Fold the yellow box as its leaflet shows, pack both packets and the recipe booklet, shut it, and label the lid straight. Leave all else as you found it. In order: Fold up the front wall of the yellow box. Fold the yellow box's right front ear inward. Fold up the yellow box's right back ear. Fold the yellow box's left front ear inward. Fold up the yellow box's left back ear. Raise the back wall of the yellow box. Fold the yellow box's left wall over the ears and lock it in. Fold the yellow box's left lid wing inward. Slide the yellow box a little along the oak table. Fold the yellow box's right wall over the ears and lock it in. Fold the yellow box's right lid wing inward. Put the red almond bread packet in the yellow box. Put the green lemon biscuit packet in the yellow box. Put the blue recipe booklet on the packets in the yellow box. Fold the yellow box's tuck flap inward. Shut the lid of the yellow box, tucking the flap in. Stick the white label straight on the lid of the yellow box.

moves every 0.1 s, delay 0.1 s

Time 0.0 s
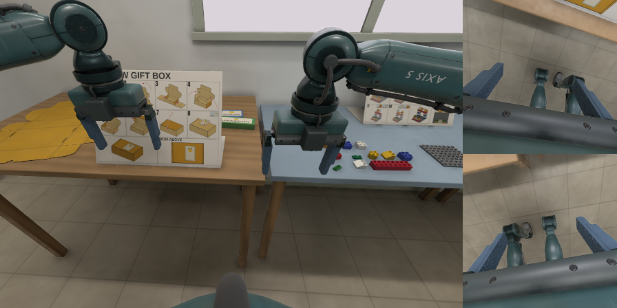C538 R534571324500600500600500500110e604526298 L447563337501600500600499500110e390521288 E500539

hold
E510501
E535503
E569506
E598509
E613510
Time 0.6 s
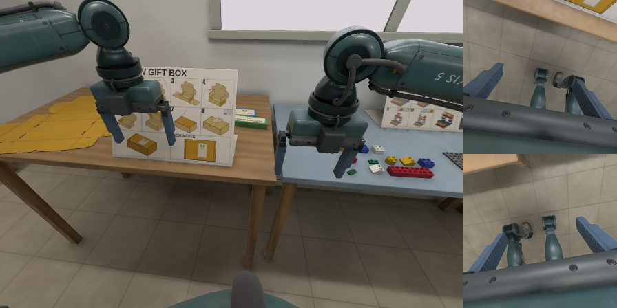C539 R548570318500600500599500484110e614525281 L465563344501600500599499484110e400521306 E509540

E607510
E582507
hold
hold
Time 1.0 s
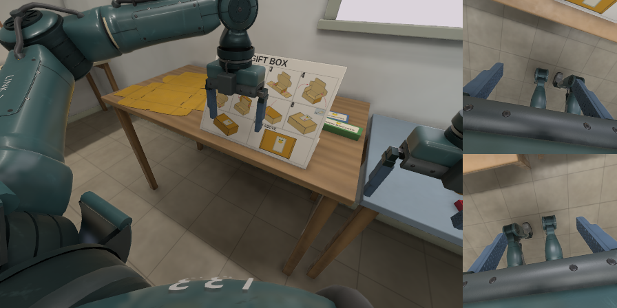C541 R579570292500600500584500445110e623525231 L513562350501600500583499445110e439520341 E533542

hold
hold
hold
hold
hold
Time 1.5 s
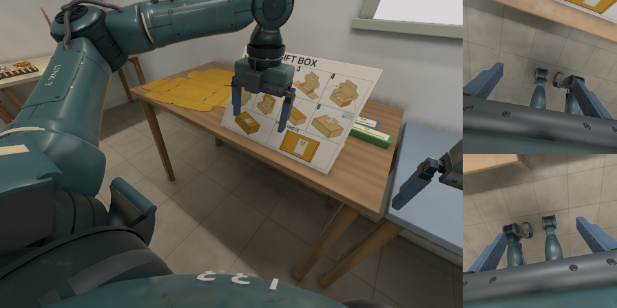C542 R582570288500600500581500441110e623525226 L519562349501600500581499441110e444520344 E536542

hold
R497500500500500502500
R493501500500500504500
R488502501500500507500e501501499
R482502501500500511500e500501500
R477501501501501514500e501503498
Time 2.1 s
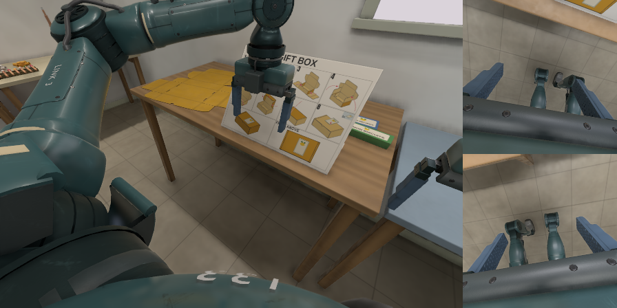C542 R578571288493600500581506441110e623526226 L519562349501600500581499441110e444520344 E536542

R472500501501502517500e502505497
R467497502500502521500e502504497
R463493503500503524500e502505497
R460489504500505527500e502507497
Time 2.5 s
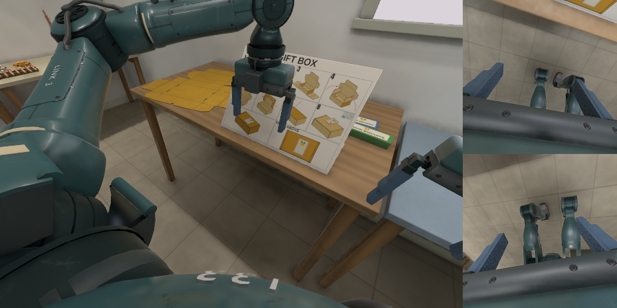C542 R566570289467594501575527440110e624527225 L519562349501600500581499441110e444520344 E536542

R459483506500508529500e503507495
R460476510500510531500e503507495
R463469514499512533500e503509496
R468464518498515536500e503511495
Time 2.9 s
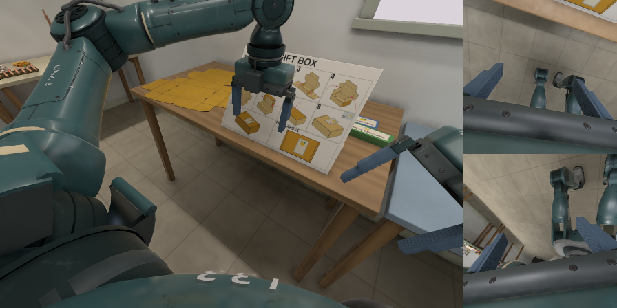C542 R549562292432573507550554432110e625530223 L519562349501600500581499441110e444520344 E536542

R476459523496518537500e503510494
R486456529494521537500e503510494
R497455536492525537500e502509495
R509458541489528537500e503511493
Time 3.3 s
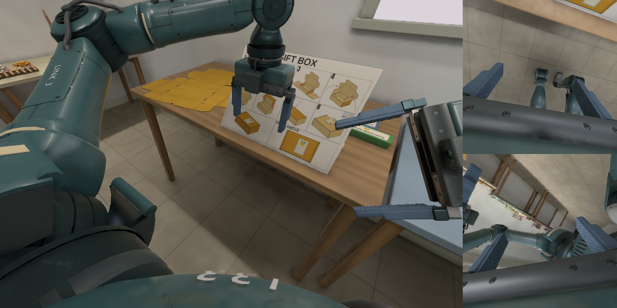C542 R540544302409531526498562421110e626534221 L519562349501600500581499441110e444520344 E536542

R522464544486530536500e503512493
R534472546481532536500e502510494
R543485545477532536500e502508493
R548499542472532536500e501507495
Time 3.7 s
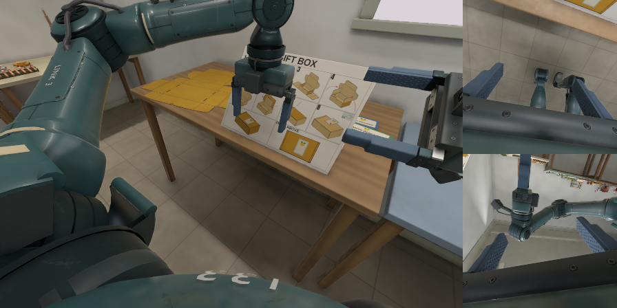C542 R550531321422497562440526425110e627537219 L519562349501600500581499441110e444520344 E536542

R548511535468530536500
R544522526466528536500
R538531517465527536500e501503497
R531538507463526536500e501502497
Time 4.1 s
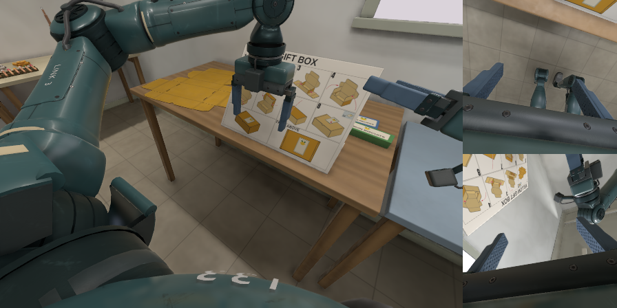C542 R569536334456501590418459461110e627538217 L519562349501600500581499441110e444520344 E536542

R524542497463524536500e500501499
R517545487463524534500e500499499
R511546479463525532500
R505547471464525529500
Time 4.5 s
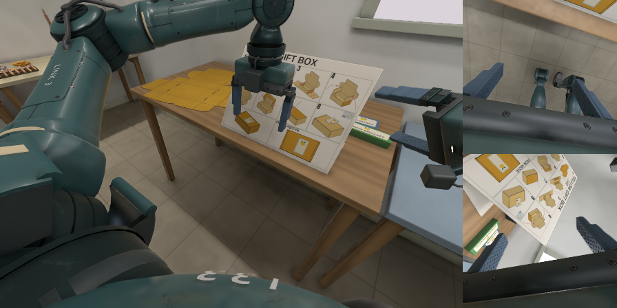C542 R578554332481535592447418520110e627539217 L519562349501600500581499441110e444520344 E536542

R501544464465524526500
R498540458466524522500
R497535454467523518500
R495531451469522514500
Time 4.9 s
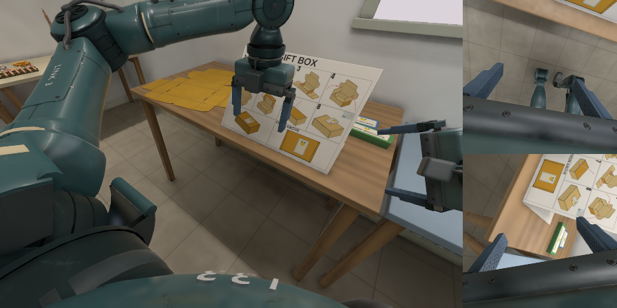C542 R579572316491571570492429570110e627538216 L519562349501600500581499441110e444520344 E536542

R495526450470520511500e500499501
R496520451472518508500e500499501
R497515453475516505500e500498500
R498510456478515502500e500497500
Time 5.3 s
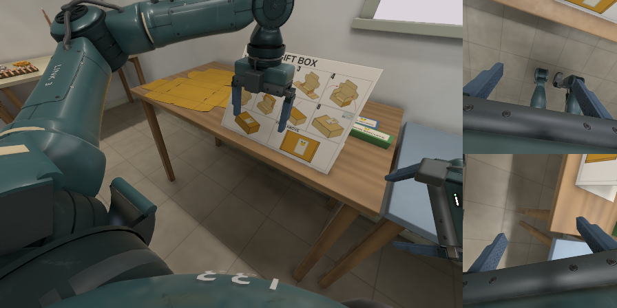C542 R577582296494592538524465590110e627537216 L519562349501600500581499441110e444520344 E536542

R498507459480513501500e499500502
R499504465482511500500
R500503470485508499500
R500501475488506498500
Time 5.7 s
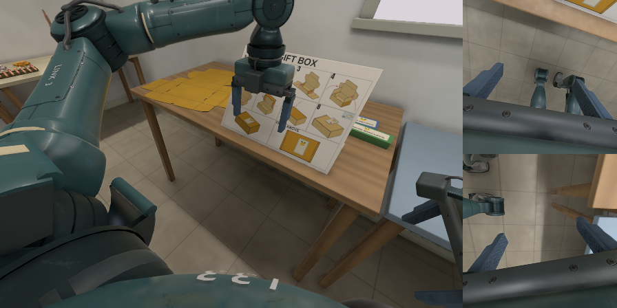C542 R576584279497599512541490591110e627536216 L519562349501600500581499441110e444520344 E536542

R501500481491505498500
R501499487494504499500
R500500493496502500500
hold
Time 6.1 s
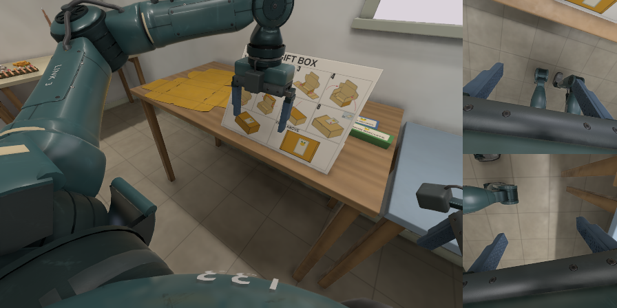C542 R576584272500600501547499589110e627535216 L519562349501600500581499441110e444520344 E536542

hold
hold
hold
B501502500
B501504500
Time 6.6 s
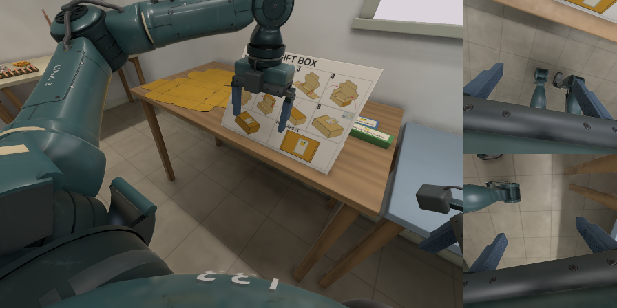C542 R576584272500600500547501588110e627535217 L519562349501600500581499441110e444520344 E536542

B502506500
B502507500
B503509500
B503511500
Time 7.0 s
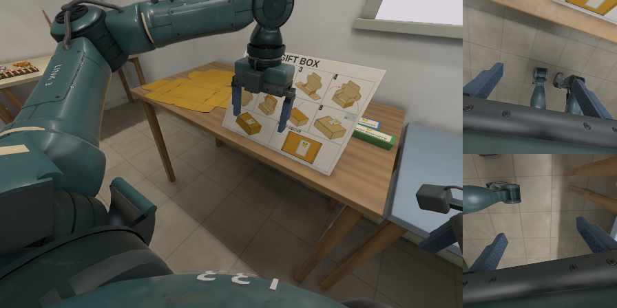C542 R576584272500600500547500589110e627535217 L519562349501600500581499441110e443520344 E536542

B504512501
B504514501
B505516500
B505518500
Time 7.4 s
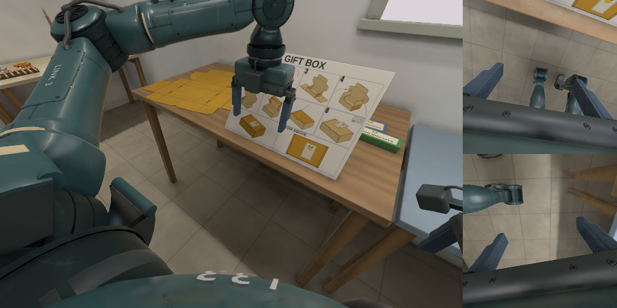C542 R576584272500600500547500589110e627535217 L519562349501600500581499441110e443520345 E536542

B506520501
B506521501
B507522500
B508524500
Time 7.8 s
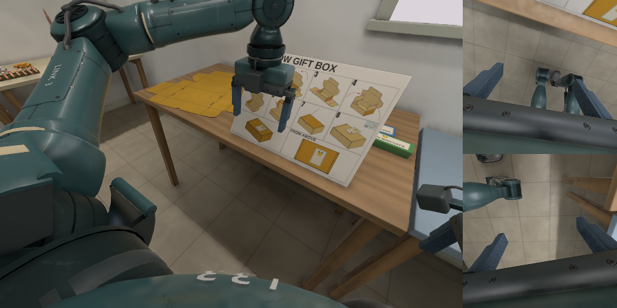C542 R576584272500600500547500589110e627535217 L519562349501600500581499441110e443520345 E536542

B508526501
B508527501
B508528501
B509530500
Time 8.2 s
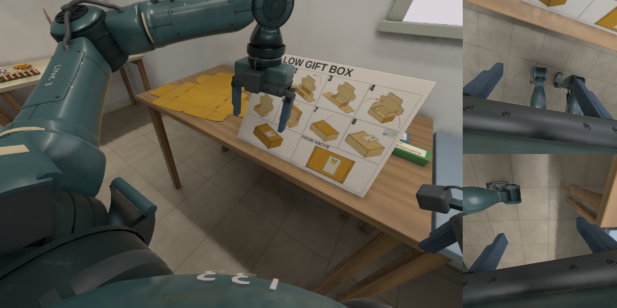C542 R576584272500600500547500589110e626535218 L519562349501600500581499441110e443520345 E536542

B510531501
B510533501
B510533501
B510535500
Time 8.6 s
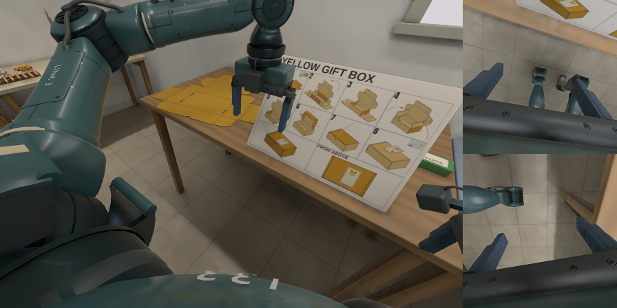C542 R576584272500600500547500589110e626535218 L519562349501600500581499441110e443520345 E536542

B511535501
B512537501
B512538501
B512539501
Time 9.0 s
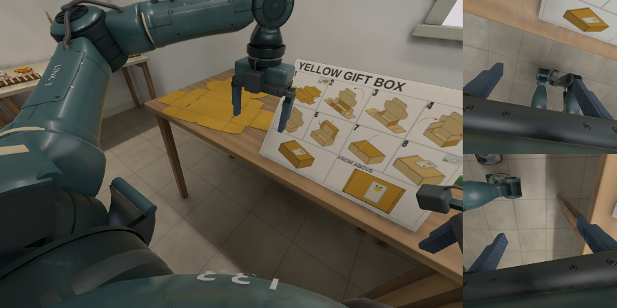C542 R576584272500600500547500589110e626535218 L519562349501600500581499441110e442520346 E536542

B512539501
B512540501
B512541501
B512541501
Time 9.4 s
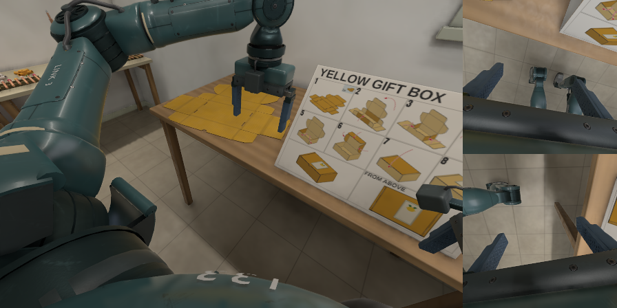C542 R576584272500600500547500589110e626535218 L519562349501600500581499441110e442520346 E536542

B513542501
B513542501
B513543501
B513542501
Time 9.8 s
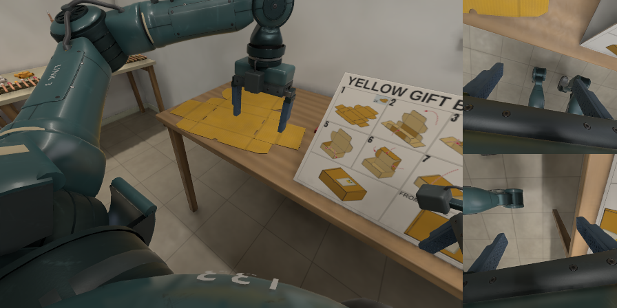C542 R576584272500600500547500589110e626535218 L519562349501600500581499441110e442520346 E536542

B513543501
B513543501
B513544501
B513543501
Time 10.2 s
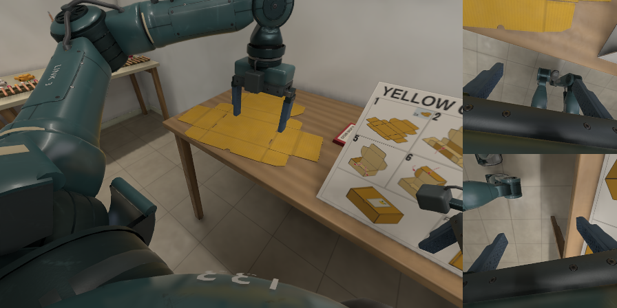C542 R576584272500600500547500589110e626535218 L519562349501600500581499441110e442520346 E536542

B513543501
B513543501
B513542501
B513542501
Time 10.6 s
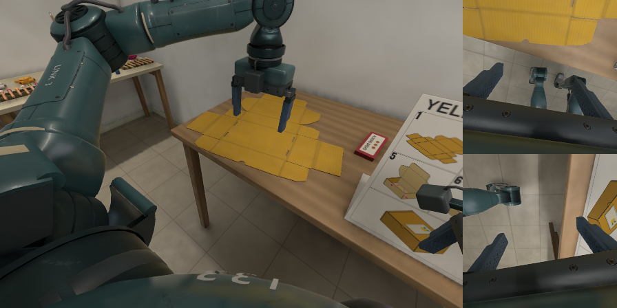C542 R576584272500600500547500589110e626535218 L519562349501600500581499441110e443520346 E536542

B513542501
B513541501
B513540501
B512540501
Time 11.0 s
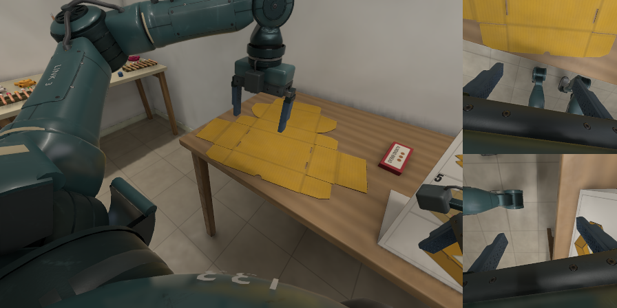C542 R576584272500600500547500589110e626535218 L519562349501600500581499441110e443520346 E536542

B512540501
B511539501
B511537501
B511536501
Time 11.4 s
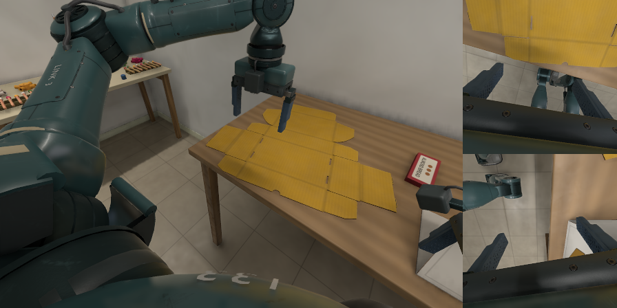C542 R576584272500600500547501589110e626535218 L519562349501600500581499441110e443520345 E536542

B511535501
B511535500
B510534500
B510533501
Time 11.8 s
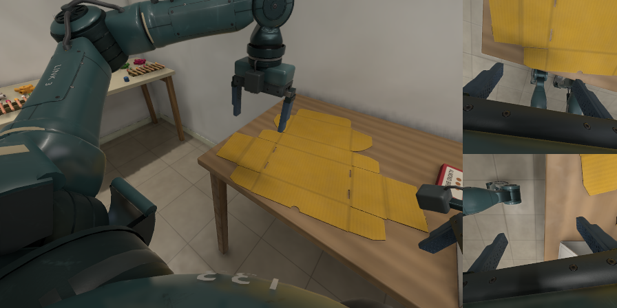C542 R576584272500600500547500589110e626535218 L519562349501600500581499441110e443520345 E536542

B509531501
B509529501
B509528501
B509527501
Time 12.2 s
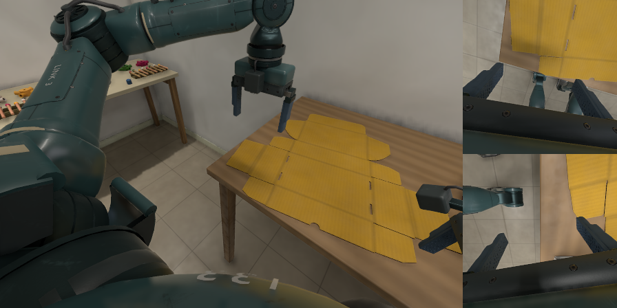C542 R576584272500600500547500589110e626535218 L519562349501600500581499441110e443520345 E536542

B508526500
B507524500
B507522501
B506520501
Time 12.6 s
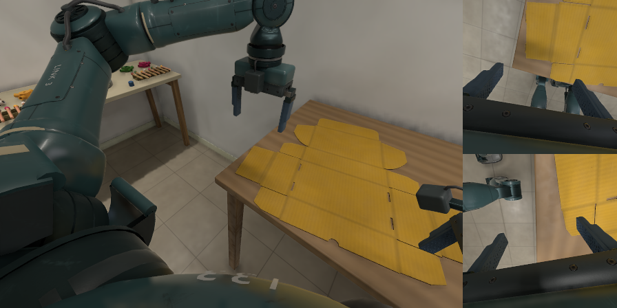C542 R576584272500600500547500589110e627535217 L519562349501600500581499441110e443520345 E536542

B506519500
B505518500
B505516500
B504514501
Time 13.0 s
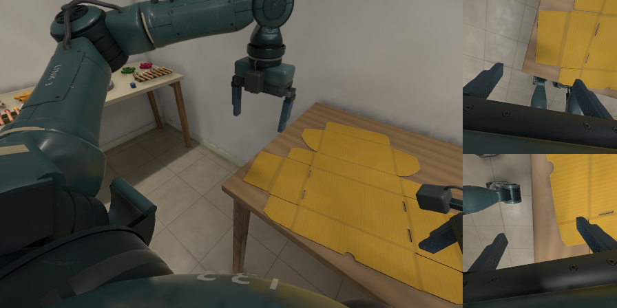C542 R576584272500600500547500589110e627535217 L519562349501600500581499441110e443520344 E536542

B504513500
B503511500
B503509500
B502507501
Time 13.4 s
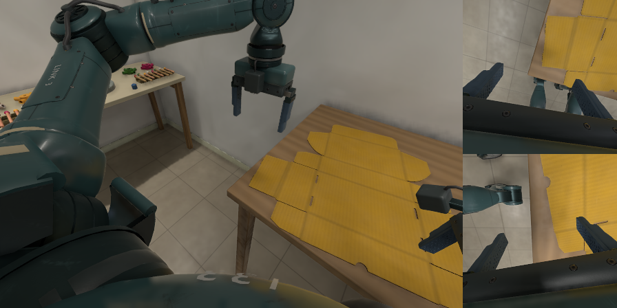C542 R576584272500600500547500589110e627535217 L519562349501600500581499441110e444520344 E536542

B502505500
B501503500
hold
hold
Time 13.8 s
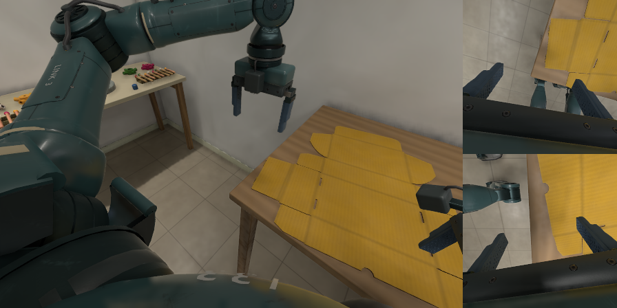C542 R576584272500600500547500589110e627535216 L519562349501600500581499441110e444520344 E536542

E499500
E487500
E461500
E427500
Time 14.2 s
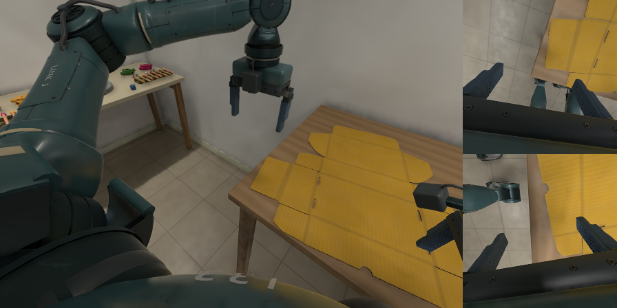C542 R575584275500600500542500591110e628535222 L513562350501600500583499445110e439520341 E533542

E394500
E371500
E363500
E372500
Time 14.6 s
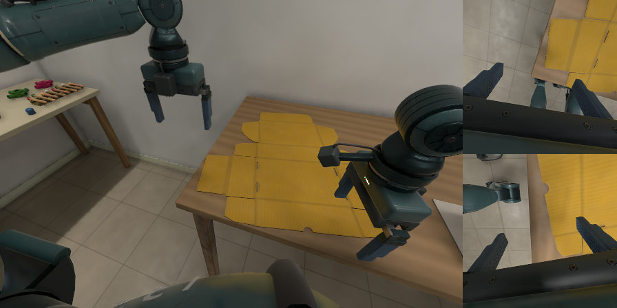C542 R547584304500600500496500600110e619535281 L458562342501600500599499489110e396520300 E506542

E395500
E430500
hold
hold
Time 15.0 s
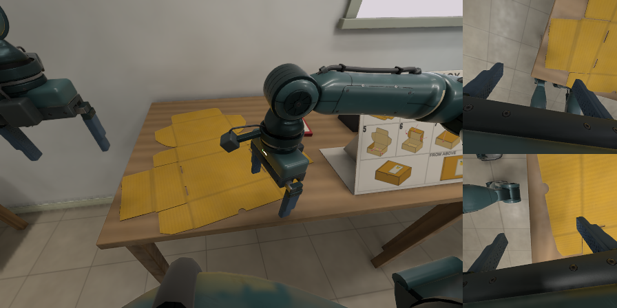C542 R519584315500600500460500592110e594535320 L422562319501600501597499526110e379520258 E485542

hold
hold
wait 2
R500501500500500500460 L503502503500500500490
R500503500500500500460 L507505507
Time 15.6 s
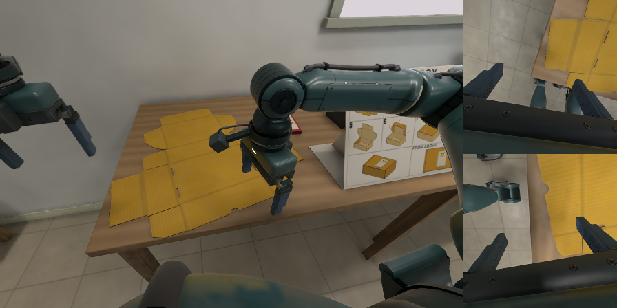C542 R517584316500600500459500591109e592536322 L421562318501600501596499527110e379520256 E484542

R500505500500500500460 L514511513501499500500
R501507500500500500460 L520515519502498501500
R501509500500500500460 L526519524502497501500
R501512501500500500460 L529521528502497501500
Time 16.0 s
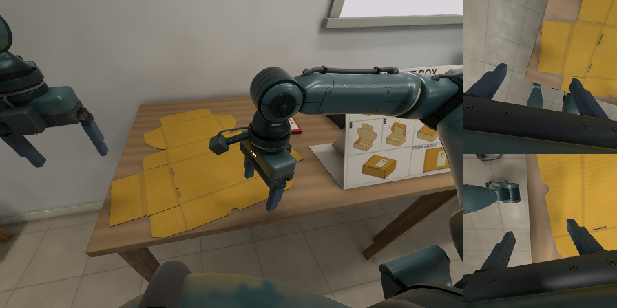C542 R517587316500600500459500591074e592537322 L427567324500600502596499529100e384521264 E484542

R501514501500500500460 L531523529502497501500
R501516501500500500460 L531523529502497501500e525504531
R501518500500501500460 L531523529502498501500e527503529
R501520500500501500460 L532523529502498500500
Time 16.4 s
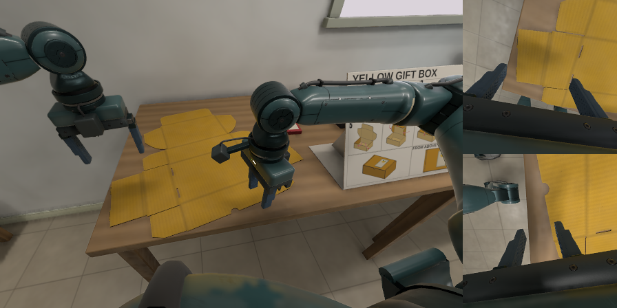C542 R517593316500600500459500591038e593540322 L440577336498600504594500533100e394523277 E484542

R501519500500500500467 L532523529503497500500
R501518501 L531523529503497501500
R501516501 L530523529502497501500
R500515500 L531523529502497501500
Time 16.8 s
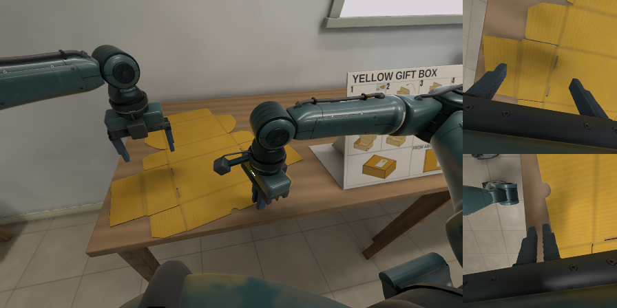C542 R518601316500600499459501591002e593544322 L453586348497600507593500537100e407528288 E484542

R500513500 L529524527502498501500
R500512500 L526525524502498501500e534515517
R500509500 L517527516e524513511
R500508500 L508528508
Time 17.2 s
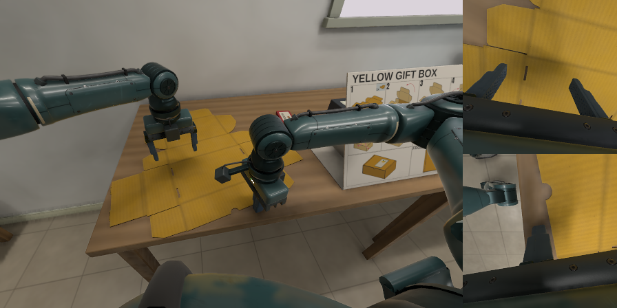C542 R518606316500600500459500591000e593546321 L465596358496600508592501540100e421534296 E484542

R500506500 L502525502
L501520501
R499506503 L500515500
R497506506 L499511501501500500500
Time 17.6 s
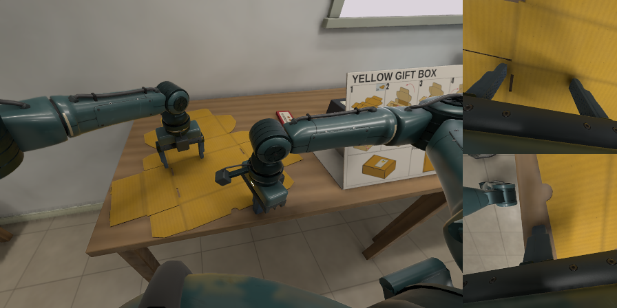C542 R518607317500600500459500591000e593547322 L466605360496599509592500540100e422538297 E484542

R496505509
R495505512
R495505511501501501500
hold
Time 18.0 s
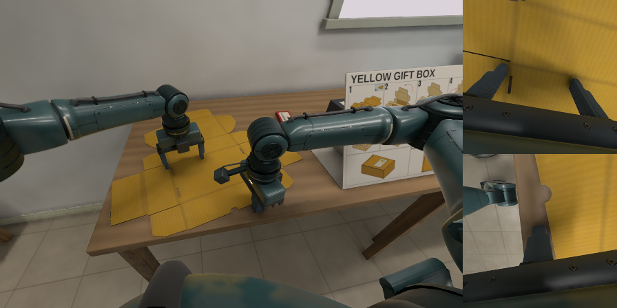C541 R517607318501600499459502591000e592547323 L466605360496599511592499540100e421538297 E484542

hold
hold
R498499507 L499511500
R497494507
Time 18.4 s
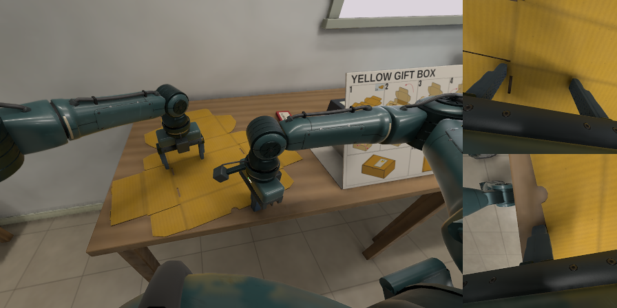C541 R517606319500600500460500592000e592547323 L466605360496599511591499540100e421538297 E484542

R498487505 L499512499
R497482505e499488501
R496479508
R494478511
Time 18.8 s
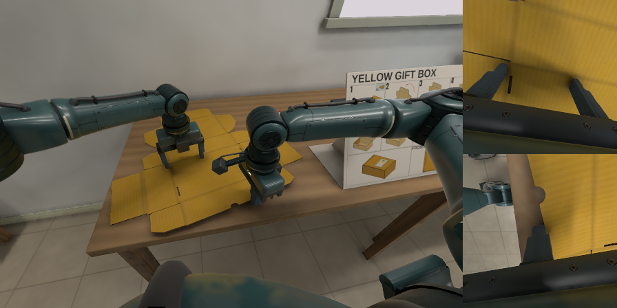C541 R516601321501600499460501592000e591543323 L466605361496599511591499541100e421538297 E484542

R492477515
R490478519
R488482523501500502500
R488486525500500503500
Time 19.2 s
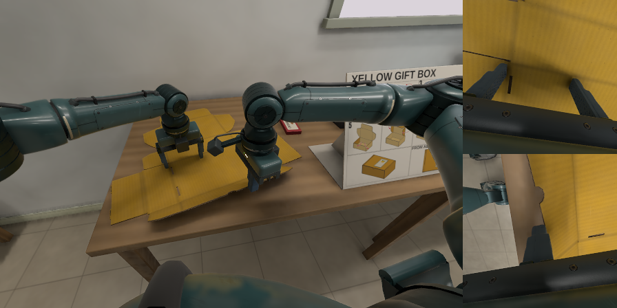C542 R513592327500600500460500592000e589540324 L466605361496599511591499541100e422538297 E484542

R489493526499500503500
R488500528499500504500
R488506529498500505500
R488509529498500506500
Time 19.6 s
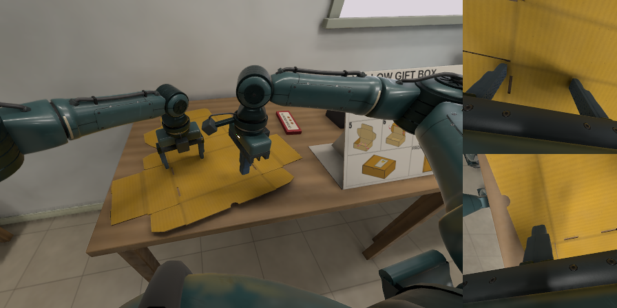C542 R509591338495600497460500592000e586541326 L466605361496599511591499541100e421538297 E484542

R489512527498500506500e495507503
R490516524498500506500e495507502
R492520519498500505500
R494522514498500504500
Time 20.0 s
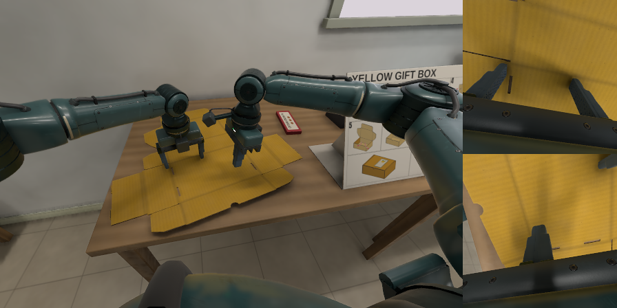C542 R504597347487599494460500591000e583544327 L466605361496599511591499541100e421538297 E484542

R497515508499500503500
hold
hold
hold
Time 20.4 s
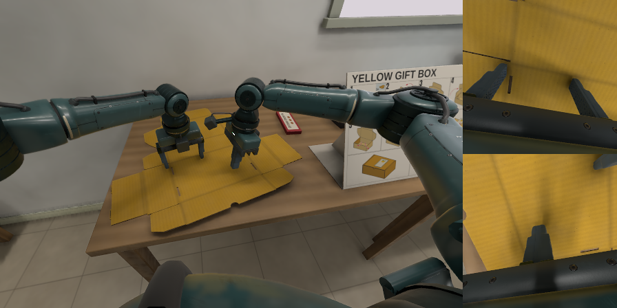C542 R504601349484598493460500591000e583546326 L466605361496599511591499541100e421538297 E484542

hold
R500501501
hold
R499502502
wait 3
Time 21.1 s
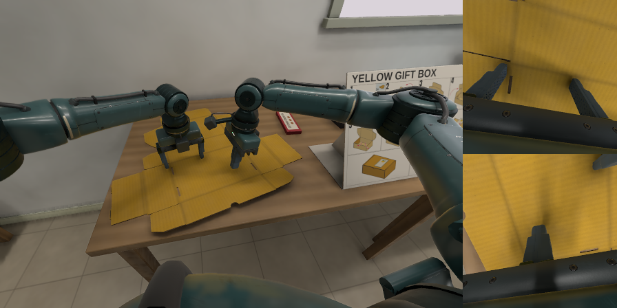C542 R503601349484598493460500591000e583547327 L466605361496599511591499541100e421538297 E484542

R499508502
R499514502
R501510499
R504497495500500499500
R510485487501500498500
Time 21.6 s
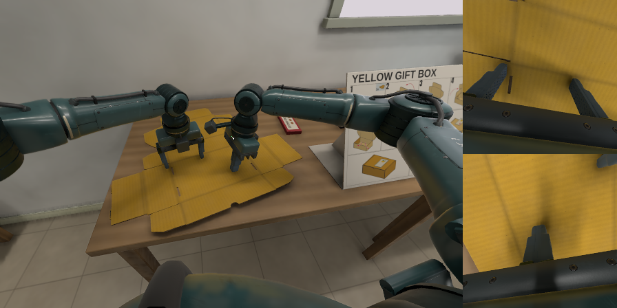C542 R504604349484598493460500591000e583548326 L466605361496599511591499541100e421538297 E484542

R515479479501500497500
R523482472502500495500
R530490469502500494500
R537501473502500494500e530494484
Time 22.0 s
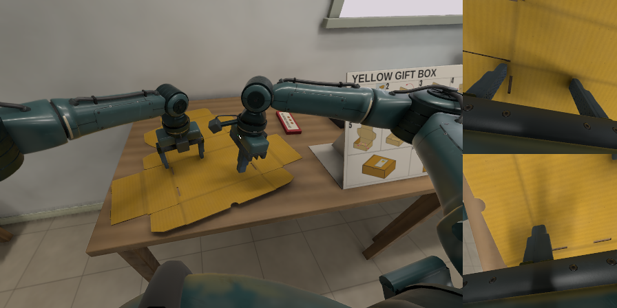C542 R511597339490599496460499591000e592544323 L466605361496599511591499541100e421538297 E484542

R541509482502500493500e531496482
R539515494502500494500
R534516503501500495500
R525513506500500497500
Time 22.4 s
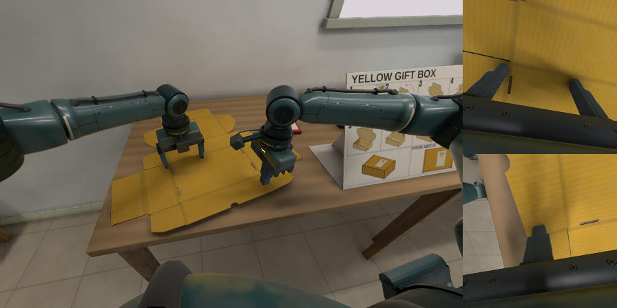C542 R527601333498600500460499592000e603544316 L466606361496599511591499541100e421538297 E484542

R516509505500500498500
R508505503
hold
hold
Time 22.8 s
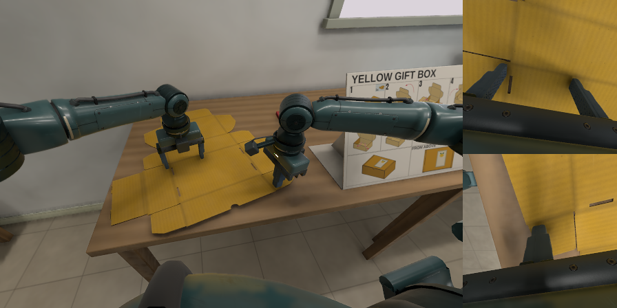C542 R533604335500600500460500592000e605545313 L466606361496599511591499541100e421538297 E484542

hold
R498500497
R497499492
R494497482500499500500
R490497475
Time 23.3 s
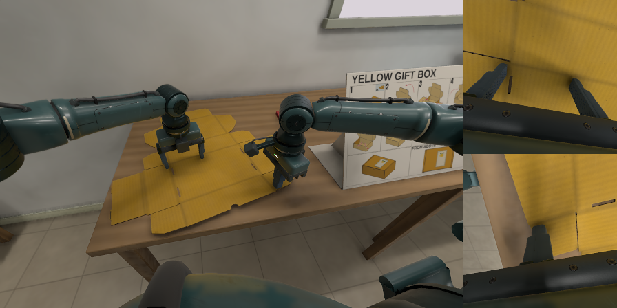C542 R532603332500600500460500592000e605545314 L466606361496599511591499541100e421538297 E484542

R482501472
R475507475
R472511480
R474512486e476504516
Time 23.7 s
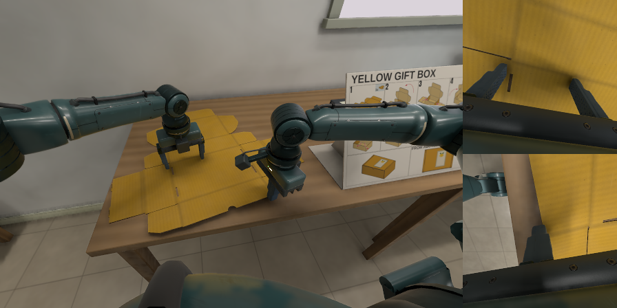C541 R525604321500600500459500591000e598546319 L466606360496599511592499540100e421538297 E484542

R481508495
R488503503
R493501506
R495500507
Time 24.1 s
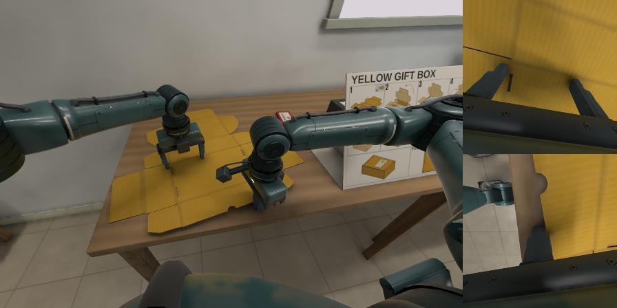C541 R518607319501600500459500591000e593547322 L466606360496599511592499540100e421538297 E484542

R496498507
R497495506
R497490506
R497487507
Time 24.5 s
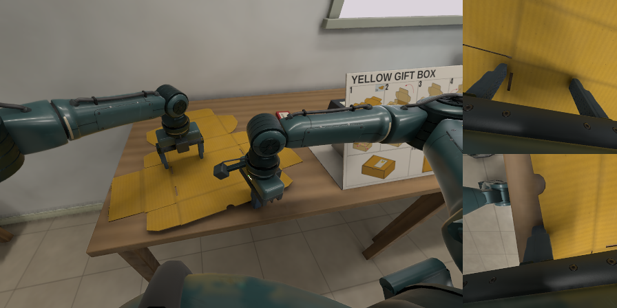C541 R517605320501600499459501591000e592546322 L465606361496599511591499541100e421538297 E484542

R497490506
hold
hold
hold
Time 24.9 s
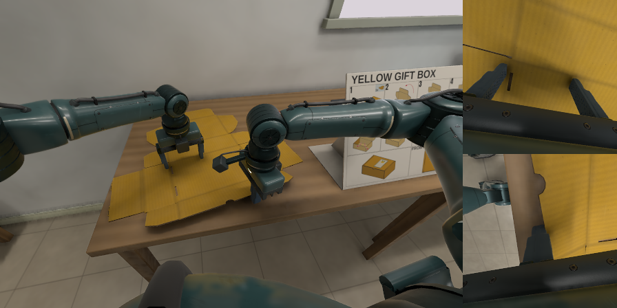C542 R517602321501600499459501591000e592545323 L465606361496599511591499541100e421538297 E484542

R496493507
R494486511
R492481515
R491482518
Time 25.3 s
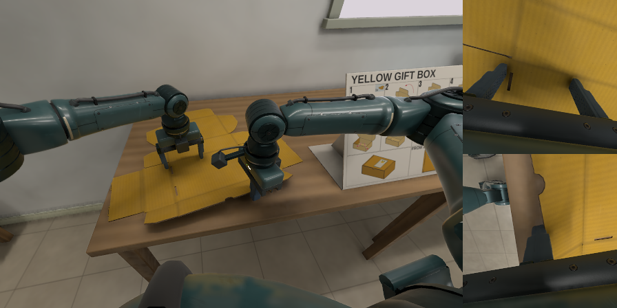C541 R516599323501600499460501591000e590543323 L465606361496599512591499541100e421538297 E484542

R490484521
R489488524
R487492527499499504500
R485497531498499506500
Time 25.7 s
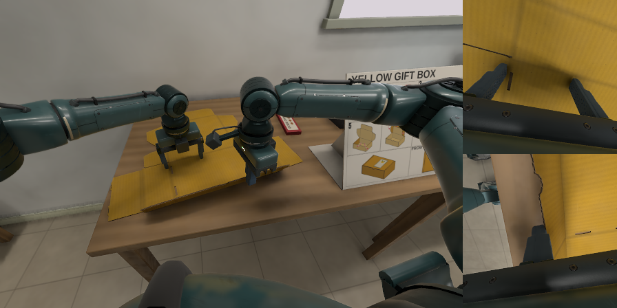C541 R512592331501600499459501591000e587541325 L465606361496599512591499541100e421538297 E484542

R486504532498500507500e495502502
R486509531498500506500
R488514528498500506500
R489518525498499506500
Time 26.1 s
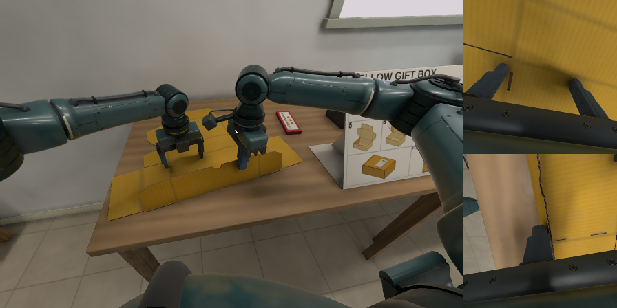C541 R507593343492600496459501591000e584542326 L465605361496599512591499541100e421538297 E484542

R491522520498499506500
R493523516498500505500
R495518510499500504500
hold
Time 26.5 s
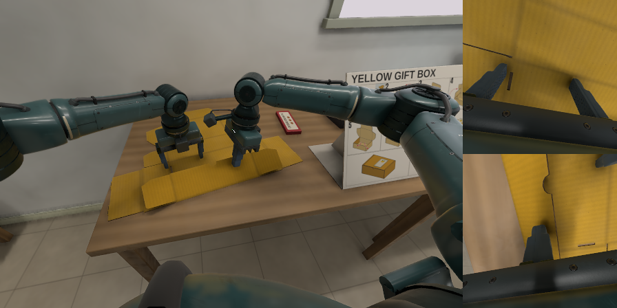C541 R504599350486599493459501591000e583547327 L465605361496599512591499542100e421538297 E484542

hold
hold
R498508502
R498514503
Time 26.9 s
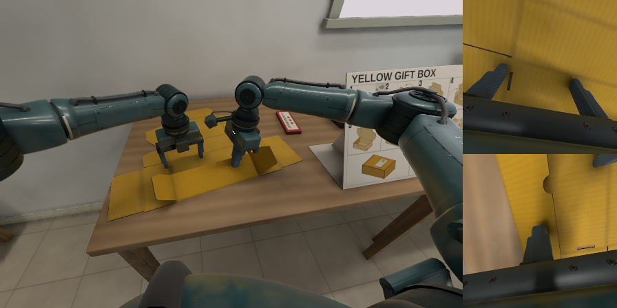C541 R504600350485599493459500591000e583547327 L465605361496599512591499542100e421538297 E484542

R498519503
R500514500
R503508495500500499500
R509499486500500498500
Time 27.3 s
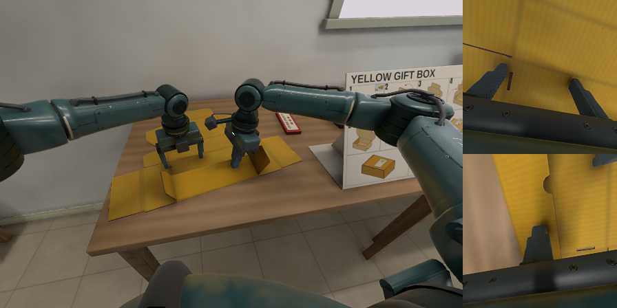C541 R504601351484599494459499591000e583548327 L465605361496599512591499542100e421538297 E484542

R516490477499500497500
R526489469500500495500e524488490
R532491468502500494500
R538501473502500493500
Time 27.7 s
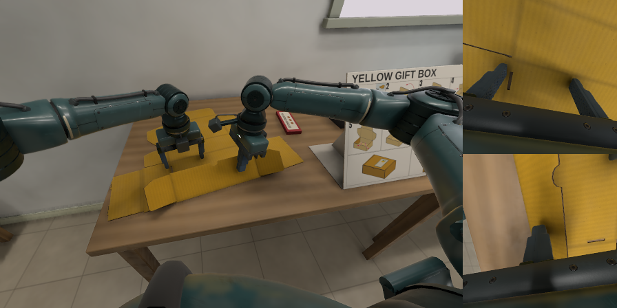C542 R511597340490599496459499591000e592543323 L466605360496599511591499540099e421538297 E484542

R541509482502500493500
R540515494501500494500
R536516504501500496500
R526513507500499497500
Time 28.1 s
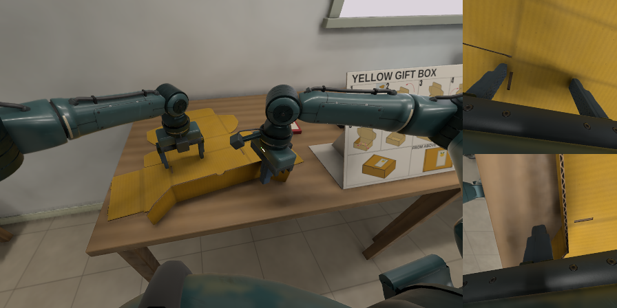C541 R527600334498600499459500591000e603545316 L466605360496599511591499541099e421538297 E484542

R516509505500500498500
R507504503
R503502502
hold
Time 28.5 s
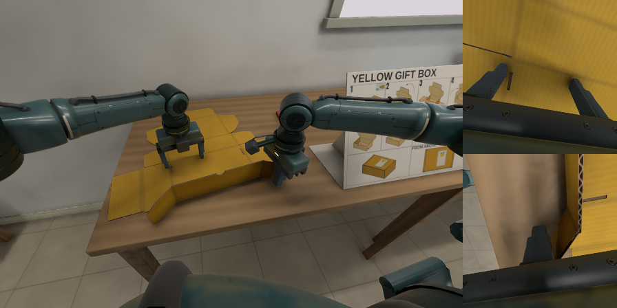C542 R533603336500600500459500591000e605545313 L466605360496599511591499541099e421538297 E484542

hold
hold
R501501501500503500500
R502501503500505500500
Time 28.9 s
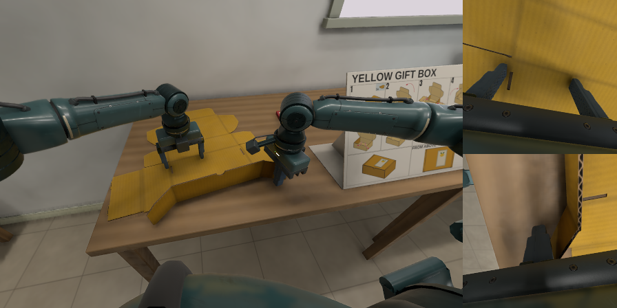C542 R534603336500600500461500592000e606545313 L466605360496599511591499541099e421538297 E484542

R505501513500504500500
R508501525
R504501532
R497501534
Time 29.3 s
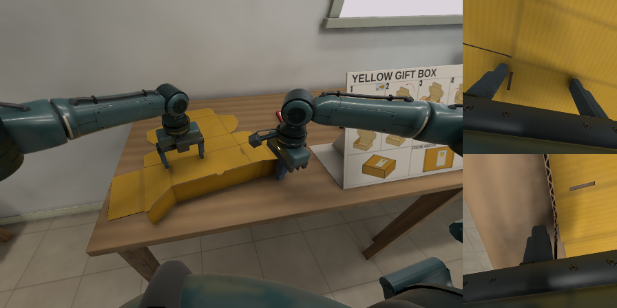C541 R536603344500600500464500593000e605545314 L466605360496599511591499541099e421538297 E484542

R489501532e482497514
R483501528
R474501523
R468501517
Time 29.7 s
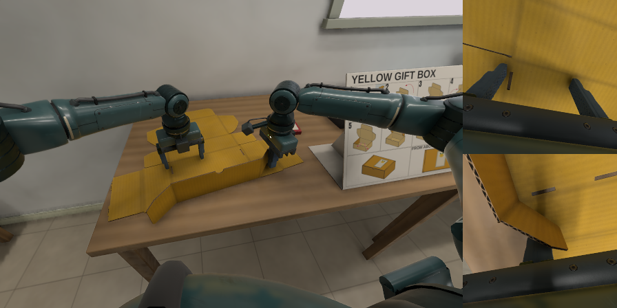C541 R529604355500600500464500593000e596545320 L466606360496599511591499541099e421538297 E484542

R465501508499500503500
R466501500498500506500
R470501492498500507500
R474501487498500506500
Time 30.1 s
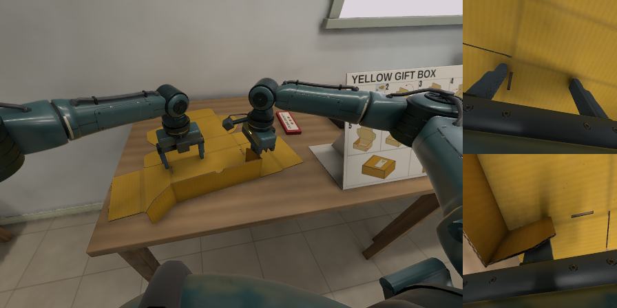C542 R516604356494600498464500593000e587547325 L466606360496599511591499541099e421538297 E484542

R480501483498500505500
R484501481498500505500
R490501481
R494501482e503498499
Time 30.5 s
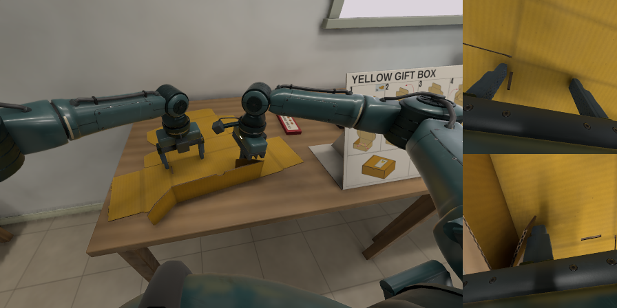C542 R509604348488599496464500593000e587549325 L466606360496599511591499541099e421538297 E484542

R497501484e503497499
R499501487e505499498
R500501493499500500500e502501499
Re500500500
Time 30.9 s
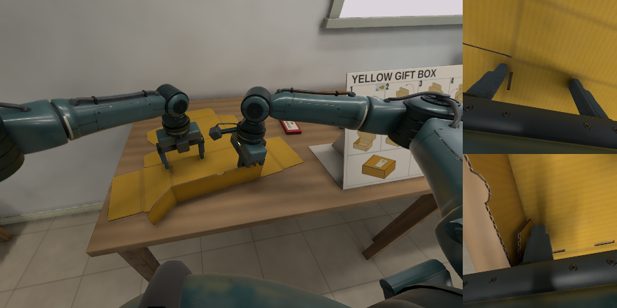C542 R508604343487599496464499593000e588548324 L466606360496599511592499540099e421538297 E484542

hold
hold
R500500504499503500500
R499498509499507500500
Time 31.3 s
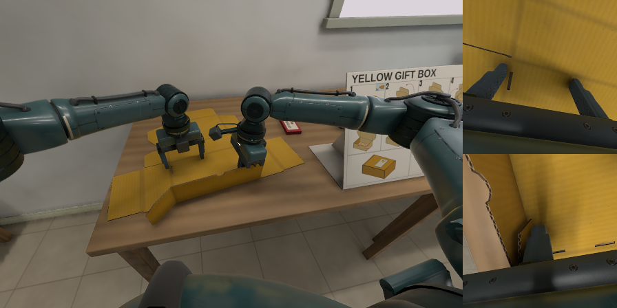C542 R508603343487599495465500594000e588548325 L466605360496599511592499540099e421538297 E484542

R499494519498514499500
R499492526497520499500
R500491532497525498500
R503492535498527497500
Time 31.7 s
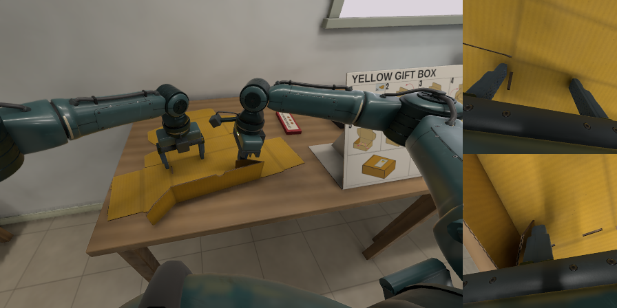C541 R508600352487599495491504600000e584546326 L466605360496599511592499540099e421538297 E484542

R507493537498528497500
R511496536498528497500
R513497536498528496500e490492504
R513499536499527496500
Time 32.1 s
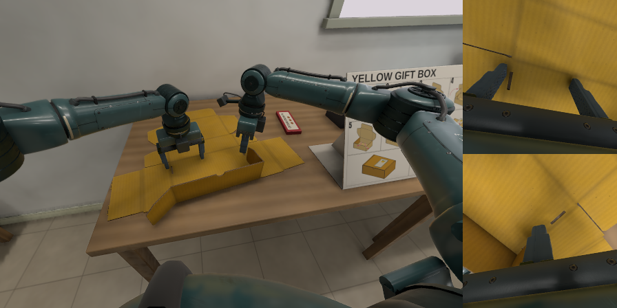C541 R512597367490599496531506595000e580544328 L466605360496599511592499540099e421538297 E484542

R514500536499528496500
R515503535500528496500
R515504534500528496500
R515505534500528497500
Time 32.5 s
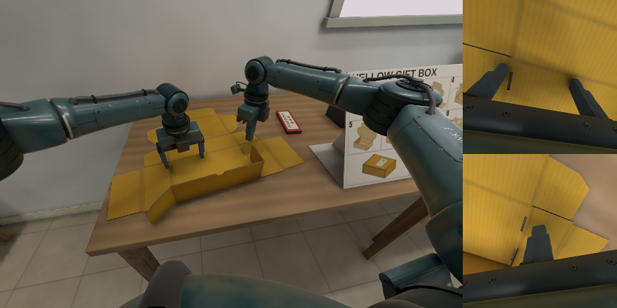C541 R518597381495600499566504575000e574543329 L466605360496599511592499540099e421538297 E484542

R515505533500527497500
R516506533500527497500
R514513529500524497500
R511521523501519497500
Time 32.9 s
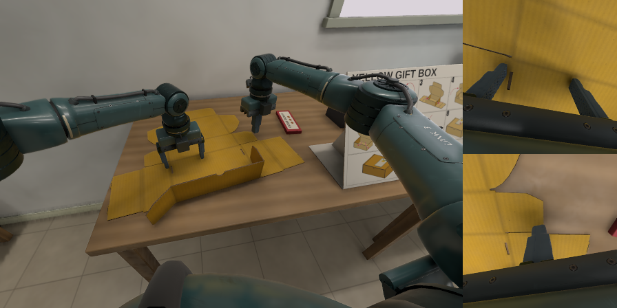C541 R524600394498600499589502545000e566544331 L466605360496599511592499540099e421538297 E484542

R506523514501511498500
R502518506
R497511501500501500500
R494505499
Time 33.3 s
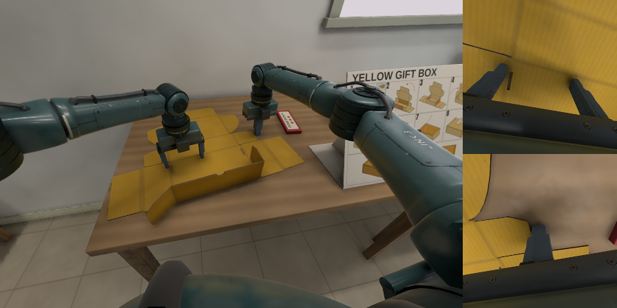C541 R526606397500600500593500536000e562547332 L466605360496599511592499540099e421538297 E484542

R490505498
R488504497e497498500
R489504497
hold
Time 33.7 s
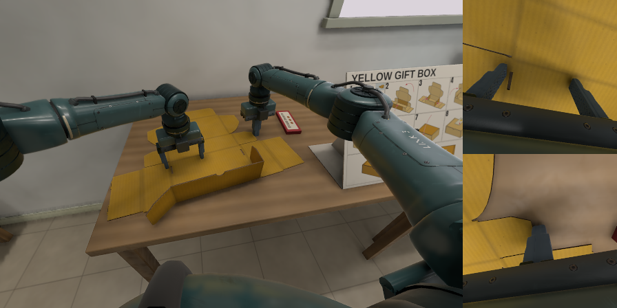C541 R524606397501600501594499535000e561547332 L466605360496599511592499540099e421538297 E484542

hold
R492500498
R492495498
R491488498
R492485497 L500512499
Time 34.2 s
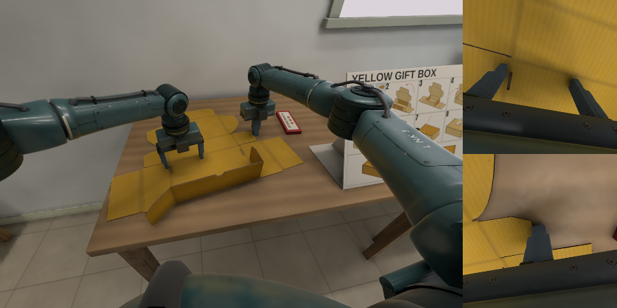C542 R524605397501600501594499535000e561546331 L466605360496599510592499540099e421538297 E484542

R492490497
R494497498
hold
hold
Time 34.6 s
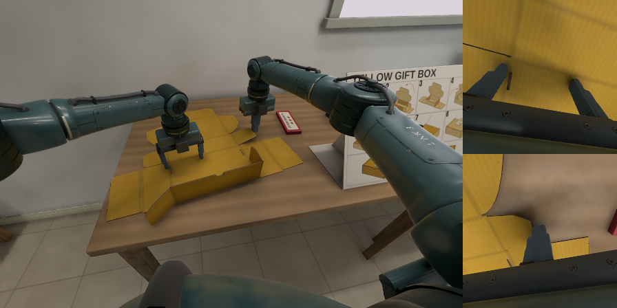C541 R523601396501600501594499535000e561545332 L465605360496599511592499540099e421538297 E484542

R491493497
R487485495
R482481494
R480484493
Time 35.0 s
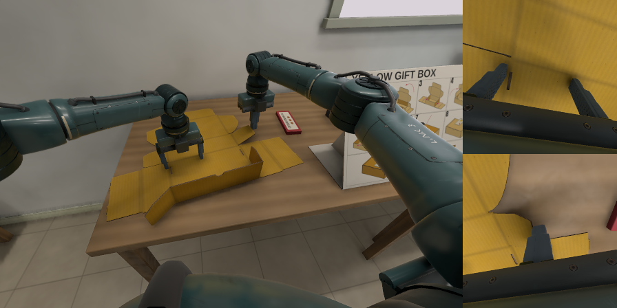C541 R520595396501600501594499535000e560542332 L465605360496599511592499540099e421538297 E484542

R477488491499499502500
R474492490500499503500
R471499489501499504500
R471502490502499506500e502498500
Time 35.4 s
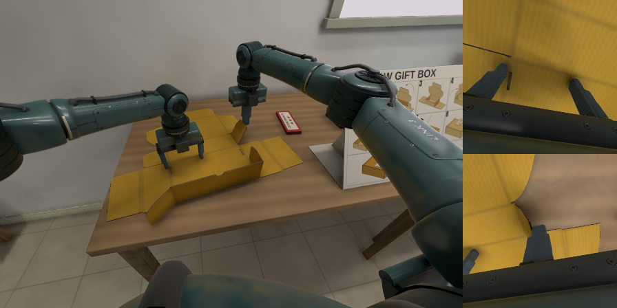C541 R511591392498600502593501535000e559540332 L466605360496599511592499540099e421538297 E484542

R472506490503499507500e506502500
R474509491504500507500e506505501
R476513492504501507500
R478516493503501507500
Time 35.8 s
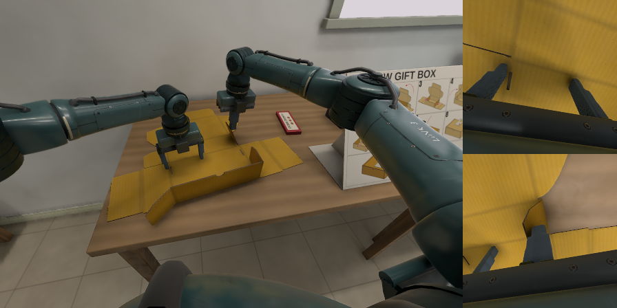C541 R500594387489599508593508536000e561542332 L466606360496599511592499540099e421538297 E484542

R482520494503500506500
R487522496503500505500
R492522498
R496519499500500502500
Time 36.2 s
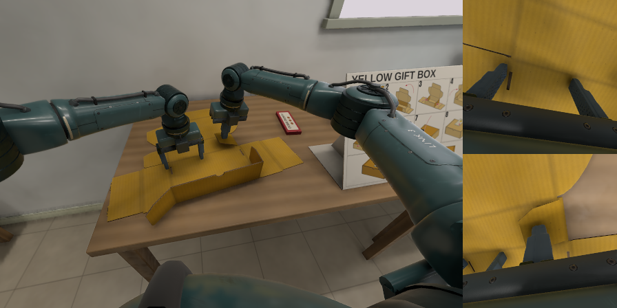C541 R494602385482598512592513536000e563547331 L466606360496599511592499540099e421538297 E484542

R498513500
R500506500
R501505497
R503504492499500499500
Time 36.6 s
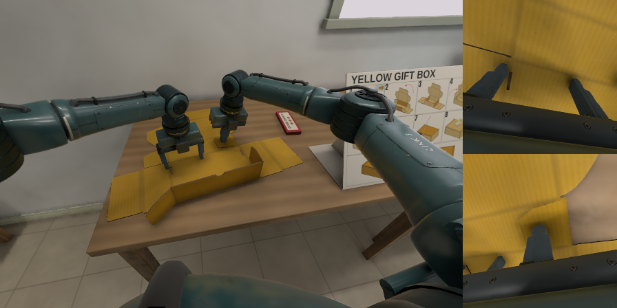C541 R494604385480597512592514536000e563549331 L466606360496599511592499540099e421538297 E484542

R507502483498500499500
R510500476498500498500
R511494475498500496500e517491498
R510488478498499494500
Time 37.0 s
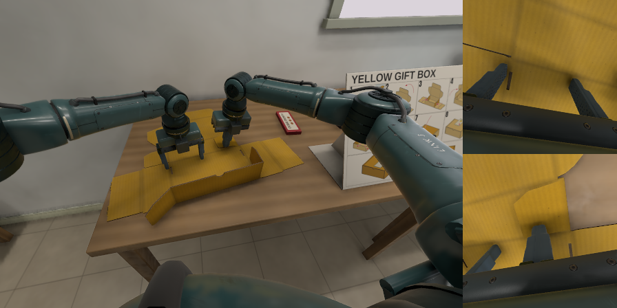C541 R497603376483598511593512536000e570547330 L466606360496599511592499540099e421538297 E484542

R507488486498499494500
R504493492499500496500
R502497497499500498500
hold
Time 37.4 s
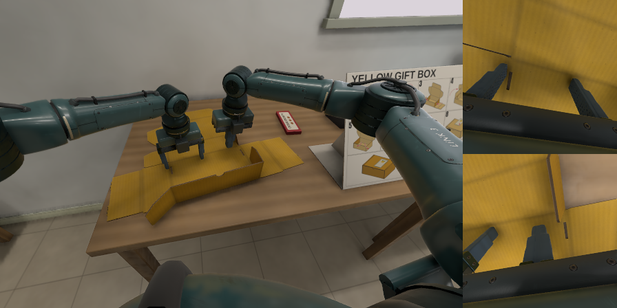C541 R500599371489599509593507536000e572544330 L466605360496599511592499540099e421538297 E484542

hold
hold
hold
hold
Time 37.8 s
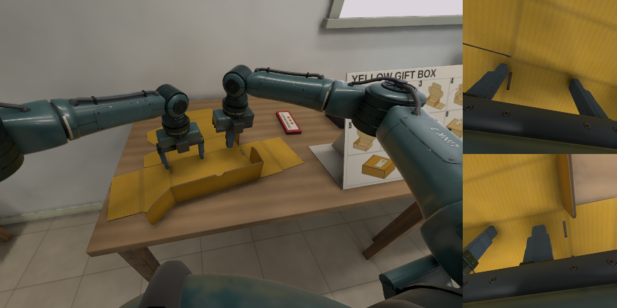C541 R500599372489599509593507536000e571544330 L466605360496599511592499540099e421538297 E484542

hold
R500502502500500499540 L499505499499499501460
R499504502500500499540 L499497499499500501460
R499505502500500499540 L499481497499500500460
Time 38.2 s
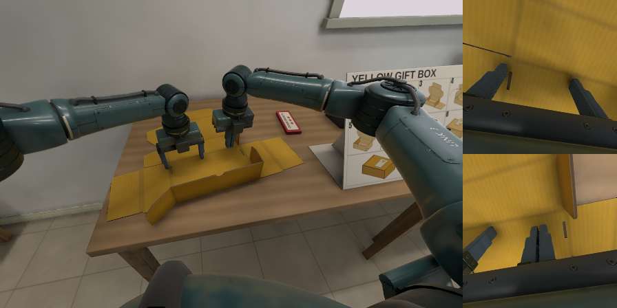C542 R500599372490599509593506536011e571544330 L466605360496599510592500540091e421538296 E484542

R500505502500500498540 L497463493498500500460
R500507503500500497540 L493453484496501499460e487473492
R499510504500500497540 L490456473494503498460e479473487
R499510503501500497540 L490463462494503497460
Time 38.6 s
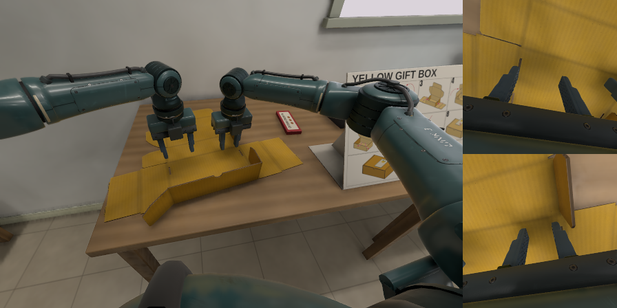C542 R499602373493599509593503536047e568545330 L463589353498600505592500538055e416529293 E484542

R500509503501500497540 L492471454495503498460
R500507502500500498534 L496479448496502499460
R500507501500500499500 L501488446498501500463e473488480
R500507501 L506495445499500500500e478489482
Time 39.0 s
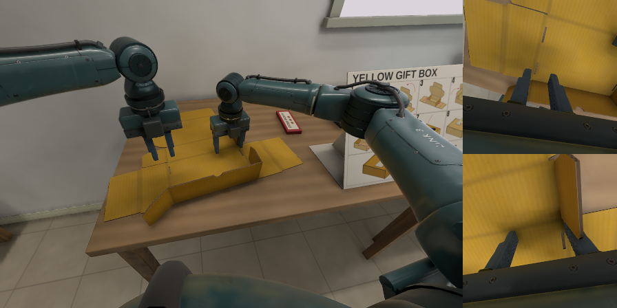C542 R499605374496599509593500536083e566546330 L462579333500600501594500535019e403523285 E484542

R500506500 L511501445e483492485
R501508500 L516508447e490496491
R501510500 L519515452
R501512500 L513527468
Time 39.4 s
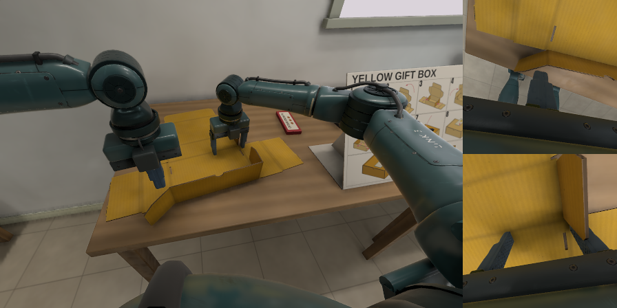C542 R499606374496599510593500536090e566546331 L467582312500600501593500536000e399521281 E484542

R501513500 L505539485
L499544498
L497541504
L497531505e499514503
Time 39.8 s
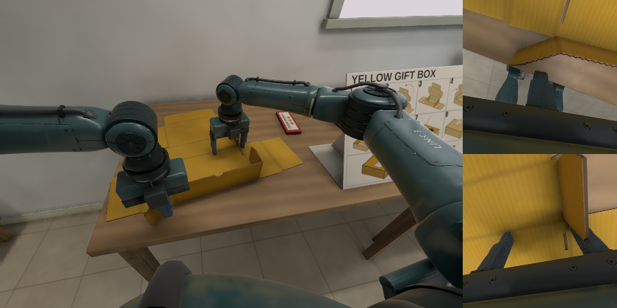C541 R499606374496599510593500536090e566546331 L468598308500600500593500536000e398529283 E484542

L499521503e500508502
L500511502e500503501
hold
hold
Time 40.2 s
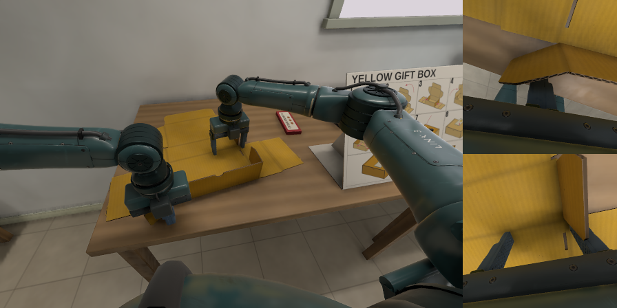C541 R499606374496599510593500536090e566546331 L468603309500600500593500536000e399531284 E484542

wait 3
L500500502
hold
L500501502
hold
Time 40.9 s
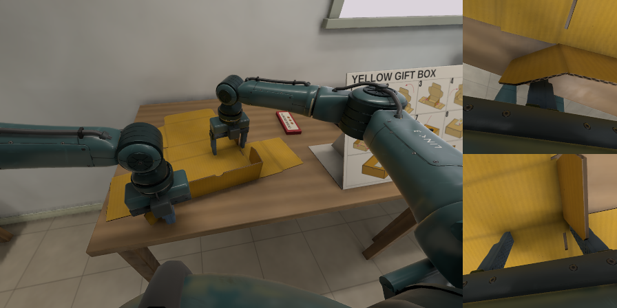C541 R499606374496599510593500536090e566546331 L468603309500600500593500536000e399531284 E484542

hold
L493501502
L485501503
L478501508
L475501513
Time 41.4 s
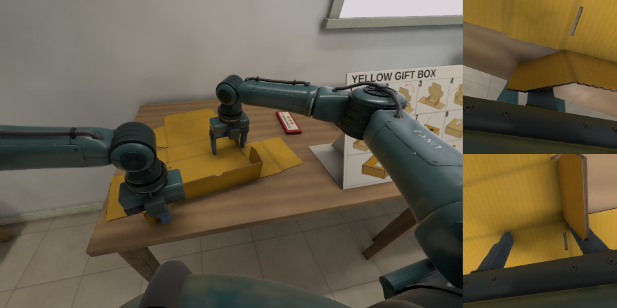C541 R499606374496599510593500536090e566546331 L462603311500600500593500536000e395531281 E484542

L475501521
L479501527
L486501532
L494501534
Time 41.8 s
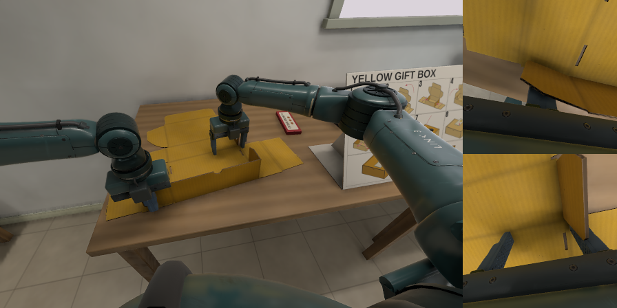C541 R499606374496599510593500536090e566546331 L454603320500600500593500536000e393533279 E484542

L505501535
L514500534e524499519
L522500530501500497500
L526501524502500494500
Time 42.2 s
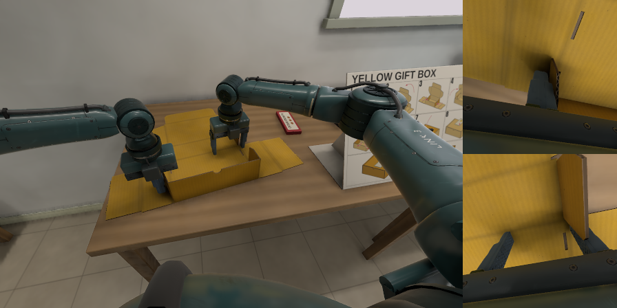C541 R499605374496599510593500536090e566546331 L459603334501600500593499536000e401533286 E484542

L528501515503500493500
L528501507503500494500
L526501501503500494500
L524502496502500495500
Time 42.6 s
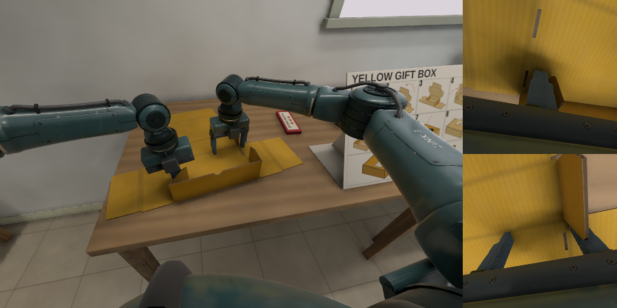C541 R499605374496599510593500536090e566546331 L470603337510599504593489535000e405536289 E484542

L521501493501500497500
L518501492
L513501491
L509501492e504496502
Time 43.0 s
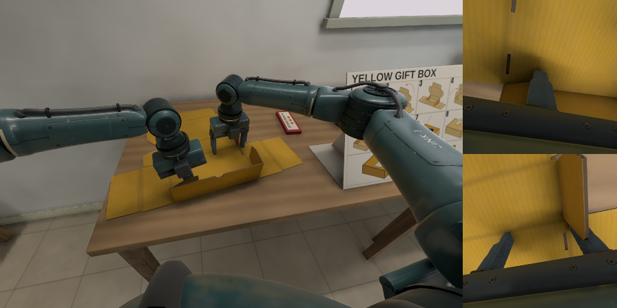C541 R499605374496599510593500536090e566546331 L477603334513599505593486535000e408536291 E484542

L505501495
hold
L500501500
hold
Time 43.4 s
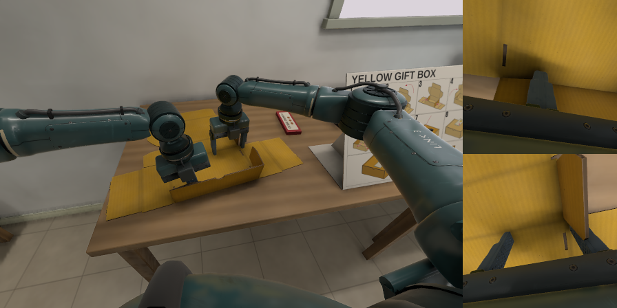C541 R499606374496599510593500536090e566546331 L478603332513599505593486535000e408536291 E484542

hold
L497499505
L493497510
L485493519
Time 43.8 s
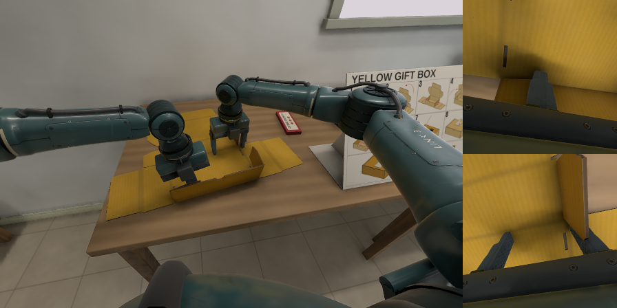C541 R499606374496599510593500536090e566546331 L477603334513599505593486535000e408536291 E484542

L477490526
L467490529499500502500
L461492529498500503500
L456494527498500504500
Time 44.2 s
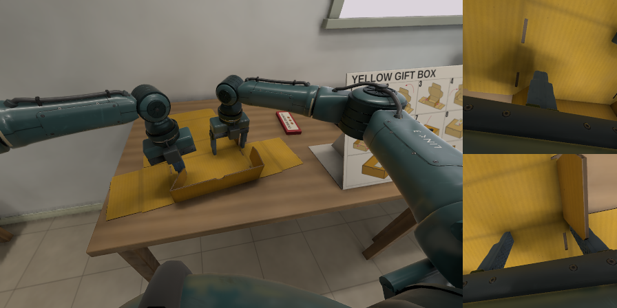C541 R499606374496599510593500536090e566546331 L465598345511599504593488535000e406535290 E484542

L454497525498500504500e496497497
L452501523498500504500
L451504522499500504500
L451506520498500505500
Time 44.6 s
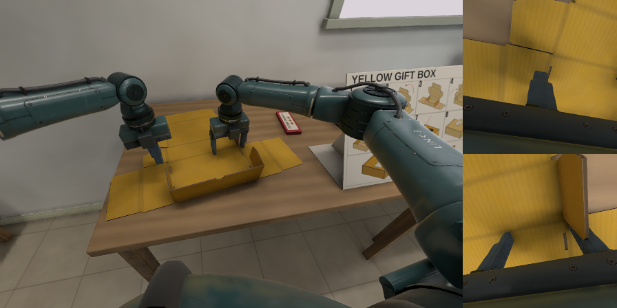C541 R499606374496599510593500536090e566546331 L445598354506600502593494535000e404536289 E484542

L454508520498500505500
L465516516
L475523511500500502500
L487522506500500502500
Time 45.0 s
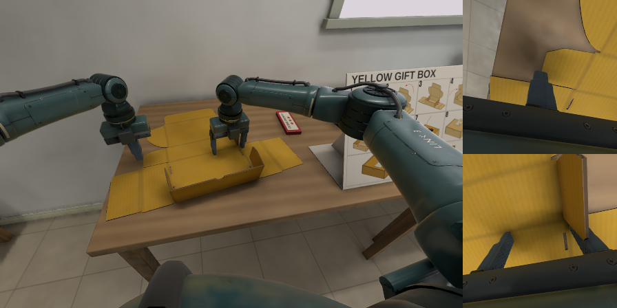C541 R499606374496599510593500536090e566546331 L430603360501600500594499535000e406540290 E484542

L496516503
L504509503
L507505503
L510504505
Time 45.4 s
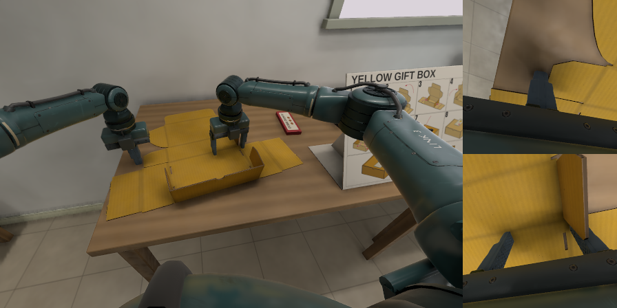C541 R499606375496599511593500536090e566547331 L429607361499600500593501536000e407542291 E484542

L512504505e509499505
hold
hold
L508504503500500498500
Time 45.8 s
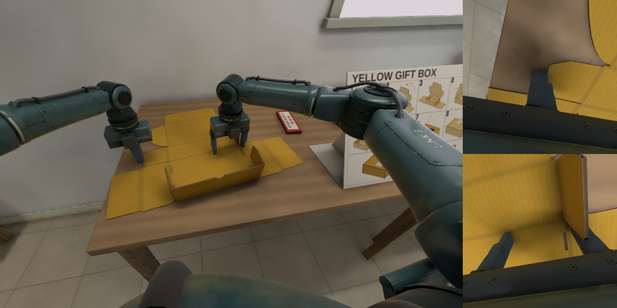C541 R499605375496599511593500536090e566546331 L430606362498600500593502536000e408540291 E484542

hold
hold
L507500502
L507495502
L508488502
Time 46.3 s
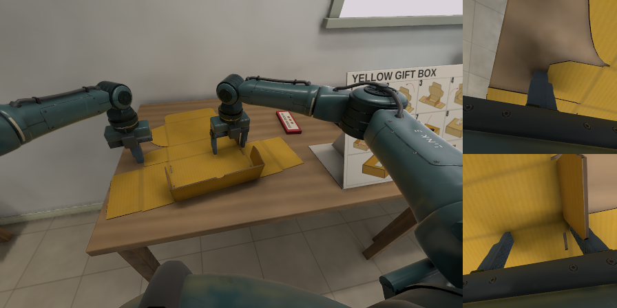C541 R499605375496599510593500536090e567546331 L430606362499600500593501536000e409540291 E484542

L508485503
L508490503
hold
hold
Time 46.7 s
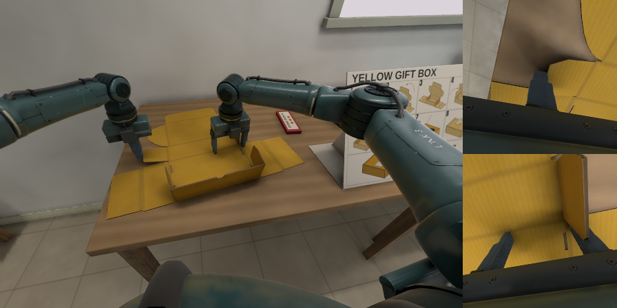C541 R500605375496599510593500536090e566546331 L431601362499600500593501536000e409538291 E484542

hold
L509492503
L513484504
L518480506
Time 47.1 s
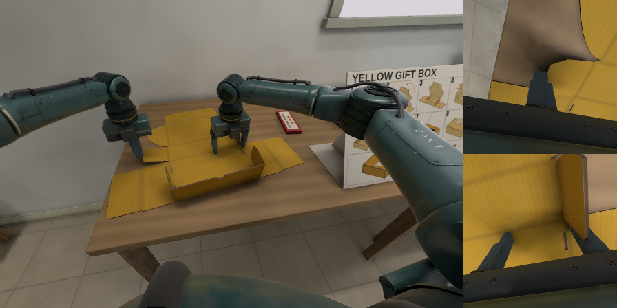C541 R500605375496599510593500536090e567546331 L432599363499600500593501536000e410537292 E484542

L520483507
L524487509501501498500
L526492510502501498500
L530499511504500497500e513495505
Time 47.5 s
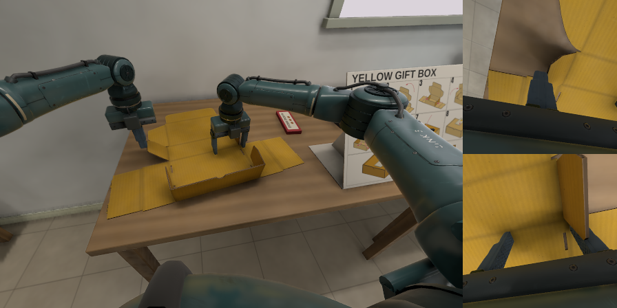C541 R500605375496599511593500536090e566546331 L439591365500600501593500536000e415534294 E484542

L528502512506499498500e510497504
L527505512507500498500e508501503
L527510511507500497500e506506503
L525513511507500497500e505506502
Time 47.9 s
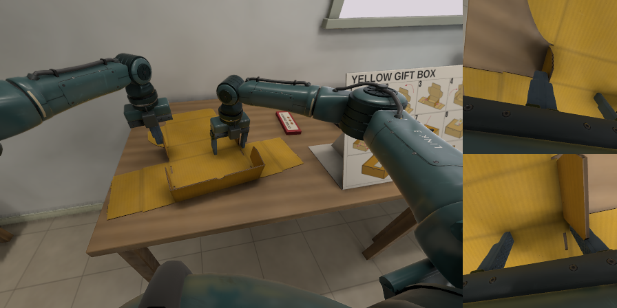C541 R499606375496599511593500536090e566546331 L450592369502600509593495536000e419535296 E484542

L522515510508500497500
L518519508507499498500
L512522506506499498500
L508523504
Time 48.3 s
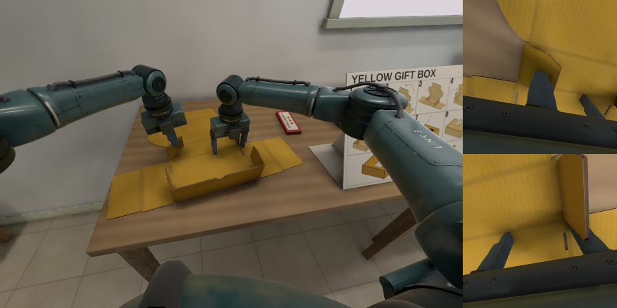C541 R499606375496599511593500536090e566546331 L459599372506598519593488536000e420538296 E484542

L504520502
L502512502
L500506502
L498505506500500500500
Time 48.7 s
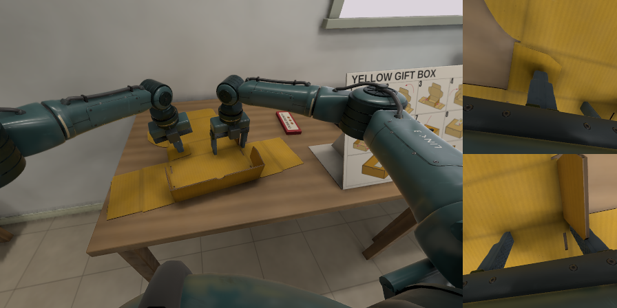C541 R499606375496599511593500536090e566546331 L460604373506598521593486535000e420541297 E484542

L496503512
L491500522500500502500
L487496529500500504500
L486488527500500506500
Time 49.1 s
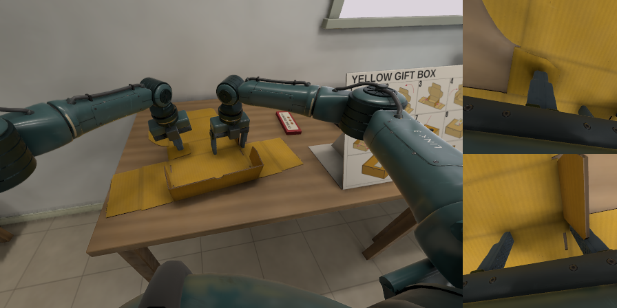C541 R499606375496599511594500535090e566546331 L458603379505598521593488535000e429543299 E484542

L486481519499499508500
L489482513499499508500
L493489507499500506500e550502501
L496495503e538504499
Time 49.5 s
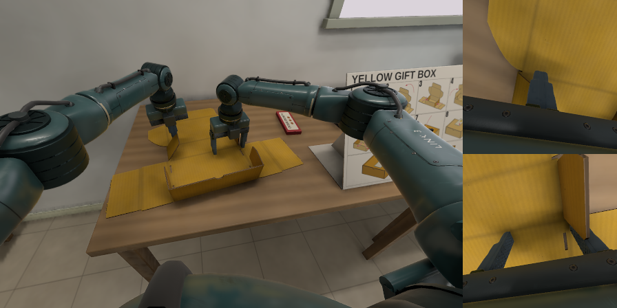C541 R499606375496599511594500535090e566546331 L453596386495598520593497536000e447542300 E484542

hold
hold
hold
hold
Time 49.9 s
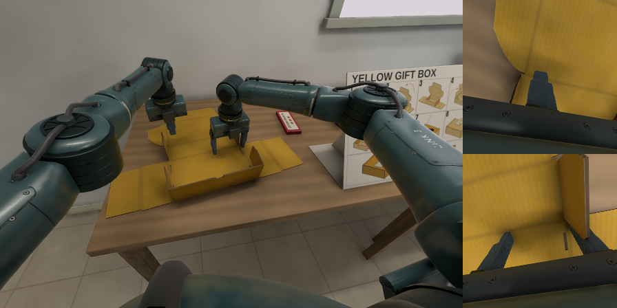C542 R499605375496599511593500536090e566546331 L453595386494598520593499535000e453543300 E484542

hold
L500502501
L500503501
hold
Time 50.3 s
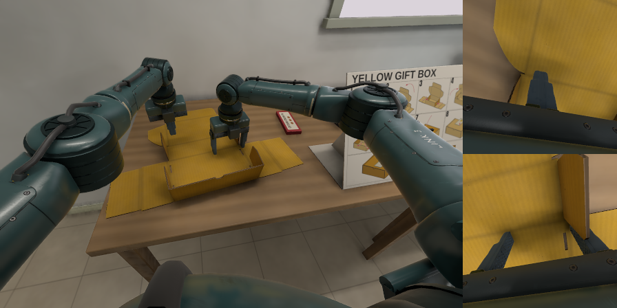C542 R499605375496599511593500536090e566546331 L453595386494598520593499535000e454543300 E484542

hold
L500501501
hold
R500511498499499500510 L499501501e485497501
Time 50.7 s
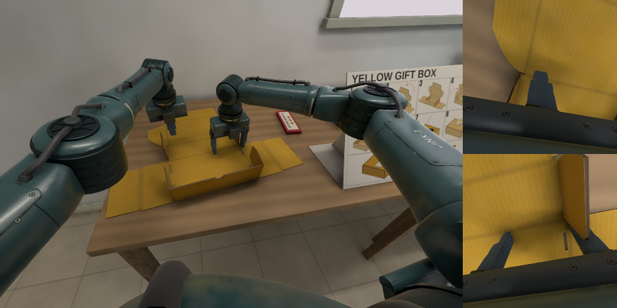C542 R499605375496599511593500536090e566546331 L453596386494598520593499536000e455543300 E484542

R500506498 L494502501500500501500e461493503
R500499496 L487503496
R500489491498500499500 L480504489
R498481482497500499500 L479503486499500499500
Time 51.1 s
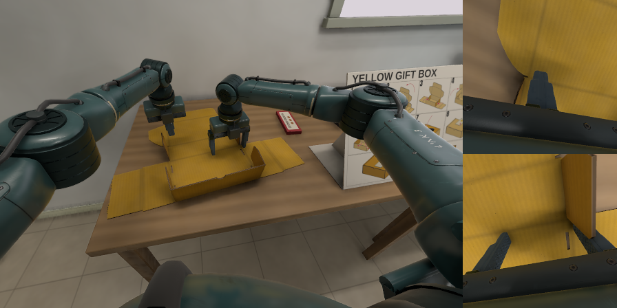C542 R499605373496599510593500536100e567545330 L449596384493598520593500536000e435540299 E484542

R495486467495500498500e503490500 L488502487497500498500
R495500459493500498500 L499502491497500498500
R497511466494500498500 L502501496498500499500
R498517479496500499500
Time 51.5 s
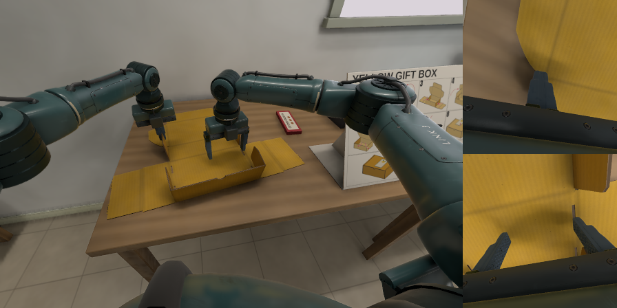C542 R497601360499600502593500536100e568544330 L445597380494598517593499536000e428540298 E484542

R499518491498500499500
R499516497
R500514500
R501517500
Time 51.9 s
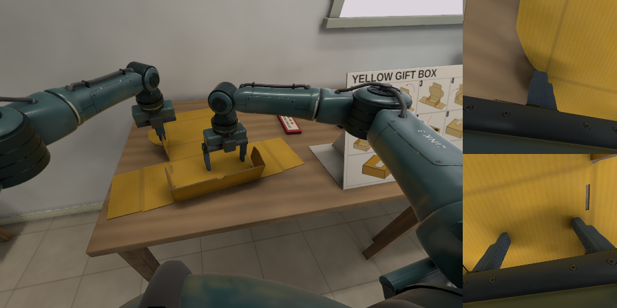C542 R497606357500600501593500536100e568546331 L445597380495598517593499536000e428540299 E484542

R501518500
hold
hold
L502502501499502500500
L503501500499503500500
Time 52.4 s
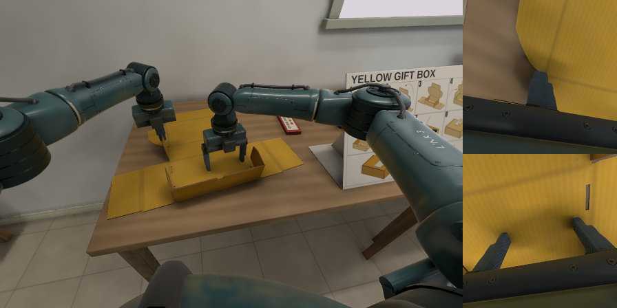C541 R497606357500600501593500536100e567546331 L445597380494598517594499535000e428540299 E484542

L504497498500503500500
L503493495502501501500
L503489492503500501500
L504487490503500501500
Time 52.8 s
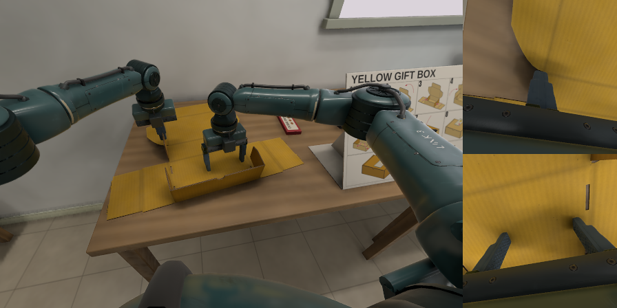C541 R497606357500600501593500537100e567546331 L446594378494598520594499533000e423537297 E484542

L505487487503500501500
L507489485503500501500
L507490483503500501500
L508492482503500501500
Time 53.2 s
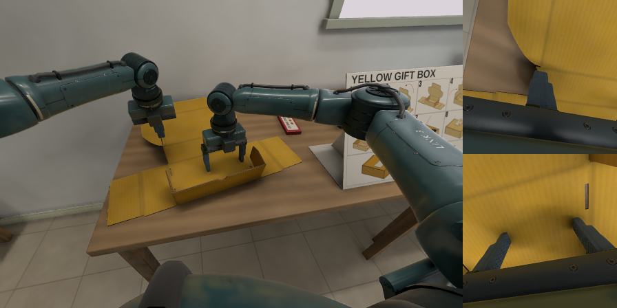C541 R497606356500600500592500538100e567546331 L448588373492596526594499534000e415532294 E484542

L509496479502501501500e484487490
L509500477502501501500
L509503476502500501500
L510506477502500500500
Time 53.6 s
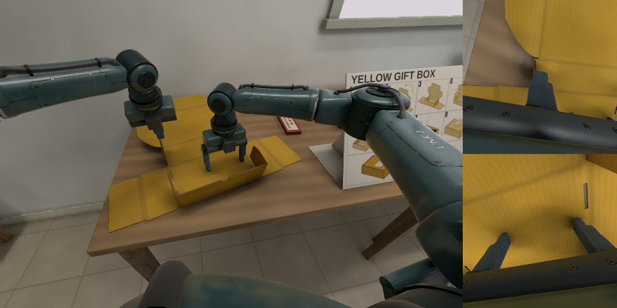C541 R497606357500600500592500539100e567547331 L451584365489594533594499533000e408526290 E484542

L509510478501500500500
L508514478501500501500
L507518479501500501500
L506521481500500500500
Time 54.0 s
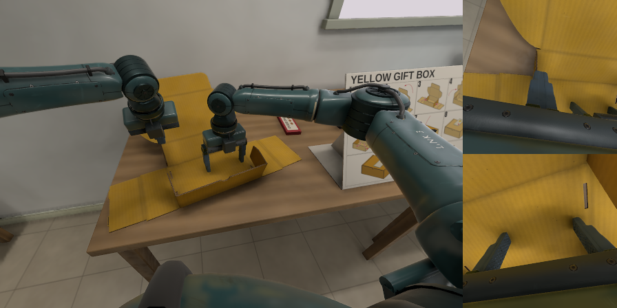C541 R496606357500600501592500539100e567547331 L454583357487591539594499533000e404524287 E484542

L504523485499500500500e496503498
L502524490
L499523496498500500500
hold
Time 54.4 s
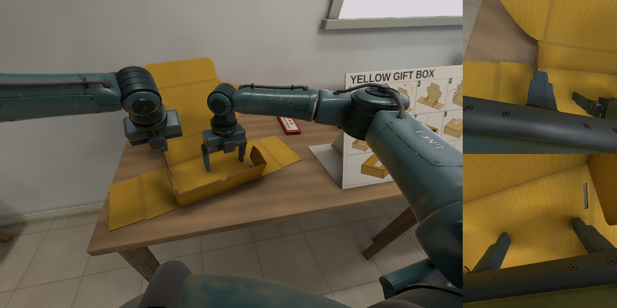C541 R496606357500600501593500537100e567547332 L457584352487590541595498532000e403523286 E484542

L495520502
L495519503
hold
hold
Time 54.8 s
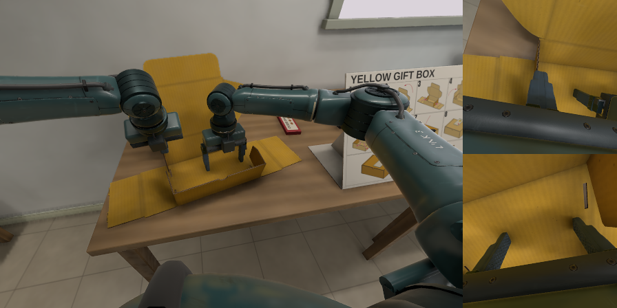C541 R496606357500600501593500536100e567547332 L457585351488591541595498532000e403523286 E484542

hold
hold
R504511500498499499510
R504503500498498499500
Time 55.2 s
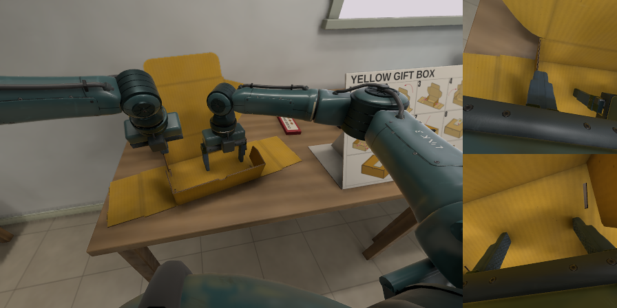C541 R496606357500600501594500535104e567546331 L457585351488591540595498532000e403523286 E484542

R503489500499494500500
R501475499500488500500
R500470499500480500500e501482500 Le500502501
R501477499500473500500
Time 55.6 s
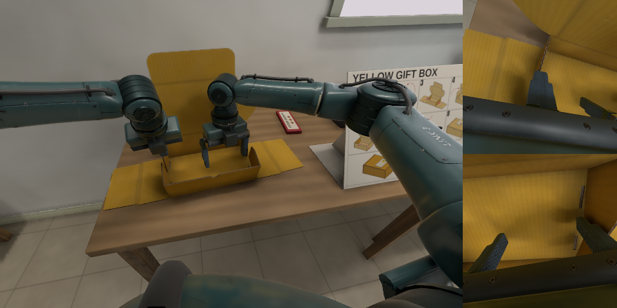C542 R497598356500600500587500550110e568542330 L456588351487591539595499533000e403525285 E484542

R503482499500470500500
R505482499500469500500
R507482500500469500500
R509481500500469500500
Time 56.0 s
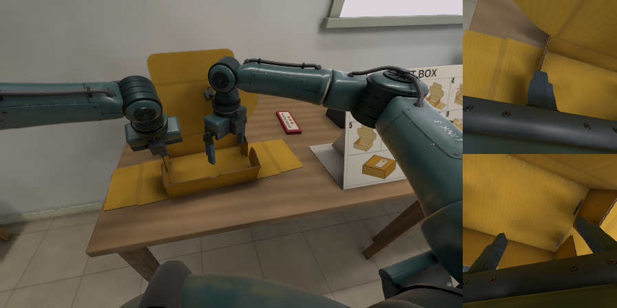C542 R499590356500600500557500582110e570539330 L456588351487591539594499533000e403525285 E484542

R511479501500470500500
R513479501500470500500e510489497
R515482502500470500500
R517486502500469500500
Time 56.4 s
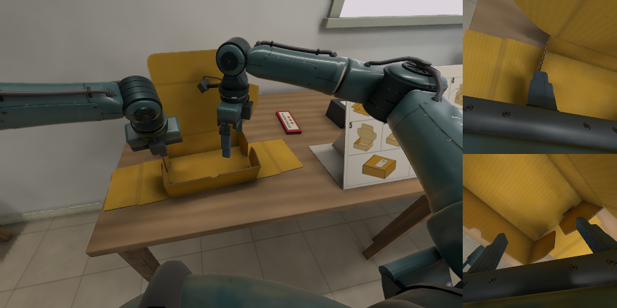C542 R504581356500600500517500598110e575535329 L456588351487591539594499533000e403525285 E484542

R518492503500470500500
R519496504500470499500
R519500505500471499500
R518504504500475500500
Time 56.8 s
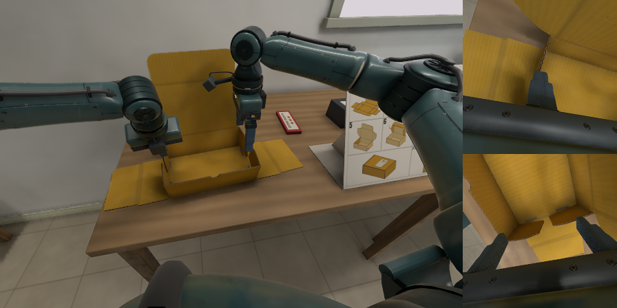C542 R512579357500600500475500597110e580535327 L456588351487591539594499533000e403525285 E484542

R512509503500483500500
R506512502500491500500
R502509501
R501504500
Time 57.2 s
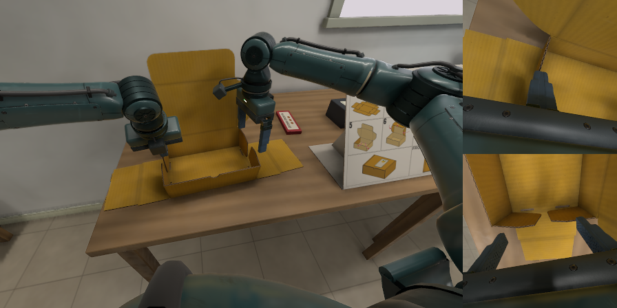C542 R516582358500600500459500591110e583538326 L456588351487591539594499533000e403525285 E484542

hold
hold
R498506499500508500500e500499500
R497511497500515500500e500500500
R498514497499512500500
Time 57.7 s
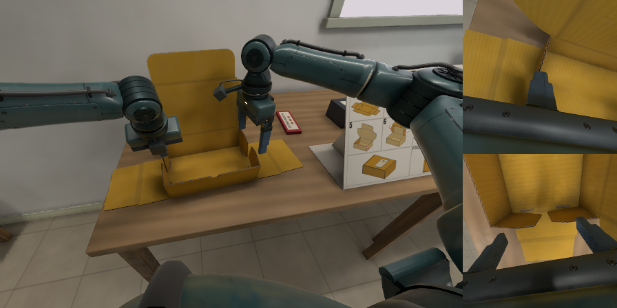C542 R515584358500600500466500594110e583538326 L456589351487591539594499533000e403525285 E484542

R499515499
R500510500
R500507500
hold
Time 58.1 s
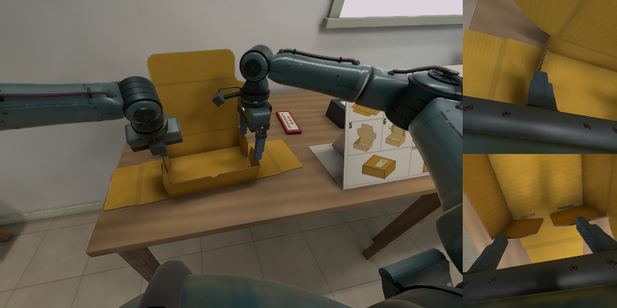C542 R515587357500600499473501596109e583539326 L456589351487591539594499533000e403525286 E484542

hold
R500509502502500500484
R499512504
R499515505
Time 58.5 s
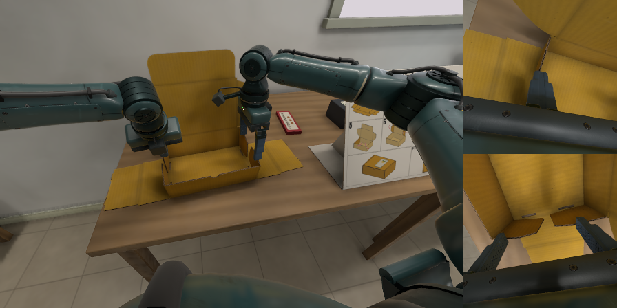C542 R515587358500600499473501596104e583539327 L456589351487591539594499533000e403525286 E484542

R499516505
R500517503
R500518502 L500501502
R501519501 L500495502
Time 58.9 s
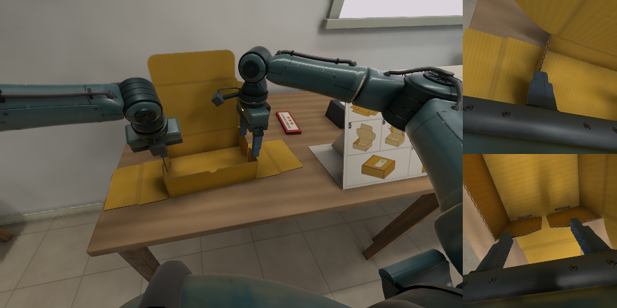C541 R514588360499600501473499596092e582539327 L456589351487591539594499533000e403525286 E484542

R501520501 L498490500499500500500
L486489495495501499500
L472494488491503497500
L459503483487504496500e470502476
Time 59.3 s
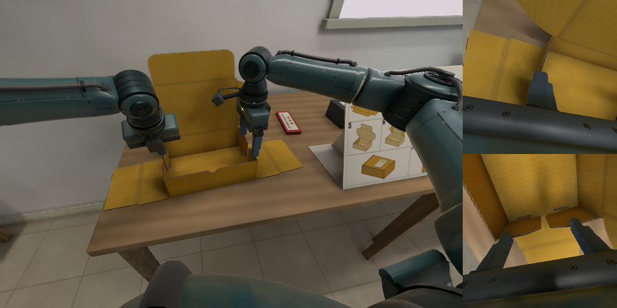C541 R514588360499600502473498596092e582539327 L452585349489593536595499532000e398524282 E484542

L453511479485504496500
L451518480485503496500
L451524482486502496500
L452527484487501496500
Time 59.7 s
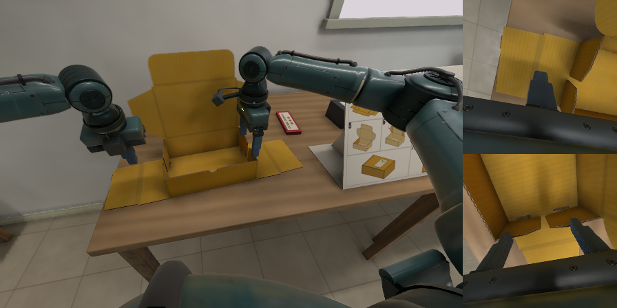C541 R514588360499600502473498596092e583539327 L433590341496598518596499527000e387529272 E484542

L454528485487500497500e485513484
L464531489490500498500
L475532493493500499500
L487528497496500499500
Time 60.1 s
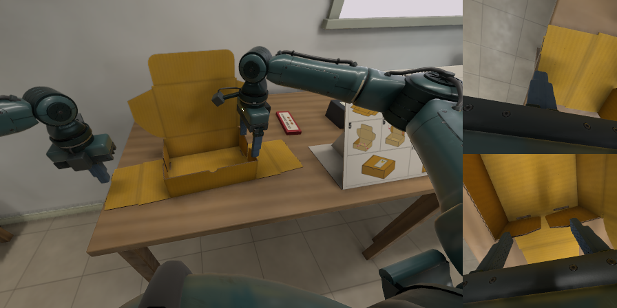C541 R514588360499600502473498596092e583539327 L416601335500600503596499526000e382535268 E484542

L495520500
L503511503
L507505504
L509501504
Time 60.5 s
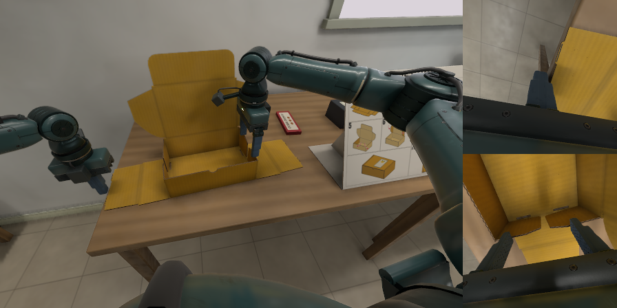C541 R514588360499600502473498596092e583539327 L415608334501600500596499527000e382538268 E484542

L510500505
L511500505
hold
hold
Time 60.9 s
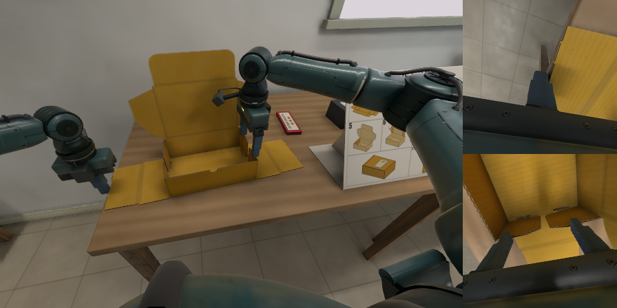C541 R514588360500600502473498596092e583539327 L415608334499600500596501527000e383537269 E484542

R501520499 L506500499
L502500494
L501499493
R502520498 L502498496
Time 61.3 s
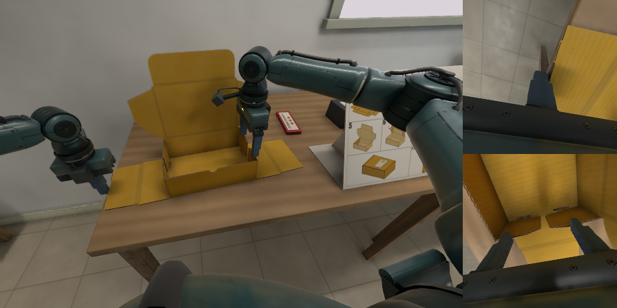C541 R514588360499600502473498596092e583539327 L415608332500600500596500526000e381537266 E484542

L501498501
hold
hold
L504499503
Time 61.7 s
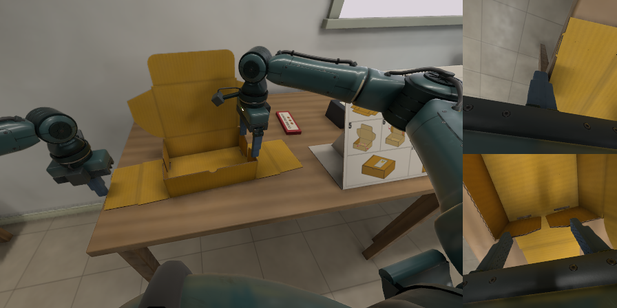C541 R514588360499600501473499596092e583539327 L415607332501600501596499527000e381537266 E484542

L507499504
L509500504
L510500505e504496505
hold
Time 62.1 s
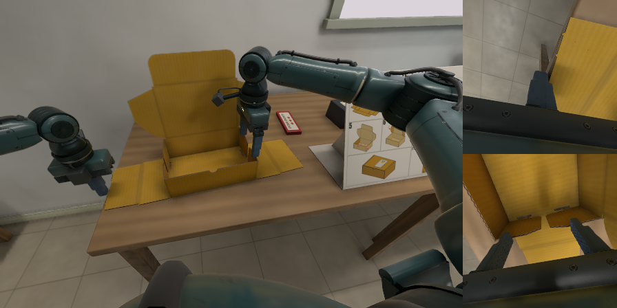C541 R514588360500600501473499596092e583539327 L415607332499600500596501527000e382537267 E484542

hold
hold
L505499504
L500498504501501496500
L500497505
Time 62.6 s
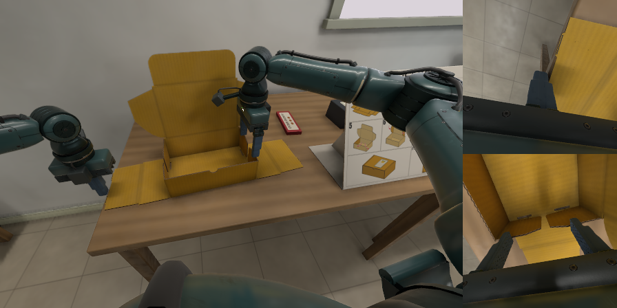C541 R514588360500600501473499596092e583539327 L415607332499600500597501526000e382536267 E484542

L501496504
L503499502
R502520500499500499500 L505501502
L506503503
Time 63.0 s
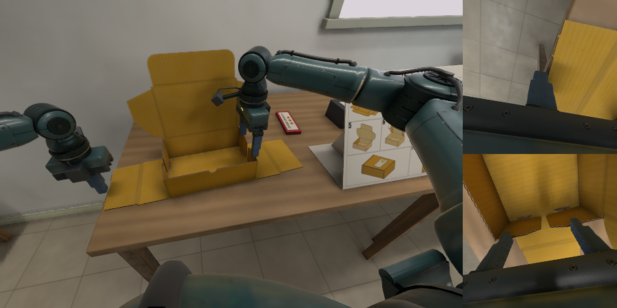C541 R514588360499600501473499596092e582539327 L416606333502600501597498526000e382536267 E484542

L506503503
L503503503
hold
hold
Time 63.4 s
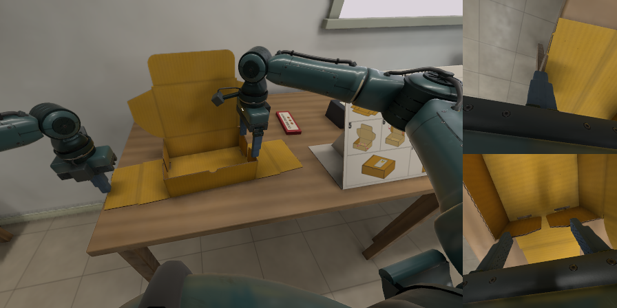C541 R514588360499600501473499596092e582539327 L417606333502600501597498526000e382536268 E484542

L497502501
L494502500
L494503500
L498504500
L503504502
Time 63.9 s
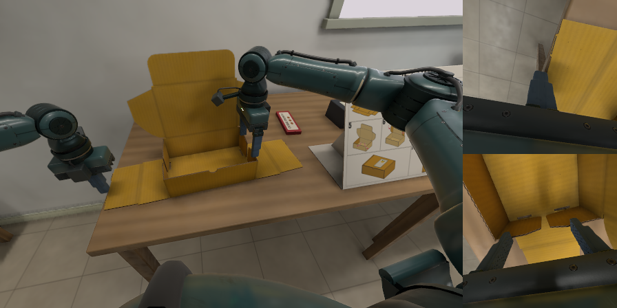C541 R514588360499600501473499596092e582539327 L416606333502600501597498526000e381536267 E484542

L506502503
L506502504
hold
hold
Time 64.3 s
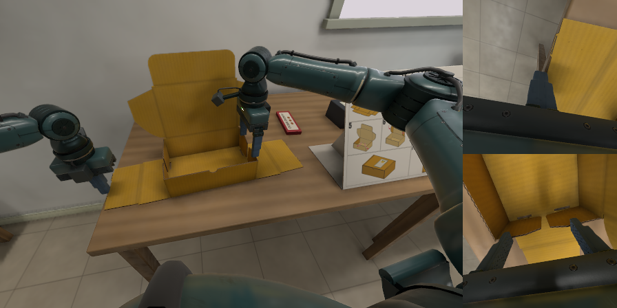C541 R514588360500600501473499596092e582539327 L416607333501600501596499526000e382537268 E484542

R501520499 L505502502500500499500
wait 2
L504498502
L505493503
L506487503
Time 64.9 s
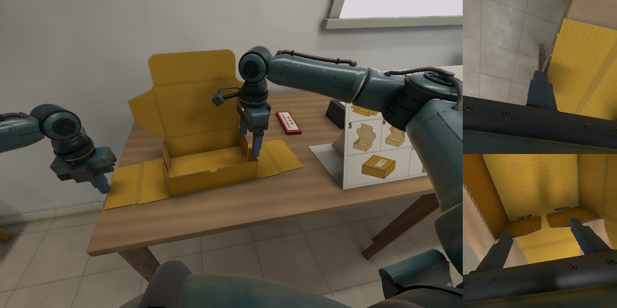C541 R514588360500600501473499596092e583539327 L417606333501600500596499527000e382536268 E484542

L507485503
L506489503
hold
hold
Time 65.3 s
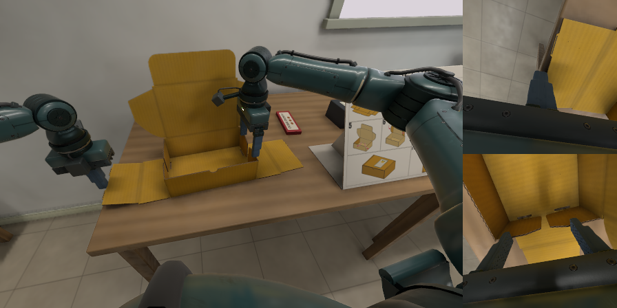C541 R514588360500600501473499596092e583539327 L417601333501600500596499527000e382534268 E484542

hold
L508492503
L513483505
L518479506e507488507
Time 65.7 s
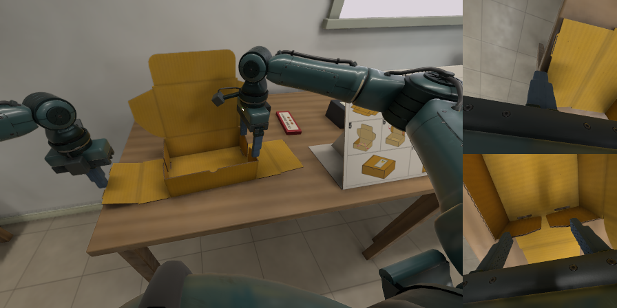C541 R514588360500600501473499596092e583539327 L418598334501600500596499527000e383533268 E484542

L520481507e508489508
L524486510501500494500e506494506
L528493512503500489500
L530503513504501485500
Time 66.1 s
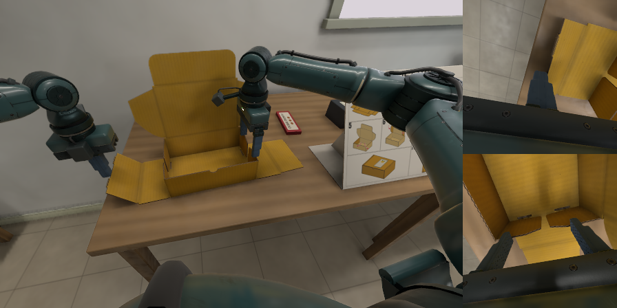C541 R514588360500600501473499596092e582539327 L425590336506600502596494527000e385530271 E484542

L527510513504501483500
L516515510505500482500
L506520507504499483500
L500523503502500490500
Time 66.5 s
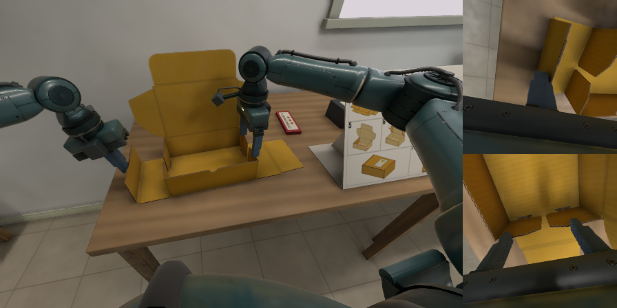C541 R514588360500600501473499596092e582539327 L434594340528596508592471525000e383538269 E484542

L498523502500500498500
L497521501498500508500
L497520501496500515500e512492515
L498517501495500519500
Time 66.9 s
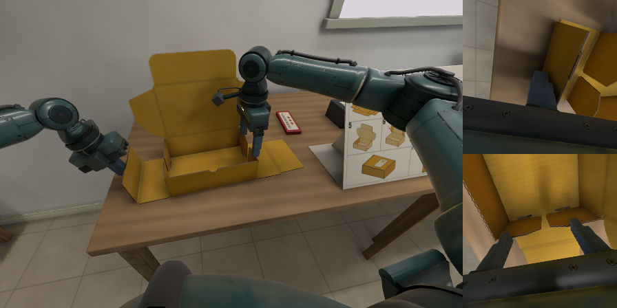C541 R514588360500600501473499596092e583539327 L433602340527596508593472525000e384539271 E484542

L498512501495500519500
L501507502496500515500
L503503503497500510500
L504501503498500505500
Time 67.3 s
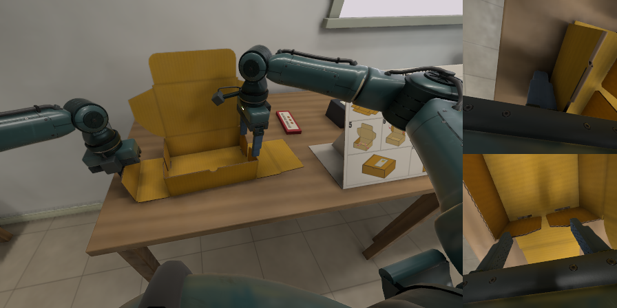C541 R514587360500600501473499596092e582539327 L433606340505600502596495526000e391536278 E484542

L505500503
L504496503
L503491502
L504486503
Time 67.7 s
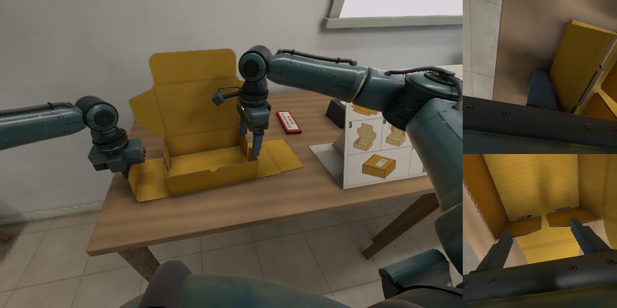C541 R514587360500600501473499596092e582539327 L434605340502600501596498526000e392535279 E484542

L505483503
L507480504
L510478505
L514477506
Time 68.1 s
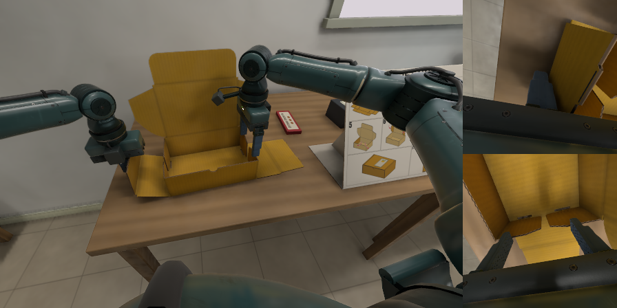C541 R514587360500600501473499596092e582539327 L436597341502600501596498526000e393532279 E484542

L517479506e511486507
L518483506
L516489506
L510494505
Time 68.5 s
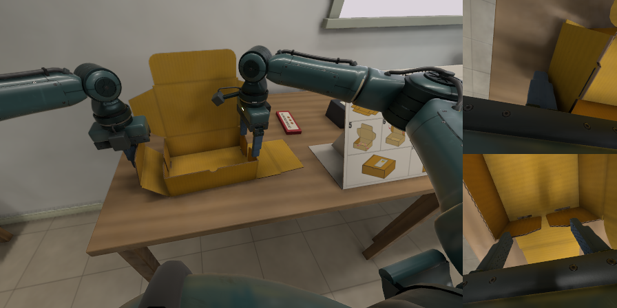C541 R514588360500600501473499596092e582539327 L442589342502600501596498526000e397528282 E484542

L504499503
hold
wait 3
L500502503
hold
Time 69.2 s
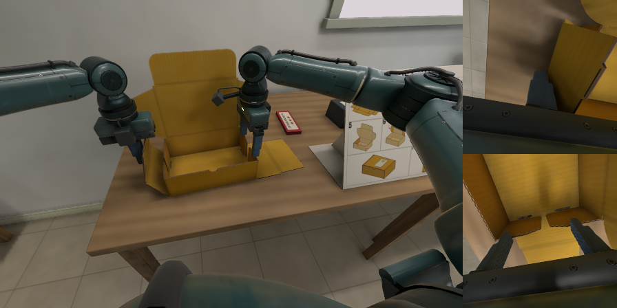C541 R514588360500600501473499596092e582539327 L444588343502600501597498526000e398527283 E484542

hold
hold
L494496504504500495540
L489490507509501490540
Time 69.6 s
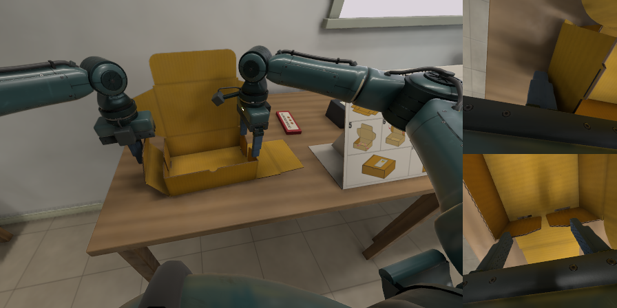C541 R514588360499600501473499596092e582539327 L443587343504600502596495526000e397528282 E484542

L488486508511500487540
L494486507511499486540
L499487508511498485540
L503489509511498485540
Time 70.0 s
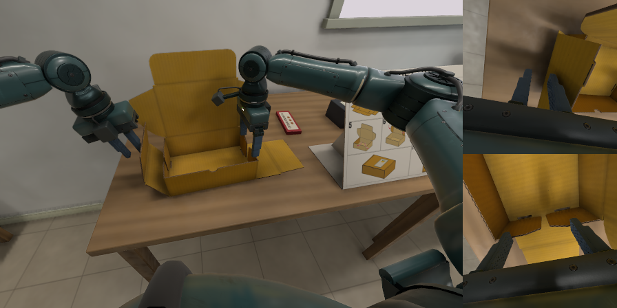C541 R514588360500600501473499596092e582539327 L440581346524595519593472524035e387530273 E484542

L509497510510498485540
L514505511510497486540
L518511513510497487537e494512494
L520513514509496489500e498512499
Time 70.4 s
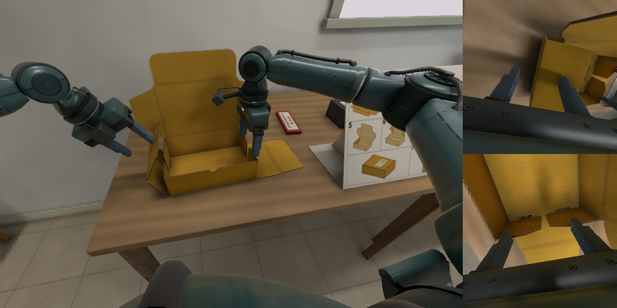C541 R514588360500600501473499596092e582539327 L445581350541585534584451521071e382536268 E484542

L520514514508496491500e499512500
L519513513508496492500
L512509508505497495500
L505506504
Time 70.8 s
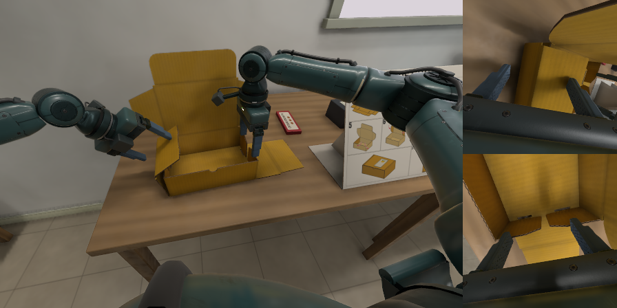C541 R514588360500600501473499596092e582539327 L452585354548576544577440520090e382540269 E484542

L501502502500500500500
L500502502
hold
L500502502499500501460
L503503503500499501460
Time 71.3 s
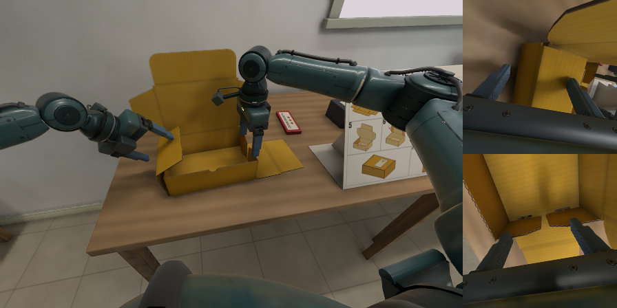C541 R514588360500600501473499596092e582539327 L453585354548575545577439520090e382540269 E484542

L506503504501499502460
L506504503501499503460
L505504503501499504460
L505504503500498504464
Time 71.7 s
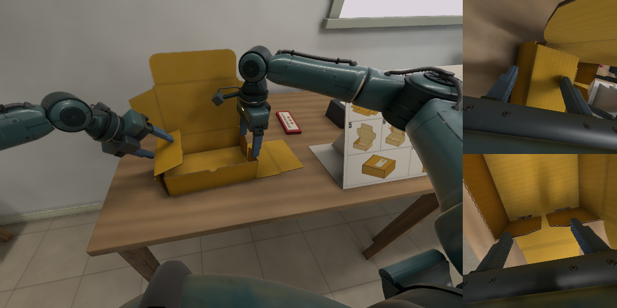C541 R514588360499600501473499596092e582539327 L455586355545576546578441520059e384539270 E484542

L505504503500498505500
L504503503501499504500
L503504503501499505500
L502509502501498509500
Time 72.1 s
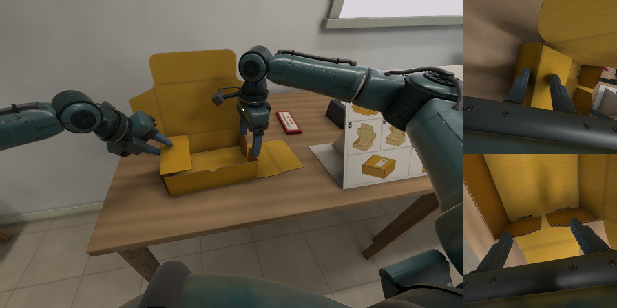C541 R514588360499600501473499596092e582539327 L456586355540578549581446521029e385537272 E484542

L502514502501497515500
L501518502500497519500
L501518503499498519500
L501513502499499512500
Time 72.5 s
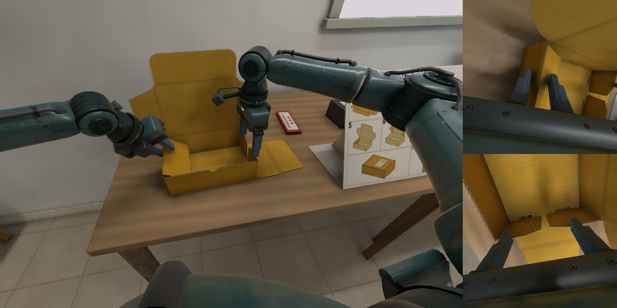C541 R514588360500600501473499596092e582539327 L457590355521583551590463523028e391533278 E484542

hold
L500505501499500501500
Le502496501
hold
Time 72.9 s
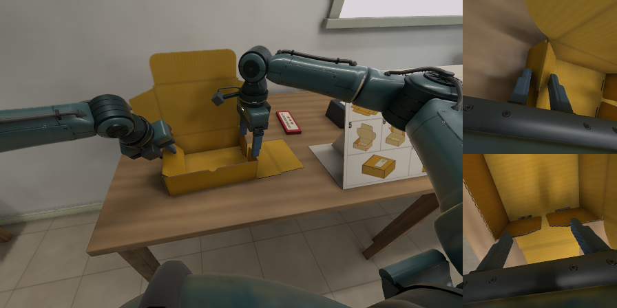C541 R514588360500600501473499596092e582539327 L457592355514585551593470524028e393532279 E484542

hold
L500509502499500508500
L500514502499499514500
L499517501500499512500
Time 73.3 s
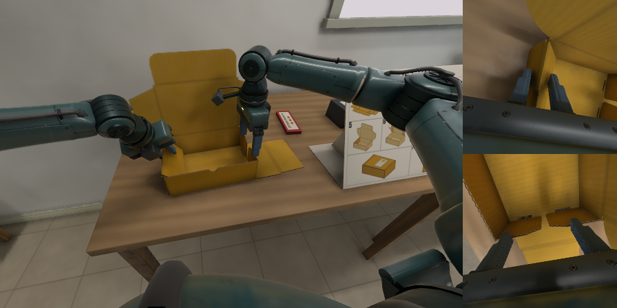C541 R514587360500600501473499596092e582539327 L457593355508586551594477524028e396531282 E484542

L497518500501499506500
L495518500499500506500
L494517500497500510500
L493514500496500514500
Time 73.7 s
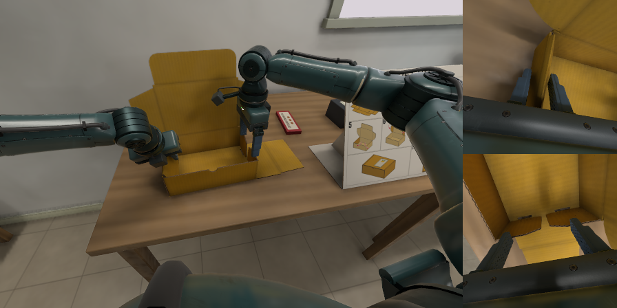C541 R514587360499600501473499596092e582539327 L456599355498586552596487524028e399532285 E484542

L492511500495499516500
L491509500495499515500
L491508500496500513500e516494509
L491506500497500510500
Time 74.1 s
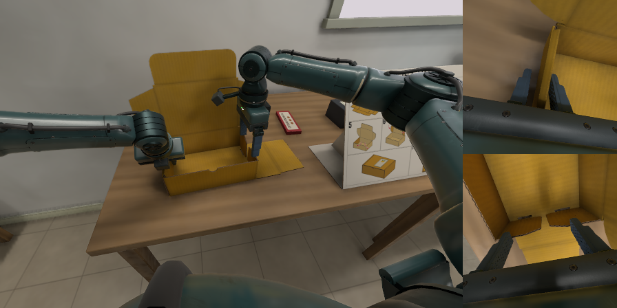C541 R514587360499600501473499596092e582539327 L454601354481586547597508525028e406529289 E484542

L491503500
L492503500499499503500
L494502501
hold
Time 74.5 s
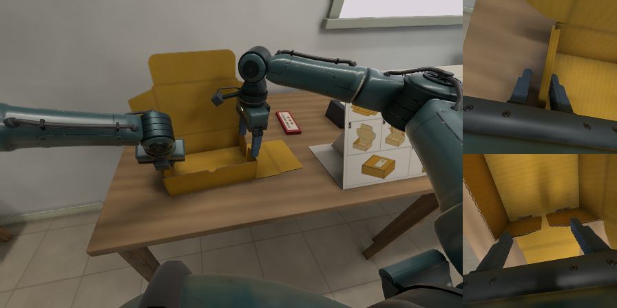C541 R514588359499600501473499596092e582539327 L452601354475586545596515524028e408528290 E484542

hold
L496506502
L496510502
L496514502
L496516502
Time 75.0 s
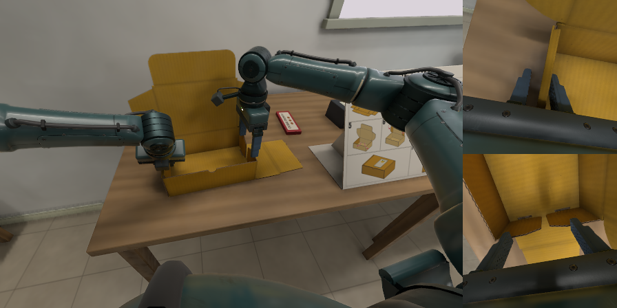C541 R514588360499600501473499596092e582540327 L453602354476586546596514524028e407529290 E484542

L495517501
L495517502
L495517502
hold
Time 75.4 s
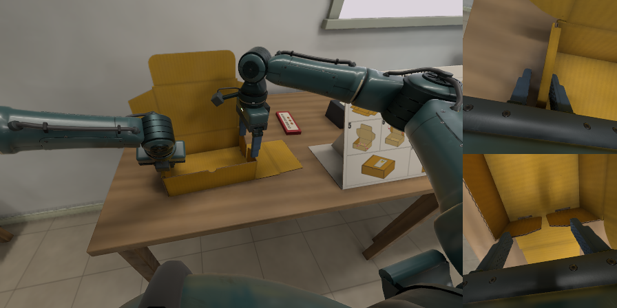C541 R514588360499600500473499596092e582540328 L453603354476586545596514524028e407530290 E484542

L495516502
hold
hold
hold
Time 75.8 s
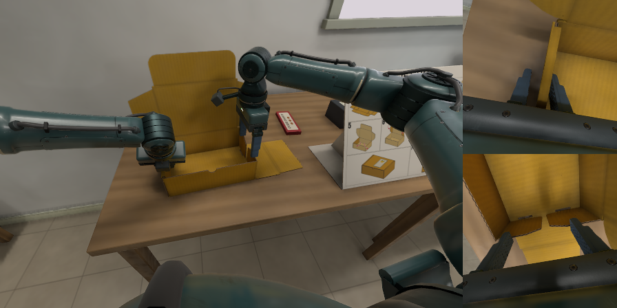C541 R514588360499600500473500596092e582540328 L453603354476586545596514524028e407530290 E484542

hold
L495518502501500502517
L496521502
L496521503
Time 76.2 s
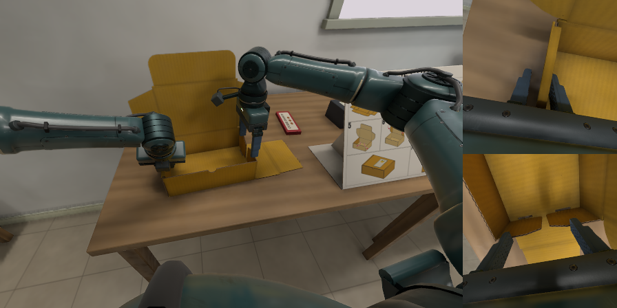C541 R514588360499600500473500596092e582540328 L452603354476586545596514524032e407530290 E484542

L497521503
L498521503
L498519503502500501500
L497509503503500498500
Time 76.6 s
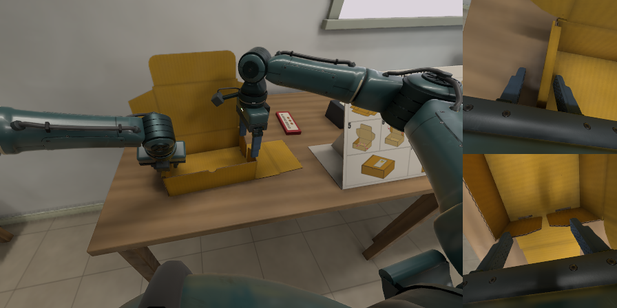C541 R514588360499600500473500596092e582540328 L453603354476587544596514524045e407530290 E484542

L497498503504499495500
L500488505505499493500e489494492
R503520501 L504480505505500490500e487492490
L506472503502501488500e486489488
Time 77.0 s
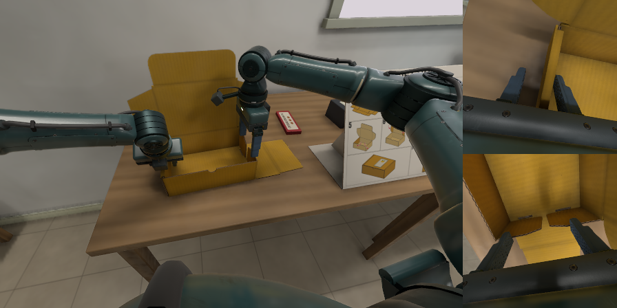C541 R514588359499600500473500596091e582539327 L453599354484587546597504525045e403529287 E484542

L503468500498500487500
L501467497496501486500
L499472494495501487500
L499484496496501492500
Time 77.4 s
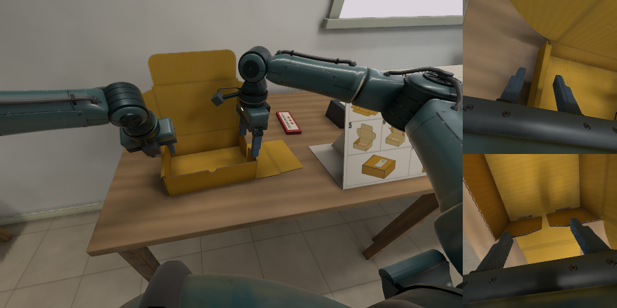C541 R514588359499600500473500596091e582539327 L454586353501590544596486524045e396525280 E484542

hold
hold
hold
hold
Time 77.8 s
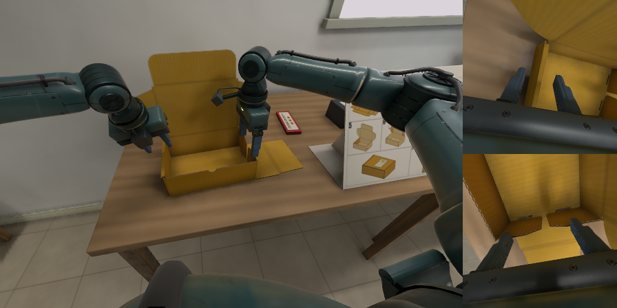C541 R514588359499600500473500596091e582539327 L454583352506590542595483524045e395525280 E484542

hold
hold
L500503502
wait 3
L495500501499500497460
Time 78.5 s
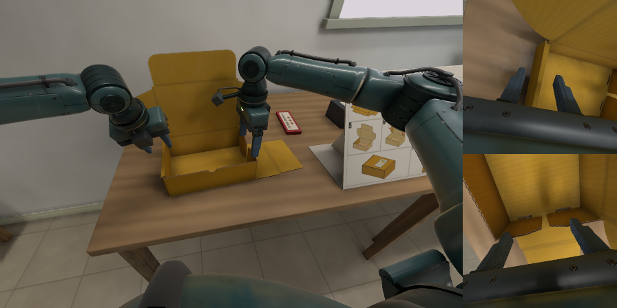C541 R514588359499600500473500596091e582539327 L454583352506590542595483524045e395525280 E484542

L488497500497501493460
L475493498496502488460
L466488497494503484465
L458486502494503480500
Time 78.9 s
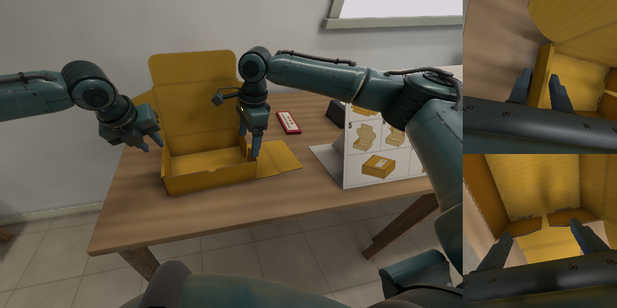C541 R514588359499600500473500596091e582540327 L447581351517591539593472523022e386529272 E484542

L458486510494503480500
L463489526496502484500
L473493541497502489500e515507520
L481496548498502492500
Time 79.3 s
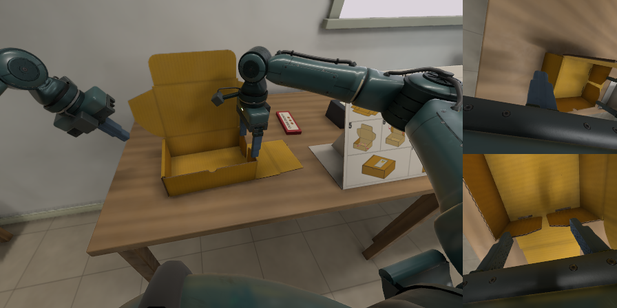C541 R514588359499600500473500596091e582540327 L431574357541585532584451523000e385535271 E484542

L486497547499501494500
L501499537498502495500
L523501525495503497500
L532501515494504499500
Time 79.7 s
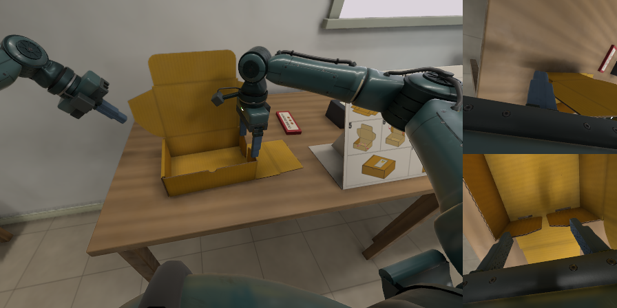C541 R514588359499600500473500596091e582539327 L428573373550582528580444522000e399537285 E484542

L527501508495503501500
L519501494496502501500
L517501475496502500500e477496483
L513501469498501500500
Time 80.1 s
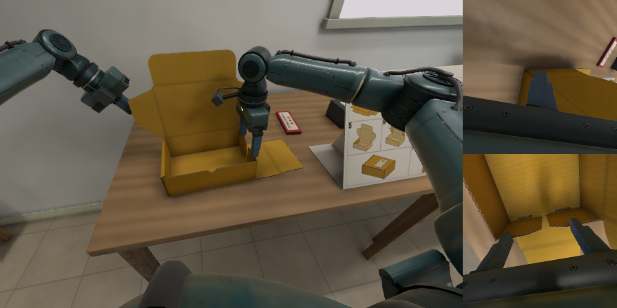C541 R514588359499600500473500596091e582539327 L439573373551584520581445522000e401536287 E484542

L508501474500500501500
L507502481502499502500
L509501482503498503500
L515501482503498503500
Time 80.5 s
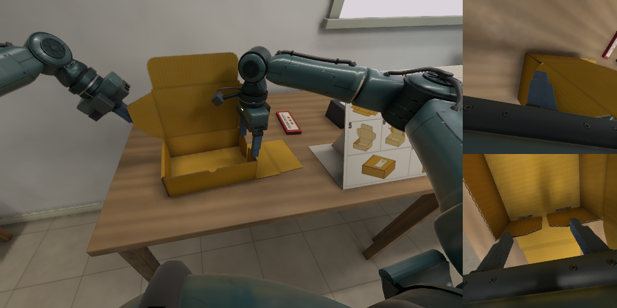C541 R514588359499600500473500596091e582540327 L442572362549584521582447522000e391534278 E484542

L521501483503498503500
L527502488504498503500e496491494
L530502494504497503500
L530501500506496505500
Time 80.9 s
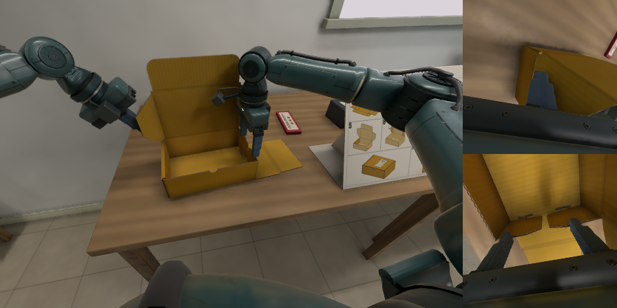C541 R514588359500600500473500596091e582539327 L450572355544585528583449522000e389531275 E484542

L528501505508495507500
L526501511510495508500
L525502516510495508500
L520502522510495509500
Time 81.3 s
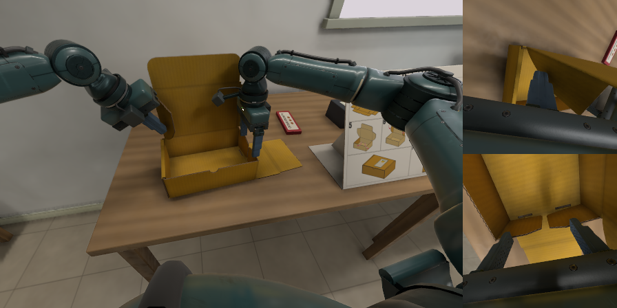C541 R514588359500600500473500596091e582539327 L461572357533585541586455523000e394526279 E484542

L514501526509495509500e523488516
L508501527507496506500e521491514
L503502525504498503500
L500502520502499502500
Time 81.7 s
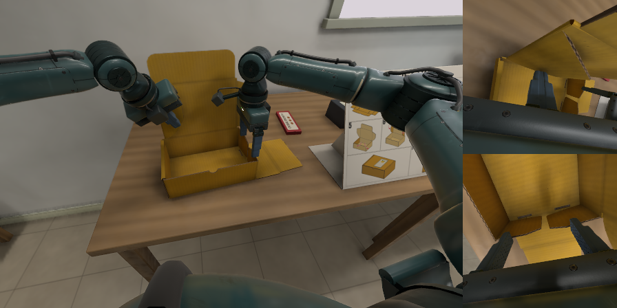C541 R514588360500600500473500596092e582539327 L466572366521582552589462524000e402523284 E484542

L498502516
L498502511
L498503508
L499503502
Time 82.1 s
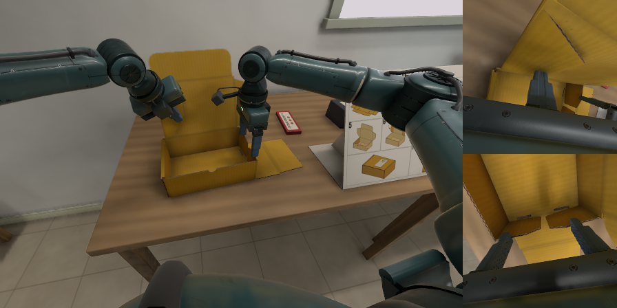C541 R514588360499600501474498597093e582539327 L465572371520582554590463524000e404524286 E484542

L501502496498500500500
L503502487496501501500
L506502477495502503500
L507503466492503504500
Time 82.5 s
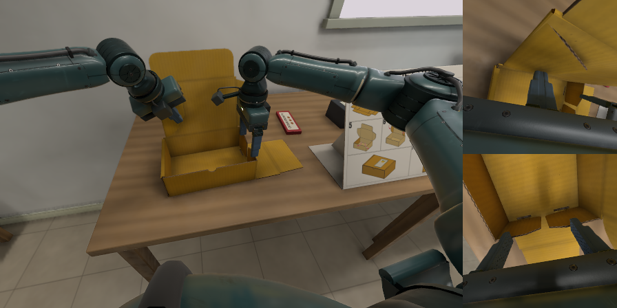C541 R514588360499600501474499597092e582539327 L466572367520584551590464524000e403523285 E484542

L507503458488503503500e494489492
R502516499 L503504457486504502500e492491491
R502509499 L498504461486504501500
R502500500 L497504470488503500500
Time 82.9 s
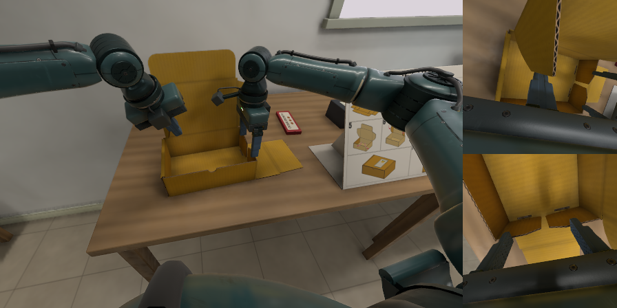C541 R514588359499600500474500597092e582539327 L468573350519591536593472524000e400520281 E484542

R502491500 L497501480492502500500
R501484500 L498500489496502500500
R500483500 L499500495498501500500
R500490500
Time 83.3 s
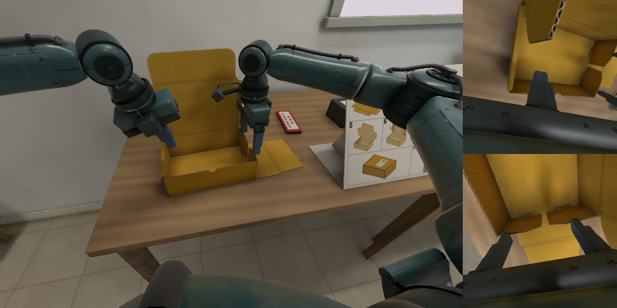C542 R514583359500600500473500596094e582537326 L467573342520594527593474524000e398520279 E484542

R500496500
hold
hold
hold
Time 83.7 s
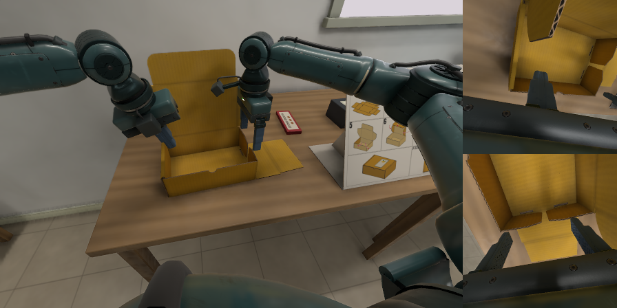C542 R514582359500600500473500596094e582537326 L467574342520595526593474524000e398520280 E484542

hold
hold
L500499498
hold
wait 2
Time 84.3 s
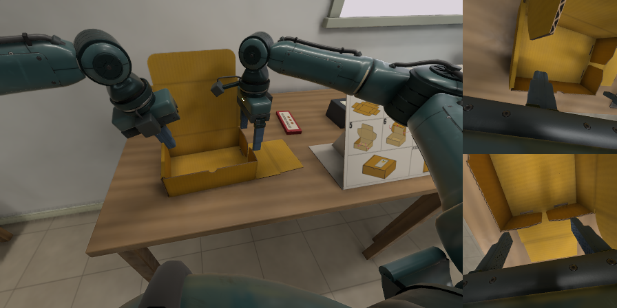C542 R514582359500600500473500596094e582537326 L467573341520595526593474524000e398520279 E484542

R501500500500502500460 L502502501499500501540
R503500500500504500460 L504504502498500502540
R505500500500508500460 L508507503496500504540
R507500501500511500460 L511509504493501505540
R509500502500515500460e507497497 L514512505491501507540
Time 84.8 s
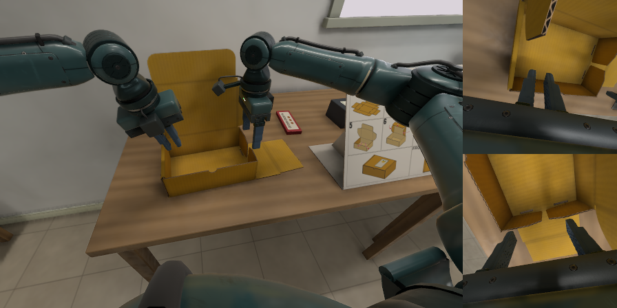C542 R516581359500600500481500598071e583537326 L469575342516596522594479525023e403520284 E484542

R511499502500519500460 L517515507490501509540
R512499502500520500460 L518519510490501510540
R513500501500521500460 L515524513490501509540
R512500502500521500461 L508530517492501505540
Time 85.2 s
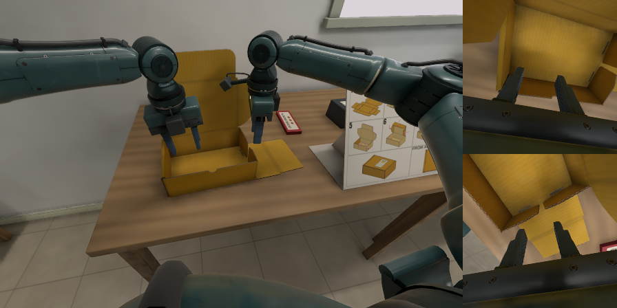C542 R520581360500600500507500600035e587536324 L476582346504600508596494526059e419523293 E484542

R512499502500521500500 L501534521494501502540e526521513
R511500502500520500500 L496535521497500501537
R511501501500520500500 L496533519499500500500
R510503501499521500500 L497530511
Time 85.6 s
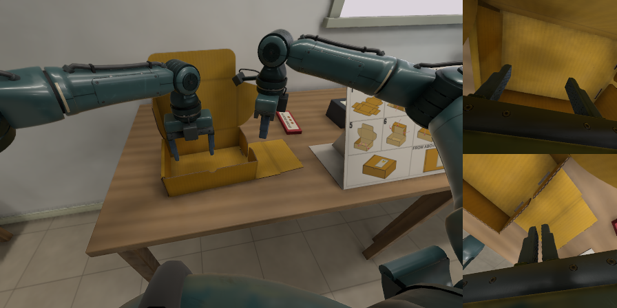C542 R525581360500600500536500593000e591537323 L476595354500600500597500525095e428532297 E484542

R508506500499521500500e506500497 L498526505500500500500
R506508499500521500500e506500497 L500520501
R506509499500520500500e504501498 L501515500
R505512499500520500500 L500511500
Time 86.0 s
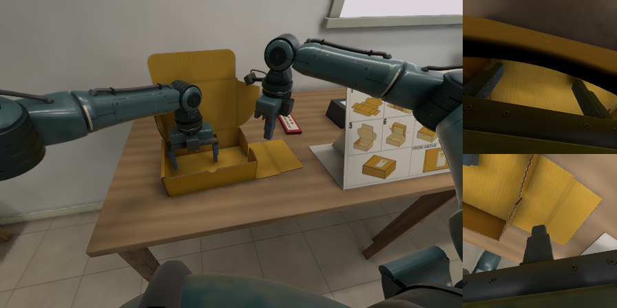C542 R528584360500600500562500578000e593537321 L476606356500600499597500525110e430537298 E484542

R504513499500520500500 L498510499
R504514499500521499500 L494511497
R503514500500521500500 L489511494
R502514500500520500500 L483511491
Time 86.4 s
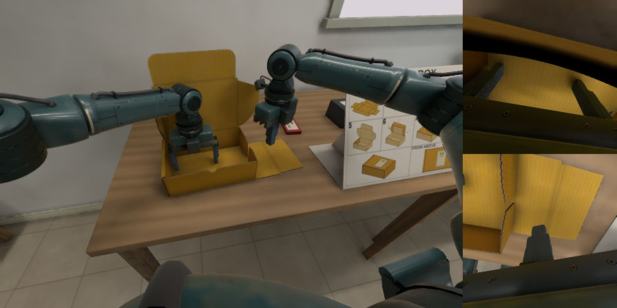C542 R530588360500600500582500557000e595539321 L475606356501600501597499525110e427537298 E484542

R503513500500520500500 L479511489
R503511499499517500500 L477511487
R502510499499514500500 L477511487e477499492
R501507500500510500500 L477511487e479497492
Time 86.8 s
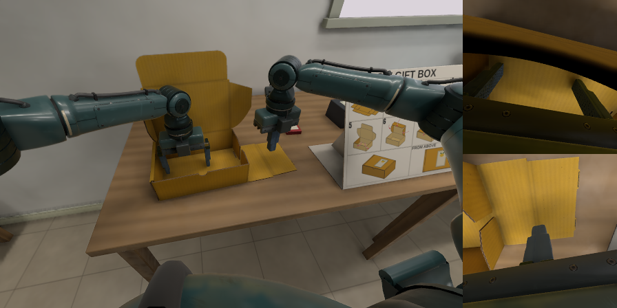C542 R531593359500600500594500533000e596541320 L468606352501600501597499525110e419535295 E484542

R500504501500506500500 L477511488
R500502501 L477511488
L477511487
L477511487
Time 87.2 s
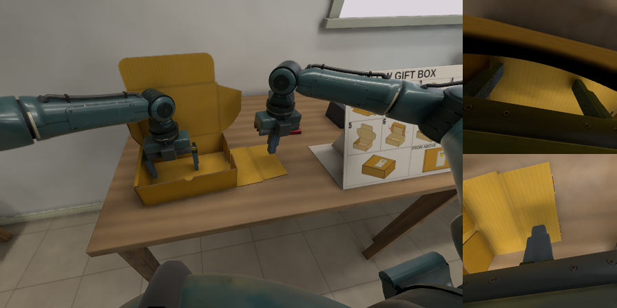C542 R532595359500600500597500526000e596542320 L459606348501600501597499525110e410534292 E484542

L478511487
L481511489
L484511491
hold
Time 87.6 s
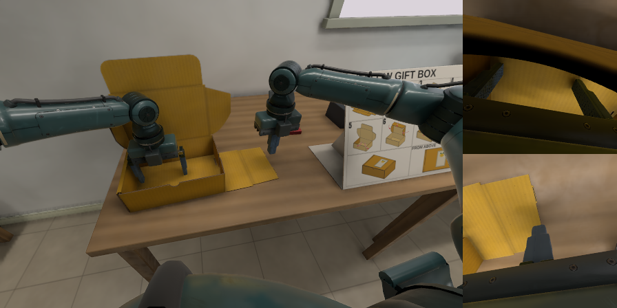C542 R532595359500600500597500526000e596542320 L452606344501600501597499525110e404533288 E484542

L496511497
hold
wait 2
R501506502
R503513503
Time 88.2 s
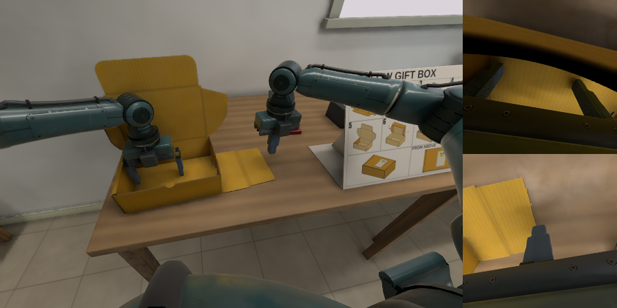C542 R532596359500600500597500526000e596542320 L451606344501600501597499525110e403533288 E484542

R504522504
R503528504
R501526503e500505500
R500519501e498504501
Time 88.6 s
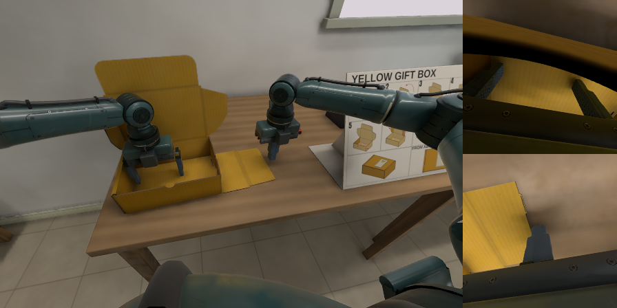C542 R533605360500600500597500526000e596545320 L451606344501600501597499525110e403533288 E484542

R496509500e498503501
R493504499e495501503
R490503498500500500500
R489503498
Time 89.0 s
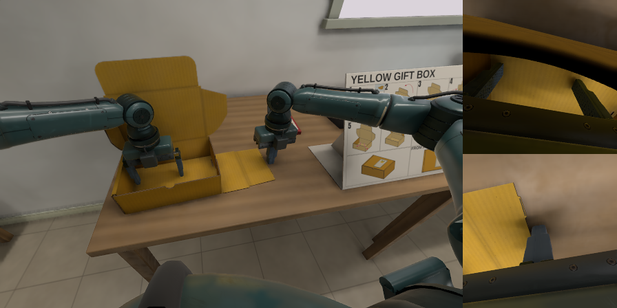C541 R532607360500600500597500526000e595546321 L451606344501600501597499525110e403533288 E484542

R491503498
hold
hold
R495498499
R494493499
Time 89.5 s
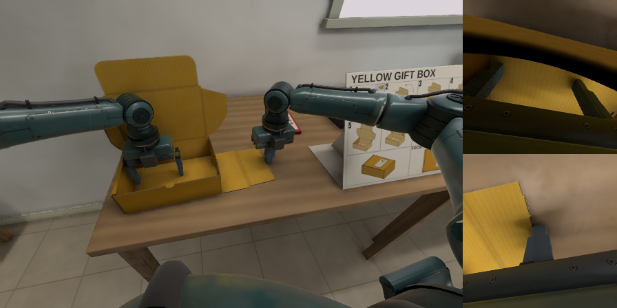C541 R531607360501600501597499525000e594546321 L451606344501600501597499525110e403533288 E484542

R494487499
R493484499
R494489499
hold
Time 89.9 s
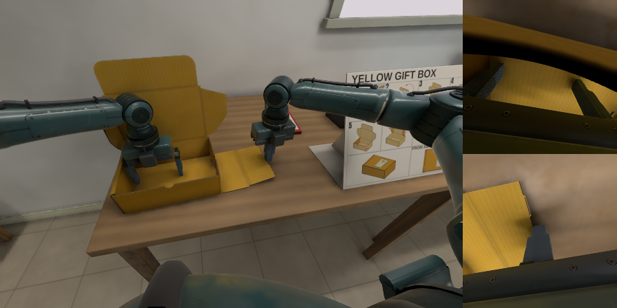C542 R530602360501600500597499526000e594544321 L451606344501600501597499525109e403533287 E484542

hold
R496500500
R495498500
R492491499
R487483497
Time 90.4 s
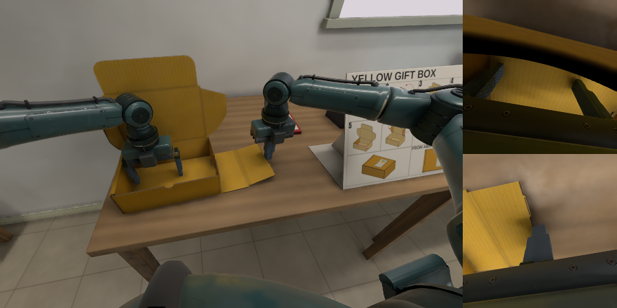C542 R530601360501600500597499526000e594543321 L450606344501600501597499525109e403533287 E484542

R482479496
R479480495499499502500
R475486494498499506500
R471493493497500511500
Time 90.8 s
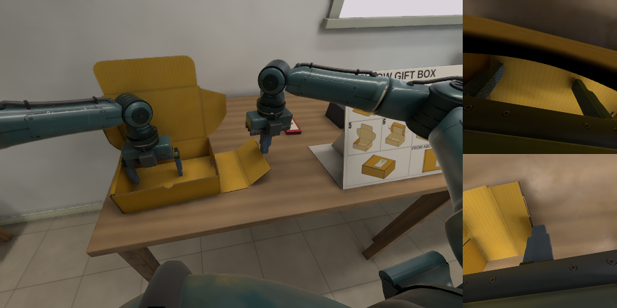C541 R524592358500600500597500526000e590541323 L450606344501600501597499525109e403533288 E484542

R468502492496500515500
R472508493495500518500
R483515496495500518500e513514493
R494520500495500516500e516513491
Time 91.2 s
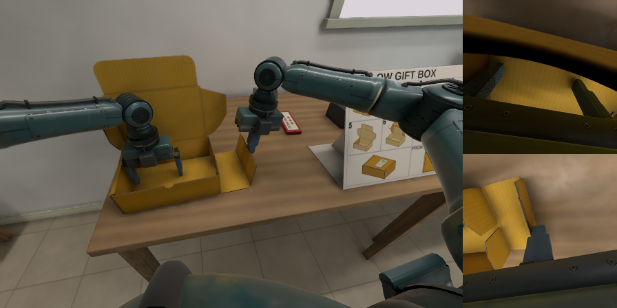C542 R513593355479598495594522525000e592545323 L451606344501600501597499525109e403533288 E484542

R500522501497500510500e512512493 Le502503502
R502523502500500502500
R503520501502500492500
R503520501504500485500
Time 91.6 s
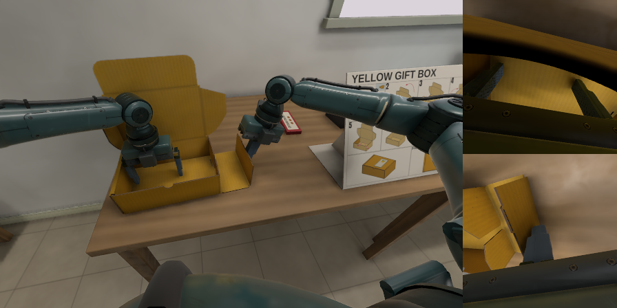C541 R513601355469595492592531525000e594549321 L450606344501600501597499525109e403533288 E484542

R502516502505500481500
R501512502505500481500
R499506501504500485500
R497502500503500490500
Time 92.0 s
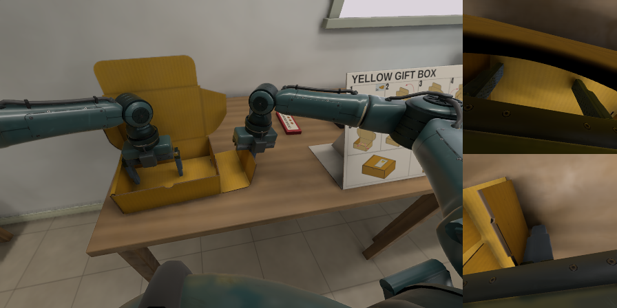C542 R514607355493600498596507526000e585547326 L451606344501600501597499525109e403533288 E484542

R495502500
R495501500500500498500
R495497500
R496492500
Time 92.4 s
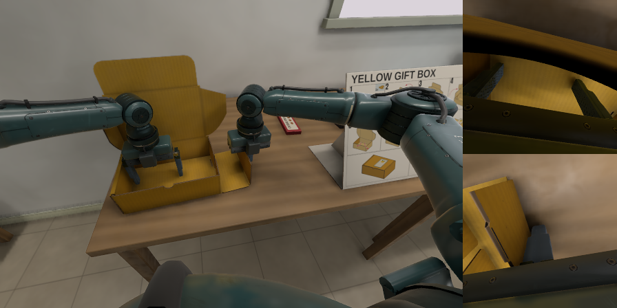C542 R513607355500600500597500526000e582546327 L450606344501600501597499525109e403533288 E484542

R496486500
R494482499
R491478499
R488477498
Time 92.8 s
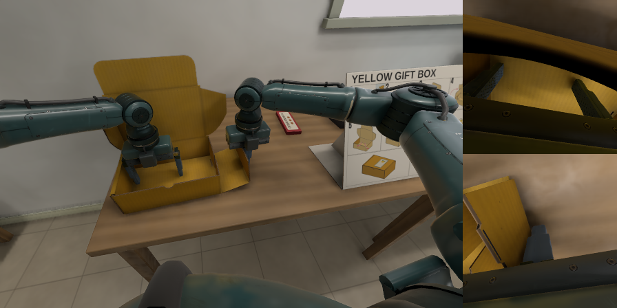C542 R512601355500600500597500526000e581544327 L451606344501600501597499525109e403533287 E484542

R485477497e490487503
R482478496e486487504
R482483497e485490504
R484488497
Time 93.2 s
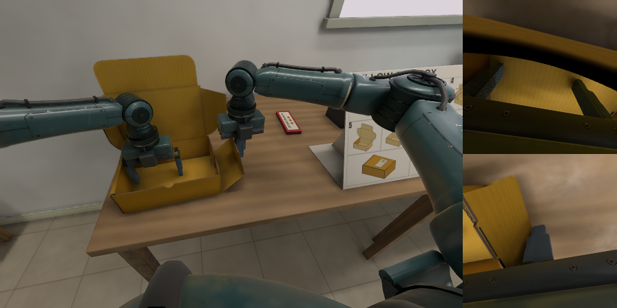C542 R506591353500600500597500526000e576539329 L451606344501600501597499525109e403533288 E484542

R489494499
hold
R499501501
hold
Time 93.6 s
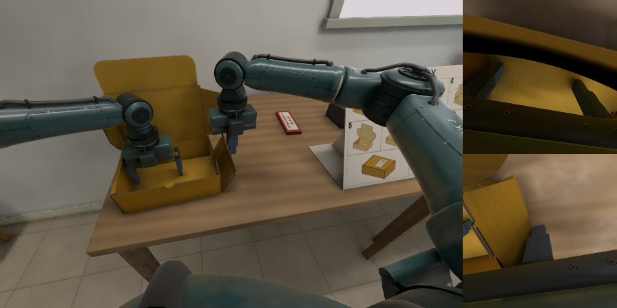C542 R502589352500600500597500526000e574538329 L451606344501600501597499525109e403533288 E484542

R500500502500500501540
R504495505501500507540
R508489509503500513540
R507486510503501516540
R502485508502501518540
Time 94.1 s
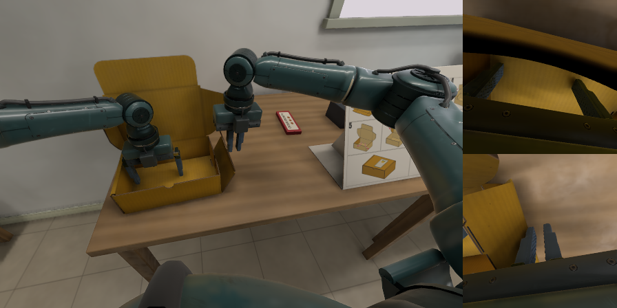C542 R504586354488599503596511526023e583539327 L451606344501600501597499526109e403533288 E484542

R497486506502501518540
R494489506502502518540
R488497505502503518540
R484505503502503518536
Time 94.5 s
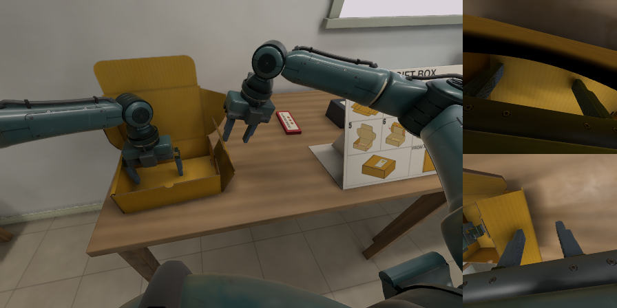C542 R503580357463593506591534524058e592543323 L451606344501600501597499526109e403533288 E484542

R480510501503503516500
R477512501503504514500
R476514501503504513500e500511499
R478514502503504511500
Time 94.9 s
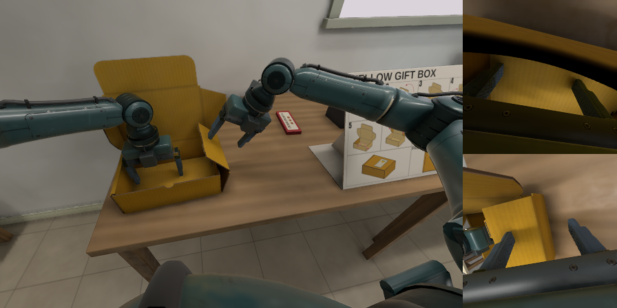C542 R494584357444582512582553522090e594549321 L451606344501600501597499526109e403533288 E484542

R486509502502502507500
hold
R499502501
hold
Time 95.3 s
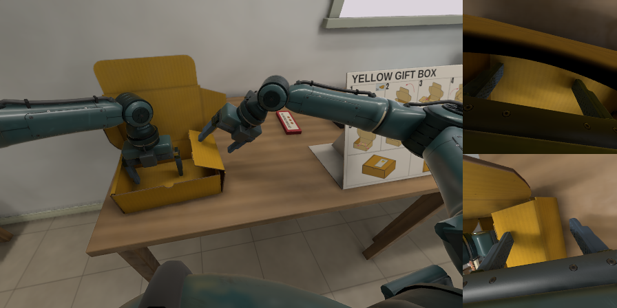C542 R490586357437576515578559522090e594551321 L451606344501600501597499526109e403533288 E484542

hold
hold
R497502500501501498460
R494503499502501498460
R493503499502501498460
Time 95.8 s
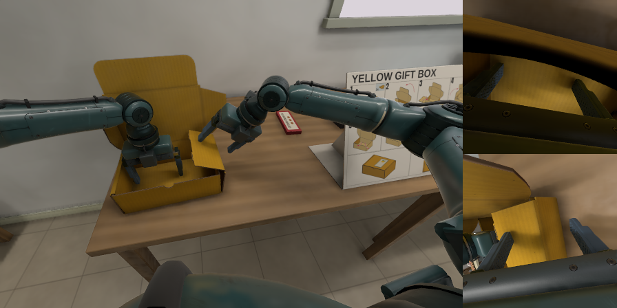C542 R489586357438577517579558521084e593550322 L451606344501600501597499526109e403533288 E484542

R494504499502501498460
R495503500503502497460
R496503500503502496466
R496503500503501496500
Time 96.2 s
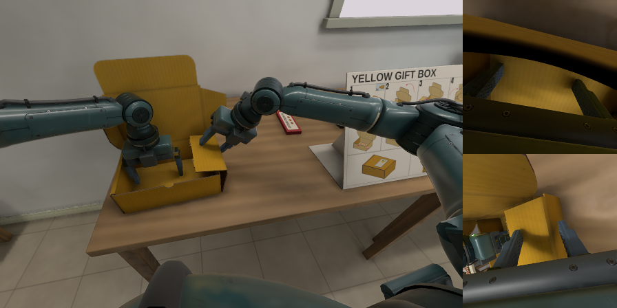C542 R487587356441578521581555522049e591550323 L451606344501600501597499526109e403533288 E484542

R496503500503501496500
R497507500505502493500
R498513500508502488500
R498518500509502484500
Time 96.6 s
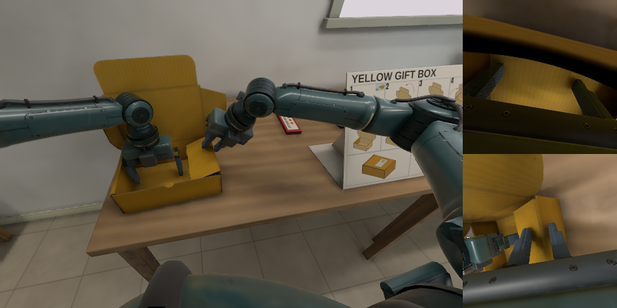C541 R486588356448581528585547523028e586548325 L451606344501600501597499526109e403533288 E484542

R499518501509502483500
R499514501505501489500
hold
R500503501500500499500
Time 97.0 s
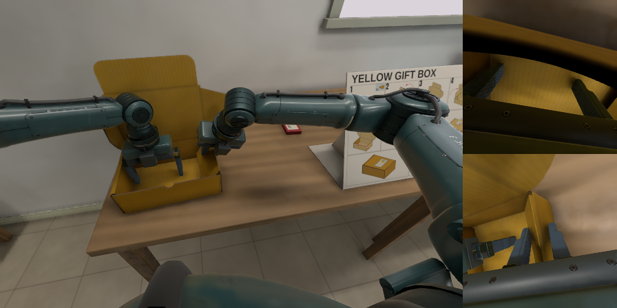C542 R485593356464585538593528525028e580547328 L451606344501600501597499526109e403533288 E484542

hold
hold
hold
R500508501503500493500
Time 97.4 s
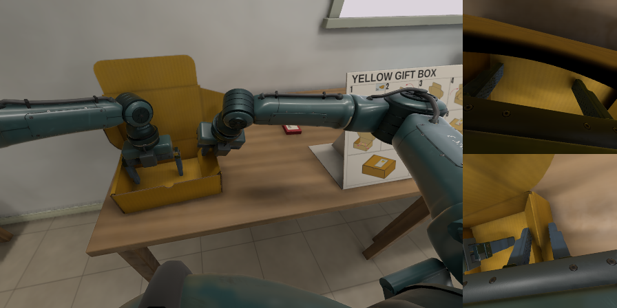C542 R485593356465585538593527525028e580547328 L451606344501600501597499526109e403533288 E484542

R500513501506501487500e481495506
R501516501506501489500e483496505
R503516501504501495500
R505517502502500495500
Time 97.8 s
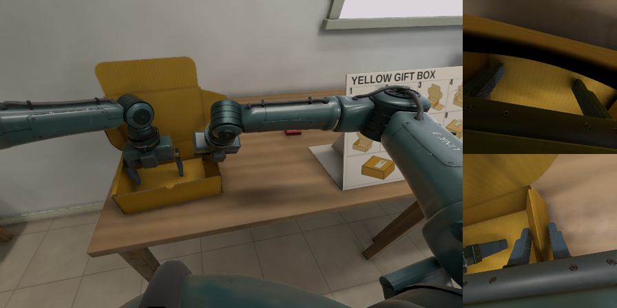C541 R486598356476586545596514526028e574546329 L451606344501600501597499526109e404533288 E484542

R506516503502500491500
R507513503503500486500
R508511503504500484500
R508511503504500484500
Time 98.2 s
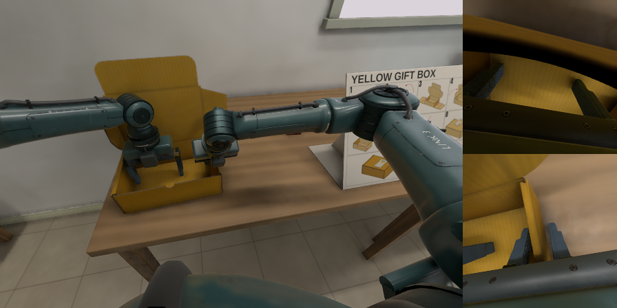C541 R488602356489586549596497527028e569546331 L451606344501600501597499525109e404533288 E484542

R508511503503501487500
R508508503502501491500
R507505503502500495500
R506504503502500497500
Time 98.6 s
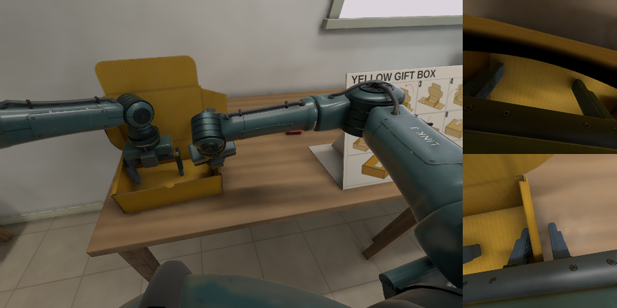C541 R490602357500586551595484526029e564544331 L451606344501600501597499525109e404533288 E484542

hold
hold
hold
R503508504
R503512503
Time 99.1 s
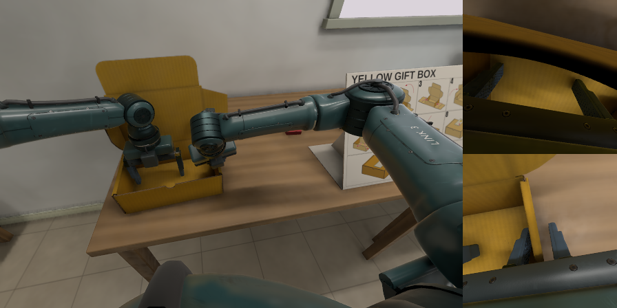C541 R490602357501586551595483526029e564544331 L451606344501600501597499525109e404533288 E484542

R504515504
R504518503
R504518503
R504519503
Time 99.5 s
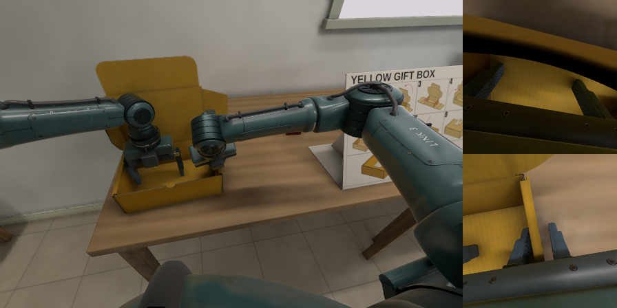C541 R490603357500586552595484526028e564545332 L451606344501600501597499525109e404533288 E484542

R504519504
hold
R504518504
hold
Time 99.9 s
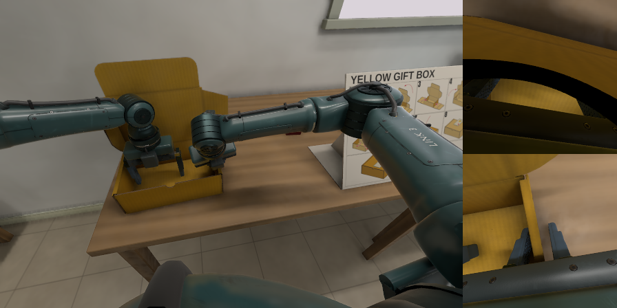C541 R490603357501586551595484526028e564545332 L451606345501600501597499525109e404533288 E484542

R504519504502500499517e500503500
R504522504e500505500
R504524504
R503525504
R502524504
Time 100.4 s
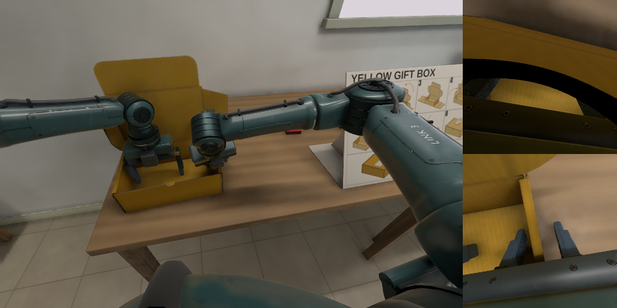C541 R490603357501587550595484527045e564544332 L451605345501600501597499525109e404533288 E484542

R501524504
R501522504
R502512505503501503500
R501501504502501507500
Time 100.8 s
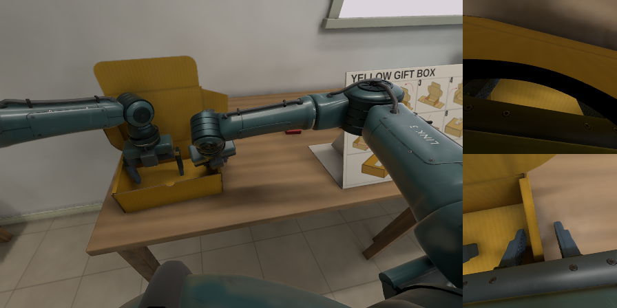C541 R490603357500587549595484527045e564544332 L451605345501600501597499525109e404533288 E484542

R497490504502501510500
R495481503501500512500
R494472500497499512500
R497467497493500511500
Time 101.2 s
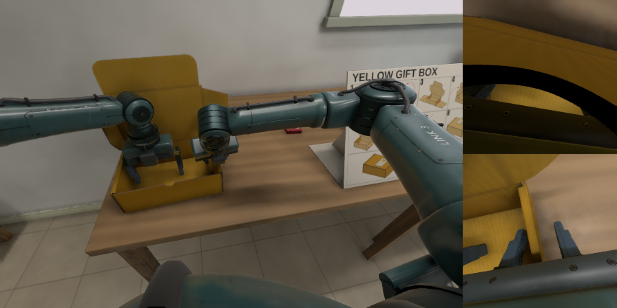C542 R489597356489587548597498526045e571543330 L451605344501600501597499525109e404532288 E484542

R500466496490499510500e518487496 Le500504501
R503471495489499509500e518488495
R503482497492499506500
hold
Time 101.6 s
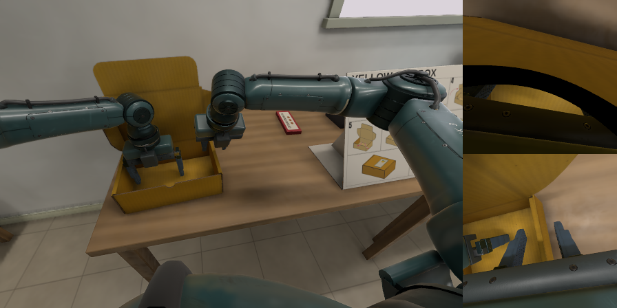C542 R489585354477591535595515526045e578539328 L451606344501600501597499525109e403533288 E484542

hold
R499502501
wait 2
R499502501
R499502502
R499502502
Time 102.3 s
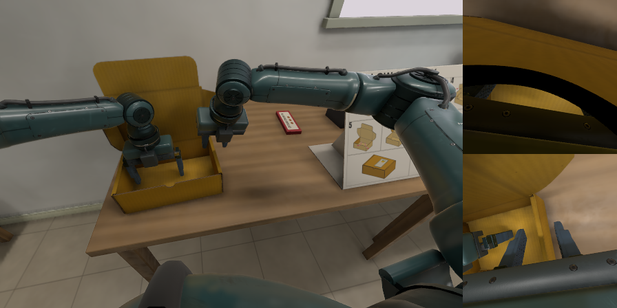C542 R489584354476591534595516526045e577539328 L451606344501600501597499525109e403533288 E484542

hold
hold
R505499503498500502460
R511496506495499504460
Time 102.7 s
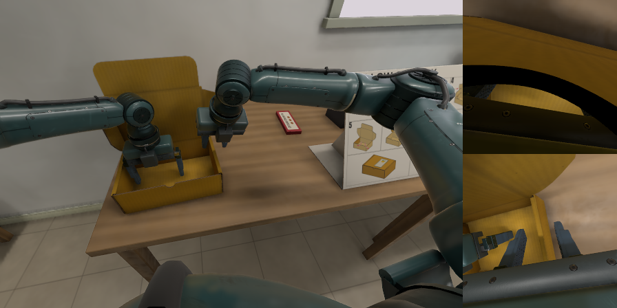C542 R490584355475591533595517526044e578540328 L451606344501600501597499525109e404533288 E484542

R523491510491498509460
R531486515487497513465
R537483523485497515500
R533482530485497515500
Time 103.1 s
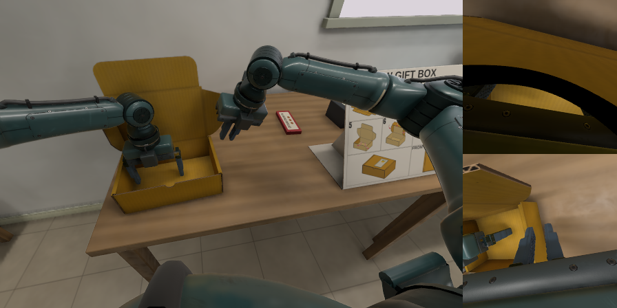C542 R502578360459590517590536525008e592542322 L451606344501600501597499525109e403533288 E484542

R520487541488497513500
R505492550492498509500
R493495554495499507500
R487496550495499505500e457495519
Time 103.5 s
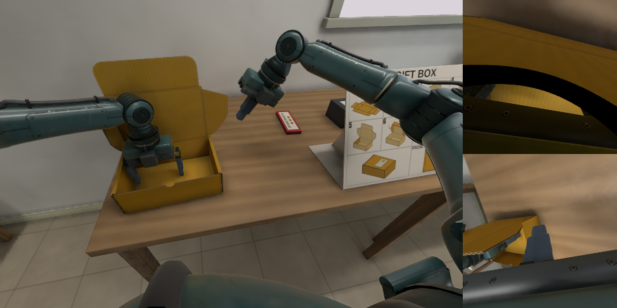C542 R506573379445584504582553522000e587545325 L451606344501600501597499525109e403533288 E484542

R475499529494497502500
R464499506494496499500
R467501494495496497500
R479501491496498497500
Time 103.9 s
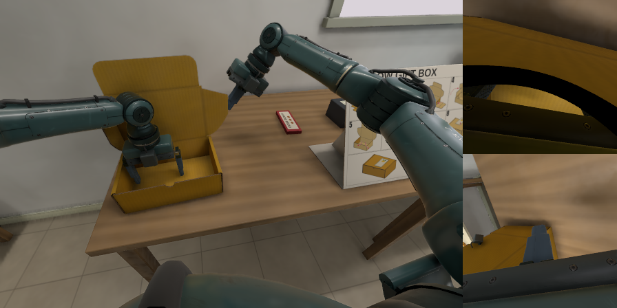C542 R495572385445583494581555521000e570542330 L451605344501600501597499525109e404533288 E484542

R492501478497498498500
R500500465498498499500
R505500467500499499500
R505500476502501499500
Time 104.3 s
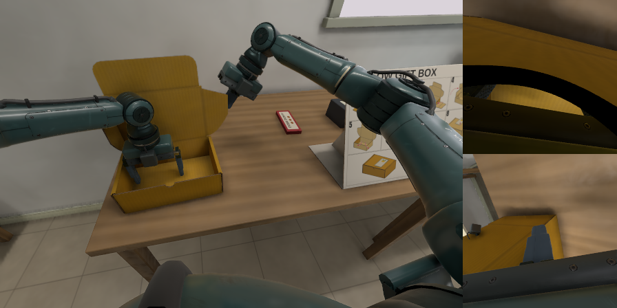C542 R494572374447584491581554521000e576543329 L451605344501600501597499525109e403533288 E484542

R503501480503502499500
R501501479504502500500e519497494
R495501476505502499500
R489501474505502499500
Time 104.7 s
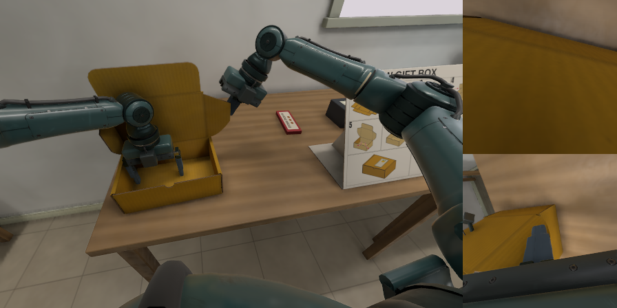C542 R494572365447585498583552522000e585543326 L451606344501600501597499525109e403533288 E484542

R481501475505502499500
R476501480506503499500
R474500486509504499500
R474500492511505498500
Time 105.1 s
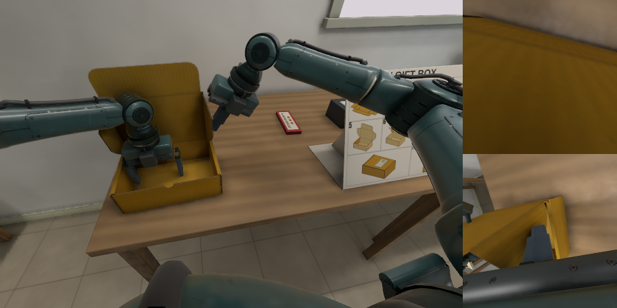C542 R487573357449586510585548523000e584541326 L451606344501600500597499525109e403533288 E484542

R473500498512505498500
R471500503513505498500
R473501511513505498500 L500511499
R476501516512504498500e474491506
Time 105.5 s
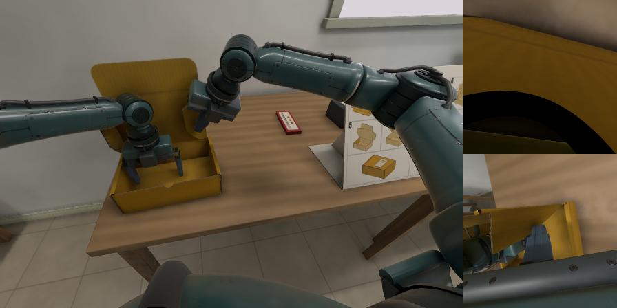C542 R476573357454584529588540524000e575539329 L451606344501600501597499525109e403533288 E484542

R481501519508503499500
R487501519
R492501516501501500500
R496501513
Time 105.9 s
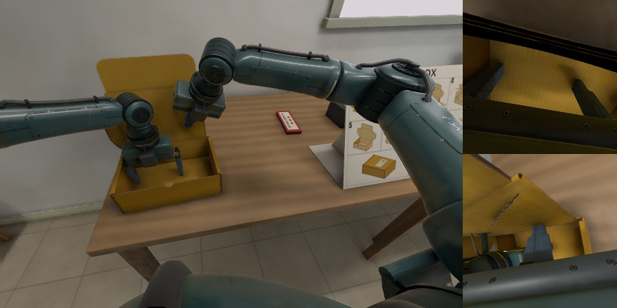C542 R471572364456582536589538524000e569537330 L451606344501600501597499526109e403533288 E484542

R498501508
hold
R500502499500499499500
R502502493499499498500
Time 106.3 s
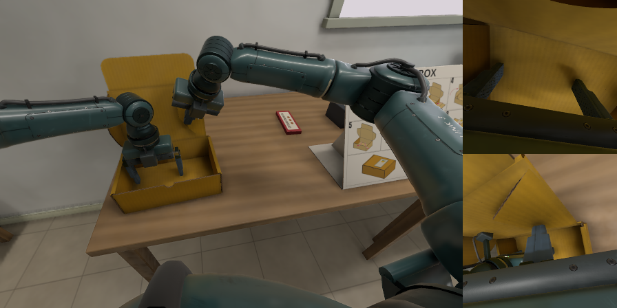C542 R470572365456582537590537525000e568537330 L451606344501600501597499526109e403533288 E484542

R505502482497499496500
R508502472496499494500
R513502463493497492500
R517503459491496492500e507492498
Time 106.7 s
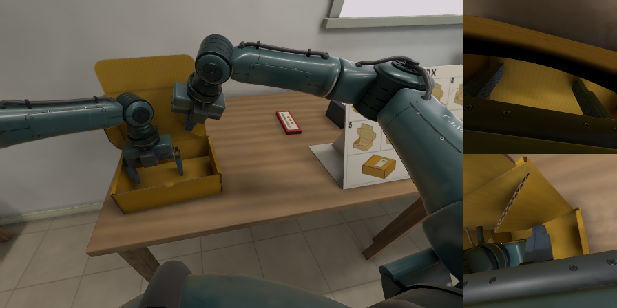C542 R474573354462587531592532525000e569535330 L451606344501600501597499526109e403533288 E484542

R520503463489496492500e511492497
R521503470489496493500
R517503479491497495500
R511502487493498497500
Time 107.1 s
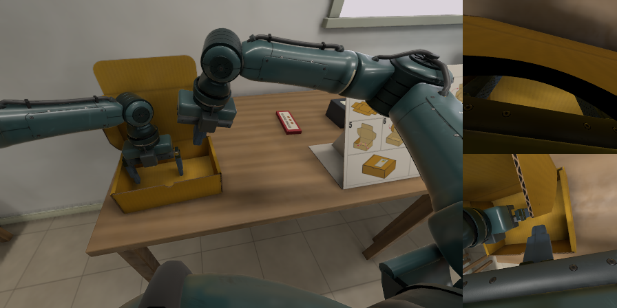C542 R482573341469594517593526525000e574533329 L451605344501600501597499526109e403533288 E484542

hold
R501501499
R500501501
hold
hold
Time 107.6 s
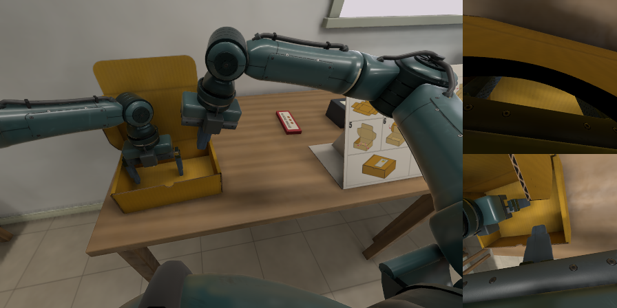C542 R483574340470594514593526525000e574534329 L451605344501600501597499526109e403533288 E484542

hold
R500500501
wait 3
R505501499500498499540 L502505497499500500468
R513501496499495498540 L504496496
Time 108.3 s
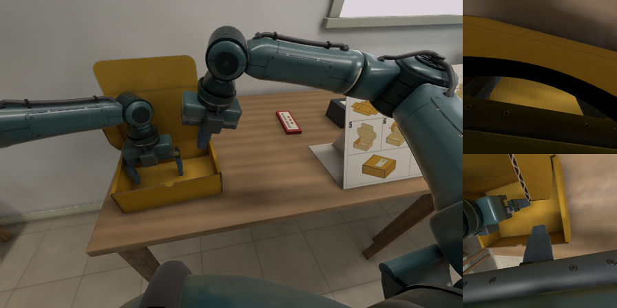C542 R484573339470595513593526526001e575534328 L451605344501600501597499526109e403533287 E484542

R527501491498490497540 L509480494e503486500
R538499489498485495540 L512462493e504475498
R545490498499479494540 L512453485
R546482510500475494540 L509453476
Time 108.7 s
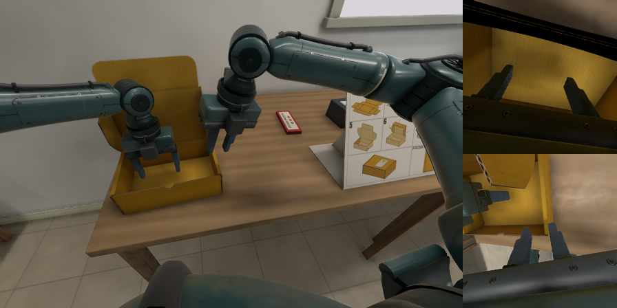C542 R498572337474596506587521544037e586534325 L455593340501600500597499526077e404525286 E484542

R546477518501473494540 L504456467500499500500
R546476519502473494534 L501459462
R544477518503474494500 L498462459
R540480516503477495500e514492491 L496464457e483479474
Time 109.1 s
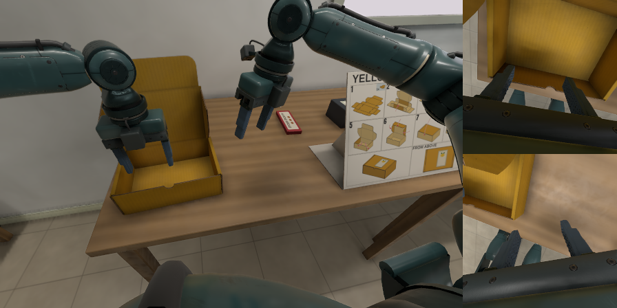C542 R517563344481598500566513574073e595533320 L456576325501600501596499527077e397516277 E484542

R529486512502483496500 L495467459e485480474
R518491508502489497500 L496470463
R508497504 L497478473
L498486482
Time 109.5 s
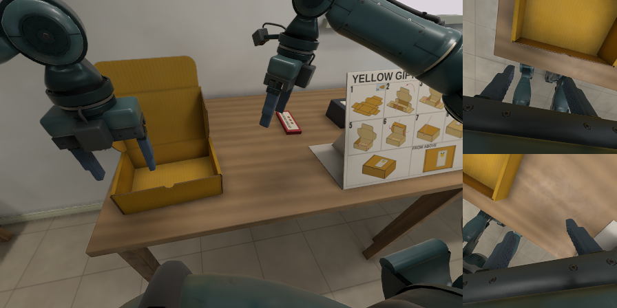C542 R526558348485599499552508585080e598531318 L455563310501600500596499527077e392509268 E484542

L499494492
R499500500
hold
hold
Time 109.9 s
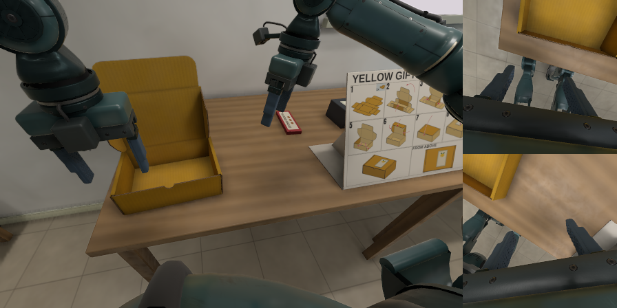C542 R526558348485599499552508585080e598531318 L454562308501600500596499527077e391509266 E484542

hold
hold
R500500499
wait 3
R500498500 L500498500
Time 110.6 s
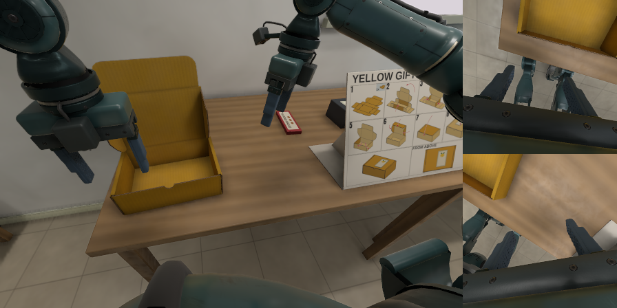C542 R526558347485599499552508585080e598531318 L454562308501600500596499527077e391509266 E484542

R500492500e500492500 L500493500e501492500
R500485500e500484500 L500485500e500483500
R500478500e500477500 L500478500e500477500
R500473499e500476500 L500473499e501476500
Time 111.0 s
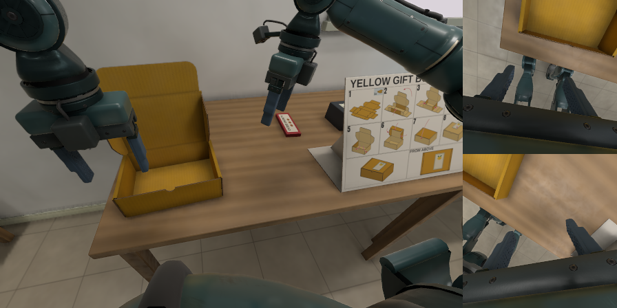C542 R526558347485599499553508585080e597531318 L454562308501600500596499527077e391508266 E484542

R500472500e499476500 L500472500e501476499
R500476500e499478500 L500475500e501477500
R500479500e500478500 L500478500e500478500
R500479500e500478500 L500479500e500479501
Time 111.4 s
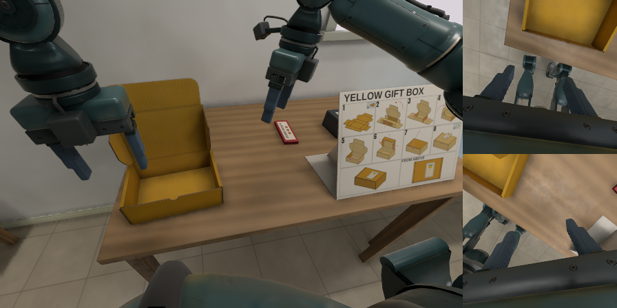C542 R526556347485599499552508585080e597530318 L454560308501600500596499527077e391508266 E484542

R500478500e500478500 L500479500e500478501
R500479500e501478500 L500479500e500477500
R500483500e501479499 L500483500e500478501
R500489500e502485499 L500489500e500485501
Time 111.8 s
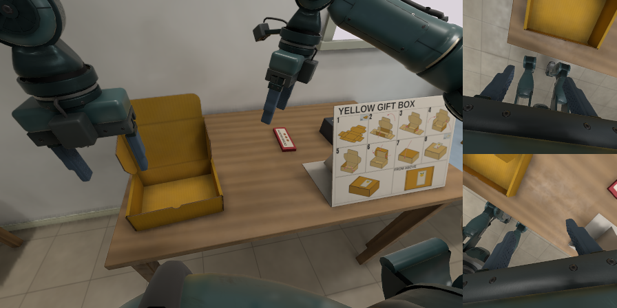C542 R526557347485599499553508585080e597530318 L454561308501600500596499527077e391508266 E484542

hold
hold
hold
hold
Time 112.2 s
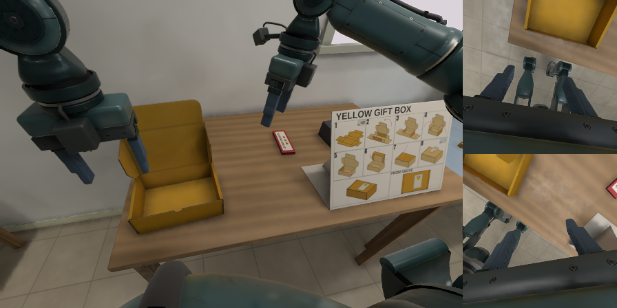C542 R526558347485599499553508585080e598531318 L454562308501600500596499527077e391509266 E484542

hold
hold
B500498500
B501495500
R501500500 B501492500
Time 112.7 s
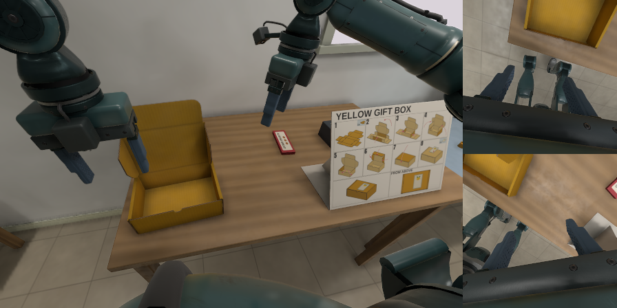C542 R526558347486599500553508585080e598531318 L454562308501600500596499527077e391508266 E484542

B501490501
B501487501
B501485501
B502482501
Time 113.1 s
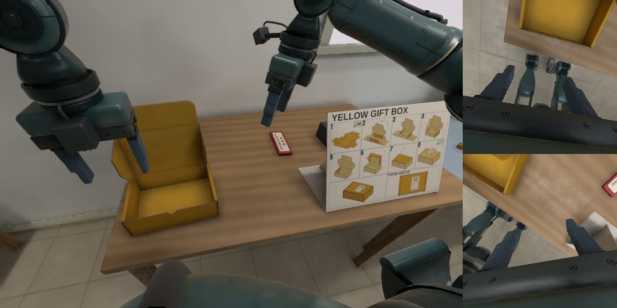C542 R526558347486599499553508585080e598531318 L454562308501600500596499527077e391508266 E484542

B502479501
B503477501
B502475501
B503473502
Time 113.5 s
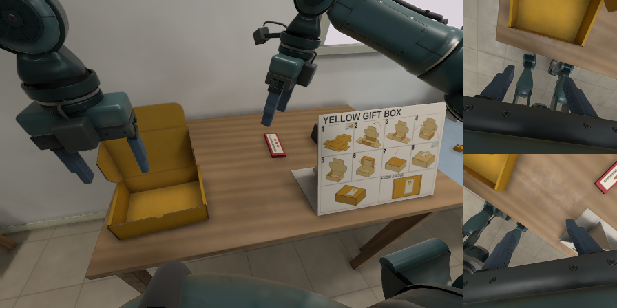C542 R526558347486599499553508585080e598531318 L454562308501600500596499527077e391508266 E484542

B503471502
B503469502
B503467502
B503465502
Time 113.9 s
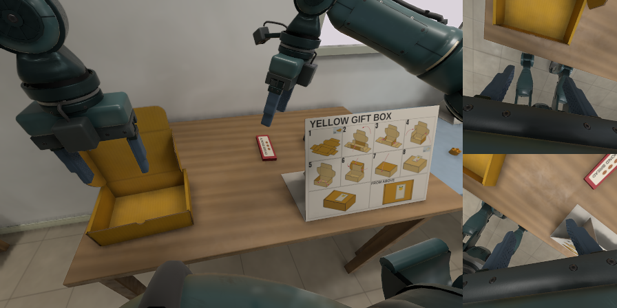C542 R526558347485599499553508585080e598531318 L454562308501600500596499527077e391508266 E484542

B504463502
B504462502
B504462502
B504461502
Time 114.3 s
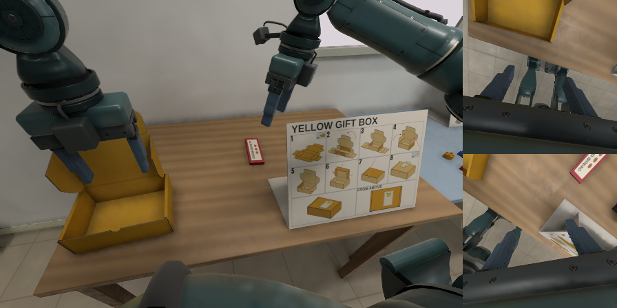C542 R526558347485599499553508585080e598531318 L454562308501600500596499527077e391508266 E484542

B504460502
B504458502
B504458502
B504458502
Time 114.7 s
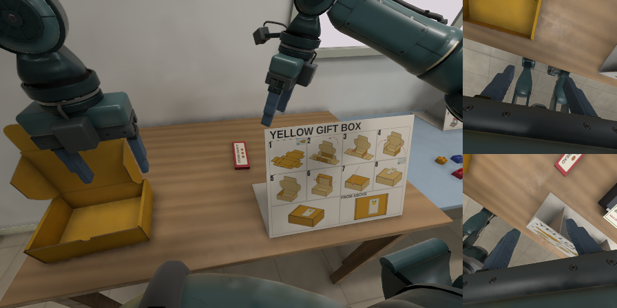C542 R526558347485599499553508585080e598531318 L454562308501600500596499527077e391508266 E484542

B504458503
B504458503
B504458502
B504459502
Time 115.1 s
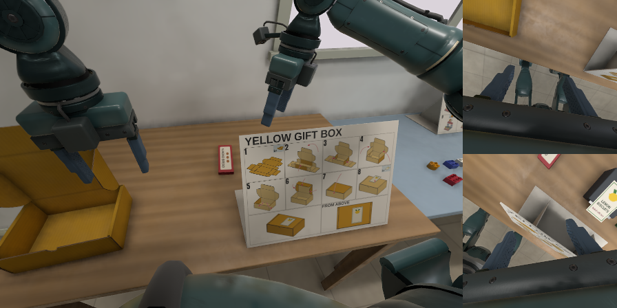C542 R526558347485599499553508585080e598531318 L454562308501600500596499527077e391508266 E484542

B504459502
B504460502
B504461502
B504462502
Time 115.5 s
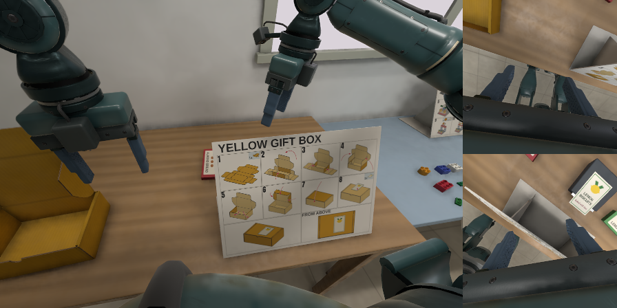C542 R526558347485599499553508585080e597531318 L454562308501600500596499527077e391508266 E484542

B504463502
B504464502
B503466502
B503468502
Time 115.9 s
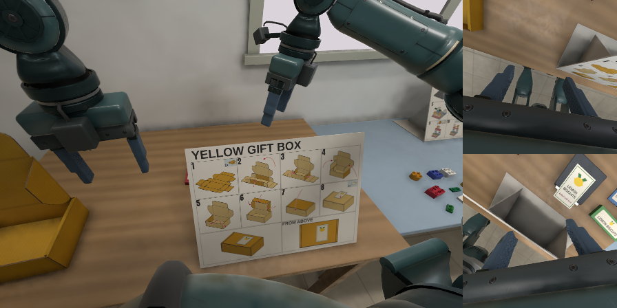C542 R526558347485599499553508585080e598531318 L454562308501600500596499527077e391508266 E484542

B503470502
B503472502
B503473501
B502476501
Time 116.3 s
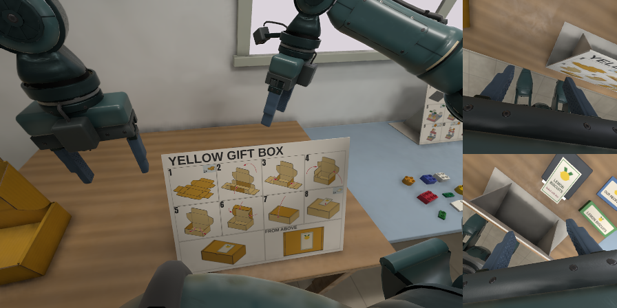C542 R526558347485599499553508585080e598531318 L454562308501600500596499527077e391508266 E484542

B502478501
B502481501
B502483501
B501486501
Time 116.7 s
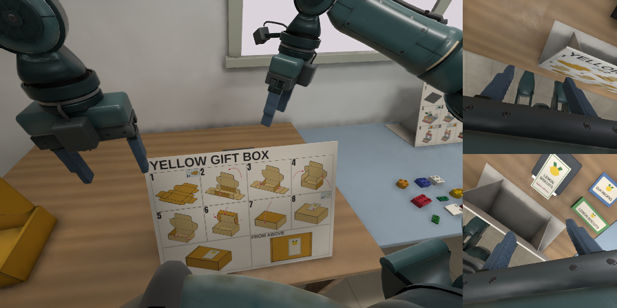C542 R526558347485599499553508585080e598531318 L454562308501600500596499527077e391508266 E484542

B501489501
B501491501
B501494500
B500496500
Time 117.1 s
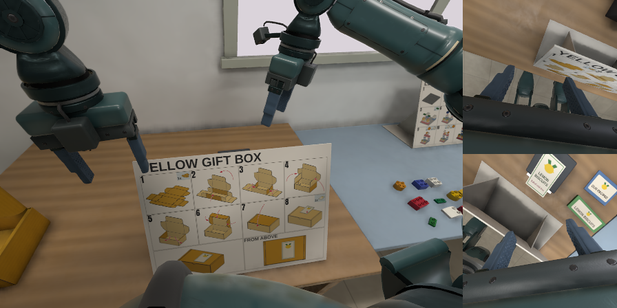C542 R526558347485599499553508585080e598531318 L454562308501600500596499527077e391508266 E484542

hold
hold
hold
hold
hold
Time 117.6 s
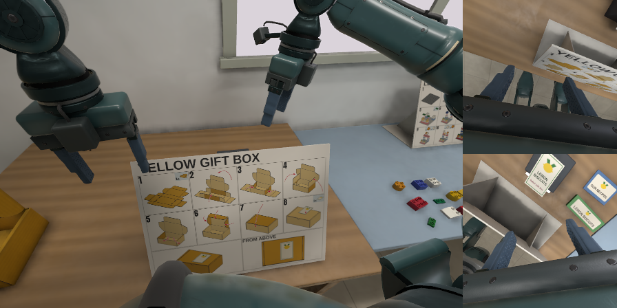C542 R526558347485599499553508585080e598531318 L454562308501600500596499527077e391508266 E484542

R502504501500499500500 L498498505
R505508503500497499500 L496497513500501500500
R511517507500495499500 L493498525500502500500
R516524510500493498500 L491501536500503500500
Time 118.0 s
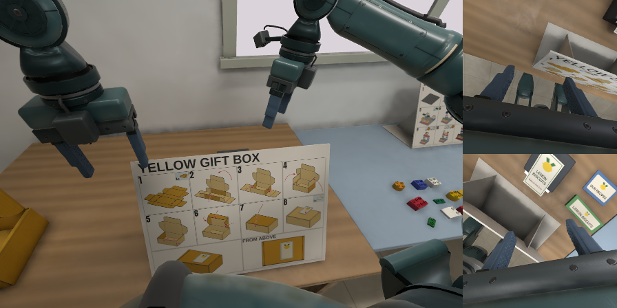C542 R528561349486599499549508587080e599532317 L453561313501600500597499525077e392509268 E484542

R521532512500490498500 L489511543500503500500
R523535513501488497500 L489521545500503500500e512512520
R525537514501488497500 L490530543500504501500
R525537515501488497500 L492535539500504501500
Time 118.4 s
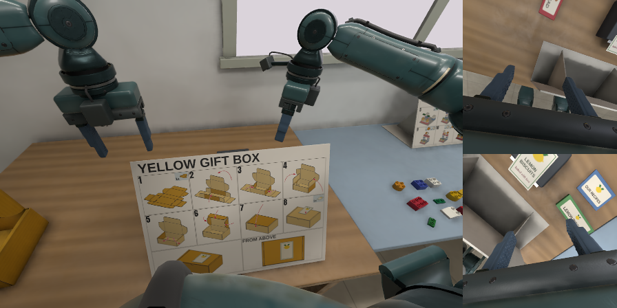C542 R537575354490600498535506593080e604538314 L448568331501600499598500521077e397514276 E484542

R525538515501488497500 L494541535501505500500
R524538515501488497500 L494543533501505500500
R524537515501488497500 L494545532501505500500
R525537515502488497500e506507495 L495545530500505500500e515524517
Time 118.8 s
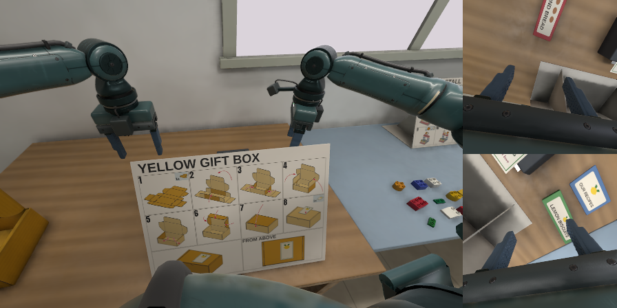C542 R547591360495600497519504598080e607544312 L446585345500600499599500514077e402525284 E484542

R525537515502488497500 L494546529500505500500e517523516
R524537514502488498500 L494545528501505500500
R522533513501489498500 L494543526501505500500
R519528511501491498500 L495538523501505500500
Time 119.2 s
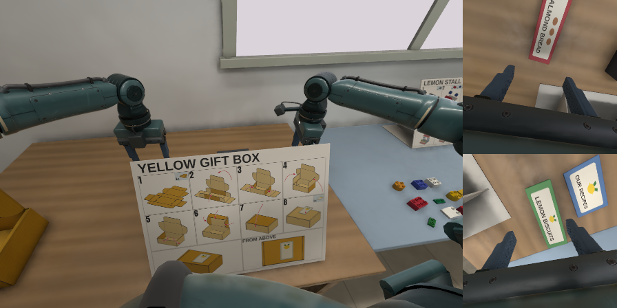C542 R557606366498600499502501600080e608547310 L443604356500600499600500507077e409536291 E484542

R512519508501493499500 L497528517
R507512505501496499500 L498517511501502501500
R504505502 L499507505
L499502501500501500500
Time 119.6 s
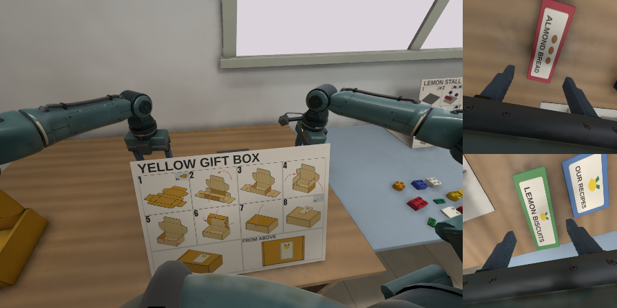C542 R561612368500600499495501600080e608549310 L442612362499600500600501503077e414542293 E484542

hold
L500500500
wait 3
L501499500
hold
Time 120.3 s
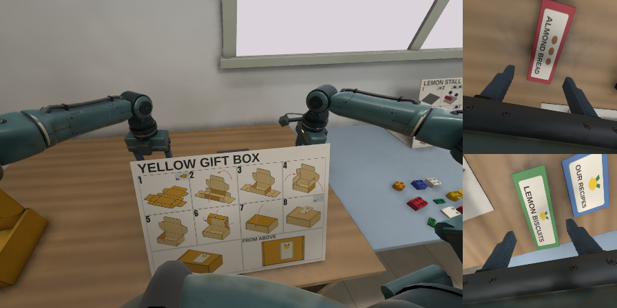C542 R561612368500600500495500600080e608549310 L442612362500600500600500503077e414542294 E484542

hold
hold
R499506500500499500497 L501505503500500500497
R499514500 L502513506500500500496
R499525500500500500497 L504524509
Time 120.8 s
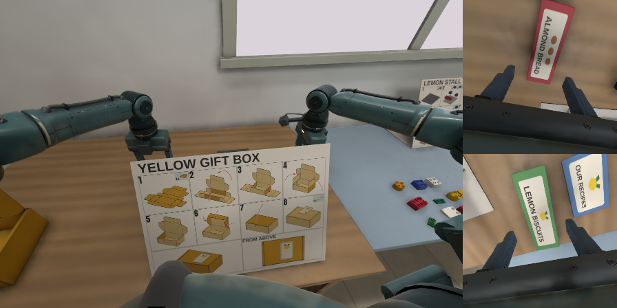C542 R561613368500600500495500600077e608550311 L443613363500600500600500503073e416544294 E484542

R500531499 L505532511
R500530499500500500497 L504532509
R500526500 L502528505
R500520500 L500521502
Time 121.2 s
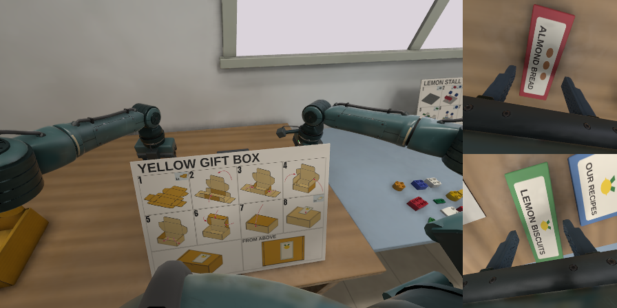C542 R560625368500600499495501600071e606554311 L444625366500600500600500503073e424553296 E484542

R500515500 L500516500
R500509499 L500508500
L500503500
R500500500
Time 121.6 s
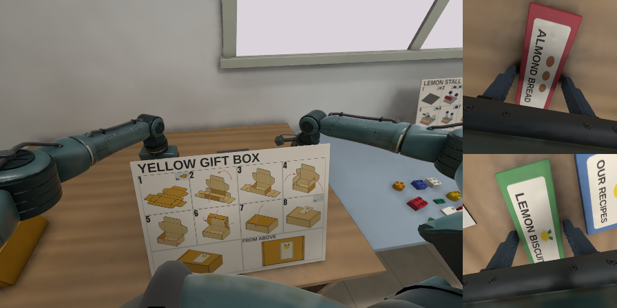C542 R560631368500600500495500600071e606556311 L444631366500600500600500503073e425555296 E484542

hold
hold
hold
L499500500
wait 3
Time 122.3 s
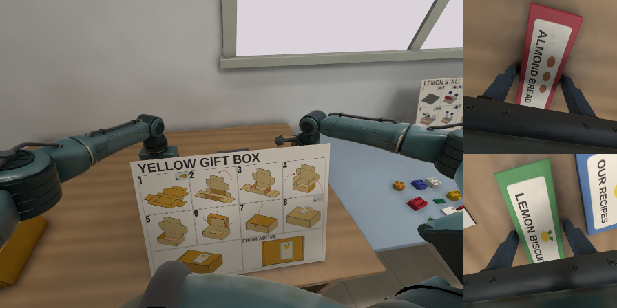C542 R560630368500600500495500600071e606556311 L444631366500600500600500503073e425555296 E484542

R500500500500500500497
hold
hold
R500500500500500500497
hold
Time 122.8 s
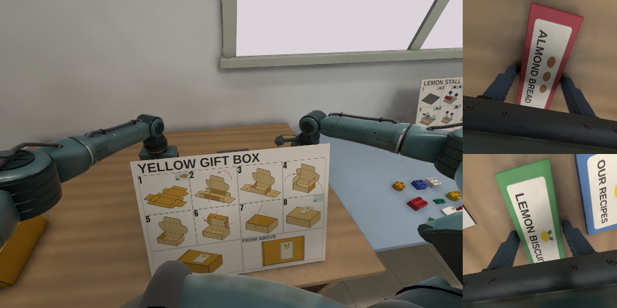C542 R560630368500600500495500600065e606556311 L444631366500600500600500503073e425555296 E484542

R500500500500500500497
hold
R500500500500500500497
hold
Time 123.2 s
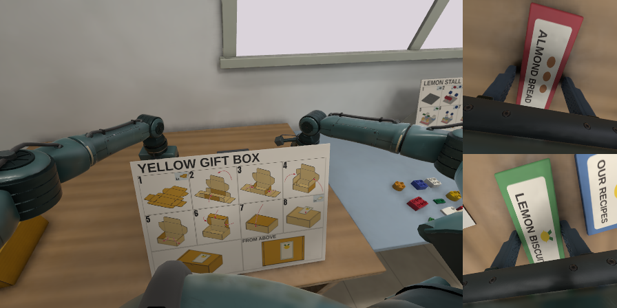C542 R560630368500600500495500600059e606556311 L444631366500600500600500503073e425555296 E484542

R500500500500500500497
hold
hold
R500500500500500500497
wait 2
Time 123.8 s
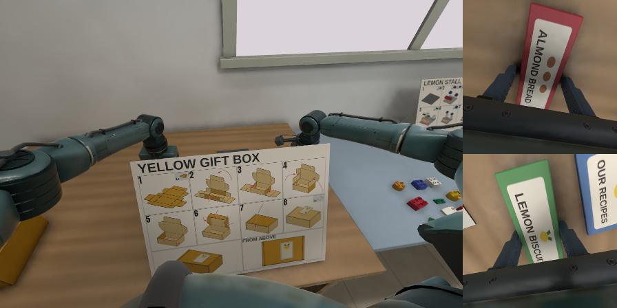C542 R560630368500600500495500600056e606556311 L444631366500600500600500503073e425555296 E484542

L500500500500500500497
hold
hold
L500500500500500500497
hold
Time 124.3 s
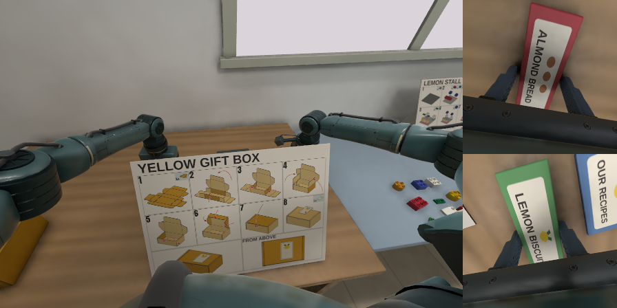C542 R560630368500600500495500600056e606556311 L444631366500600500600500503067e425555296 E484542

L500500500500500500497
hold
L500500500500500500497
hold
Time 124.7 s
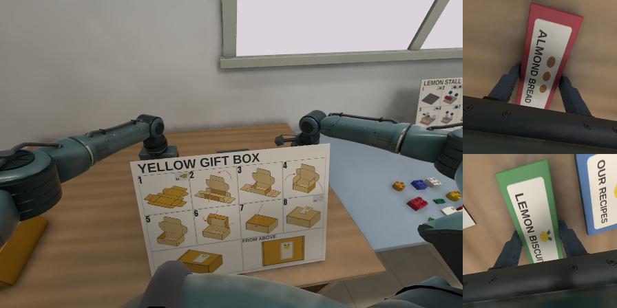C542 R560630368500600500495500600056e606556311 L444631366500600500600500503061e425555296 E484542

L500500500500500500497
hold
L500500500500500500497
hold
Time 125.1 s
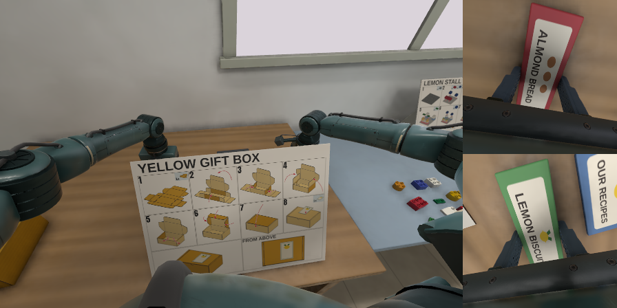C542 R560630368500600500495500600056e606556311 L444631366500600500600500503057e425555296 E484542

hold
L500500500500500500497
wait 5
R500498500
R500495500e501494500 L500499500
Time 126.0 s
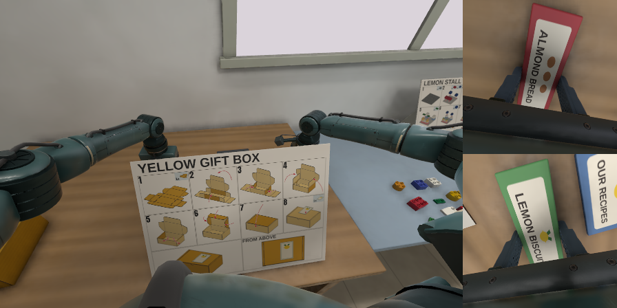C542 R560630368500600500495500600056e606556311 L444631366500600500600500503055e425555296 E484542

R500489500 L500493500
R500485500 L499486500
R500483500 L499477500e492484500
R500482501 L498470499e489478499
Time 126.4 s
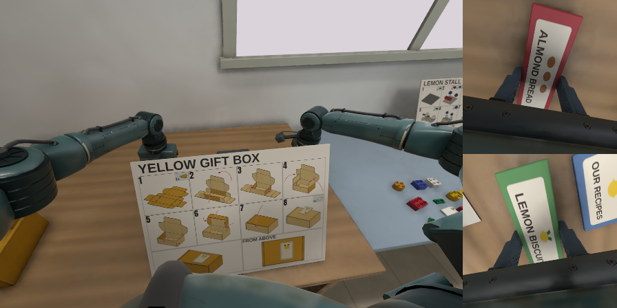C542 R560625368500600500495500600056e607553311 L444626366500600500600500503055e423552296 E484542

R499481500 L490469491500503500500e476475494
R498479501 L480472481500507500500
R494474503 L474477469500511500500
R492471504 L473482460499513499500
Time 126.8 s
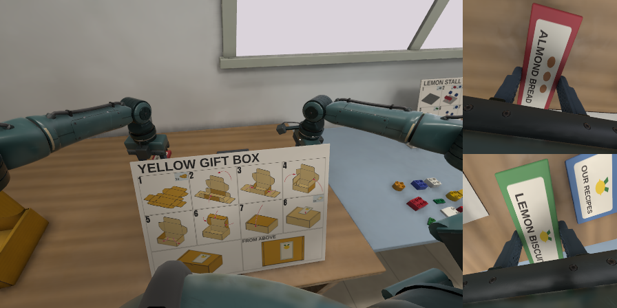C542 R560616369500600500495500600056e607550311 L437614359499600501600501494055e409542291 E484542

R490470505 L474486455499513499500
R489469505 L475489453500513500500e455486464
R488468506 L475491451500514500500e459485461
R488468506 L475493451499514500500
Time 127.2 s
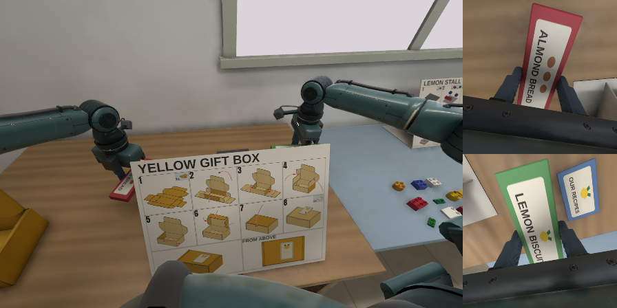C542 R555603371500600500495500600056e604547314 L426609340500600501597500475055e390536276 E484542

R488468506 L474494451499514500500
R489468506e491487508 L473495453499514500500
R489468506e490487507 L471496454499514500500
R488469506e488487508 L469496455499514500500
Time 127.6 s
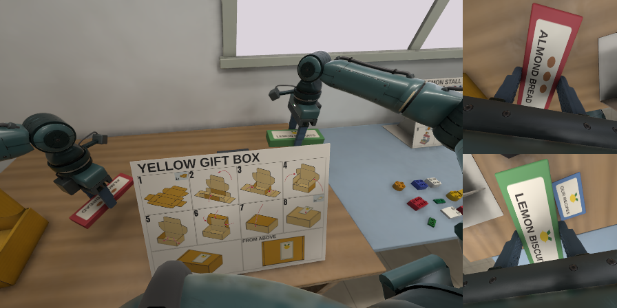C542 R551590373500600500495500600056e600542317 L415607321500600501590500456055e377534258 E484542

R488470505 L467497456499514500500
R490472505 L466497457499514500500
R492477504 L464498458499514500500
R494482503 L463498461500513500500
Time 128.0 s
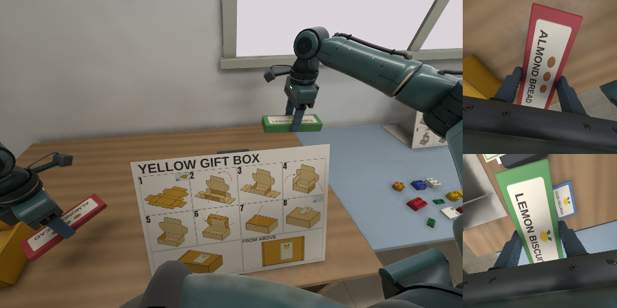C542 R546579375500600500495500600056e596538320 L401606303500600500579500439055e369536236 E484542

R496488502 L460497463499514500500
R497492502 L459497465499514500500
L457498466499514500500
L456498468500514500500
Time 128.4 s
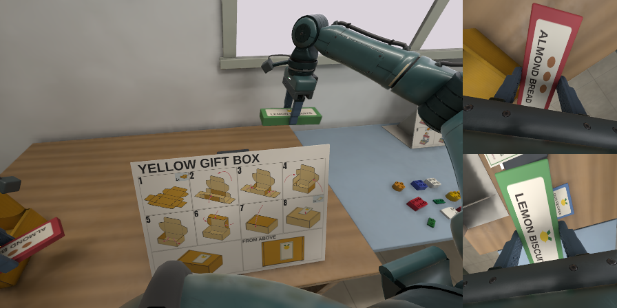C542 R545575376500600500495500600056e594537321 L384605288500600500566500425055e368541214 E484542

L455498471500514500500
L453498472499514500500
L452498474499515500500e507509476
L451498475499515500500e507509481
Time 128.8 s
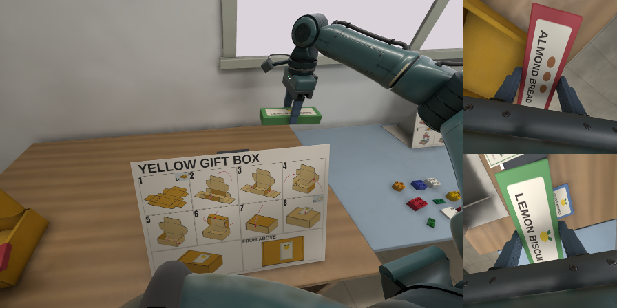C542 R545575376500600500495500600056e594537321 L364604276501600500549500413055e371544201 E484542

L451498477500514500500e504506486
L451498479500514500500e503503492
L453498482500514501500e501502498
L458498485500513501500
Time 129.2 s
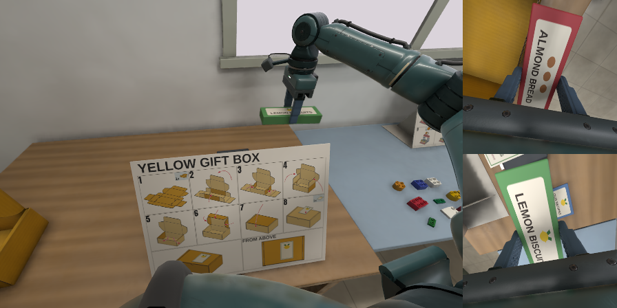C542 R545575376500600500495500600056e594537321 L344603267501600500531500405055e372546197 E484542

L469498490500509501500
L481499494500506500500
L491499498
L497500499
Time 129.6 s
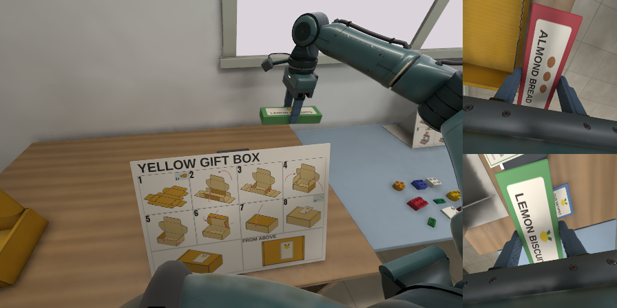C542 R545575376500600500495500600056e594537321 L335603264500600500521500402055e372546198 E484542

hold
hold
L503500505
L506501512
L511502523
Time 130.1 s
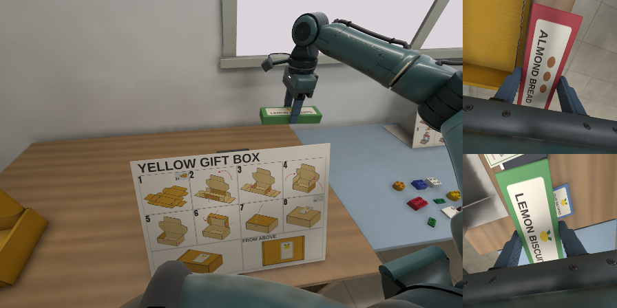C542 R545575376500600500495500600056e594537321 L336603266500600500522500402055e371545200 E484542

L515502533500501500500
L517503541
L515505546
L506507549
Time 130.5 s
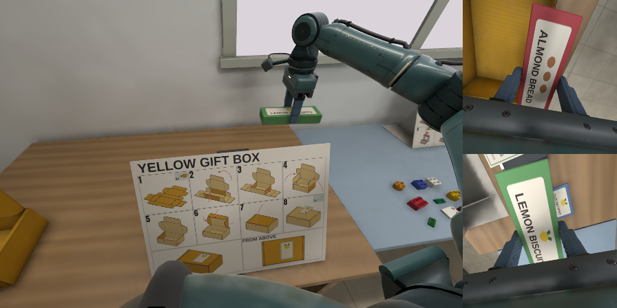C542 R545575376500600500495500600056e594537321 L342604282500600500521500402055e368542212 E484542

L498512547500501500500e498489550
L495527533e500495540
L496540516
L498545503
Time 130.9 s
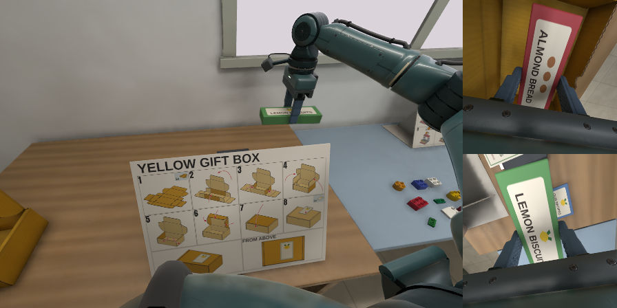C542 R545575376500600500495500600056e594537321 L341615296500600500520500402055e368540229 E484542

L499540500
L500529500
L500519500
L500511500
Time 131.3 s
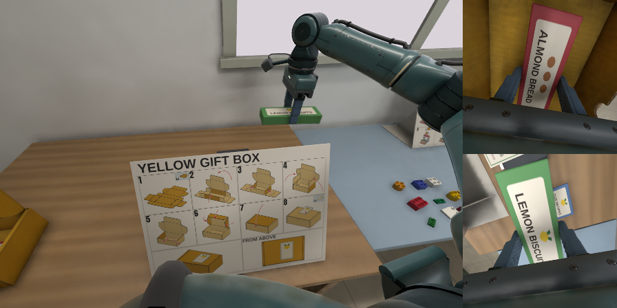C542 R545575376500600500495500600056e594537321 L341628297500600500520500402055e368544232 E484542

L500507500
L500503500
L500501500
hold
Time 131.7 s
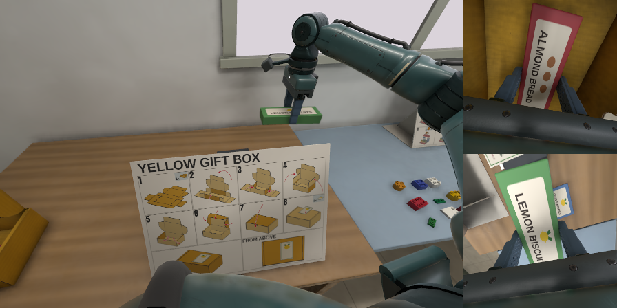C542 R545575376500600500495500600056e594537321 L341630297500600500520500402055e368544233 E484542

hold
L500500500500500500514
hold
hold
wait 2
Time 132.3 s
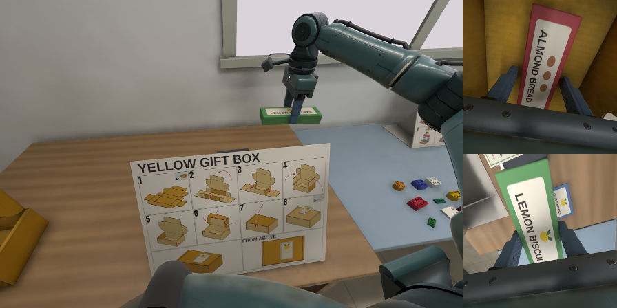C542 R545575376500600500495500600056e594537321 L341630297500600500520500402069e368545233 E484542

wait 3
L500497499
L500492499
L500483500
L500472501
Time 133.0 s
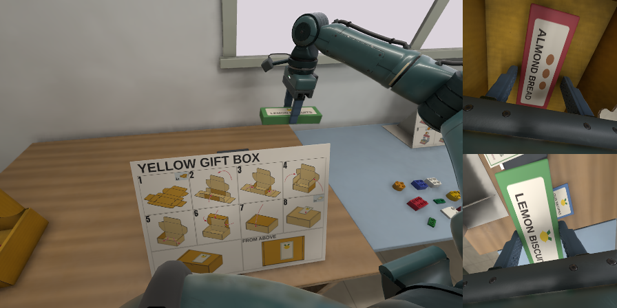C542 R545575376500600500495500600056e594537321 L341626296500600500520500402069e368544232 E484542

L500461500e500487491
L500454500
L501457494
L504468484
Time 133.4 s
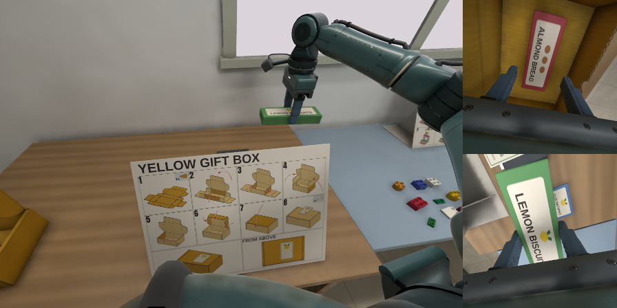C542 R545575376500600500495500600056e594537321 L341609296500600500520500402069e368539226 E484542

L505480479
L504490482
L502497488
hold
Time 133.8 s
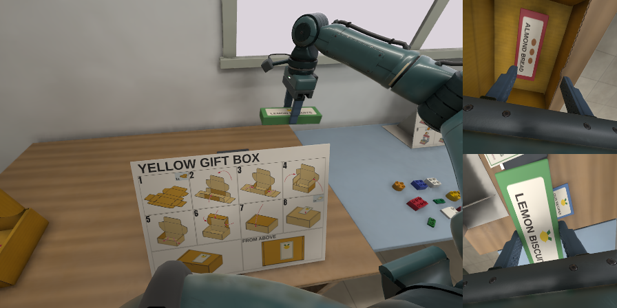C542 R545575376500600500495500600056e594537321 L343604289500600500520500402069e368540218 E484542

hold
hold
L501500494
L504499486500499500500
L514496477500497500500
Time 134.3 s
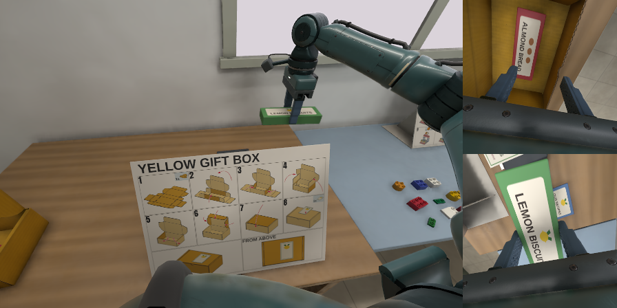C542 R545575376500600500495500600056e594537321 L343604287500600500520500402069e368541214 E484542

L525495473500495500500
L539494482500492501500
L549494495500489500500
L551494503500488500500
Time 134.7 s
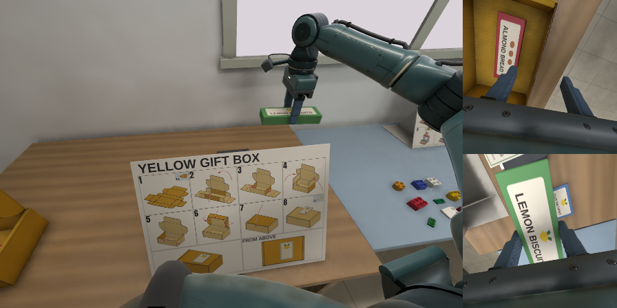C542 R545575376500600500495500600056e594537321 L355602279499600501529501404069e370544204 E484542

L547495505500488500500
L536496504500491500500
L523498503500494499500
L511499501
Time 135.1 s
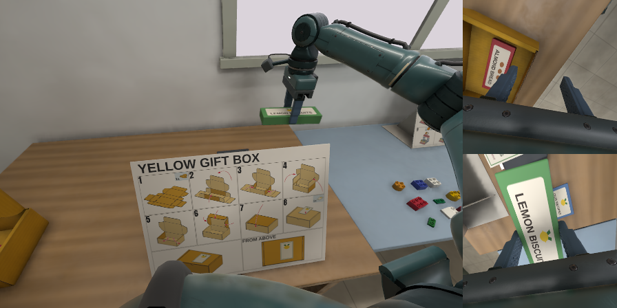C542 R545575376500600500495500600056e594537321 L372600280499600501543501409069e370543204 E484542

hold
L500500500
hold
hold
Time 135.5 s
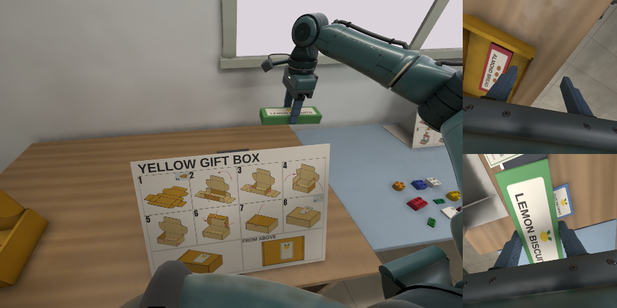C542 R545575376500600500495500600056e594537321 L374600280500600500544500410069e370543204 E484542

B500502500
B500504501
B499507502
B499510503
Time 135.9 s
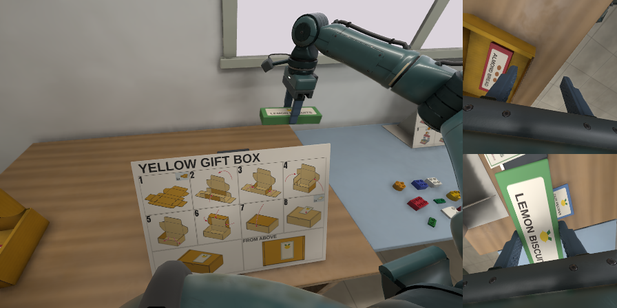C542 R545575376500600500495500600056e593537321 L374600280500600500544500410069e369543204 E484542

B498514503
B498517504
B498520505
B498522505
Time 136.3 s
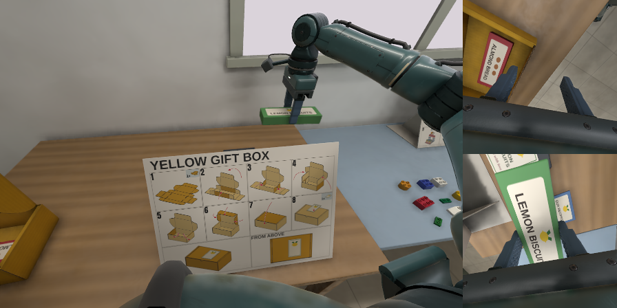C542 R545575376500600500495500600056e593537321 L374600280500600500544500410069e369543204 E484542

B498524506
B497527507
B497529507
B497531507
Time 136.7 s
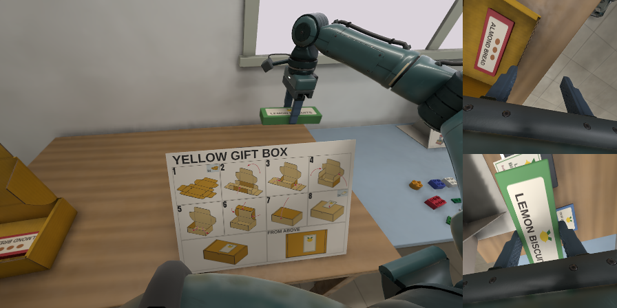C542 R545575376500600500495500600056e592537320 L374600280500600500544500410069e368543203 E484542

B497533508
B496536509
B496537509
B496538509
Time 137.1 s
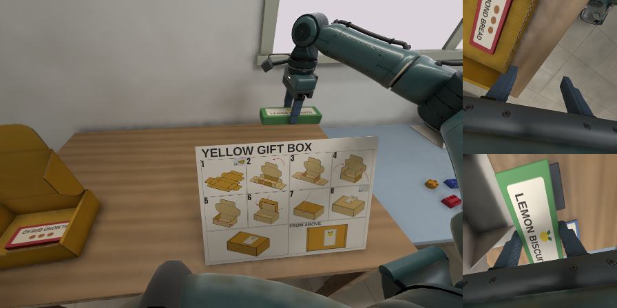C542 R545575376500600500495500600056e592537320 L374600280500600500544500410069e368543203 E484542

B496539510
B496540510
B496541510
B496541510
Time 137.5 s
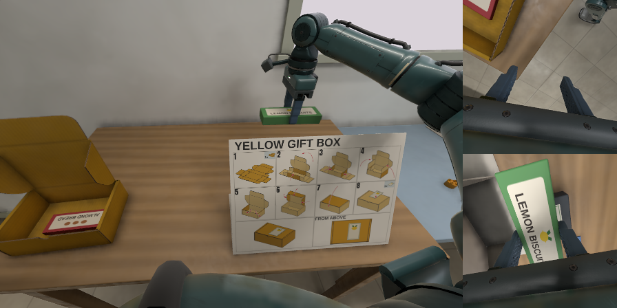C542 R545575376500600500495500600056e591537321 L374600280500600500544500410069e368543203 E484542

B495542510
B495542510
B496542510
B496541510
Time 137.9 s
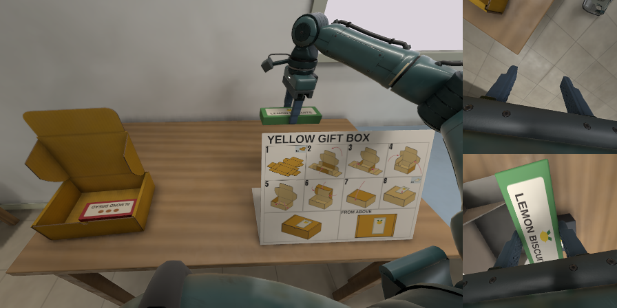C542 R545575376500600500495500600056e591537321 L374600280500600500544500410069e368543203 E484542

B496540510
B496539510
B496538510
B496536509
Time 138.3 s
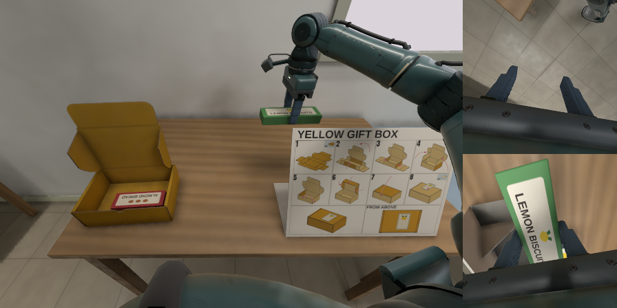C542 R545575376500600500495500600056e592537321 L374600280500600500544500410069e368543203 E484542

B496535508
B497533508
B497532508
B497529507
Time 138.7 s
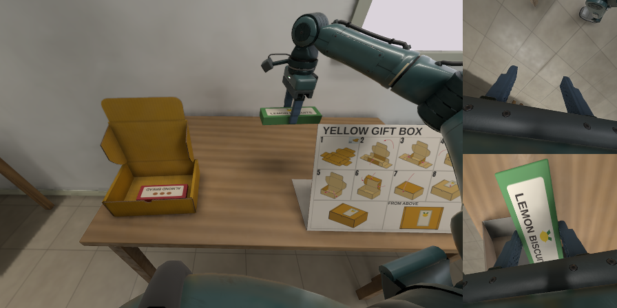C542 R545575376500600500495500600056e592537321 L374600280500600500544500410069e368543203 E484542

B497527506
B497524506
B498522506
B498519505
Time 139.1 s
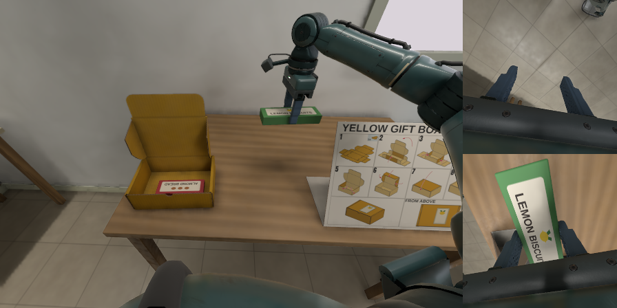C542 R545575376500600500495500600056e593537321 L374600280500600500544500410069e369543204 E484542

B499516504
B499513503
B499510502
B499507502
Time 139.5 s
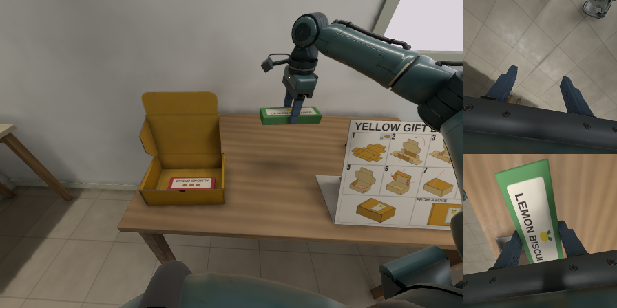C542 R545575376500600500495500600056e593537321 L374600280500600500544500410069e369543204 E484542

hold
hold
hold
hold
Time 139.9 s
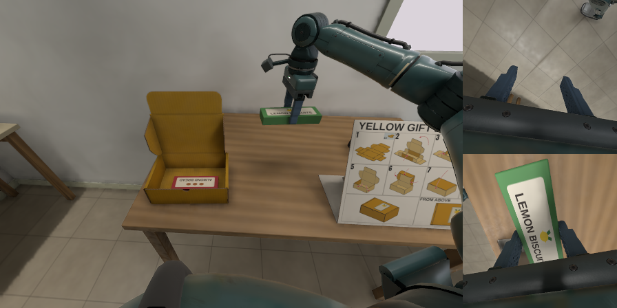C542 R545575376500600500495500600056e594537321 L374600280500600500544500410069e370543204 E484542

hold
R496502495
R491506490
R482512481
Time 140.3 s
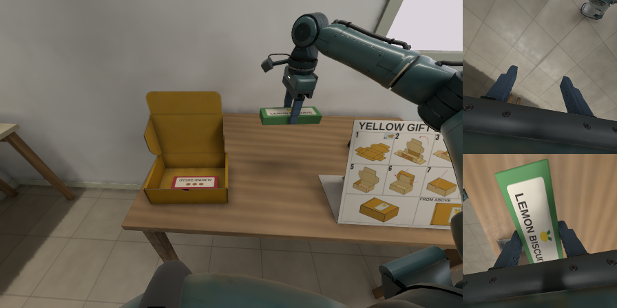C542 R544576375500600500495500600056e594537321 L374600280500600500544500410069e370543204 E484542

R474516472
R467519465500501500500
R463519464
R461519464
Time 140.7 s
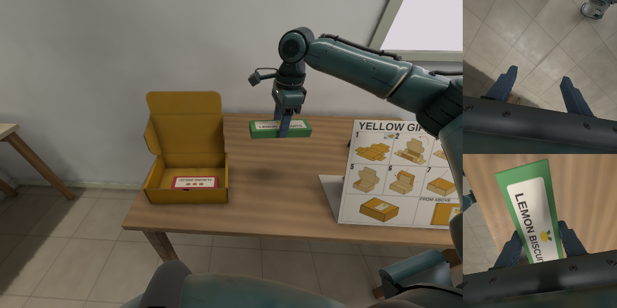C542 R533583363500600500496500600056e594541321 L374600280500600500544500410069e370543204 E484542

R459518464e485505509
R458517464499501500500e480503510
R457516466
R456516467500501500500
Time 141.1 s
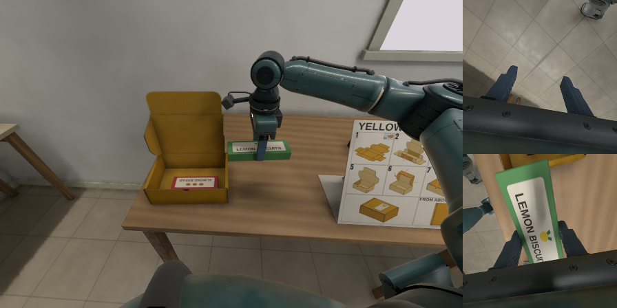C542 R516590348500600500497500600056e585543325 L374600280500600500544500410069e370543204 E484542

R455515469
R453515471
R453515474500501500500
R454516478e458507507
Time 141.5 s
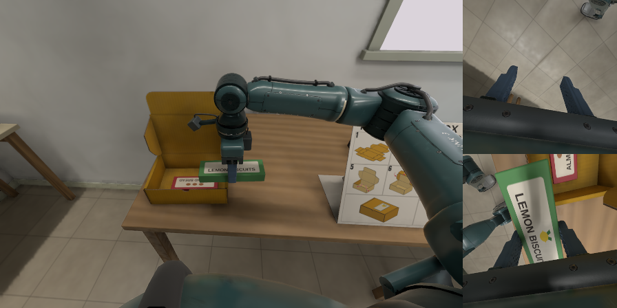C542 R497597336500600500497500600056e569547330 L374600280500600500544500410069e370543204 E484542

R458515482e460506504
R469511488e470504502
R481507493
R491503497
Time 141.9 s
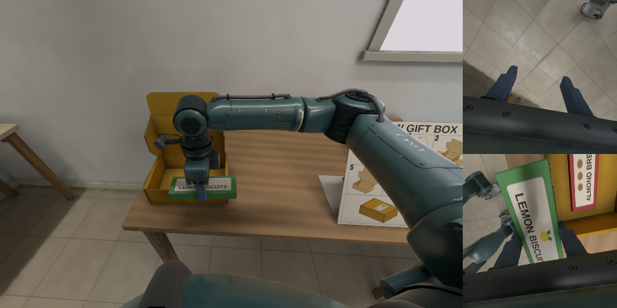C542 R482602329501600500498500600056e556549331 L374600280500600500544500410069e370543204 E484542

hold
hold
hold
hold
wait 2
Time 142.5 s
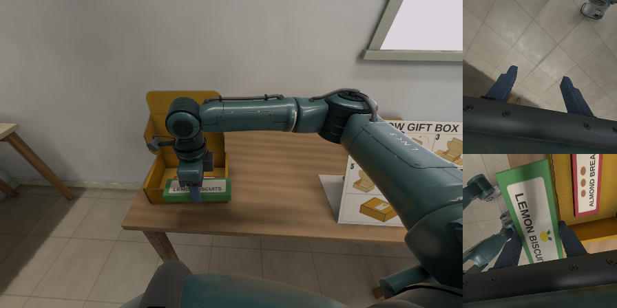C542 R480602328500600500498500600056e556549331 L374599280500600500544500410069e370543204 E484542

R501499500
hold
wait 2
R495500505
R489501511
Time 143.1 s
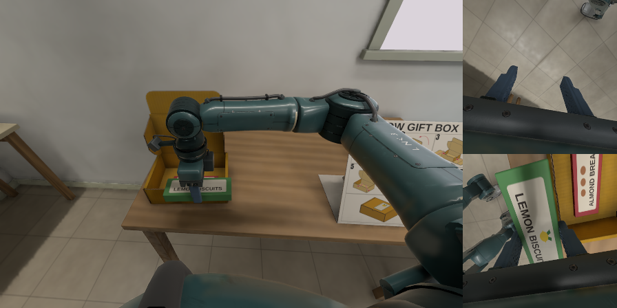C542 R480602329500600500498500600056e555549331 L374599280500600500544500410069e370543204 E484542

R480502521
R473503530
R471504539
R475507545
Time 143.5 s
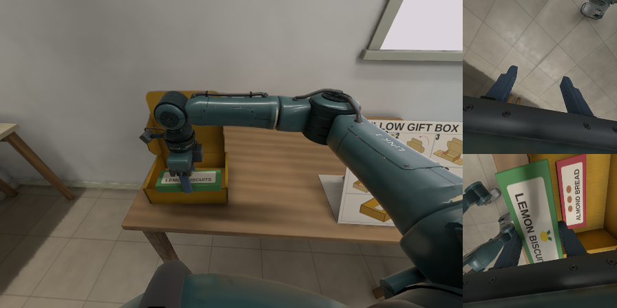C542 R470603341501600500498500600056e545549330 L374599280500600500544500410069e370543204 E484542

R485515545
R495525540
R500535525e489512496
R501540510
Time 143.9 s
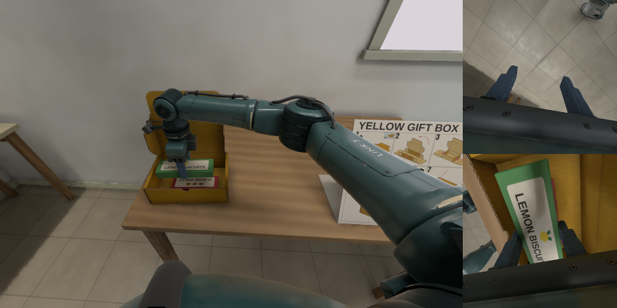C542 R466613356501600500498500600056e536553328 L374599280500600500544500410069e370543204 E484542

R500535501
R500525500
R500514501
R500509500
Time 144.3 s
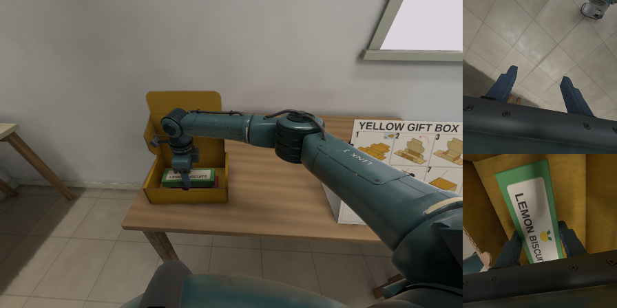C542 R466624356500600500498500600056e535558327 L374600280500600500544500410069e370543204 E484542

hold
hold
hold
R500500500500501500513
hold
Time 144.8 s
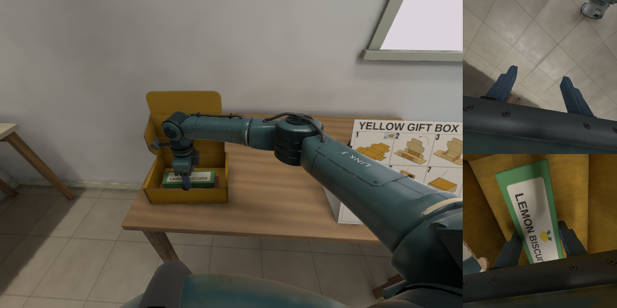C542 R466625356500600500498500600056e534559327 L374600280500600500544500410069e370543204 E484542

hold
hold
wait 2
R500499500
R500493500
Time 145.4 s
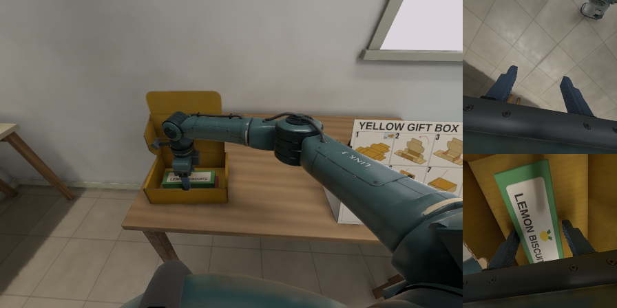C542 R466625356500600500499500600069e534559327 L374600280500600500544500410069e370543204 E484542

R500484500
R500470500
R500459499
R500457492e506476505
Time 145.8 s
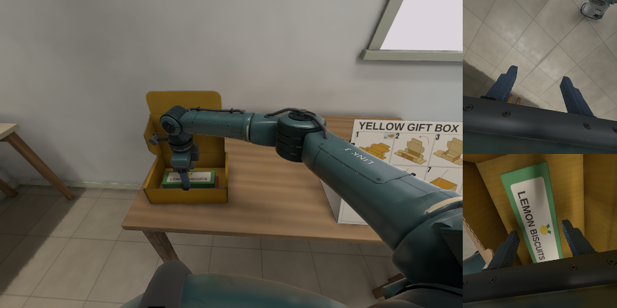C542 R466616356500600500499500600069e536554328 L374600280500600500544500410069e370543204 E484542

R500463484
R501477481
R501490483
R500498490
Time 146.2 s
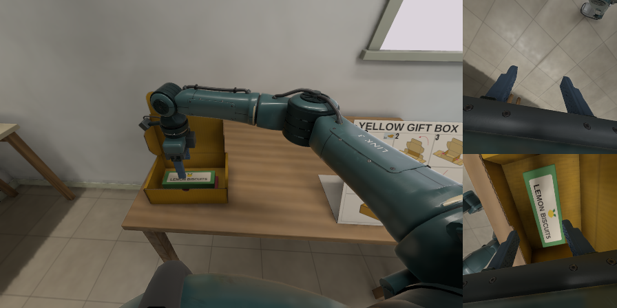C542 R466604350500600501499499600069e539548329 L374600280500600500544500410069e370543204 E484542

hold
hold
R500500500
R500500499500500500526
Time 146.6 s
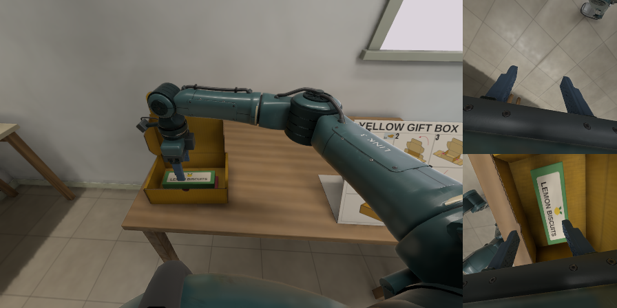C542 R466603348500600500499500600069e539548329 L374600280500600500544500410069e370543204 E484542

R500500494
R501499487
R504496476
R511492470
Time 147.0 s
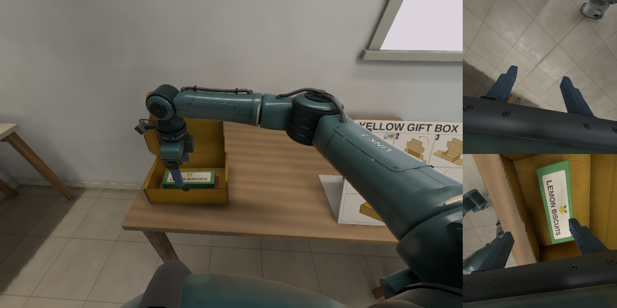C542 R467603343500600501499499600095e541548330 L374600280500600500544500410069e370543204 E484542

R526486478
R541481491
R549479500e548488503
R551479503499501500500 Le500500500
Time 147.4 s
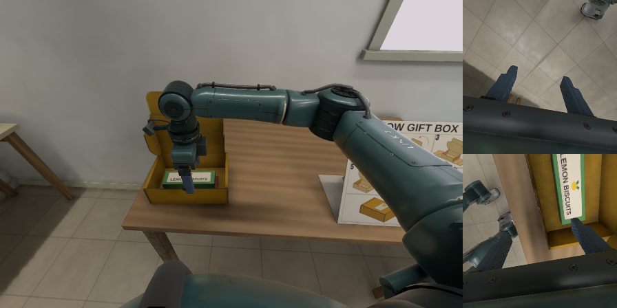C542 R481595337500600501499499600095e556545331 L374599280500600500544500410069e370543204 E484542

R550479506
R549478509
R550481512
R549481516
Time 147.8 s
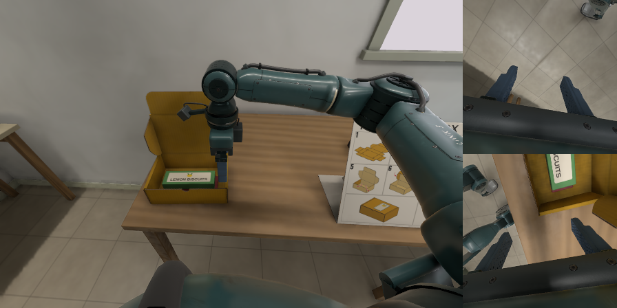C542 R502587341500600500500500600095e576541329 L374600280500600500544500410069e370543204 E484542

R546483520
R545484525500501500500
R543485529
R542486532
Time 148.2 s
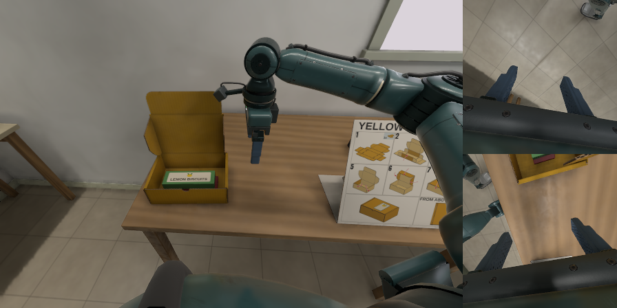C542 R521581351499600500501500600095e590540323 L374600280500600500544500410069e370543204 E484542

R540487534500501499500
R539487534
R539487534
R538487534500501500500e507492495
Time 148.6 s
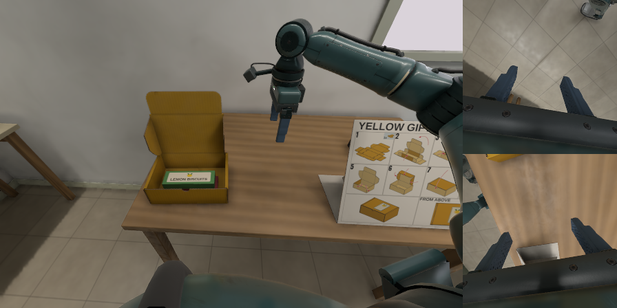C542 R537575365500600500501500600095e595538320 L374600280500600500544500410069e370543204 E484542

R536488532
R532489527
R524492520
R515495512
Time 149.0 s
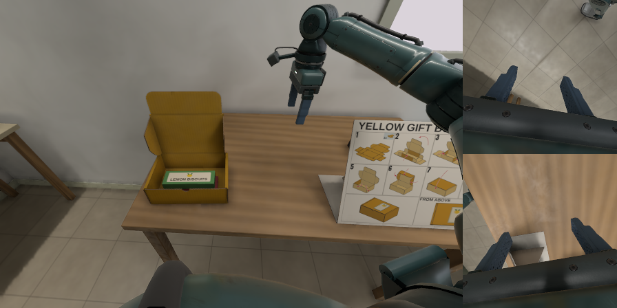C542 R550571376500600499502501600095e596536320 L374600280500600500544500410069e370543204 E484542

R506497506
hold
R500500500
hold
hold
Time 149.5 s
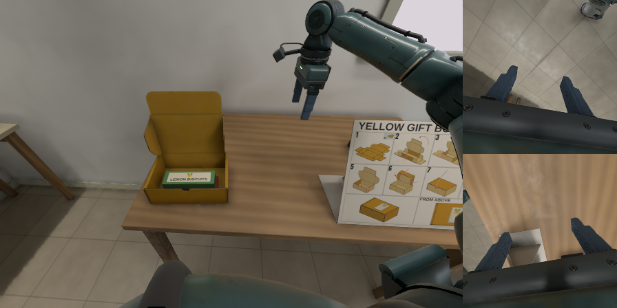C542 R552570377500600500502500600095e596536320 L374600280500600500544500410069e370543204 E484542

B500498500
B500496500
B500493500
B499490500
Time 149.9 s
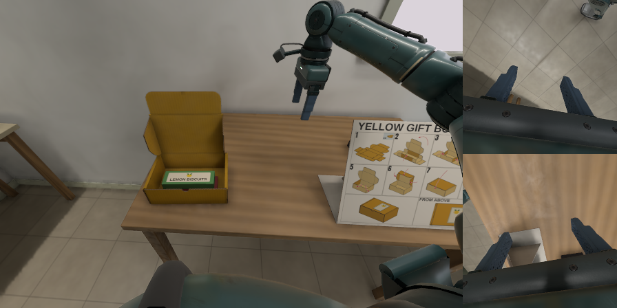C542 R552570377500600500502500600095e596536320 L374600280500600500544500410069e370543205 E484542

B499487500
B499485500
B500482500
B499479500
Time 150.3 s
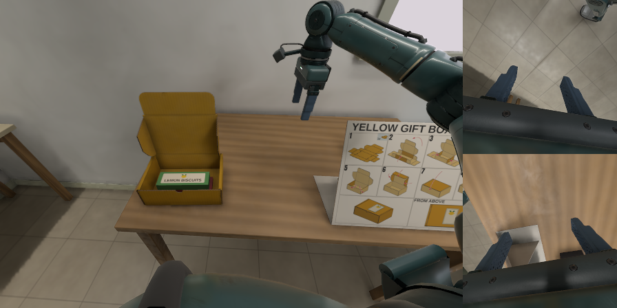C542 R552570377500600500502500600095e597536320 L374600280500600500544500410069e371543205 E484542

B499477500
B499474500
B499472500
B499470500
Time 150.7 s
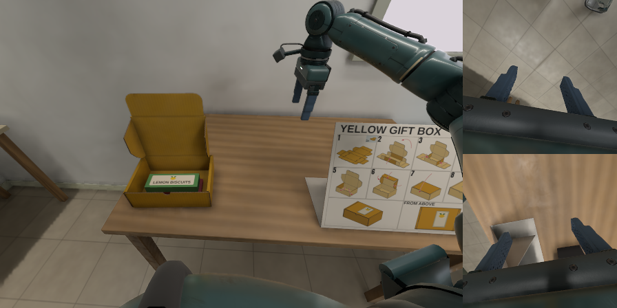C542 R552570377500600500502500600095e597536320 L374600280500600500544500410069e371543205 E484542

B498468500
B498466501
B498465501
B499463500
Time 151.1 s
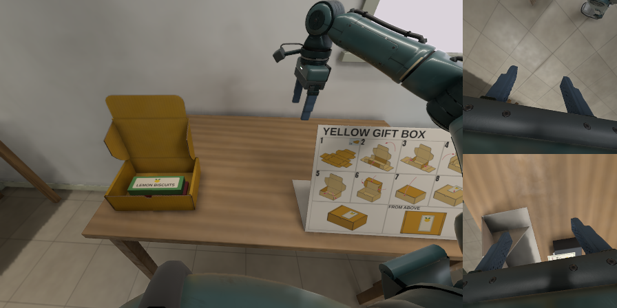C542 R552570377500600500502500600095e598536320 L374600280500600500544500410069e372543205 E484542

B499461500
B498460500
B498460500
B498459500
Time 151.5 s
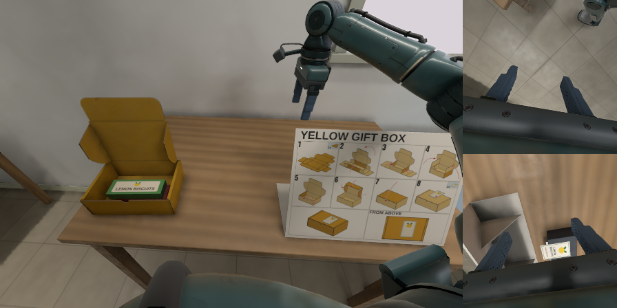C542 R552570377500600500502500600095e598536320 L374600280500600500544500410069e372543205 E484542

B498459500
B498458500
B498458500
B499458501
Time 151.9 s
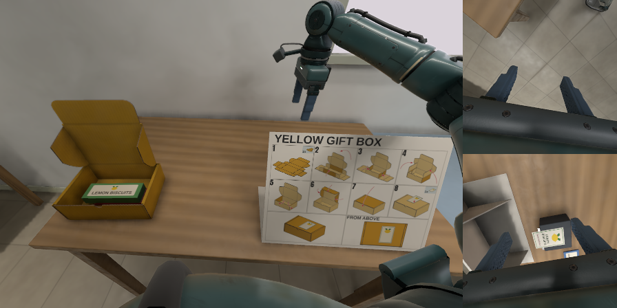C542 R552570377500600500502500600095e598536320 L374600280500600500544500410069e372543205 E484542

B499459501
B498459500
B498460500
B498461500
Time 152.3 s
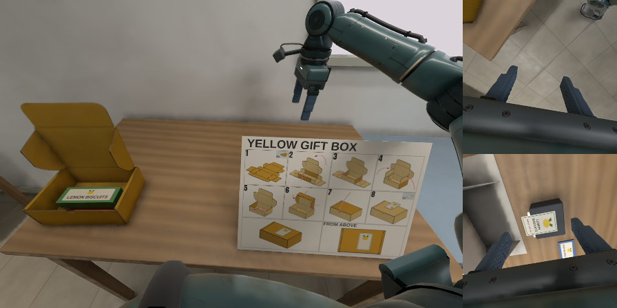C542 R552570377500600500502500600095e598536320 L374600280500600500544500410069e372543205 E484542

B498462500
B498463500
B499465500
B499467500
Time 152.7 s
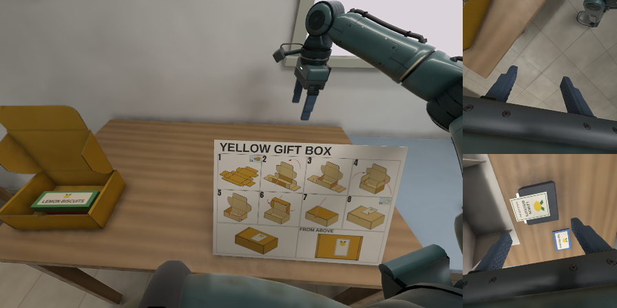C542 R552570377500600500502500600095e597536320 L374600280500600500544500410069e371543205 E484542

B499469500
B498471501
B499472501
B499475500
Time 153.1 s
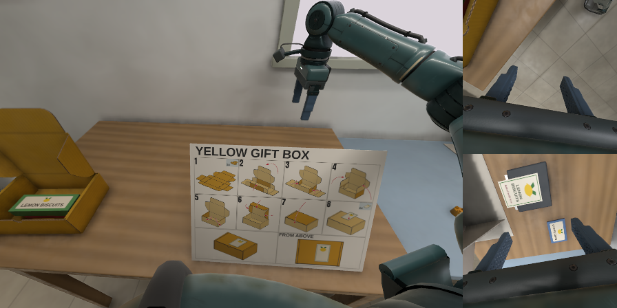C542 R552570377500600500502500600095e597536320 L374600280500600500544500410069e371543205 E484542

B499477500
B499480500
B499482500
B499486500
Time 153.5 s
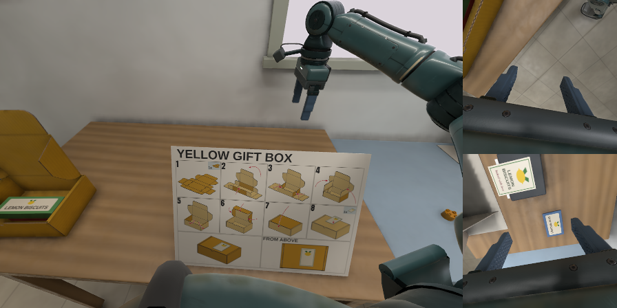C542 R552570377500600500502500600095e597536320 L374600280500600500544500410069e370543205 E484542

B499489500
B500491500
B500494500
B500497500
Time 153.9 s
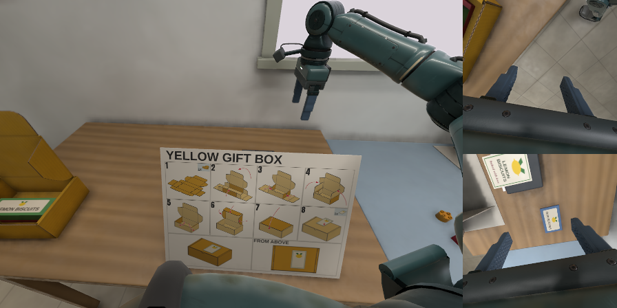C542 R552570377500600500502500600095e596536320 L374600280500600500544500410069e370543204 E484542

hold
hold
hold
R501501500
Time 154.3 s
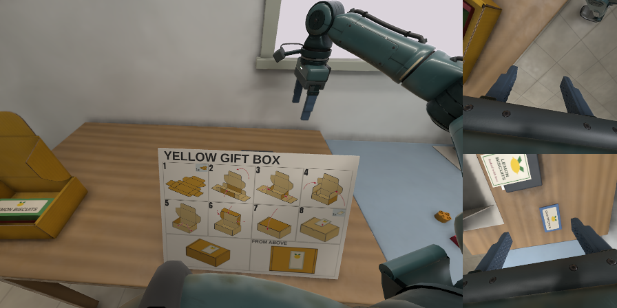C542 R552570377500600500502500600095e596536320 L374600280500600500544500410069e370543204 E484542

R503506501
R506513502
R513525503
R519535505
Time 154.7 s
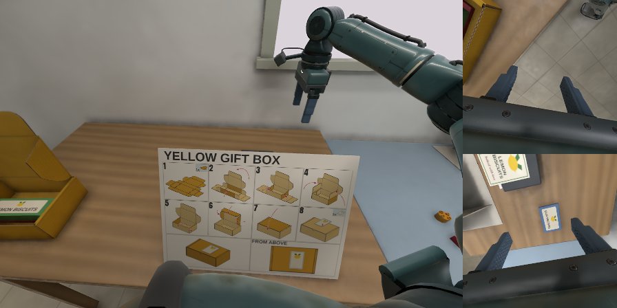C542 R555575378500600500502500600095e598538319 L374600280500600500544500410069e370543204 E484542

R523544506
R525548507
R525549507
R525548507
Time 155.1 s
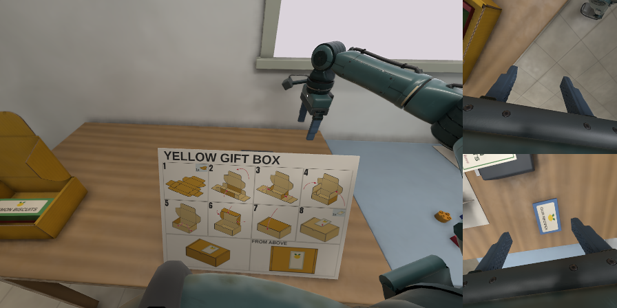C542 R564594381500600499502501600095e602545316 L374600280500600500544500410069e370543204 E484542

R523546506e505513495
R521541505e504511495
R516530504e501507499
R510519502
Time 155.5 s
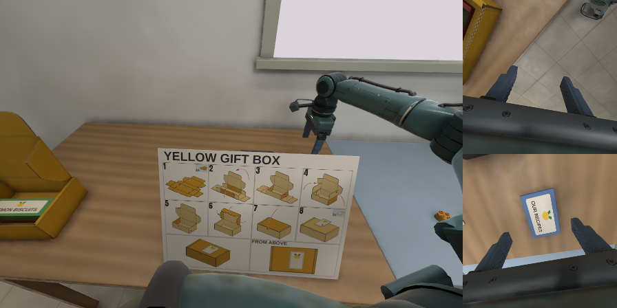C542 R573611383500600499502501600095e603550314 L374600280500600500544500410069e370543204 E484542

R504507502
hold
R500500500
hold
hold
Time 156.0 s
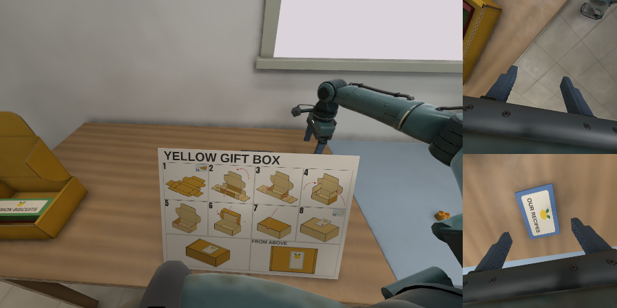C542 R574613384500600500502500600095e603551314 L374600280500600500544500410069e370543204 E484542

hold
R499500500
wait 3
R500505499500500500497
R500512499
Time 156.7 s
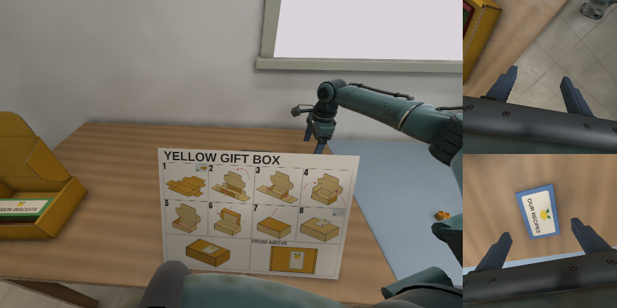C542 R574614383500600500502500600092e603551314 L374600280500600500544500410069e370543204 E484542

R501523500500500500497
R501531500
R501533499
R501530500
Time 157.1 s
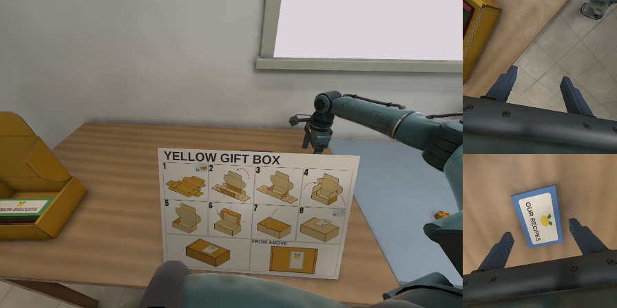C542 R574625383500600499502501600089e602555315 L374600280500600500544500410069e370543204 E484542

R500522500
R500515500
R500507500501501500497
hold
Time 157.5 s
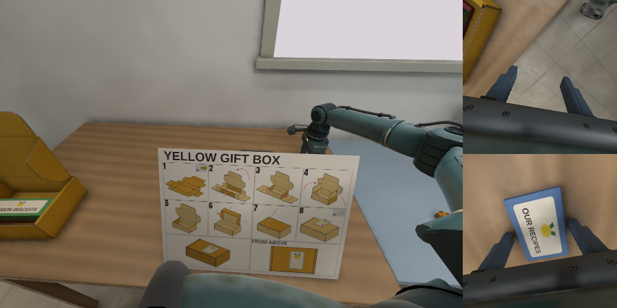C542 R574632383500600500503500600085e600558315 L374600280500600500544500410069e370543204 E484542

R500500500500500500500
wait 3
R500500500500500500497
hold
hold
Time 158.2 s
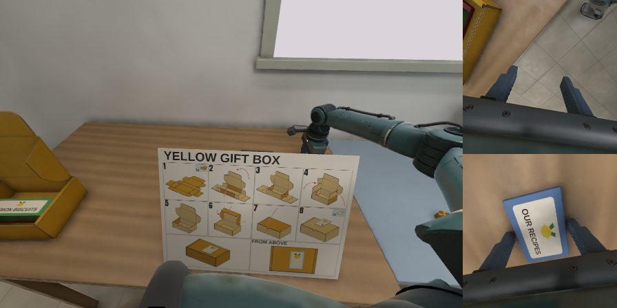C542 R574632383500600500503500600083e600558315 L374600280500600500544500410069e370543204 E484542

R500500500500500500497
hold
R500500500500500500497
hold
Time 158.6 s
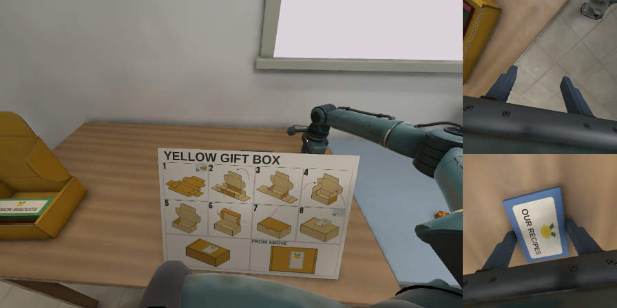C542 R574632383500600500503500600077e600558315 L374600280500600500544500410069e370543204 E484542

R500500500500500500497
hold
hold
hold
hold
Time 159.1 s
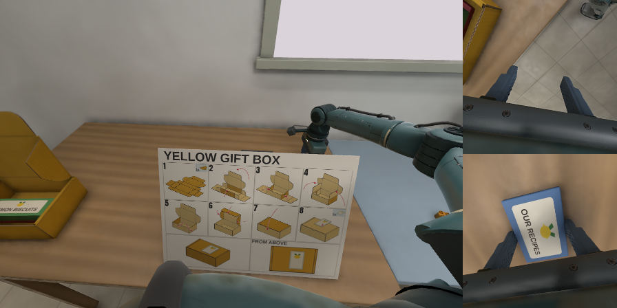C542 R574632383500600500503500600076e600558315 L374600280500600500544500410069e370543204 E484542

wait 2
R500493500
R500486500
R500477501
R500472500
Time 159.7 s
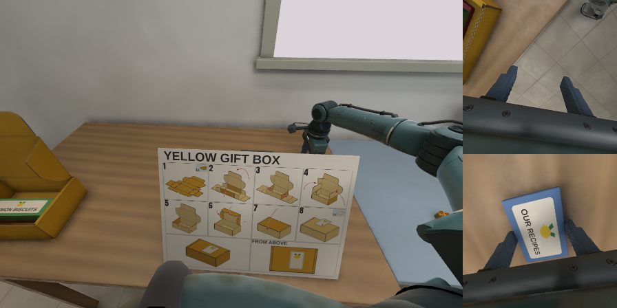C542 R574627383500600500503500600076e601556315 L374600280500600500544500410069e370543204 E484542

R497469500
R493467499e502486502
R482464499e498485504
R471461498e493485508
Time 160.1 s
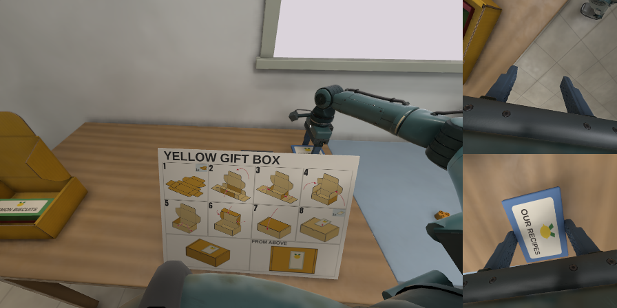C542 R571614383500600500503500600076e603551315 L374600280500600500544500410069e370543204 E484542

R463459497
R463458497
R463457498
R463456498
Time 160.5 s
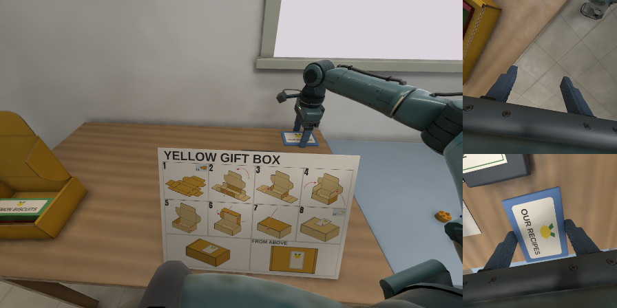C542 R556596382500600500503500600076e597545319 L374600280500600500544500410069e370543204 E484542

R463457497
R463457497
R465460498
R469464498e478481509
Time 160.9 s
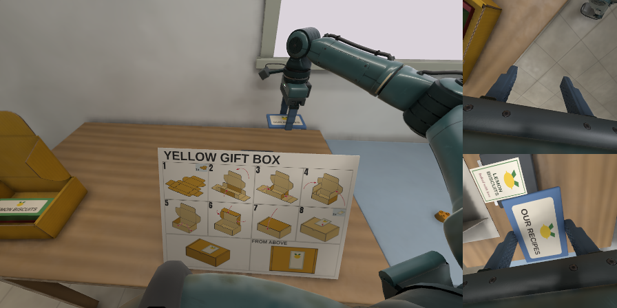C542 R541578381500600500503500600076e588539324 L374600280500600500544500410069e370543204 E484542

R477474498
R485483499
R493493500
hold
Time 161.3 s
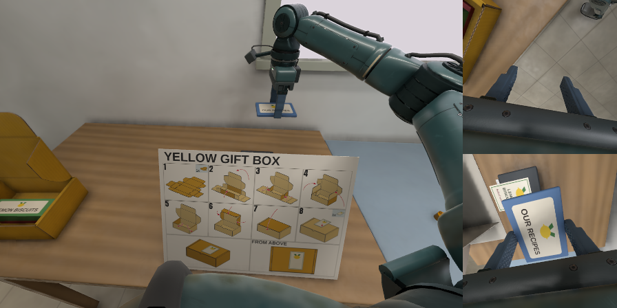C542 R534571380500600500503500600076e583535326 L374600280500600500544500410069e370543204 E484542

hold
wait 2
B500502500
B500505499
B500507498
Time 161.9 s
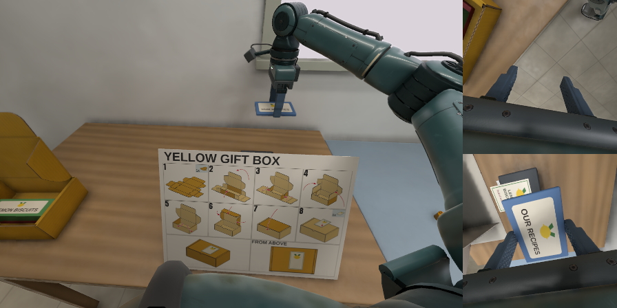C542 R534571380500600500503500600076e582535326 L374600280500600500544500410069e369543204 E484542

B500509497
B500512497
B500515497
B500517496
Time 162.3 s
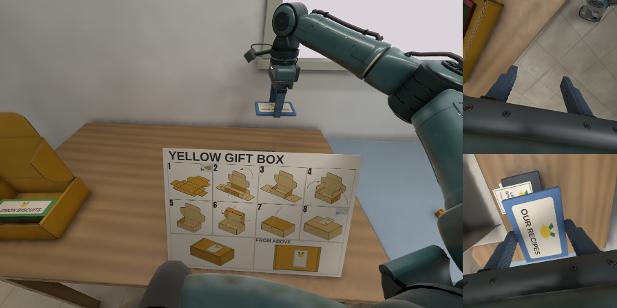C542 R534571380500600500503500600076e582535326 L374600280500600500544500410069e369543204 E484542

B500518495
B500520495
B501523495
B501525494
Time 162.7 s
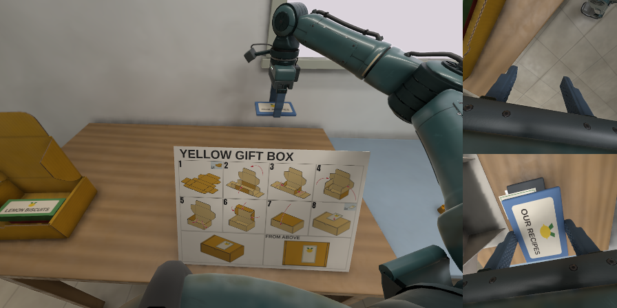C542 R534571380500600500503500600076e581535325 L374600280500600500544500410069e368543204 E484542

B500527493
B500528493
B500530493
B501532492
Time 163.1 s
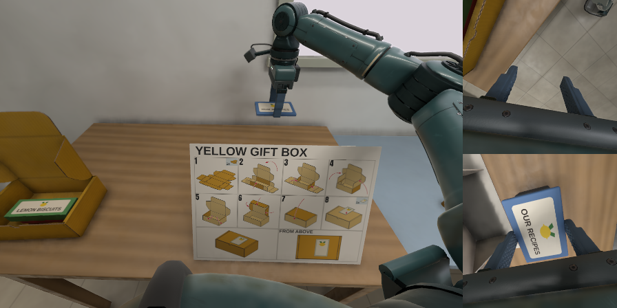C542 R534571380500600500503500600076e581535325 L374600280500600500544500410069e368543204 E484542

B501534491
B500535491
B500536491
B500537491
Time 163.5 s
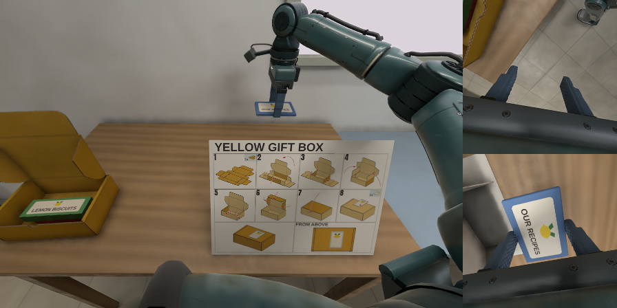C542 R534571380500600500503500600076e581535325 L374600280500600500544500410069e368543204 E484542

B501538491
B501540491
B501541490
B500541489
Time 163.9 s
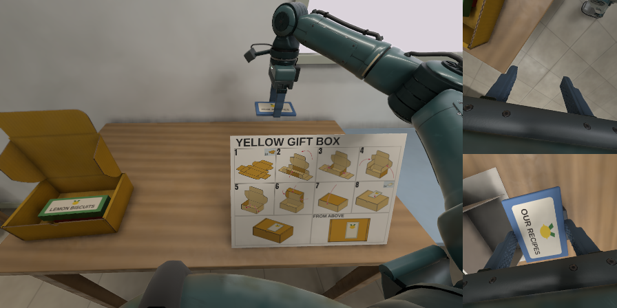C542 R534571380500600500503500600076e581535325 L374600280500600500544500410069e367543204 E484542

B500541489
B501542490
B501543490
B501543490
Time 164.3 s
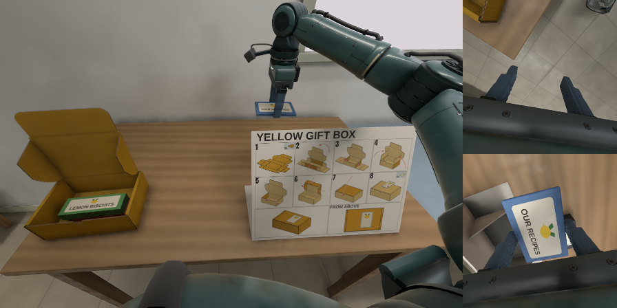C542 R534571380500600500503500600076e581535325 L374600280500600500544500410069e367543204 E484542

B500542489
B500542489
B501542490
B501542490
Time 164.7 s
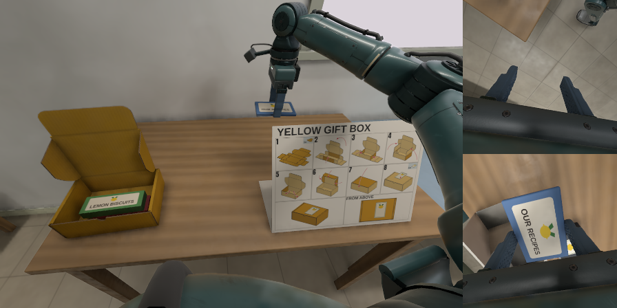C542 R534571380500600500503500600076e581535325 L374600280500600500544500410069e367543204 E484542

B501541490
B500540490
B500540490
B500539490
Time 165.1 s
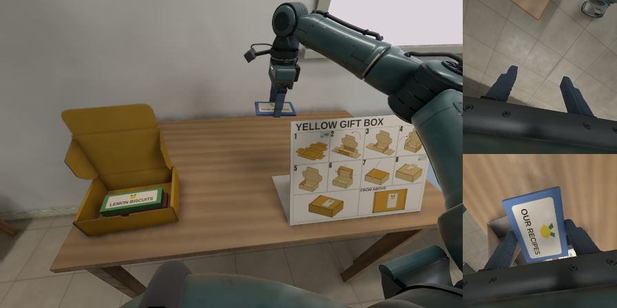C542 R534571380500600500503500600076e581535325 L374600280500600500544500410069e368543204 E484542

B501537491
B501536491
B501535492
B500534492
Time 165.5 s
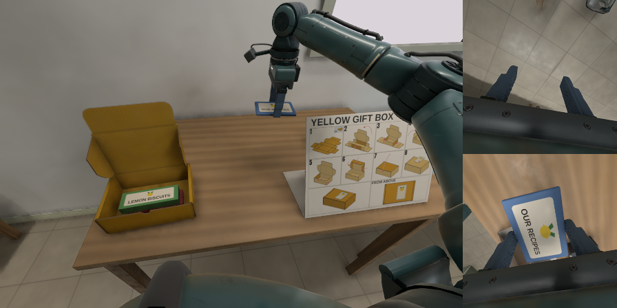C542 R534571380500600500503500600076e581535325 L374600280500600500544500410069e368543204 E484542

B500532492
B500530492
B501528493
B501527494
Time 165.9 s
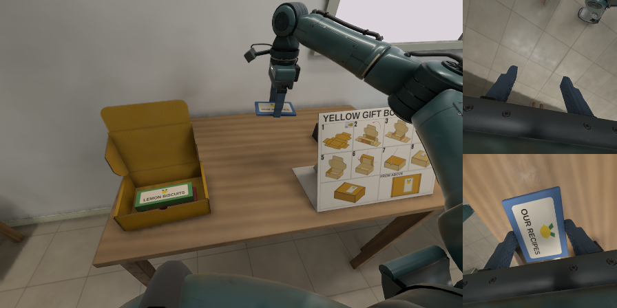C542 R534571380500600500503500600076e582535325 L374600280500600500544500410069e368543204 E484542

B500525494
B500523494
B500520495
B500518495
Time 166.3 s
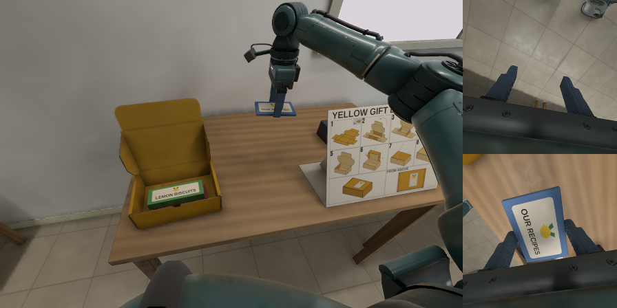C542 R534571380500600500503500600076e582535326 L374600280500600500544500410069e369543205 E484542

B500516496
B500514496
B500512497
B500509498
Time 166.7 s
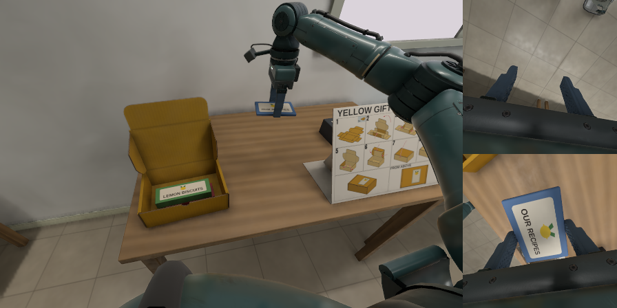C542 R534571380500600500503500600076e583535326 L374600280500600500544500410069e369543204 E484542

B500507499
B500505499
hold
hold
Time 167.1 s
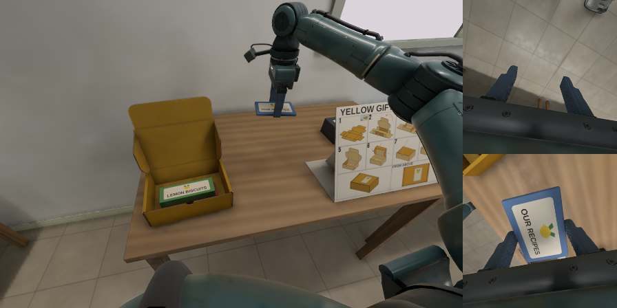C542 R534571380500600500503500600076e583535326 L374600280500600500544500410069e370543204 E484542

hold
hold
hold
R497502495500499500500
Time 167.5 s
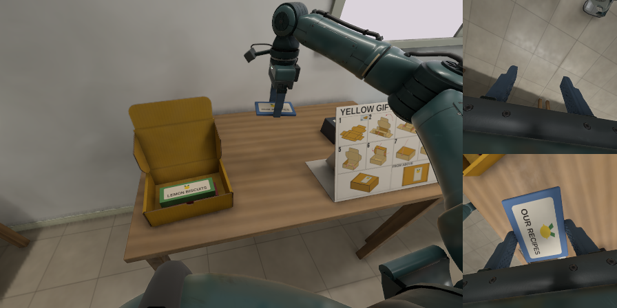C542 R534571380500600500503500600076e583535326 L374600280500600500544500410069e370543204 E484542

R494506488500498500500
R488512478500497500500
R483516469500496500500
R479519461500495500500
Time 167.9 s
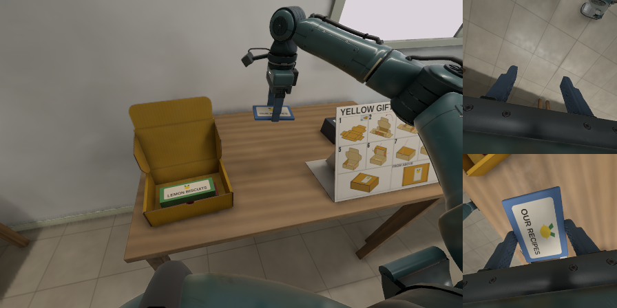C542 R530574374500600500499500600076e586538325 L374600280500600500544500410069e370543204 E484542

R477521457500494500500
R475523455499494500500
R475523455499494500500
R474522457499494500500e496507502
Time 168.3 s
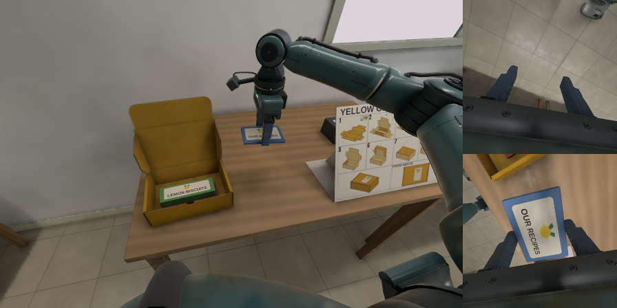C542 R521583356500600500491500600076e588543324 L374600280500600500544500410069e370543204 E484542

R473522458500494500500
R470523459500494500500
R468523461499494500500
R466522463499494500500
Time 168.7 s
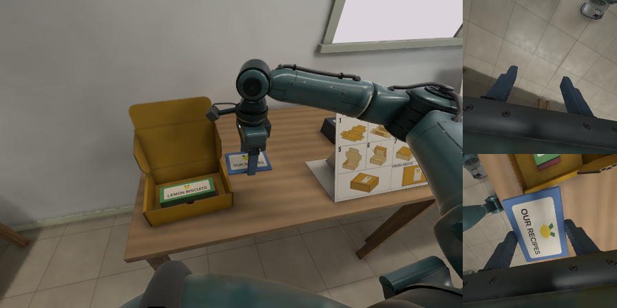C542 R509593339500600501483499598076e582547327 L374600280500600500544500410069e370543204 E484542

R465522466500494500500
R464521470500495501500
R467519475500496501500
R475514483500497500500e474504504
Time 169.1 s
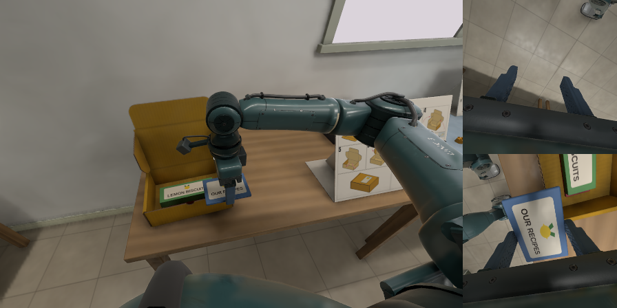C542 R495601325500600500475500597076e568552330 L374600280500600500544500410069e370543204 E484542

R484509490500498500500e482502502
R492503496
hold
hold
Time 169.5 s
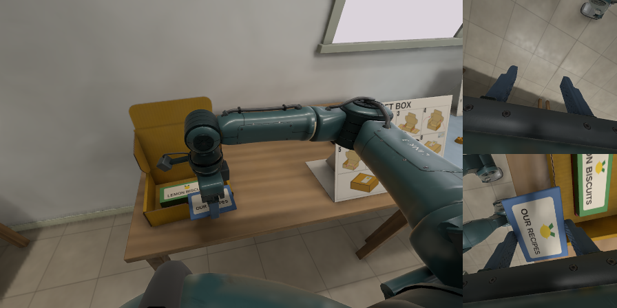C542 R489605321500600501473499596076e564552330 L374600280500600500544500410069e370543204 E484542

hold
hold
R495500502
R488501506
R477502512
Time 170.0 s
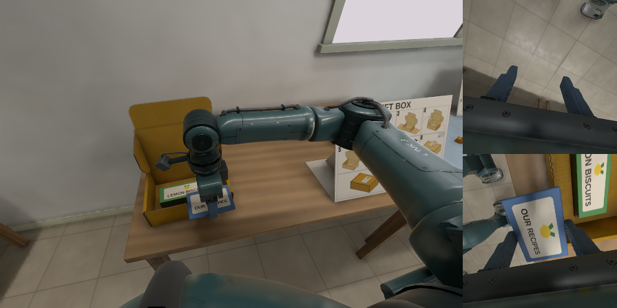C542 R486605322500600500473500596076e561553330 L374600280500600500544500410069e370543204 E484542

R469503518
R463503525
R462504531
R469507539
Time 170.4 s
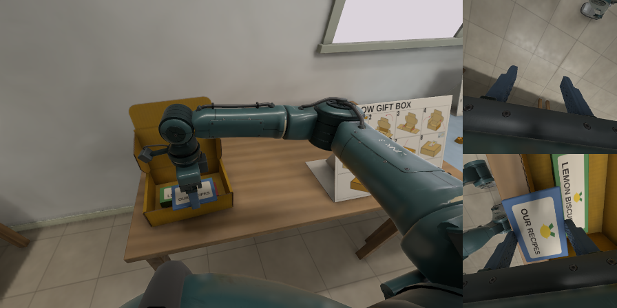C542 R473606332500600500473500596076e548553330 L374600280500600500544500410069e370543204 E484542

R478511542
R489521532
R496530517e492511497
R499529506e496509498
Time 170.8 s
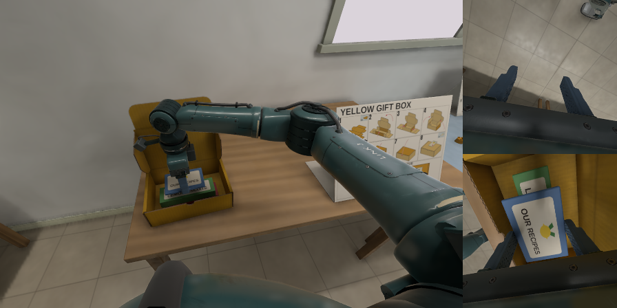C542 R466614344500600500473500596076e540556329 L374600280500600500544500410069e370543204 E484542

R500520502e500509498
R500512500e500506499
R501508500
R500504501
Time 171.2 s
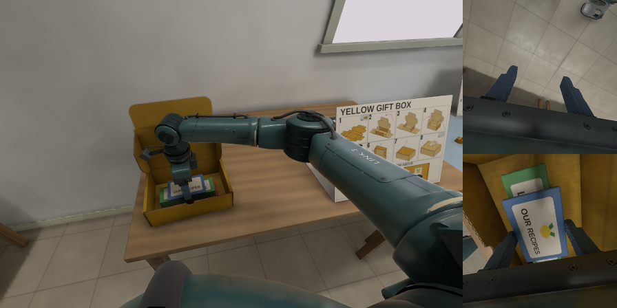C542 R466620345500600500473500596076e540558328 L374600280500600500544500410069e370543204 E484542

hold
hold
hold
R500500500500500500512
hold
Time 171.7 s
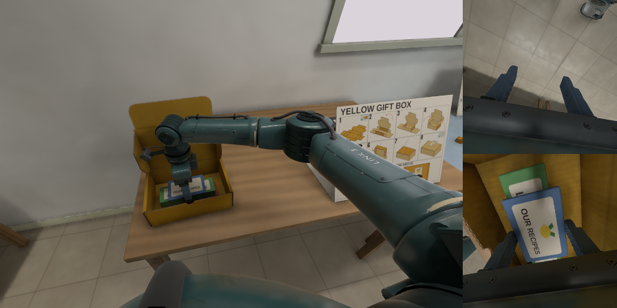C542 R466621345500600500473500596076e539558328 L374600280500600500544500410069e370543204 E484542

hold
hold
hold
hold
R500497500
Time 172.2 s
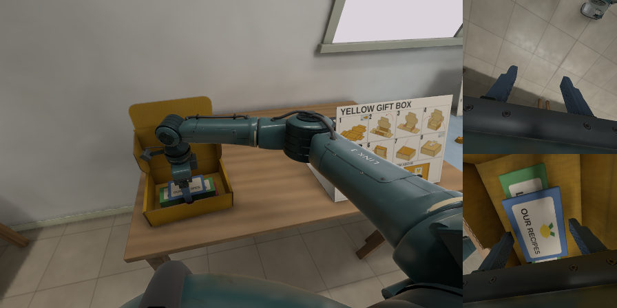C542 R466621345500600500473500596088e539558328 L374600280500600500544500410069e370543204 E484542

R500492500
R500482500
R500472499
R502468493
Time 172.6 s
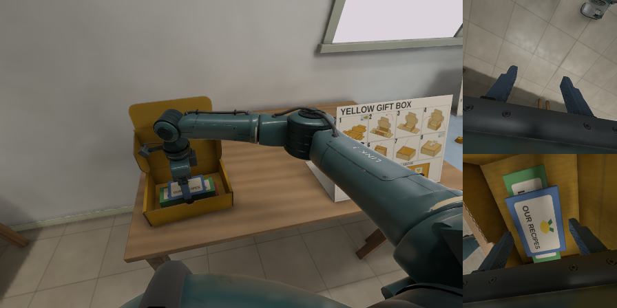C542 R466614345500600501473499596088e540555329 L374600280500600500544500410069e370543204 E484542

R505472483
R506482479
R505491482
R503497489
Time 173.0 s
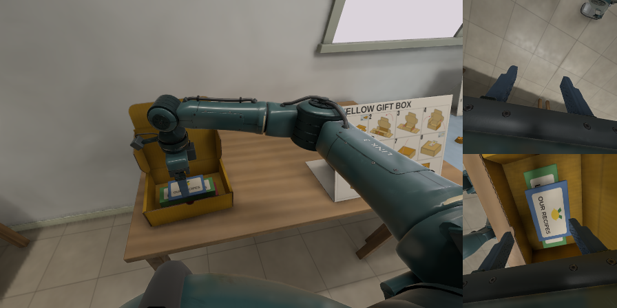C542 R468606338500600501473499596088e544552330 L374600280500600500544500410069e370543204 E484542

R501500495
hold
hold
R500500500
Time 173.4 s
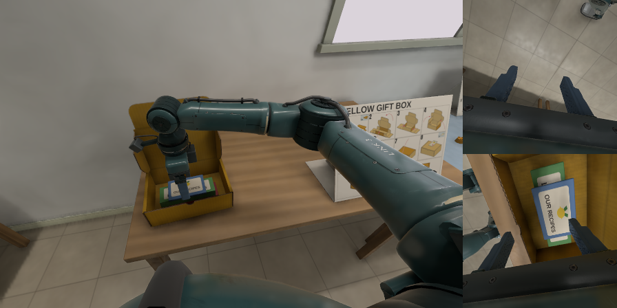C542 R469605337500600501473499596088e544552330 L374600280500600500544500410069e370543204 E484542

R501500498499500500512 L501501503500500499471
R502499494 L503502508501501498500
R505499487 L508503517502501497500
R508498479500500501500 L513504529503502495500
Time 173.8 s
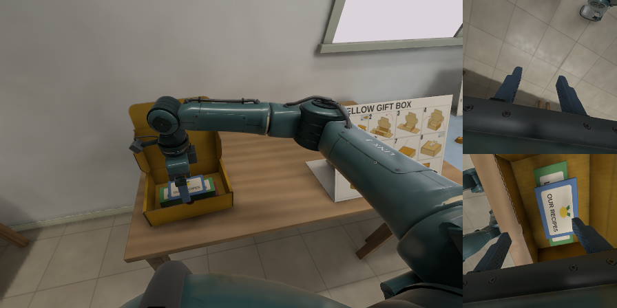C542 R470605334500600500473500596100e545552330 L376601283503600502543500410046e369543207 E484542

R517498480499500504500e524501502 L518503538503503493500
R528498489498500507500e542501502 L523499544504504491500
R537499500497500510500 L527493545504503491500
R540500508496500512500 L529487545504503491500
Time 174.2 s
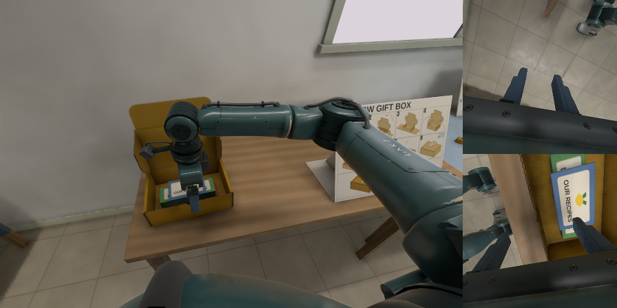C542 R480605329491600498473500596100e561554330 L385601301514599506539500408040e368539223 E484542

R540500513496500513500 L529483542504503492500
R540499514496500513500 L530480541504503492500
R539500515497500512500 L531477538503503492500e506490534
R537501517497500513500 L530474537503503492500e508488533
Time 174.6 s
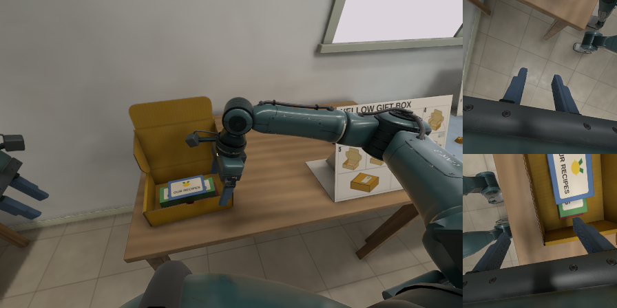C542 R496605334473596493473500596100e585557324 L397593317526596510535500406040e369536238 E484542

R527503523496500513500 L529472536503503492500
R512506532496500512500 L529473535503502493500
R496508538497500510500 L529472536502502493500
R485510537498500508500 L529473536502502494500
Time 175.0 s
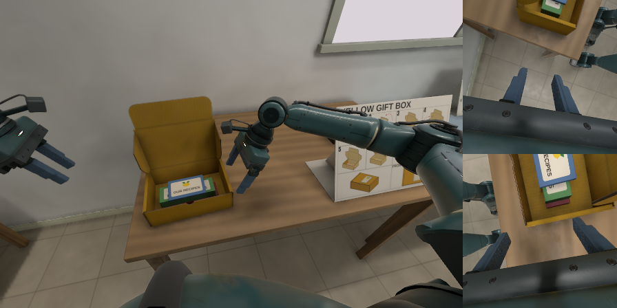C542 R502607347457589488473500596100e594560319 L410581332536592512531500405040e374532252 E484542

R483512529499500505500 L529473537502502494500
R489516517 L528475537502502494500e521491535
R496518507500501501500 L526477537502502494500e524490535
R499517501 L523480535502502495500
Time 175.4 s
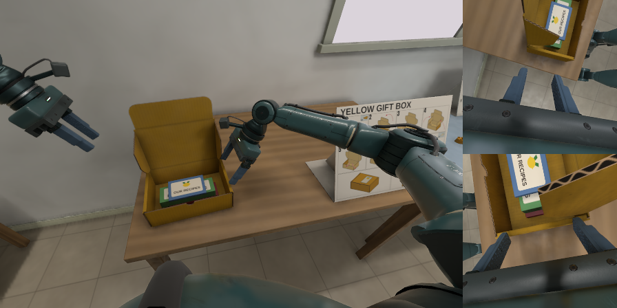C542 R498613355452587487473500596100e587564321 L421570347545589513528499404040e383529267 E484542

R500514500 L519485529502501496500
R500513500 L512491520
R501514500 L506496512501500499500
L502499506
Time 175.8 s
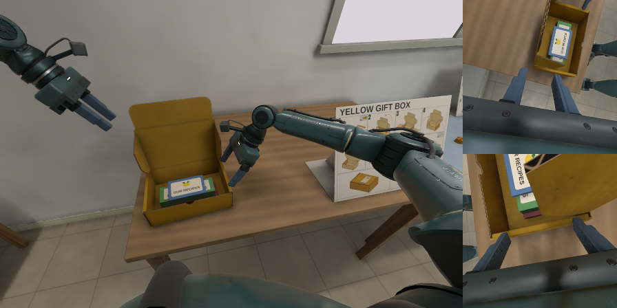C541 R497614356450586486473500596100e587565321 L427565357548587514527500404040e390528275 E484542

hold
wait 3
L499502503
L499502504
hold
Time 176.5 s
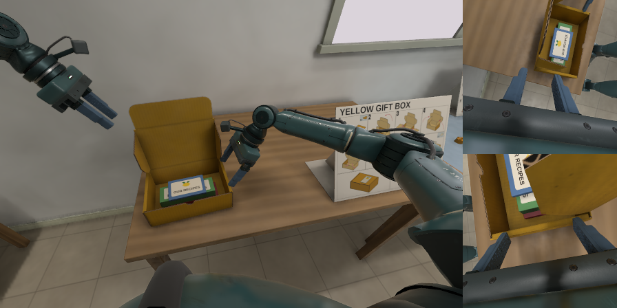C541 R497614356450585486473500596100e587565321 L427566357548587514527501404040e390528276 E484542

hold
hold
L506502503499500500500
L513503506498500499500
L526505510
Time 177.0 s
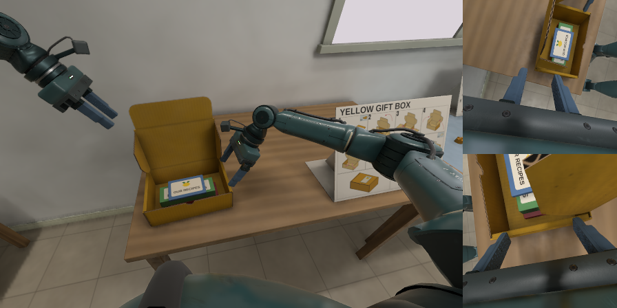C541 R497614356450585486473500596100e587565321 L429566358548587513527500404040e392528277 E484542

L537506513499500500500
L546507515e521498517
L550507516e526496520
L551506517
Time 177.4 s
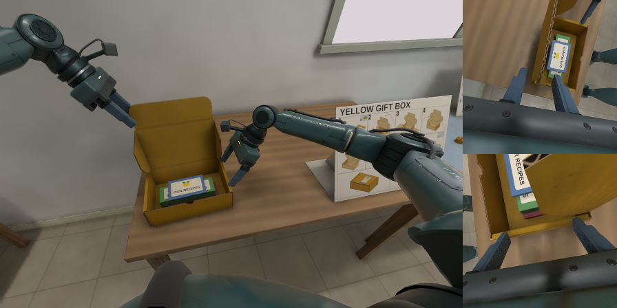C541 R497614356450585486473500596100e587565321 L444568362548587512527499404040e400528284 E484542

L552504517
L549503516
L543503514
L531503511e525499512
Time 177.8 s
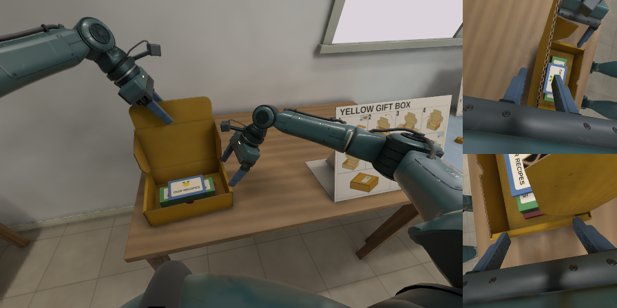C541 R497614356450585486473500596100e587565321 L465569368548587512527498404040e413529292 E484542

L520502508e517497507
L508500505
L503501502
hold
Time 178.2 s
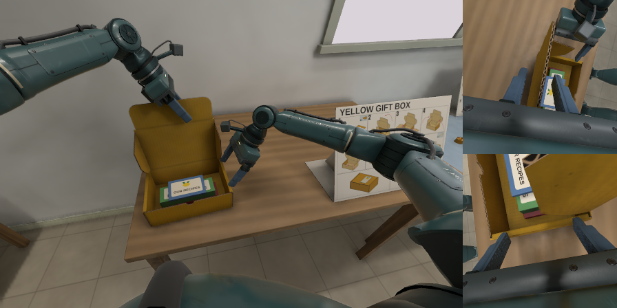C541 R497614356450585486473500596100e587565321 L473570370548587512527499404040e418528294 E484542

hold
L499501502499500500472
hold
hold
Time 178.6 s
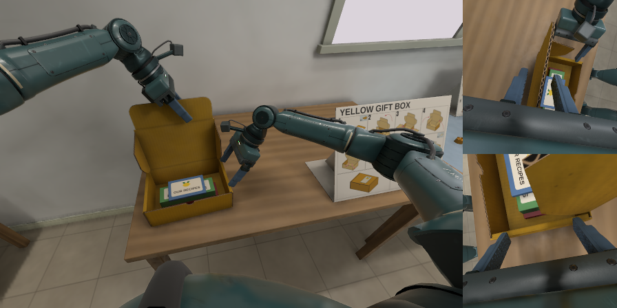C541 R497614356450585486473500596100e587565321 L472570370548587512527498404029e418528294 E484542

hold
hold
hold
L500501501501500500500
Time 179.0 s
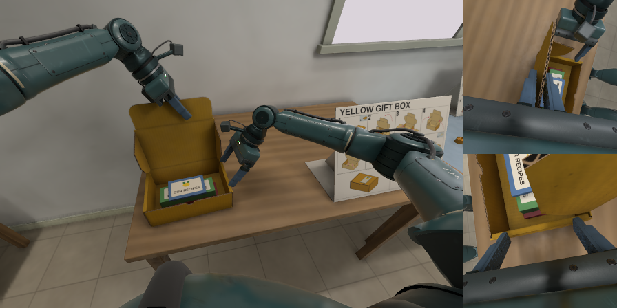C541 R497614356450585486473500596100e587565321 L472570370548587512527498404012e418528294 E484542

L500501500506500502500
L500501500511500503500
L501502499515500504500
L501502498518500505500
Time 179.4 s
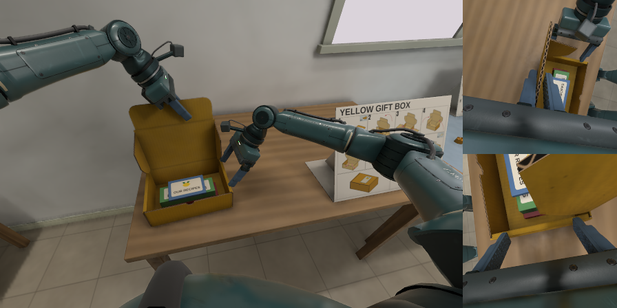C541 R497614356450585486473500596100e587565321 L473570370545586524527512405012e412526291 E484542

L501502497519500505500
L501502497519500505500e482486485
L501503498518500505500
L500504499516500505500
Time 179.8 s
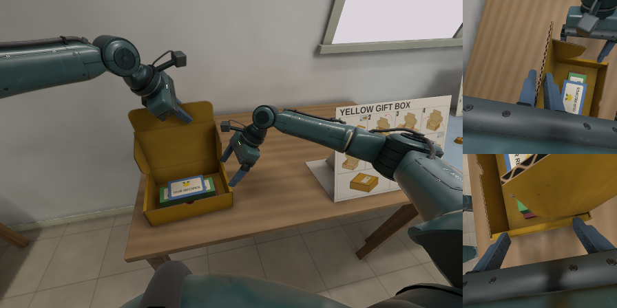C541 R497614356450585486473500596100e587565321 L473570368539579547525540412013e403521285 E484542

L500504500516500505500
L500505500516500505500
L500505500516499505500e498488493
Re499500500 L500506500515499505500e499492496
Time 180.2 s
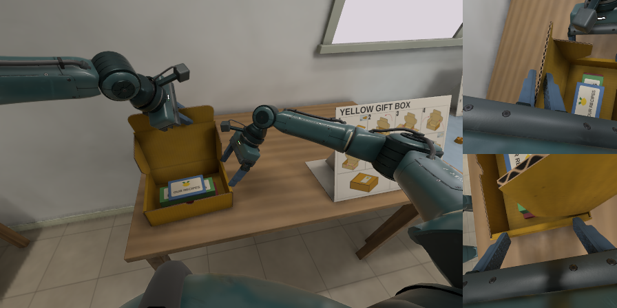C541 R497614356450585486473500596100e587565321 L474570366534569564522560423013e401516281 E484542

L500506501516500505500e497501498
L500506502516500505500e494511500
L500506502516499504500e492520502
L499505503516499504500
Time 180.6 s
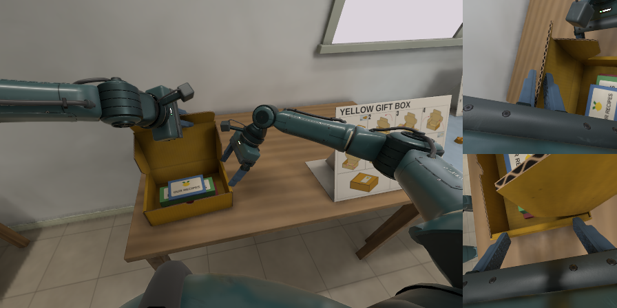C541 R497614356450585486473500596100e587565322 L474571365531556577517576438013e399519281 E484542

L499505502517499505500
L499505502516499505500
L499505503516499504500
L499505504515499504500
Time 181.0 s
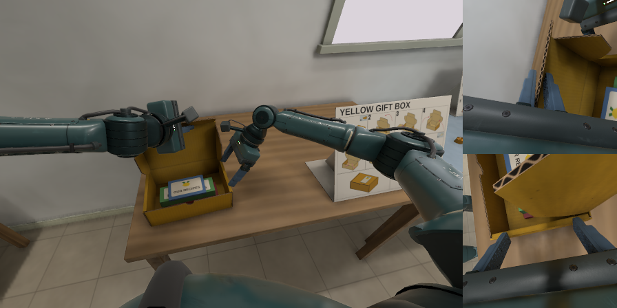C541 R497614356450585486473500596100e587565321 L474572364528539588512589456013e396529281 E484542

L499505503515499504500
L499505503515499504500
L498505503514499504500
L498505503514499504500e501522503
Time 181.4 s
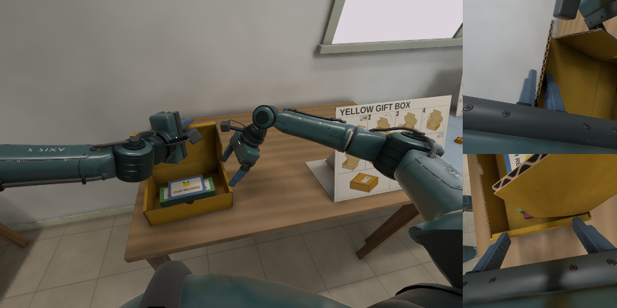C541 R497614356450585486473500596100e587565321 L475573364527522594506597475012e395539282 E484542

Re500503499 L498506504515498504500e503522502
L498506504517499504500e503524502
L498507504517499505500
L498507503517499505500
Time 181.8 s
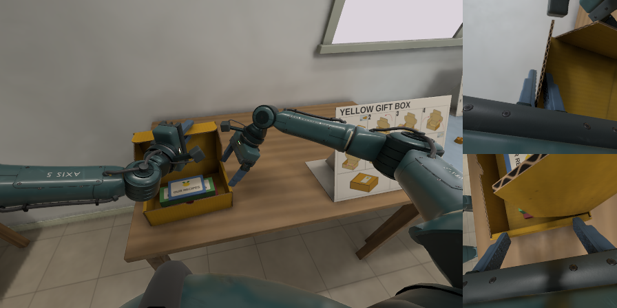C541 R497614356450585486473500596100e587565321 L475574364526502597500600498012e396548283 E484542

L498506504517499505500
L498506504517499504500
L498506503512499503500
hold
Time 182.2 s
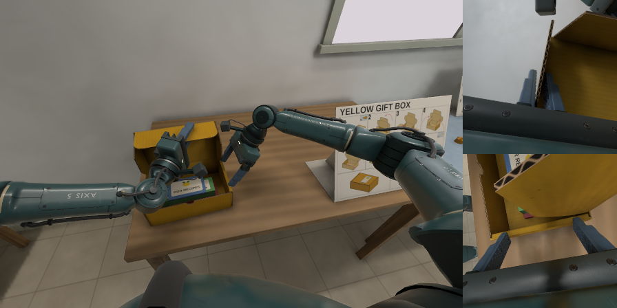C541 R497614356450585486473500596100e587565321 L475576364526483595495598519012e397556283 E484542

hold
hold
L496499503487498496540e495485499
L496497501474498492540e490470497
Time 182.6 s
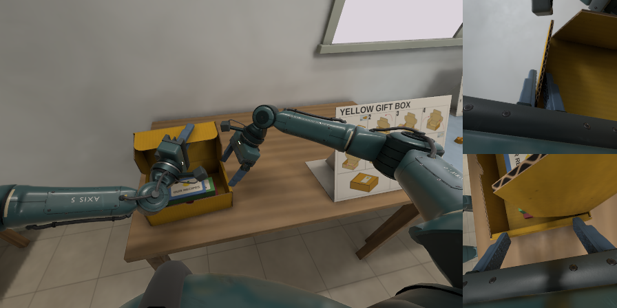C541 R497614356450585486473500596100e587565321 L474576364525488596496599514014e397554283 E484542

L496493499468499491540e489457496
Re499505499 L497494497466500491540e493451495
L497492497467500491532e498441494
L496489495470500492500e500443491
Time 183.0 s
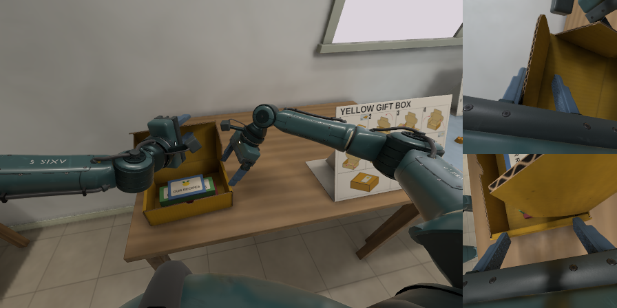C542 R497614356450585486473500596100e587565321 L473572362526528592509594468049e394534281 E484542

L494488493473500493500e500449487
L492487491476500493500e501454484
L492486491477499494500e505454483
L499483494477499494500e510463489
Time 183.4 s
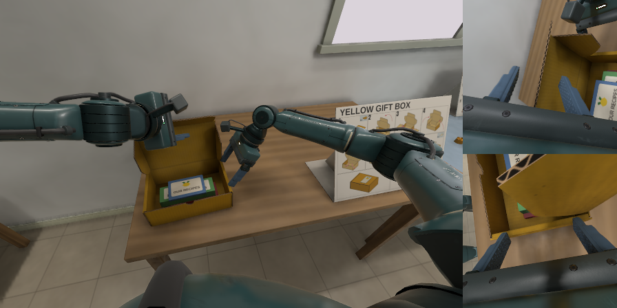C541 R497614356450585486473500596100e587565321 L470566358530555578517577439064e395514275 E484542

L510479498478499494500e512479499
L518478499478500494500e512496509
L513480507477500494500e512512518
L501486521475500493500e516520524
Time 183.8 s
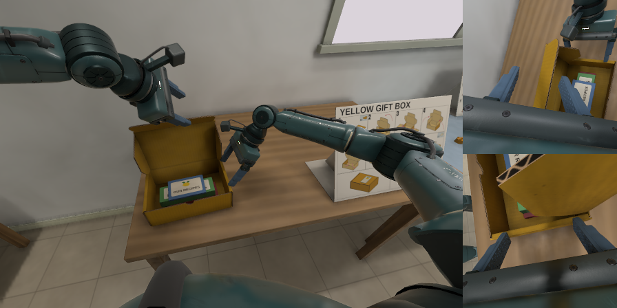C541 R497614356450585486473500596100e587565321 L475556358535573558523553419064e399511277 E484542

L493494530475500492500
L493508530476501493500
L494520523480501494500
L497528512485500495500
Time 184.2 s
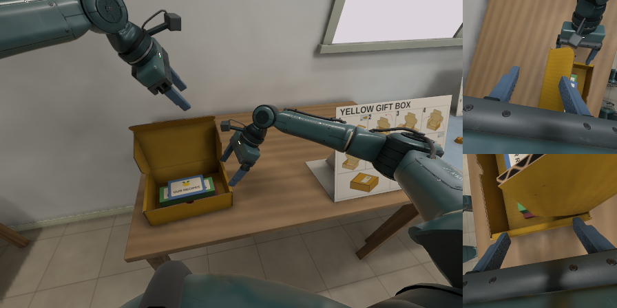C542 R497614356450585486473500596100e587565321 L473557369543585531526521406064e410520288 E484542

L498527502490499497500
L501524495492499498500
L502521492493500498500
R501514499 L502523492493500498500e498508501
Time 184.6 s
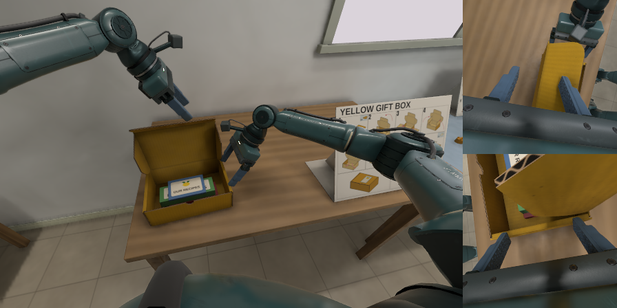C541 R497614356450585486473500596100e587565321 L473566367547586520527508404064e411526291 E484542

L501524495493500498500
L500524500494500499500
L499521503495500500500
L499517504497500500500
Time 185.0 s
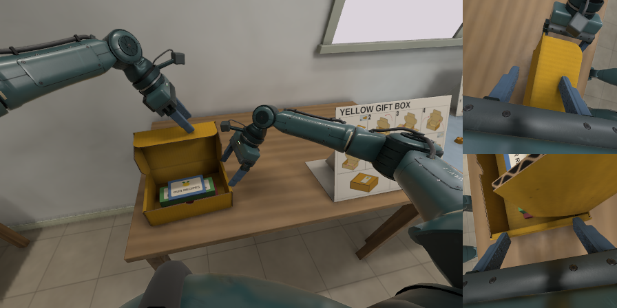C541 R497614356450585486473500596100e587565321 L474575366549586512527498404064e413530293 E484542

L499513503498500500500
hold
hold
hold
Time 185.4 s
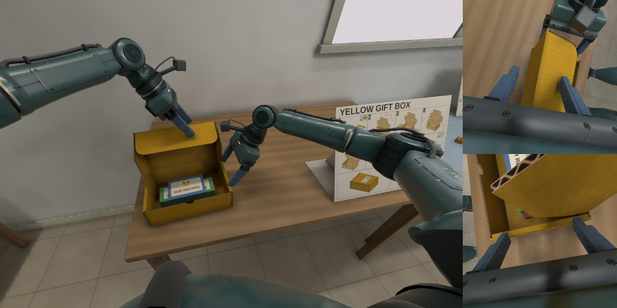C541 R497614356450585486473500596100e587565321 L474577366549586510527496404064e413532293 E484542

L501503497504499502471
L502504491507499502500
L503506488
L503509489
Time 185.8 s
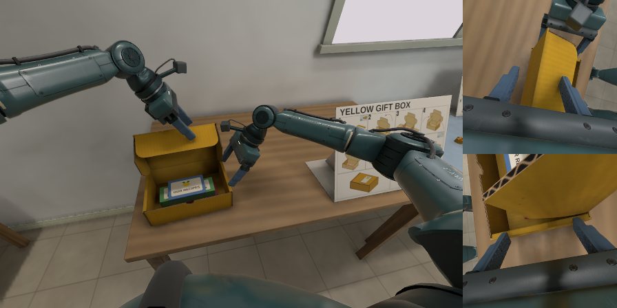C541 R497614356450585486473500596100e587565321 L475578362548586515528502404064e408531290 E484542

L503512488e492499496
L504515486e491497494
L505517484502500501500e489499493
L505520483504500502500e488499492
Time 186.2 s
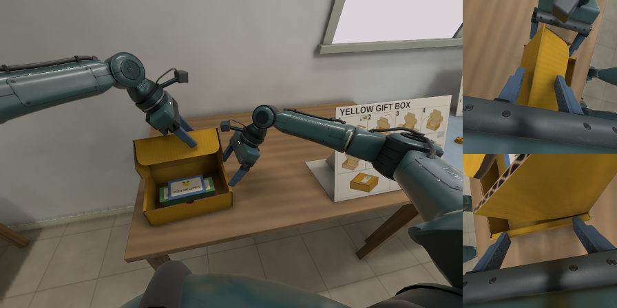C541 R497614356450585486473500596100e587565321 L477582356548586516528503404040e404530288 E484542

L505522482509500504500e486497490
L505523481513500505500e486493489
L504521484514500504500e489491490
L503519489514500504500
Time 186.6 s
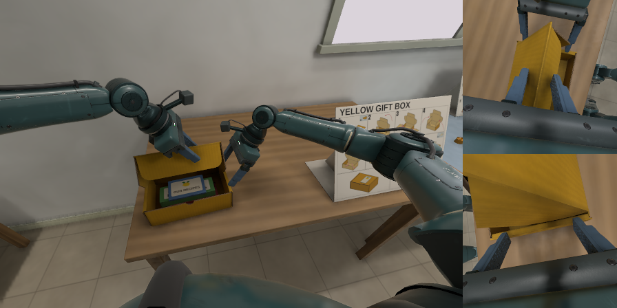C541 R497614356450585486473500596100e587565321 L479589348544585530527520406036e399528284 E484542

L502516492513500504500
L502515492512500504500
L502515493512500504500
L502514495512500504500
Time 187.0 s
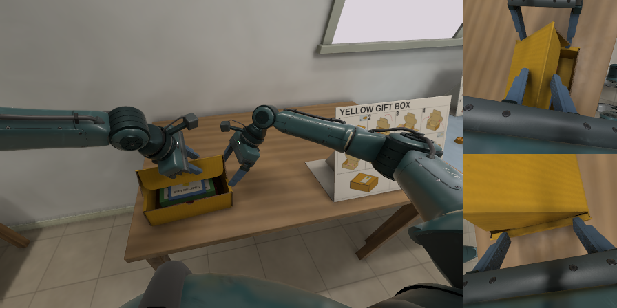C541 R497614356450585486473500596100e587565321 L480594344539580545526538411036e398525282 E484542

L502514495511500503500
L502514495512500503500
L502517495514500504500
L502517496515500504500
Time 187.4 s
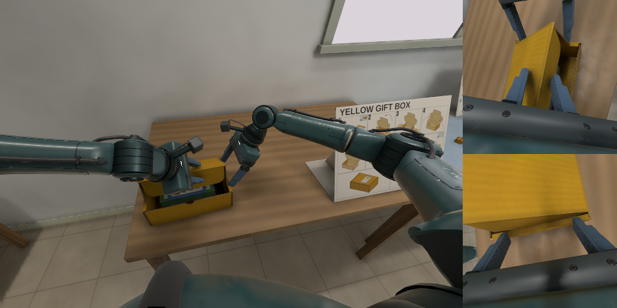C541 R497614356450585486474500596100e587565321 L481600341535573559523555419036e396532283 E484542

L502515496513500504500
L502512497510500503500
L501507499506500501500
L501503500
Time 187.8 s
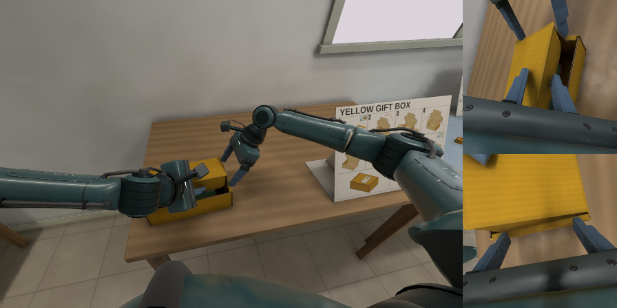C541 R497614356450585486474500596100e587565321 L481604339532565569521567428036e396542283 E484542

hold
hold
L502500497494500499506
L503499494489500499500e505480503
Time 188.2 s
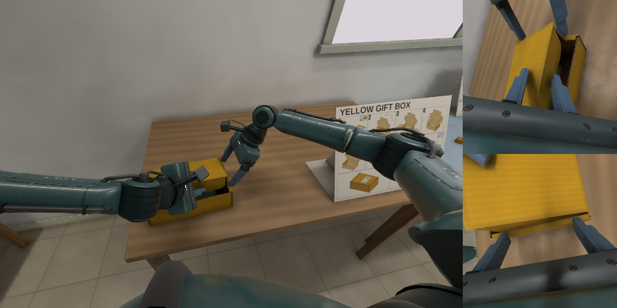C541 R497614356450585486474500596100e587565321 L482604338532566568521565427041e396541283 E484542

L502501495488499499500
L502505496490499499500
L501508498493498500500
L500508498494499501500
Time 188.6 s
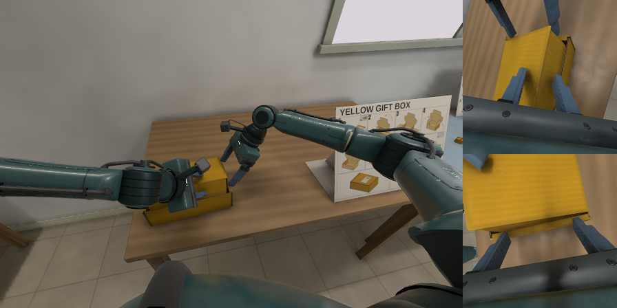C541 R497614356450585486474500596100e587565321 L482605336532574559523554419042e398536284 E484542

L500507499
hold
hold
hold
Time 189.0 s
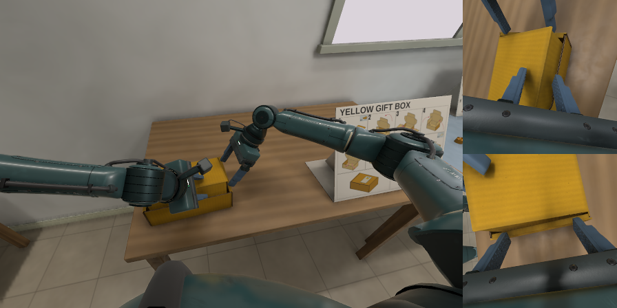C541 R497614356450585486474500596100e587565321 L482606335531576557523552418042e399535285 E484542

L500504500495498500500
L500507499491498501500
L501509499488497502500
L500509499487497503500
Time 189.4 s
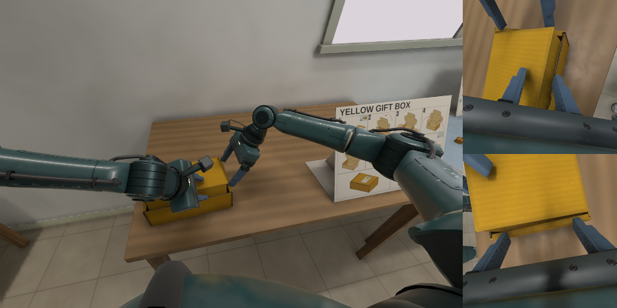C541 R497614356450585486474500596100e587565321 L483608335529582550525544413042e401533286 E484542

L500507499486498503500
L500506499486499502500
L500506500487499501500
L500506500486498501500
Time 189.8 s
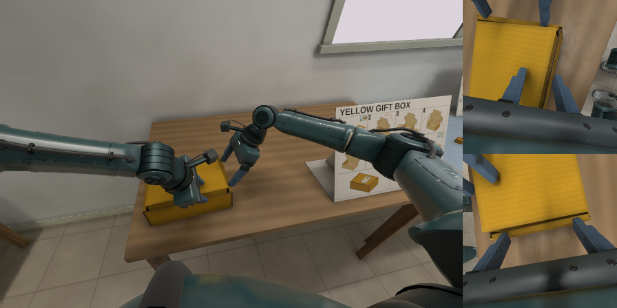C541 R497614356450585486474500596100e587565321 L483611334525591534526527407042e406530289 E484542

L500507500484498502500
L501507500483499502500e511505507
L500506500486500500500e508505505
L500504500491500498500
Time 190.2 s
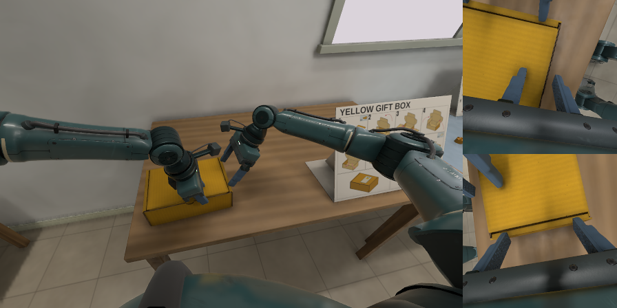C542 R497614356450585486474500596100e587565321 L483612334523596514527508404042e410532291 E484542

L500504500
L500505501498500500500
L500506501
L500506501
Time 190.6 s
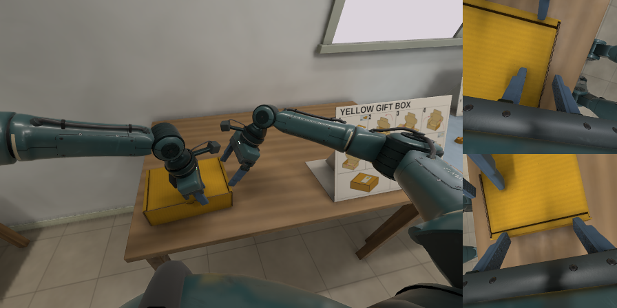C541 R497614356450585486474500596100e587565321 L483613334524597510527504404042e410533292 E484542

hold
hold
R501509499501499498460 L500498501
R501502499501499498460 L499490501
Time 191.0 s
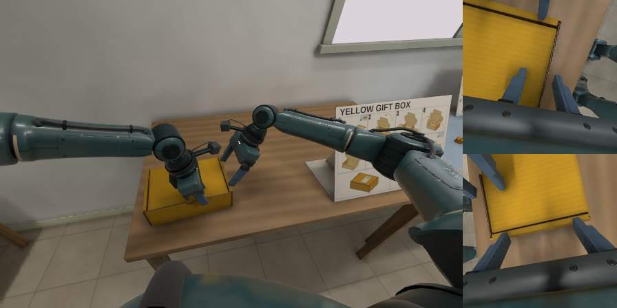C541 R497614356450585486473500596099e587565321 L483613334524597510527504404042e410533291 E484542

R501489499501500498460e502490502 L496475500500498499500
R500473499500500499460 L489465497500496498500
R499461500500500501460 L473469491499491497500
R499463500500500501460 L458482486498486496500e461489470
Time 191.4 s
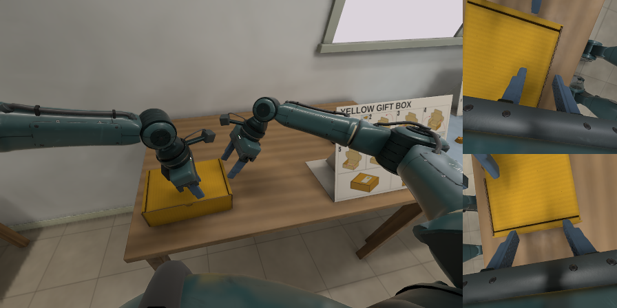C542 R497605355450586486473500596061e588561322 L478602332525596511533503406042e403527286 E484542

R499472500 L449490483497483495500e457492463
R499482500 L448493482497483495500
R500492500 L449494482498483496500
L449493482498483496500
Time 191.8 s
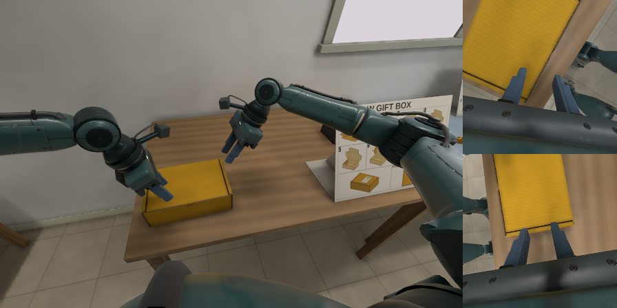C542 R497596355450586487473499596030e588557322 L456598325529595515555496417042e385526269 E484542

L449493483498483495500e468505451
L448493483497483495500e473505450
L448493483497483496500e476507448
L449493483497483496500e481510450
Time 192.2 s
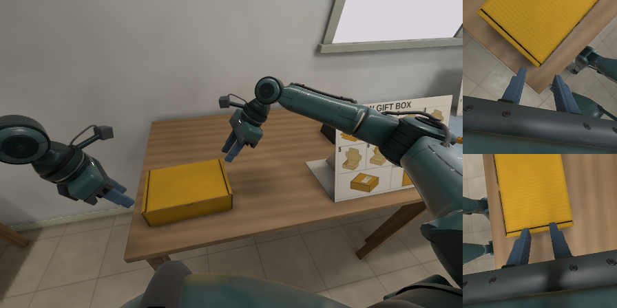C542 R497596355450586487473500596030e588557322 L435595318531593519573489433042e373528248 E484542

L453494484498484496500e486509453
L457495486498486496500
L469496490498490497500
L479497494499493499500
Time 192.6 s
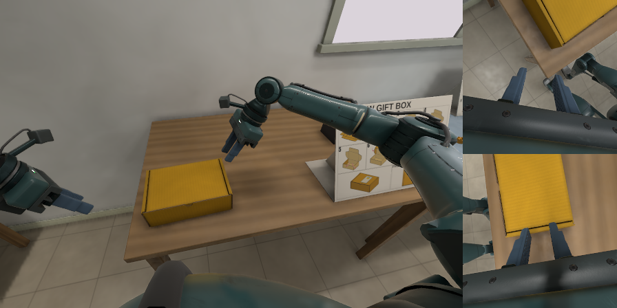C542 R497596355450586487473499596030e588558323 L417592312532592523584483449042e369532231 E484542

L491499497
L497500499500499500500
hold
hold
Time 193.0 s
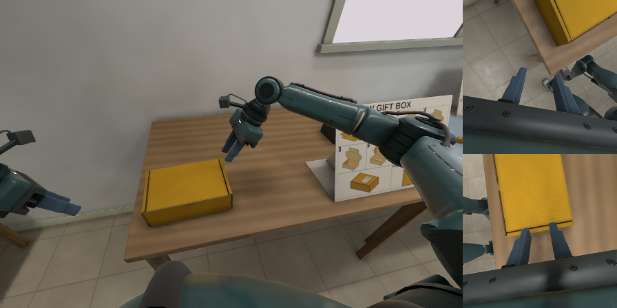C542 R497596355450586487473499596030e588557322 L415592311532592524586483451042e368533229 E484542

hold
hold
L501500499
L502500498
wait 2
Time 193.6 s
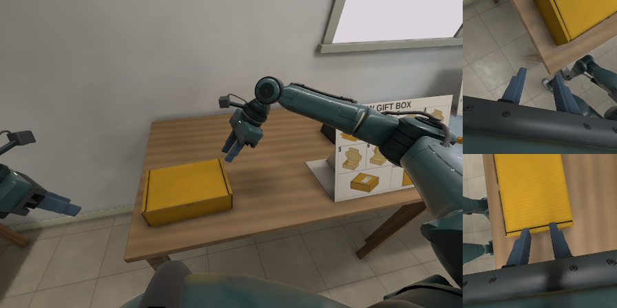C542 R497596355450586487473499596030e588557322 L415592311532592524586483451042e368533228 E484542

hold
R500500501
R500499504501502501500
R499498510503504501500
R499497519507507502500
R498494527510509504500
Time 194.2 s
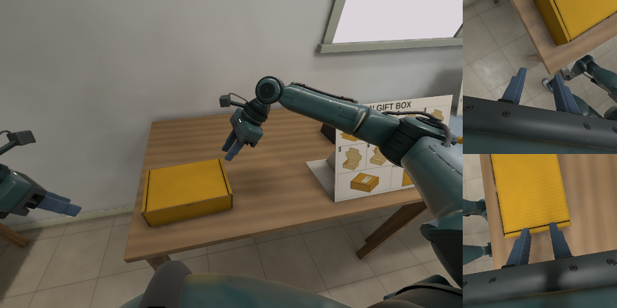C542 R497596358449585491477496597030e588557322 L415592311532592524586483451042e368533228 E484542

R499491535514511505500e506495498
R500486542517513506500e505493499
R501479548520515508500e507492498
R502471552522515511500e508493497
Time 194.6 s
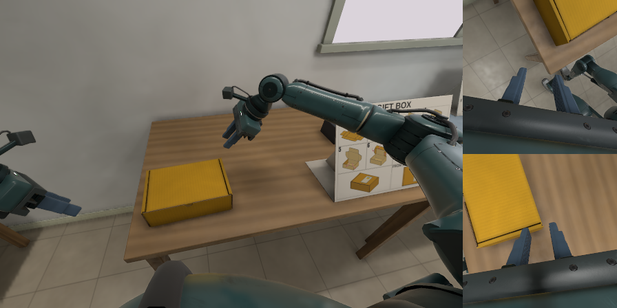C542 R497591373443580517494475597030e591555322 L415592311532592524586483451042e368533228 E484542

R504462554525515513500
R506451552528513514500
R507442547530510516500e509494496
R508434539531507517500e511491495
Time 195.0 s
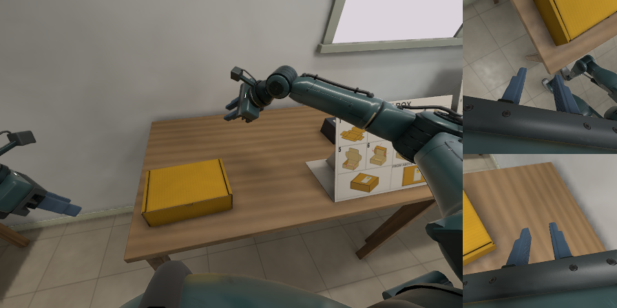C542 R498574395437555554520444580030e594553320 L415592311532592524586483451042e368533228 E484542

R508428528533503517500e512491494
R507426515533498516500e511493494
R507428504533494513500e511492494
R508438496532491509500e510494494
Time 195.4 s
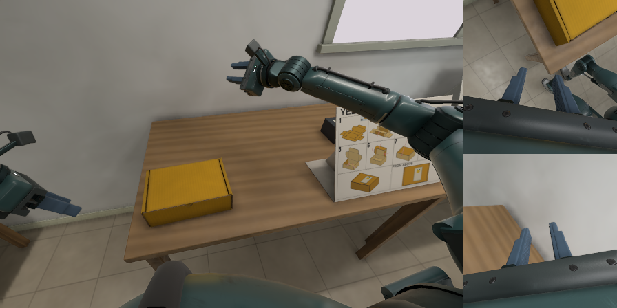C542 R501544405430510571537421548030e598549318 L415592311532592524586483451042e368533228 E484542

R506451487530488505500e509495494
R505463480528486500500e509495494 Le500498500
R503477474524483495500e508496494
R501492470520481491500e508497494
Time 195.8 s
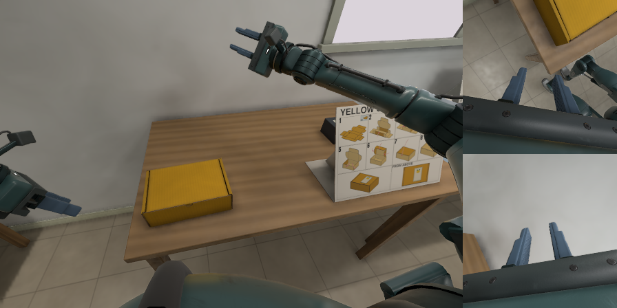C542 R504525399419480555535408519030e602547316 L415592311532592524586483451042e368533228 E484542

R501504469516481487500e507495495
R503516470513482484500e508493494
R507524473509483481500e507494494
R511531476506485479500e507497493
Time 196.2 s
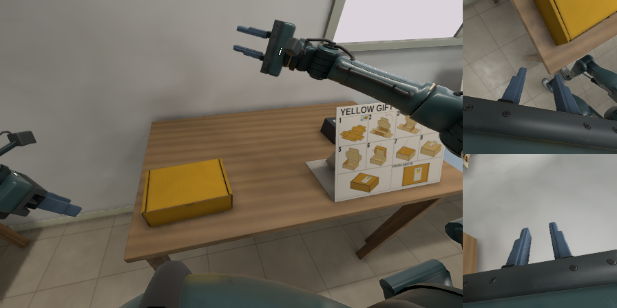C542 R505528386404488527513401505030e605544313 L415592311532592524586483451042e368533228 E484542

R514534480503488479500e506497495
R516535484501490479500e506496494
R518534487500492480500e504497496
R519531490499493482500e504497497
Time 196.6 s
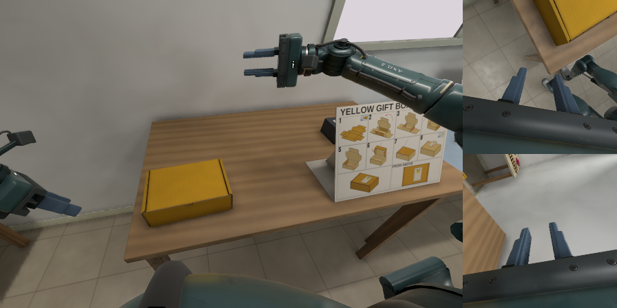C542 R511543378402517511483401501030e608543311 L415592311532592524586483451042e368533228 E484542

R518526493498495485500e503497497
R515520495498497487500e502497499
R512516497498498490500e502499498
R508509498499499494500
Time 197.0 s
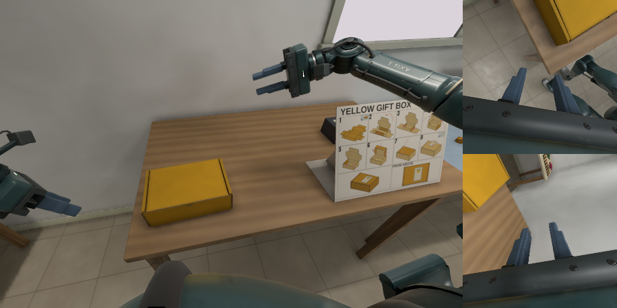C542 R518553376407537504463407501030e609542310 L415592311532592524586483451042e368533228 E484542

R504505499
hold
hold
hold
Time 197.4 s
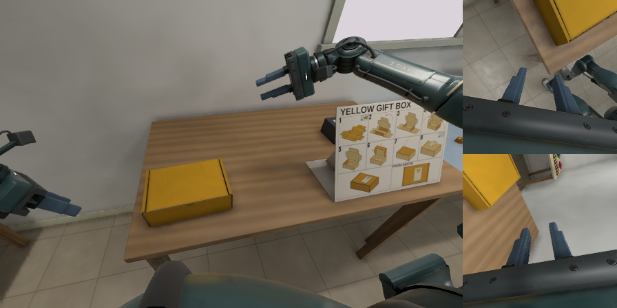C542 R520554375409541504460409502030e609542310 L415592311532592524586483451042e368533228 E484542

B500499500
B500497500
B501495500
B501493500
B501490500
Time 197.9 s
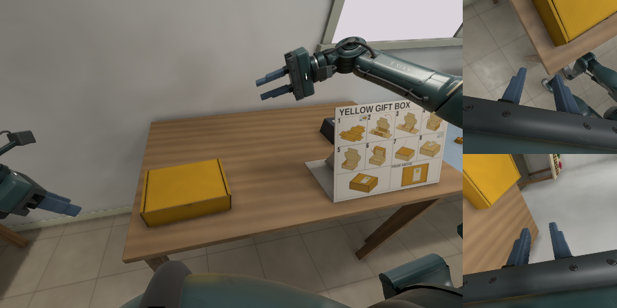C542 R520554375409540504460409502030e609542310 L415592311532592524586483451042e368533228 E484542

B501487500
B502485499
B502483499
B503481500
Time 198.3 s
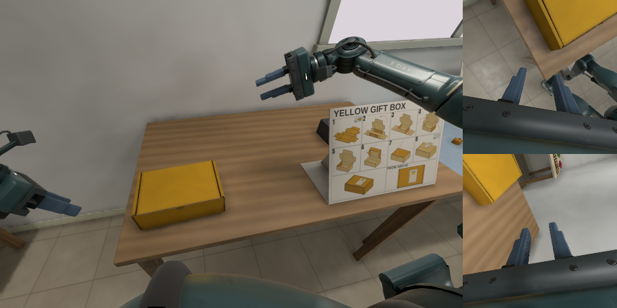C542 R520554375409540504460409502030e609542310 L415592311532592524586483451042e368533228 E484542

B503478500
B503476500
B503474499
B503472499
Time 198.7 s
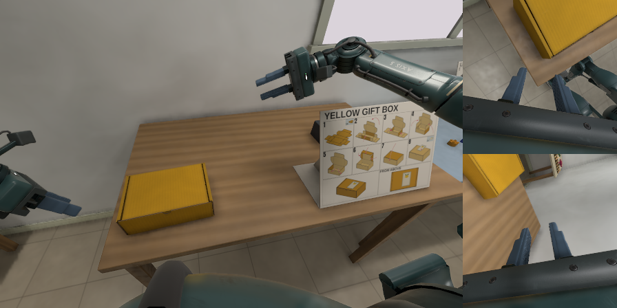C542 R520554375409540504460409502030e609542310 L415592311532592524586483451042e368533228 E484542

B504470499
B504469500
B504468500
B504466499
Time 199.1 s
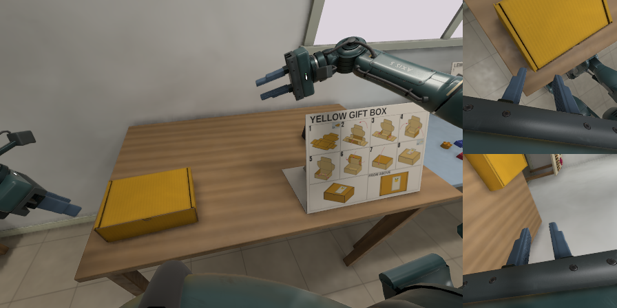C542 R520554375409540504460409502030e609542310 L415592311532592524586483451042e368533228 E484542

B504464499
B504462499
B505461500
B505461499
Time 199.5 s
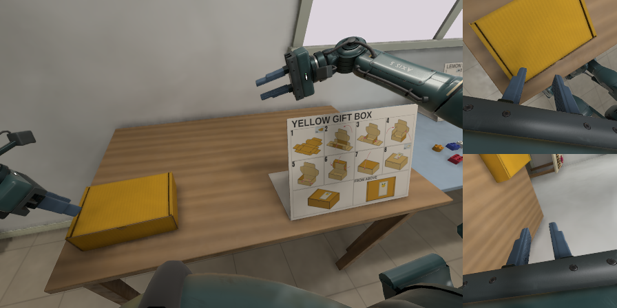C542 R520554375409540504460409502030e609542310 L415592311532592524586483451042e368533228 E484542

B505460499
B505460499
B505459500
B505458499
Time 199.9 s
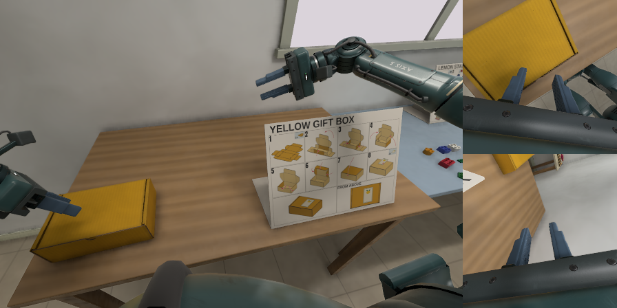C542 R520554375409540504460409502030e609542310 L415592311532592524586483451042e368533228 E484542

B505457499
B505457499
B505458500
B505458499
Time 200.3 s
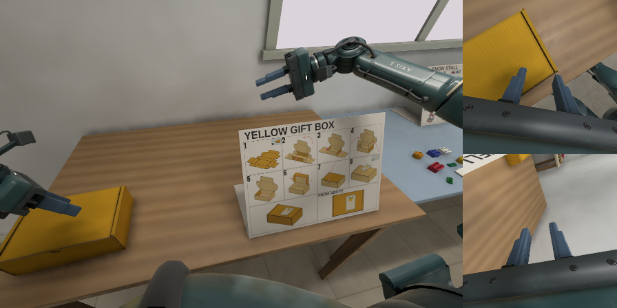C542 R520554375409540504460409502030e609542310 L415592311532592524586483451042e368533228 E484542

B505458499
B505458499
B505459499
B505460499
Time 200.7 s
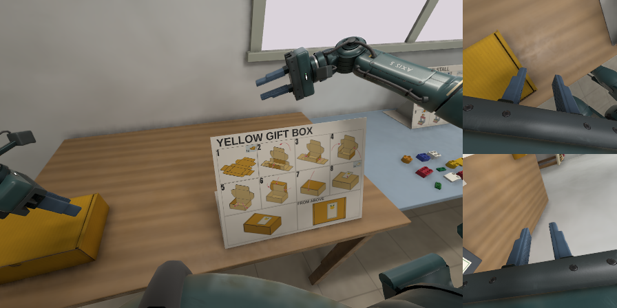C542 R520554375409540504460409502030e609542310 L415592311532592524586483451042e368533228 E484542

B505461499
B505462500
B505463500
B505464499
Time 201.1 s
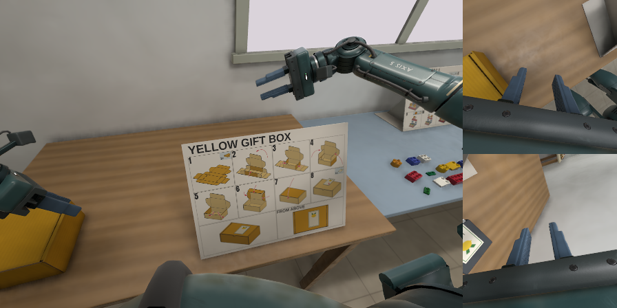C542 R520554375409540504460409502030e609542310 L415592311532592524586483451042e368533228 E484542

B504465499
B504467499
B504468500
B504470500
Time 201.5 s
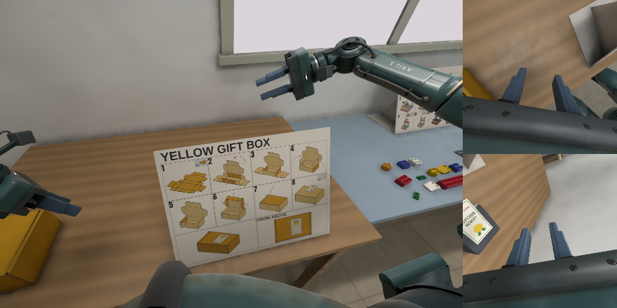C542 R520554375409540504460409502030e609542310 L415592311532592524586483451042e368533229 E484542

B503472500
B503474499
B503476499
B503478499
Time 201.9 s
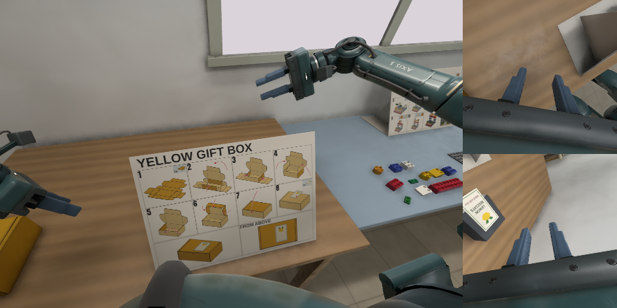C542 R520554375409540504460409502030e609542310 L415592311532592524586483451042e368533228 E484542

B502480500
B502483500
B502485500
B502487499
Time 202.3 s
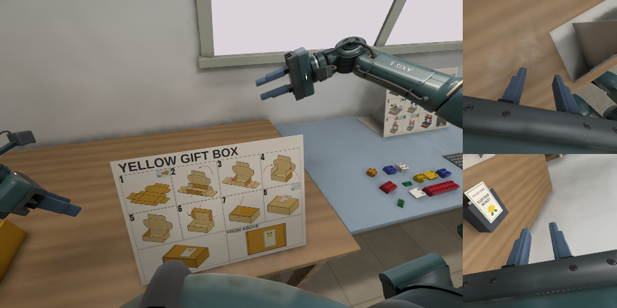C542 R520554375409540504460409502030e609542310 L415592311532592524586483451042e368533228 E484542

B501490500
B501492500
B500495500
L499500500 B500497500
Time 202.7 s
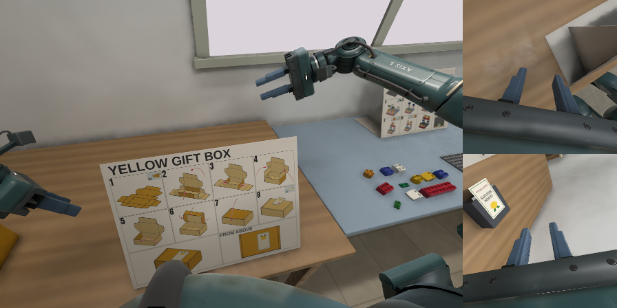C542 R520554375409540504460409502030e609542310 L415592311532592524586483451042e368533228 E484542

hold
hold
hold
hold
R499505498500499500500
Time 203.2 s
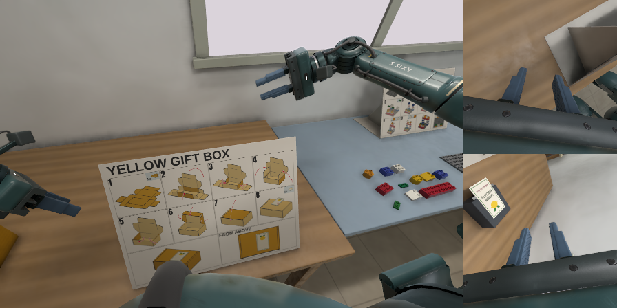C542 R520554375409540504460409502030e609542310 L415592311532592524586483451042e368533228 E484542

R498512496500498500500
R496524492500497500500
R495534489500495500500
R493542486500494500500
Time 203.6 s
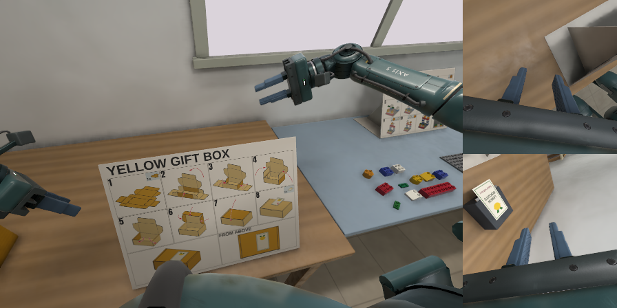C542 R518561373409540501460409500030e610545309 L415592311532592524586483451042e368533228 E484542

R492546485500493500500
R492549484500493500500
R492549484500493500500
R492546485500493499500
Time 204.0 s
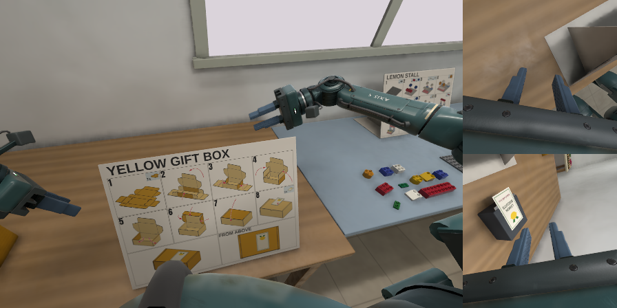C542 R515580367409540492460408496030e608553310 L415592311532592524586483451042e368533228 E484542

R494539487500494499500
R496528491500496500500
R498517495500497500500
R498508498
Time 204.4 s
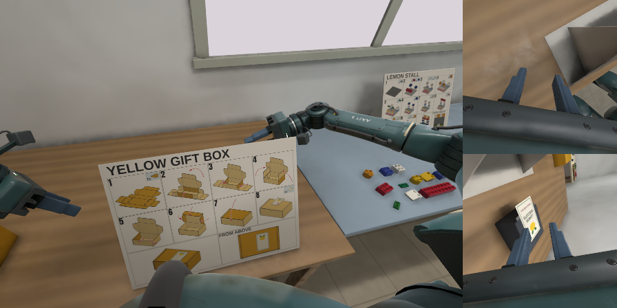C542 R513595362410540485460408493030e606558311 L415592311532592524586483451042e368533228 E484542

R499503499
hold
hold
hold
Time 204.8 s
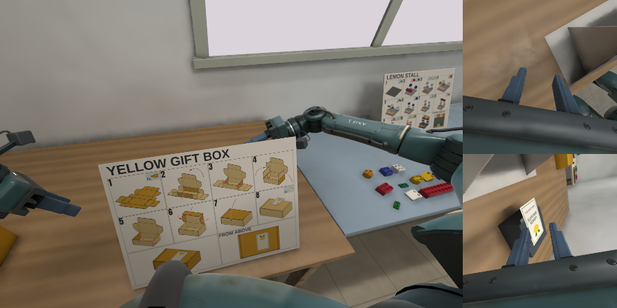C542 R513596362410541484460409493030e606558311 L415592311532592524586483451042e368533228 E484542

R498503499499500502500
R496509497497500505500
R493518495493499509500
R490526492490499513500e486524504
R485530490489499516500
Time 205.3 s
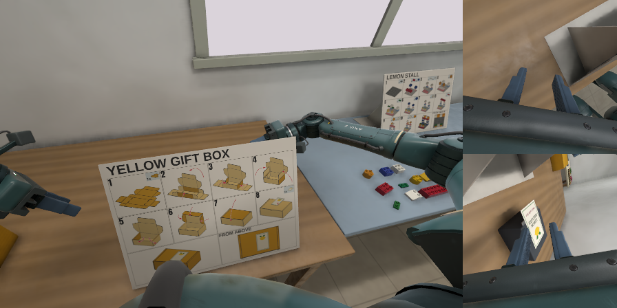C542 R511601360407531481469405499030e602565311 L415592311532592524586483451042e368533228 E484542

R483529490490499515500
R480520491493499510500
R479511493496499505500
R479504495499500502500
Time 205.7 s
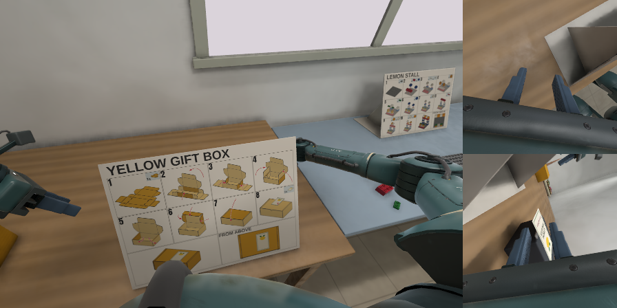C542 R503611356403511476486402511030e595575312 L415592311532592524586483451042e368533228 E484542

R481503495
R484502496
R488502497
R493501499
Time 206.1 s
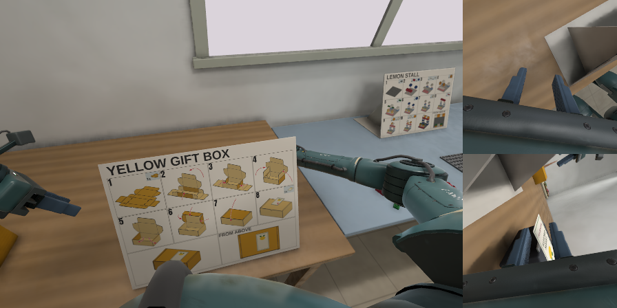C542 R496612354403510476487401511030e592577313 L415592311532592524586483451042e368533228 E484542

hold
hold
hold
R500500500500500500470
hold
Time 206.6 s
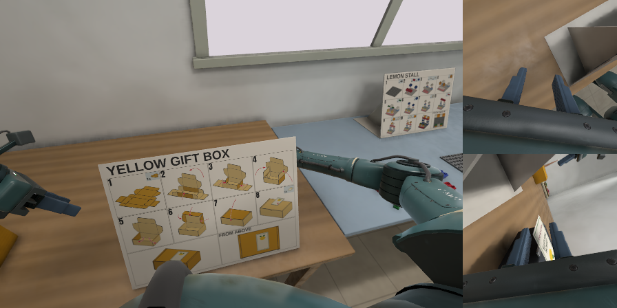C542 R495612354403510476487402511030e592577313 L415592311532592524586483451042e368533228 E484542

hold
hold
hold
hold
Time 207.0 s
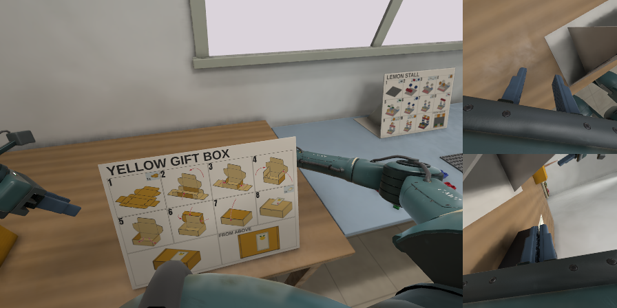C542 R495613354403510476487402511000e592577313 L415592311532592524586483451042e368533228 E484542

R500499500
hold
hold
hold
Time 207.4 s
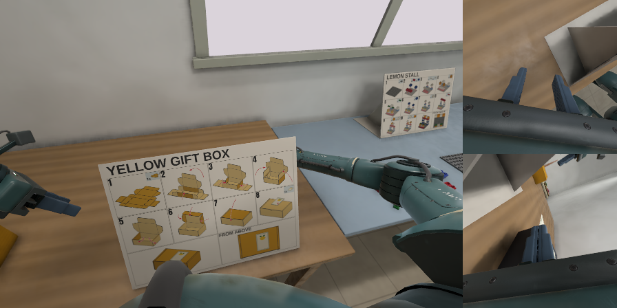C542 R495612354403510477487402511000e592577313 L415592311532592524586483451042e368533228 E484542

R500496499498500499500
R500491499495500499500
R501483498492500498500
R501476499490500498500
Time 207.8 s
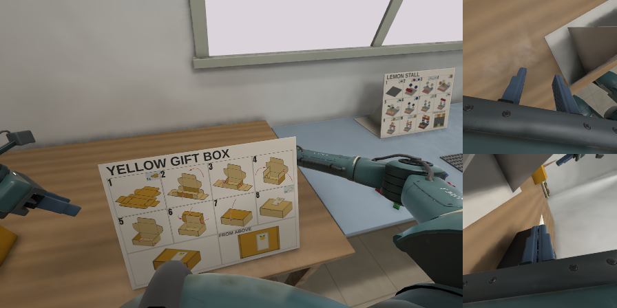C542 R495610354403510476486402516000e593575314 L415592311532592524586483451042e368533228 E484542

R501469501491500498500
R501465502492499499500
R501461502494499499500
R501458502495500499500
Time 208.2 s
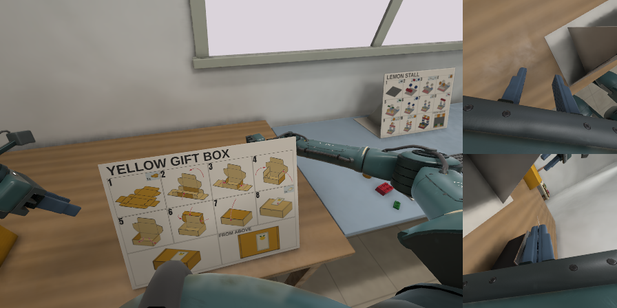C542 R495597354404510474483405528000e596568315 L415592311532592524586483451042e368533228 E484542

R502453502496500499500e510475502
R503449502
R503447502498499500500
R503447502498499500500
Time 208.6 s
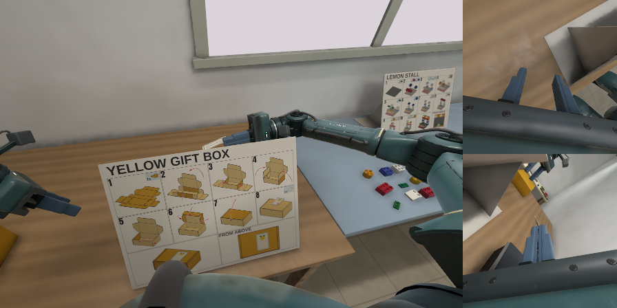C542 R496577355404510474482407532000e600558315 L415592311532592524586483451042e368533228 E484542

R502446502498499500500
R502447502
R502450501499499500500
R502457501499499500500
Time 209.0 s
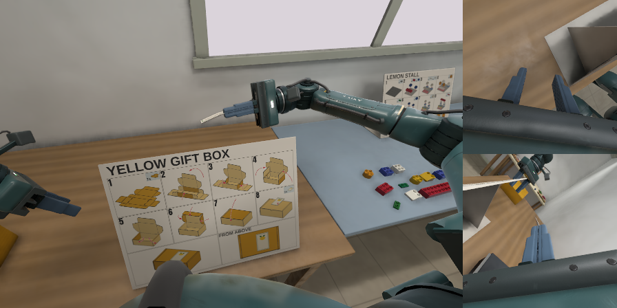C542 R497555356404510473481408534000e601550316 L415592311532592524586483451042e368533228 E484542

R502469501
R501480501499500500500
R501491500
R500497500
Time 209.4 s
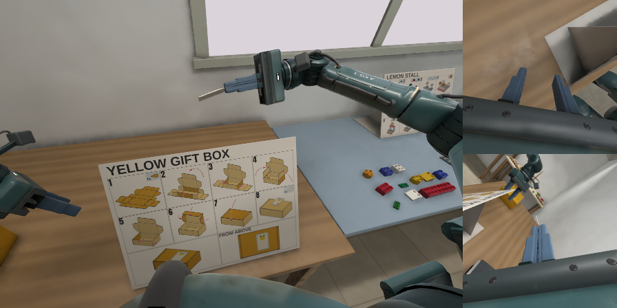C542 R498543356405510472480408535000e601546316 L415592311532592524586483451042e368533228 E484542

R500500500
hold
hold
B500501500
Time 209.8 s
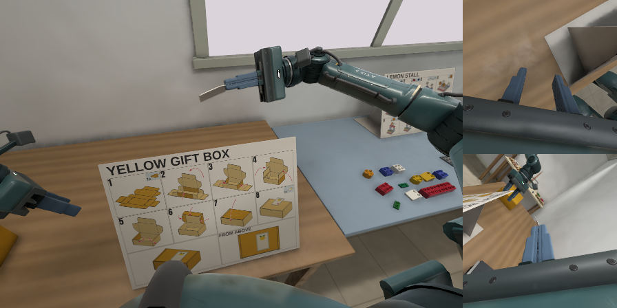C542 R498543356405509472481408535000e601546316 L415592311532592524586483451042e368533228 E484542

B499504500
B499506500
B499509500
B499511500
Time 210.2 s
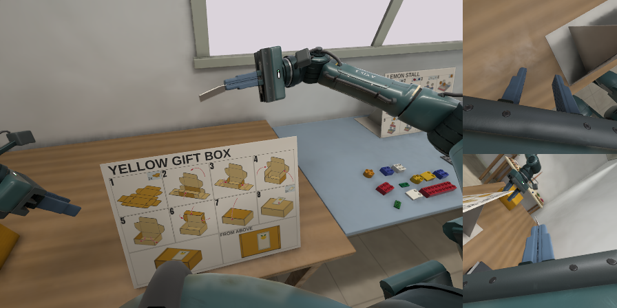C542 R498543356405509472481408535000e601547316 L415592311532592524586483451042e368533228 E484542

B498514501
B497516501
B497519501
B497521500
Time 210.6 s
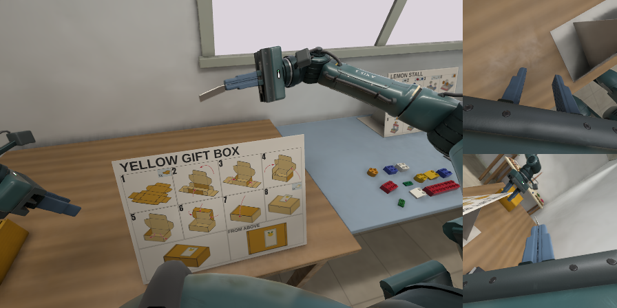C542 R498543356405509472481408535000e600547316 L415592311532592524586483451042e367533228 E484542

B497523500
B496525500
B496527501
B496529501
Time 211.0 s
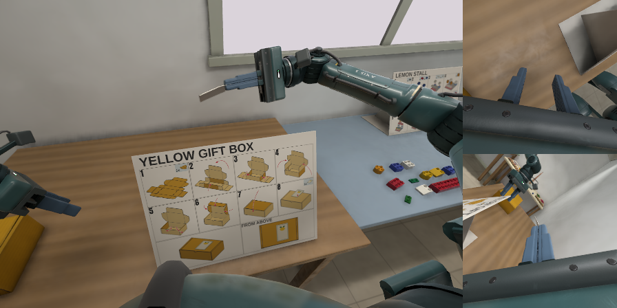C542 R498543356405509472481408535000e600547316 L415592311532592524586483451042e367533228 E484542

B496532501
B495533501
B495535501
B495535501
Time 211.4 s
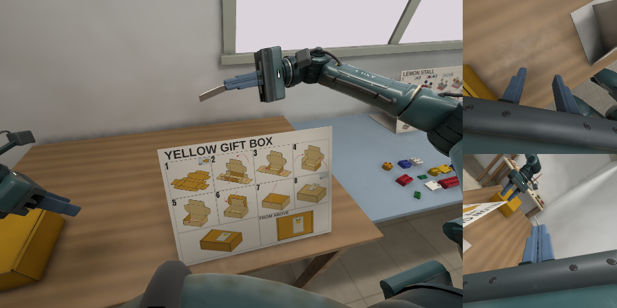C542 R498543356405510472480408535000e600547316 L415592311532592524586483451042e367533228 E484542

B495537500
B494539501
B494540501
B494540501
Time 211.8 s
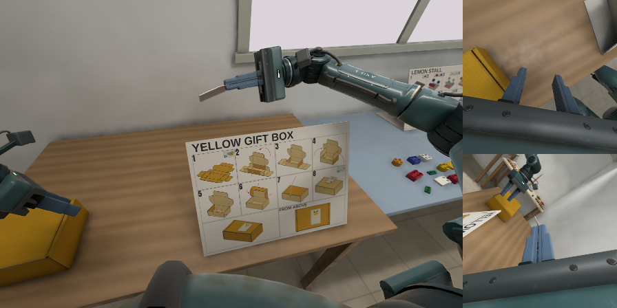C542 R498543356405509472481408535000e599547315 L415592311532592524586483451042e366533227 E484542

B494541501
B494541501
B494542501
B494542501
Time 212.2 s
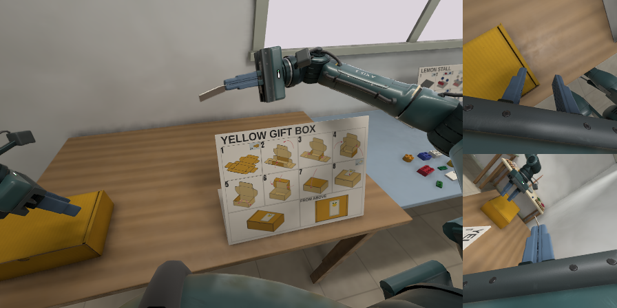C542 R498543356405509472481408535000e599547315 L415592311532592524586483451042e367533227 E484542

B494543501
B494542501
B494542501
B494541501
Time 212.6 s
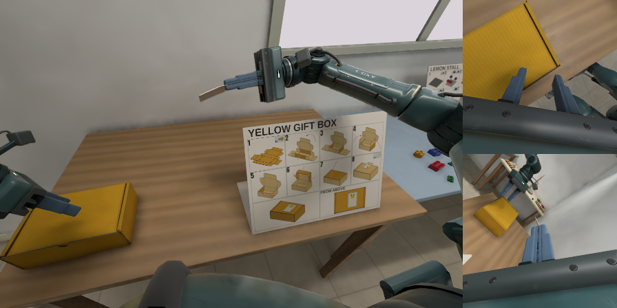C542 R498543356405510472481408535000e599547315 L415592311532592524586483451042e367533227 E484542

B494541501
B494541501
B494540501
B494539501
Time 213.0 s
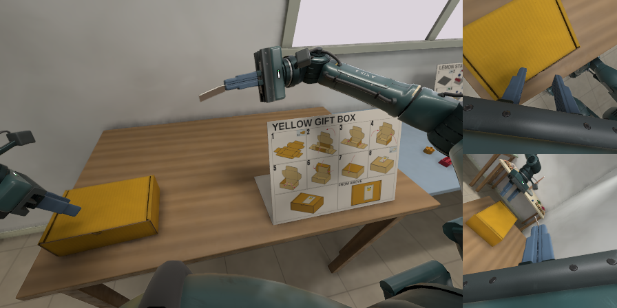C542 R498543356405509472481408535000e599547315 L415592311532592524586483451042e367533227 E484542

B494537501
B495536500
B495534500
B495533501
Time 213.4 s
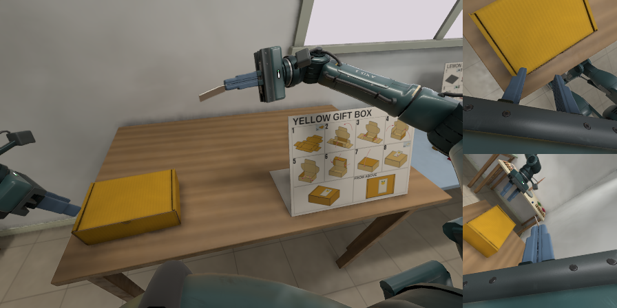C542 R498543356405509472481408535000e600547316 L415592311532592524586483451042e367533228 E484542

B495531501
B496529501
B496527500
B497525501
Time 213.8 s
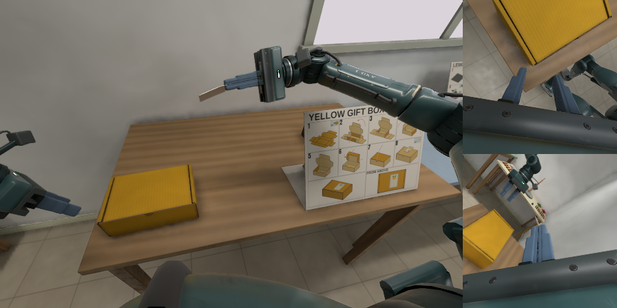C542 R498543356405509472481408535000e600547316 L415592311532592524586483451042e367533228 E484542

B497524501
B497522501
B497519500
B498516500
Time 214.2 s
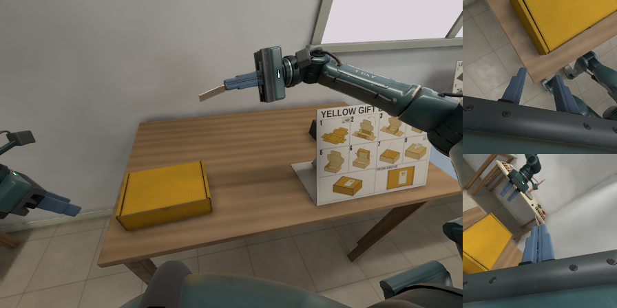C542 R498543356405510472480408535000e601547316 L415592311532592524586483451042e368533228 E484542

B498513500
B498511500
B498509500
B499506500
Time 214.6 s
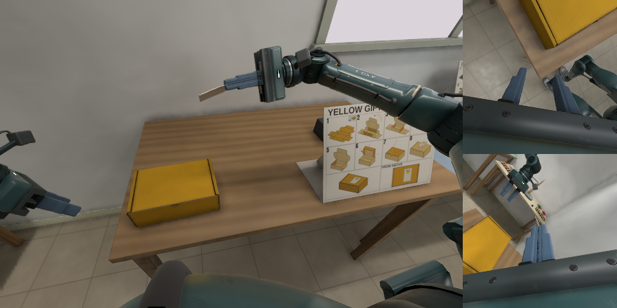C542 R498543356405509472481408535000e601547316 L415592311532592524586483451042e368533228 E484542

B500503500
hold
hold
hold
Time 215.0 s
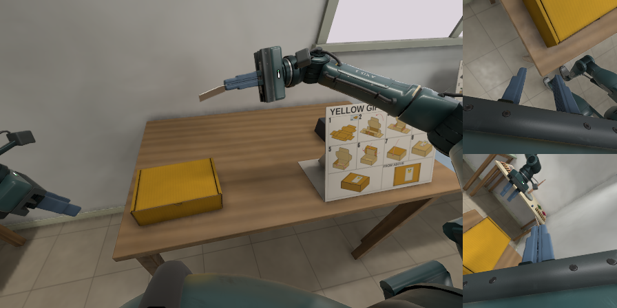C542 R498543356405509472481408535000e601547316 L415592311532592524586483451042e368533228 E484542

R497504499 L503500504500500500460
R493510499 L506501509500500500460
R487521497 L512503517500500499463
R482529496 L517504524501500499500
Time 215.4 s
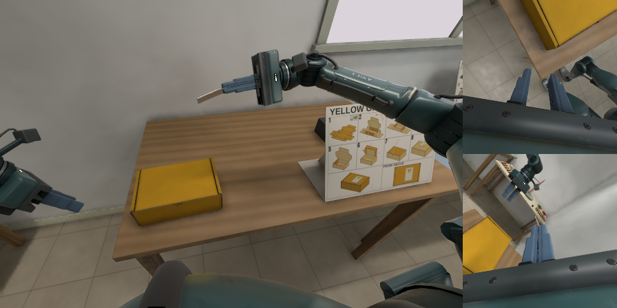C542 R495547355405509472481408535000e600548317 L417592314532592524586482451019e369532233 E484542

R477536495 L522505532
R474540495499500500500 L525505537501501499500
R473543495 L527505539501501499500e515494544
R473543495 L527506539502500499500e518495543
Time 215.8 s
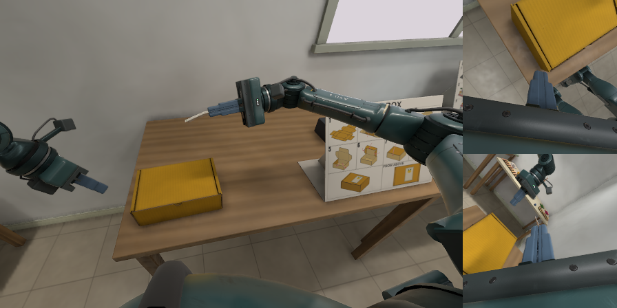C542 R485563353405509471481409536000e594556319 L428594329534591525585482450000e374530250 E484542

R473543494 L527506539502500499500e519498540
R474543494 L527505538e521501539
R476539495 L524504534501500499500e520503533
R479533495499501499500 L521504529501500499500e518504527
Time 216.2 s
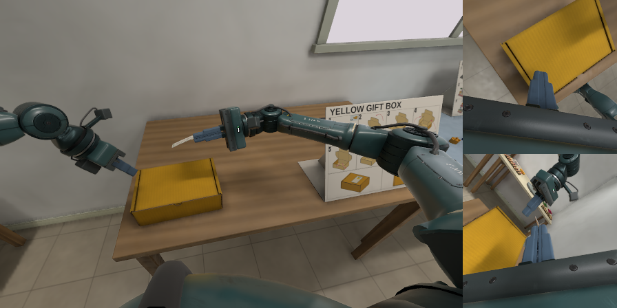C542 R474580351405509471481409536000e586565321 L439597344535590526585482450000e382530266 E484542

R484524496 L514503521501500499500e513503518
R490514498 L508501513
R496507499 L503501506
hold
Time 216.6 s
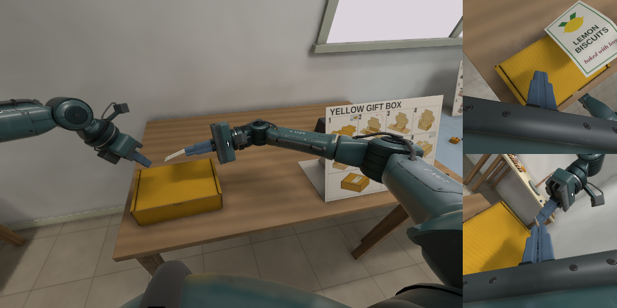C542 R469587350404509472480409537000e582568322 L443598350536590527584481450000e387531272 E484542

hold
R500500500 L500499500
hold
hold
hold
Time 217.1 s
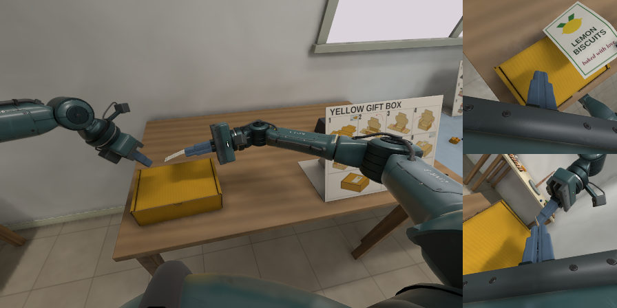C542 R469588350404510472480409537000e582568322 L443597350536589527584481450000e387531272 E484542

L499499500
hold
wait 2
R501504496
R503509492499500500500 L500501500
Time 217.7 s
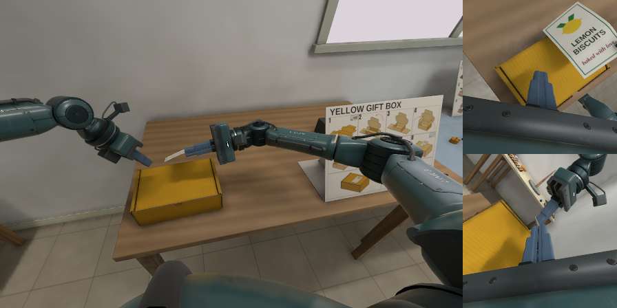C542 R469588349404509472480409537000e582569322 L443597350536589527584481450000e387531272 E484542

R504515486498500499500 L503501501
R505519483497500499500 L506502502
R505520483497499499500 L512504505
R504520486497499500500 L517506507
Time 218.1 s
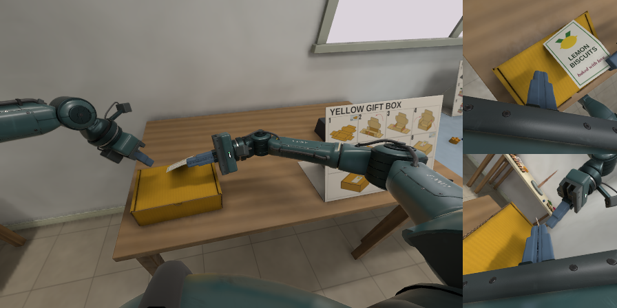C542 R471595343405510471479411540000e585572319 L445598351536589527584481450000e388531274 E484542

R503518489498500500500 L523508509
R502516491498500499500 L528511510e518502518
R502514493 L530514510e520504519
R502515494 L529516509e520506518
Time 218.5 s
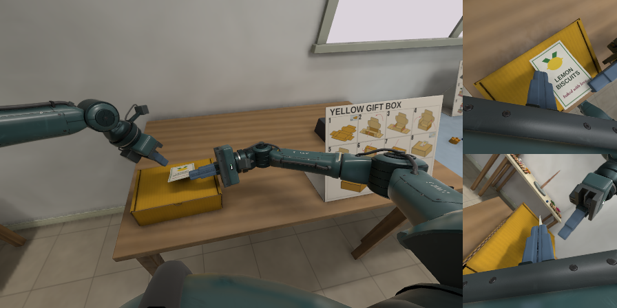C542 R472602339405509471478412542000e586575317 L456603355536590527584481450000e395532281 E484542

R501513495 L524515507e517505514
R501509496 L518512505
R500506497 L512508504
R500502499 L508505502
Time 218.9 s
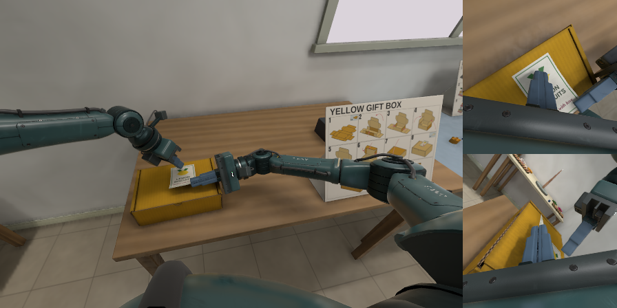C542 R473606337405509471478412542000e586578316 L464608358536590527584481450000e401534286 E484542

L504502501
L501501500
hold
hold
R501500499 L501503501
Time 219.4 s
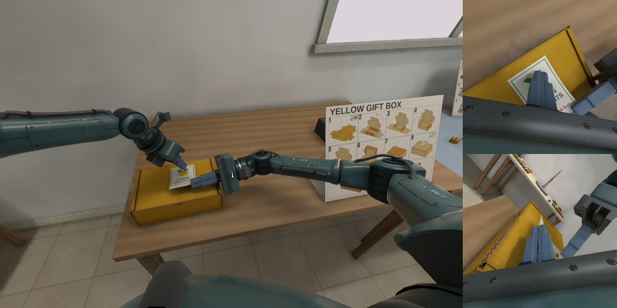C542 R473606337405510471478412542000e586577316 L465608358536589527584481450000e402535286 E484542

L502507501
L502509501
R500500499 L500508500
L499508500
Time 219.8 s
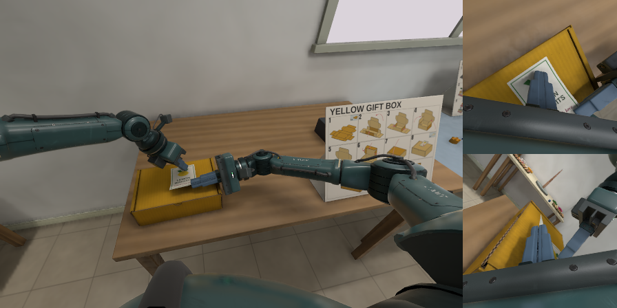C542 R473606337405510471478412542000e587577316 L466611358536589527584481450000e403537287 E484542

L499508500
L499507500
L499507500500500500500
hold
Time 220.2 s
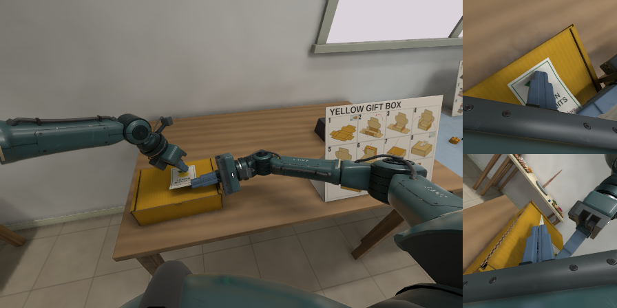C542 R473606337405510471478412542000e586578316 L466612358536589527584481450000e402538287 E484542

hold
R500498500499500500512 L499506500
R500497500 L499505500
R500497500
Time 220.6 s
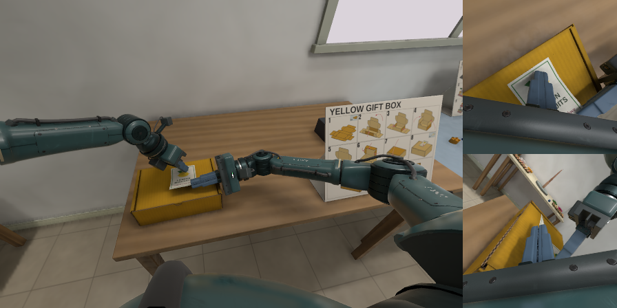C542 R473606337405509471478412543009e587577316 L466612358536589528584481449000e402538287 E484542

hold
hold
hold
hold
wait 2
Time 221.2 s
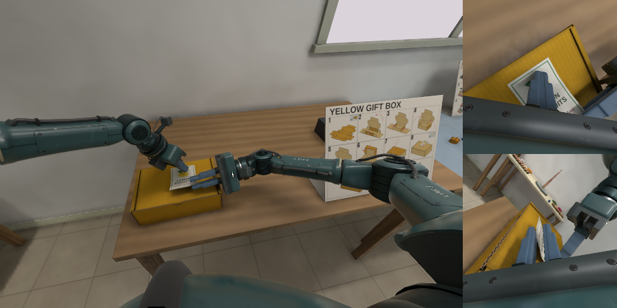C542 R473605337405509471478412543012e587577316 L466612358536589528584481449000e402538287 E484542

hold
R500501501
hold
hold
R499500501
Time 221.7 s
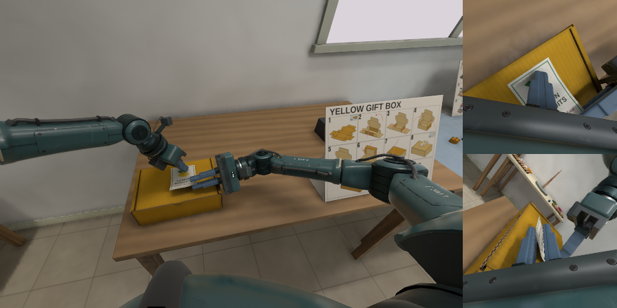C542 R473605337405509471478412543012e587577316 L466612358536589528584481449000e402538287 E484542

hold
R500500500
R504500496
R509500492 L499506500
R515499486
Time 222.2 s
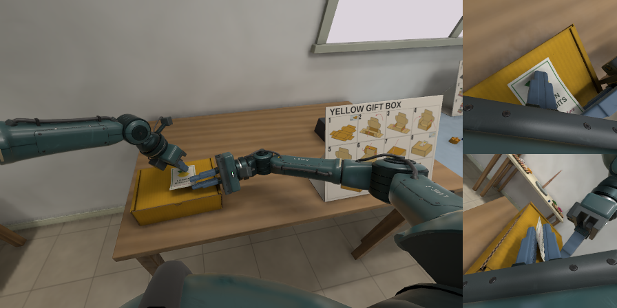C542 R474605336405509471478412543012e589577315 L466612358536589528584481449000e402538287 E484542

R520496482 L500505499
R522483483 L500499497
R522469488 L501492493
R520461492 L504491482e494485494
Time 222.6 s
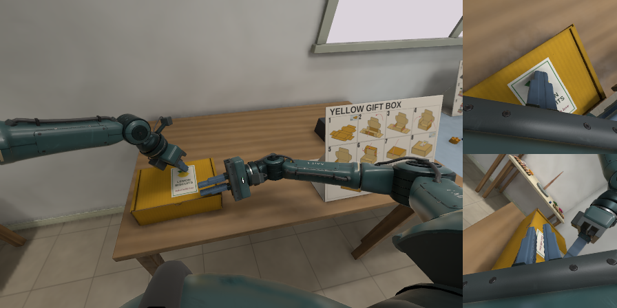C542 R482600329405509471478412543012e599572310 L465611358536589527584481450000e402536286 E484542

R517463494e520475495 L507496473
R512472497 L506507478
R507482499 L502513491
R503492499 L500512498
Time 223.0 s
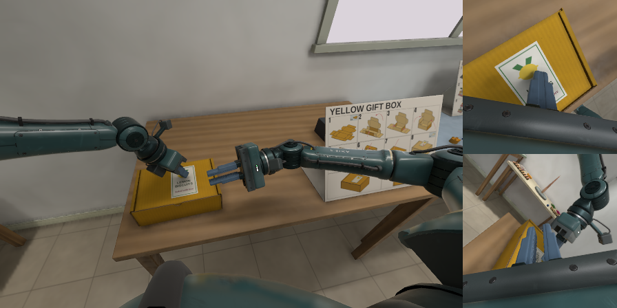C542 R488587327405510471478412543012e606564309 L467611349536589527584481450000e400533285 E484542

R501497500 L500504499
L501498496
L502492493
L505491483
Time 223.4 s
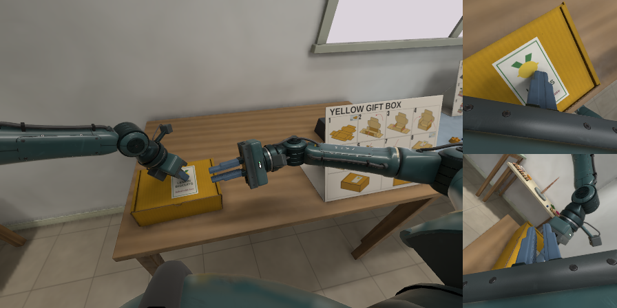C542 R489586327405509471478412543012e606564308 L468612348536589527584481450000e399532284 E484542

L506496474
L505506479
L502513491
L501511498
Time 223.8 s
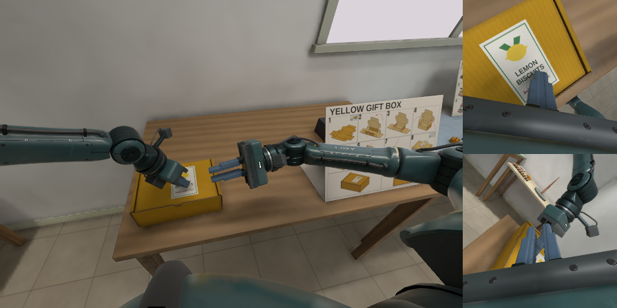C542 R489586327405509471478412543012e606564309 L470611341536589527584481450000e398530283 E484542

L500504499e503499502
L500497499
L499488499
L497479498
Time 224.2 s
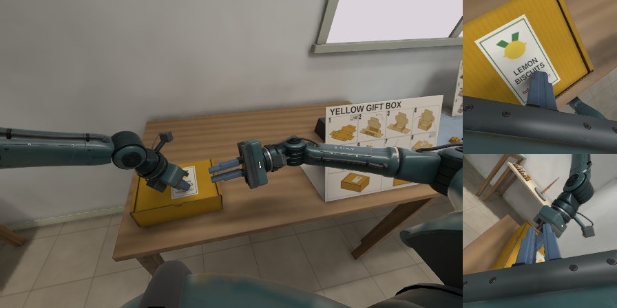C542 R489586327405509471478412543012e606564308 L470612340536589527584481450000e397529282 E484542

L494478495
L495485496
hold
hold
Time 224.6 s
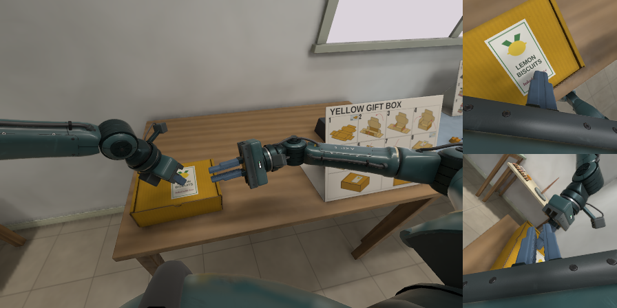C542 R489586327405509471478412543012e606564309 L468604339536589527584481450000e395526279 E484542

hold
hold
R502498500500500500540 L497497498500500500540
R504496499500500500540 L493492495500500500540
R507492498500500500540 L485483490500500500540
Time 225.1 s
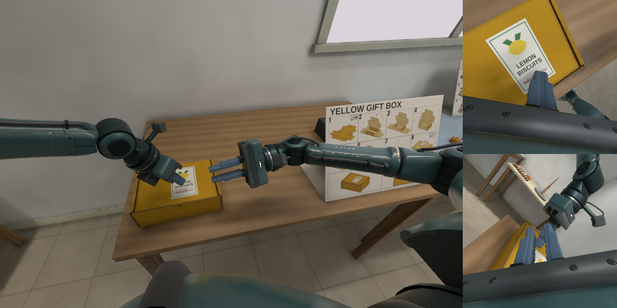C542 R490585327405509471478412543024e607563308 L467603338536589527584481450007e394525278 E484542

R509488497500500500540 L478477484500500500540e481488476
R513484496500500500537 L473471481500500500540e477486468
R515483496 L471469479500501500540e476488464
R515484497 L472469480500501500536
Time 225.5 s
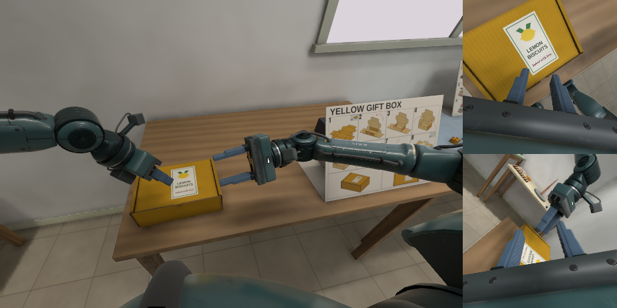C542 R495579326405510471478412543060e611559305 L456592331536589527584481449043e385520266 E484542

R512486497 L475473482
R508490498 L482481487
R505494499 L489488493
L495495497
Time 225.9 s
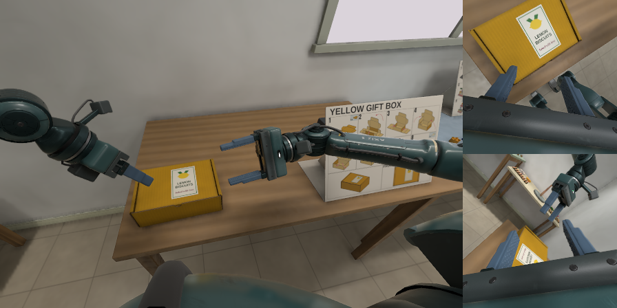C542 R498575325405510471478412543070e614557302 L448583325536589527584481449070e379519255 E484542

hold
R500500500 L500500500
hold
hold
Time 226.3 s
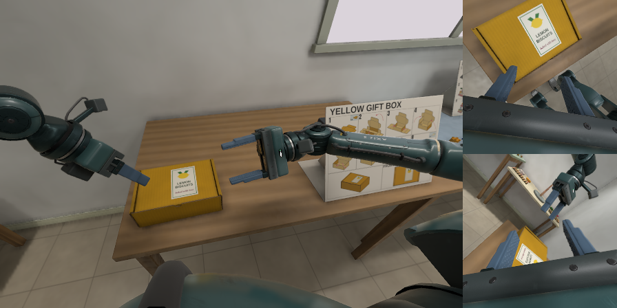C542 R499575325405509471478412543070e615557302 L448583325536589527584481449070e379519255 E484542

hold
hold
hold
hold
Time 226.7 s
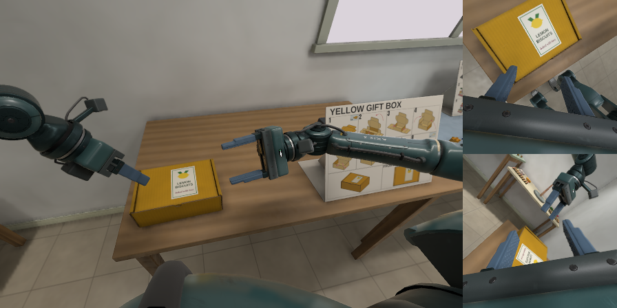C542 R499575325405509471478412543070e615557302 L448582325536589527584481449070e379519255 E484542

hold
hold
hold
hold
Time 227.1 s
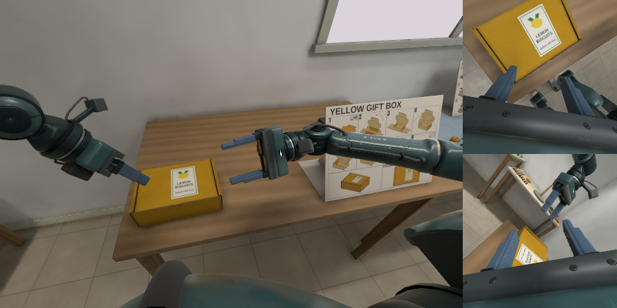C542 R499575325405509471478412543070e615557302 L448583325536589527584481449070e379519255 E484542

done
